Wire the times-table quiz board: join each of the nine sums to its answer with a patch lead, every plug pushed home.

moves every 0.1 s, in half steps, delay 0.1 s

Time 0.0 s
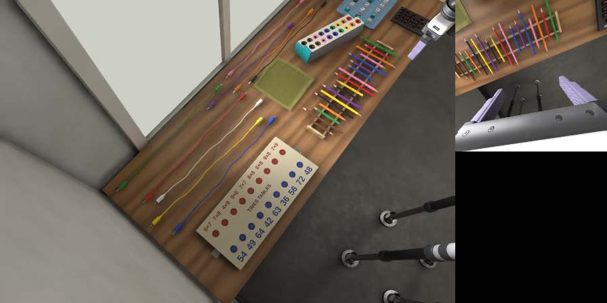C568 R650687411500600500577500564110e732645377

hold
R498500499
R494500498499502502500
R484502495496504505500
R473502490493506510500e494500505
R462502484490510513500e492502507
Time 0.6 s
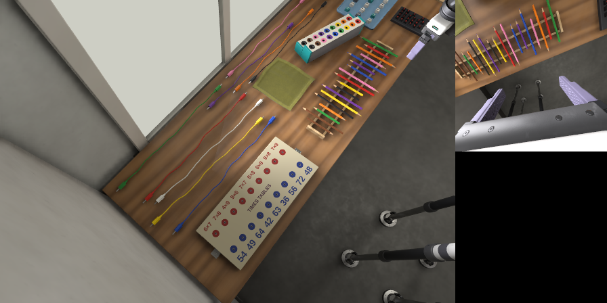C568 R646687410496600497578505562110e731646378

R452502481488514516500e490506510
R441500476486516519500e485508514
R430496470482520521500e484508515
R422492464475524524500e480510517
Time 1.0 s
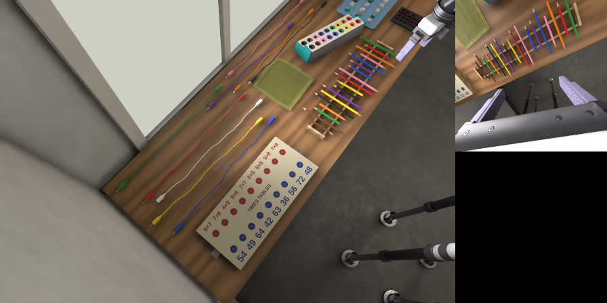C568 R633687405481598488583522550110e727647380

R413488460471526526500e476510519
R406480455465530527500e472512521
R401472452459532525500e472510521
R397464448452536524500e468516523
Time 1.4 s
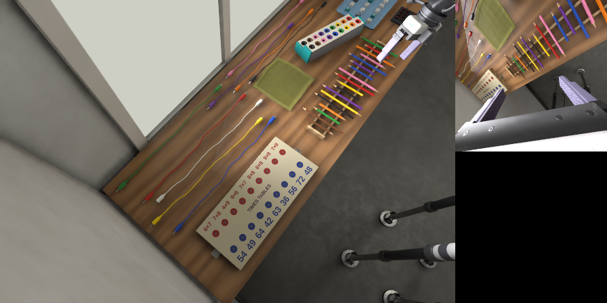C568 R613683395460587471585547523110e722649385

R393454446443538523500e465518524
R392444447436540519500e462518524
R391434449426542515500e456518525
R392424454420542510500e455516524
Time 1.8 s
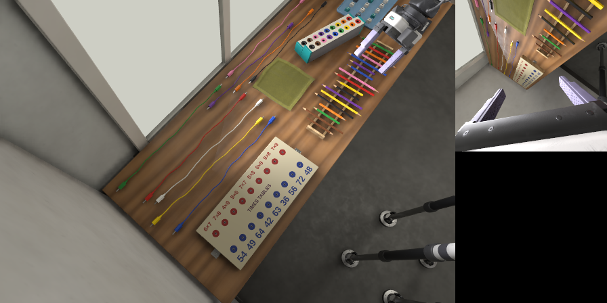C568 R593673385440565453579558479110e713652390

R393418463412542504500e453518523
R395416474403542500500e448526523
R398414486396540495500e446528522
R398418499390536490500e443520520
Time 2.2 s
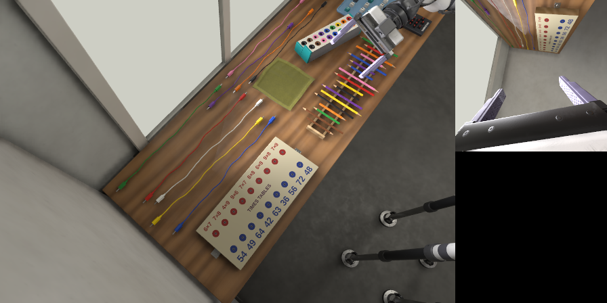C568 R570656378422527444562525426110e702656395

R402428512383532483500e440520517
R402442524377530478500
R402458534374526476500
R403478543370524470500
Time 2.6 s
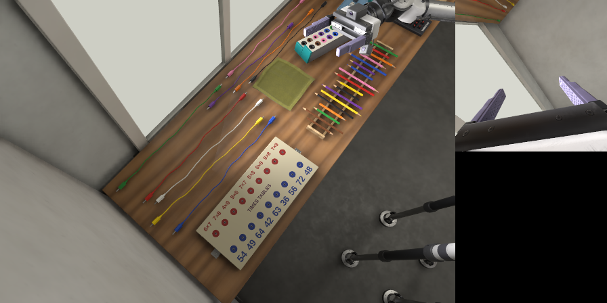C568 R546640383410489459538437432110e688660399

R405506547368522466500
R405534547365520464500
R409558539364520461500
R414578525367520461500
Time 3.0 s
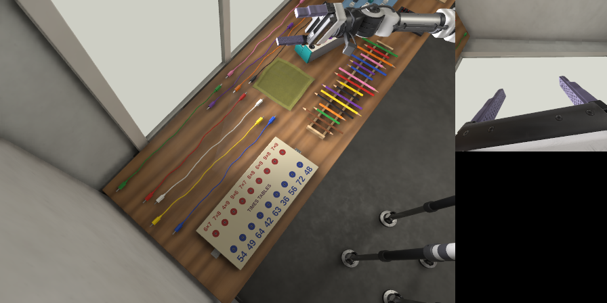C568 R525646392402487487510402518110e673664400

R422590507371518459500e426516495
R428592489374518458500
R436584475380518460500e428496489
R441576461386520465500e432486487
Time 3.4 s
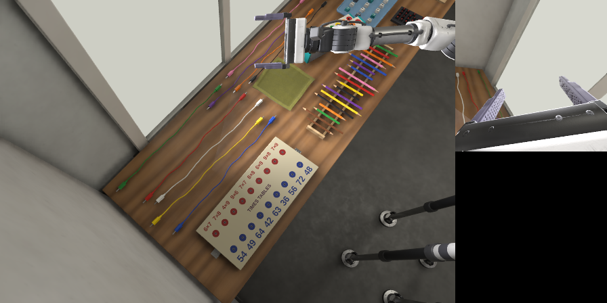C568 R511663391400510501496448585110e657667398

R449562452392522467500e432480484
R456556442396522465500
R461550439400524463500
R467550438405528464500
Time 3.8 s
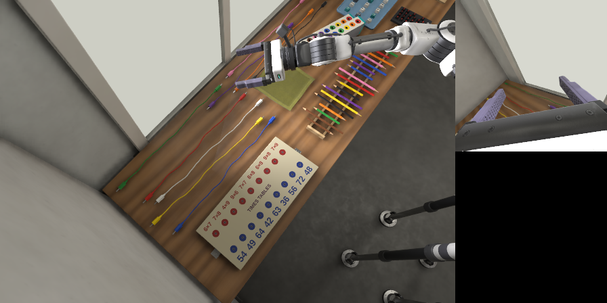C568 R500677380406535499508526596110e642667394

R475546439410532463500
R482540444416534462500
R487534448421536461500
R491532448427538461500
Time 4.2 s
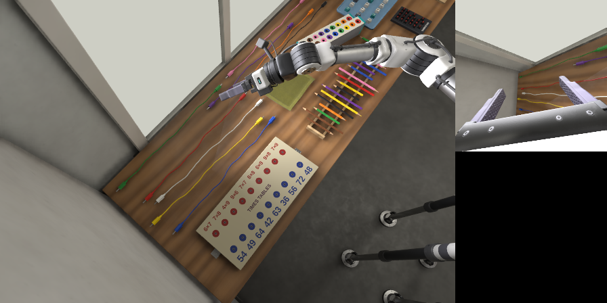C568 R495686367418556489542572555110e629673387

R494526451431538461500
R497518450436538462500
R500512450440536463500
R501508448446534465500
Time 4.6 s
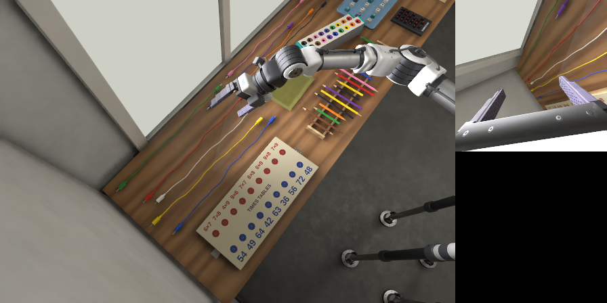C568 R494692355434571477574567494110e620673381

R503504450452532467500
R503498450457530468500
R503496452461526469500
R505494456464524471500
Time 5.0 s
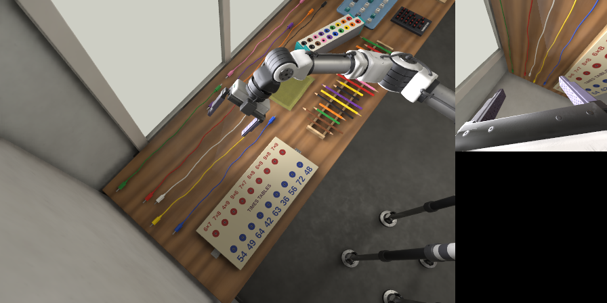C568 R495692344445576465582539458110e613673375

R504492461468522473500
R505492464472518477500
R504490468477516480500
R503492472482514481500
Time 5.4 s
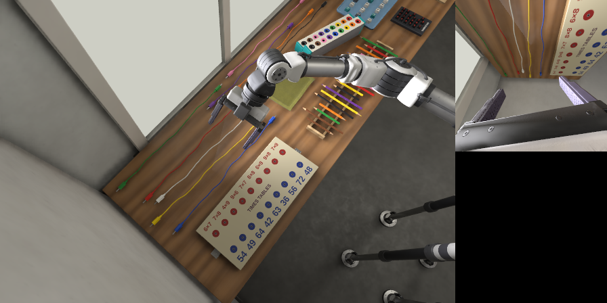C568 R496690336453577456579514440110e609672371

R504492478485510484500
R503494482488506489500
R501496488492506494500
R500498493
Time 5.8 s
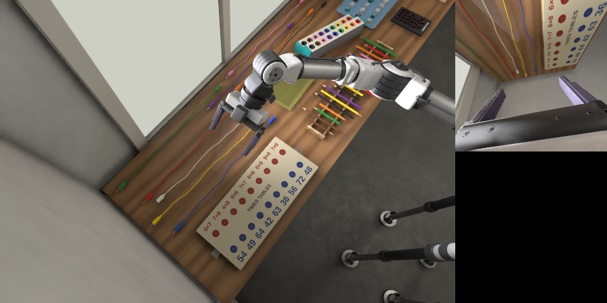C568 R496689332458577452576501434110e607671369

R500498497498500499500
hold
R500500500
hold
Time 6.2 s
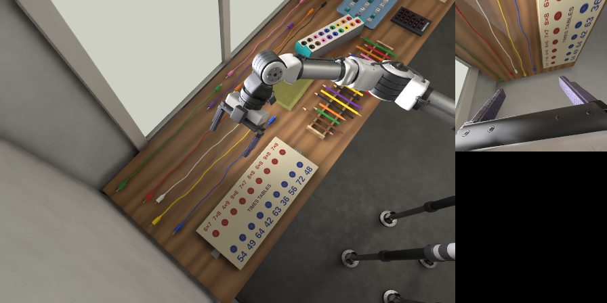C568 R496688332458576451576500434110e607671369

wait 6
R500498500
hold
hold
hold
B500501500
B499505500
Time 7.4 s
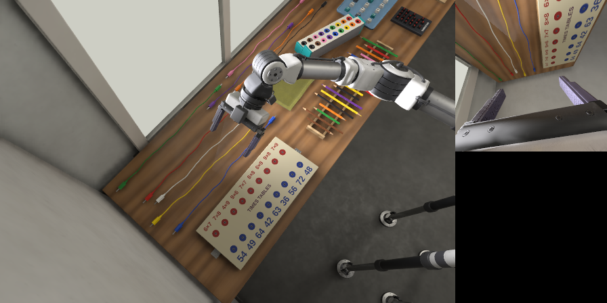C568 R496688332458576451576500434110e607671369

B498511500
B497517500
B496523500
B495527500
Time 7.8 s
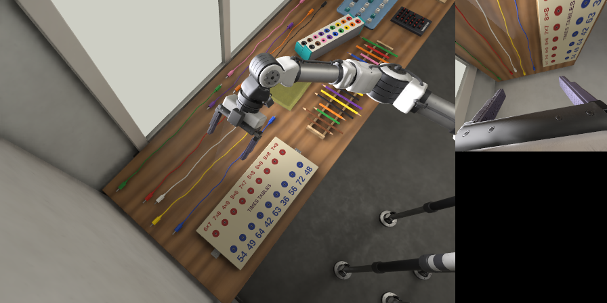C568 R493688327458576451576500434110e602671364

B494531500
B493535500
B492538500
B492540500
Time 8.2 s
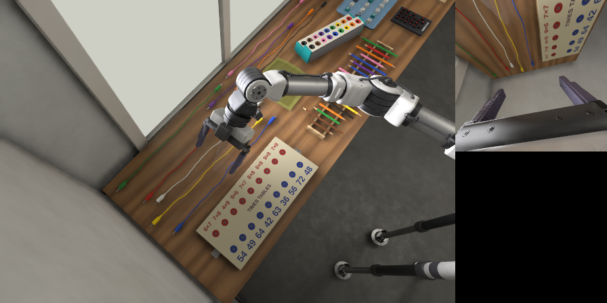C568 R484688316458576451576500434110e593671352

B492541500
B492542499
B492542499
B493540500
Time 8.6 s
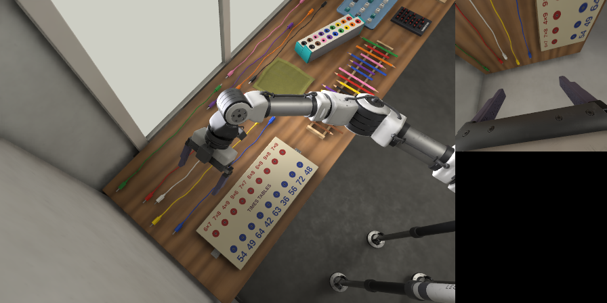C568 R471688300458577451575500434110e581671337

B493538500
B493536500
B494533500
B495529500
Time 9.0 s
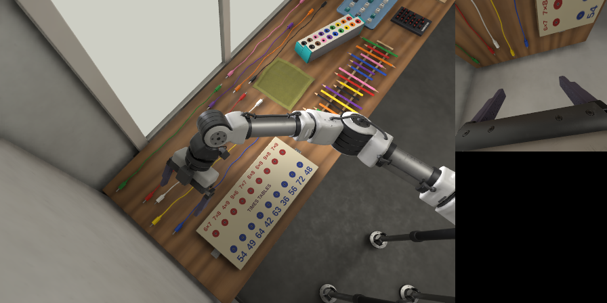C568 R462688289458577451575500434110e571671325

B495524500
B496518500
B498513500
B499507500
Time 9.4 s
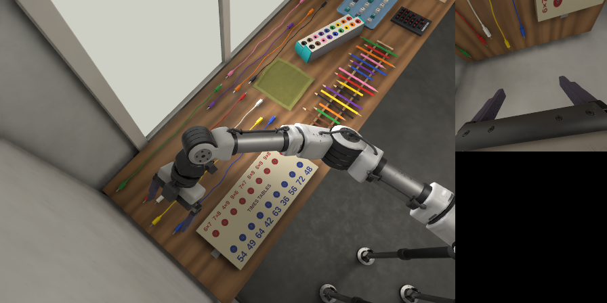C568 R456688281458577451575500434110e566671318

hold
hold
R503534502498500503460
R503574502494500505460
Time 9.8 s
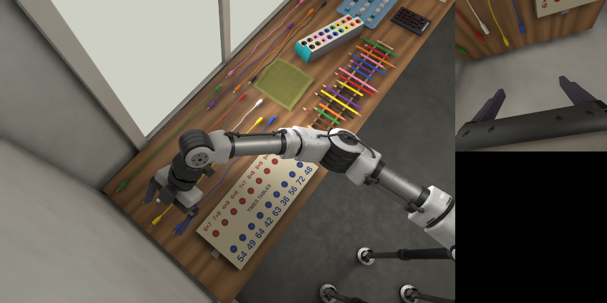C568 R455688281457576451575500434110e566673318

R504602505490500507460
R505606506488500509460e534580511
R506606505490500510460e535578506
R505600504490500510473e531574498
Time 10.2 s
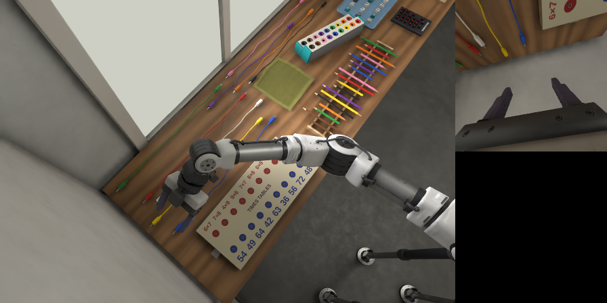C568 R456710282453570446575500434070e573690320

R503586502491500508500e523562492
R503564502494500505500
R502536501
hold
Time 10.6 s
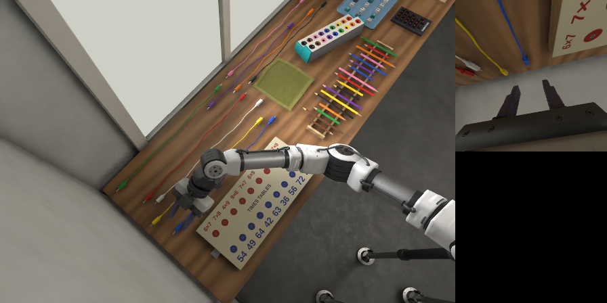C568 R457727282450564442576500435046e576701319

hold
hold
R497512498500500500478
R495526496
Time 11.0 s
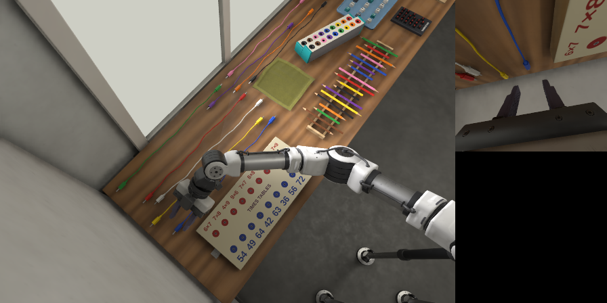C568 R457729282450564442576500434046e576701318

R494534495500498500500
R494534495
R494532495
R495528496
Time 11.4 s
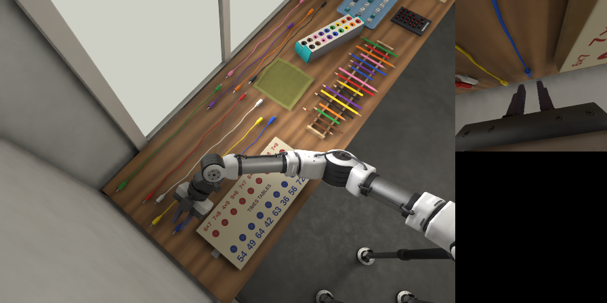C568 R455736281450564442576500435024e575703315

R495522496
R497520498
R498516499
R500512500
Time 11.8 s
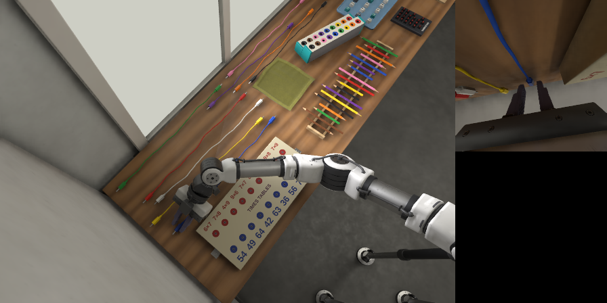C568 R455740280450564442576500435024e574705314

hold
hold
R500500500500500500476
hold
hold
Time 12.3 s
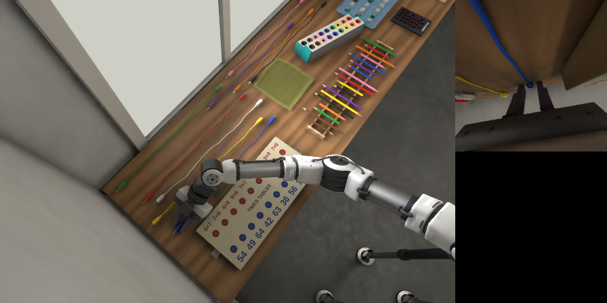C568 R455741280450564442576500435024e574705313

hold
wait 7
R498502499
hold
hold
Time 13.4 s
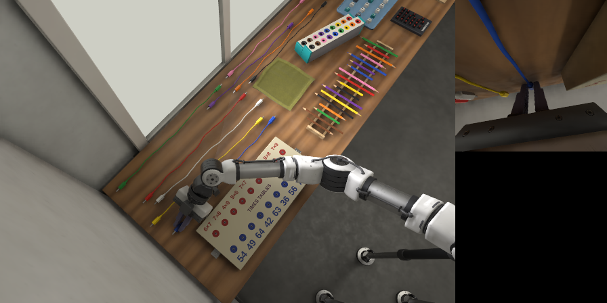C568 R454741280450564442576500435012e574705313

R522478517508490493500e503474520
R547454535517478488500e504450535
R566444552525470484500
R579452559529464482500
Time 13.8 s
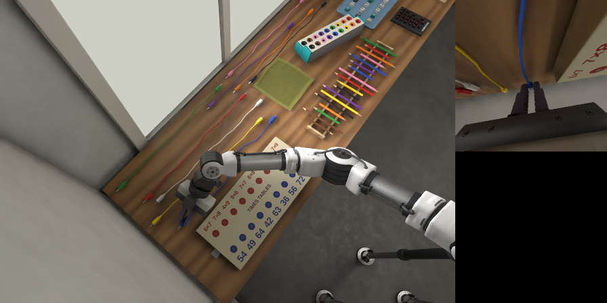C568 R465732288466576445586501449012e575697319

R582456564533462482500
R584460568535462483500e513438537
R585464571536462485500e520438537
R585466573538460489500
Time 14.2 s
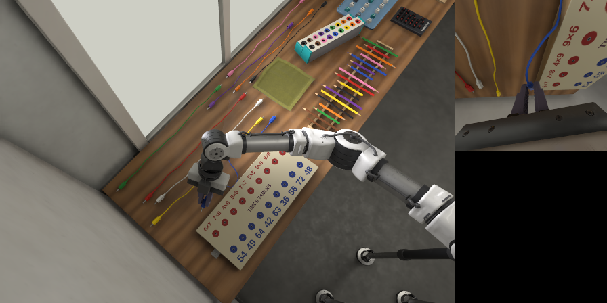C568 R483724303489591460597501474012e578685327

R585468573539460491500
R585470576538462493500
R583470577538462496500e555458541
R581468575538462499500e563454542
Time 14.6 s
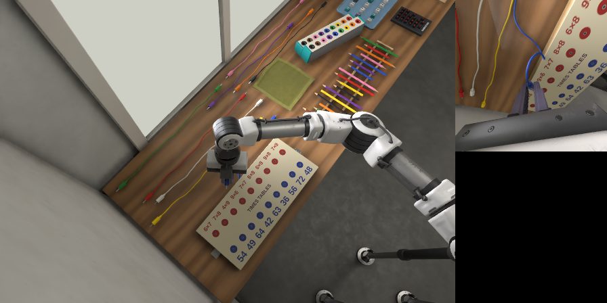C568 R501717319499599486600501503012e588676336

R581466575539462501500e572458541
R579466574539462504500e577466537
R578468573537462507500e593466536
R579470569536462509500
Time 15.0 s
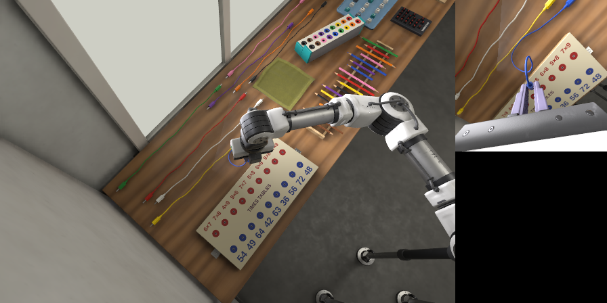C568 R518710335495599514595501532012e606668344

R583470559535462513500
R585474546534464515500
R587492527531464518500
R584514508530464520500e640518497
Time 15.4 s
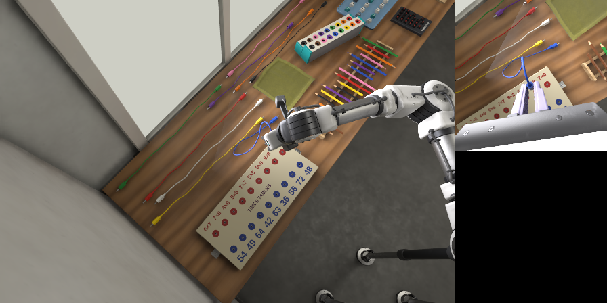C568 R537707343475591534582501557012e633667348

R557548497529464522500e624536488
R526574495526466522500e599554481
R505578496520472520500e568560479
R497560498514478515500
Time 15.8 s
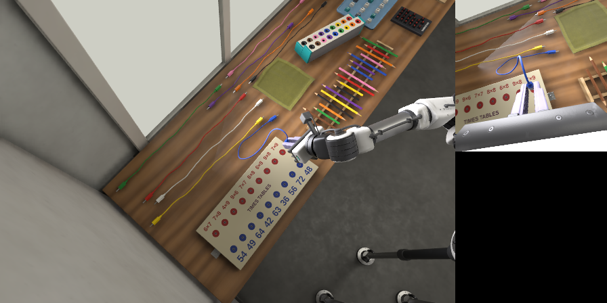C568 R542720343456579541568500573012e655677345

R497534498507488508500
hold
hold
hold
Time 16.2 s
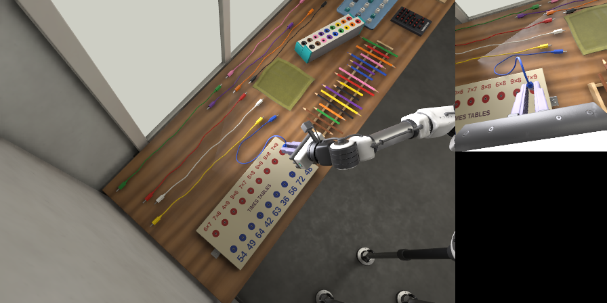C568 R542724343451577541564500577012e658681343

hold
R500506500
R500514500
R502516501
R502514501
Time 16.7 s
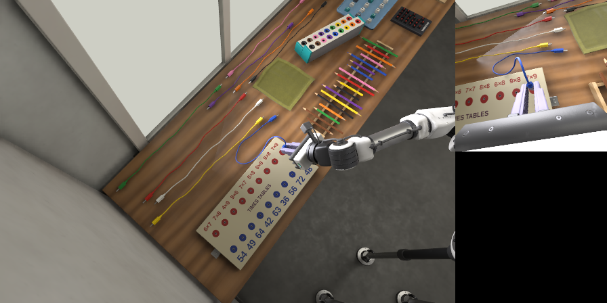C568 R542726343451577541564500577012e658682343

R501514498
R500514500
R500510500
R500508500
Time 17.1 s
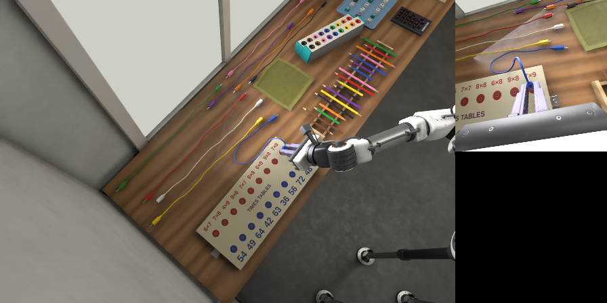C568 R542729342451577541564500577012e658684343

hold
hold
hold
R500508500
R500514500
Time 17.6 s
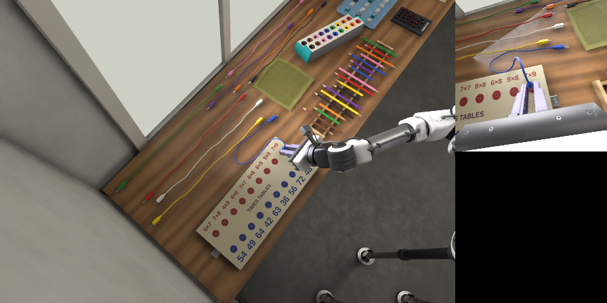C568 R542729342451576541564500577012e658685342

R500522500
R500526500
R500526500e498508499
R499528502e497504500
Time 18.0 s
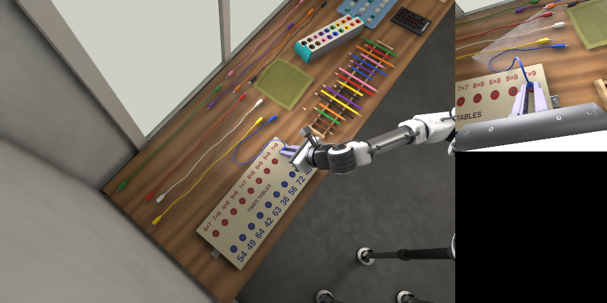C568 R542732342450575542564500577012e659686342

R499522502e496500502
hold
hold
hold
R500512500497500498510
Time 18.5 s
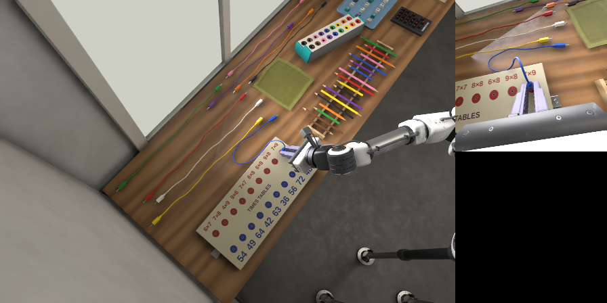C568 R542732342449575542564500577012e659686342

R500502500497500498512
hold
R500500500
hold
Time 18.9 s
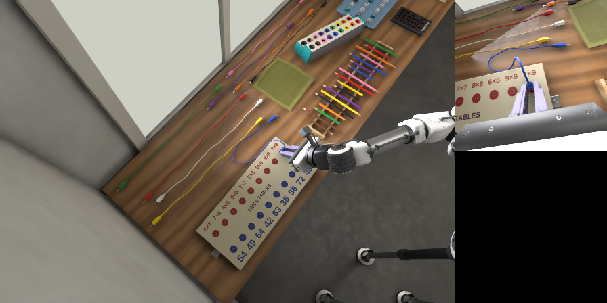C568 R542732342450576542564500577012e659686342

hold
hold
hold
hold
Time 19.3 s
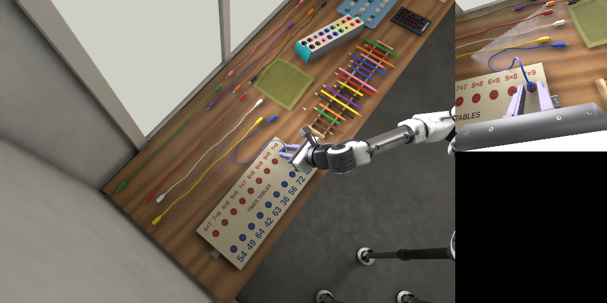C568 R542732342450576541564500577024e659686342

R503494500
R517464488
R527432478498498496500
R518428486489484484500e504428511
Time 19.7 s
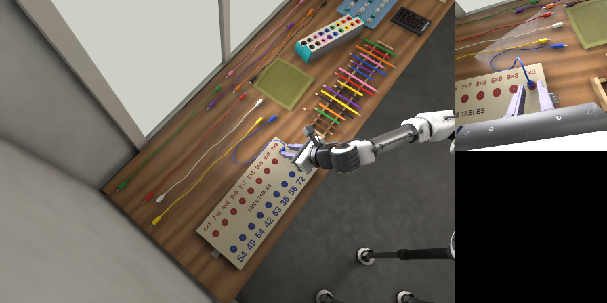C568 R546722339451578539562500578024e661682342

R498442503483470472500
R480456520479464467500
R471464528481462466500
R469468535485462464500
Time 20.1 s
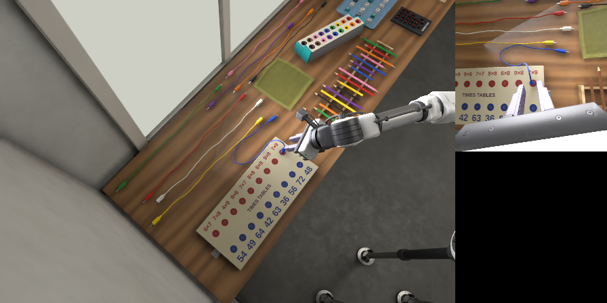C568 R543714343463591518543499590024e654665346

R469472539486462462500
R469474542489462462500
R469476542491462461500
R469476545496462462500
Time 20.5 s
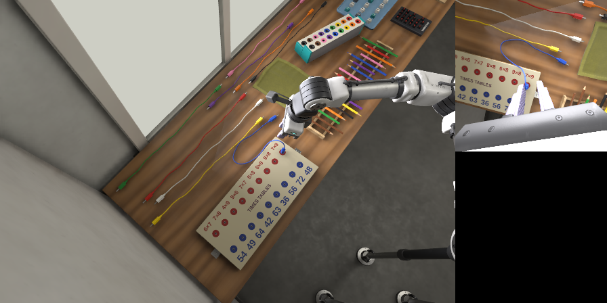C568 R535707353491600501511500599024e633657348

R469480549499462462522
R467492551501462461500e381470479
R466504552504462461500
R470520550509464462500
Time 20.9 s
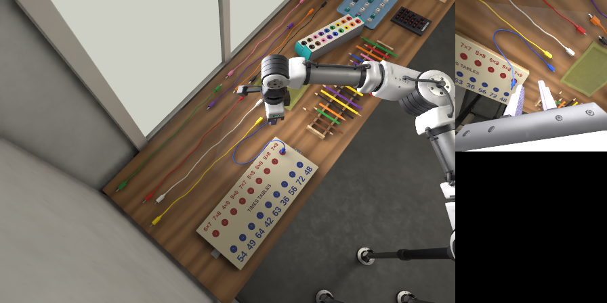C568 R529705362517599501486501599044e608651344

R477538545511464461500
R483552540515462464500
R488558533517462463500
R494560528519462464500
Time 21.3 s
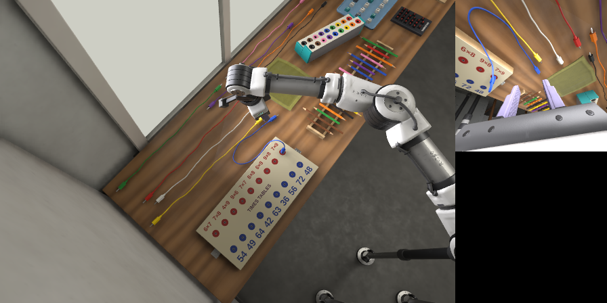C568 R525714370541590517460501591046e587655336

R498562523521460466500
R500562520524462468500e464526478
R498562516524464471500e471522478
R497554510522468477500
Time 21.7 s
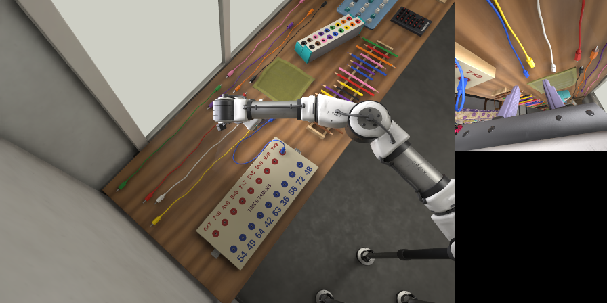C568 R524729375553571547433500575046e579661330

R498546506518476483500
R499528504509488492500
R500510503502496497500
hold
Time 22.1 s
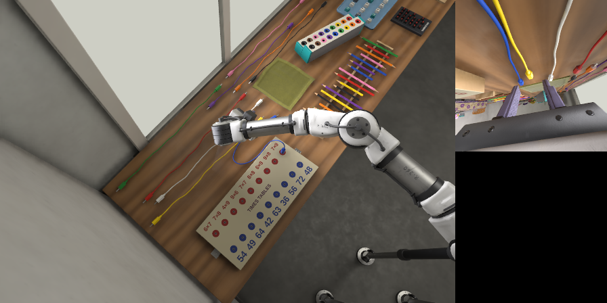C568 R524734376553564555428500569046e576665329

hold
R502512501502502501478
R505524504502504501500
R505528504
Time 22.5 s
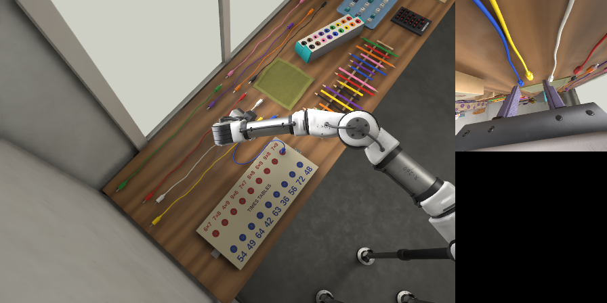C568 R524737376554564555429500570034e576667329

R502524504
R500516503
R500510500
hold
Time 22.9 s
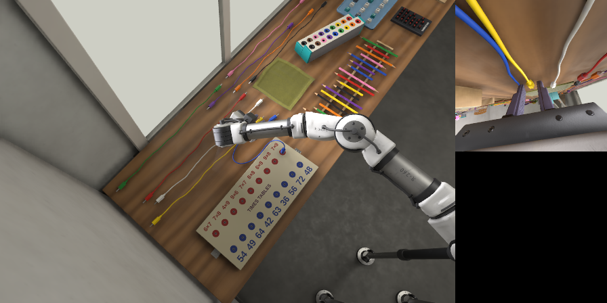C568 R525740377554564555429499570024e576669328

R500504500
R500504500500500500476
hold
hold
hold
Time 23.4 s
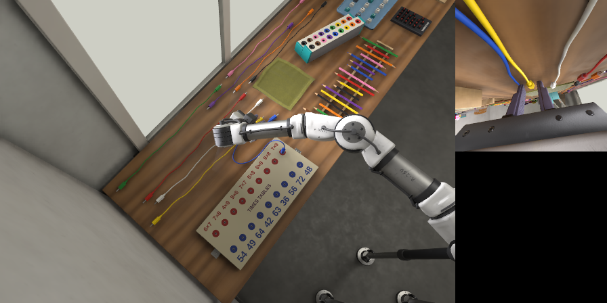C568 R525740376554564555429500570013e576669328

hold
hold
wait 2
R498462496491508508500
R497418490485518516500
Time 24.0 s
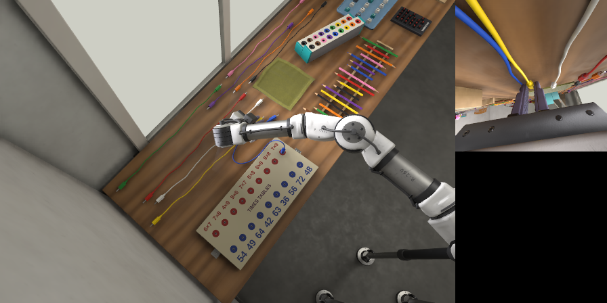C568 R524734376553568550432500573012e577668329

R496388485480528523500e522436517
R492380474478534526500e518432509
R483380462480536530500e516430505
R477386448482536531500e517430500
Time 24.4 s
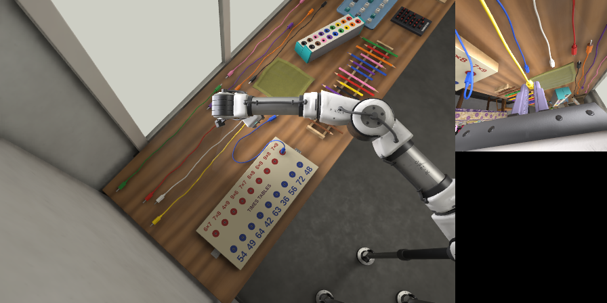C568 R522709369546585527452499588012e581653331

R466404425482536534500e517442500
R454430404484536535500e516460502
R446466388487536535500e515482506
R441496379489536534500e514498508
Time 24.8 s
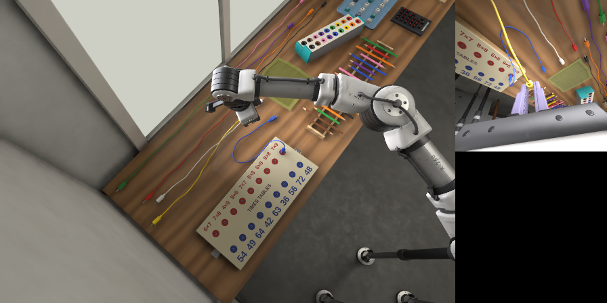C568 R511696348527596507477499597012e585644332

R439516377491536536500e514508511
R438522379494536538500e516512512
R438522379496536539500e512518511
R436520378499536539500e501524506
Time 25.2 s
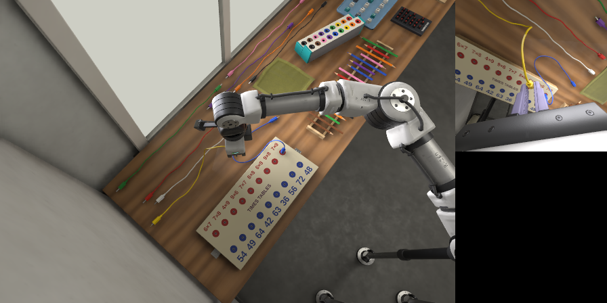C568 R500700325503600501501499600012e588646334

R436520378501536538500e490516497
R440520380504534538500e478508489
R447518381507534538500e472498481
R457516381510536537500e465492474
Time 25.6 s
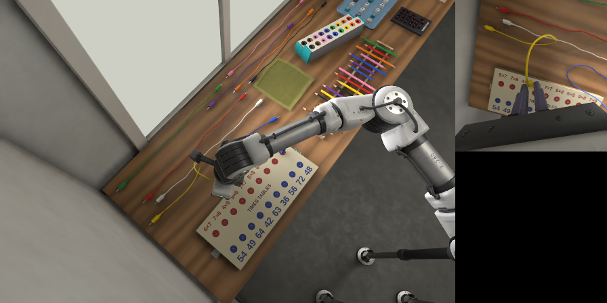C568 R486704296473596509531500595012e583647332

R480516380513536537500e462480467
R504522388514534535500
R513556422515534534500
R510590460517534530500
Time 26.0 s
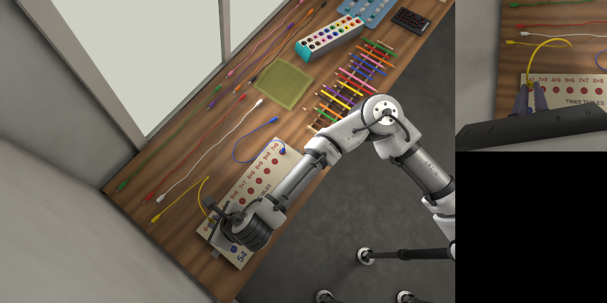C568 R485710277456586526551500586012e574645324

R505594486515528524500e460538473
R501574498510520517500e470534477
R500540503506510509500e484522488
R500514503
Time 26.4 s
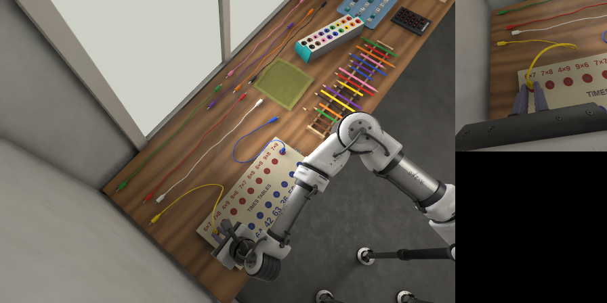C568 R486726275450577541564501577012e568653319

hold
hold
hold
R497504498
R495508496500502500500
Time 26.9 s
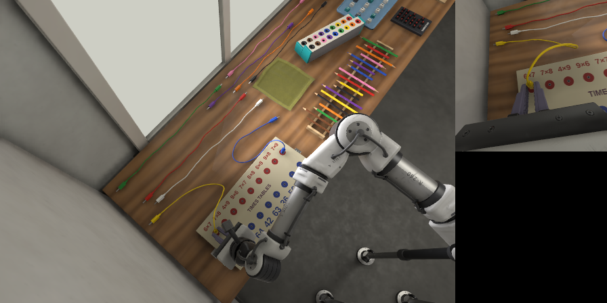C568 R486727275450577541564501577012e567653319

R498512496
R500514497
R500516500
R500518500
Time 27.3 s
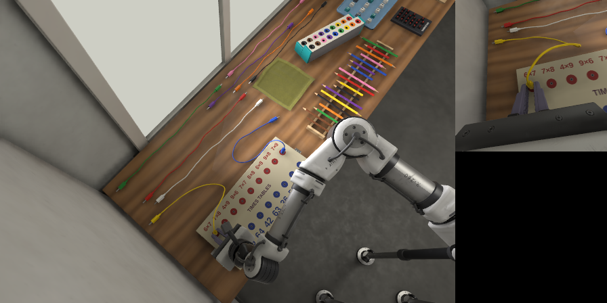C568 R485730275451577541564501577012e566655319

R500522500
R500526500e497508498
R500526500
R500528500
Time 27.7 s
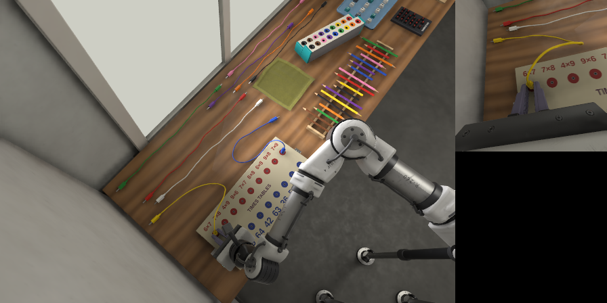C568 R485732275450576542564501577012e566656318

hold
hold
R500510500498498496510
R500502500498498496512
R500500500
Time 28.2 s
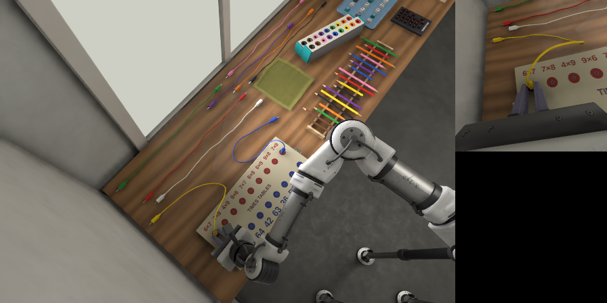C568 R485732275450576542564500577013e566656318

hold
hold
R501494498
R514464488e503478500
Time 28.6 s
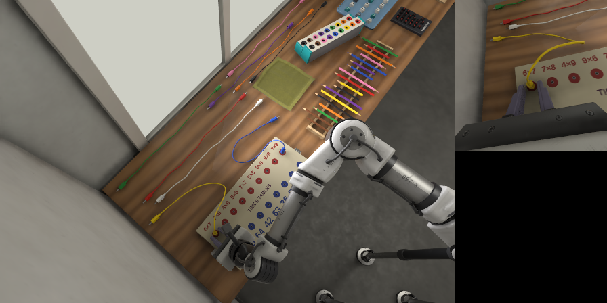C568 R485732274450577541564500577024e566656318

R528434479498504499500e507458500
R526434485490518490500e504466498
R516452492482532481500e494486491
R508462496475538476500e490496487
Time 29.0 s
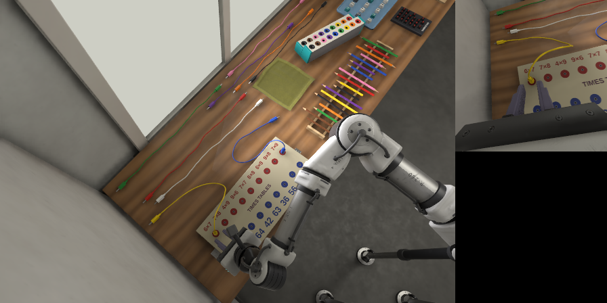C568 R490719271461583541573501568024e566650318

R508464496474540478500
R506464499472542481500
R500466503470540483500
R492470507471540486500
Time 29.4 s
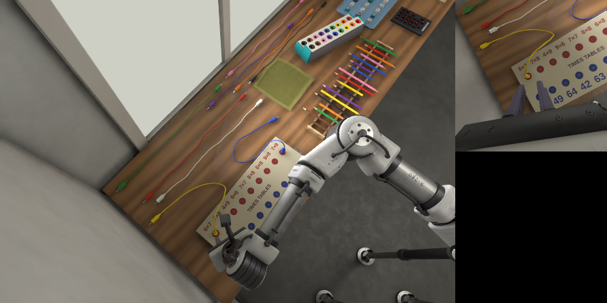C568 R491711271485594529590501543024e565651317

R486474509471540488500e497506498
R479478512469540492500
R475482514468540493528
R472488517466540495500
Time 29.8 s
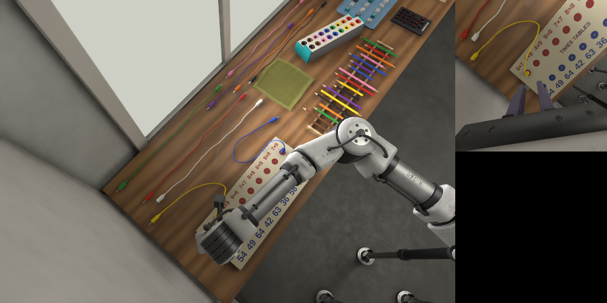C568 R488707273497599512598501517024e565654317

R468490516467540498500
R468492516467540501500
R467492518468540503500
R466494519467540508500e516524519
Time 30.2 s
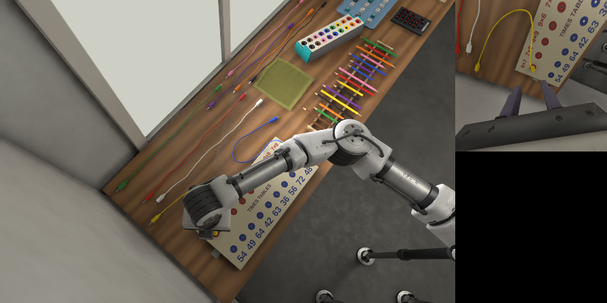C568 R481704277497599484599500483052e566660318

R464494518467540511500e520524523
R462494517469540512500e520526523
R461494519470538513500
R460496520471538516500
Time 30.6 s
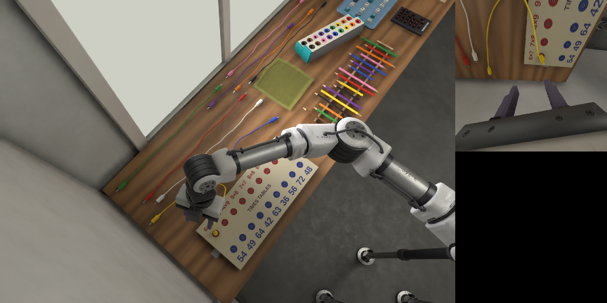C568 R472703281481591464589500455052e570666323

R460498523471540518500
R460496523473540520500
R460494523474540521500
R459494525476540525500
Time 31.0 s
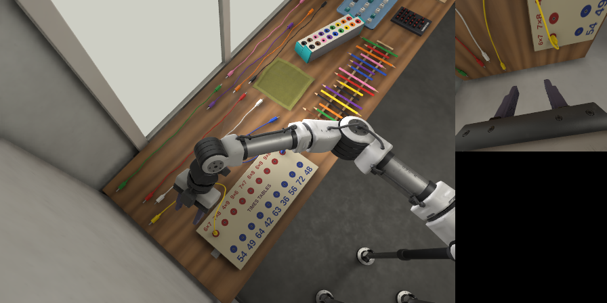C568 R465702285460581456574500433052e576675328

R457496528478538526500e531536518
R441506543484530521500
R425522557491520516500
R421552559494510508500
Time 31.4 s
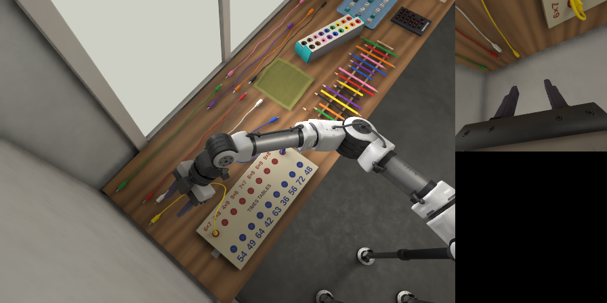C568 R453703293437566459555500416052e577682327

R429578555499504502500
R449598542e455520449
R468606526
R482596514
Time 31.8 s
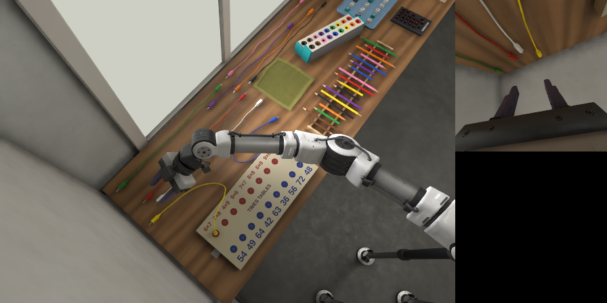C568 R440720304435564460552500415052e568687316

R492578504
R497542500
R500514500
hold
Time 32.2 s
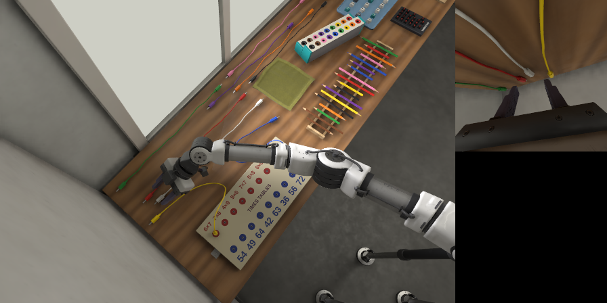C568 R439734305435564460552500415052e566691313

hold
R498514499500500500478
R497526498500502500500
R497528498
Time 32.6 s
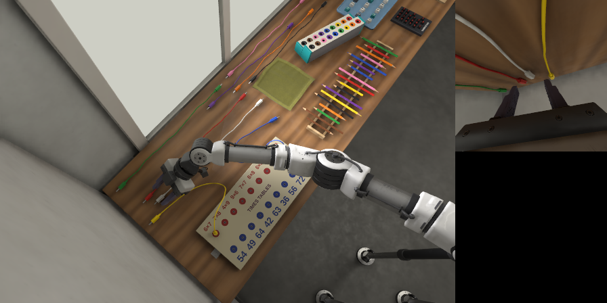C568 R438736305435564460552500414050e566692311

R498522499
R498516499
R498510499
R500506500
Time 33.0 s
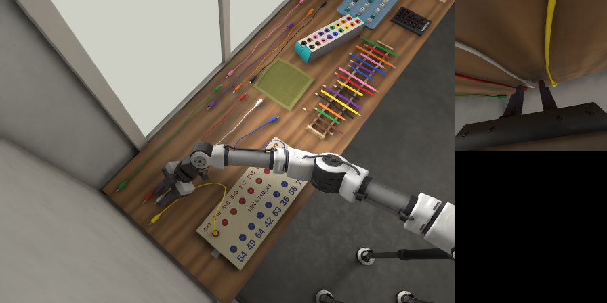C568 R438740305434564461551500414030e565694310

R500502500
hold
R500500500500500500470
R500500500
hold
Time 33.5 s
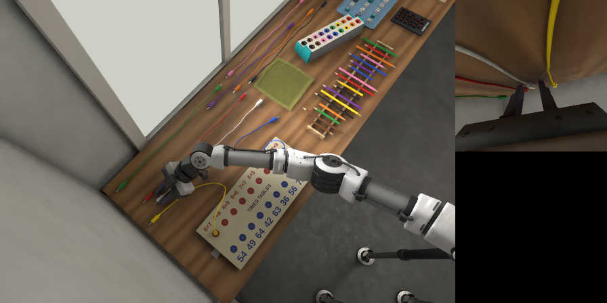C568 R438741305434564461551500414022e565694310

hold
hold
hold
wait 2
R503458500
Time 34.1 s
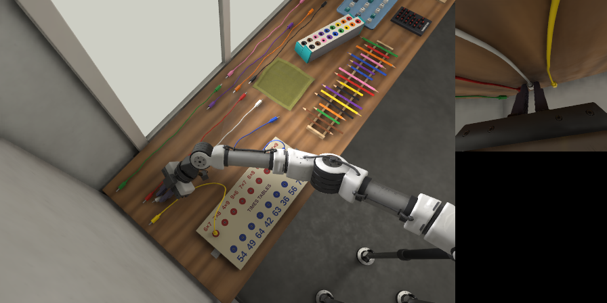C568 R438740304435564461551500414012e565694310

R506414502e515466536
R515386506e523454547
R528382509e532456551
R545386516e544462558
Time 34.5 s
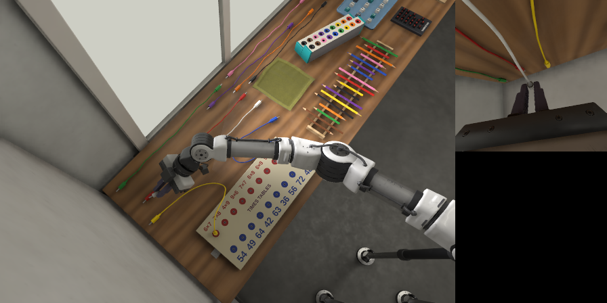C568 R441719306434564461551500414012e570686319

R563398522e556468562
R586420529e575484566
R602444534500496500500e591496565
R607472537502490494500
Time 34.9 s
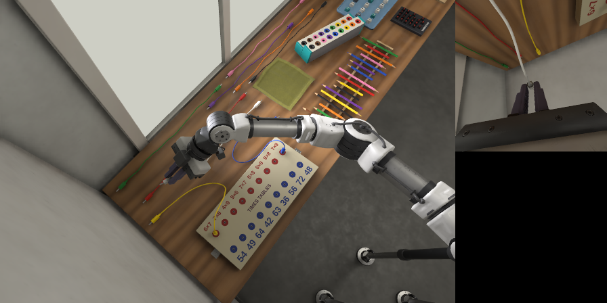C568 R462700313435565461552501415012e586681333

R604490535507482488500
R591502528513472480500
R580506523519464474500
R575504523523460472500e498452506
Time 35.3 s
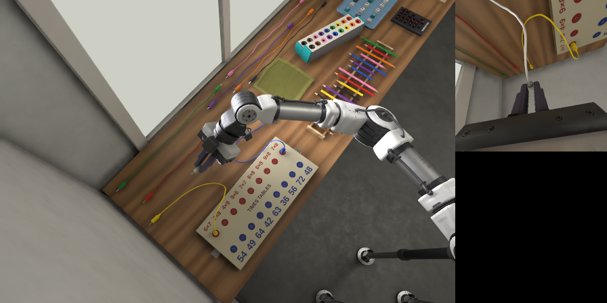C568 R481700318455578457569500428012e595678339

R574504525525460474500e498446506
R574502528526460475500
R574502528530460477500
R574502528530460480500
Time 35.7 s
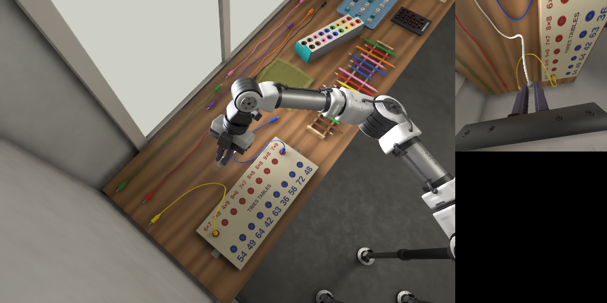C568 R497700324481592465587499451012e596668340

R574502528530460483500
R571500528532462484500e523462510
R570500527532462487500
R571500525533462489500
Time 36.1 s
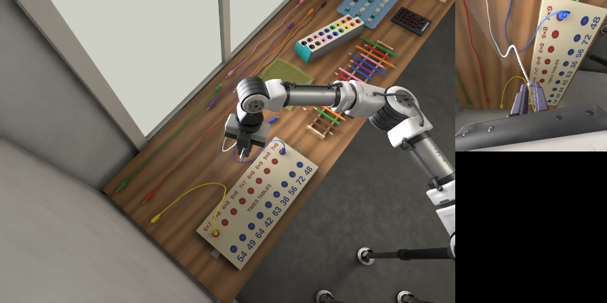C568 R511700329497598483597498474012e601661343

R570500523534462491500
R568496519535462493500e553458512
R569498511535462496500e563438509
R568504503533462499500e562446507
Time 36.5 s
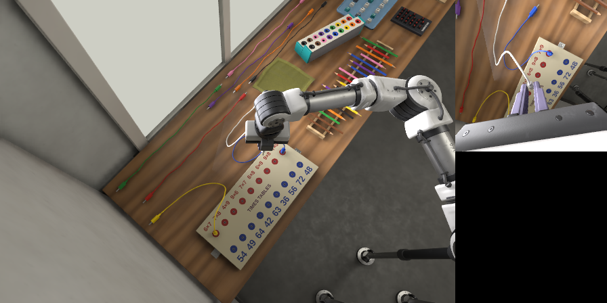C568 R528700333502599513600497506012e613652345

R561512495533462502500
R546530495534462505500
R530548497532464507500
R514558501533464509500
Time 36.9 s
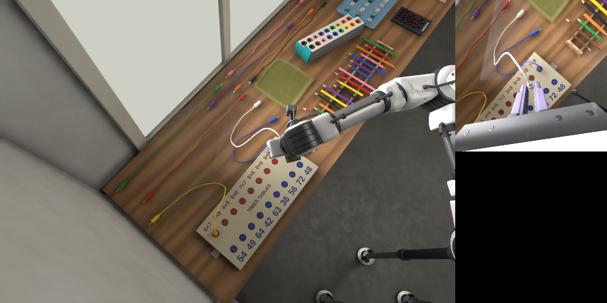C568 R537708333491593537594496533012e624649347

R503562502533462512500
R498562503531464515500e530534507
R493560502527466518500
R493552502522472514500
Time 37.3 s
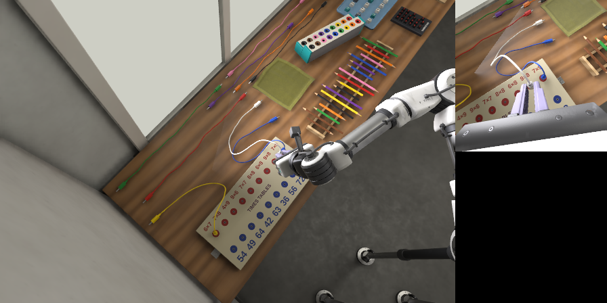C568 R536720334472582550585496553012e630655348

R494540501514480511500
R497524500508490506500
hold
hold
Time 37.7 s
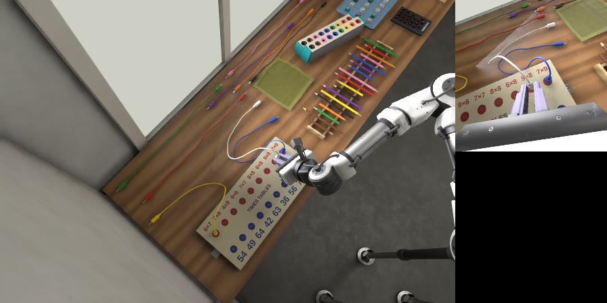C568 R536725334464576553579495561012e632659348

hold
hold
hold
R497504500
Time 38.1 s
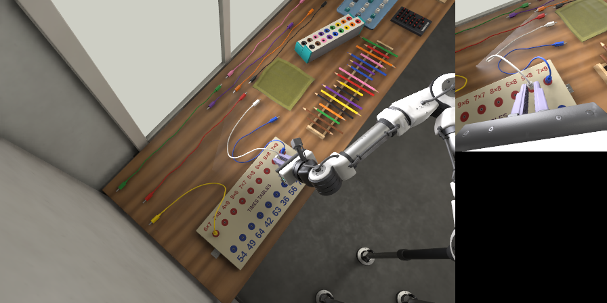C568 R536725334464576553579495561012e632659348

R496508502
R497512500
R500514500
R500516500e499500502
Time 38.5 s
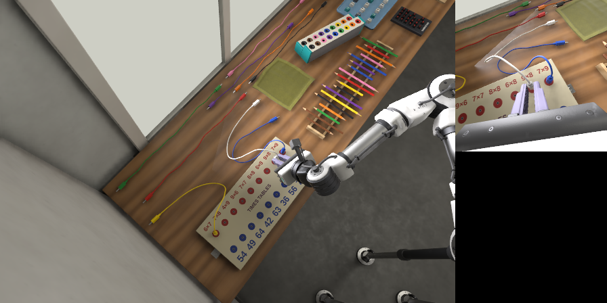C568 R535728334464576553579495561012e631661348

R500518500
R500522500
R500524500
R500524500
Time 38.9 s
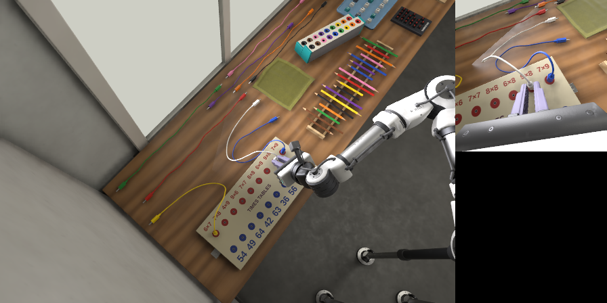C568 R535731334463576554579495561012e630662348

R500520500
R500522500
R500522500495498496500
hold
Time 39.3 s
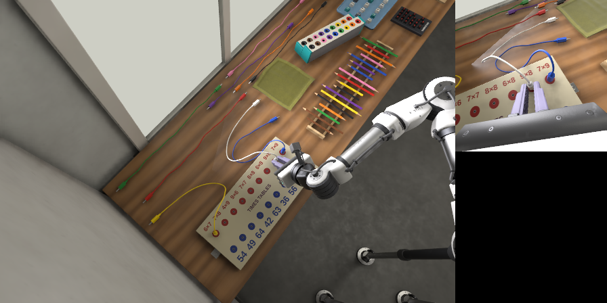C568 R535731334462575555579496561012e631663348

hold
R500510500496500495510
R500502500496500495512
R500500500
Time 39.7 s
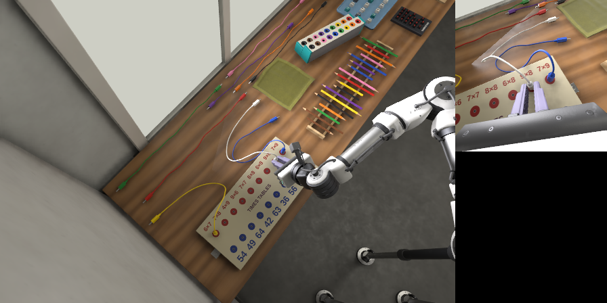C568 R535731334463576554579495561019e631662348

hold
hold
R502494497
R512464484e506474499
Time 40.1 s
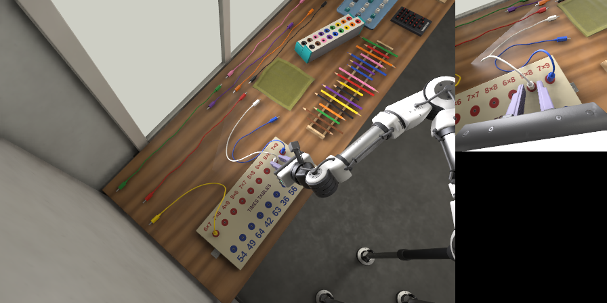C568 R535730333464576553579495561024e631662348

R520428473e510454497
R516404479e514444495
R507398490e518444493
R501406498e516448492
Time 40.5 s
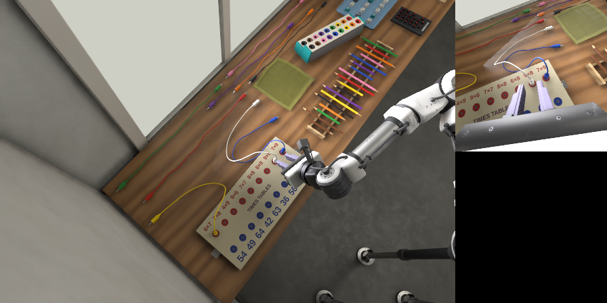C568 R538709329463576553579495561024e634651347

R500422500e513458492
R500454500
hold
R499500502
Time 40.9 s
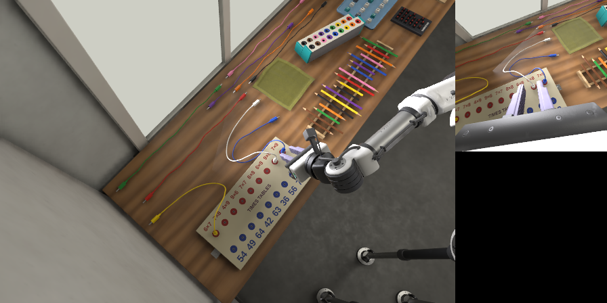C568 R538701329464577553579495561024e635645346

hold
hold
B506497500
B518492500
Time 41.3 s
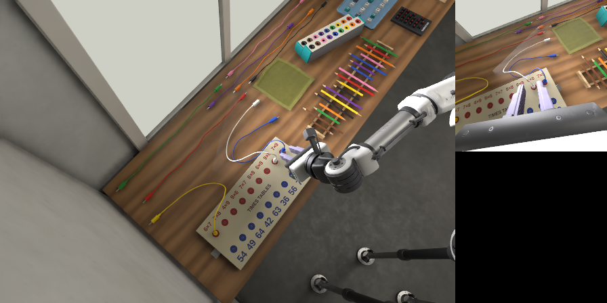C568 R538700330463576553579495561024e635645347

B531485500
B541480500
B549476500
B554474500
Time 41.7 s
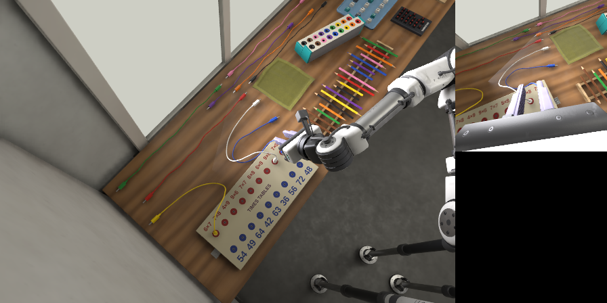C568 R533701351463576553579495561024e631645365

B555473500
B553474499
B549476499
B541480500
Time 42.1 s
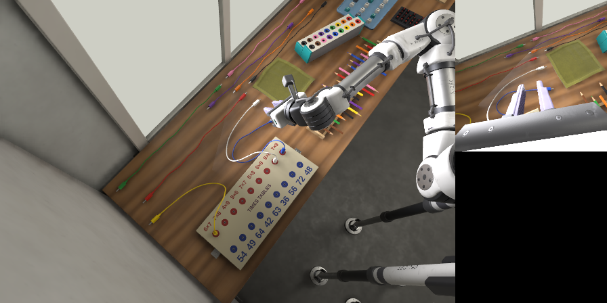C568 R527701376464577553579495561024e624645390

B531485500
B519491500
hold
hold
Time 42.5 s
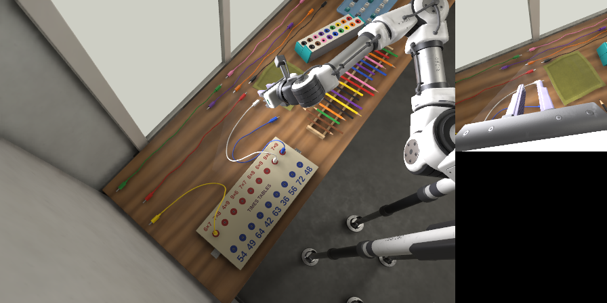C568 R525701383464577553579495561024e622645400

hold
hold
hold
hold
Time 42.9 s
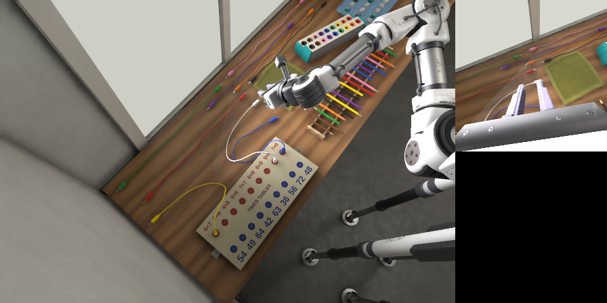C568 R525701383464576553579495561024e622645400

hold
R491488506494490495522
R479478512487478488500
R475484514482470481500
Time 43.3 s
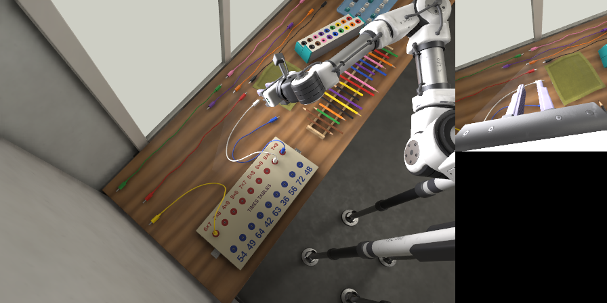C568 R522698384463582544572495569024e624645400

R473500512478464476500
R473514512478462473500
R476520512480460473500
R482524511483460472500
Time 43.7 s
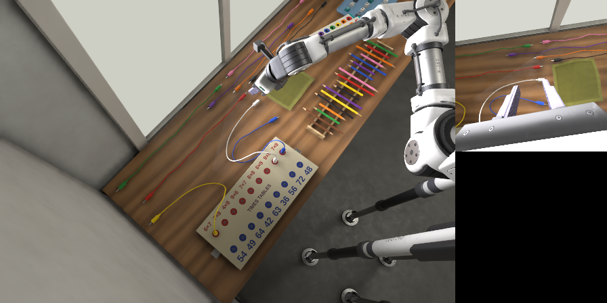C568 R517700387470593523552495586046e621648400

R484526511484460471500e457508501
R486526512487460468500
R486526512489462467500
R486528512492462467500
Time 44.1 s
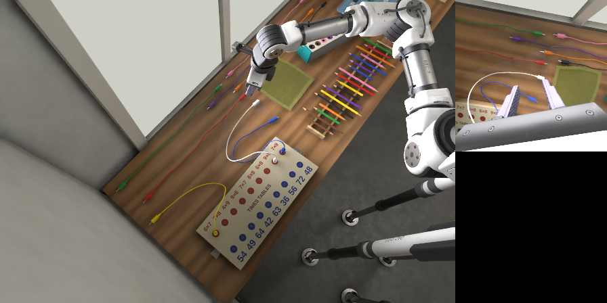C568 R514707390492600505520497598046e610650400

R488530513495460466500
R489530514498460466500
R492530514501462466500
R494530515502462467500e428502479
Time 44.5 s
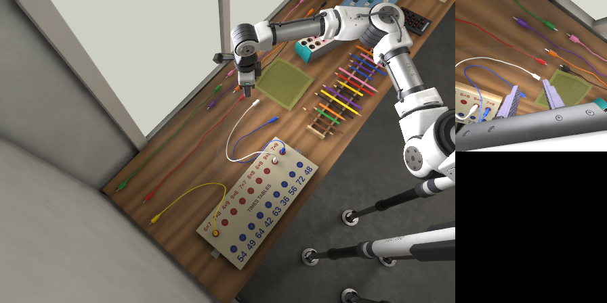C568 R511714392517599504489498599046e594652397

R494530515505462466500e429498475
R494528515508462466500
R495530514509462467500
R496532515513462470500e439488467
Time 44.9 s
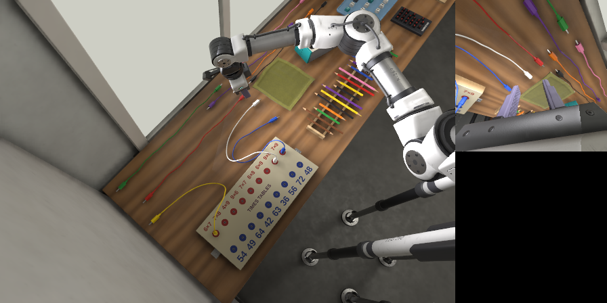C568 R510719395536592515464499593046e579653392

R496532515514462471500e439484465
R496530515517462470500e445498467
R496532512519462472500
R496530512520462473500
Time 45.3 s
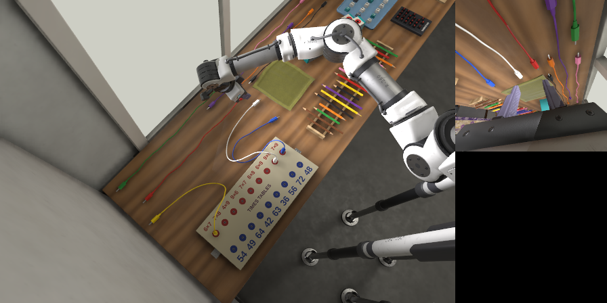C568 R510727399549577540436500577046e567652385

R497530510521464476500
R498528509519470482500
R498526506515478486500
R500518503509488494500
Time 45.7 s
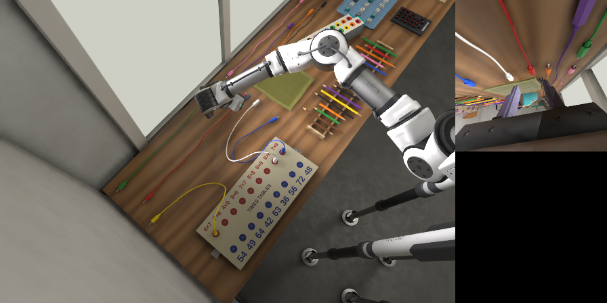C568 R509732400548565558423500564046e562656381

hold
R500500500500500500500
hold
R500500500
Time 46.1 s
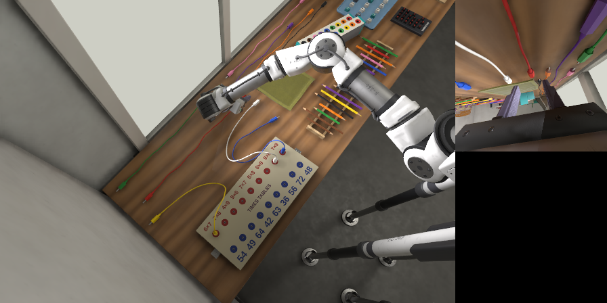C568 R509733400548564560422500562046e561656380

hold
hold
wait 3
R501512506500504500478
R499526512500506500500
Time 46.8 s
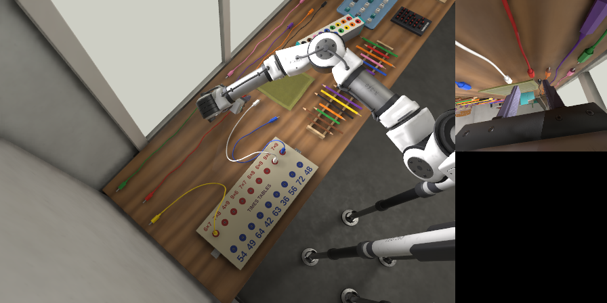C568 R509735401549564559423500564046e561657380

R500530510500504500500
R501524506e495510496
R500514503
R500508500
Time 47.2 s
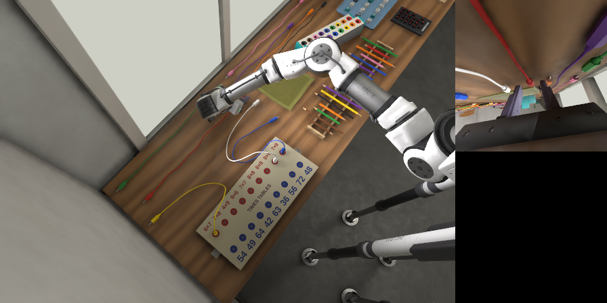C568 R509739403549564559424500565024e560660380

R500506500
hold
hold
R501500498500500500476
hold
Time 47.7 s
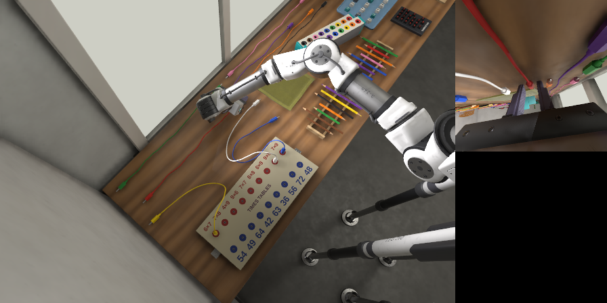C568 R509740402549564559424500564024e560660380

R500500500
hold
hold
hold
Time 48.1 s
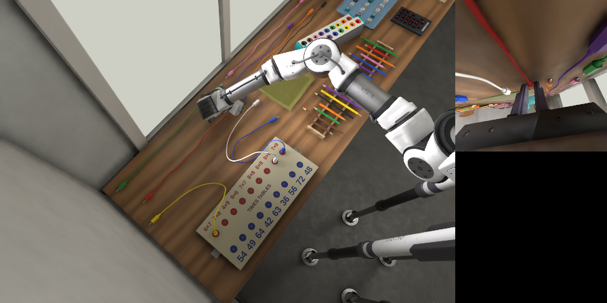C568 R509740402549564559424500565012e560660380

hold
hold
R499460494494510505500
R498418489486518512500e524450515
R498390479480526520500e529418512
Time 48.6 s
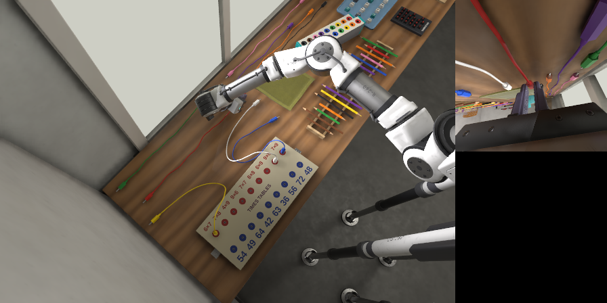C568 R509731401550569552428500569012e562655381

R496386465479532524500e530416507
R491390446478536526500e531432505
R486402425480536527500e529448504
R481426401481534528500e523462502
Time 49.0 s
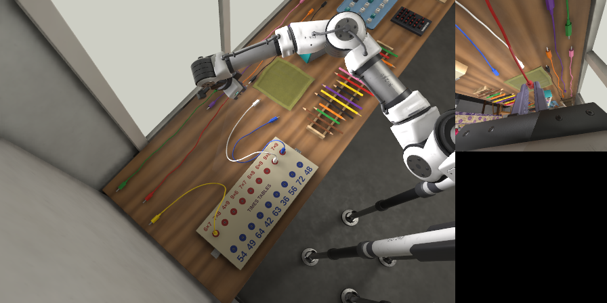C568 R507706387543587526450499587012e569640383

R477450383483534530500e516474502
R476476372485536531500e510488503
R474492368486536532500e507506508
R472500367488536533500e504506505
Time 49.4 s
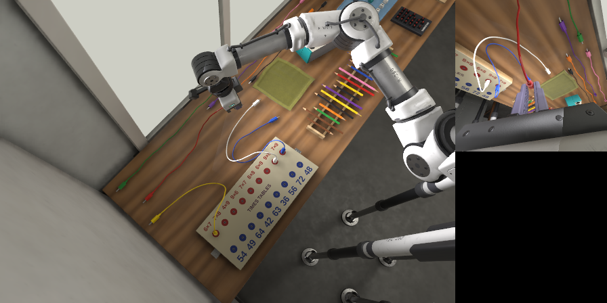C568 R502701363528596509471499596012e572637383

R471502368491534533500
R471500368494534535500
R471500368495534536500
R470498370498534536500
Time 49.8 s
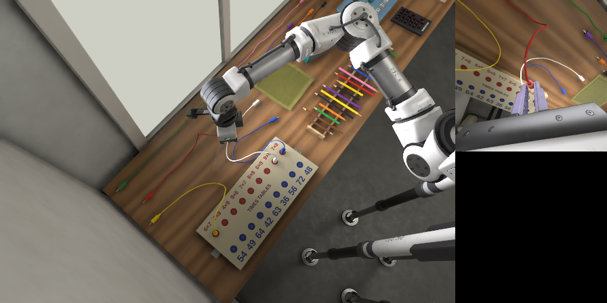C568 R496701335503600501496499600012e570636382

R470498373499534534500e461514476
R472498374502534534500e451512466
R476498375504534535500e441506451
R486496375507534535500e435500437
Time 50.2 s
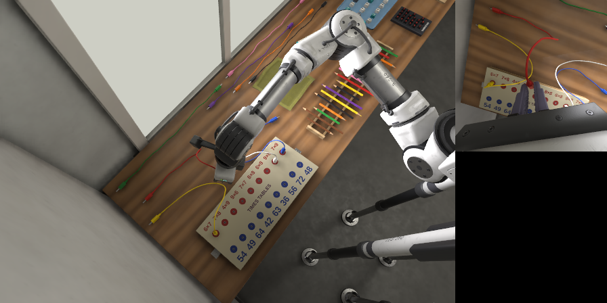C568 R489700304476597507525500597012e560637374

R500500380509534534500e431508426
R516520395512536534500e429516417
R528546416513536532500
R521578451515534531500
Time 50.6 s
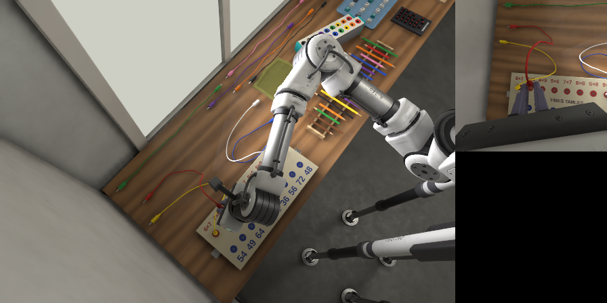C568 R493707283456587525549500587012e545639356

R509600482515532526500
R501596498514526521500e460544440
R499574504511518516500e474520448
R500540503506510509500e488498469
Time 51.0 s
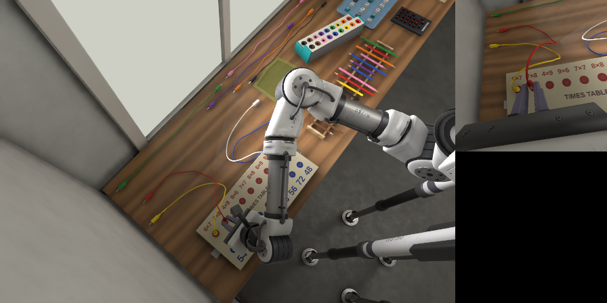C568 R493724283450577540563500578012e536646342

Re497498490
R502500501
hold
hold
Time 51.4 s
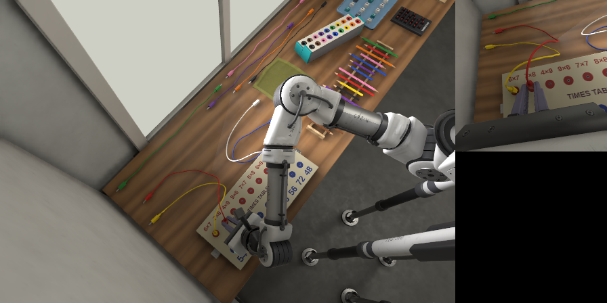C568 R493726283450576541564500577012e536646341

R497506500
R494514501
R496516499
R498514499
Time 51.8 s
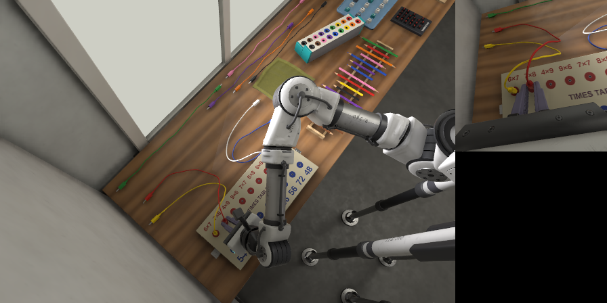C568 R492728283450576541564500577012e535648341

R500516500
R500520500
R502522501e496510495
R502524501e496510495
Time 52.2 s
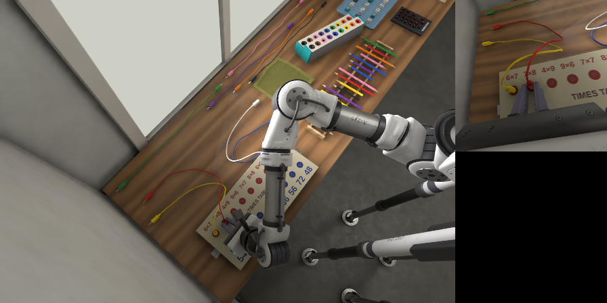C568 R492731283449576542564501577012e535650340

R502524501e498508499
R500526503498500496500
hold
hold
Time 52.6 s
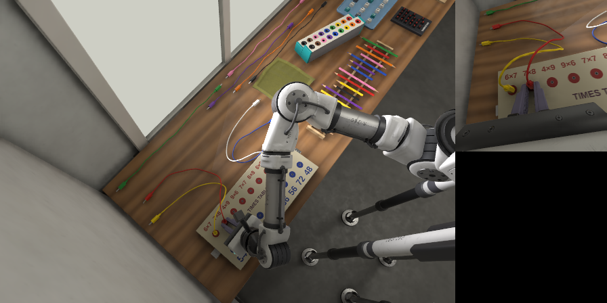C568 R492732283449575542564501577012e534650339

R502510501496500495510
R502502501496500495512
R502500501
hold
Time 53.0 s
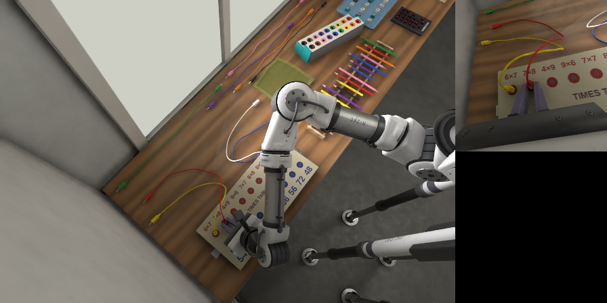C568 R493732283450576541564501577024e535650340

hold
R501494498
R514464488
R527428480500502497500e506458495
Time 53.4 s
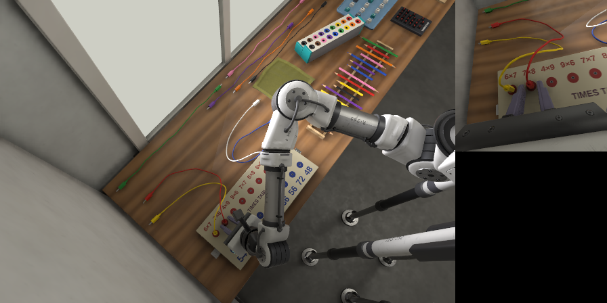C568 R494729282450577541564501577024e535649340

R524400488493512490500e514450508
R517392508485524484500e525450534
R516414552480530480500
R522442591477532478500
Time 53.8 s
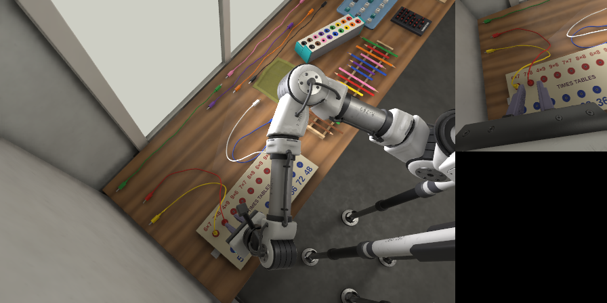C568 R499707287467587538576500564024e540639348

R525468614476532479500e567500617
R526484619475532484500e578508616
R526494619475532484500e584518608
R524498618474532485500e589528599
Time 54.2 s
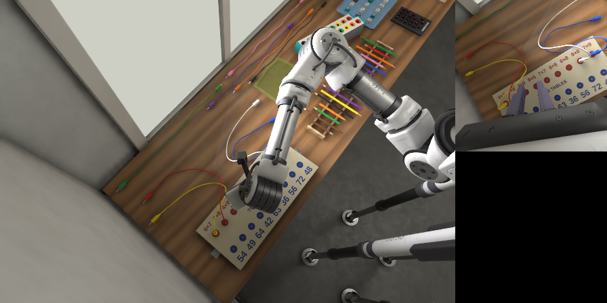C568 R505703313487596525590500544024e557641373

R523500617472532487500e595530590
R523502617471530488514
R523502617470530490500
R520502617472532491500
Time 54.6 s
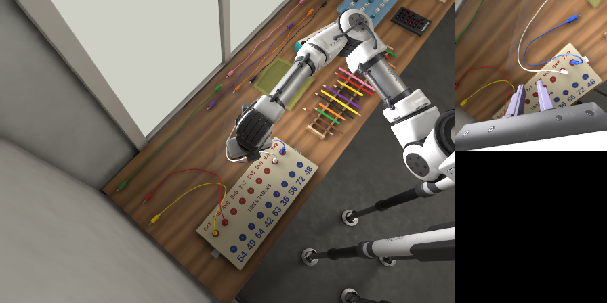C568 R509703335497600507597501525024e579649391

R520500617470532493500e595536546
R518500616471530496500
R518498616470530497500
R518498616470532500500
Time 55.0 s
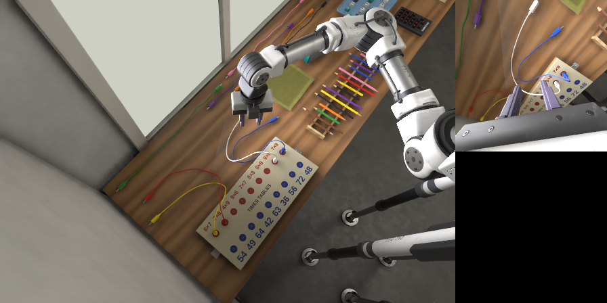C568 R514703361500599484600500502038e598658399

R516498616470532500500
R516498616470530503500e554532511
R514500618471530506500e548530506
R513504617472532507500e538530503
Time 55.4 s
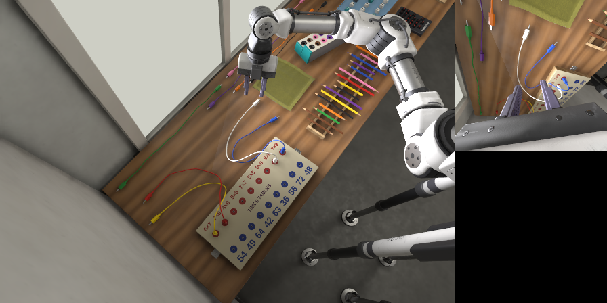C568 R517703386491592463598500478038e611666402

R511514616471532508500e524538501
R511524613470530510500e517542498
R510548604472530511500e511548496
R506570592475532514500
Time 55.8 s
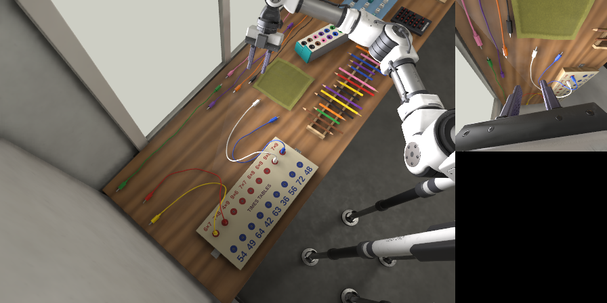C568 R520708411474581447590500456038e615675401

R503588570476532515500
R500596547476528515500
R496590525482522514500
R494572511487518510500e514548485
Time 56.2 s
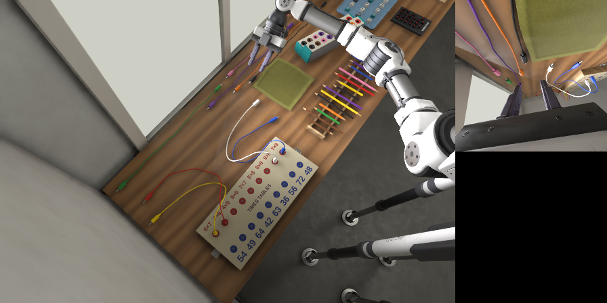C568 R521728422454567441579500439038e616690398

R498540503e510520493
Re504504498
hold
hold
R500508497500500500481
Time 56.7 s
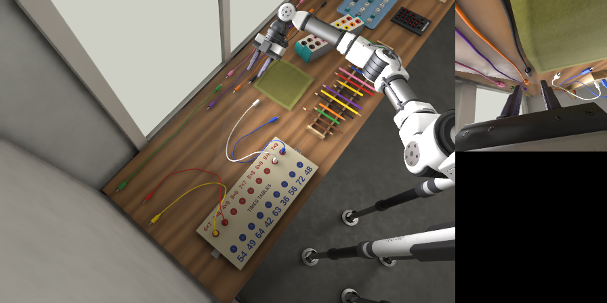C568 R520733422451564442576500435038e617693397

R500516497
R498520496
R498518496
R500520497
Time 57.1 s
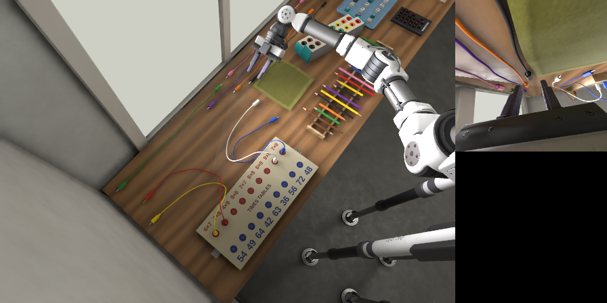C568 R520736422451564441576500435029e617695397

R500520500
R500516500
R500510500
hold
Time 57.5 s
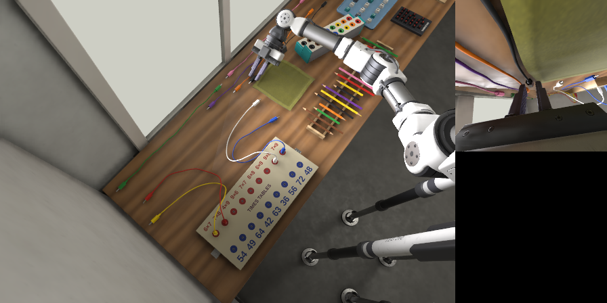C568 R520740422451564441576500435019e617697396

R500502500
R500502500500500500481
hold
hold
hold
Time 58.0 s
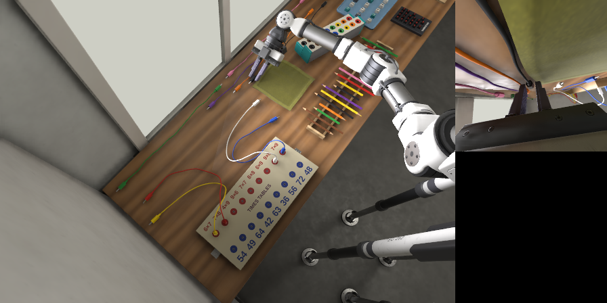C568 R520740422451564441576500435012e617697396

hold
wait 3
R488462486
R471424468
R455406449e502466511
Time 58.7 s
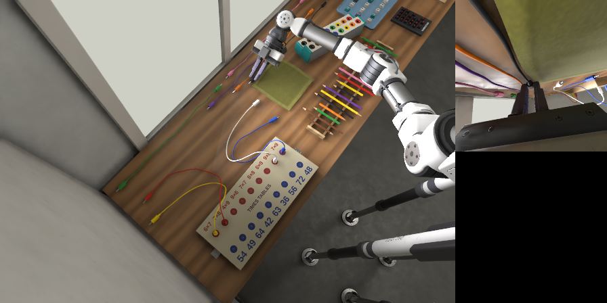C568 R518735420451564442576500435012e617695397

R442412434e490466510
R428440419e476482505
R419468407e466496499
R414486401e455502497
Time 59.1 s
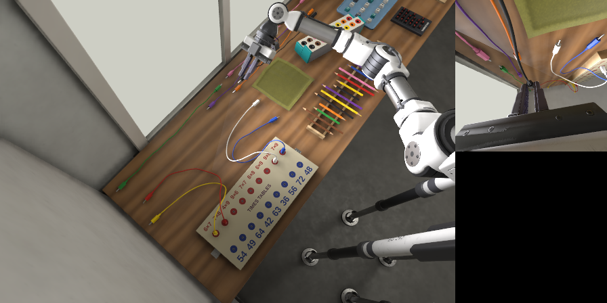C568 R502719401451565442576499435012e613690398

R414490401e448502493
R414494401e442500491
R413494403e436494489
R413496403e431492486
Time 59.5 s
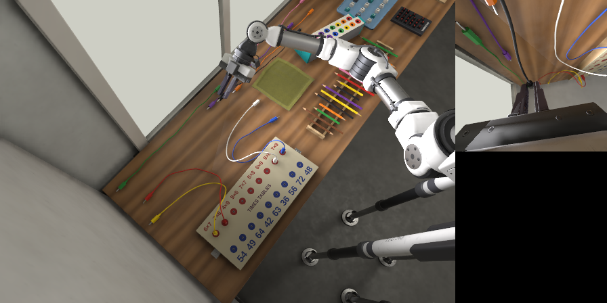C568 R483717380451565441576499435012e600689396

R414496401e426490482
R414494401e422490477
R413494403e420490470
R413494403e415488464
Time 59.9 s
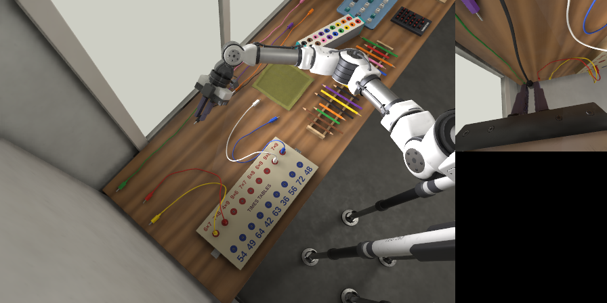C568 R464716358451565441576499435012e583687391

R413494403e414484458
R413494403e413484450
R413494403e414484441
R413494403e413482433
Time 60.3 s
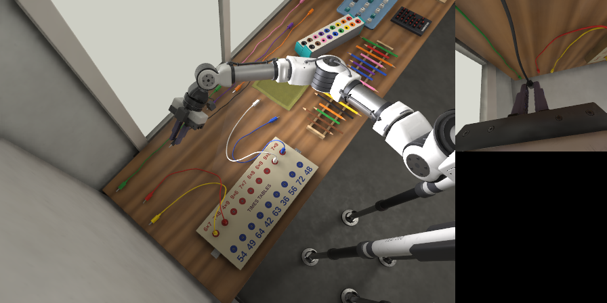C568 R447715340451564441576499435012e563683380

R413494403e413480423
R413494403e412480410
R413494405e419480397
R423496415e426478395
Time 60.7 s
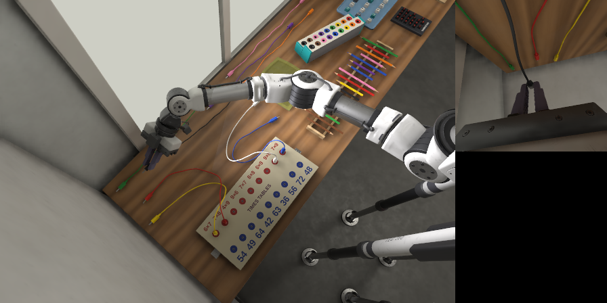C568 R426714316451564441576499436012e545679360

R443494430502498501500
R491474461509492494500
R545456486517484488500
R583454499526476482500
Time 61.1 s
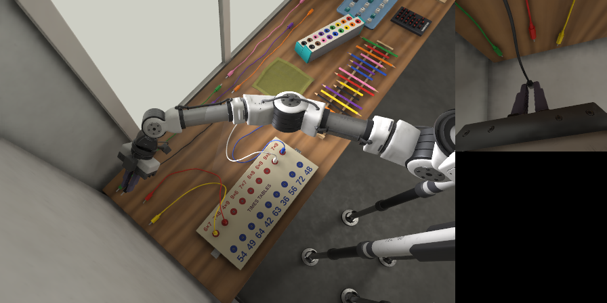C568 R421710305455568442579500439012e538672351

R603466499533470479500e518444543
R613478499537466477500e523444540
R617486500538466479500e524448535
R618490503539466481500e522452531
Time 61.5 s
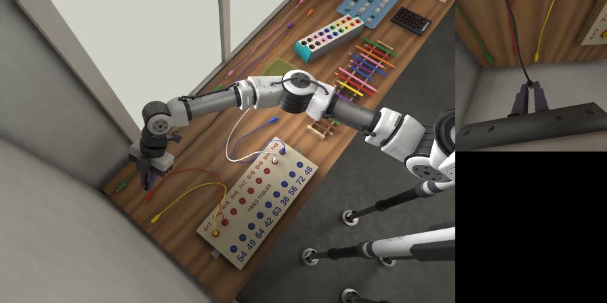C568 R446703305480588457592501460012e543661360

R616492504540466483500e522452527
R615494503541466485500e522448521
R615496503541466488500
R614496505542468491500
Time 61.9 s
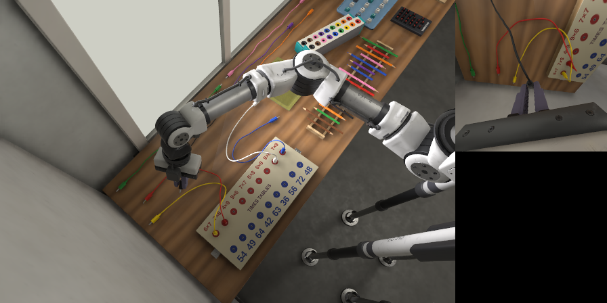C568 R471701305497598482599500484012e548650365

R611496505542468494500
R611496505542466497500e521442506
R609496504544466498500
R608498506542468501500
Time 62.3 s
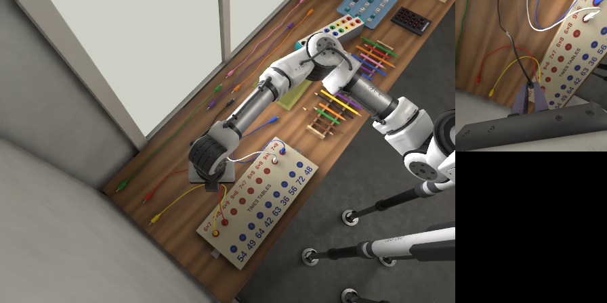C568 R495700306499599514600500508012e553639367

R604508505542468504500
R586534505541468505500
R564562505541468508500e481482466
R534584505539470511500e465498454
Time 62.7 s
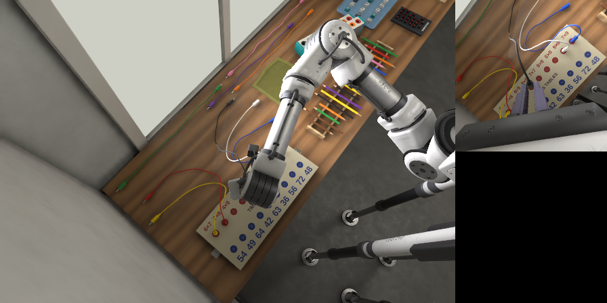C568 R512705307489592539596499529012e553632363

R511590506535470513500e455518447
R500580503528476513500e458530456
R497562500520482510500e466528462
R497534500509490504500
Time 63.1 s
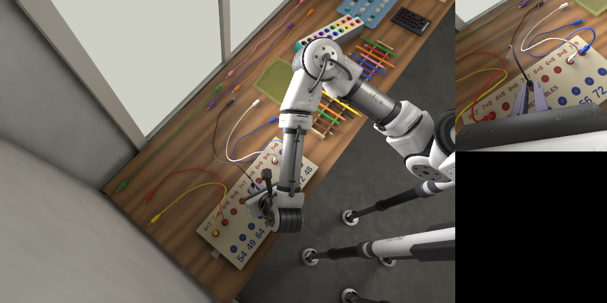C568 R514724308471577557588498548012e544637353

hold
hold
hold
hold
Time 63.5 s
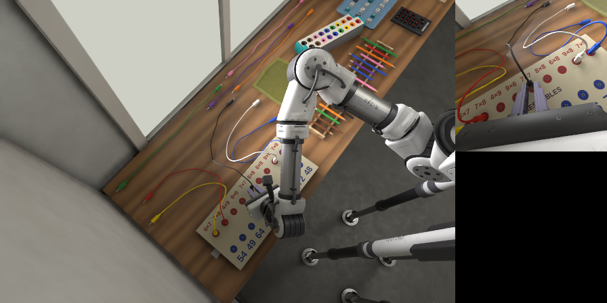C568 R514726308469576557587498549012e543638353

R500504500
R498510499
R498514499
R500514500
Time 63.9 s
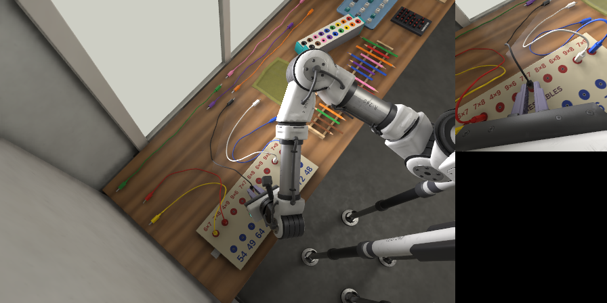C568 R513728307470576557587498549012e543639352

R500516500
R500520500
R500522500500500500500
R500524500e495510494
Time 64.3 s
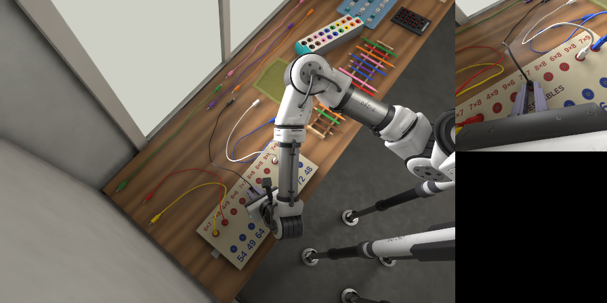C568 R513731307469575558587499549012e542642352

R500524500
R500524500
hold
hold
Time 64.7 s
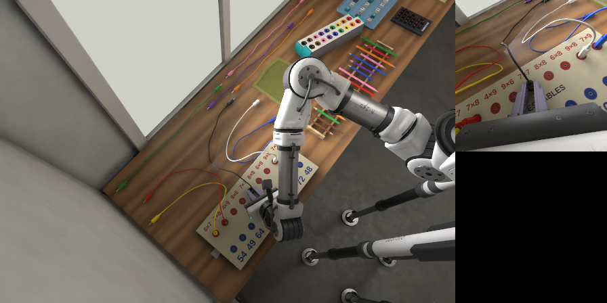C568 R513732307468574559587499549012e541642350

R500510500495500496510
R502502501495500496512
R502500501
hold
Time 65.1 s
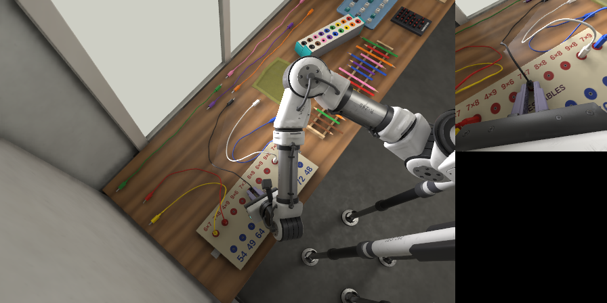C568 R514732308469576558587499549024e541642351

hold
R501494496
R509462482
R515428469e507456488
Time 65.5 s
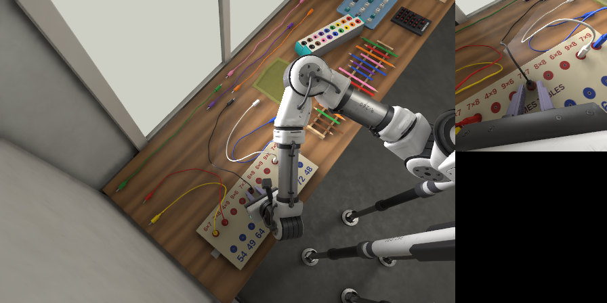C568 R515726305469576557587499549024e542640351

R514406475e518440493
R506398489e528438506
R501406498e532444511
R500422500e528454509
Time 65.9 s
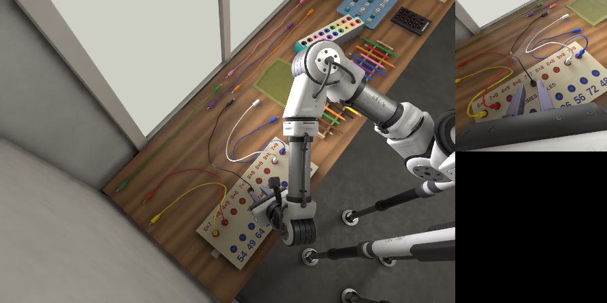C568 R516708302469576557587499549024e547627351

R499454502
hold
R499500502
hold
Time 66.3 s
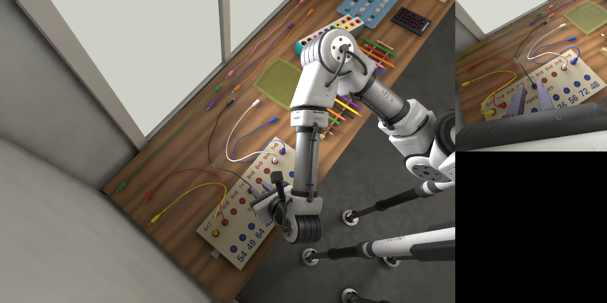C568 R516702303469576557587499549024e549624352

hold
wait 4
B497498500
B489490500
R501500498 B478480500
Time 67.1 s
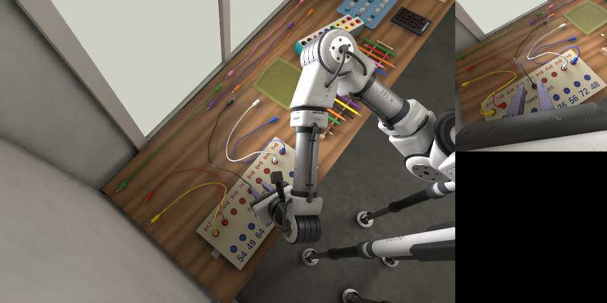C568 R518702302470576557587498549024e552624352

B471473500
B468471500
B472475500
B481483500
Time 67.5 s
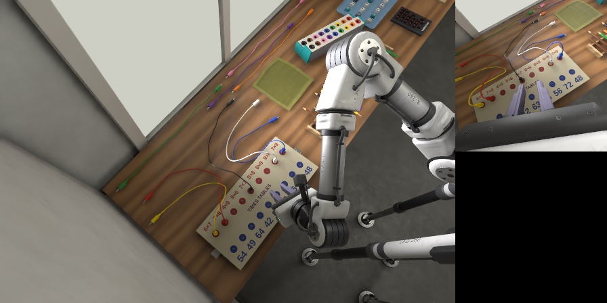C568 R534702300469576557587499549024e569624349

B492492500
hold
hold
hold
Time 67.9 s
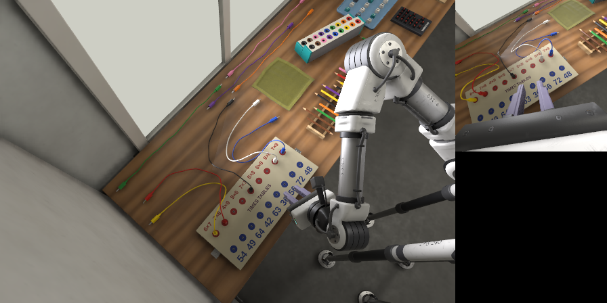C568 R538702300469576557587499549024e571624349

hold
hold
hold
R490502540491508496514e517536558
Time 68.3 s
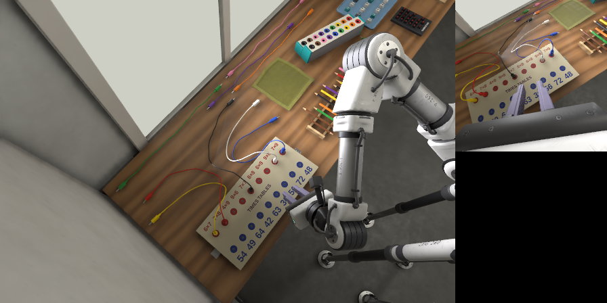C568 R538702300470577557587499549024e571624349

R482502581480518490500e545548603
R477506608470526487500e573540617
R474506612465532487500e584534608
R472504614462534487500e588540596
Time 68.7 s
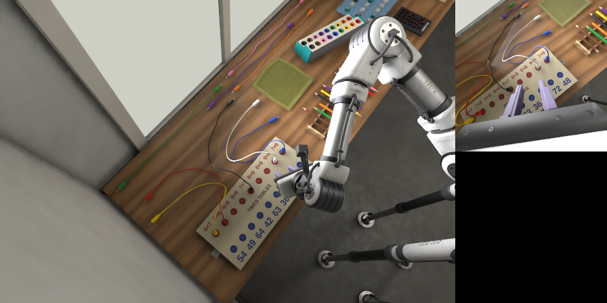C568 R534703320486589544595499532038e585634372

R472502614460534490500e585544581
R470502615459532492500e577548567
R468502613459532495500e569546554
R468502613460534497500
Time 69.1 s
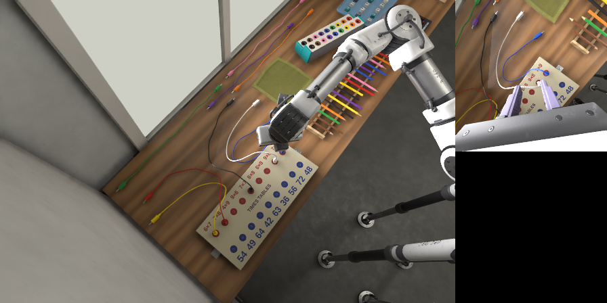C568 R526703349501599512600499505038e602644387

R466500612460534500500
R465500611460534503500
R464500613461534506500e525544516
R462500614461534509500e517542510
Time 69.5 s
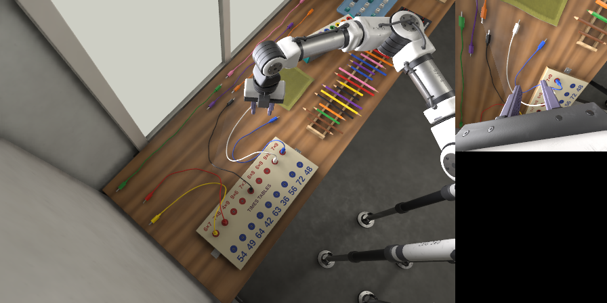C568 R520703370499599485598499483038e610655393

R461502616462534511500e504542505
R459512612462534514500e493550500
R459524609462534517500e484548495
R459546602464534518500
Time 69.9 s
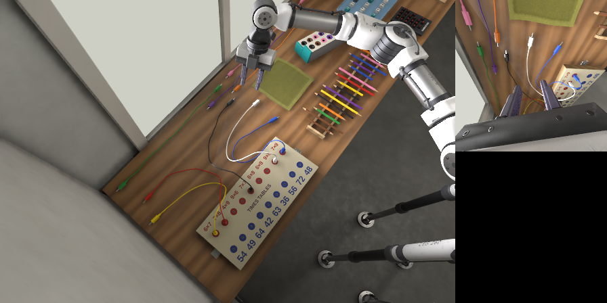C568 R512706395482589459591499458038e608665393

R462564591464534521500
R467586568468534523500
R475598546470532523500
R482592524477526520500
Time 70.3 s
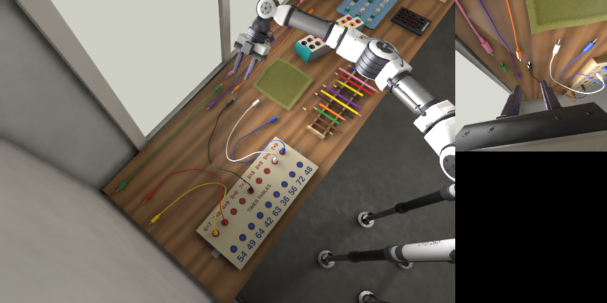C568 R505726411454570445576499436038e604680390

R488574509484520515500e512554494
R495540504
R497512500
R497500498502500501500
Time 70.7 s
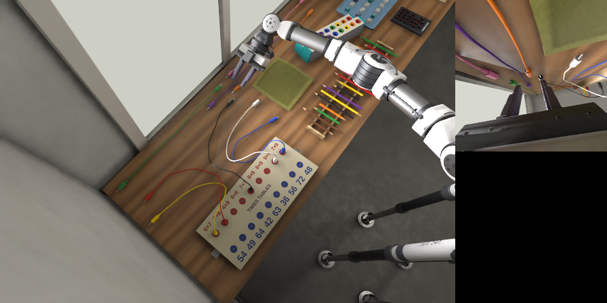C568 R504733412447564445572500431038e606687388

R498500499
hold
R500502500500500500486
R501516498
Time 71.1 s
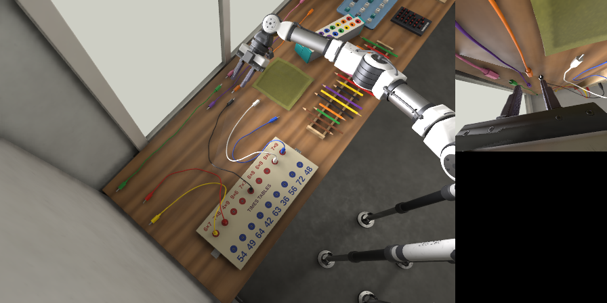C568 R504733412447564445572500431038e606688389

R500528497
R498528496
R497522498
R498516499
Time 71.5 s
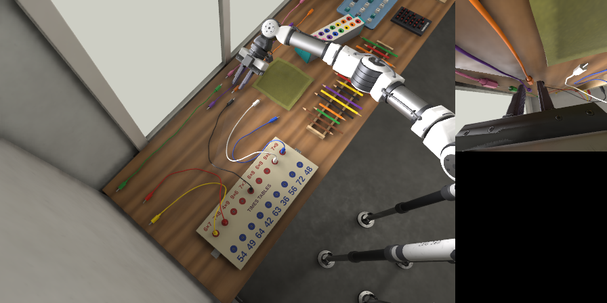C568 R504739411447564445572500431024e605690387

R500512500
hold
hold
R500500500498500499476
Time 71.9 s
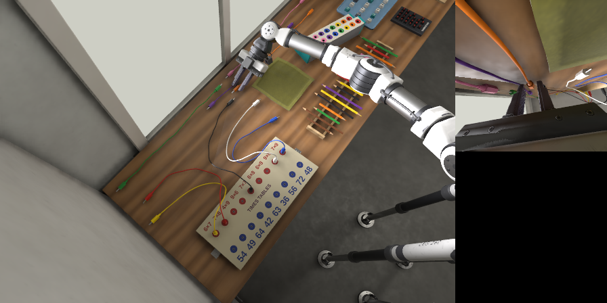C568 R504740411447564445572500431024e604691387

hold
R500502500500500500500
hold
hold
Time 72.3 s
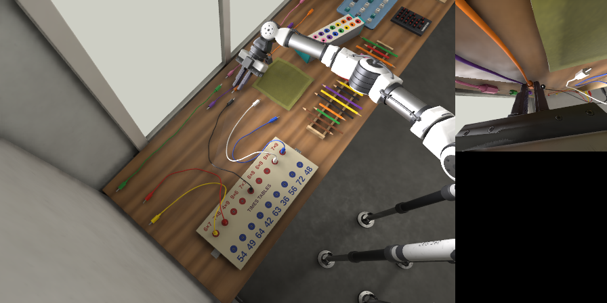C568 R504740411447564445572500431012e604691387

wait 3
R492464484
R483426465
R475404449e530470520
R469404435
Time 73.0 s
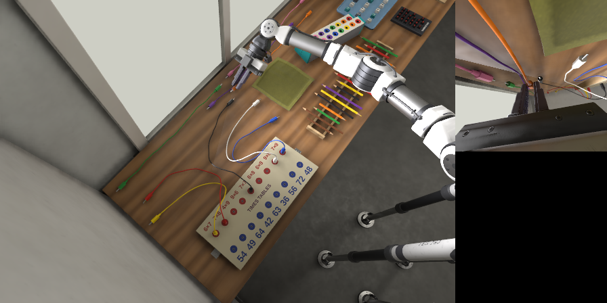C568 R500727405447564445572500430012e609687390

R459420417
R452440404
R448454396e482484497
R447460393e475482494
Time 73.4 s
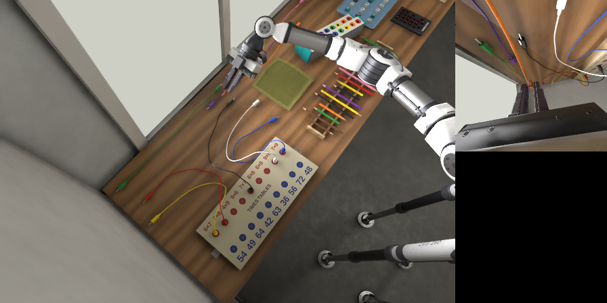C568 R490713385447564445572500431012e607683390

R447462393e468484489
R446464392e459482485
R446464392e456476482
R447462393e454476478
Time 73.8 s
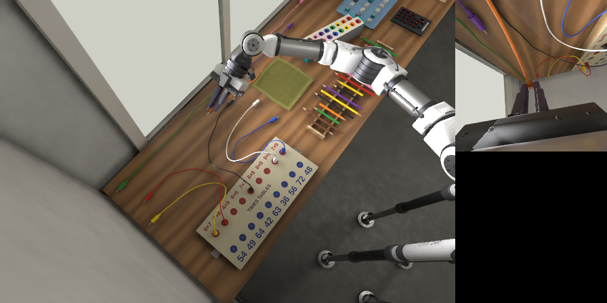C568 R480706365447564445572500431012e599678387

R447462393e446476472
R446464395e442472467
R444464394e441470461
R446464395e441472456
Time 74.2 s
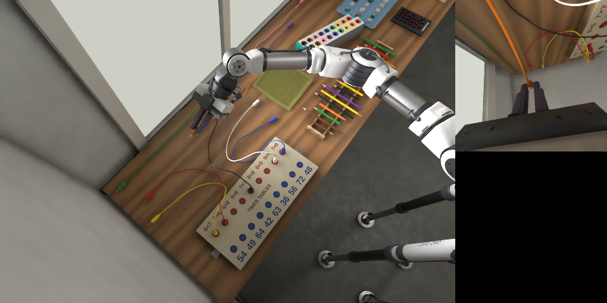C568 R468698341447564445572500431012e587672380

R447464393e440470450
R447462393e437464443
R444462394
R444462394
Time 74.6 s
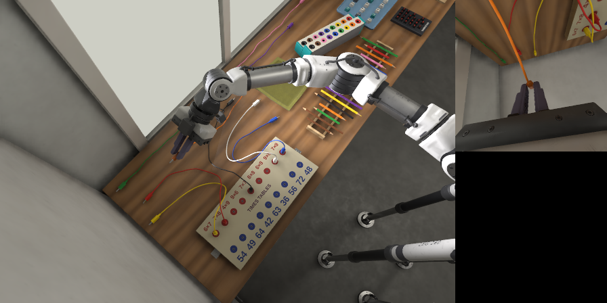C568 R455689315447564445572500431012e573665367

R447464393
R448464396e447470413
R452468407e451470411
R466474425501500498500e463472423
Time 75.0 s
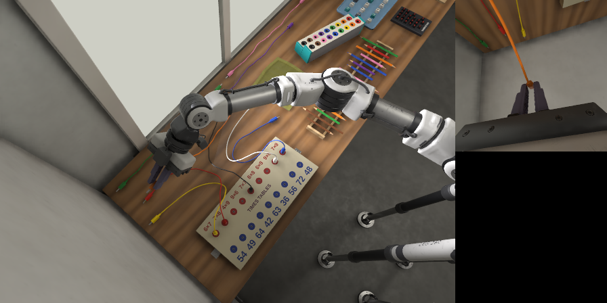C568 R444682295447564445572500431012e560659348

R509498464508494493500
R554522501518486486500
R582536521527480478500
R589538521535474473500
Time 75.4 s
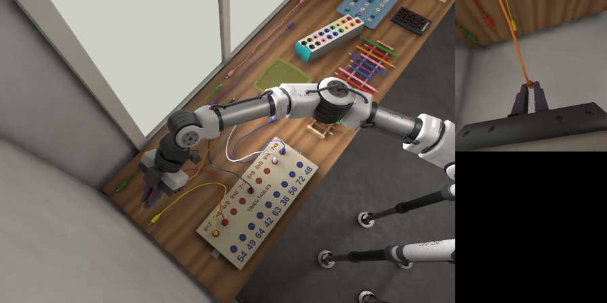C568 R449683289456573448577501436012e560656348

R590538522539472474500e509472512
R591538525539472474500e510468510
R592536526541472475500e508472509
R591534525542472477500e511468506
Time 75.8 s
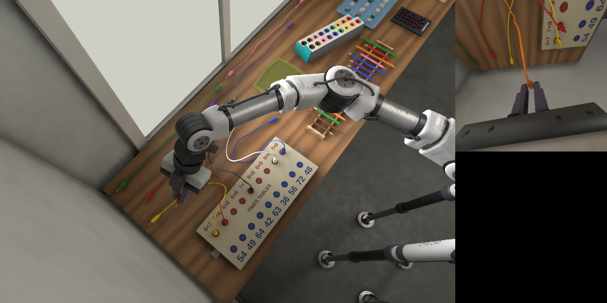C568 R468691294480591465588501452012e563650351

R590534522544472481500
R590530522545470483500
R591524518545472486500
R590522510545472486500
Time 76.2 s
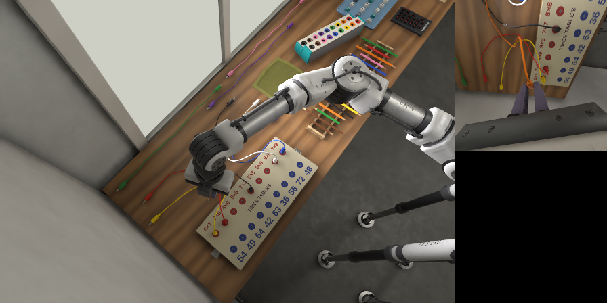C568 R490698299497600498597502474012e565643352

R586522499546472489500e500464483
R576530492548472493500e494466471
R554550495548472496500e484484458
R530570500547472497500e474504448
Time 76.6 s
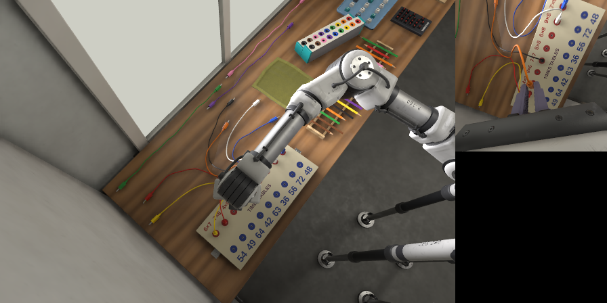C568 R505704298500596528600502493012e564637347

R511578506544474501500e471516446
R501574506540474503500e471524446
R498564506533478502500e476526455
R498552503525484504500e482522464
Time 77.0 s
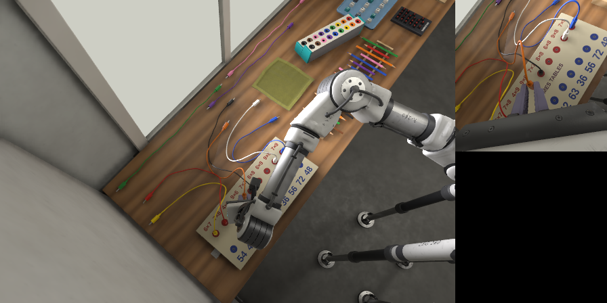C568 R507720299492582557599501513012e558642336

R499530502513492502500
R500510500
hold
hold
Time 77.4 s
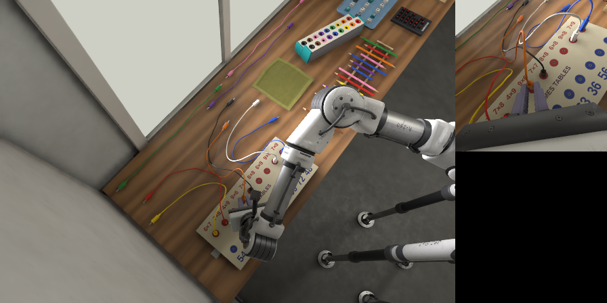C568 R507725300488577563598501518012e557644333

hold
R498506499
R497512498
R497514498
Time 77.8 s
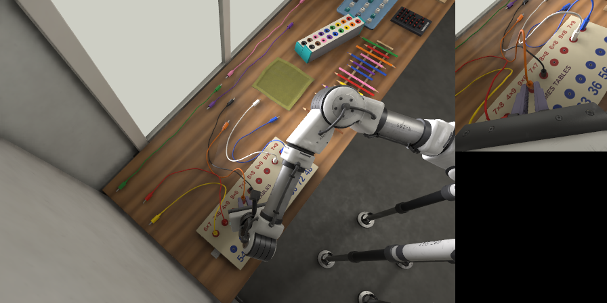C568 R506727299488577563598501518012e557645333

R498514499
R500516500
R502518501
R500522500
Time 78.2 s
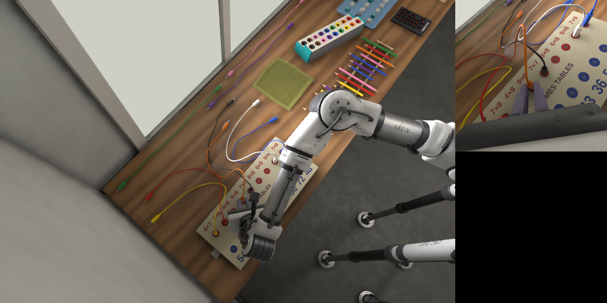C568 R506730299487576563598501518012e556647332

R500528500
R500528500
R502530501
hold
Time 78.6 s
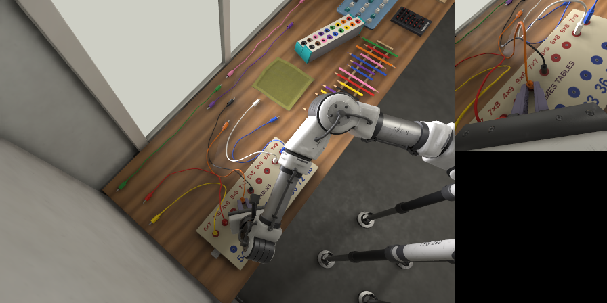C568 R506731299487575564598501518012e555649331

hold
R500512500496500499510
R502502501496500499512e504490505
R502500501
hold
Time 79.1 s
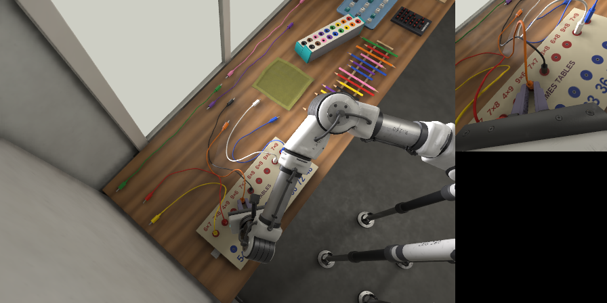C568 R506731299487576564598501518019e556647332

hold
R500494497
R502464481
R507428468496502499500
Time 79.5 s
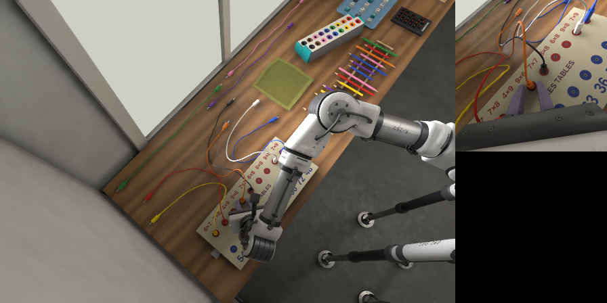C568 R507726297487577563598501518024e556646332

R506402475482510497500e516450515
R502394501471520496500e529446544
R492414544462526497500e541460578
R485444584460528497500e549482601
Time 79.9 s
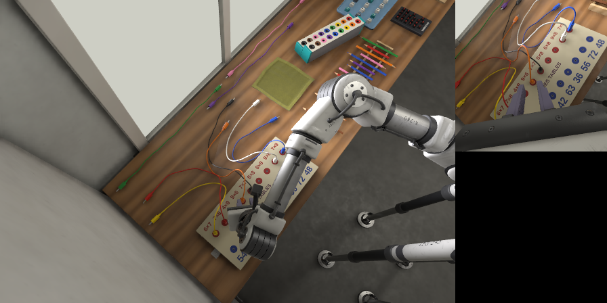C568 R507708298496588548600502506024e562636341

R478468606460526497500e554500608
R476484612460526500500e556514602
R475496614460526503500e557526595
R472500614461526506500e557530585
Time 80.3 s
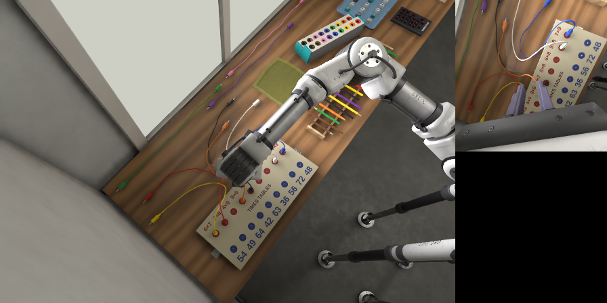C568 R501703325502599516599500483024e574638363

R471502613461526509500
R471502613462526511517
R470502615463526513500
R470500615463526513500e542544544
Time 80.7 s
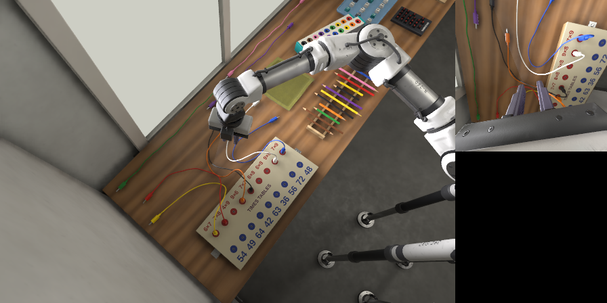C568 R495703350494599487593501464035e585648377

R468500613464526515500e532542534
R467502615464526518500e525544526
R465514614466526519500
R466528612467526521500
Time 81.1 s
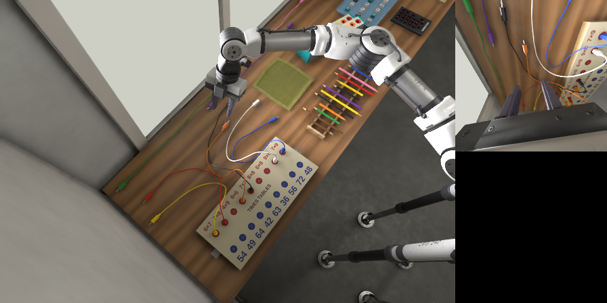C568 R489704372479592466585500448041e591658383

R469548602468526523500
R471568588469528525500
R475588566471526526500
R479596544474524525500e516580499
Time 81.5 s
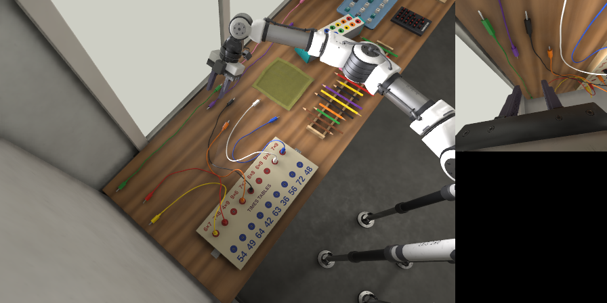C568 R483721393453574451572500431041e592675383

R486588525479520522500
R493570510486514515500
R494540501494508508500
hold
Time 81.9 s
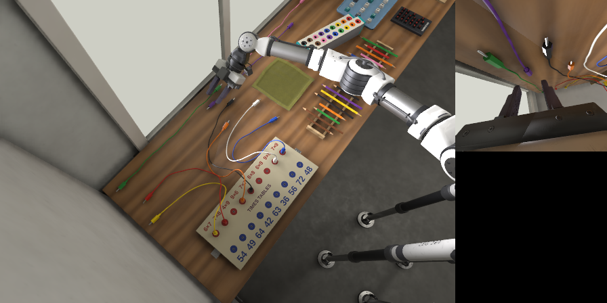C568 R481734395442564450566500424041e595687383

R500500500
R500500500500500500500
R500500500
hold
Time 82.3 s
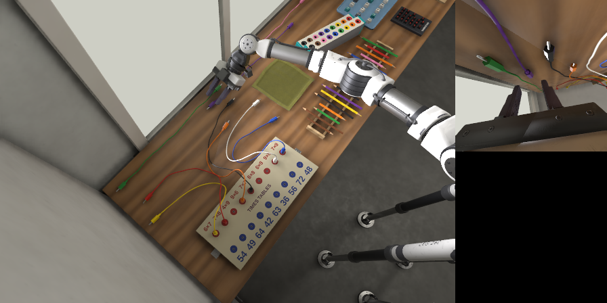C568 R481734395442564450565500424041e595687383

hold
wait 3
R497512498500502500486
R492524497
R492528497
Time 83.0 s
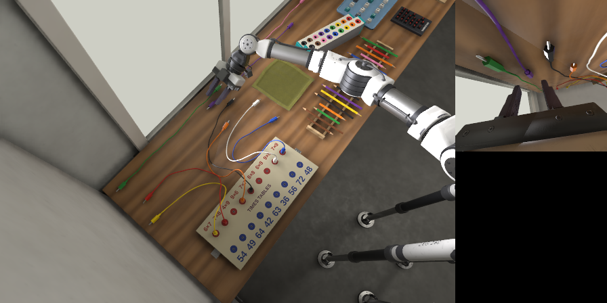C568 R481735395442564450565500424041e594688382

R495524496
R500516497
R500510500
hold
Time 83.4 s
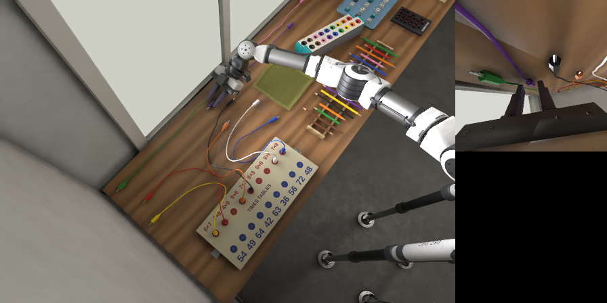C568 R480740394442564450565500424027e593690380

R500502500
hold
R500500500500500500473
hold
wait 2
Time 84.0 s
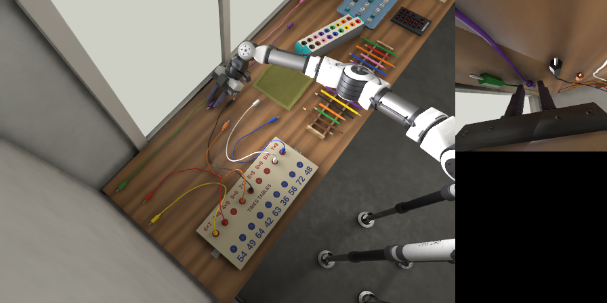C568 R480740394442564450565500424022e592690380

hold
hold
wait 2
R500458490
R500412477e535466531
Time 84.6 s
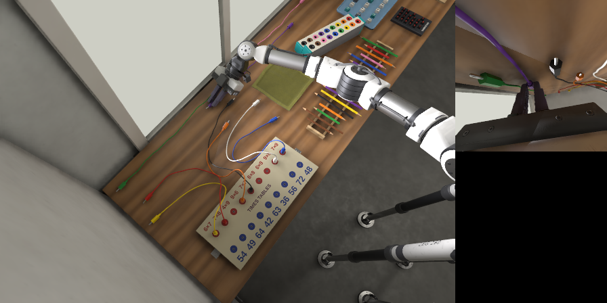C568 R480739394442564450565500424012e594689382

R502384467e539454534
R502384454e533450529
R500396430
R500418406
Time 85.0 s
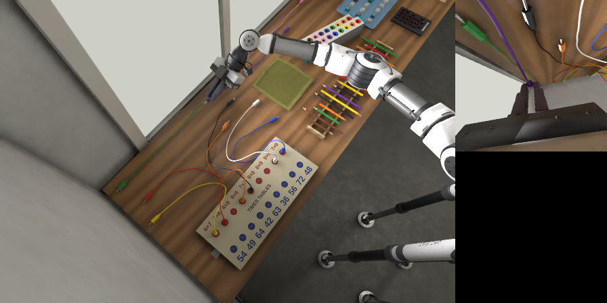C568 R480713383442565451565500424012e601679388

R499446384
R500474373e510484507
R499488367e505480504
R501492368e491478498
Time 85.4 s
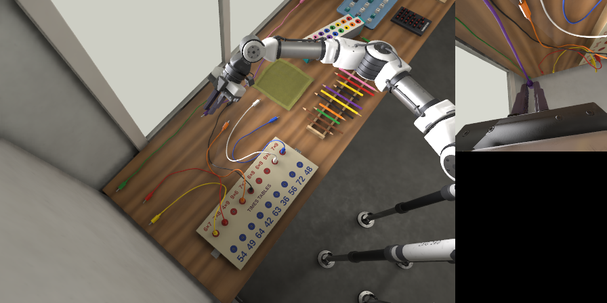C568 R479705360442565451565500424012e604674390

R501494368e480480493
R499496367e476474489
R499496367e465466484
R500494376e460464483
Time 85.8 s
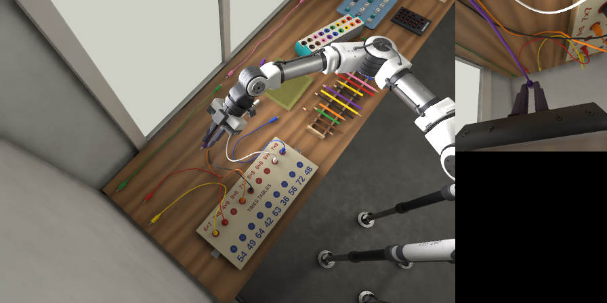C568 R479704331441564451565500424012e598668388

R502496404e466474482
R501496436e475482486
R499498452e482462487
R500500450e476404475
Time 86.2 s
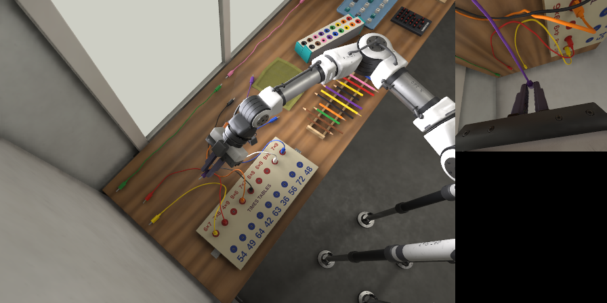C568 R479703311441564450565500424012e592661384

R500500453e474372461
R501494446e469370445
R501498421e458372416
R500498403e451376391
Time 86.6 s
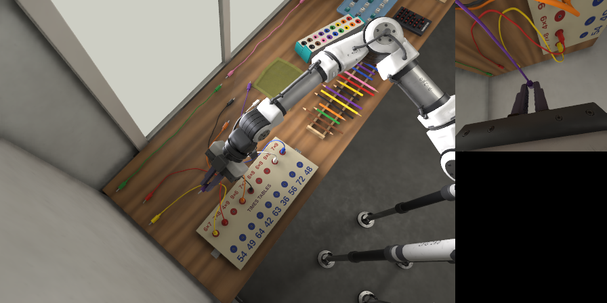C568 R479703300441564450565500424012e585634372

R498496402e456400385
R500494413500500497500e466436405
R517494468507494490500e494474468
R537498527516488485500e519506532
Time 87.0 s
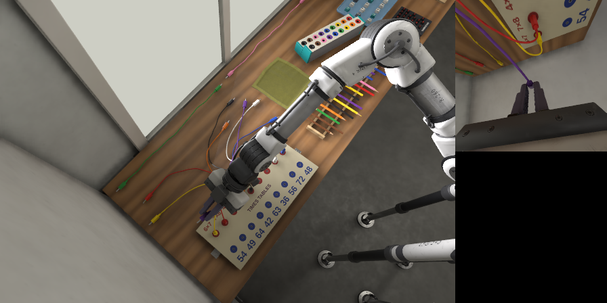C568 R480702280444567451566500425012e578618354

R551500563525482476500e530520557
R556500572530476470500e526522549
R558498573533474469500e519524539
R555498576537474470500e515522531
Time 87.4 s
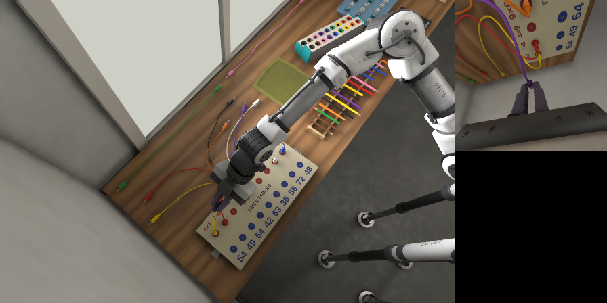C568 R490701293463583458575501434012e584622364

R556496579539474471500e509518522
R559496579539474474500e505514516
R561496575541474475500e506510512
R565496573542474477500e506508509
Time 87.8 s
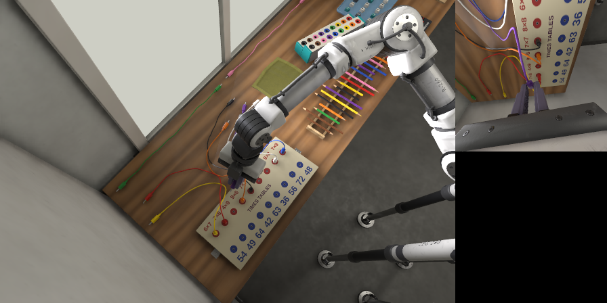C568 R504700311489598482588501452012e586625368

R572496564543474479500e507506510
R577498550544474481500e506504509
R576510532545474483500e496510502
R571528515545474486500e481522496
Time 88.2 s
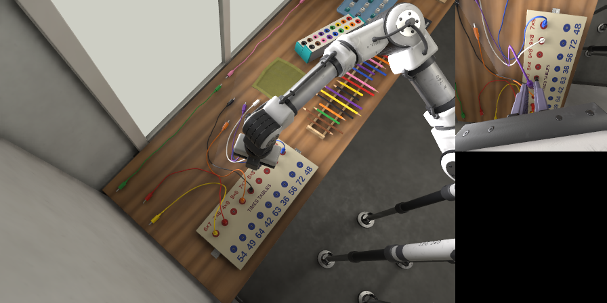C568 R518700321503600509595500468012e587627370

R551550508547474490500e462532484
R528568509546474492500
R511576508545476493500
R504574508544476495500
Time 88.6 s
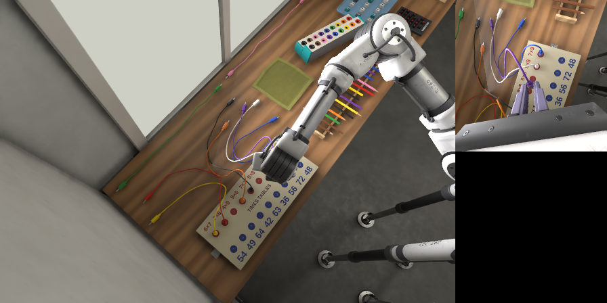C568 R528714324505588547599501489012e577632364

R500562507537480497500
R498550506526486499500e464520461
R498530503514492501500
hold
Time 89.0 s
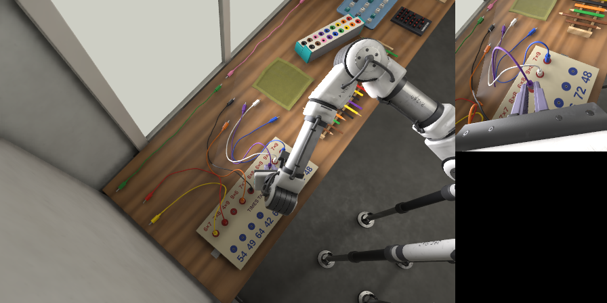C568 R528725325500577564600500500012e569637355

hold
hold
R500506497
R498512496
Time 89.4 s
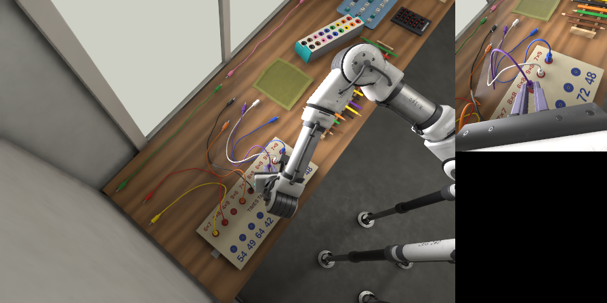C568 R528726325499577564600501501012e569637355

R497516498
R498516499
R500516500
R500518500
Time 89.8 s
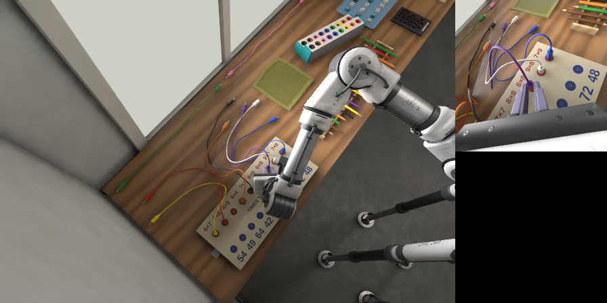C568 R527728324499576564600501501012e568640354

R500522500
R500526500
R500526500
R502528501
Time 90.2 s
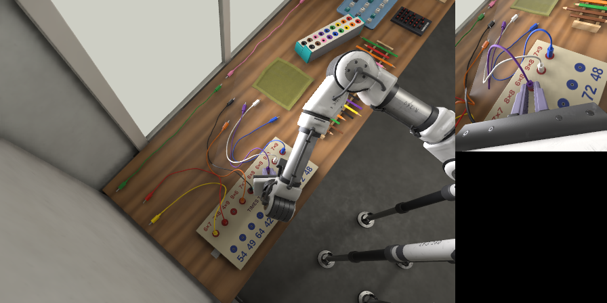C568 R527731324499575566600501501012e566642354

R502522501
Re500504503
hold
hold
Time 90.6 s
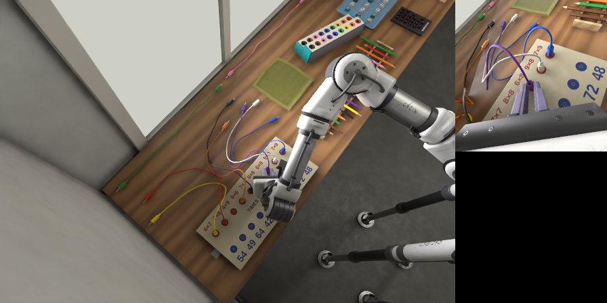C568 R527731324499575566600501501012e566641353

R500512500494500498510
R502502501494500498512
hold
R502500501496500499500
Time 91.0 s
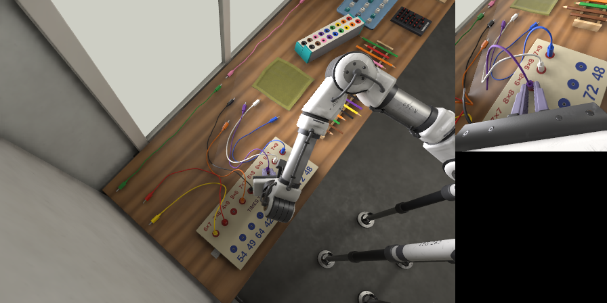C568 R527731324499576565600501501013e567641354

R500500500
R500494497
R500462480
R501424466497502500500e508456489
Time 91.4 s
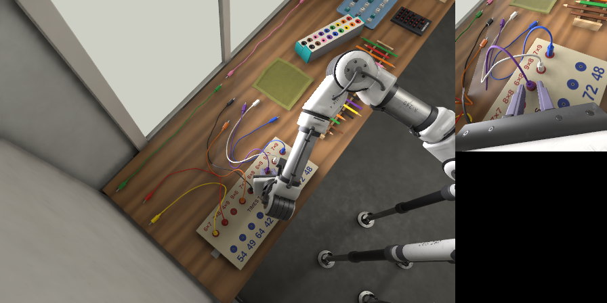C568 R527730324499577564600500501024e567640354

R503394470482512501500e530440510
R500384493469524502500e555442543
R493404540460530503500
R483434580459530505500e580512600
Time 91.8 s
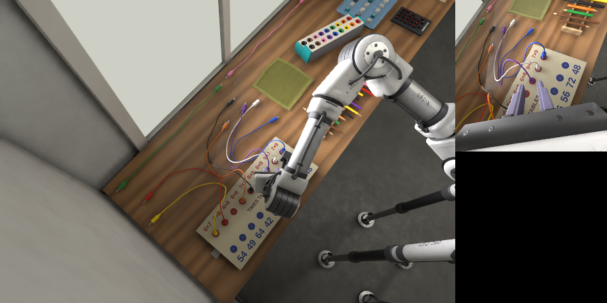C568 R527708320505586551599501489024e578629362

R476466606460530507500e582540604
R474490618461530509500
R472504621463530513500
R470512620464530515500
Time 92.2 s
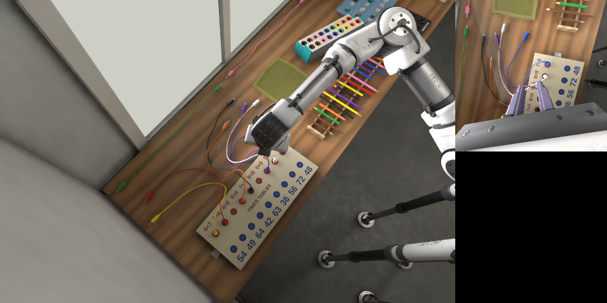C568 R522701346507598518593500464024e595638382

R469516622465528517500e566550552
R469516622466528519519e555550541
R468514621467530521500e548554533
R468514621466530522500e540560527
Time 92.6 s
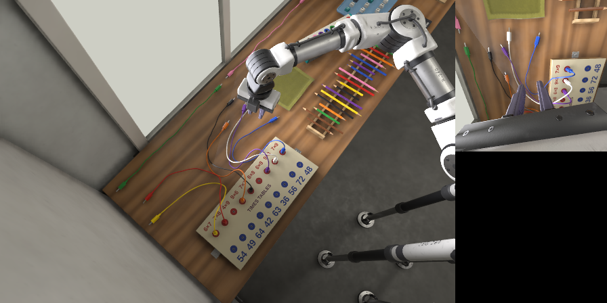C568 R515705373494599491583500445024e608649391

R465512621469528525500e528554519
R465514624471528526500e516554512
R464516623472530527500e511556506
R464524623473530530500e499556502
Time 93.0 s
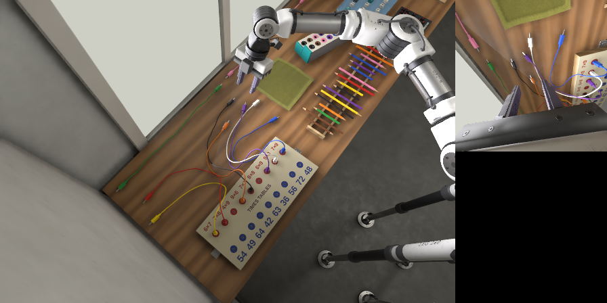C568 R509707396475593474571500430043e612662394

R464536618476528532500
R465550611478528533500
R468570593479530532500
R473588572482528531500
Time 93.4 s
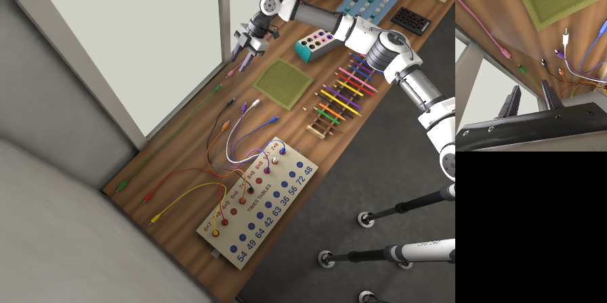C568 R502716421448578466554500416043e608676392

R479586544487522528500
R487572520490516520500e505554486
R492540504496510512500e510528497
R497514500e509508502
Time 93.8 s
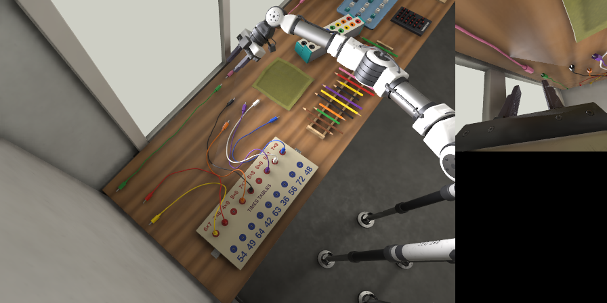C568 R499734430430564468541499409043e608687389

Re502502501
hold
hold
hold
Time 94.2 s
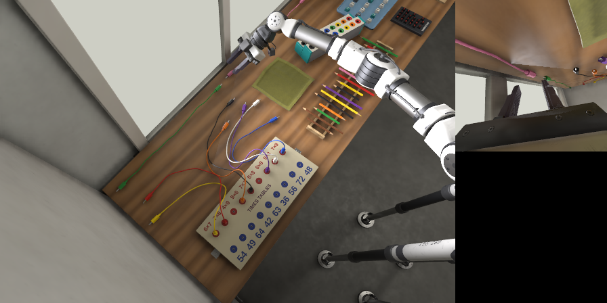C568 R498734430430564469540500409043e608687389

hold
R495512496500498500491
R494524495
R494528495500498500500
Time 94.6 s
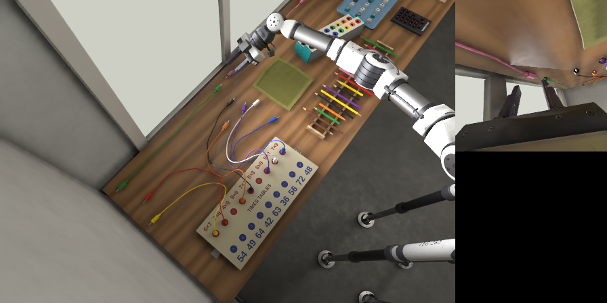C568 R498737429430564468541500409043e606688388

R497522498
R497516498
R499510502
hold
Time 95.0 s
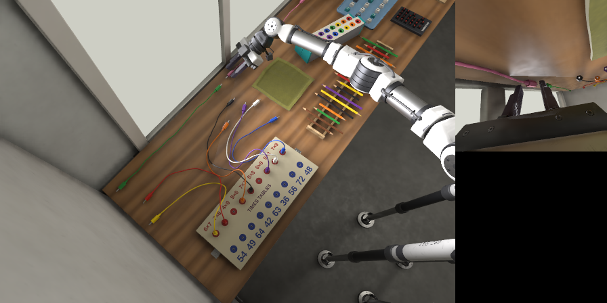C568 R497740429430564468542500409034e604689387

R500502500
R500502500500500500466
hold
hold
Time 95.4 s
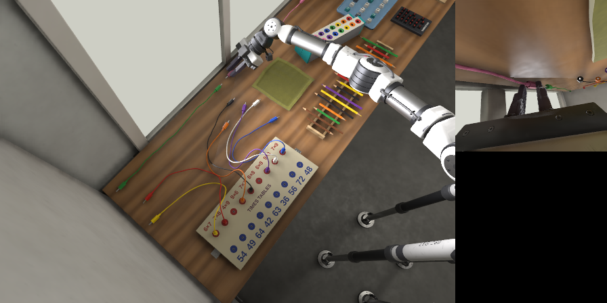C568 R497740429430564468542500409012e604690387

hold
hold
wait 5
R479484467
R457466433
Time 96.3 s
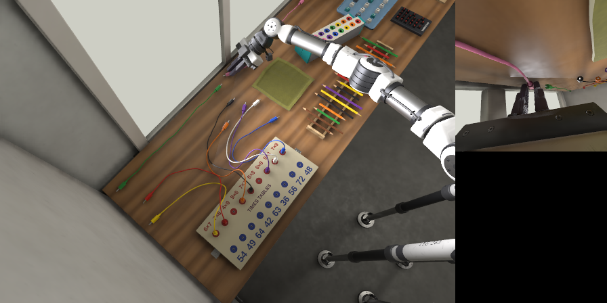C568 R495739427430564468542500409012e605690387

R444460411
R438464402e498490506
R435472397498500499500
R433474395
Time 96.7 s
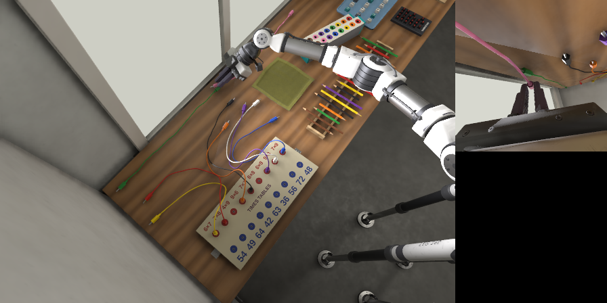C568 R482732406431564468542500409012e606688388

R433476395
R433478395e459482485
R433476395e454476481
R433476395e451476476
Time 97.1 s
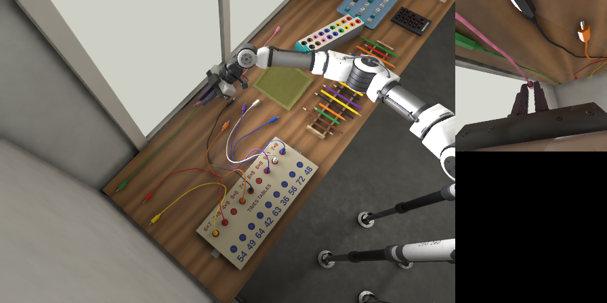C568 R466726380431564468542499409012e597685385

R433478395e445478469
R435478397e442478464
R435476397e439476457
R433476395e434476448
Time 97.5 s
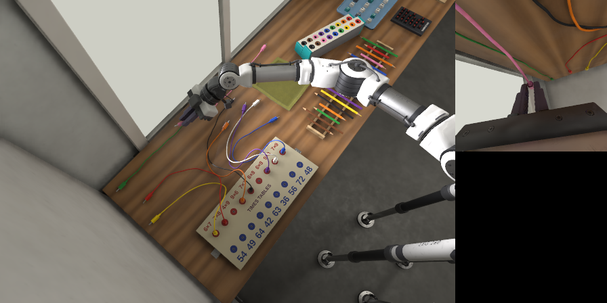C568 R451721358431565468542499409012e584680377

R433476395e430478440
R432478397e434480431
R434478398e433480423
R435476399e435480414
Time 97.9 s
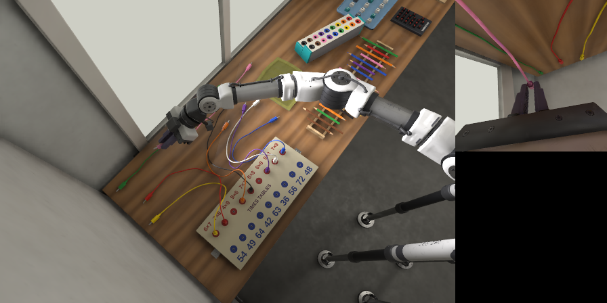C568 R438717338431565468542499409012e569675362

R441480409e442482410
R455480424500498500500
R497468453505490494500
R543456479510482483500
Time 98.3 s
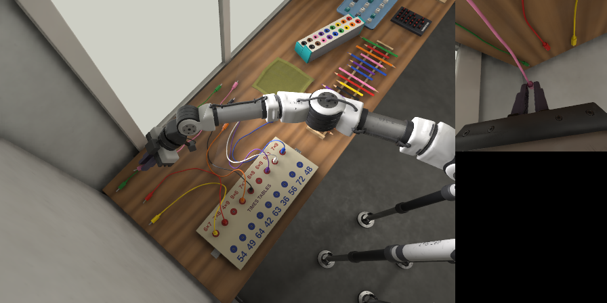C568 R430711321433566466545500411012e560671346

R573454492515474476500
R590466490518466469500
R598478488522462467500
R603482489524462468500e514454521
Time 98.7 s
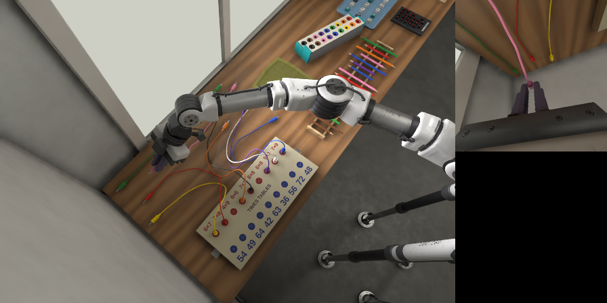C568 R450703318460584464566500425012e563662353

R605486493526462472500e515454524
R605490493528462473500e519458522
R605494493529464474500
R605494493531464475500
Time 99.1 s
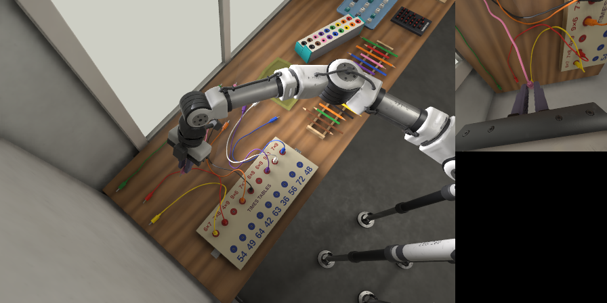C568 R469701317482595474582500443012e567653358

R602494496534464478500
R602494496536462479500
R601496498536462482500e519458512
R600498500536464485500e522454511
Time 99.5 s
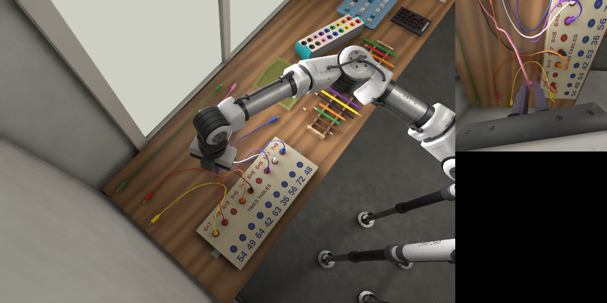C568 R491699315499600496594499467012e570645361

R600498500537464487500e523454510
R598500498537464490500e521456506
R594508498538464493500e519458502
R587522500538464496500
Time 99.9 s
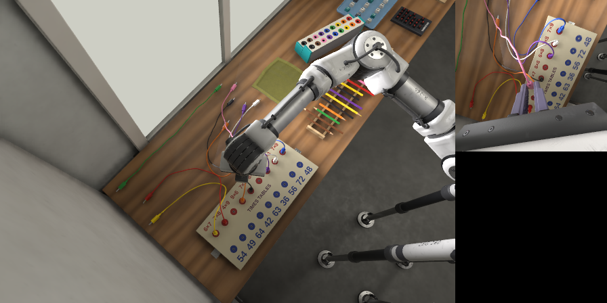C568 R511699315503597524600499493012e575635362

R566546502538464499500
R542568504537466500500
R519582504536466502500e471512468
R505582506534468505500e467516463
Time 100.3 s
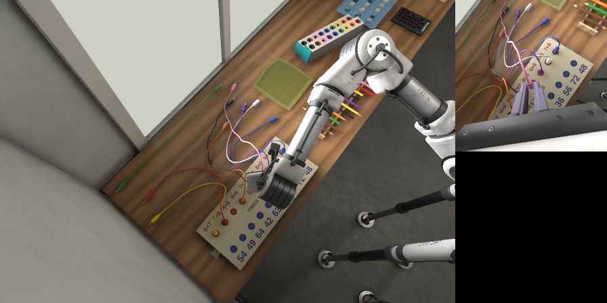C568 R521713315492586550598498519012e572634358

R499570504527474508500
R498554503518480506500
R499530502510490503500
R500510500
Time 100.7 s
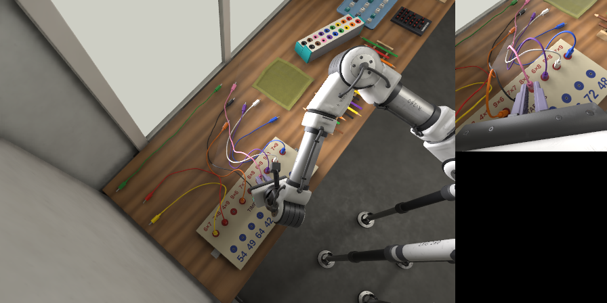C568 R521724316481577561595497533012e567639353

R500500500500500500500
hold
hold
R498506499
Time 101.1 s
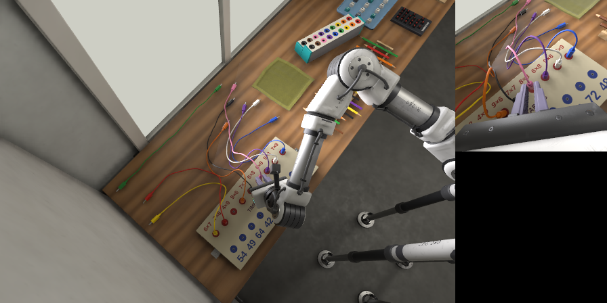C568 R521724316481577561594497533012e567639353

R498512499
R497514500
R499514502
R500516500
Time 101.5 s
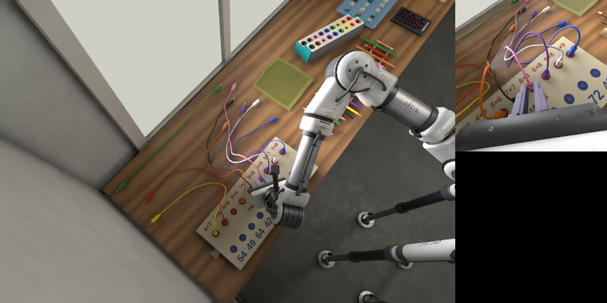C568 R520727316481577561595497532012e566641353

R501520498e495506496
R501522498
R500524500
R500526500
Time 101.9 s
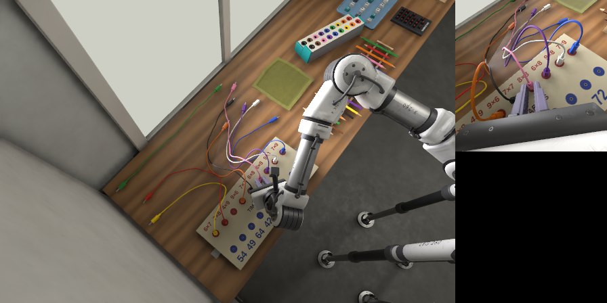C568 R520730316481576562595498532012e565642351

R500524500
R500520500
hold
hold
R500510500494498498510
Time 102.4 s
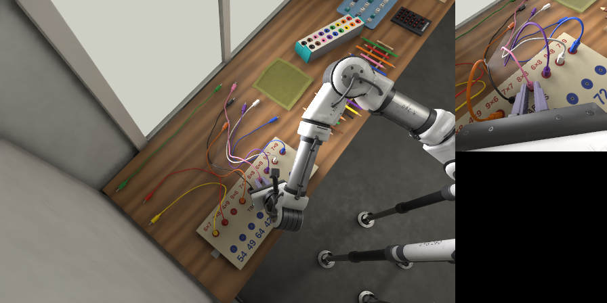C568 R520731316480575563595498532012e565643351

R500502500494498498512
R500500500
hold
hold
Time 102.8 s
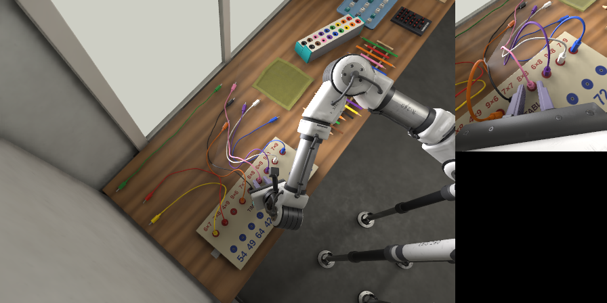C568 R520731316480577561594498533024e566643352

R502494497
R506462482e503474490
R509426467e506456485
R508404473e514446488
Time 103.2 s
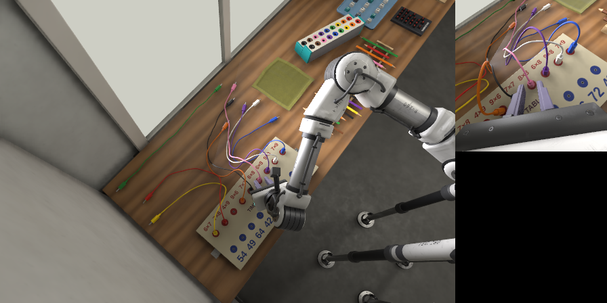C568 R521722312480577561594498533024e566637351

R504398488e524442501
R501406498e526448502
R500422500e520470507
R499454502e510492510
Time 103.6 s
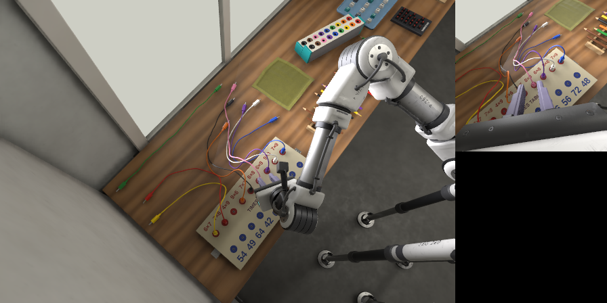C568 R522702311480577560594498533024e572627352

hold
hold
hold
hold
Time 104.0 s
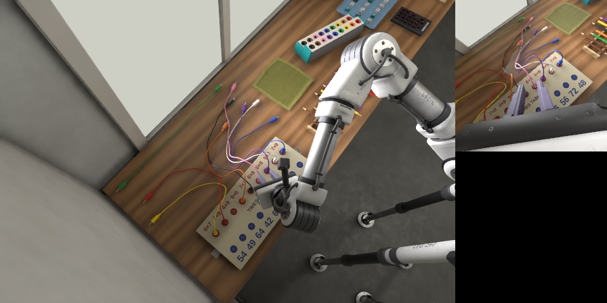C568 R522700311480577561594498533024e572627352

B502505500
B505512500
R498502499 B508520500
B510527500
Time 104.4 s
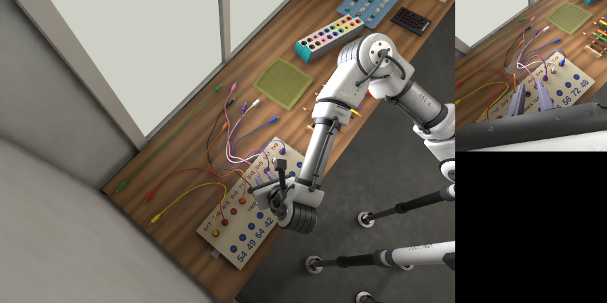C568 R517700309480577561594498533024e567627351

B512533500
B514537500
B514538500
B514536499
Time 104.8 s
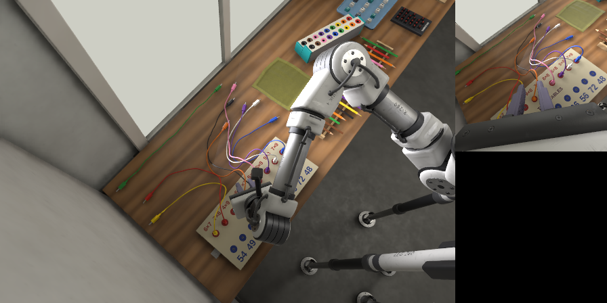C568 R502701304480577561594498533024e552627345

B513533499
B511528500
B508522500
B505514500
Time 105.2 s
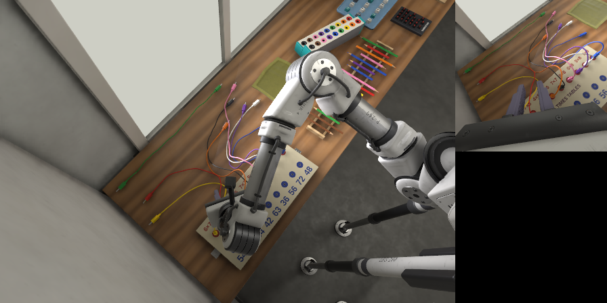C568 R488701299481577561594498533024e539627341

B502506500
hold
hold
R481478506490510497510 B500500500
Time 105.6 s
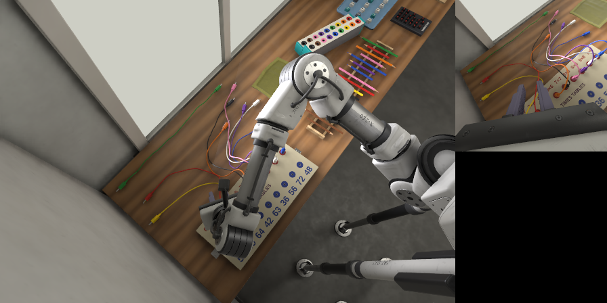C568 R488700299481577561594498533024e538627340

R457458511478520493500
R438462516469528492500
R430478517463532493500
R424496518459534495500e490536510
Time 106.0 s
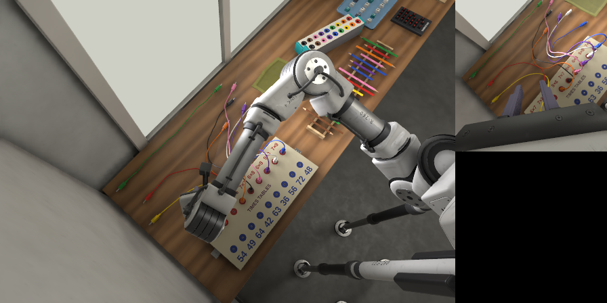C568 R474693302498591541599498511034e538631343

R421512516458534499500e485542506
R421524516459534502500e482550504
R422530514460532503500
R423536513460532507500
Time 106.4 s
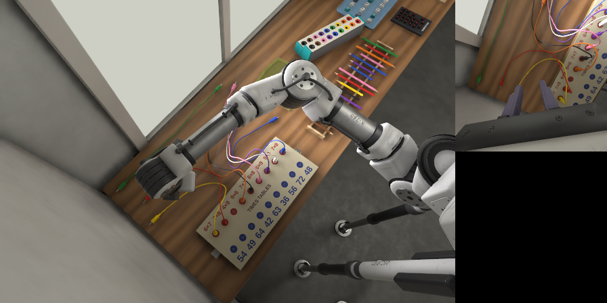C568 R459697306504599515599498489034e534641344

R423540513460534510500
R422542514462536511500
R420544513462536514500
R422544511461534519500e495550504
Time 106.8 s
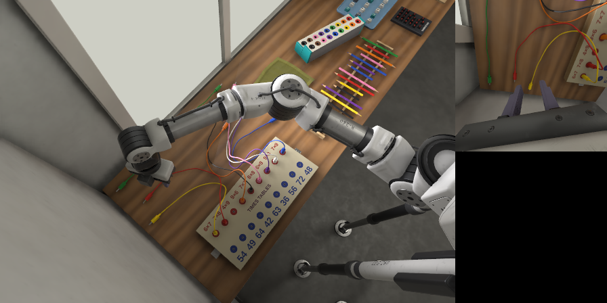C568 R442706309496599485593498464034e531655344

R422544511463534520500
R420544513466534522500
R420546513466536525500
R421548516467536528500
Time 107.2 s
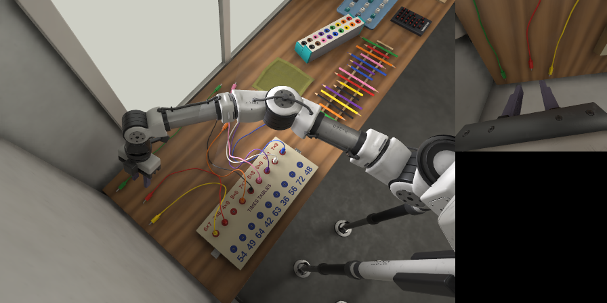C568 R425716312475590463581499441034e530666344

R422548517468536529500
R429550515473534530500
R436552512475532531500
R453550510480528527500
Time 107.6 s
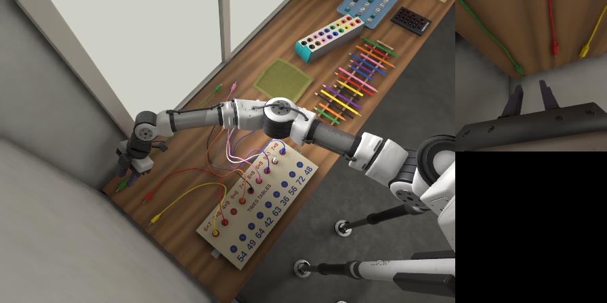C568 R410727316447572456564499423034e532681344

R471544506487520520500e516546505
R486524499493510512500e508520503
Re502506501
hold
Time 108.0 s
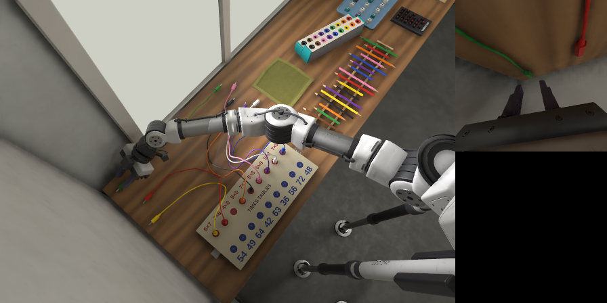C568 R406733317436564457556500417034e533687344

R500500500
R498502499500500500496
R492514497
R488526496
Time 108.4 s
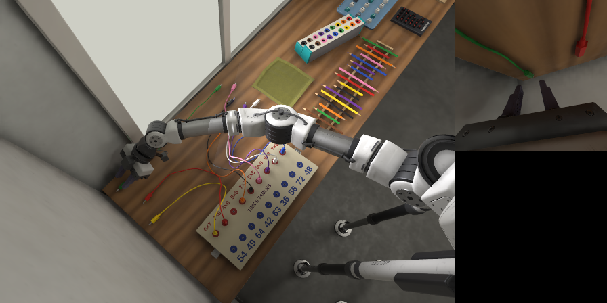C568 R406735317436564457556500417034e533687343

R489528494500498500500
R495522496
R498516499
R499510502
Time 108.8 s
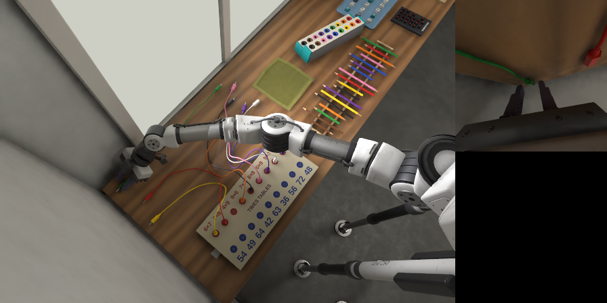C568 R404740316437564456557500418030e531689338

R498506499
hold
hold
R502500501500500500470
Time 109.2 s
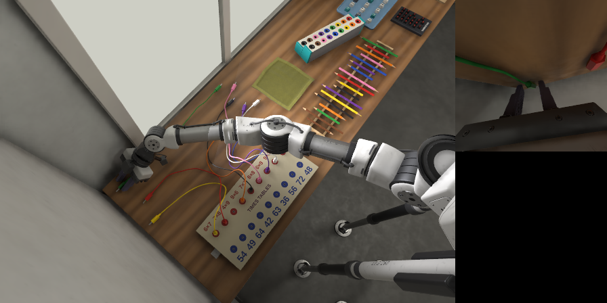C568 R404740316437564456557500418030e530690338

hold
R500500500
hold
hold
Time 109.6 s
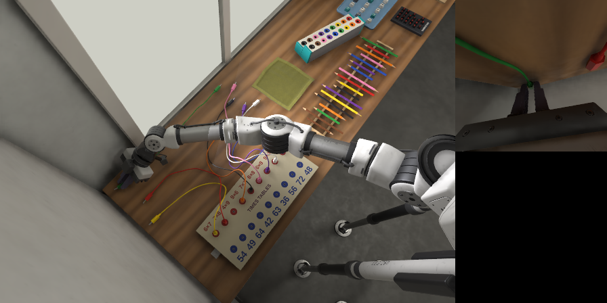C568 R404740316437564456557500418012e531690338

hold
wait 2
R524468491506490492500
R550436483513480482500
R569418481520472477500e511430546
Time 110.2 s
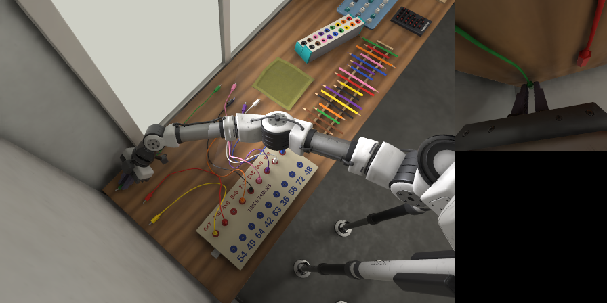C568 R409734314444569455563500422012e532685343

R578418479523466472500e503420530
R583418479526464472500e498418519
R584418478529462474500
R588418479531462475500
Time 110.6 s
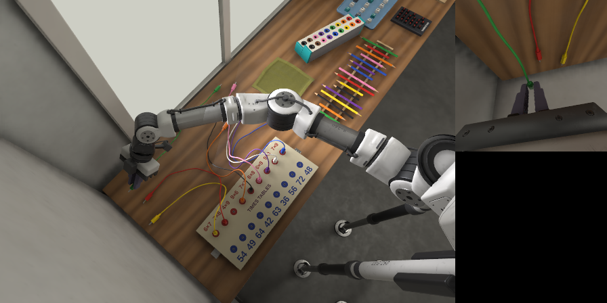C568 R428714309473588460582500443012e533668348

R591422478532462477500
R595430476534462478500
R601440475534464481500e514426505
R608456476535464483500
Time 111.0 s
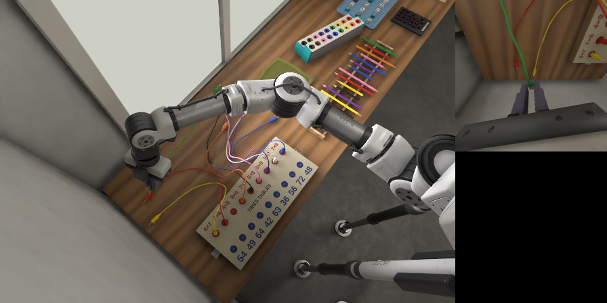C568 R446701304492597477593499464012e535653350

R614470475535464486500
R613480472537462487500
R615484473539464491500e519446504
R613488472539464494500e520442500
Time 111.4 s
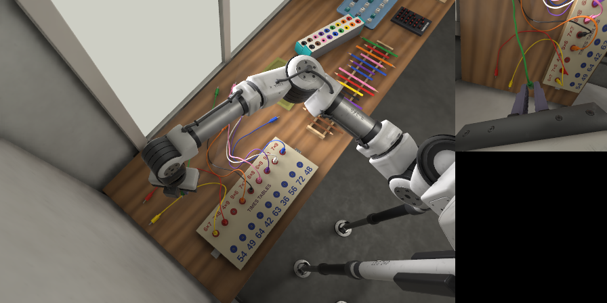C568 R470695298502600503599498490012e540641352

R613494472538464496500e516444492
R610504472537464497500
R604516475537464500500
R579548481539464504500
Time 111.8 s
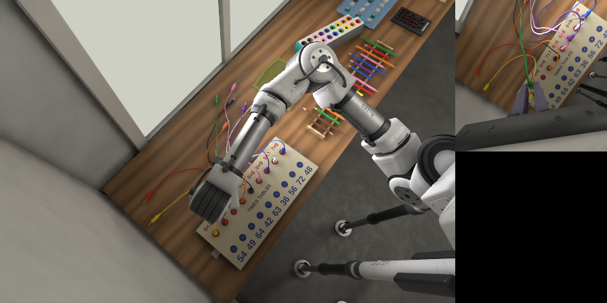C568 R496697292496594535598497519012e542631350

R551582488537466507500e470498460
R525600496536466509500e461514456
R506600502532468511500e457528453
R496588502524474511500e461532459
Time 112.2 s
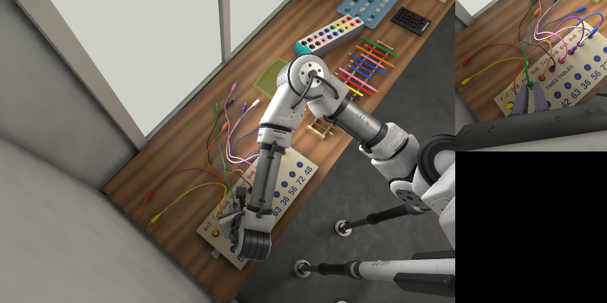C568 R500716291481582554592496539012e534634341

R496568502517480508500e471528468
R500536500509490504500
R500512500
R500500500
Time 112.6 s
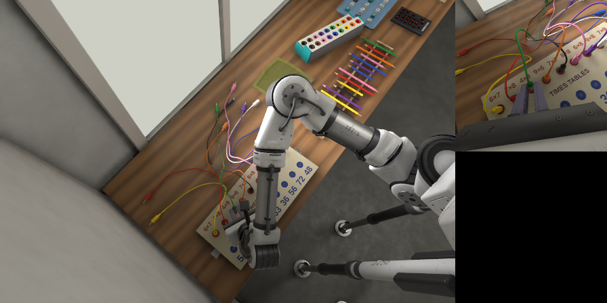C568 R500725292473577558588496547012e530638336

hold
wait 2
R498504499
R496510495
R498512496
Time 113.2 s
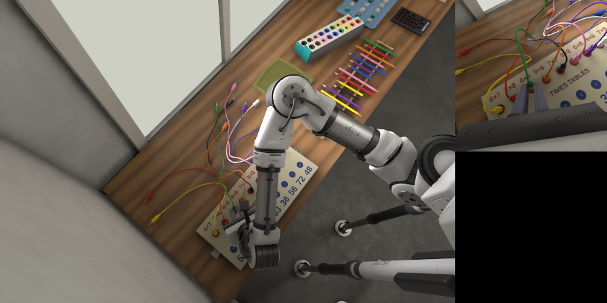C568 R499726291473577558588496547012e530639336

R500514497
R500516500
R500520500
R500522500
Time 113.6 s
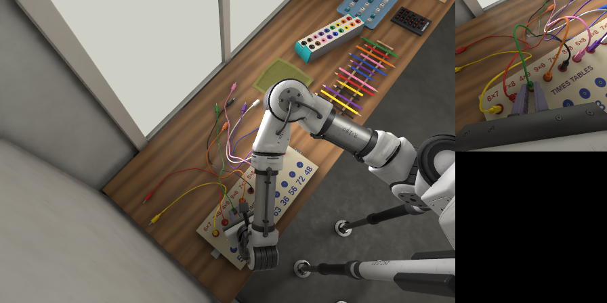C568 R499729291473576559588496546012e529641335

R500524500
R500524500
R500526500
hold
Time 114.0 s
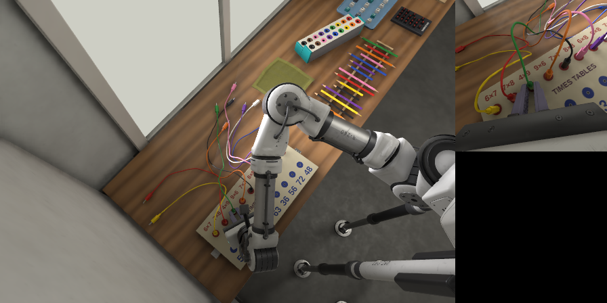C568 R499731291472575559588496546012e528643334

R500520500
R500520500495498496500
hold
R500518500495498496510
R500510500495500496508e504494505
R500502500495500496512
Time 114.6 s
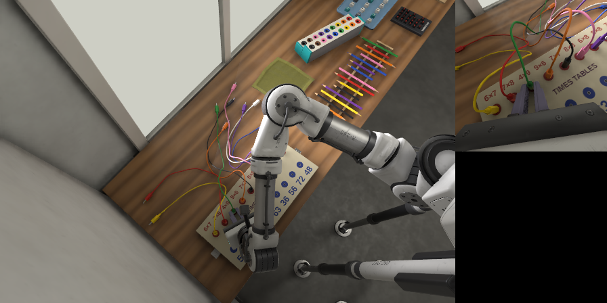C568 R499731291472575559588496547013e528643334

R499494502
R504488498
R509460482
R513428470
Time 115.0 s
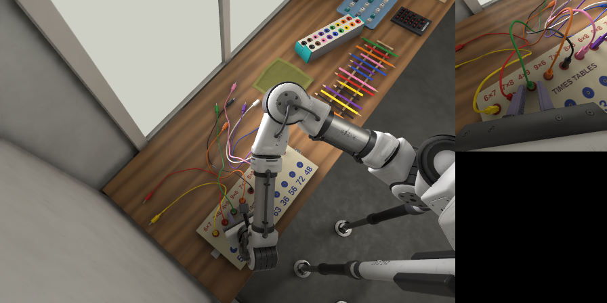C568 R500730290473577558588496547024e529640334

R511406476e516444495
R504398491e528434503
R501404498e530442510
R500422500e526458509
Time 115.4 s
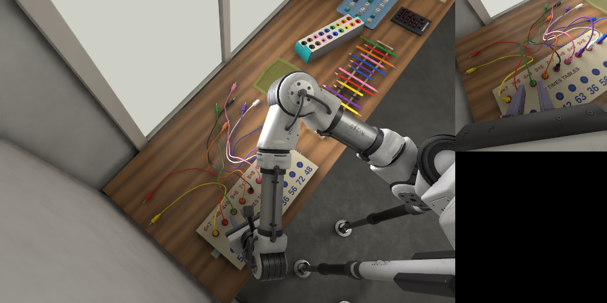C568 R501707286473577558588496547024e534628334

R500456500
R500486500
hold
hold
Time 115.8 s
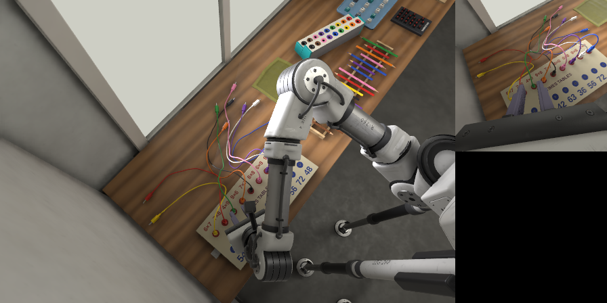C568 R501701286473577558588496547024e536625335

hold
B500496500
B499488500
B498479500
R503498502 B497472500
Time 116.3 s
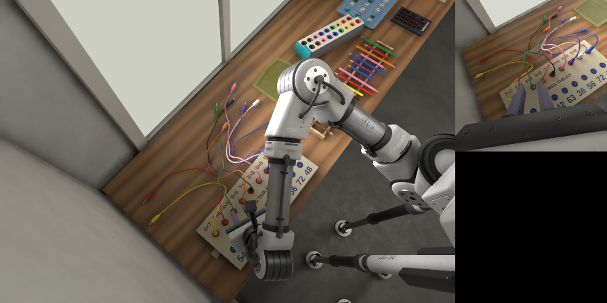C568 R505701288473577558588496547024e539625338

B496467500
B496464500
B496463500
B496464500
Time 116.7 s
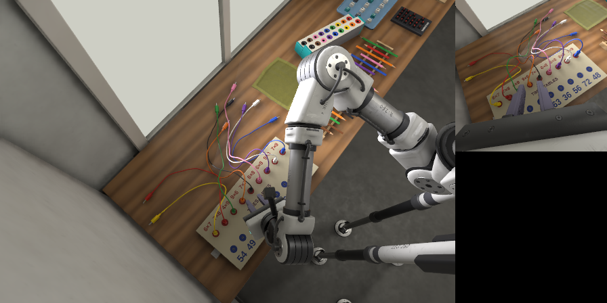C568 R518701297473577558588496547024e552625346

B496468500
B497473500
B498480500
B499488500
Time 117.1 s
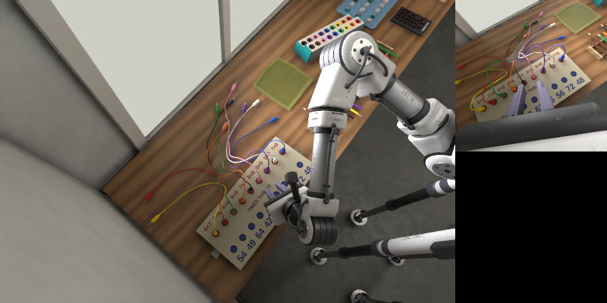C568 R528701304473577558588496547024e562625353

hold
hold
R465500494491508496514 B500500500
R431498489480518490500
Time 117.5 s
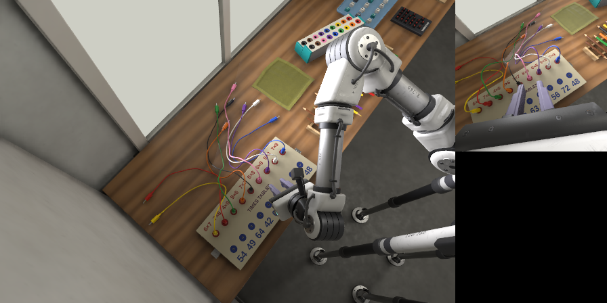C568 R526701304475579556589496545024e563626354

R414498488470526487500
R408498484465530487500e483538502
R404498481461532489500e481540496
R404498481460532493500e478542489
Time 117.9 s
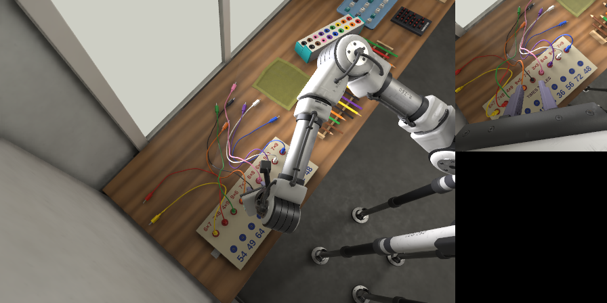C568 R507700301494592538597496526038e559635354

R402496482459532495500e478546486
R401494479458532496500e475542476
R400496478458532499500
R398494479460534503500
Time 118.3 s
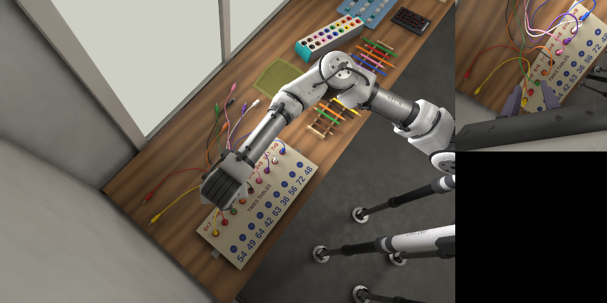C568 R486699297504600508600496502038e553644349

R396496480459534505500
R394500478460534507500
R395512477460534510500
R397522478460534513500e484534448
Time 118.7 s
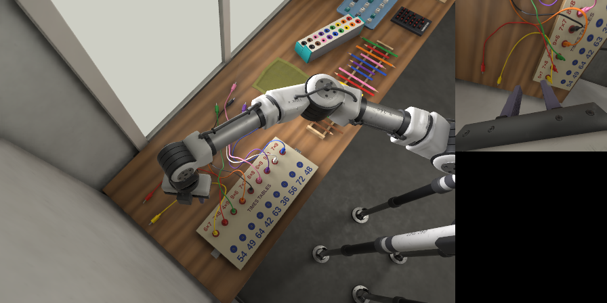C568 R466699293500598482598497481038e548654338

R402538482461534516500
R410552483463534520500
R424568485463534520500
R437578488463534523500
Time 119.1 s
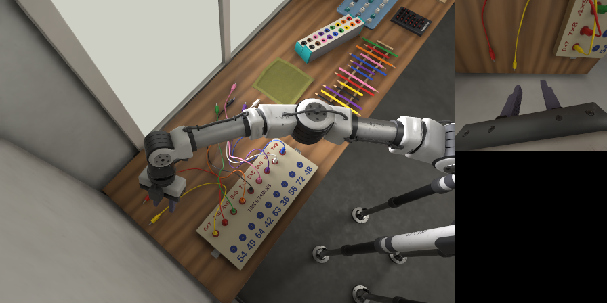C568 R446709290481588457590498457038e546665332

R452584491466534525500
R468584493469534525500
R480574493473528522500e530574557
R489560494478520519500e524558538
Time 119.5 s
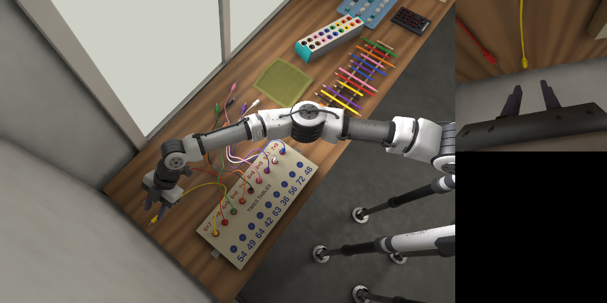C568 R437729288453570445576500435038e551682345

R495534496487512510500
hold
hold
hold
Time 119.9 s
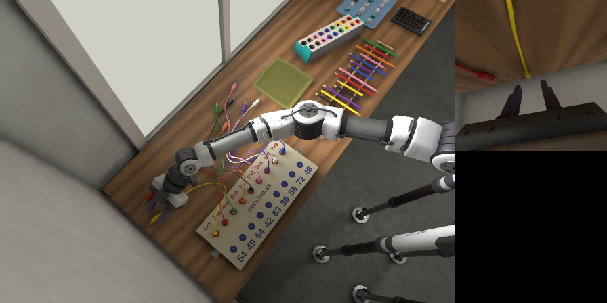C568 R436734288447564444572500431038e553686347

R498514499500502500486
R497524498500504500500
R497526498
R497520498502502501500
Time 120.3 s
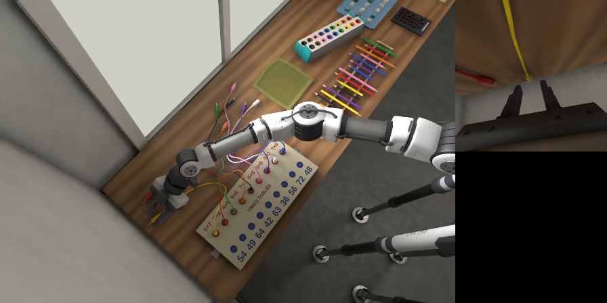C568 R436737288446564445571500430024e553688346

R497516498
R498512499
hold
hold
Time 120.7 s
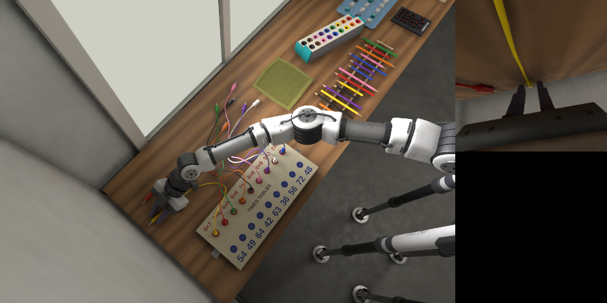C568 R435740287446564446571501429024e553689344

R500500500500500500476
hold
hold
hold
hold
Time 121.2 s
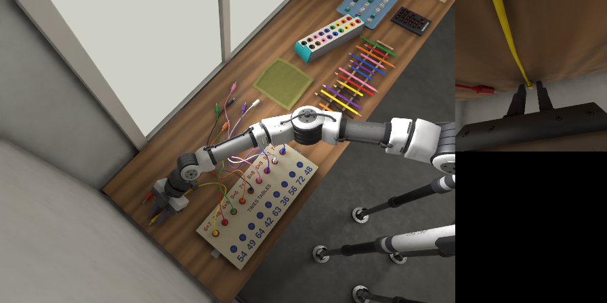C568 R435740287446564446571501429012e553689344

hold
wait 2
R504460501508490493500
R510418500516482485500
R517392500526474479500
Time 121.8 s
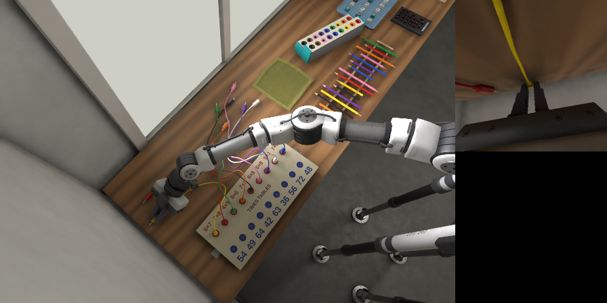C568 R436732288453570446575500434012e551683343

R526390502532468477500
R539386501535464476500
R553390499537464477500
R576402499537466480500e498414479
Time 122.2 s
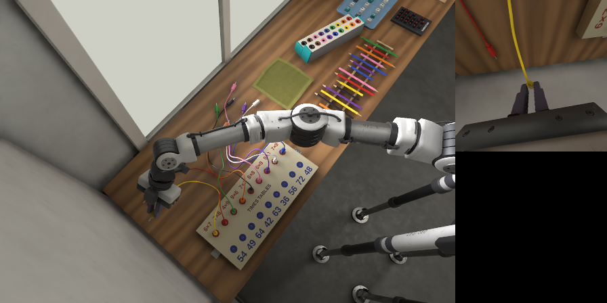C568 R442711288475586455588500452012e545663329

R594422500539466484500e510426530
R612456504541466485500e517448558
R626484502541464485500e523456562
R630504502541464488500
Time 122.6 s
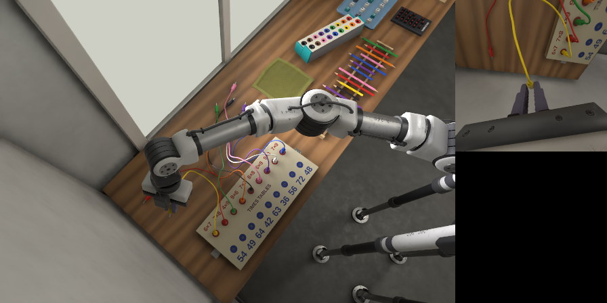C568 R467696287496598482598501479012e549650340

R630510502540466493500
R629512501541466495500
R626510502542466497500e520456523
R624510500543466499500e519450512
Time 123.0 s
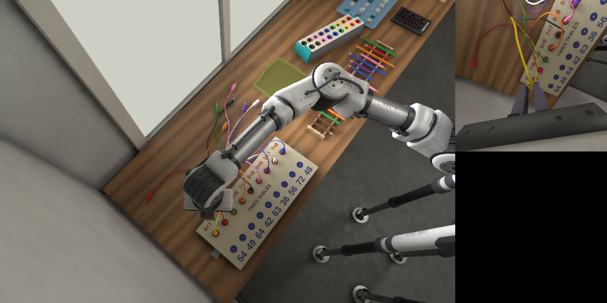C568 R491698288499600509600500502012e554641348

R622514501542466504500e516454505
R610534500540464507500e507470490
R592560501540466507500e497486478
R558586503539466511500e483508460
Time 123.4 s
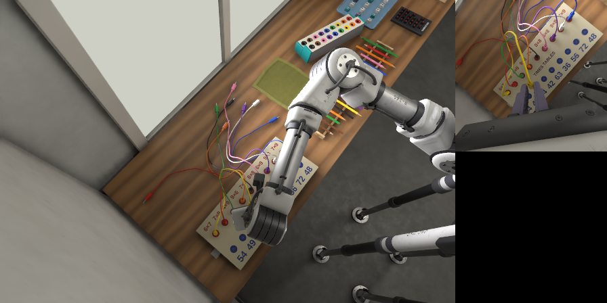C568 R517705288487590541595500531012e556634347

R524600505535468513500e473528450
R505594504527474510500e473534452
R499574502518482509500e480528460
R499540502510490507500e490516480
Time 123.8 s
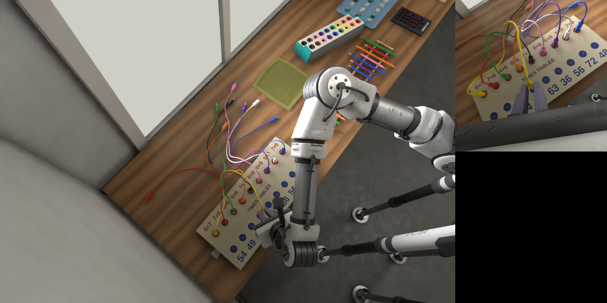C568 R520724288471578555588499548012e551640337

R500512500503496502500
hold
hold
hold
R500506497
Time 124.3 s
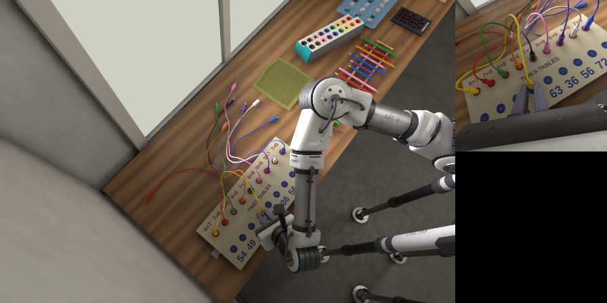C568 R520726288469577556587499550012e550641336

R501510496
R501512496
R501514498
R500518500
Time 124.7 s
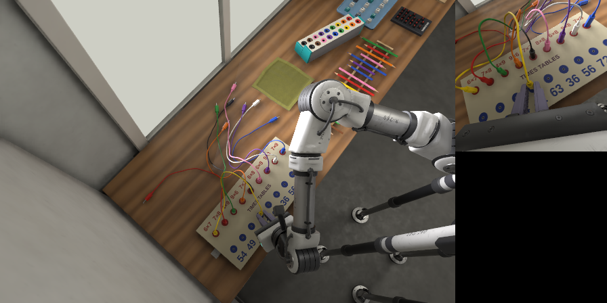C568 R520728288469577556587499550012e549643335

R500520500
R500522500
R500522500
R500524500
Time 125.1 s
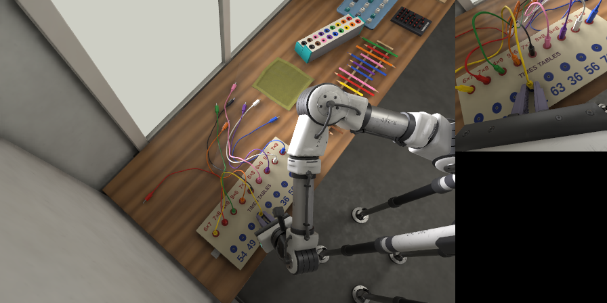C568 R520732288468576556587499550012e549645334

R500522500
hold
hold
R500512500495500496510
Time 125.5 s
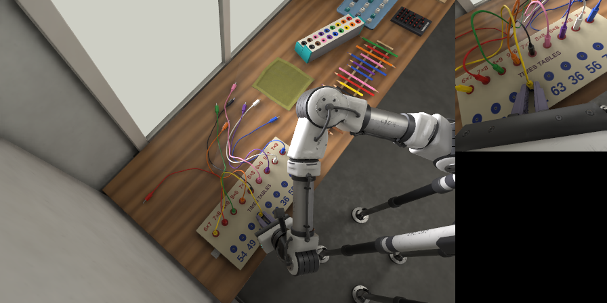C568 R520732288468575557587500549012e548646334

R500504500495500496512e504490508
R500502500e503494510
R500500500e501500508
Re501498506
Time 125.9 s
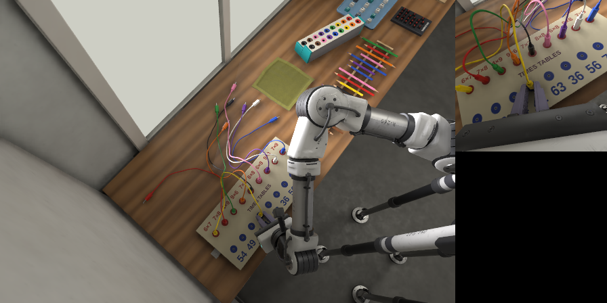C568 R520732288469576556587499549024e549645334

R502494497
R510464483
R517430470497496498500e509462494
R512410474489484492500e522446524
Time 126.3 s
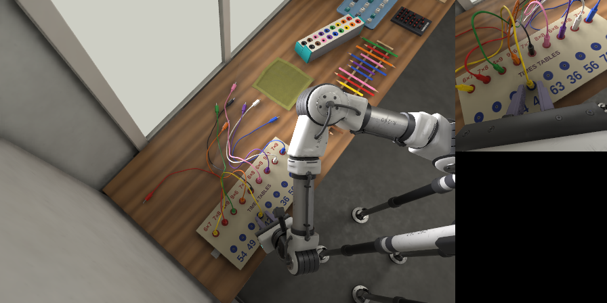C568 R521726285469577555587499550024e550641334

R506406492478472483500e539442569
R505418526474466478500e550472617
R506434559472464477500e563508647
R506456582474464475500e577526652
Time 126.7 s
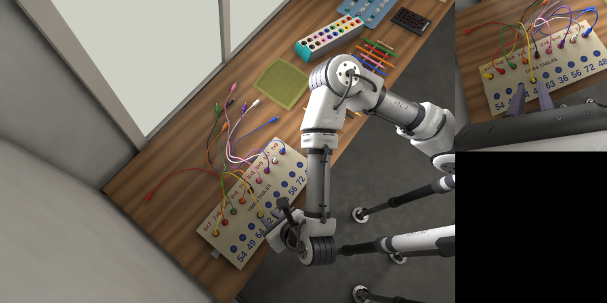C568 R524706289470590532572499570024e560635356

R509472592476462472500e586530639
R511482596477462470500e589536619
R512486598480464470500
R512490601484464468500e577534575
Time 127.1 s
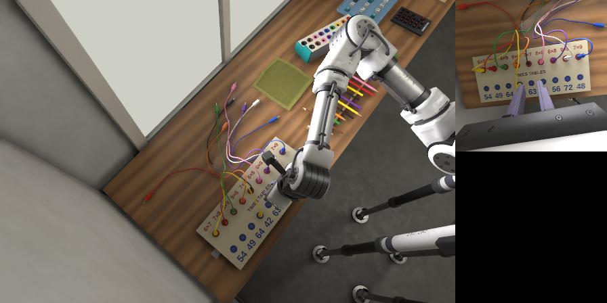C568 R526701306483598511552500585024e579642383

R513492600485462466514e565522553
R515492601488462466500e551518538
R515492604491462466500e535520526
R514494605495462464500e522514517
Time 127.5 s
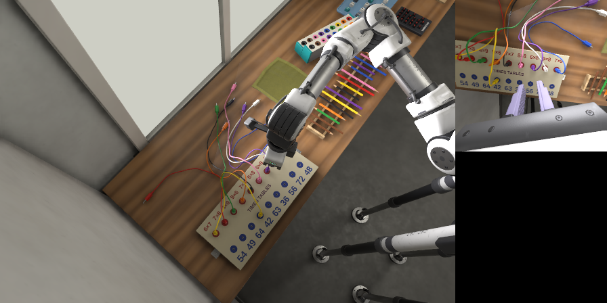C568 R529699329506600499527500596028e591647392

R516498606496462462500e513480502
R516508606497462463500e509452492
R514518605502462464500e496454485
R513534600505462464500e479478482
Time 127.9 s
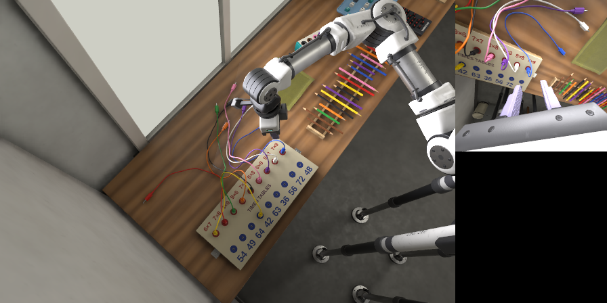C568 R532700352533594500499500600038e593641392

R512552591506462465500e468490479
R510572577509462464500e456500472
R508582563511462466500e445504464
R507588545514464468500e439528465
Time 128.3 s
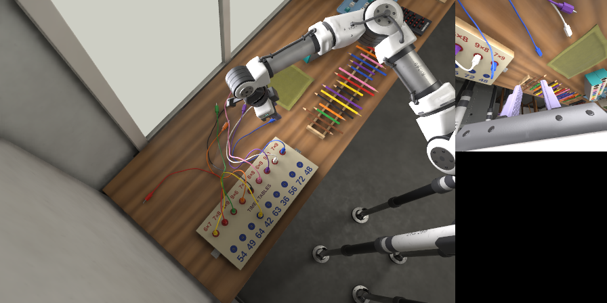C568 R535712370555582516471501596038e584641386

R503590532514464471500e443550470
R503582520514470475500e449554472
R502566511510478483500e461542476
R500536503506488492500e478526486
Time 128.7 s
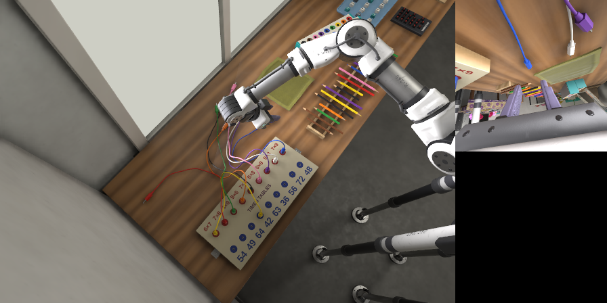C568 R536732377565565538449501586038e573651380

R500512500
R500500500502498501500
R500500500
R500502500500500500486
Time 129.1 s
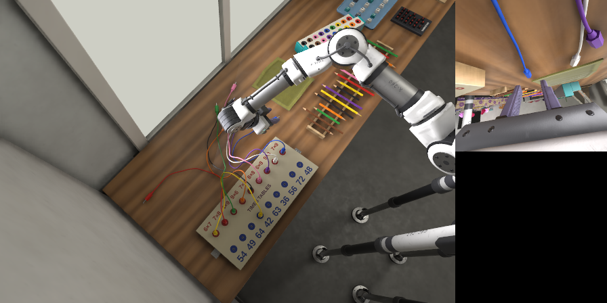C568 R536733377565564541447500585038e573652380

R503514500
R506524499500502500500
R506526499
R504522501
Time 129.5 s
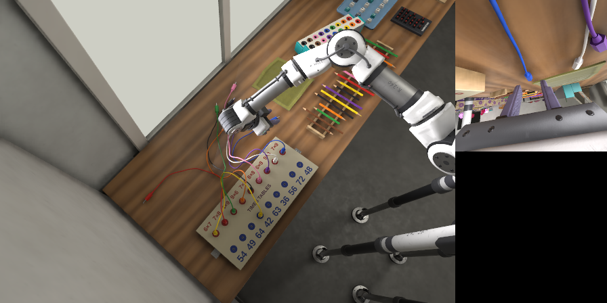C568 R537737377565564540447500585024e573655380

R502516501
R500512500
R500506500
hold
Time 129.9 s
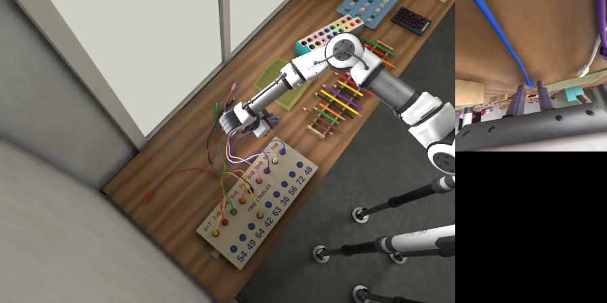C568 R537740377565564540447500585024e572657380

R500500500500500500476
hold
hold
hold
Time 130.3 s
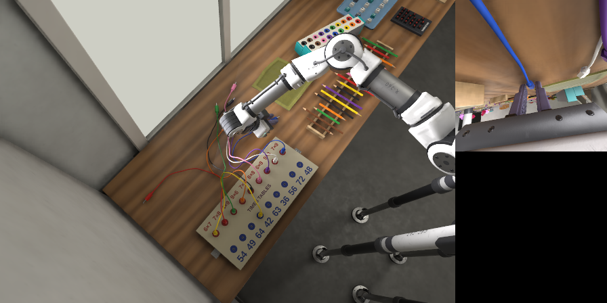C568 R537740377565564540447500585012e572657380

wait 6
R500498500
hold
hold
hold
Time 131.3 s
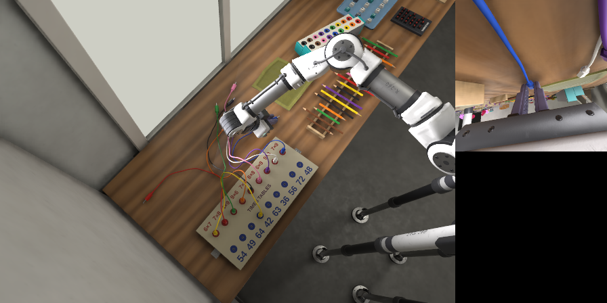C568 R537740377565564540447500585012e572657380

R500462497496504509500e519464512
R498422493488510519500e539436524
R496396485484516528500e561420533
R494390478482518534500e569422531
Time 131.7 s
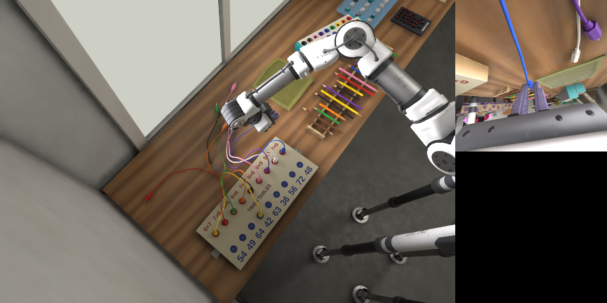C568 R537726375558575532453499588012e580645385

R491390466483518537500e572422524
R489394452483520537500e565434516
R484406431484520538500e553448509
R481424411484520538500e541482515
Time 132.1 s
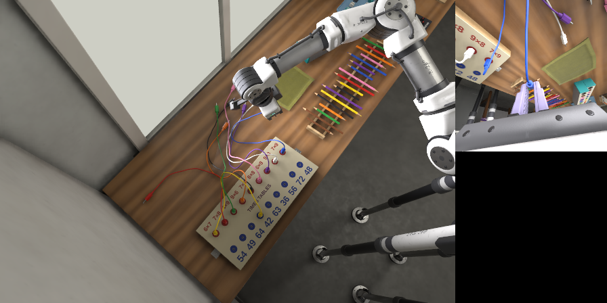C568 R533701362534593513468499595012e594630388

R477456393487518538500e521514518
R476484382489520539500e504532515
R475502376490520540500e492528507
R476510375491518543500e479542504
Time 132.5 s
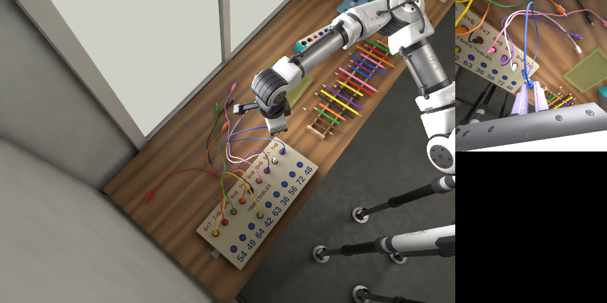C568 R528697337506600503482498598012e596634391

R476512375492518541500e470532497
R479510377493520542500
R491508378496520542500
R504512381496518542500e451498466
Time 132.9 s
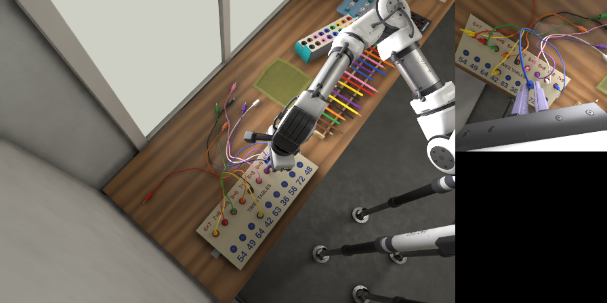C568 R525699311475597501497498600012e589636388

R516532398499518542500e442520467
R521558421501518543500e439524462
R513582455502518541500e443526463
R503596482501518538500e445544464
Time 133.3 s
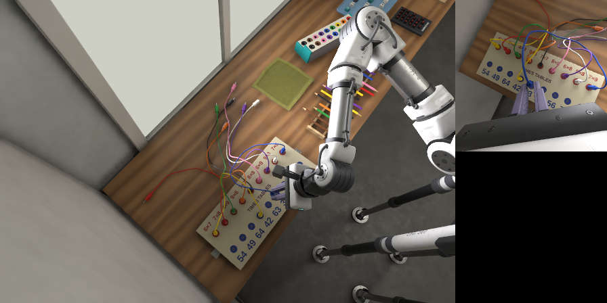C568 R528711297450586506509498600012e576640379

R498588496502514531500e453550473
R497566500502510521500e463544473
R499536502502506511500
hold
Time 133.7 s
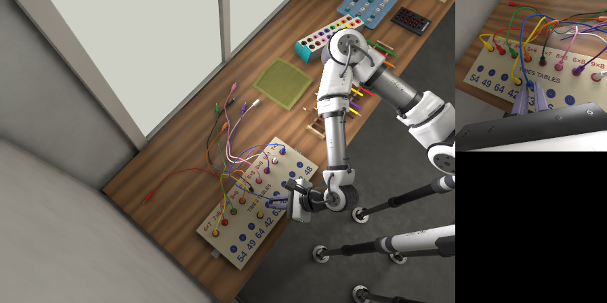C568 R528725296437576512517499598012e568649374

hold
hold
hold
R498506503
R496514505
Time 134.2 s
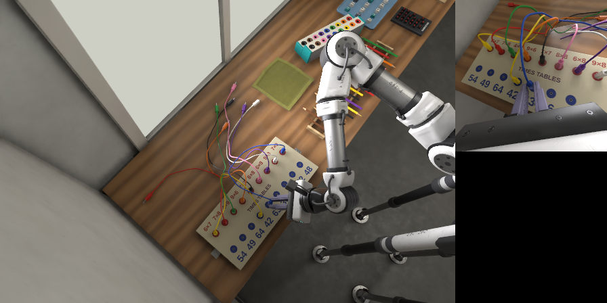C568 R528726297437576512518499598012e568650374

R498516503
R499516502
R500518500
R501518498
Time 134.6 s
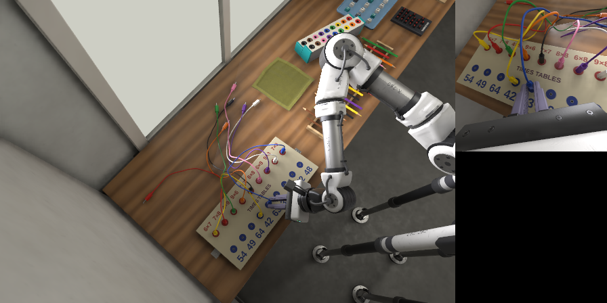C568 R527729297437576512517499598012e568653374

R500522500e493508492
R500526500
R500524500
R500528500
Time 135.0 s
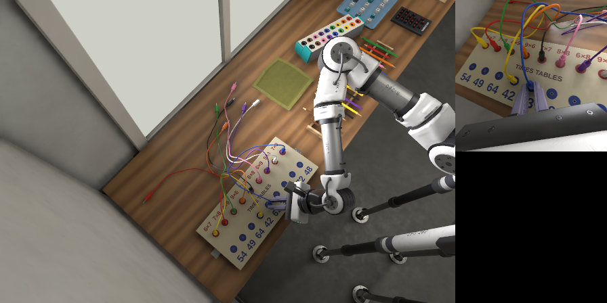C568 R527731297435575513518499598012e566654373

hold
R500520500
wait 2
R500510500499500494510
R500502500499500494512
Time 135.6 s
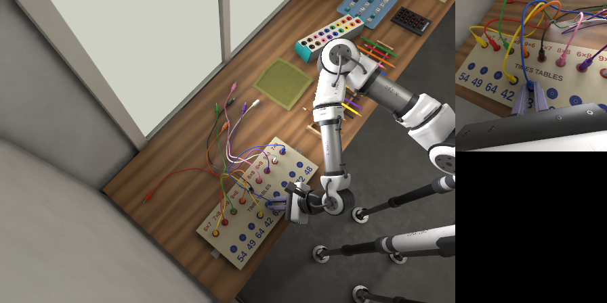C568 R527732297435575513518499598012e566654373

hold
hold
hold
R503492500
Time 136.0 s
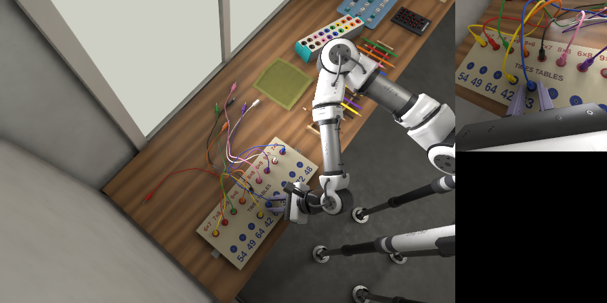C568 R527732297436576512518499598024e567654374

R520464497e506474502
R534432495500496497500e518450509
R529414494498484486500e544434525
R514412498499472474500
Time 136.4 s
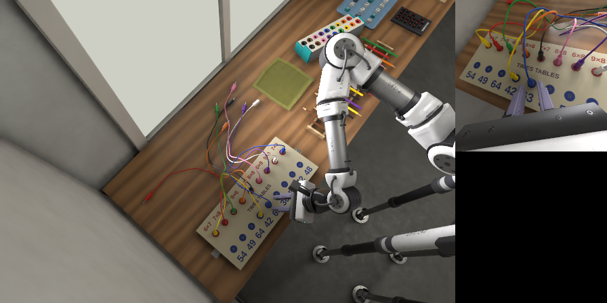C568 R533720296439579509513499599024e571645377

R493424520499464467500
R477438545501460466500
R464456565501460468500
R458474576504460468500
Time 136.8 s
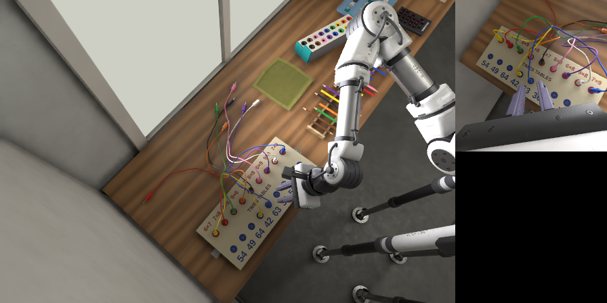C568 R530706302457590496488498599024e589637388

R456488582508460466500
R458494583511460468500
R457498585513460470500
R457500588517462470522e475504486
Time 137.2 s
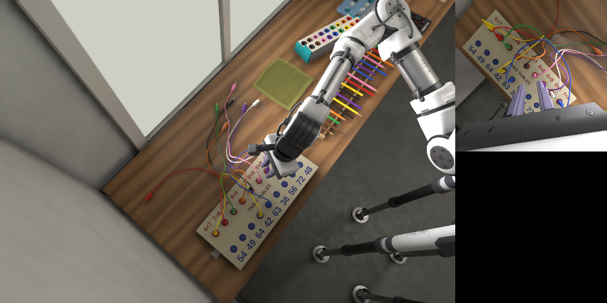C568 R521704320482598492459500591024e591641391

R457502588519462472500e465496477
R456500589520460473500e460496473
R455500591524460475500e455498469
R454500593525460476500e455492464
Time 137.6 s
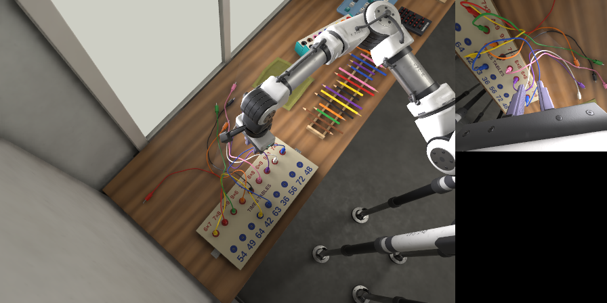C568 R510704342507600506432500573042e583641386

R452500591528460479500
R451502593529460482500
R451508593530460483500
R449516592532460484500e460504463
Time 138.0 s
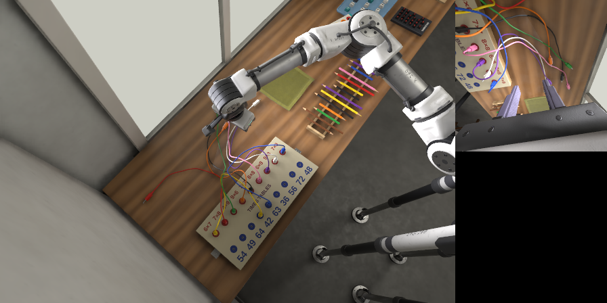C568 R500704362517594528414501550046e574642378

R449528589534460488500e465506467
R452538584534460491500e468516473
R457556575534460491500e476524479
R461568563535460493500
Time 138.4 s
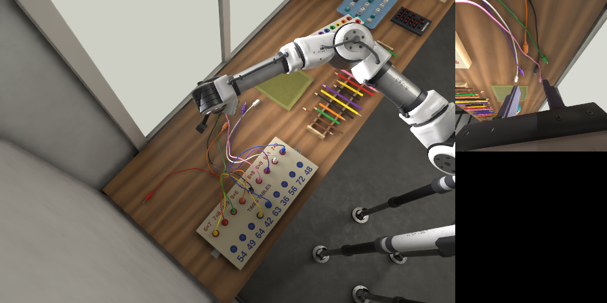C568 R491711378515585551404501528046e567645372

R468578546534460498500
R476580532533462499500
R484574518529468502500
R490562507520476503500e491526496
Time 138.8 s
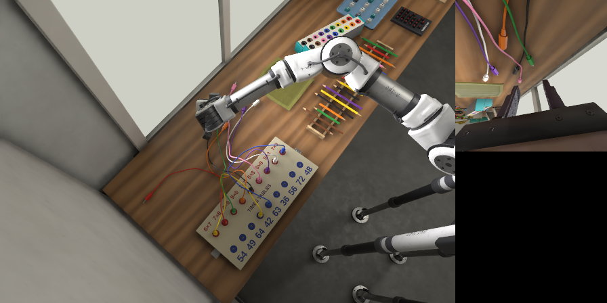C568 R485729389499568574400500498046e565653371

R494536501510486503500e495512496
hold
R498500499500498500500
R500500500
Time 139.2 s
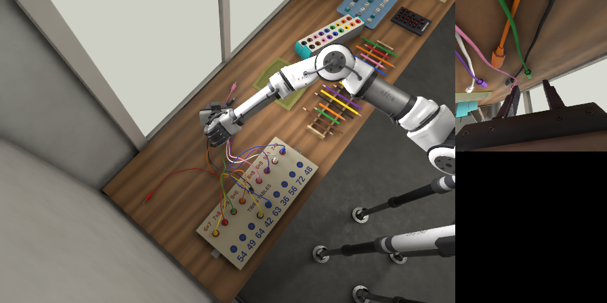C568 R484733389494564576400500492046e564654370

R500504500500500500478
R502512501500502500500
R502522501500504500500
R500526503
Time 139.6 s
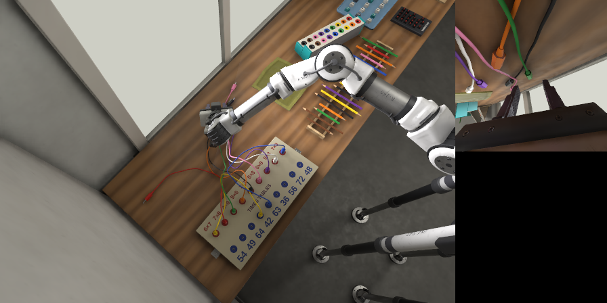C568 R485735389494564576400500493046e563656370

R499522504
R500514503
R500510500
R500508500
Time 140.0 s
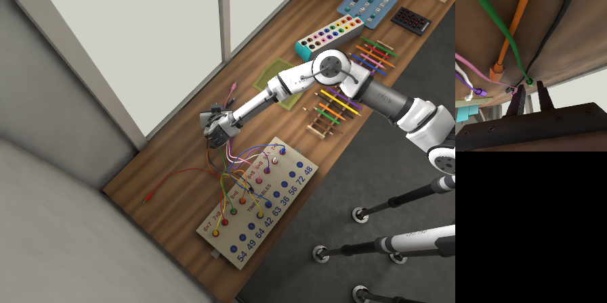C568 R484739389495564577400500494024e563659370

hold
hold
R500498500500500500476
hold
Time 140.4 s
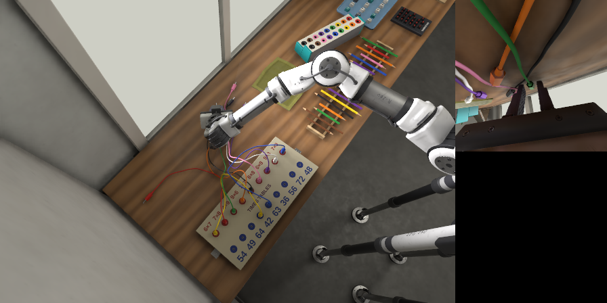C568 R484740389495564576400500494024e563659370

R500500500
hold
hold
hold
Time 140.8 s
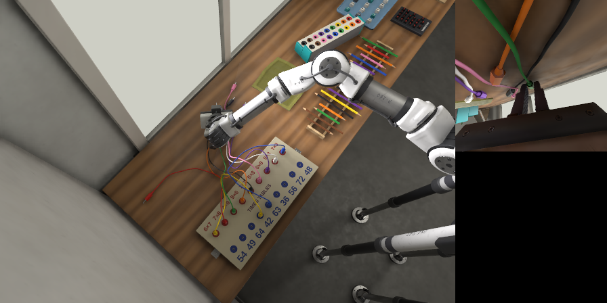C568 R484740389495564576400500494012e563659370

hold
hold
R502462497490506500500
R506420492478514499500e519446514
R513392482467520501500e526434519
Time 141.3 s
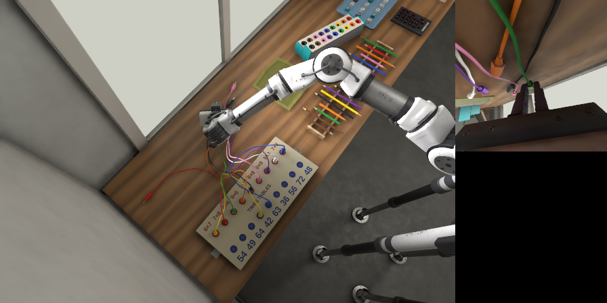C568 R485732389499570571400500498012e565654372

R519388472462522501500e530442523
R528392456459524502500e535448523
R540400440458526503500e538450523
R553420419458526506500e544458528
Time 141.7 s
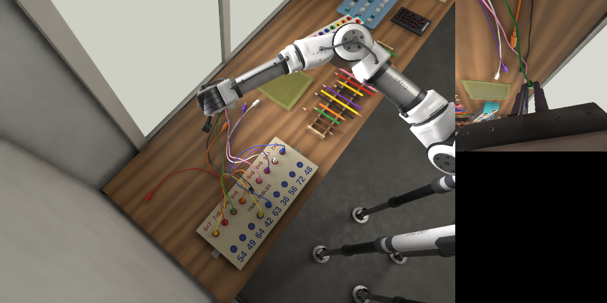C568 R491708379507588547401499516012e573642377

R562444404458524506500e549472534
R569470394458524509500e552488541
R574490388459526512500e554504545
R573498385458526513500e557510545
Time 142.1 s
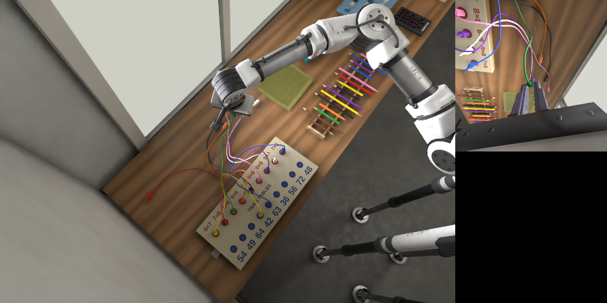C568 R505700357505598518406499534012e584638385

R572500387459526515500e558516543
R572498387461526516500e559520541
R570498385460524517500e557530540
R570498385460524520500e558528536
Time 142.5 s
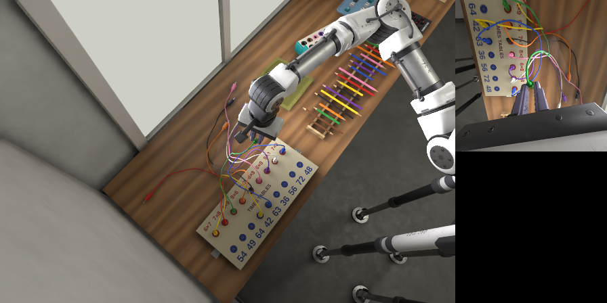C568 R522700330491599486415500552012e596642394

R568502389463526523500e555528531
R563520395465526524500e548540529
R552542407465524527500e542554527
R532574437465524527500e546578529
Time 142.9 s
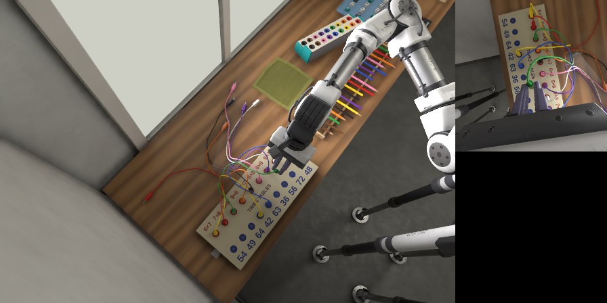C568 R534706309468589466426499568012e607649400

R513594465468522526500e548600526
R503590482475518524500
R499570492484512518500
R498538496491506508500
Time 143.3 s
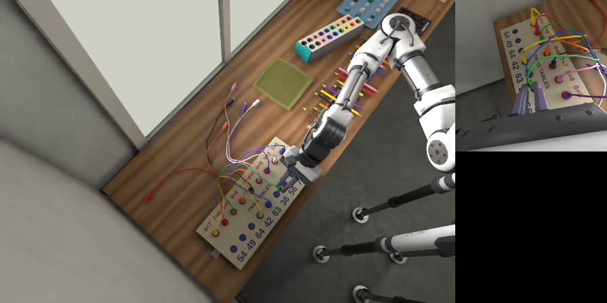C568 R534722306452577458434500575012e616670404

R501514498
hold
hold
R500506500
R499512502
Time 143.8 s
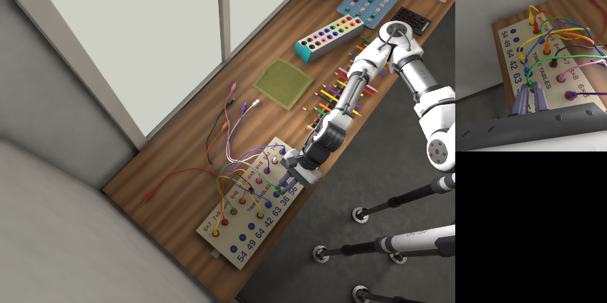C568 R535725306451576457435501576012e617673404

R500516503
R500514503
R502514501
R500514500
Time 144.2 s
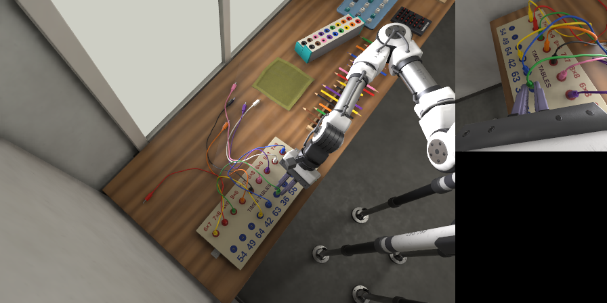C568 R535728306451576457435501576012e617675403

R500516500
R500518500
R502522501e501510498
R500524500e500510500
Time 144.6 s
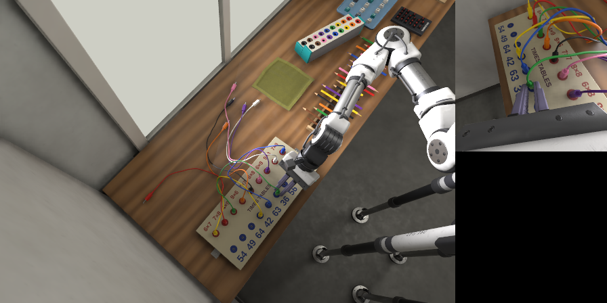C568 R535731306451576457435500576012e618677403

R500526500501502498500e497512498
R500526500
hold
hold
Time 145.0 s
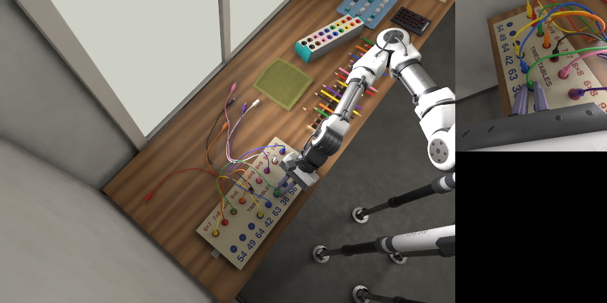C568 R535732306448574457435500576012e619679403

R502512501502500494510
R502504501502500494512
R502502501
hold
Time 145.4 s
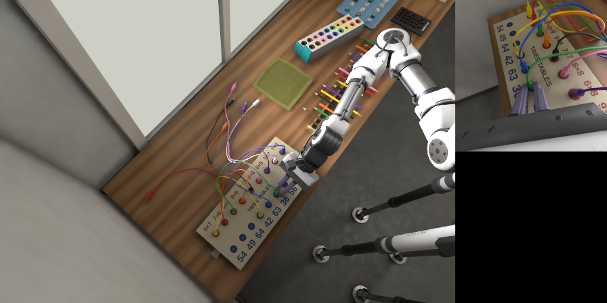C568 R535732306450575457435501576024e619678403

hold
R502494501
R515464514
R526432525502498497500
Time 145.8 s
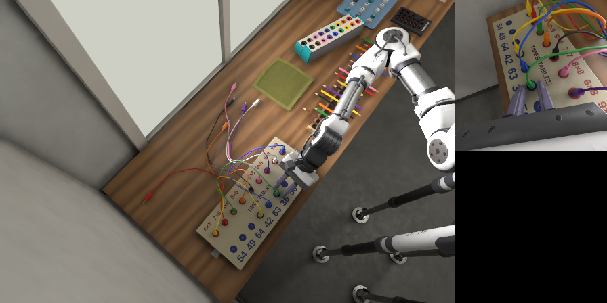C568 R535731307450576457435501576024e620675404

R523406522511494488500
R511396518521492478500
R494404538529490472500
R477420568528488469500
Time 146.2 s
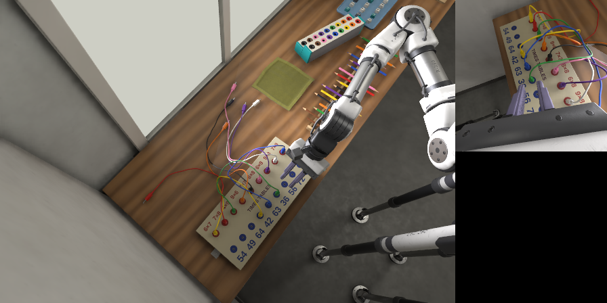C568 R539711312461585464432500574024e618650403

R464446593527488470500
R456472609529488472500e469458482
R453492617530488473500e463464480
R453500620532488474500e452472477
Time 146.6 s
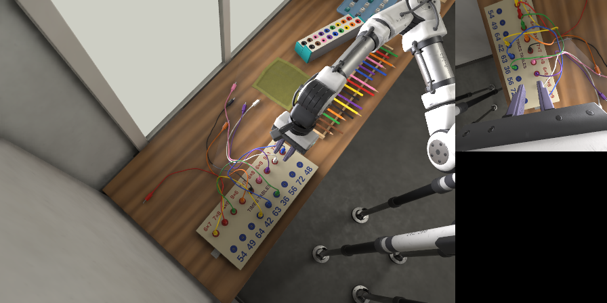C568 R531700333484597481426500567024e611639399

R452504621532488474500e448478476
R451506623534488475514e443480473
R450508625535488476500e443482470
R450508625535490476500e438488466
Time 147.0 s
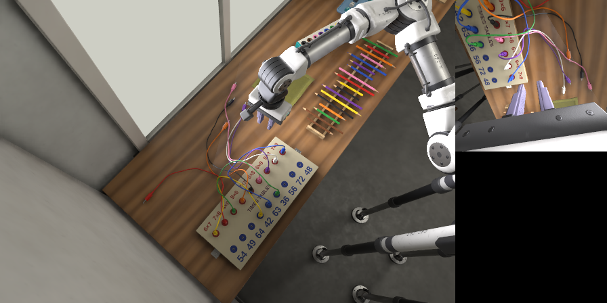C568 R520701362506600506420501559024e600635393

R450508625537490477500e433500465
R449512622537488477500e435506464
R450524620538488479500e431516461
R452538619537488480500e431528461
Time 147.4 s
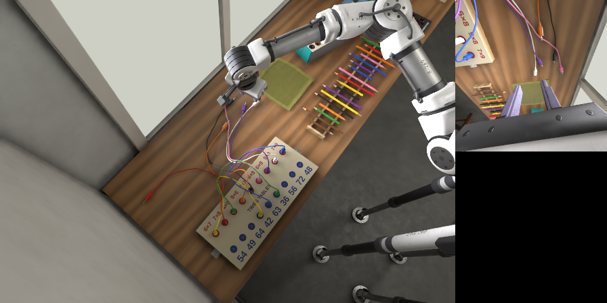C568 R510703388521592532415501553038e585636385

R456558609537488480500
R461574596539488481500
R471592573540486483500
R481600553536486485500e448572466
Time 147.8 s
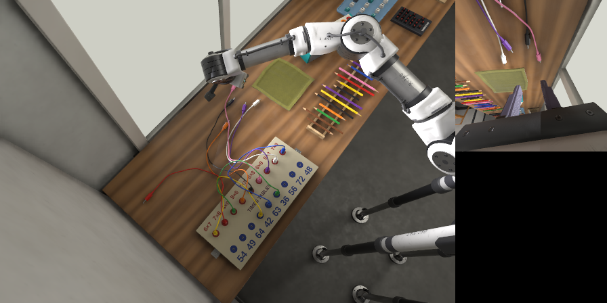C568 R502715406529579553412501547038e571649378

R489590532530490487500e461564469
R495572516523492492500e471550476
R498542506
R499514502506498499500
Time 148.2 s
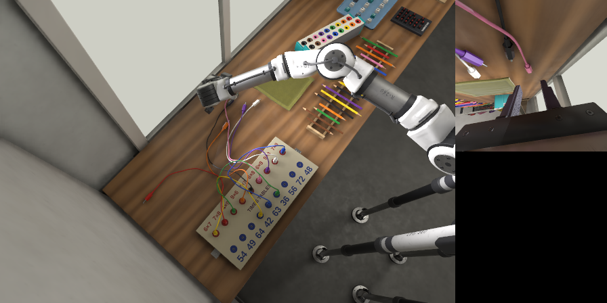C568 R500732412531565569409501541038e565659373

hold
R500502500
hold
hold
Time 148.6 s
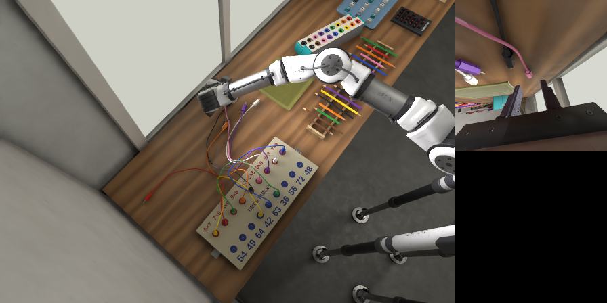C568 R500733412531564570409500541038e565660372

R500512503500500500486
R502524504500502500500
R504528505
R502522504
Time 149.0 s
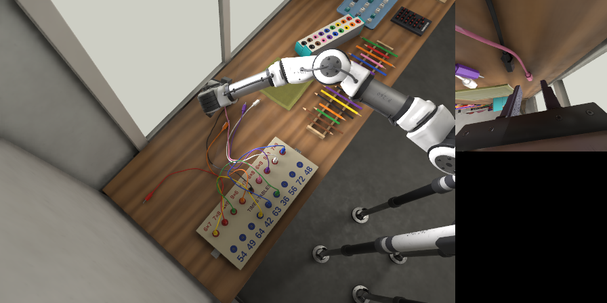C568 R501737413532564570409500542033e564663372

R500514503
R500510500
hold
hold
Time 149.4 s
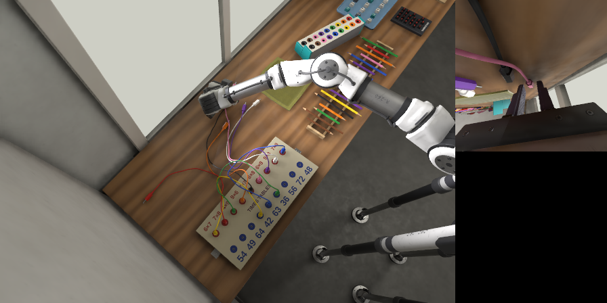C568 R501739413532564570409500542024e564664372

R500502500500500500476
hold
hold
hold
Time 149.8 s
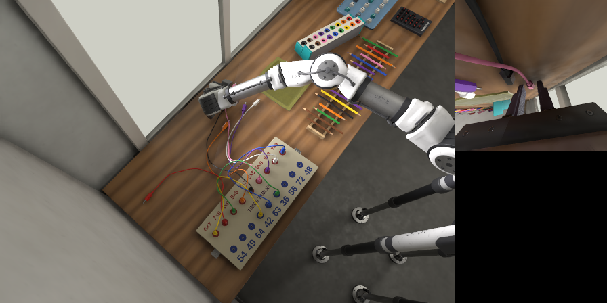C568 R501740413532564570409500542024e564665372

hold
hold
hold
hold
R501458496492508504500
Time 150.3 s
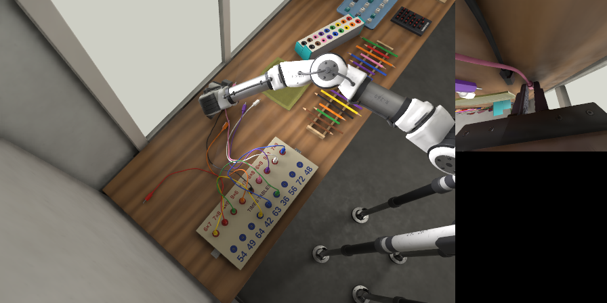C568 R501740413532564570409500542012e564664372

R503416490484516508500e512446514
R504390481478524513500e518434516
R503386465475528516500e520434513
R505390446474530518500e522436511
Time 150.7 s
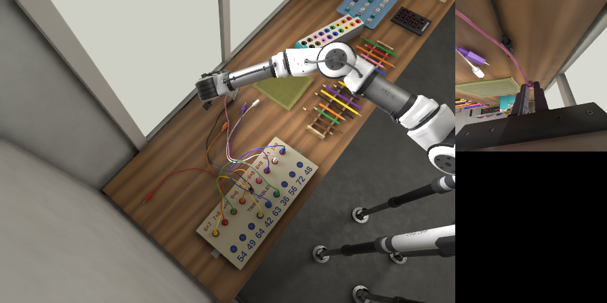C568 R501722410535575557415499553012e568651375

R505402426474530518500e521444508
R507424403476530519500e524456511
R509448384477532520500e525466514
R509474374478532523500e525476516
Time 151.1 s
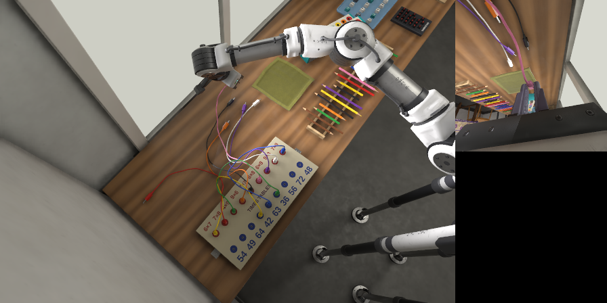C568 R502703392532588534429499571012e574641378

R508492369478530523500e526488519
R508502366479530524500e524492518
R508504366481532526500e522494517
R506502365482532527500e519496514
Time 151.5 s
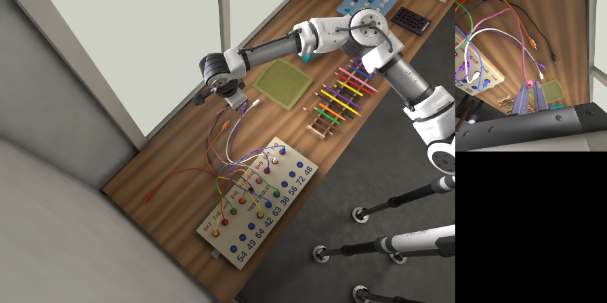C568 R504701364521597515447499585012e579638381

R505502366484530528500e513496510
R505502366486530529500e509492504
R504500368487530530500e504488498
R504500368489530532500e492508497
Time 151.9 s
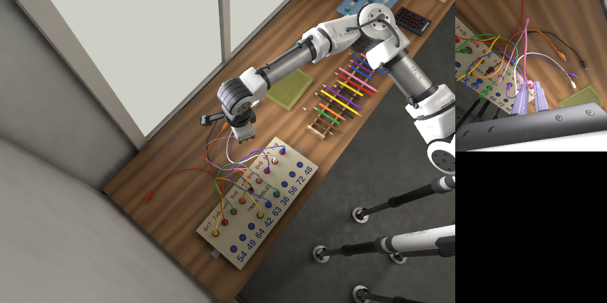C568 R505701332498600501471498596012e581636382

R504500371491530533500e482516491
R506500372493530532500e474496475
R509498374496530532500e461494461
R515496376496530532500e453504455
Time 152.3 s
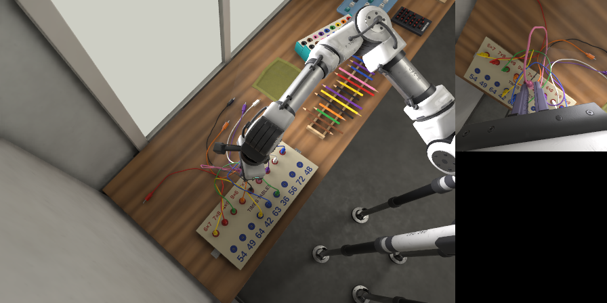C568 R506700304474597500493498600012e575636377

R523500382499530532500e447498441
R534522398502530531500e441516436
R538548419503532532500e439528432
R525580454502530531500e448532436
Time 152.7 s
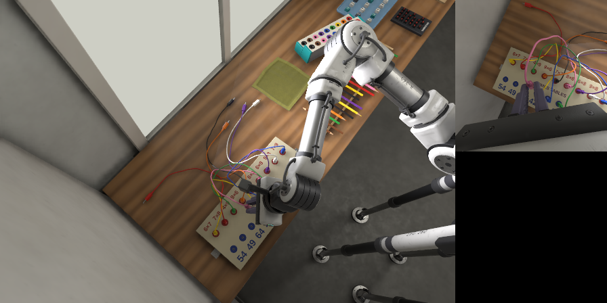C568 R512703284455589508513498599012e562640363

R508600483504528528500e454540441
R500594497505524524500e461544451
R499572502505516516500
R500540503503508510500
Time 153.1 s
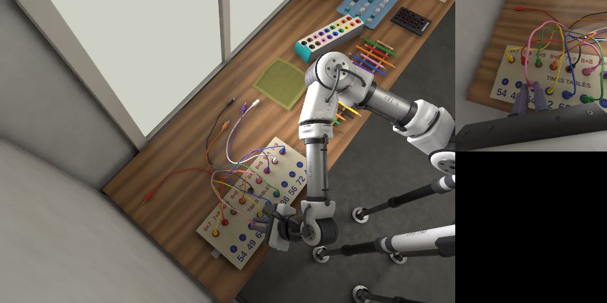C568 R513724280441577522533499594012e554648352

hold
hold
hold
hold
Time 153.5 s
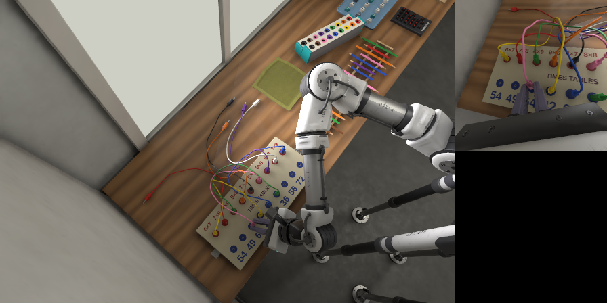C568 R514726280440576523534499594012e553649351

hold
hold
R498506499
R497514498
R497516498
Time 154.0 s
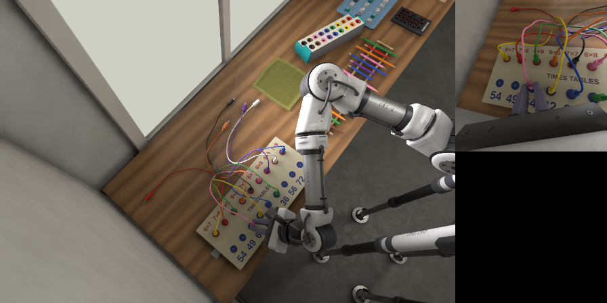C568 R513727280440576523534499594012e553650351

R498514499
R500516500
R500520500
R500524500e496508495
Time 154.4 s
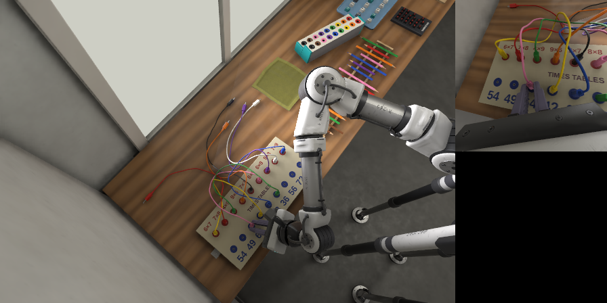C568 R513731280439576523535499594012e552653351

R500524500500500497500
R500526500
R499530502
hold
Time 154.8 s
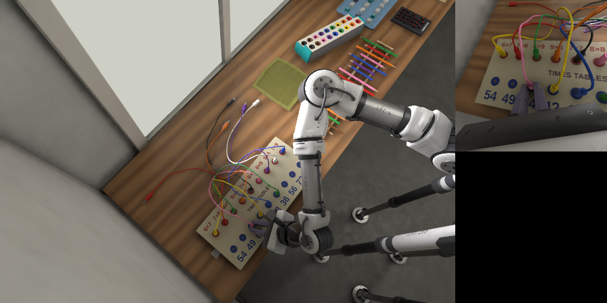C568 R513732280439575523535499594012e552654350

hold
R500512500499500494510
R500502500499500494512
R500500500
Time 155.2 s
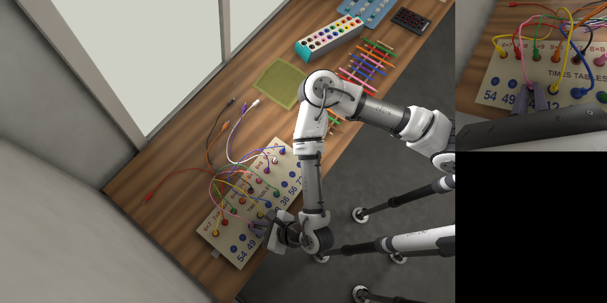C568 R513732280439576524535499594012e552654350

hold
hold
R503494500
R518464493e503476502
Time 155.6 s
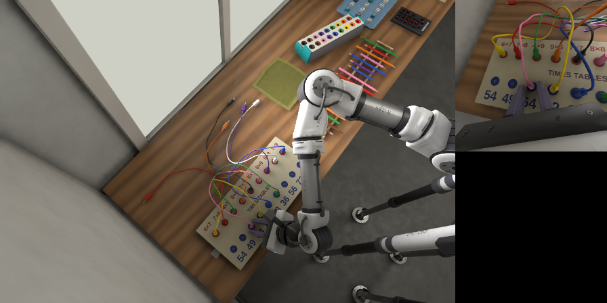C568 R514731280440577523535499594024e552653350

R531428488500498497500e509454504
R527404490496486485500e527444535
R513400502492472471500e547446565
R493414537490466463500
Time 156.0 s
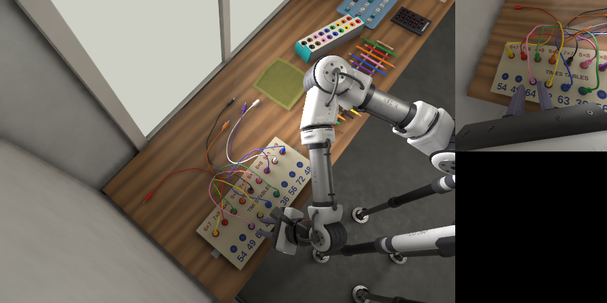C568 R518711279450586512521499598024e558643357

R479434569493466460500
R472456591495466459500
R468472601497466460500
R467482605501464461500
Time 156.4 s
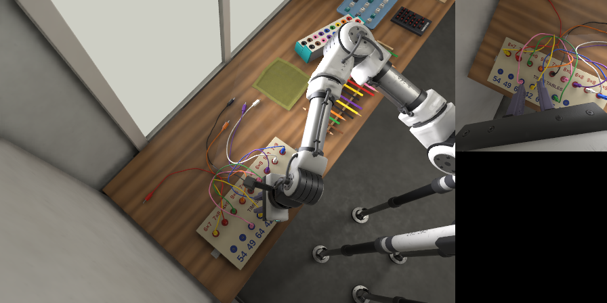C568 R512702299476597500496499600024e571643376

R467488608504464461500e519514524
R469490609507464460500e505506506
R469492609511464461514e490502490
R468492611513464462500e480500480
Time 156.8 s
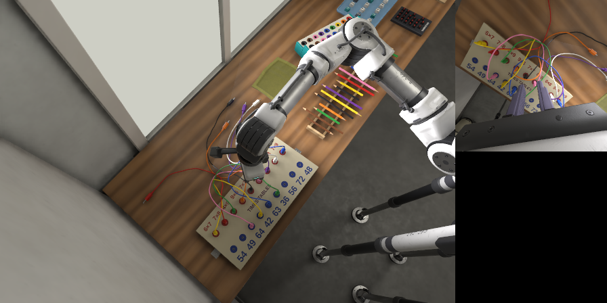C568 R506699323506600502469500595024e573645379

R466492612515466464500e472498471
R467500615519466464500e468482459
R467510615522464464500e465480449
R468526611525464466500e459488442
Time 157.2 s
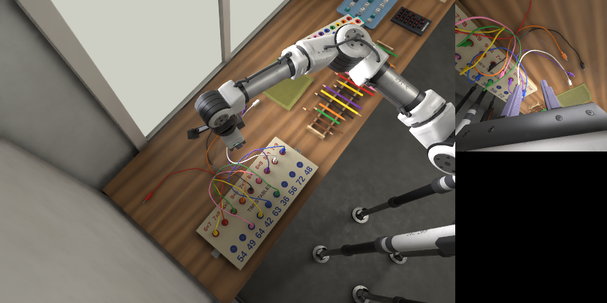C568 R499700348530594518446501584038e567643371

R467546605525464469500e454508441
R472566591529464472500e453534445
R477584575530464473500e457552448
R482596554532464474500
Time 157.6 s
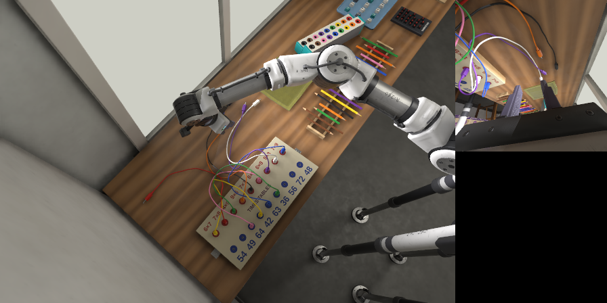C568 R494715366542580544426501568038e557650359

R487598538532466477500
R493588522528470483500
R494570511521478488500
R498540503512486494500
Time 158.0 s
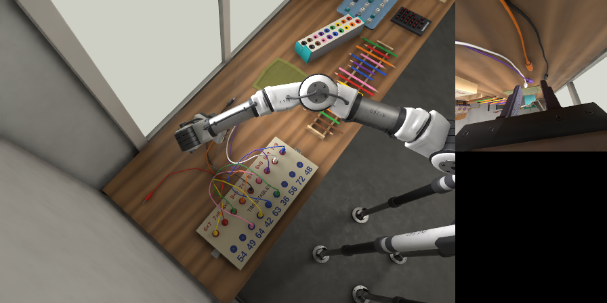C568 R492732370541565564415501553038e552663351

R498514499506494499500
hold
hold
R499514504500504500486
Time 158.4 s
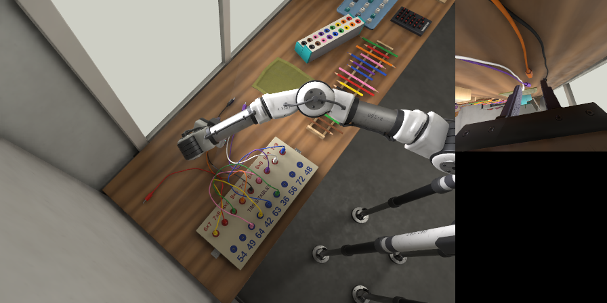C568 R492733370540564565415500552038e552664351

R500526507500508500500
R501528506500506500500
R502522504e498508493
R502516501
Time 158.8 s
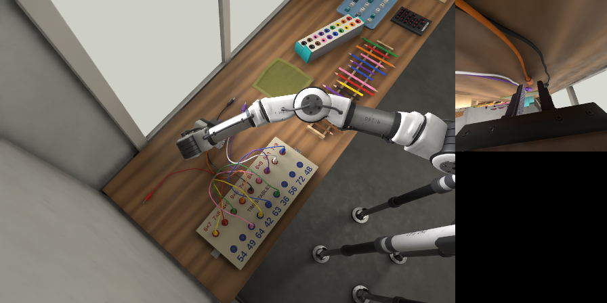C568 R493738372543564564417500555024e551668348

R500508500
R500506500
hold
R500500500500500500476
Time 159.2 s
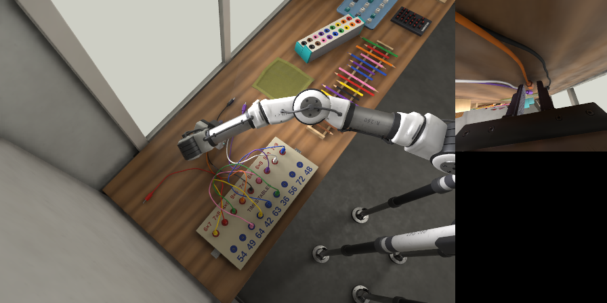C568 R493740372542564564417500555024e551669348

hold
hold
hold
hold
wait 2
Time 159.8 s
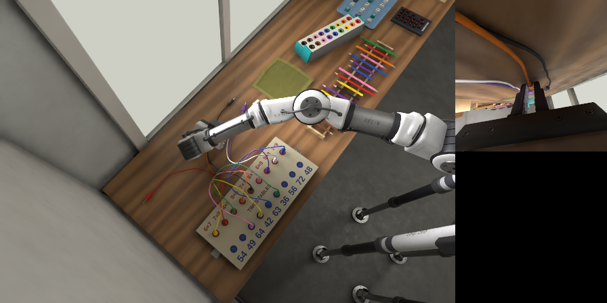C568 R493740372542564564417500555012e551669348

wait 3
R501458496492506507500
R500414490483512512500
R499386484477516518500e529418549
R500382473472518521500e529414544
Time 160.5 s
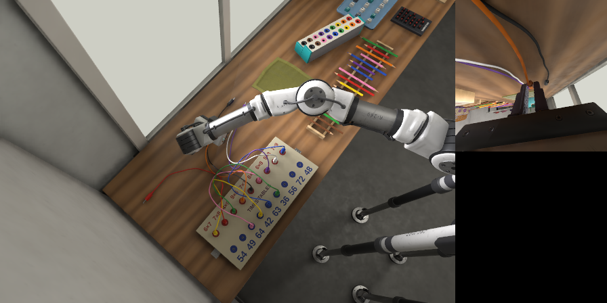C568 R492728370541572556420499560012e554657355

R499382457470518523500e534416538
R500388440472518524500
R501406416474520525500
R503430392472520527500
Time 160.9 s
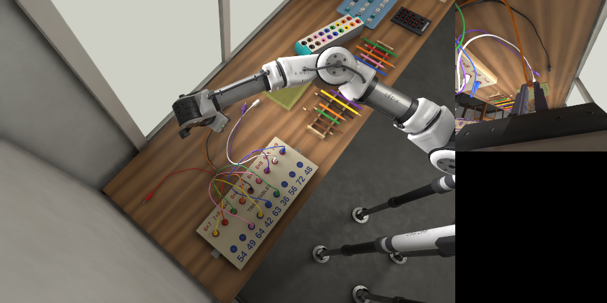C568 R492701357531590532430499571012e561642362

R503464375474520528500e521470516
R502490367476520529500e513486512
R501506361476520529500e507498510
R501512361476520529500e504504508
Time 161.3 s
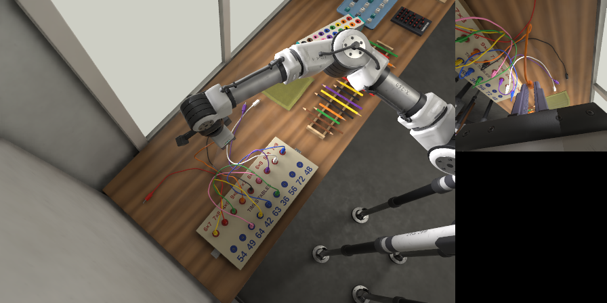C568 R493696329513598512441498581012e564638365

R501514361477520530500e500500500
R501512361481518533500
R501510361482518534500
R504510364482520534500e489496482
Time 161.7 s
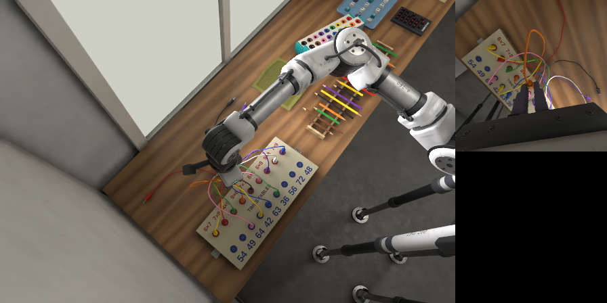C568 R493698303493600499452497588012e564638364

R510508366482520534500e488488473
R518510369484518535500e482502471
R529524384485518536500e476520472
R534544403485518536500
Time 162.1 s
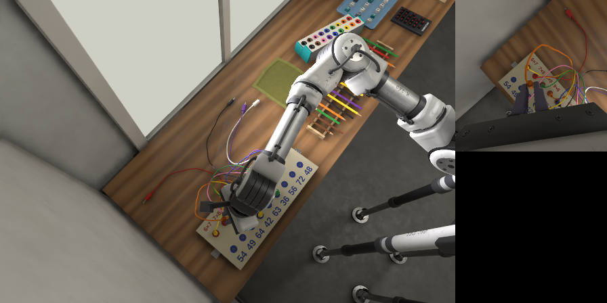C568 R497701272463592490468497595012e559638358

R523578440488518536500
R508602473491518533500
R500598493492516527500e480558487
R498576499494512521500e486544489
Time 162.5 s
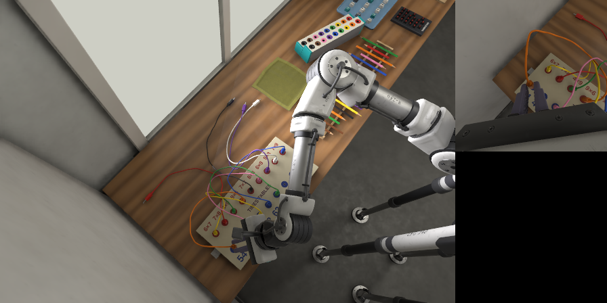C568 R500718263443581490480498598012e555648353

R500542500
R500514500
R499502502500500500500
hold
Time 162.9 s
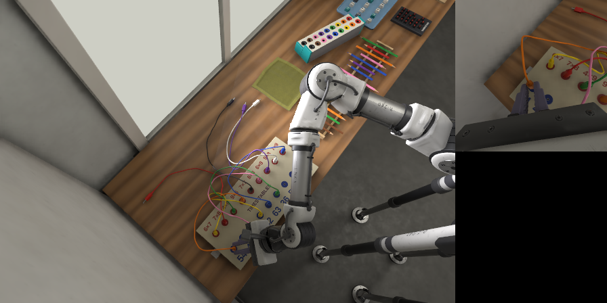C568 R499726263437577491484498599012e554651353

hold
R500498500
R500500500
R500506500
R497512500
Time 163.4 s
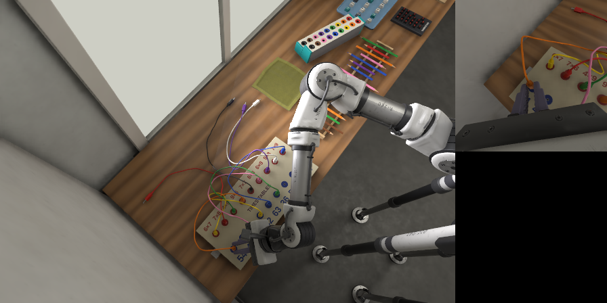C568 R499727263437577491484498599012e554652353

R497514500
R499514502
R500516500
R500518500
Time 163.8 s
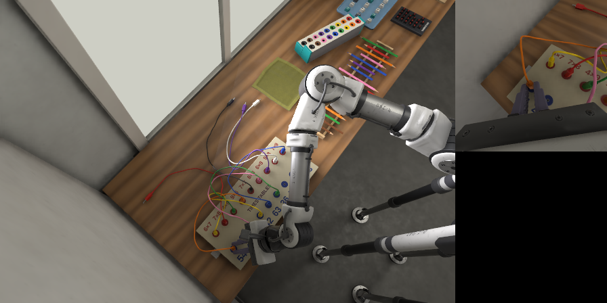C568 R499729264436577491484498599012e553654352

R500522500
R500526500
R500526500e496508492
R499526502
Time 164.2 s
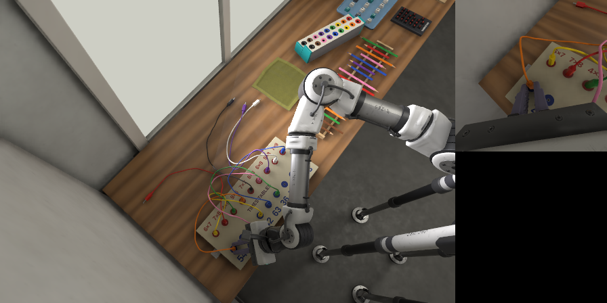C568 R499732263435575491484498599012e553656352

R499520502
hold
hold
R499510502501500496510
R500502500501500496512
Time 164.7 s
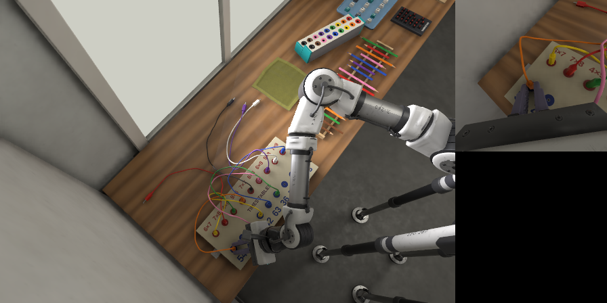C568 R499732263435575491484498599012e553656352

R500500500
hold
hold
R502494501
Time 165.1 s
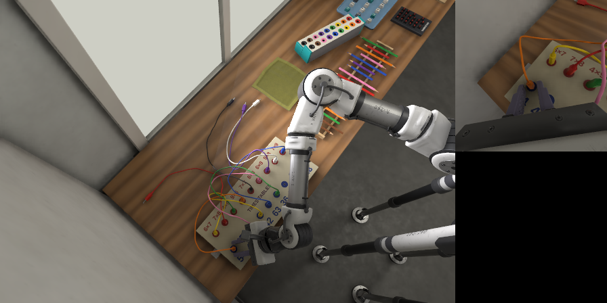C568 R499732263436577491484498599024e553656352

R519464504
R535428506501498498500e517446518
R530402510504494485500e526420522
R514394521506488472500
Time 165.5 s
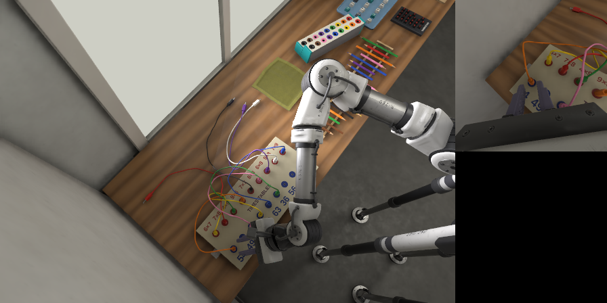C568 R505715265442581490481498598024e556645355

R502412554508484466500
R495442594509482464500
R492466618510482463500
R491484626512482464500
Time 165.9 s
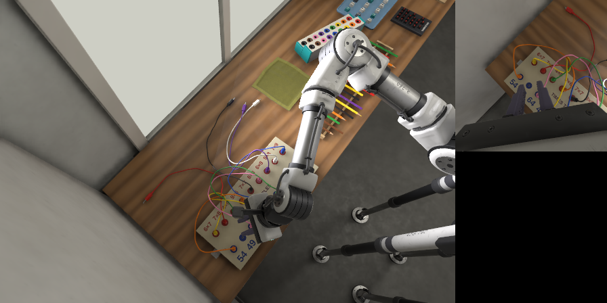C568 R504704283464593490469498595024e567638368

R493494627513484465500e535508546
R492498628513484465500e528504533
R490500630515484466500e519504522
R492502631517482468522e510506513
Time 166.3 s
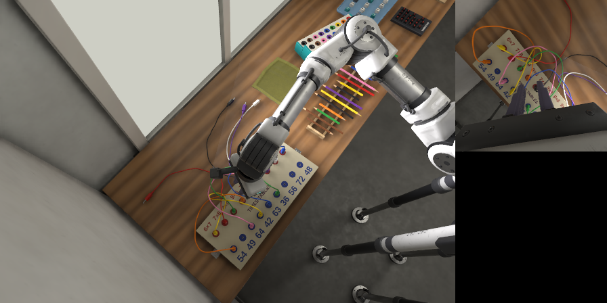C568 R503703311490599496457499590024e573639376

R492502631518482469500e504504505
R492500631519484467500e495502496
R489498632521484468500e488500489
R488500633523482470500e485502484
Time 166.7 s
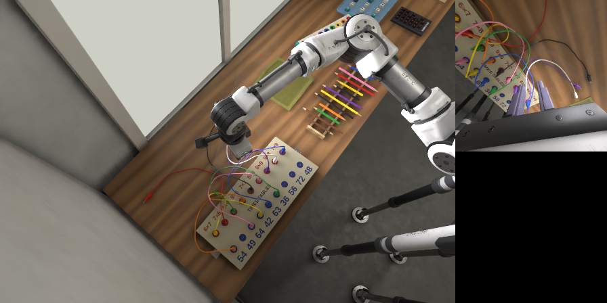C568 R501703343516598511444500583037e573640376

R490500634524482471500e480504480
R488502633524484471500e476506475
R486512632526484472500
R489526629526482472500
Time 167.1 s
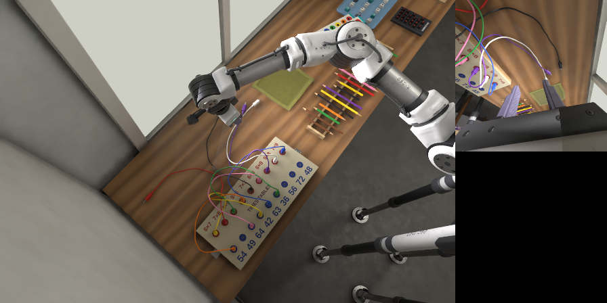C568 R499704371535589530434500575046e568642372

R489548622528482473500
R489568609529482474500
R491588583530482477500e459568462
R493598557528482479500e462572457
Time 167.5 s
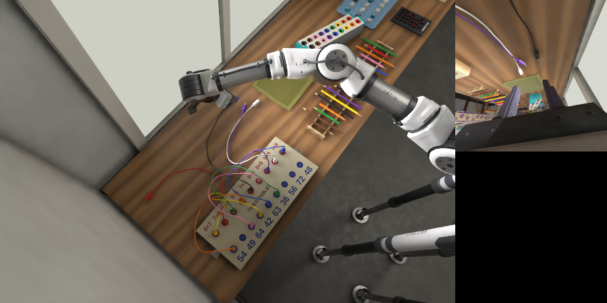C568 R498717391545576547427501568046e560655365

R495590534525486484500e471566458
R495574516518490489500
R496542505510492493500
R497514500504496498500
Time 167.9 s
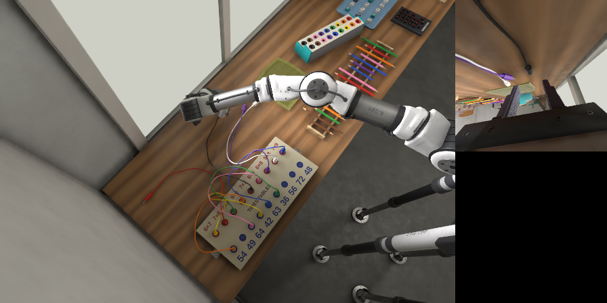C568 R497733395548564559422501563046e555667357

hold
hold
R500516503502502501478
R501528506502504501500
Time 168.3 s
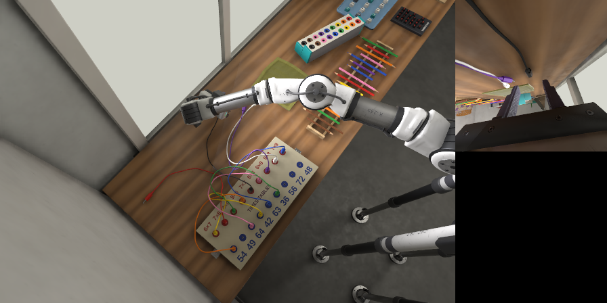C568 R497735396548564560422500563046e555668357

R504530505
R502522504
R502516504
R500510500
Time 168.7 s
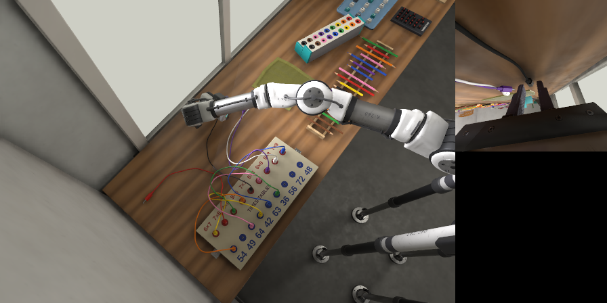C568 R498739397549564559423500564024e554672356

R500506500
hold
hold
R500500500500500500476
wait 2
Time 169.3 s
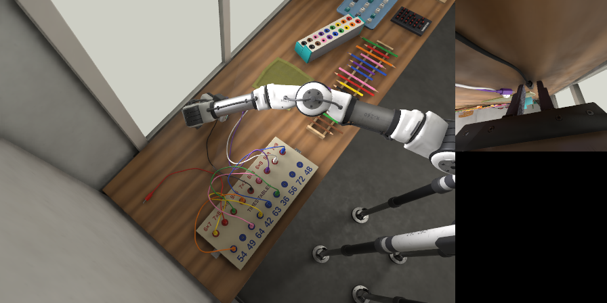C568 R498740397549564559423499564024e554673356

hold
hold
hold
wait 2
R499458494492510507500
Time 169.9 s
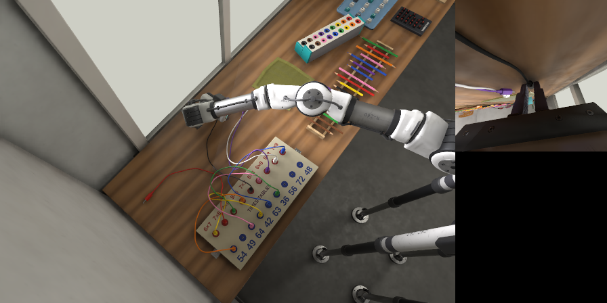C568 R498740397549564559423499564012e554673356

R501414488485520514500
R502386477480528520500e518418536
R503382462479532522500e523414530
R501386438478534526500
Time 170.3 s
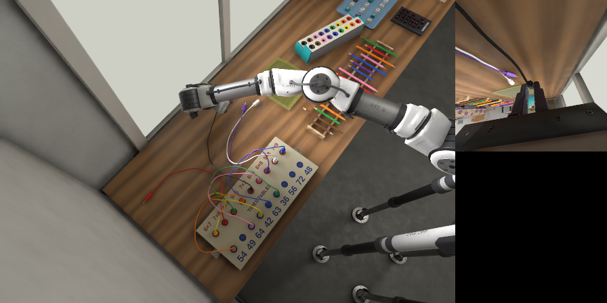C568 R498718392548577541436499577012e558657363

R502400417480536527500
R503426395480536527500
R503454375481534528500e536458532
R503478365485534531500e535468531
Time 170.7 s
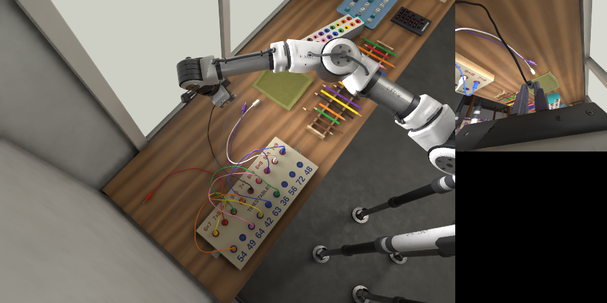C568 R498703374539590521455499589012e566644370

R502494360486536532500e531480528
R502500360488536533500e525486524
R501500361489536534500e520486517
R501502361492536534500e512486507
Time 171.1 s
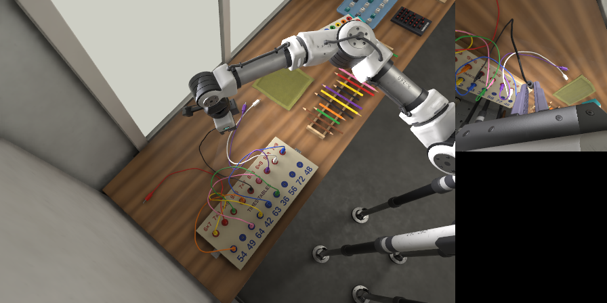C568 R498701344519598506479498598012e571640375

R500502363494536535500e504480495
R499500364497534535500
R499498364498534536500e481496476
R500498366501534536500e469500462
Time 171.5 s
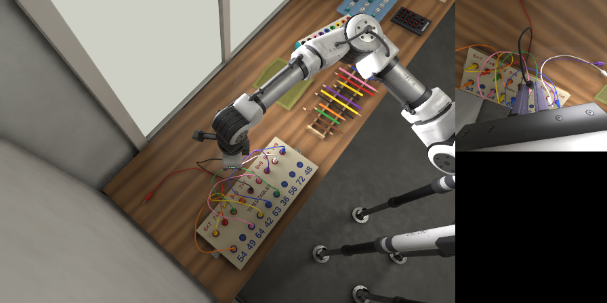C568 R498701315494600502506499600012e570637372

R504498371505534534500e457506448
R511496371508534533500e450500430
R519502377508534533500e445510419
R531518391511534533500e448508409
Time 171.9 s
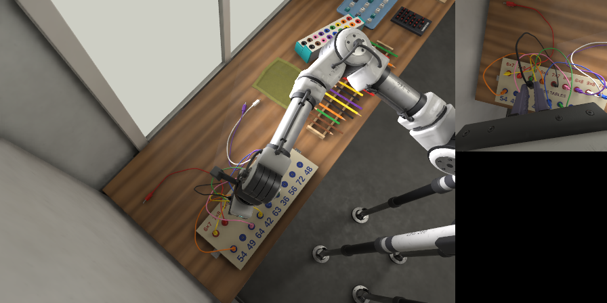C568 R500700287470595511531499595012e559638357

R539542411513536532500
R529576447515534531500
R513602480516532529500
R503600500513526522500e472544434
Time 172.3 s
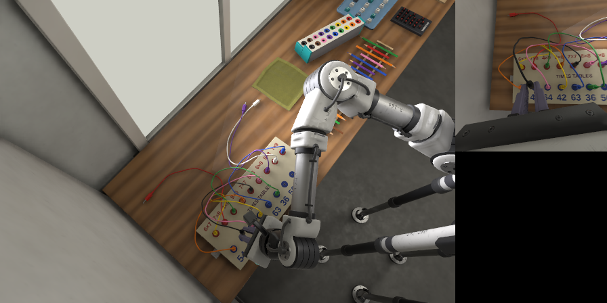C568 R506712271454583530554500584012e550643337

R500578503509520514500e482526447
R500542503505510506500e492506467
hold
R500500503500500500500
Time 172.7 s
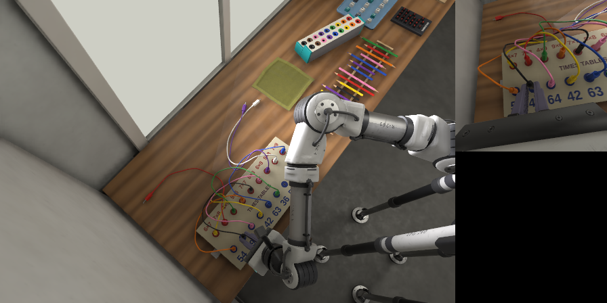C568 R506726271450576541564500577012e548646330

hold
hold
R498504499
R500510497
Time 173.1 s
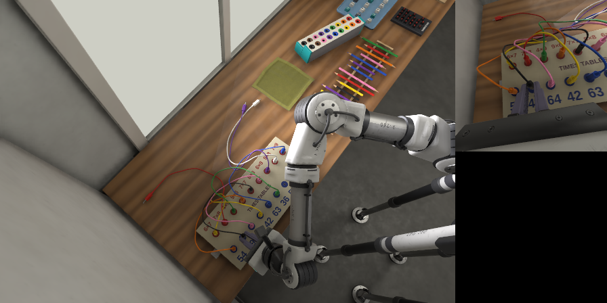C568 R506726271450576541564500577012e548646330

R500512497
R500514500
R500516500
R500520500
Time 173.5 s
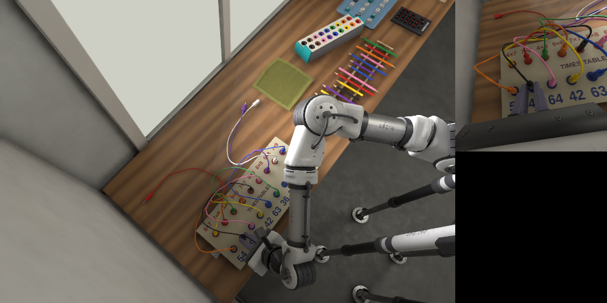C568 R506729271450576541564500577012e547648329

R500522500
R500526500
R500526500
R500528500
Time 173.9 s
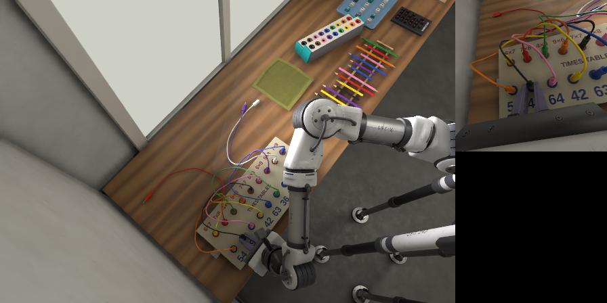C568 R506732271449575542564500577012e546650328

hold
hold
R500510500498500496510e500498503
R500502500498500496512e502492504
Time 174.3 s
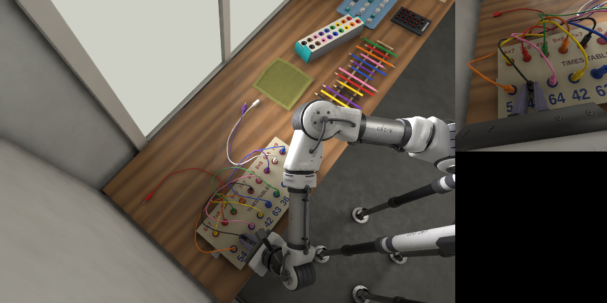C568 R506732271449575542564501577012e546650328

R500500500
hold
hold
R503494500498500499500
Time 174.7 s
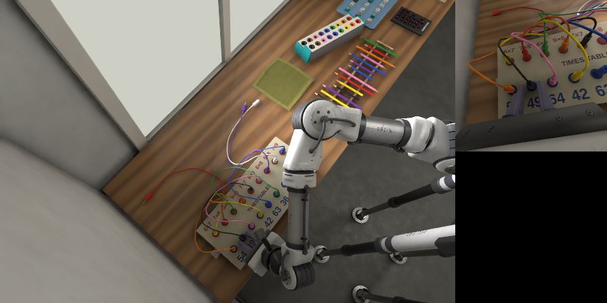C568 R506732271450576542564500577024e547650328

R514464488
R527432478498502499500e506464495
R527426480490516490500e508466503
R516438492480532480500e507482518
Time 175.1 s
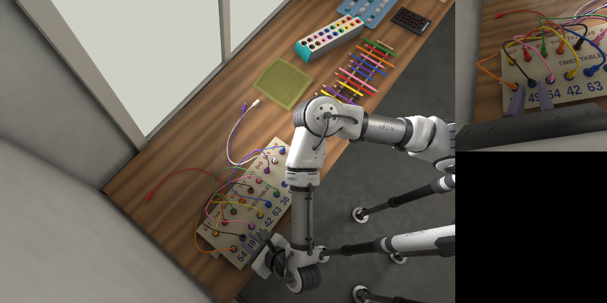C568 R511720268454579541567501574024e548644328

R507446500474538475500e505496526
R502450501472538477500e506500529
R488456506471540478500e505508531
R476464512470540480500e505512536
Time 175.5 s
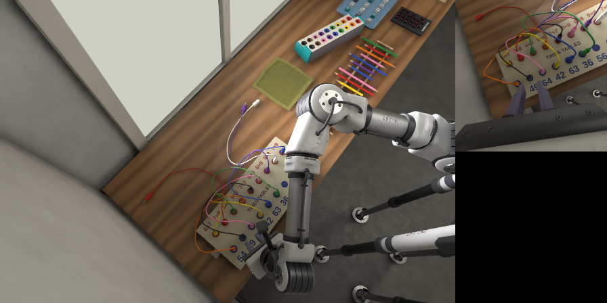C568 R511710268477591534584501554024e549644335

R465474517468538483500e506516539
R458480519467538488500
R456488519466538489500
R453492520464538491517
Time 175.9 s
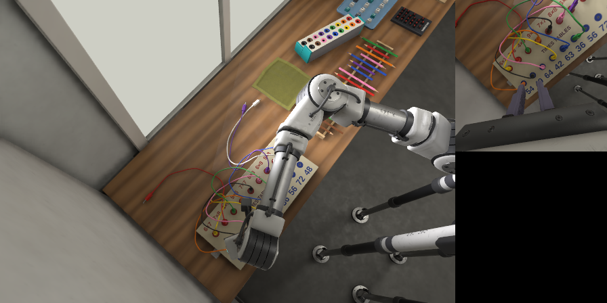C568 R503705271496599514596500527024e550649343

R451494519464538495500
R450496520464540498500
R448496519464540501500e513526540
R447498521463538503500
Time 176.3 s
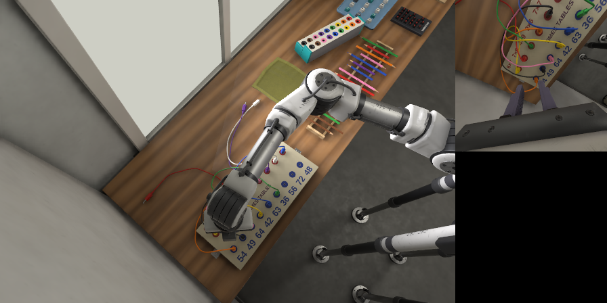C568 R493704276499599487600500498041e553656352

R447498521464538505500
R444496521464538508500
R443496520467538511500
R443496520466538512500
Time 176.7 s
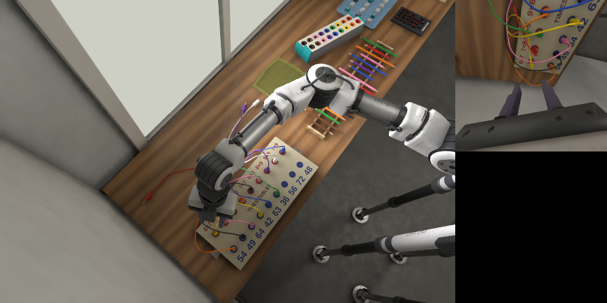C568 R479703281485591461594500466041e557664361

R443496523466538515500e524538538
R441494526468538519500e525536536
R441494526469538522500e527536535
R440494527472538521500e524536528
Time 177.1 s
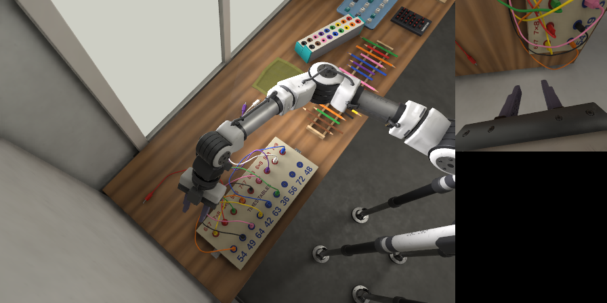C568 R468702285464578449582500443041e562672369

R429494535478532519500e512526511
R417496541485522514500e497520490
R405510551491512508500e479518467
R397524558e463510445
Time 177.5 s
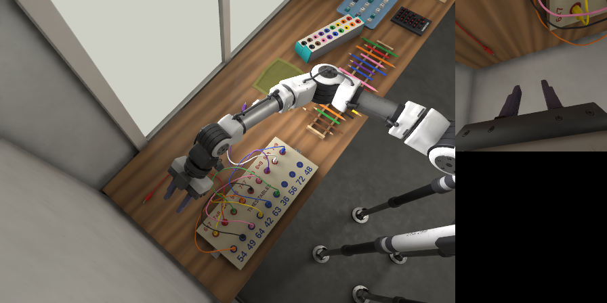C568 R452701294445565447569500427041e561677367

R402550554
R417574545
R441598533
R462610521
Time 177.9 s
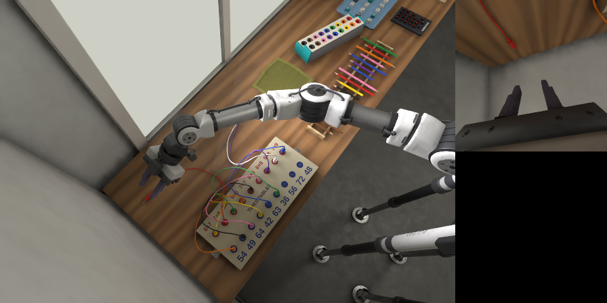C568 R432714305444564447568499427041e553682351

R480600510
R492578504502500501500
R497542500
R500514500
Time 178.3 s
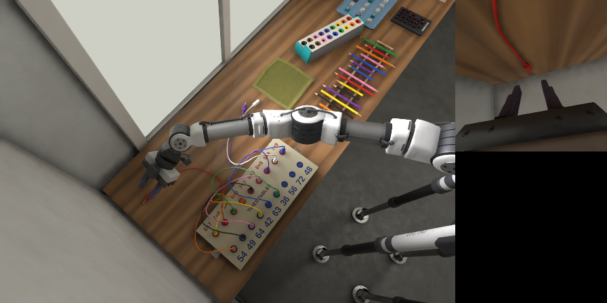C568 R429733307444564447568500427041e552688342

hold
R500500500
R500502500500500500486
R500514497500498500500
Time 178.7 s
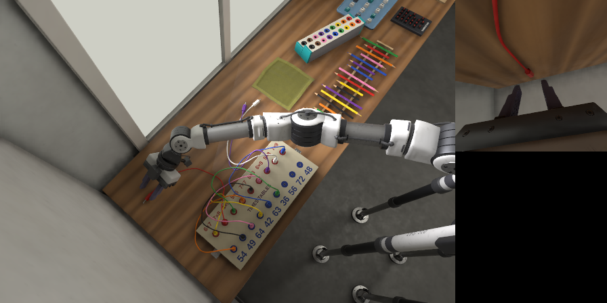C568 R429734307444564448568500427041e552688342

R499526494500496500500
R498528493
R495524496
R497516498
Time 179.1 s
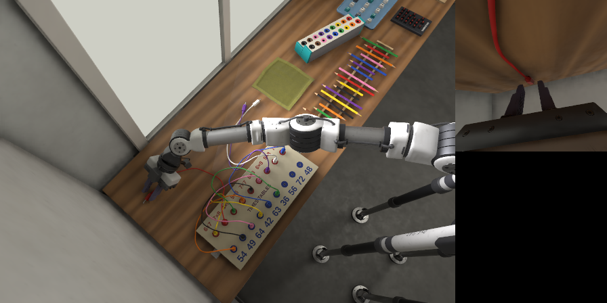C568 R428739306445564447570500428027e550688336

R500510500
R502506501
hold
hold
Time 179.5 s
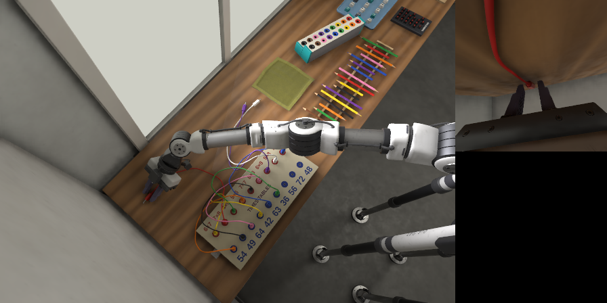C568 R428740306445564447570500428027e550689336

R500500500500500500473
hold
hold
hold
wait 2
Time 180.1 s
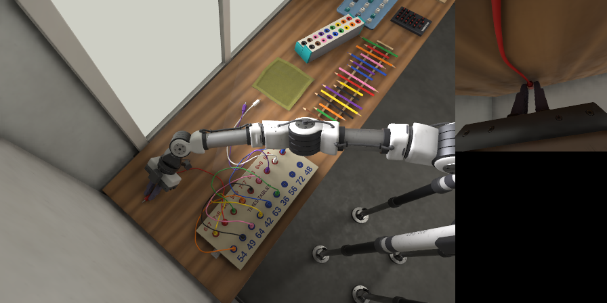C568 R428740306445564447570500428012e550689336

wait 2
R498464499
R500426500e501474538
R502400501e503458547
R502394501
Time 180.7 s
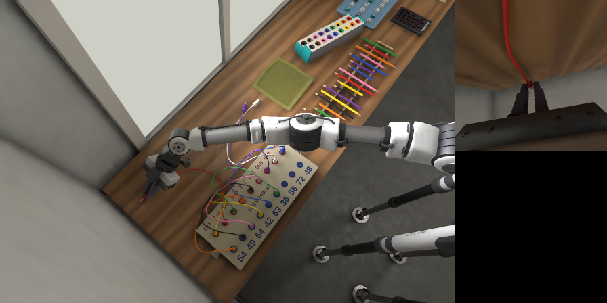C568 R428727306445564447569500428012e551684342

R500404500
R500420500
R501454498
hold
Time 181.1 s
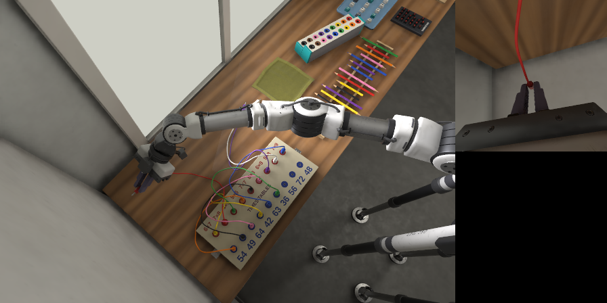C568 R428711306445564447569500428012e551677346

hold
hold
hold
B501497500
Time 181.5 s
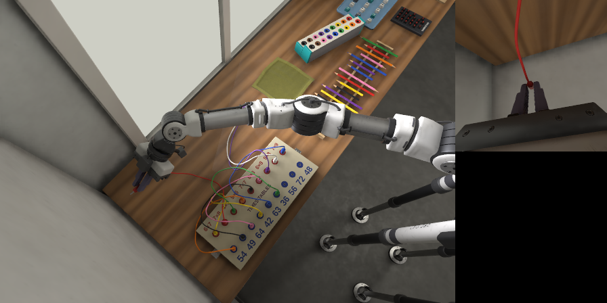C568 R428710306445564447570500428012e551677346

B502491500
B504484500
B506477500
B507472500
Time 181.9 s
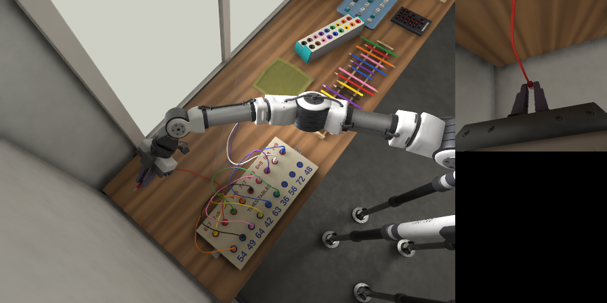C568 R433711312445564447570500428012e554677351

B508468500
R500498500 B509465500
B510462500
B511460500
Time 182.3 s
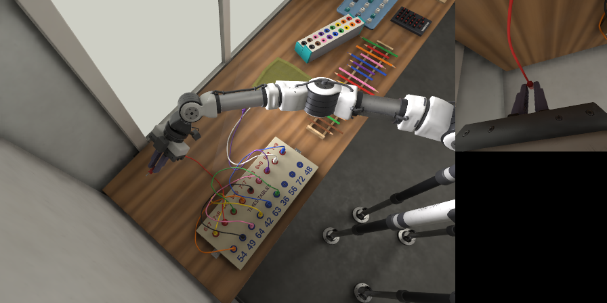C568 R442710326445564447570500428012e563677364

B511459500
B510459500
B510461500
B509465500
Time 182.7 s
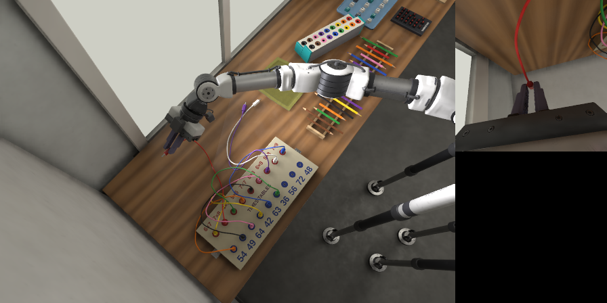C568 R452710339445564447570500428012e574677379

B508468500
B507473500
B506478500
B505484500
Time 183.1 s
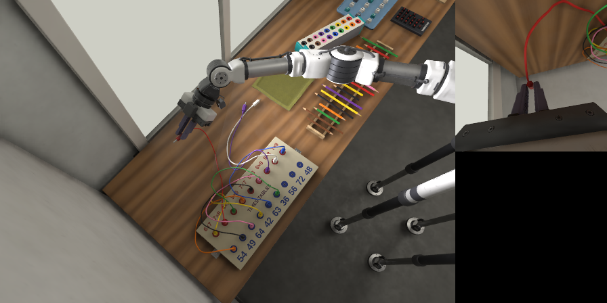C568 R459710349445564447570500428012e581677389

B503490500
hold
hold
hold
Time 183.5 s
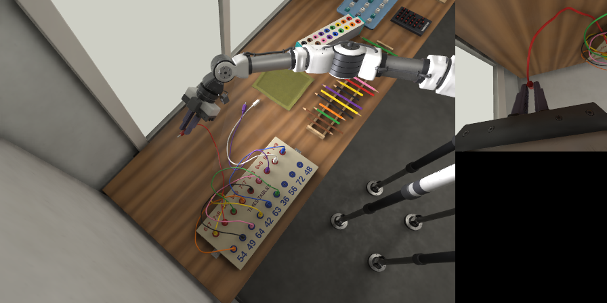C568 R460710351445564447570500428012e583677391

hold
hold
R524478488508490493500
R548456476515480486500
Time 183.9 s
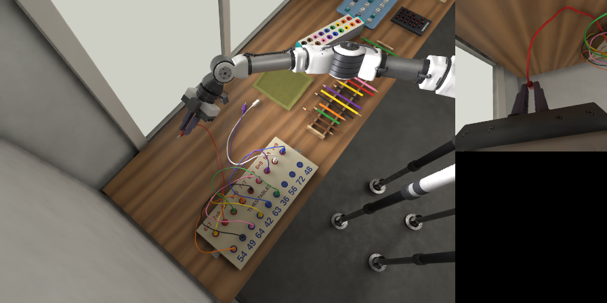C568 R462709350447566446572500430012e583676392

R568454466522472481500
R580468463527466478500
R588480459532464477500
R591488458533464479500
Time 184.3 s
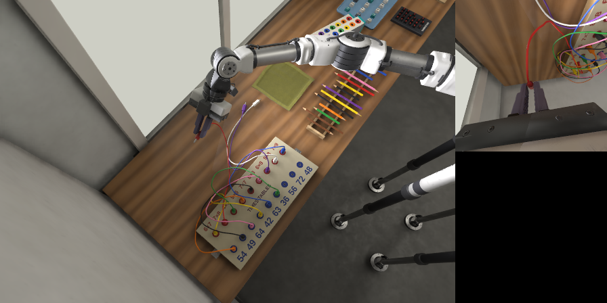C568 R478701342470582451586500448012e582667393

R593494459534462481500
R593498459535462483500e498458493
R591502458537462487500
R590500462538464489500
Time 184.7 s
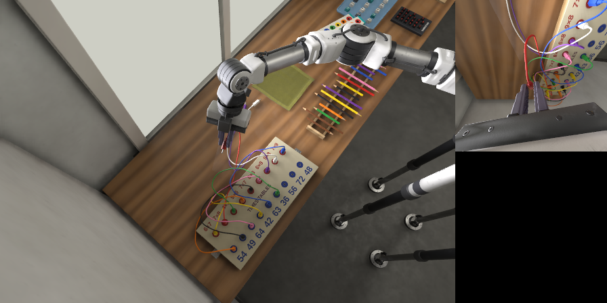C568 R500700332493596473597501477012e582659392

R589500461537464490500
R586500462538464493500
R586502462538462496500e495466476
R585500463538462499500
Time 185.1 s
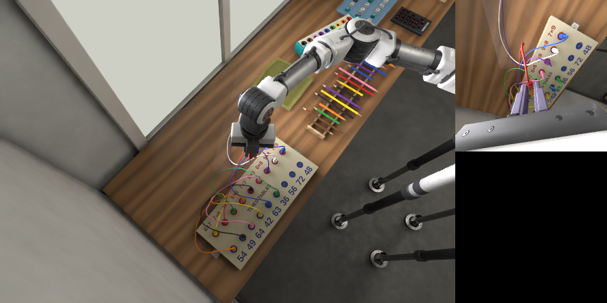C568 R519700324500600500600500504012e582653389

R583498462539464501500
R581500461536466505500
R577506463537464507500e498466466
R571518465536464509500e501448456
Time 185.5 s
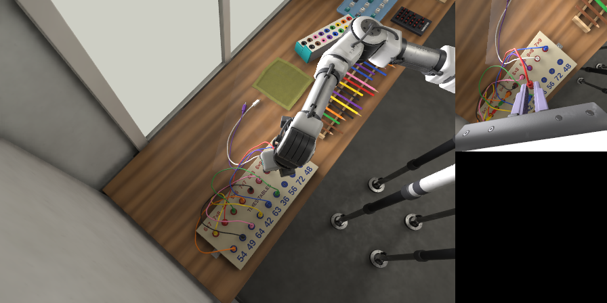C568 R536701316492596527595499531012e581647382

R554544475536466512500e499462454
R534568485534466515500e493494455
R515582494531466515500e489516457
R501582498528468516500e490520463
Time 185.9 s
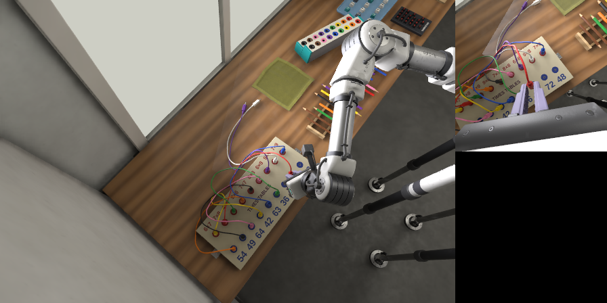C568 R542716313472584546584499554012e580643372

R496570499524472515500
R496554499516480512500
R497532500507490508500
R499510502
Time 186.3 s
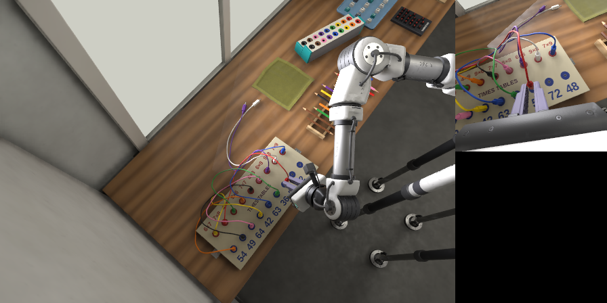C568 R541725313460577550577499564012e578648367

hold
hold
R502504501
R503510500
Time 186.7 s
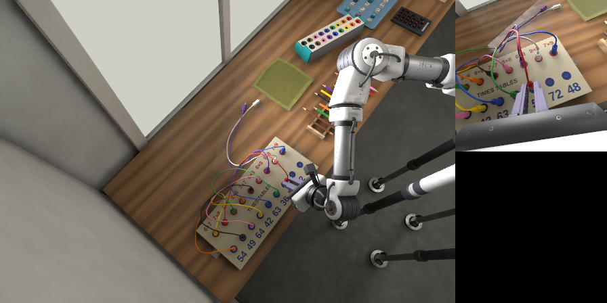C568 R541725313460577550577499564012e578648367

R503512500
R500514500
R500516500
R500518500e499504494
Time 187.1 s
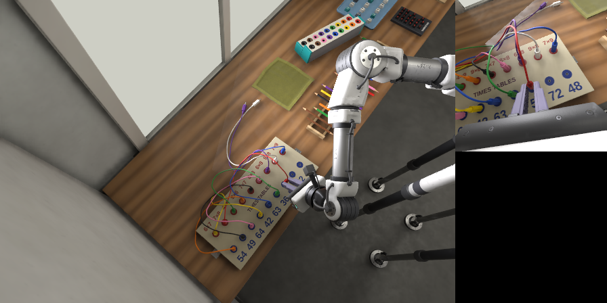C568 R541728313460577550577499564012e578650367

R502522501
R502526501
R502526501
R502528501
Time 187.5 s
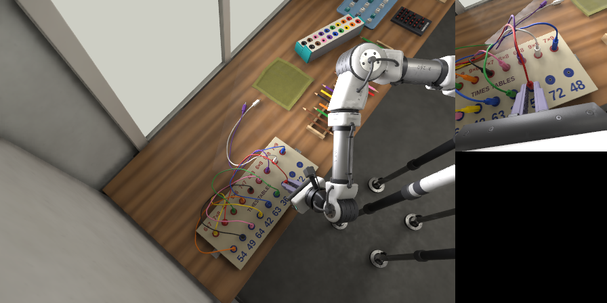C568 R542730313458576551577500564012e578650366

hold
R502520501
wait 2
R502510501496500495510
R502502501496500495512
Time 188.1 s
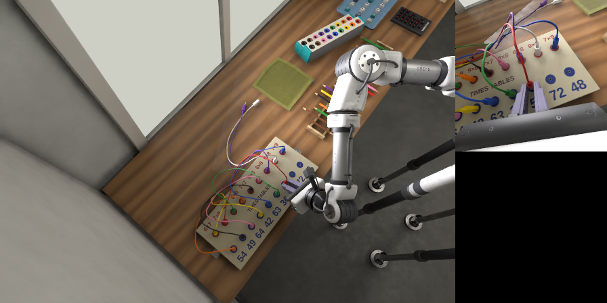C568 R541731313459576551577500564012e578651366

R502500501498500496500
hold
hold
hold
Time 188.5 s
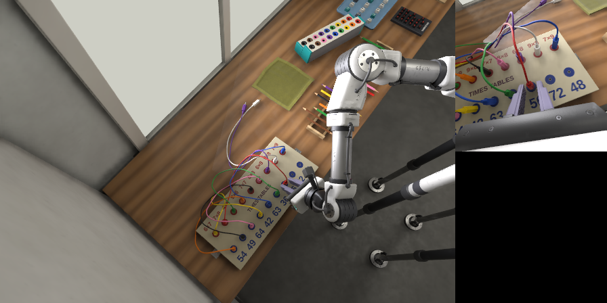C568 R542731313460577550577499564024e578651366

hold
R501494498
R511464486e503476492
R520430473498496499500e507458490
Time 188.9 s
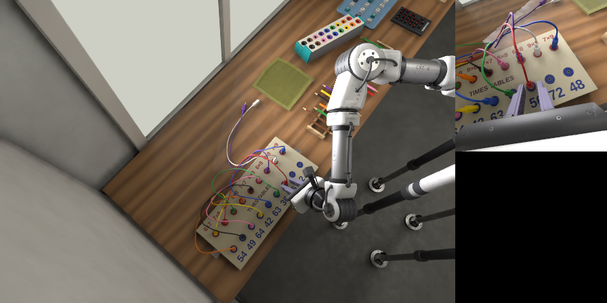C568 R543726311460577550577499564024e578649366

R518416476492482491500e512452524
R504422491483466482500e518454563
R487434518480460477500e525460594
R477450540481458476500
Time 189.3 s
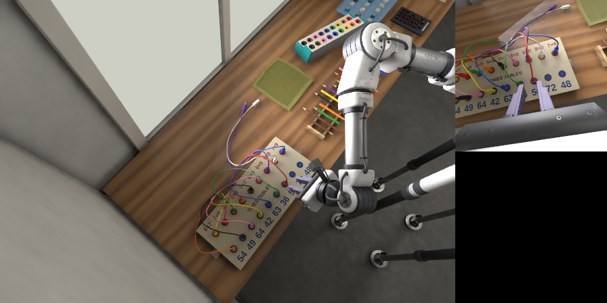C568 R544711310460586533562499578024e582639377

R471464556484456475500
R469476562486456472500
R467482565489458472500e531516585
R465486567490458470500e527520568
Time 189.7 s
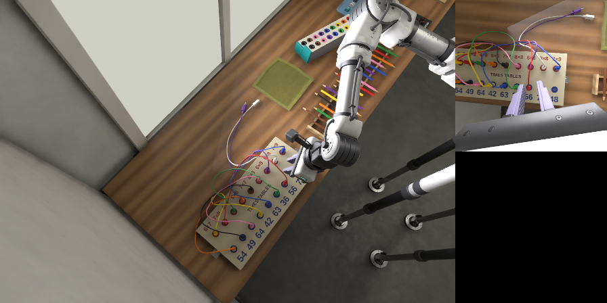C568 R537705323472595512533499594024e589640399

R469488569493456470500e520524550
R470490570494456471522e514524535
R470490570497456470500
R469490572500456470500
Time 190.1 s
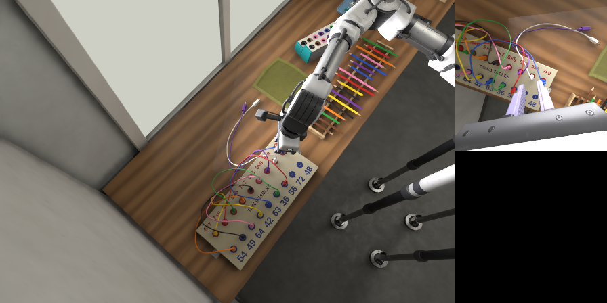C568 R530702340495600500497500600027e592645408

R469490575504456471500
R469490575507458470500
R468490576510458470500e479496462
R468490576512456471500e476494455
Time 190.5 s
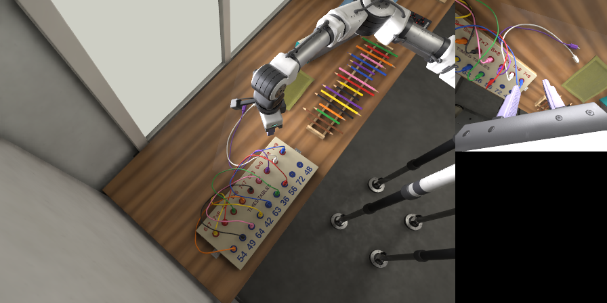C568 R524700355515599505470500595046e589648404

R467494578513456472500e476486445
R467504578515456474500e475490439
R468518576518456476500e474502438
R471534573521456476500e475514436
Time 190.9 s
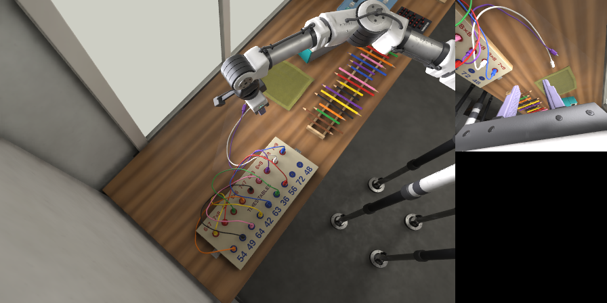C568 R517701372530593522440501580046e584647391

R473550562524456478500e475526439
R476562552524456481500e480538450
R482570541526456482500e484544461
R485574534528456483500e488544469
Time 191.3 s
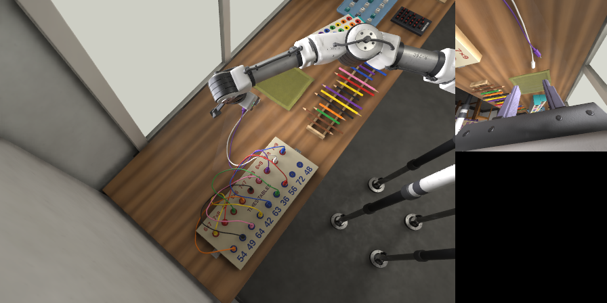C568 R512715385533580550416501554046e579654380

R488576523528456486500e492536477
R490574517527458490500e494534488
R493568510523464492500e496538495
R495556506516474495500
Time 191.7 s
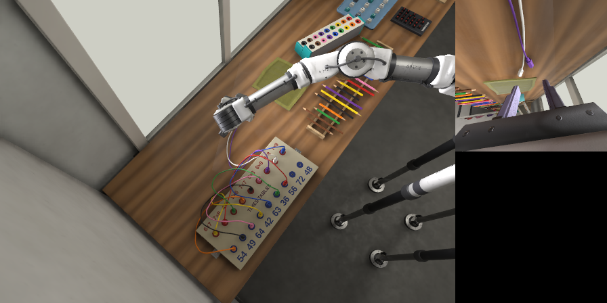C568 R510729388523568570405500531046e578663377

R496532502510486497500
hold
hold
hold
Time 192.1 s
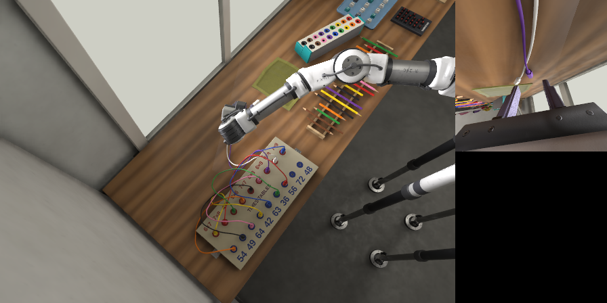C568 R510733388519564574403500525046e578665376

R501512506499502502478
R503522510
R501526508500502500500
R501522506
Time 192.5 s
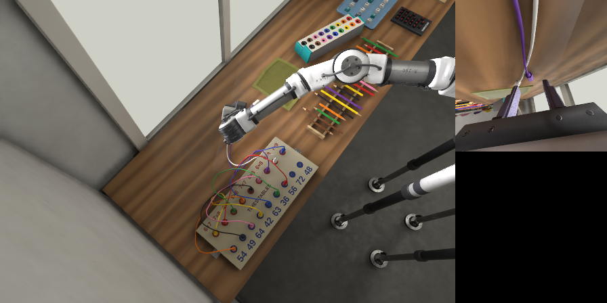C568 R510737390520564574404500526032e578668376

R500516503
R500510500
R500506500
hold
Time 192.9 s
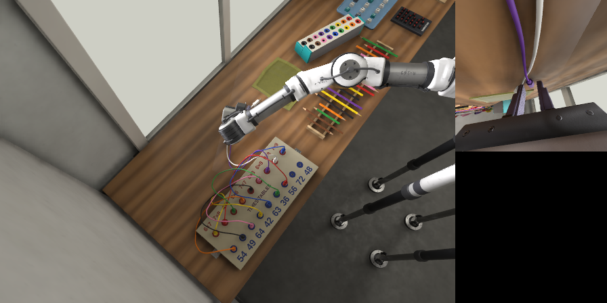C568 R510739390520564574404500526024e578670376

hold
R500500500500500500476
hold
hold
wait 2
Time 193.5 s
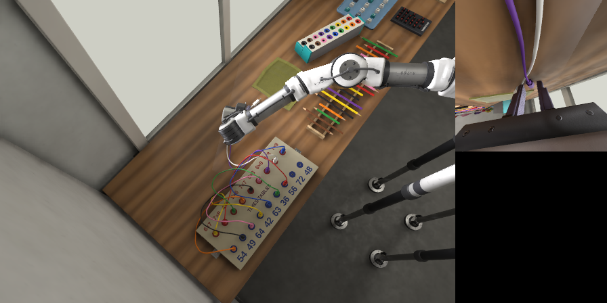C568 R510739390520564574404500526019e578670376

hold
hold
hold
R504462495490512503500
R506424492480524507500
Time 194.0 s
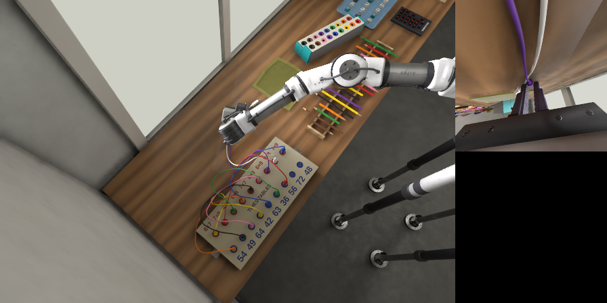C568 R511736389522566572404500529011e578668377

R508404489472532511500e511432536
R513402482466536515500
R518400473467538518500
R521404468468540519500
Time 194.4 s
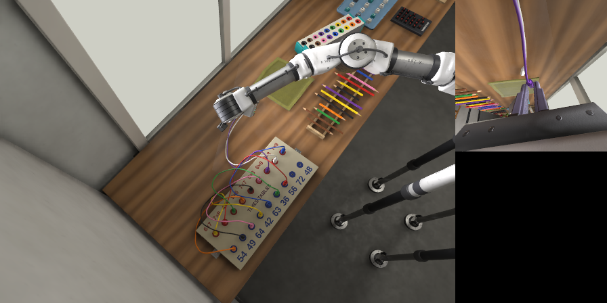C568 R513718386528581551413499550011e581654387

R529412457469540522500
R539420447472540524500e542442571
R552440434472540527500e547450577
R560462423474540528500e554460578
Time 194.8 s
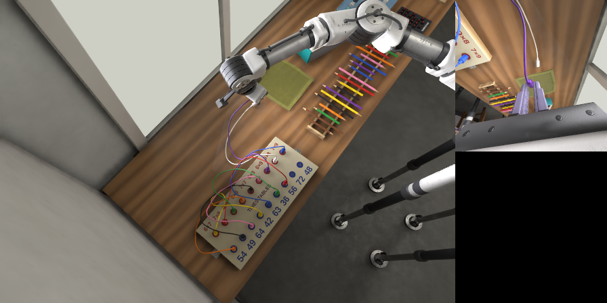C568 R520700376523594524431498573011e590642402

R564484418477540530500
R567500417480540530500
R568506416481540533500e550486557
R567510417482540534500
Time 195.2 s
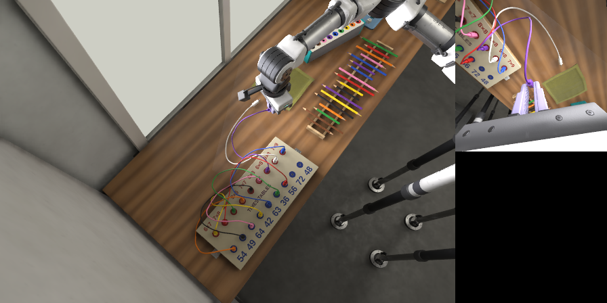C568 R535697357501600503460497591011e601637416

R565510419485538534500e531502535
R564510421489538534500e517504520
R563512422493538537500e501508506
R562516427494540538500e484506485
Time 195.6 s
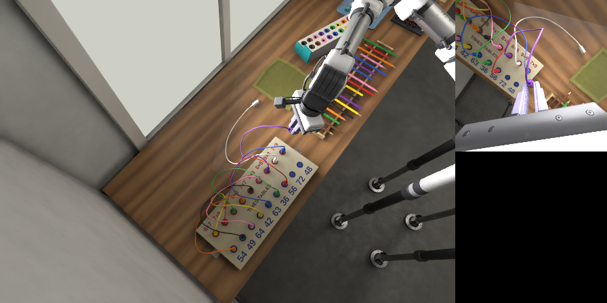C568 R549699340474597499488497599011e605637420

R550540440497540538500e469502467
R534568458501540536500
R517586478504538535500
R505590494505538534500
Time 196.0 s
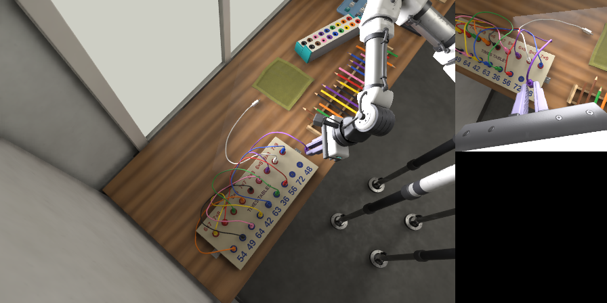C568 R557710330452587509514498599011e596639410

R500580503504530528500e452534437
R499562504504522521500e463532450
R498532503504512511500
R499510502
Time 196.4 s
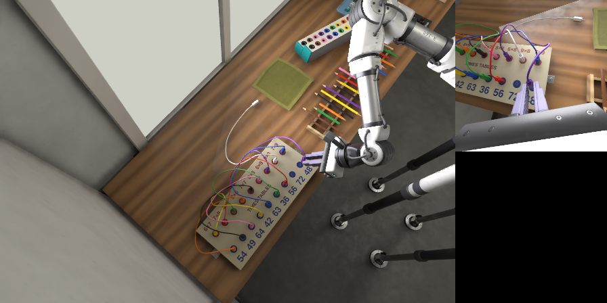C568 R556725330440576524535498594011e588646400

hold
hold
R500500500
R500502500
R498508499
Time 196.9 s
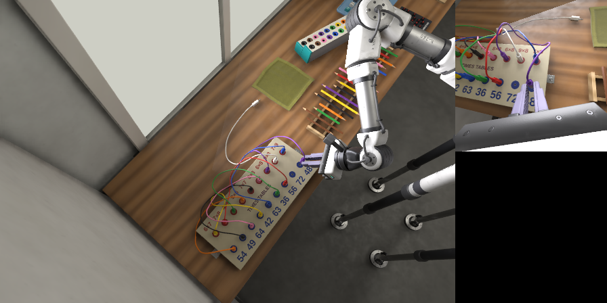C568 R557726330440576524535498594011e588646400

R497512498
R498514499
R501514498
R501516498
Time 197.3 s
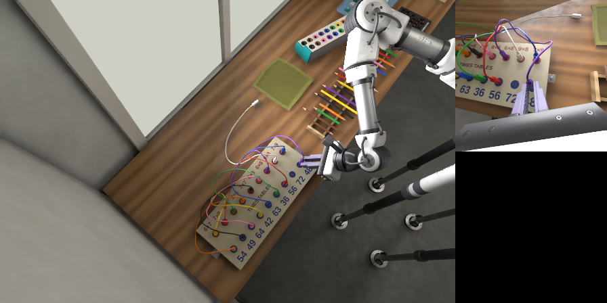C568 R556728330440576524535498594011e587648399

R500520500
R500524500
R500526500e496510492
R500526500
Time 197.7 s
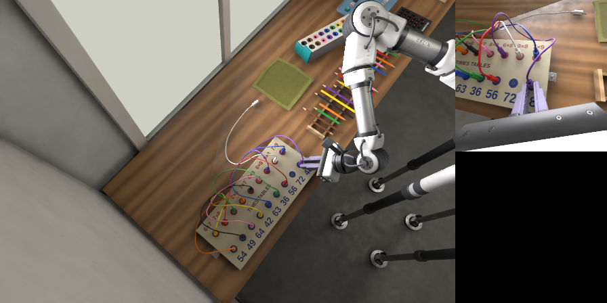C568 R556731330438575525535498594011e586650398

R500526500
R500520500
hold
hold
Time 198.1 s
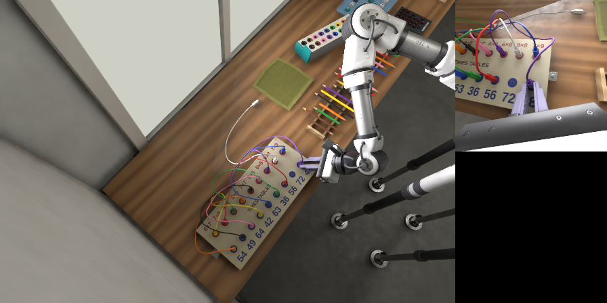C568 R556732330438574525535498594011e585651397

R500510500498500493510
R500502500498500493512
hold
R500500500
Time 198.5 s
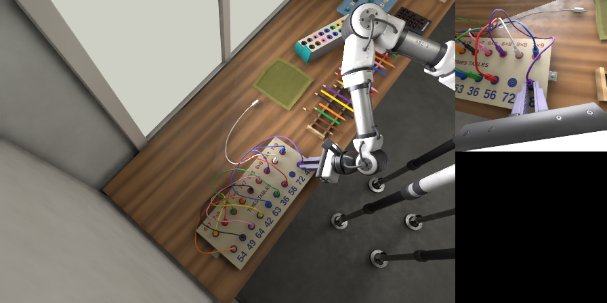C568 R556732330440576524535498594022e586651398

hold
R503494500
R518462493e504474498
R531426488500496497500e512454504
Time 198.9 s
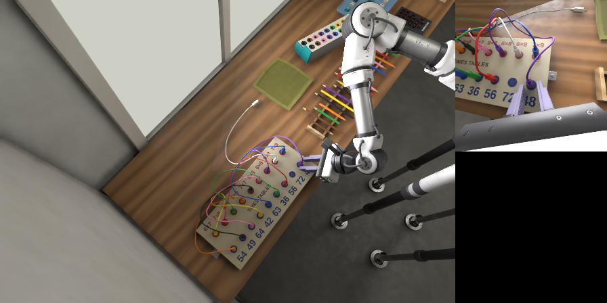C568 R559727329440577523535499594023e586648398

R524410495496486482500e535446546
R502412511491474466500e562452584
R474430538491468458500
R455450561492468457500
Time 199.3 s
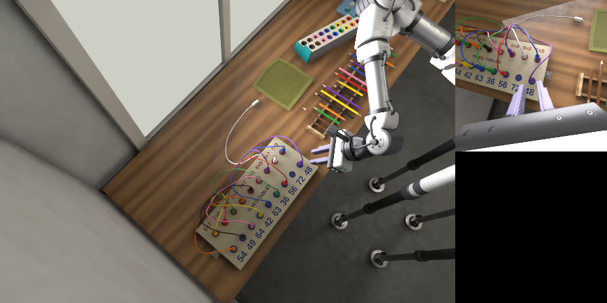C568 R559711332455588511519497598023e598639413

R445464574492468457500
R443472580495468456500
R443480583499466457500e513518520
R445482584505466456500
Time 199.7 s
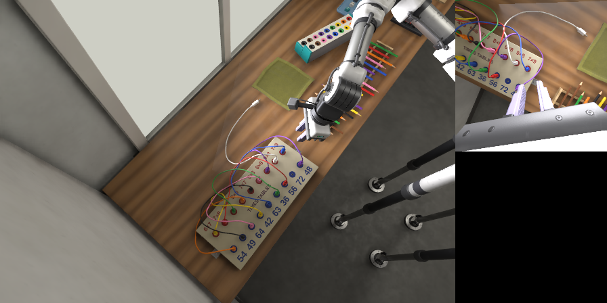C568 R547704349485599500494499600023e606643424

R444482585507466458500
R443486587509466457518
R441496589514468458500e451508446
R441506589515468459500e444502431
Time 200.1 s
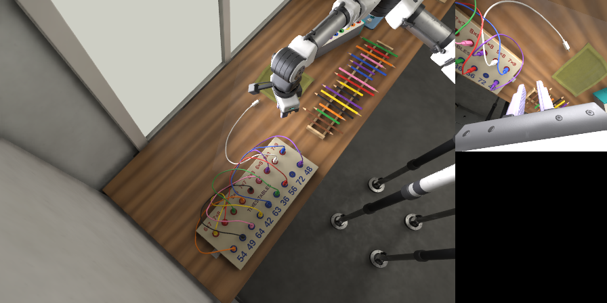C568 R535701368517598506470500595023e599646417

R445522587517466460500e441496416
R448540583521466461500e438508402
R455560574525466464500e438542399
R463578560526466465500e443572395
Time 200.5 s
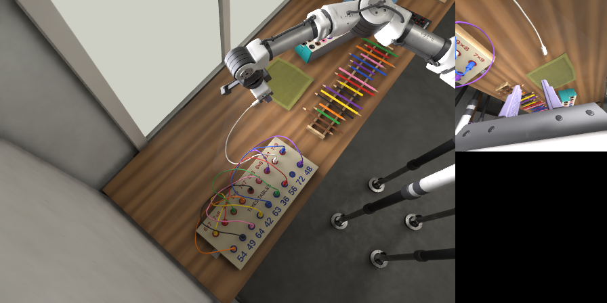C568 R524709386541588525447501585041e586650397

R475590546528466466500e450586393
R483592532528468469500
R490584520528472476500
R494570511523478482500
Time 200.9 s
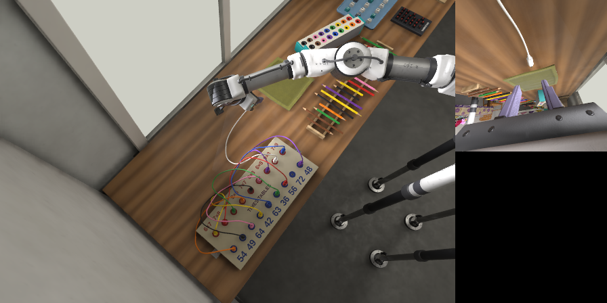C568 R520730394552568551429501571041e578669375

R496540505514488491500
hold
hold
hold
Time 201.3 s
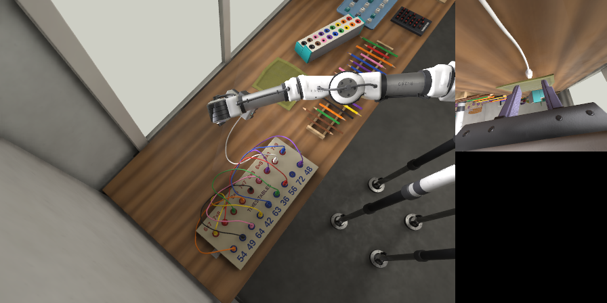C568 R520733394552564556427500568041e577676367

hold
hold
hold
R498500499
hold
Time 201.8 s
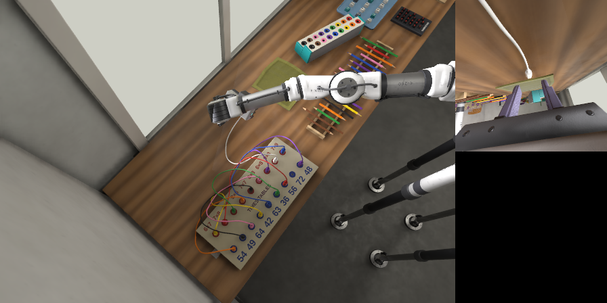C568 R520733394552564556427500568041e577677366

hold
hold
R505514504500498500486
R508526506500496500500
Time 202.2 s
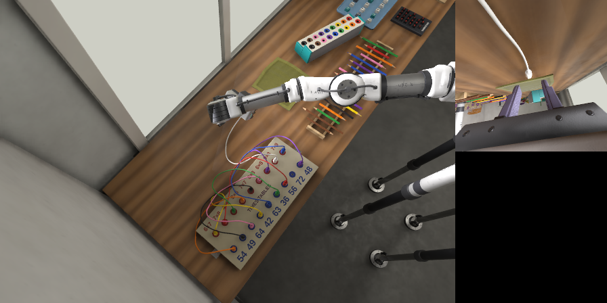C568 R520735394552564557426500567041e578677367

R507526508
R504522505
R502516501
R500510500
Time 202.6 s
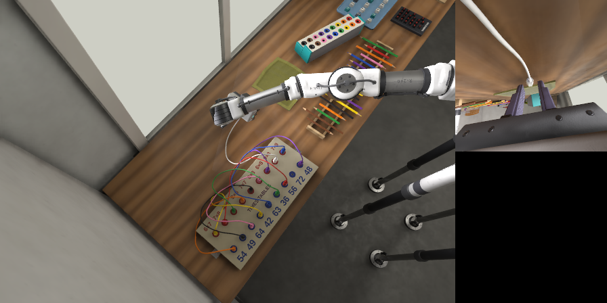C568 R521739395551564557426500567027e578678370

R500506500
hold
hold
R500498500500500500472
hold
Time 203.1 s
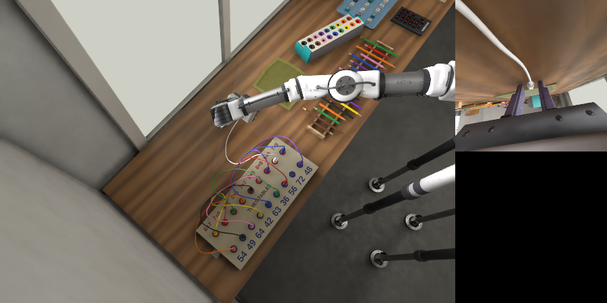C568 R521740395551564557426500567027e578678370

R500500500
hold
hold
hold
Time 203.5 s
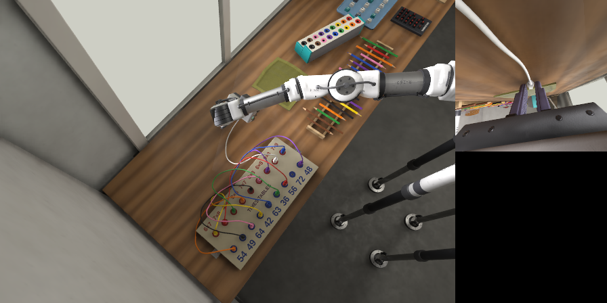C568 R521740395551564557426500567012e578679370

hold
hold
R501462496492508507500
R502422491484518515500e505414581
R502394487476526525500
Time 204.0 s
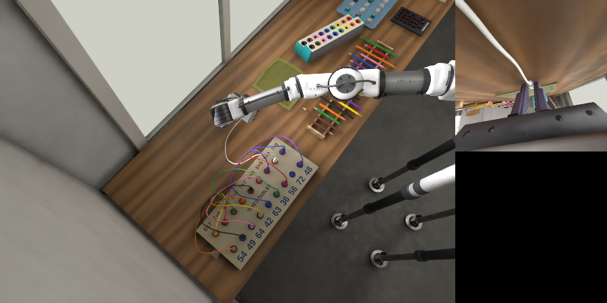C568 R521734394551568553428500570012e578670378

R507388478473530530500e525394594
R509386467472532531500e537388585
R516392455473534532500e544400578
R523404435477534535500e554412575
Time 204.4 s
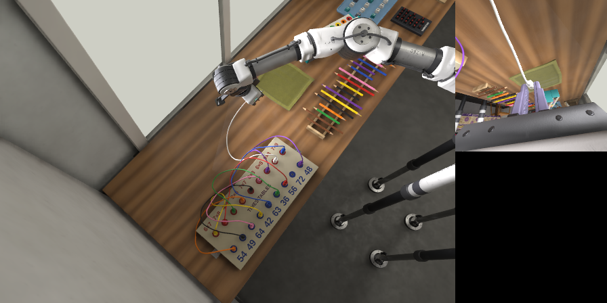C568 R522711389542586528445500583012e586647397

R533422419478532536500e558430573
R539448404481532536500e559452569
R544474393483534537500e553466559
R546494387484532538500e544492555
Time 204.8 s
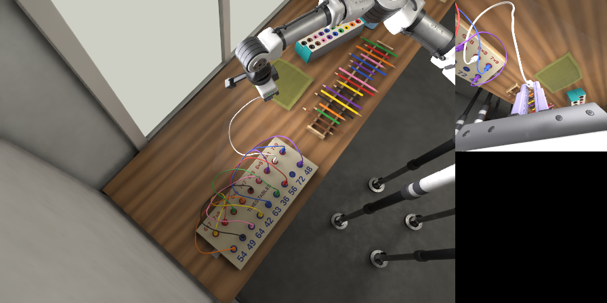C568 R531697367518598506469500595012e598635411

R546504387486532539500e531514548
R545506389489532542500e522508531
R547506390492532541500e508510513
R547506390493530542500e495502494
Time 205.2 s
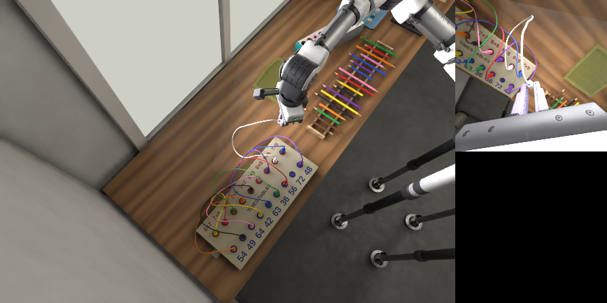C568 R541698344487599498492501600012e602637417

R545512396496530542500e476508475
R538532409499530542500e461512456
R531560425502532541500e453508440
R517586458503530540500e453514433
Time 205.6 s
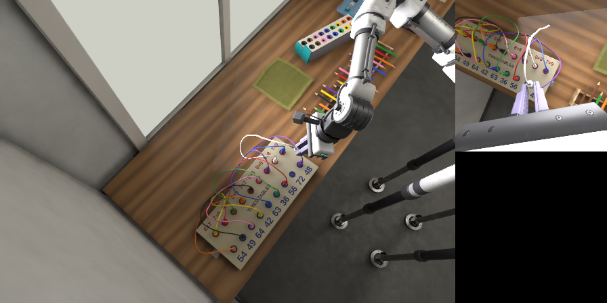C568 R548703326460592503511502599012e595638408

R505596484505528536500e453532435
R498588499506524529500e459540445
R496568502506518522500e468538456
R498536503e484524475
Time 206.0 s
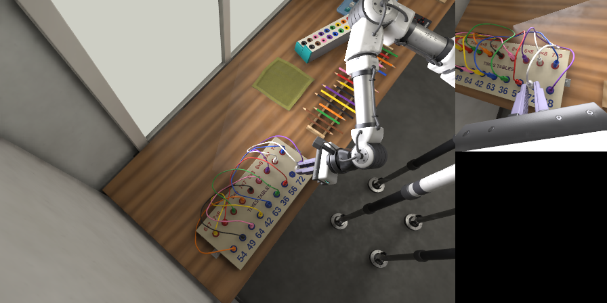C568 R549722322441579516529502596012e586646396

R499512502500502503500e496506492
hold
hold
R498506499
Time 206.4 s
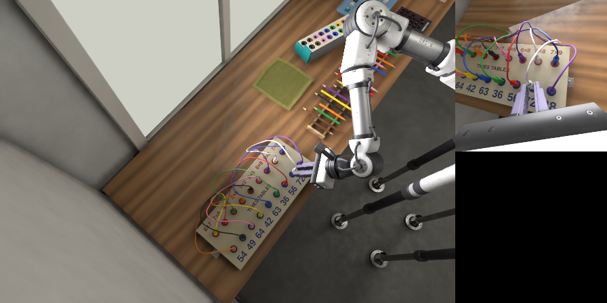C568 R549726322439577518531503595012e585646395

R497514500
R497516500
R500514500
R501516498
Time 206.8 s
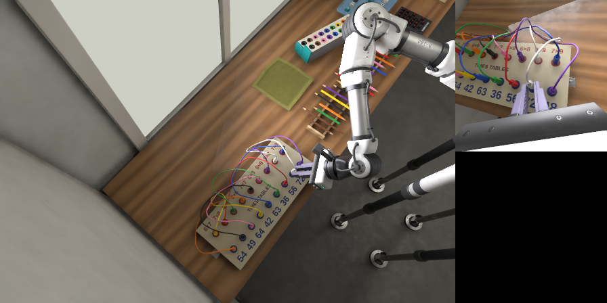C568 R548728322439577518531503595012e585648395

R500520500
R500522500
R500524500e496510495
R500526500e497510498
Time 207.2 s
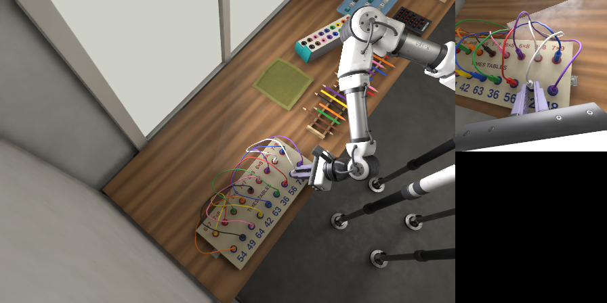C568 R549731322438576519531503595012e584650394

R500524500e498510496
hold
hold
hold
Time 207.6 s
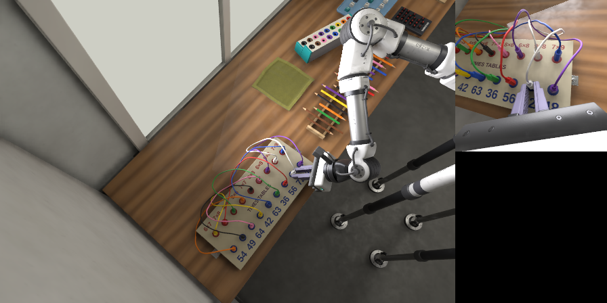C568 R549732322437575519532503595012e584650393

R499512502498500493510
R499502502498500493512
R500500500
hold
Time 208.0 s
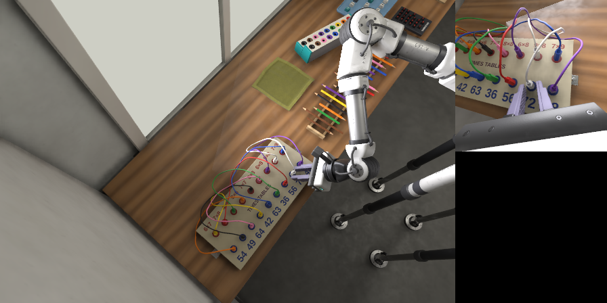C568 R549732322439577518532503595024e584650394

hold
R503494500500500500500
R516464495
R532430491e509456502
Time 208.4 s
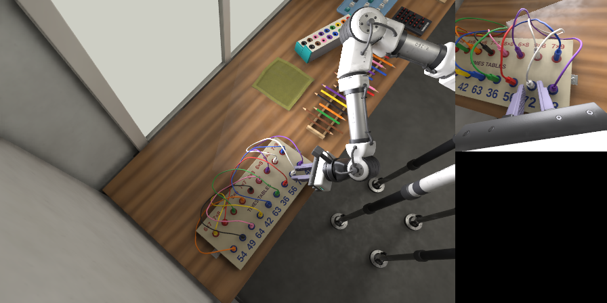C568 R550729321439577518532503595024e584649394

R528410493e515444506
R512400497e522440511
R503398500e524448515
R500398500500500500540e517480520
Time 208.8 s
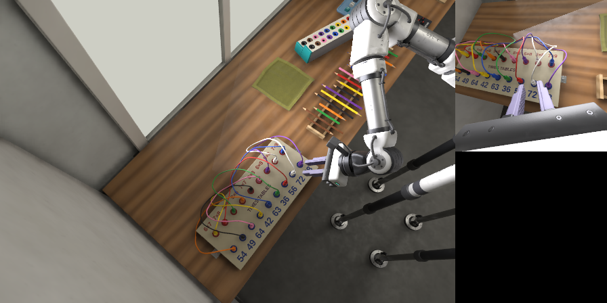C568 R554707320439577518532503595024e589637396

R498410499500500500540e511492518
R497426500500500500540e512482511
R497458500502500501540
R499486502
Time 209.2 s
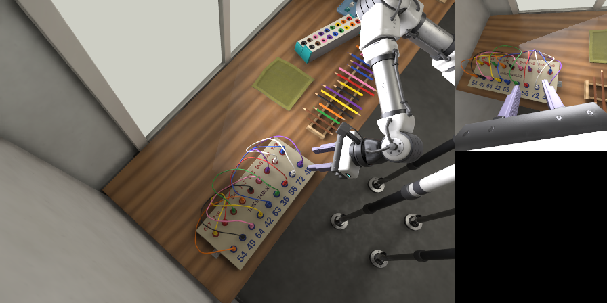C568 R554692320439577518531503595058e591634399

hold
hold
hold
hold
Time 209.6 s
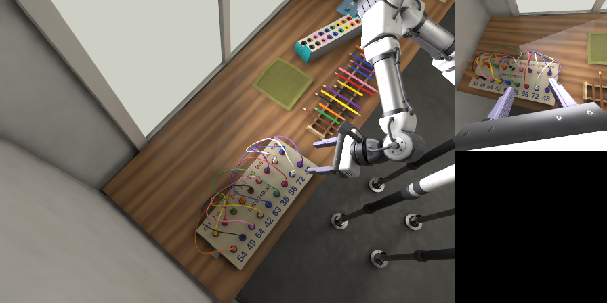C568 R554691320439577518532502595070e591634399

hold
hold
hold
hold
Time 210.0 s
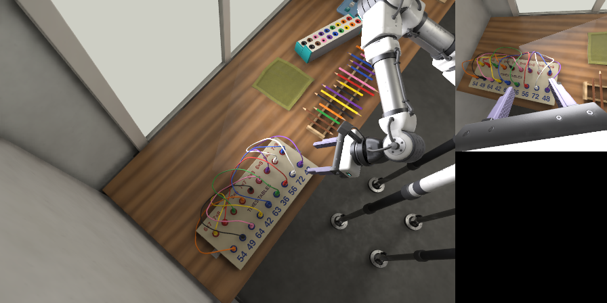C568 R554692320439577518532502595070e591634399

hold
hold
hold
hold
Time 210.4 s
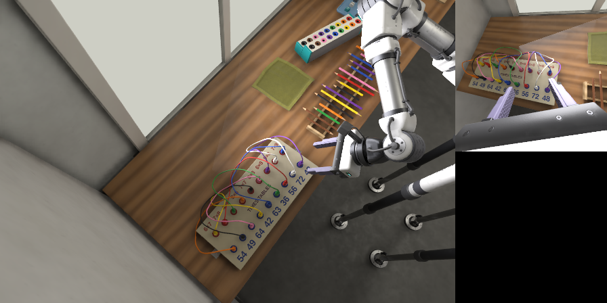C568 R554692320439577518532502595070e591634399

done
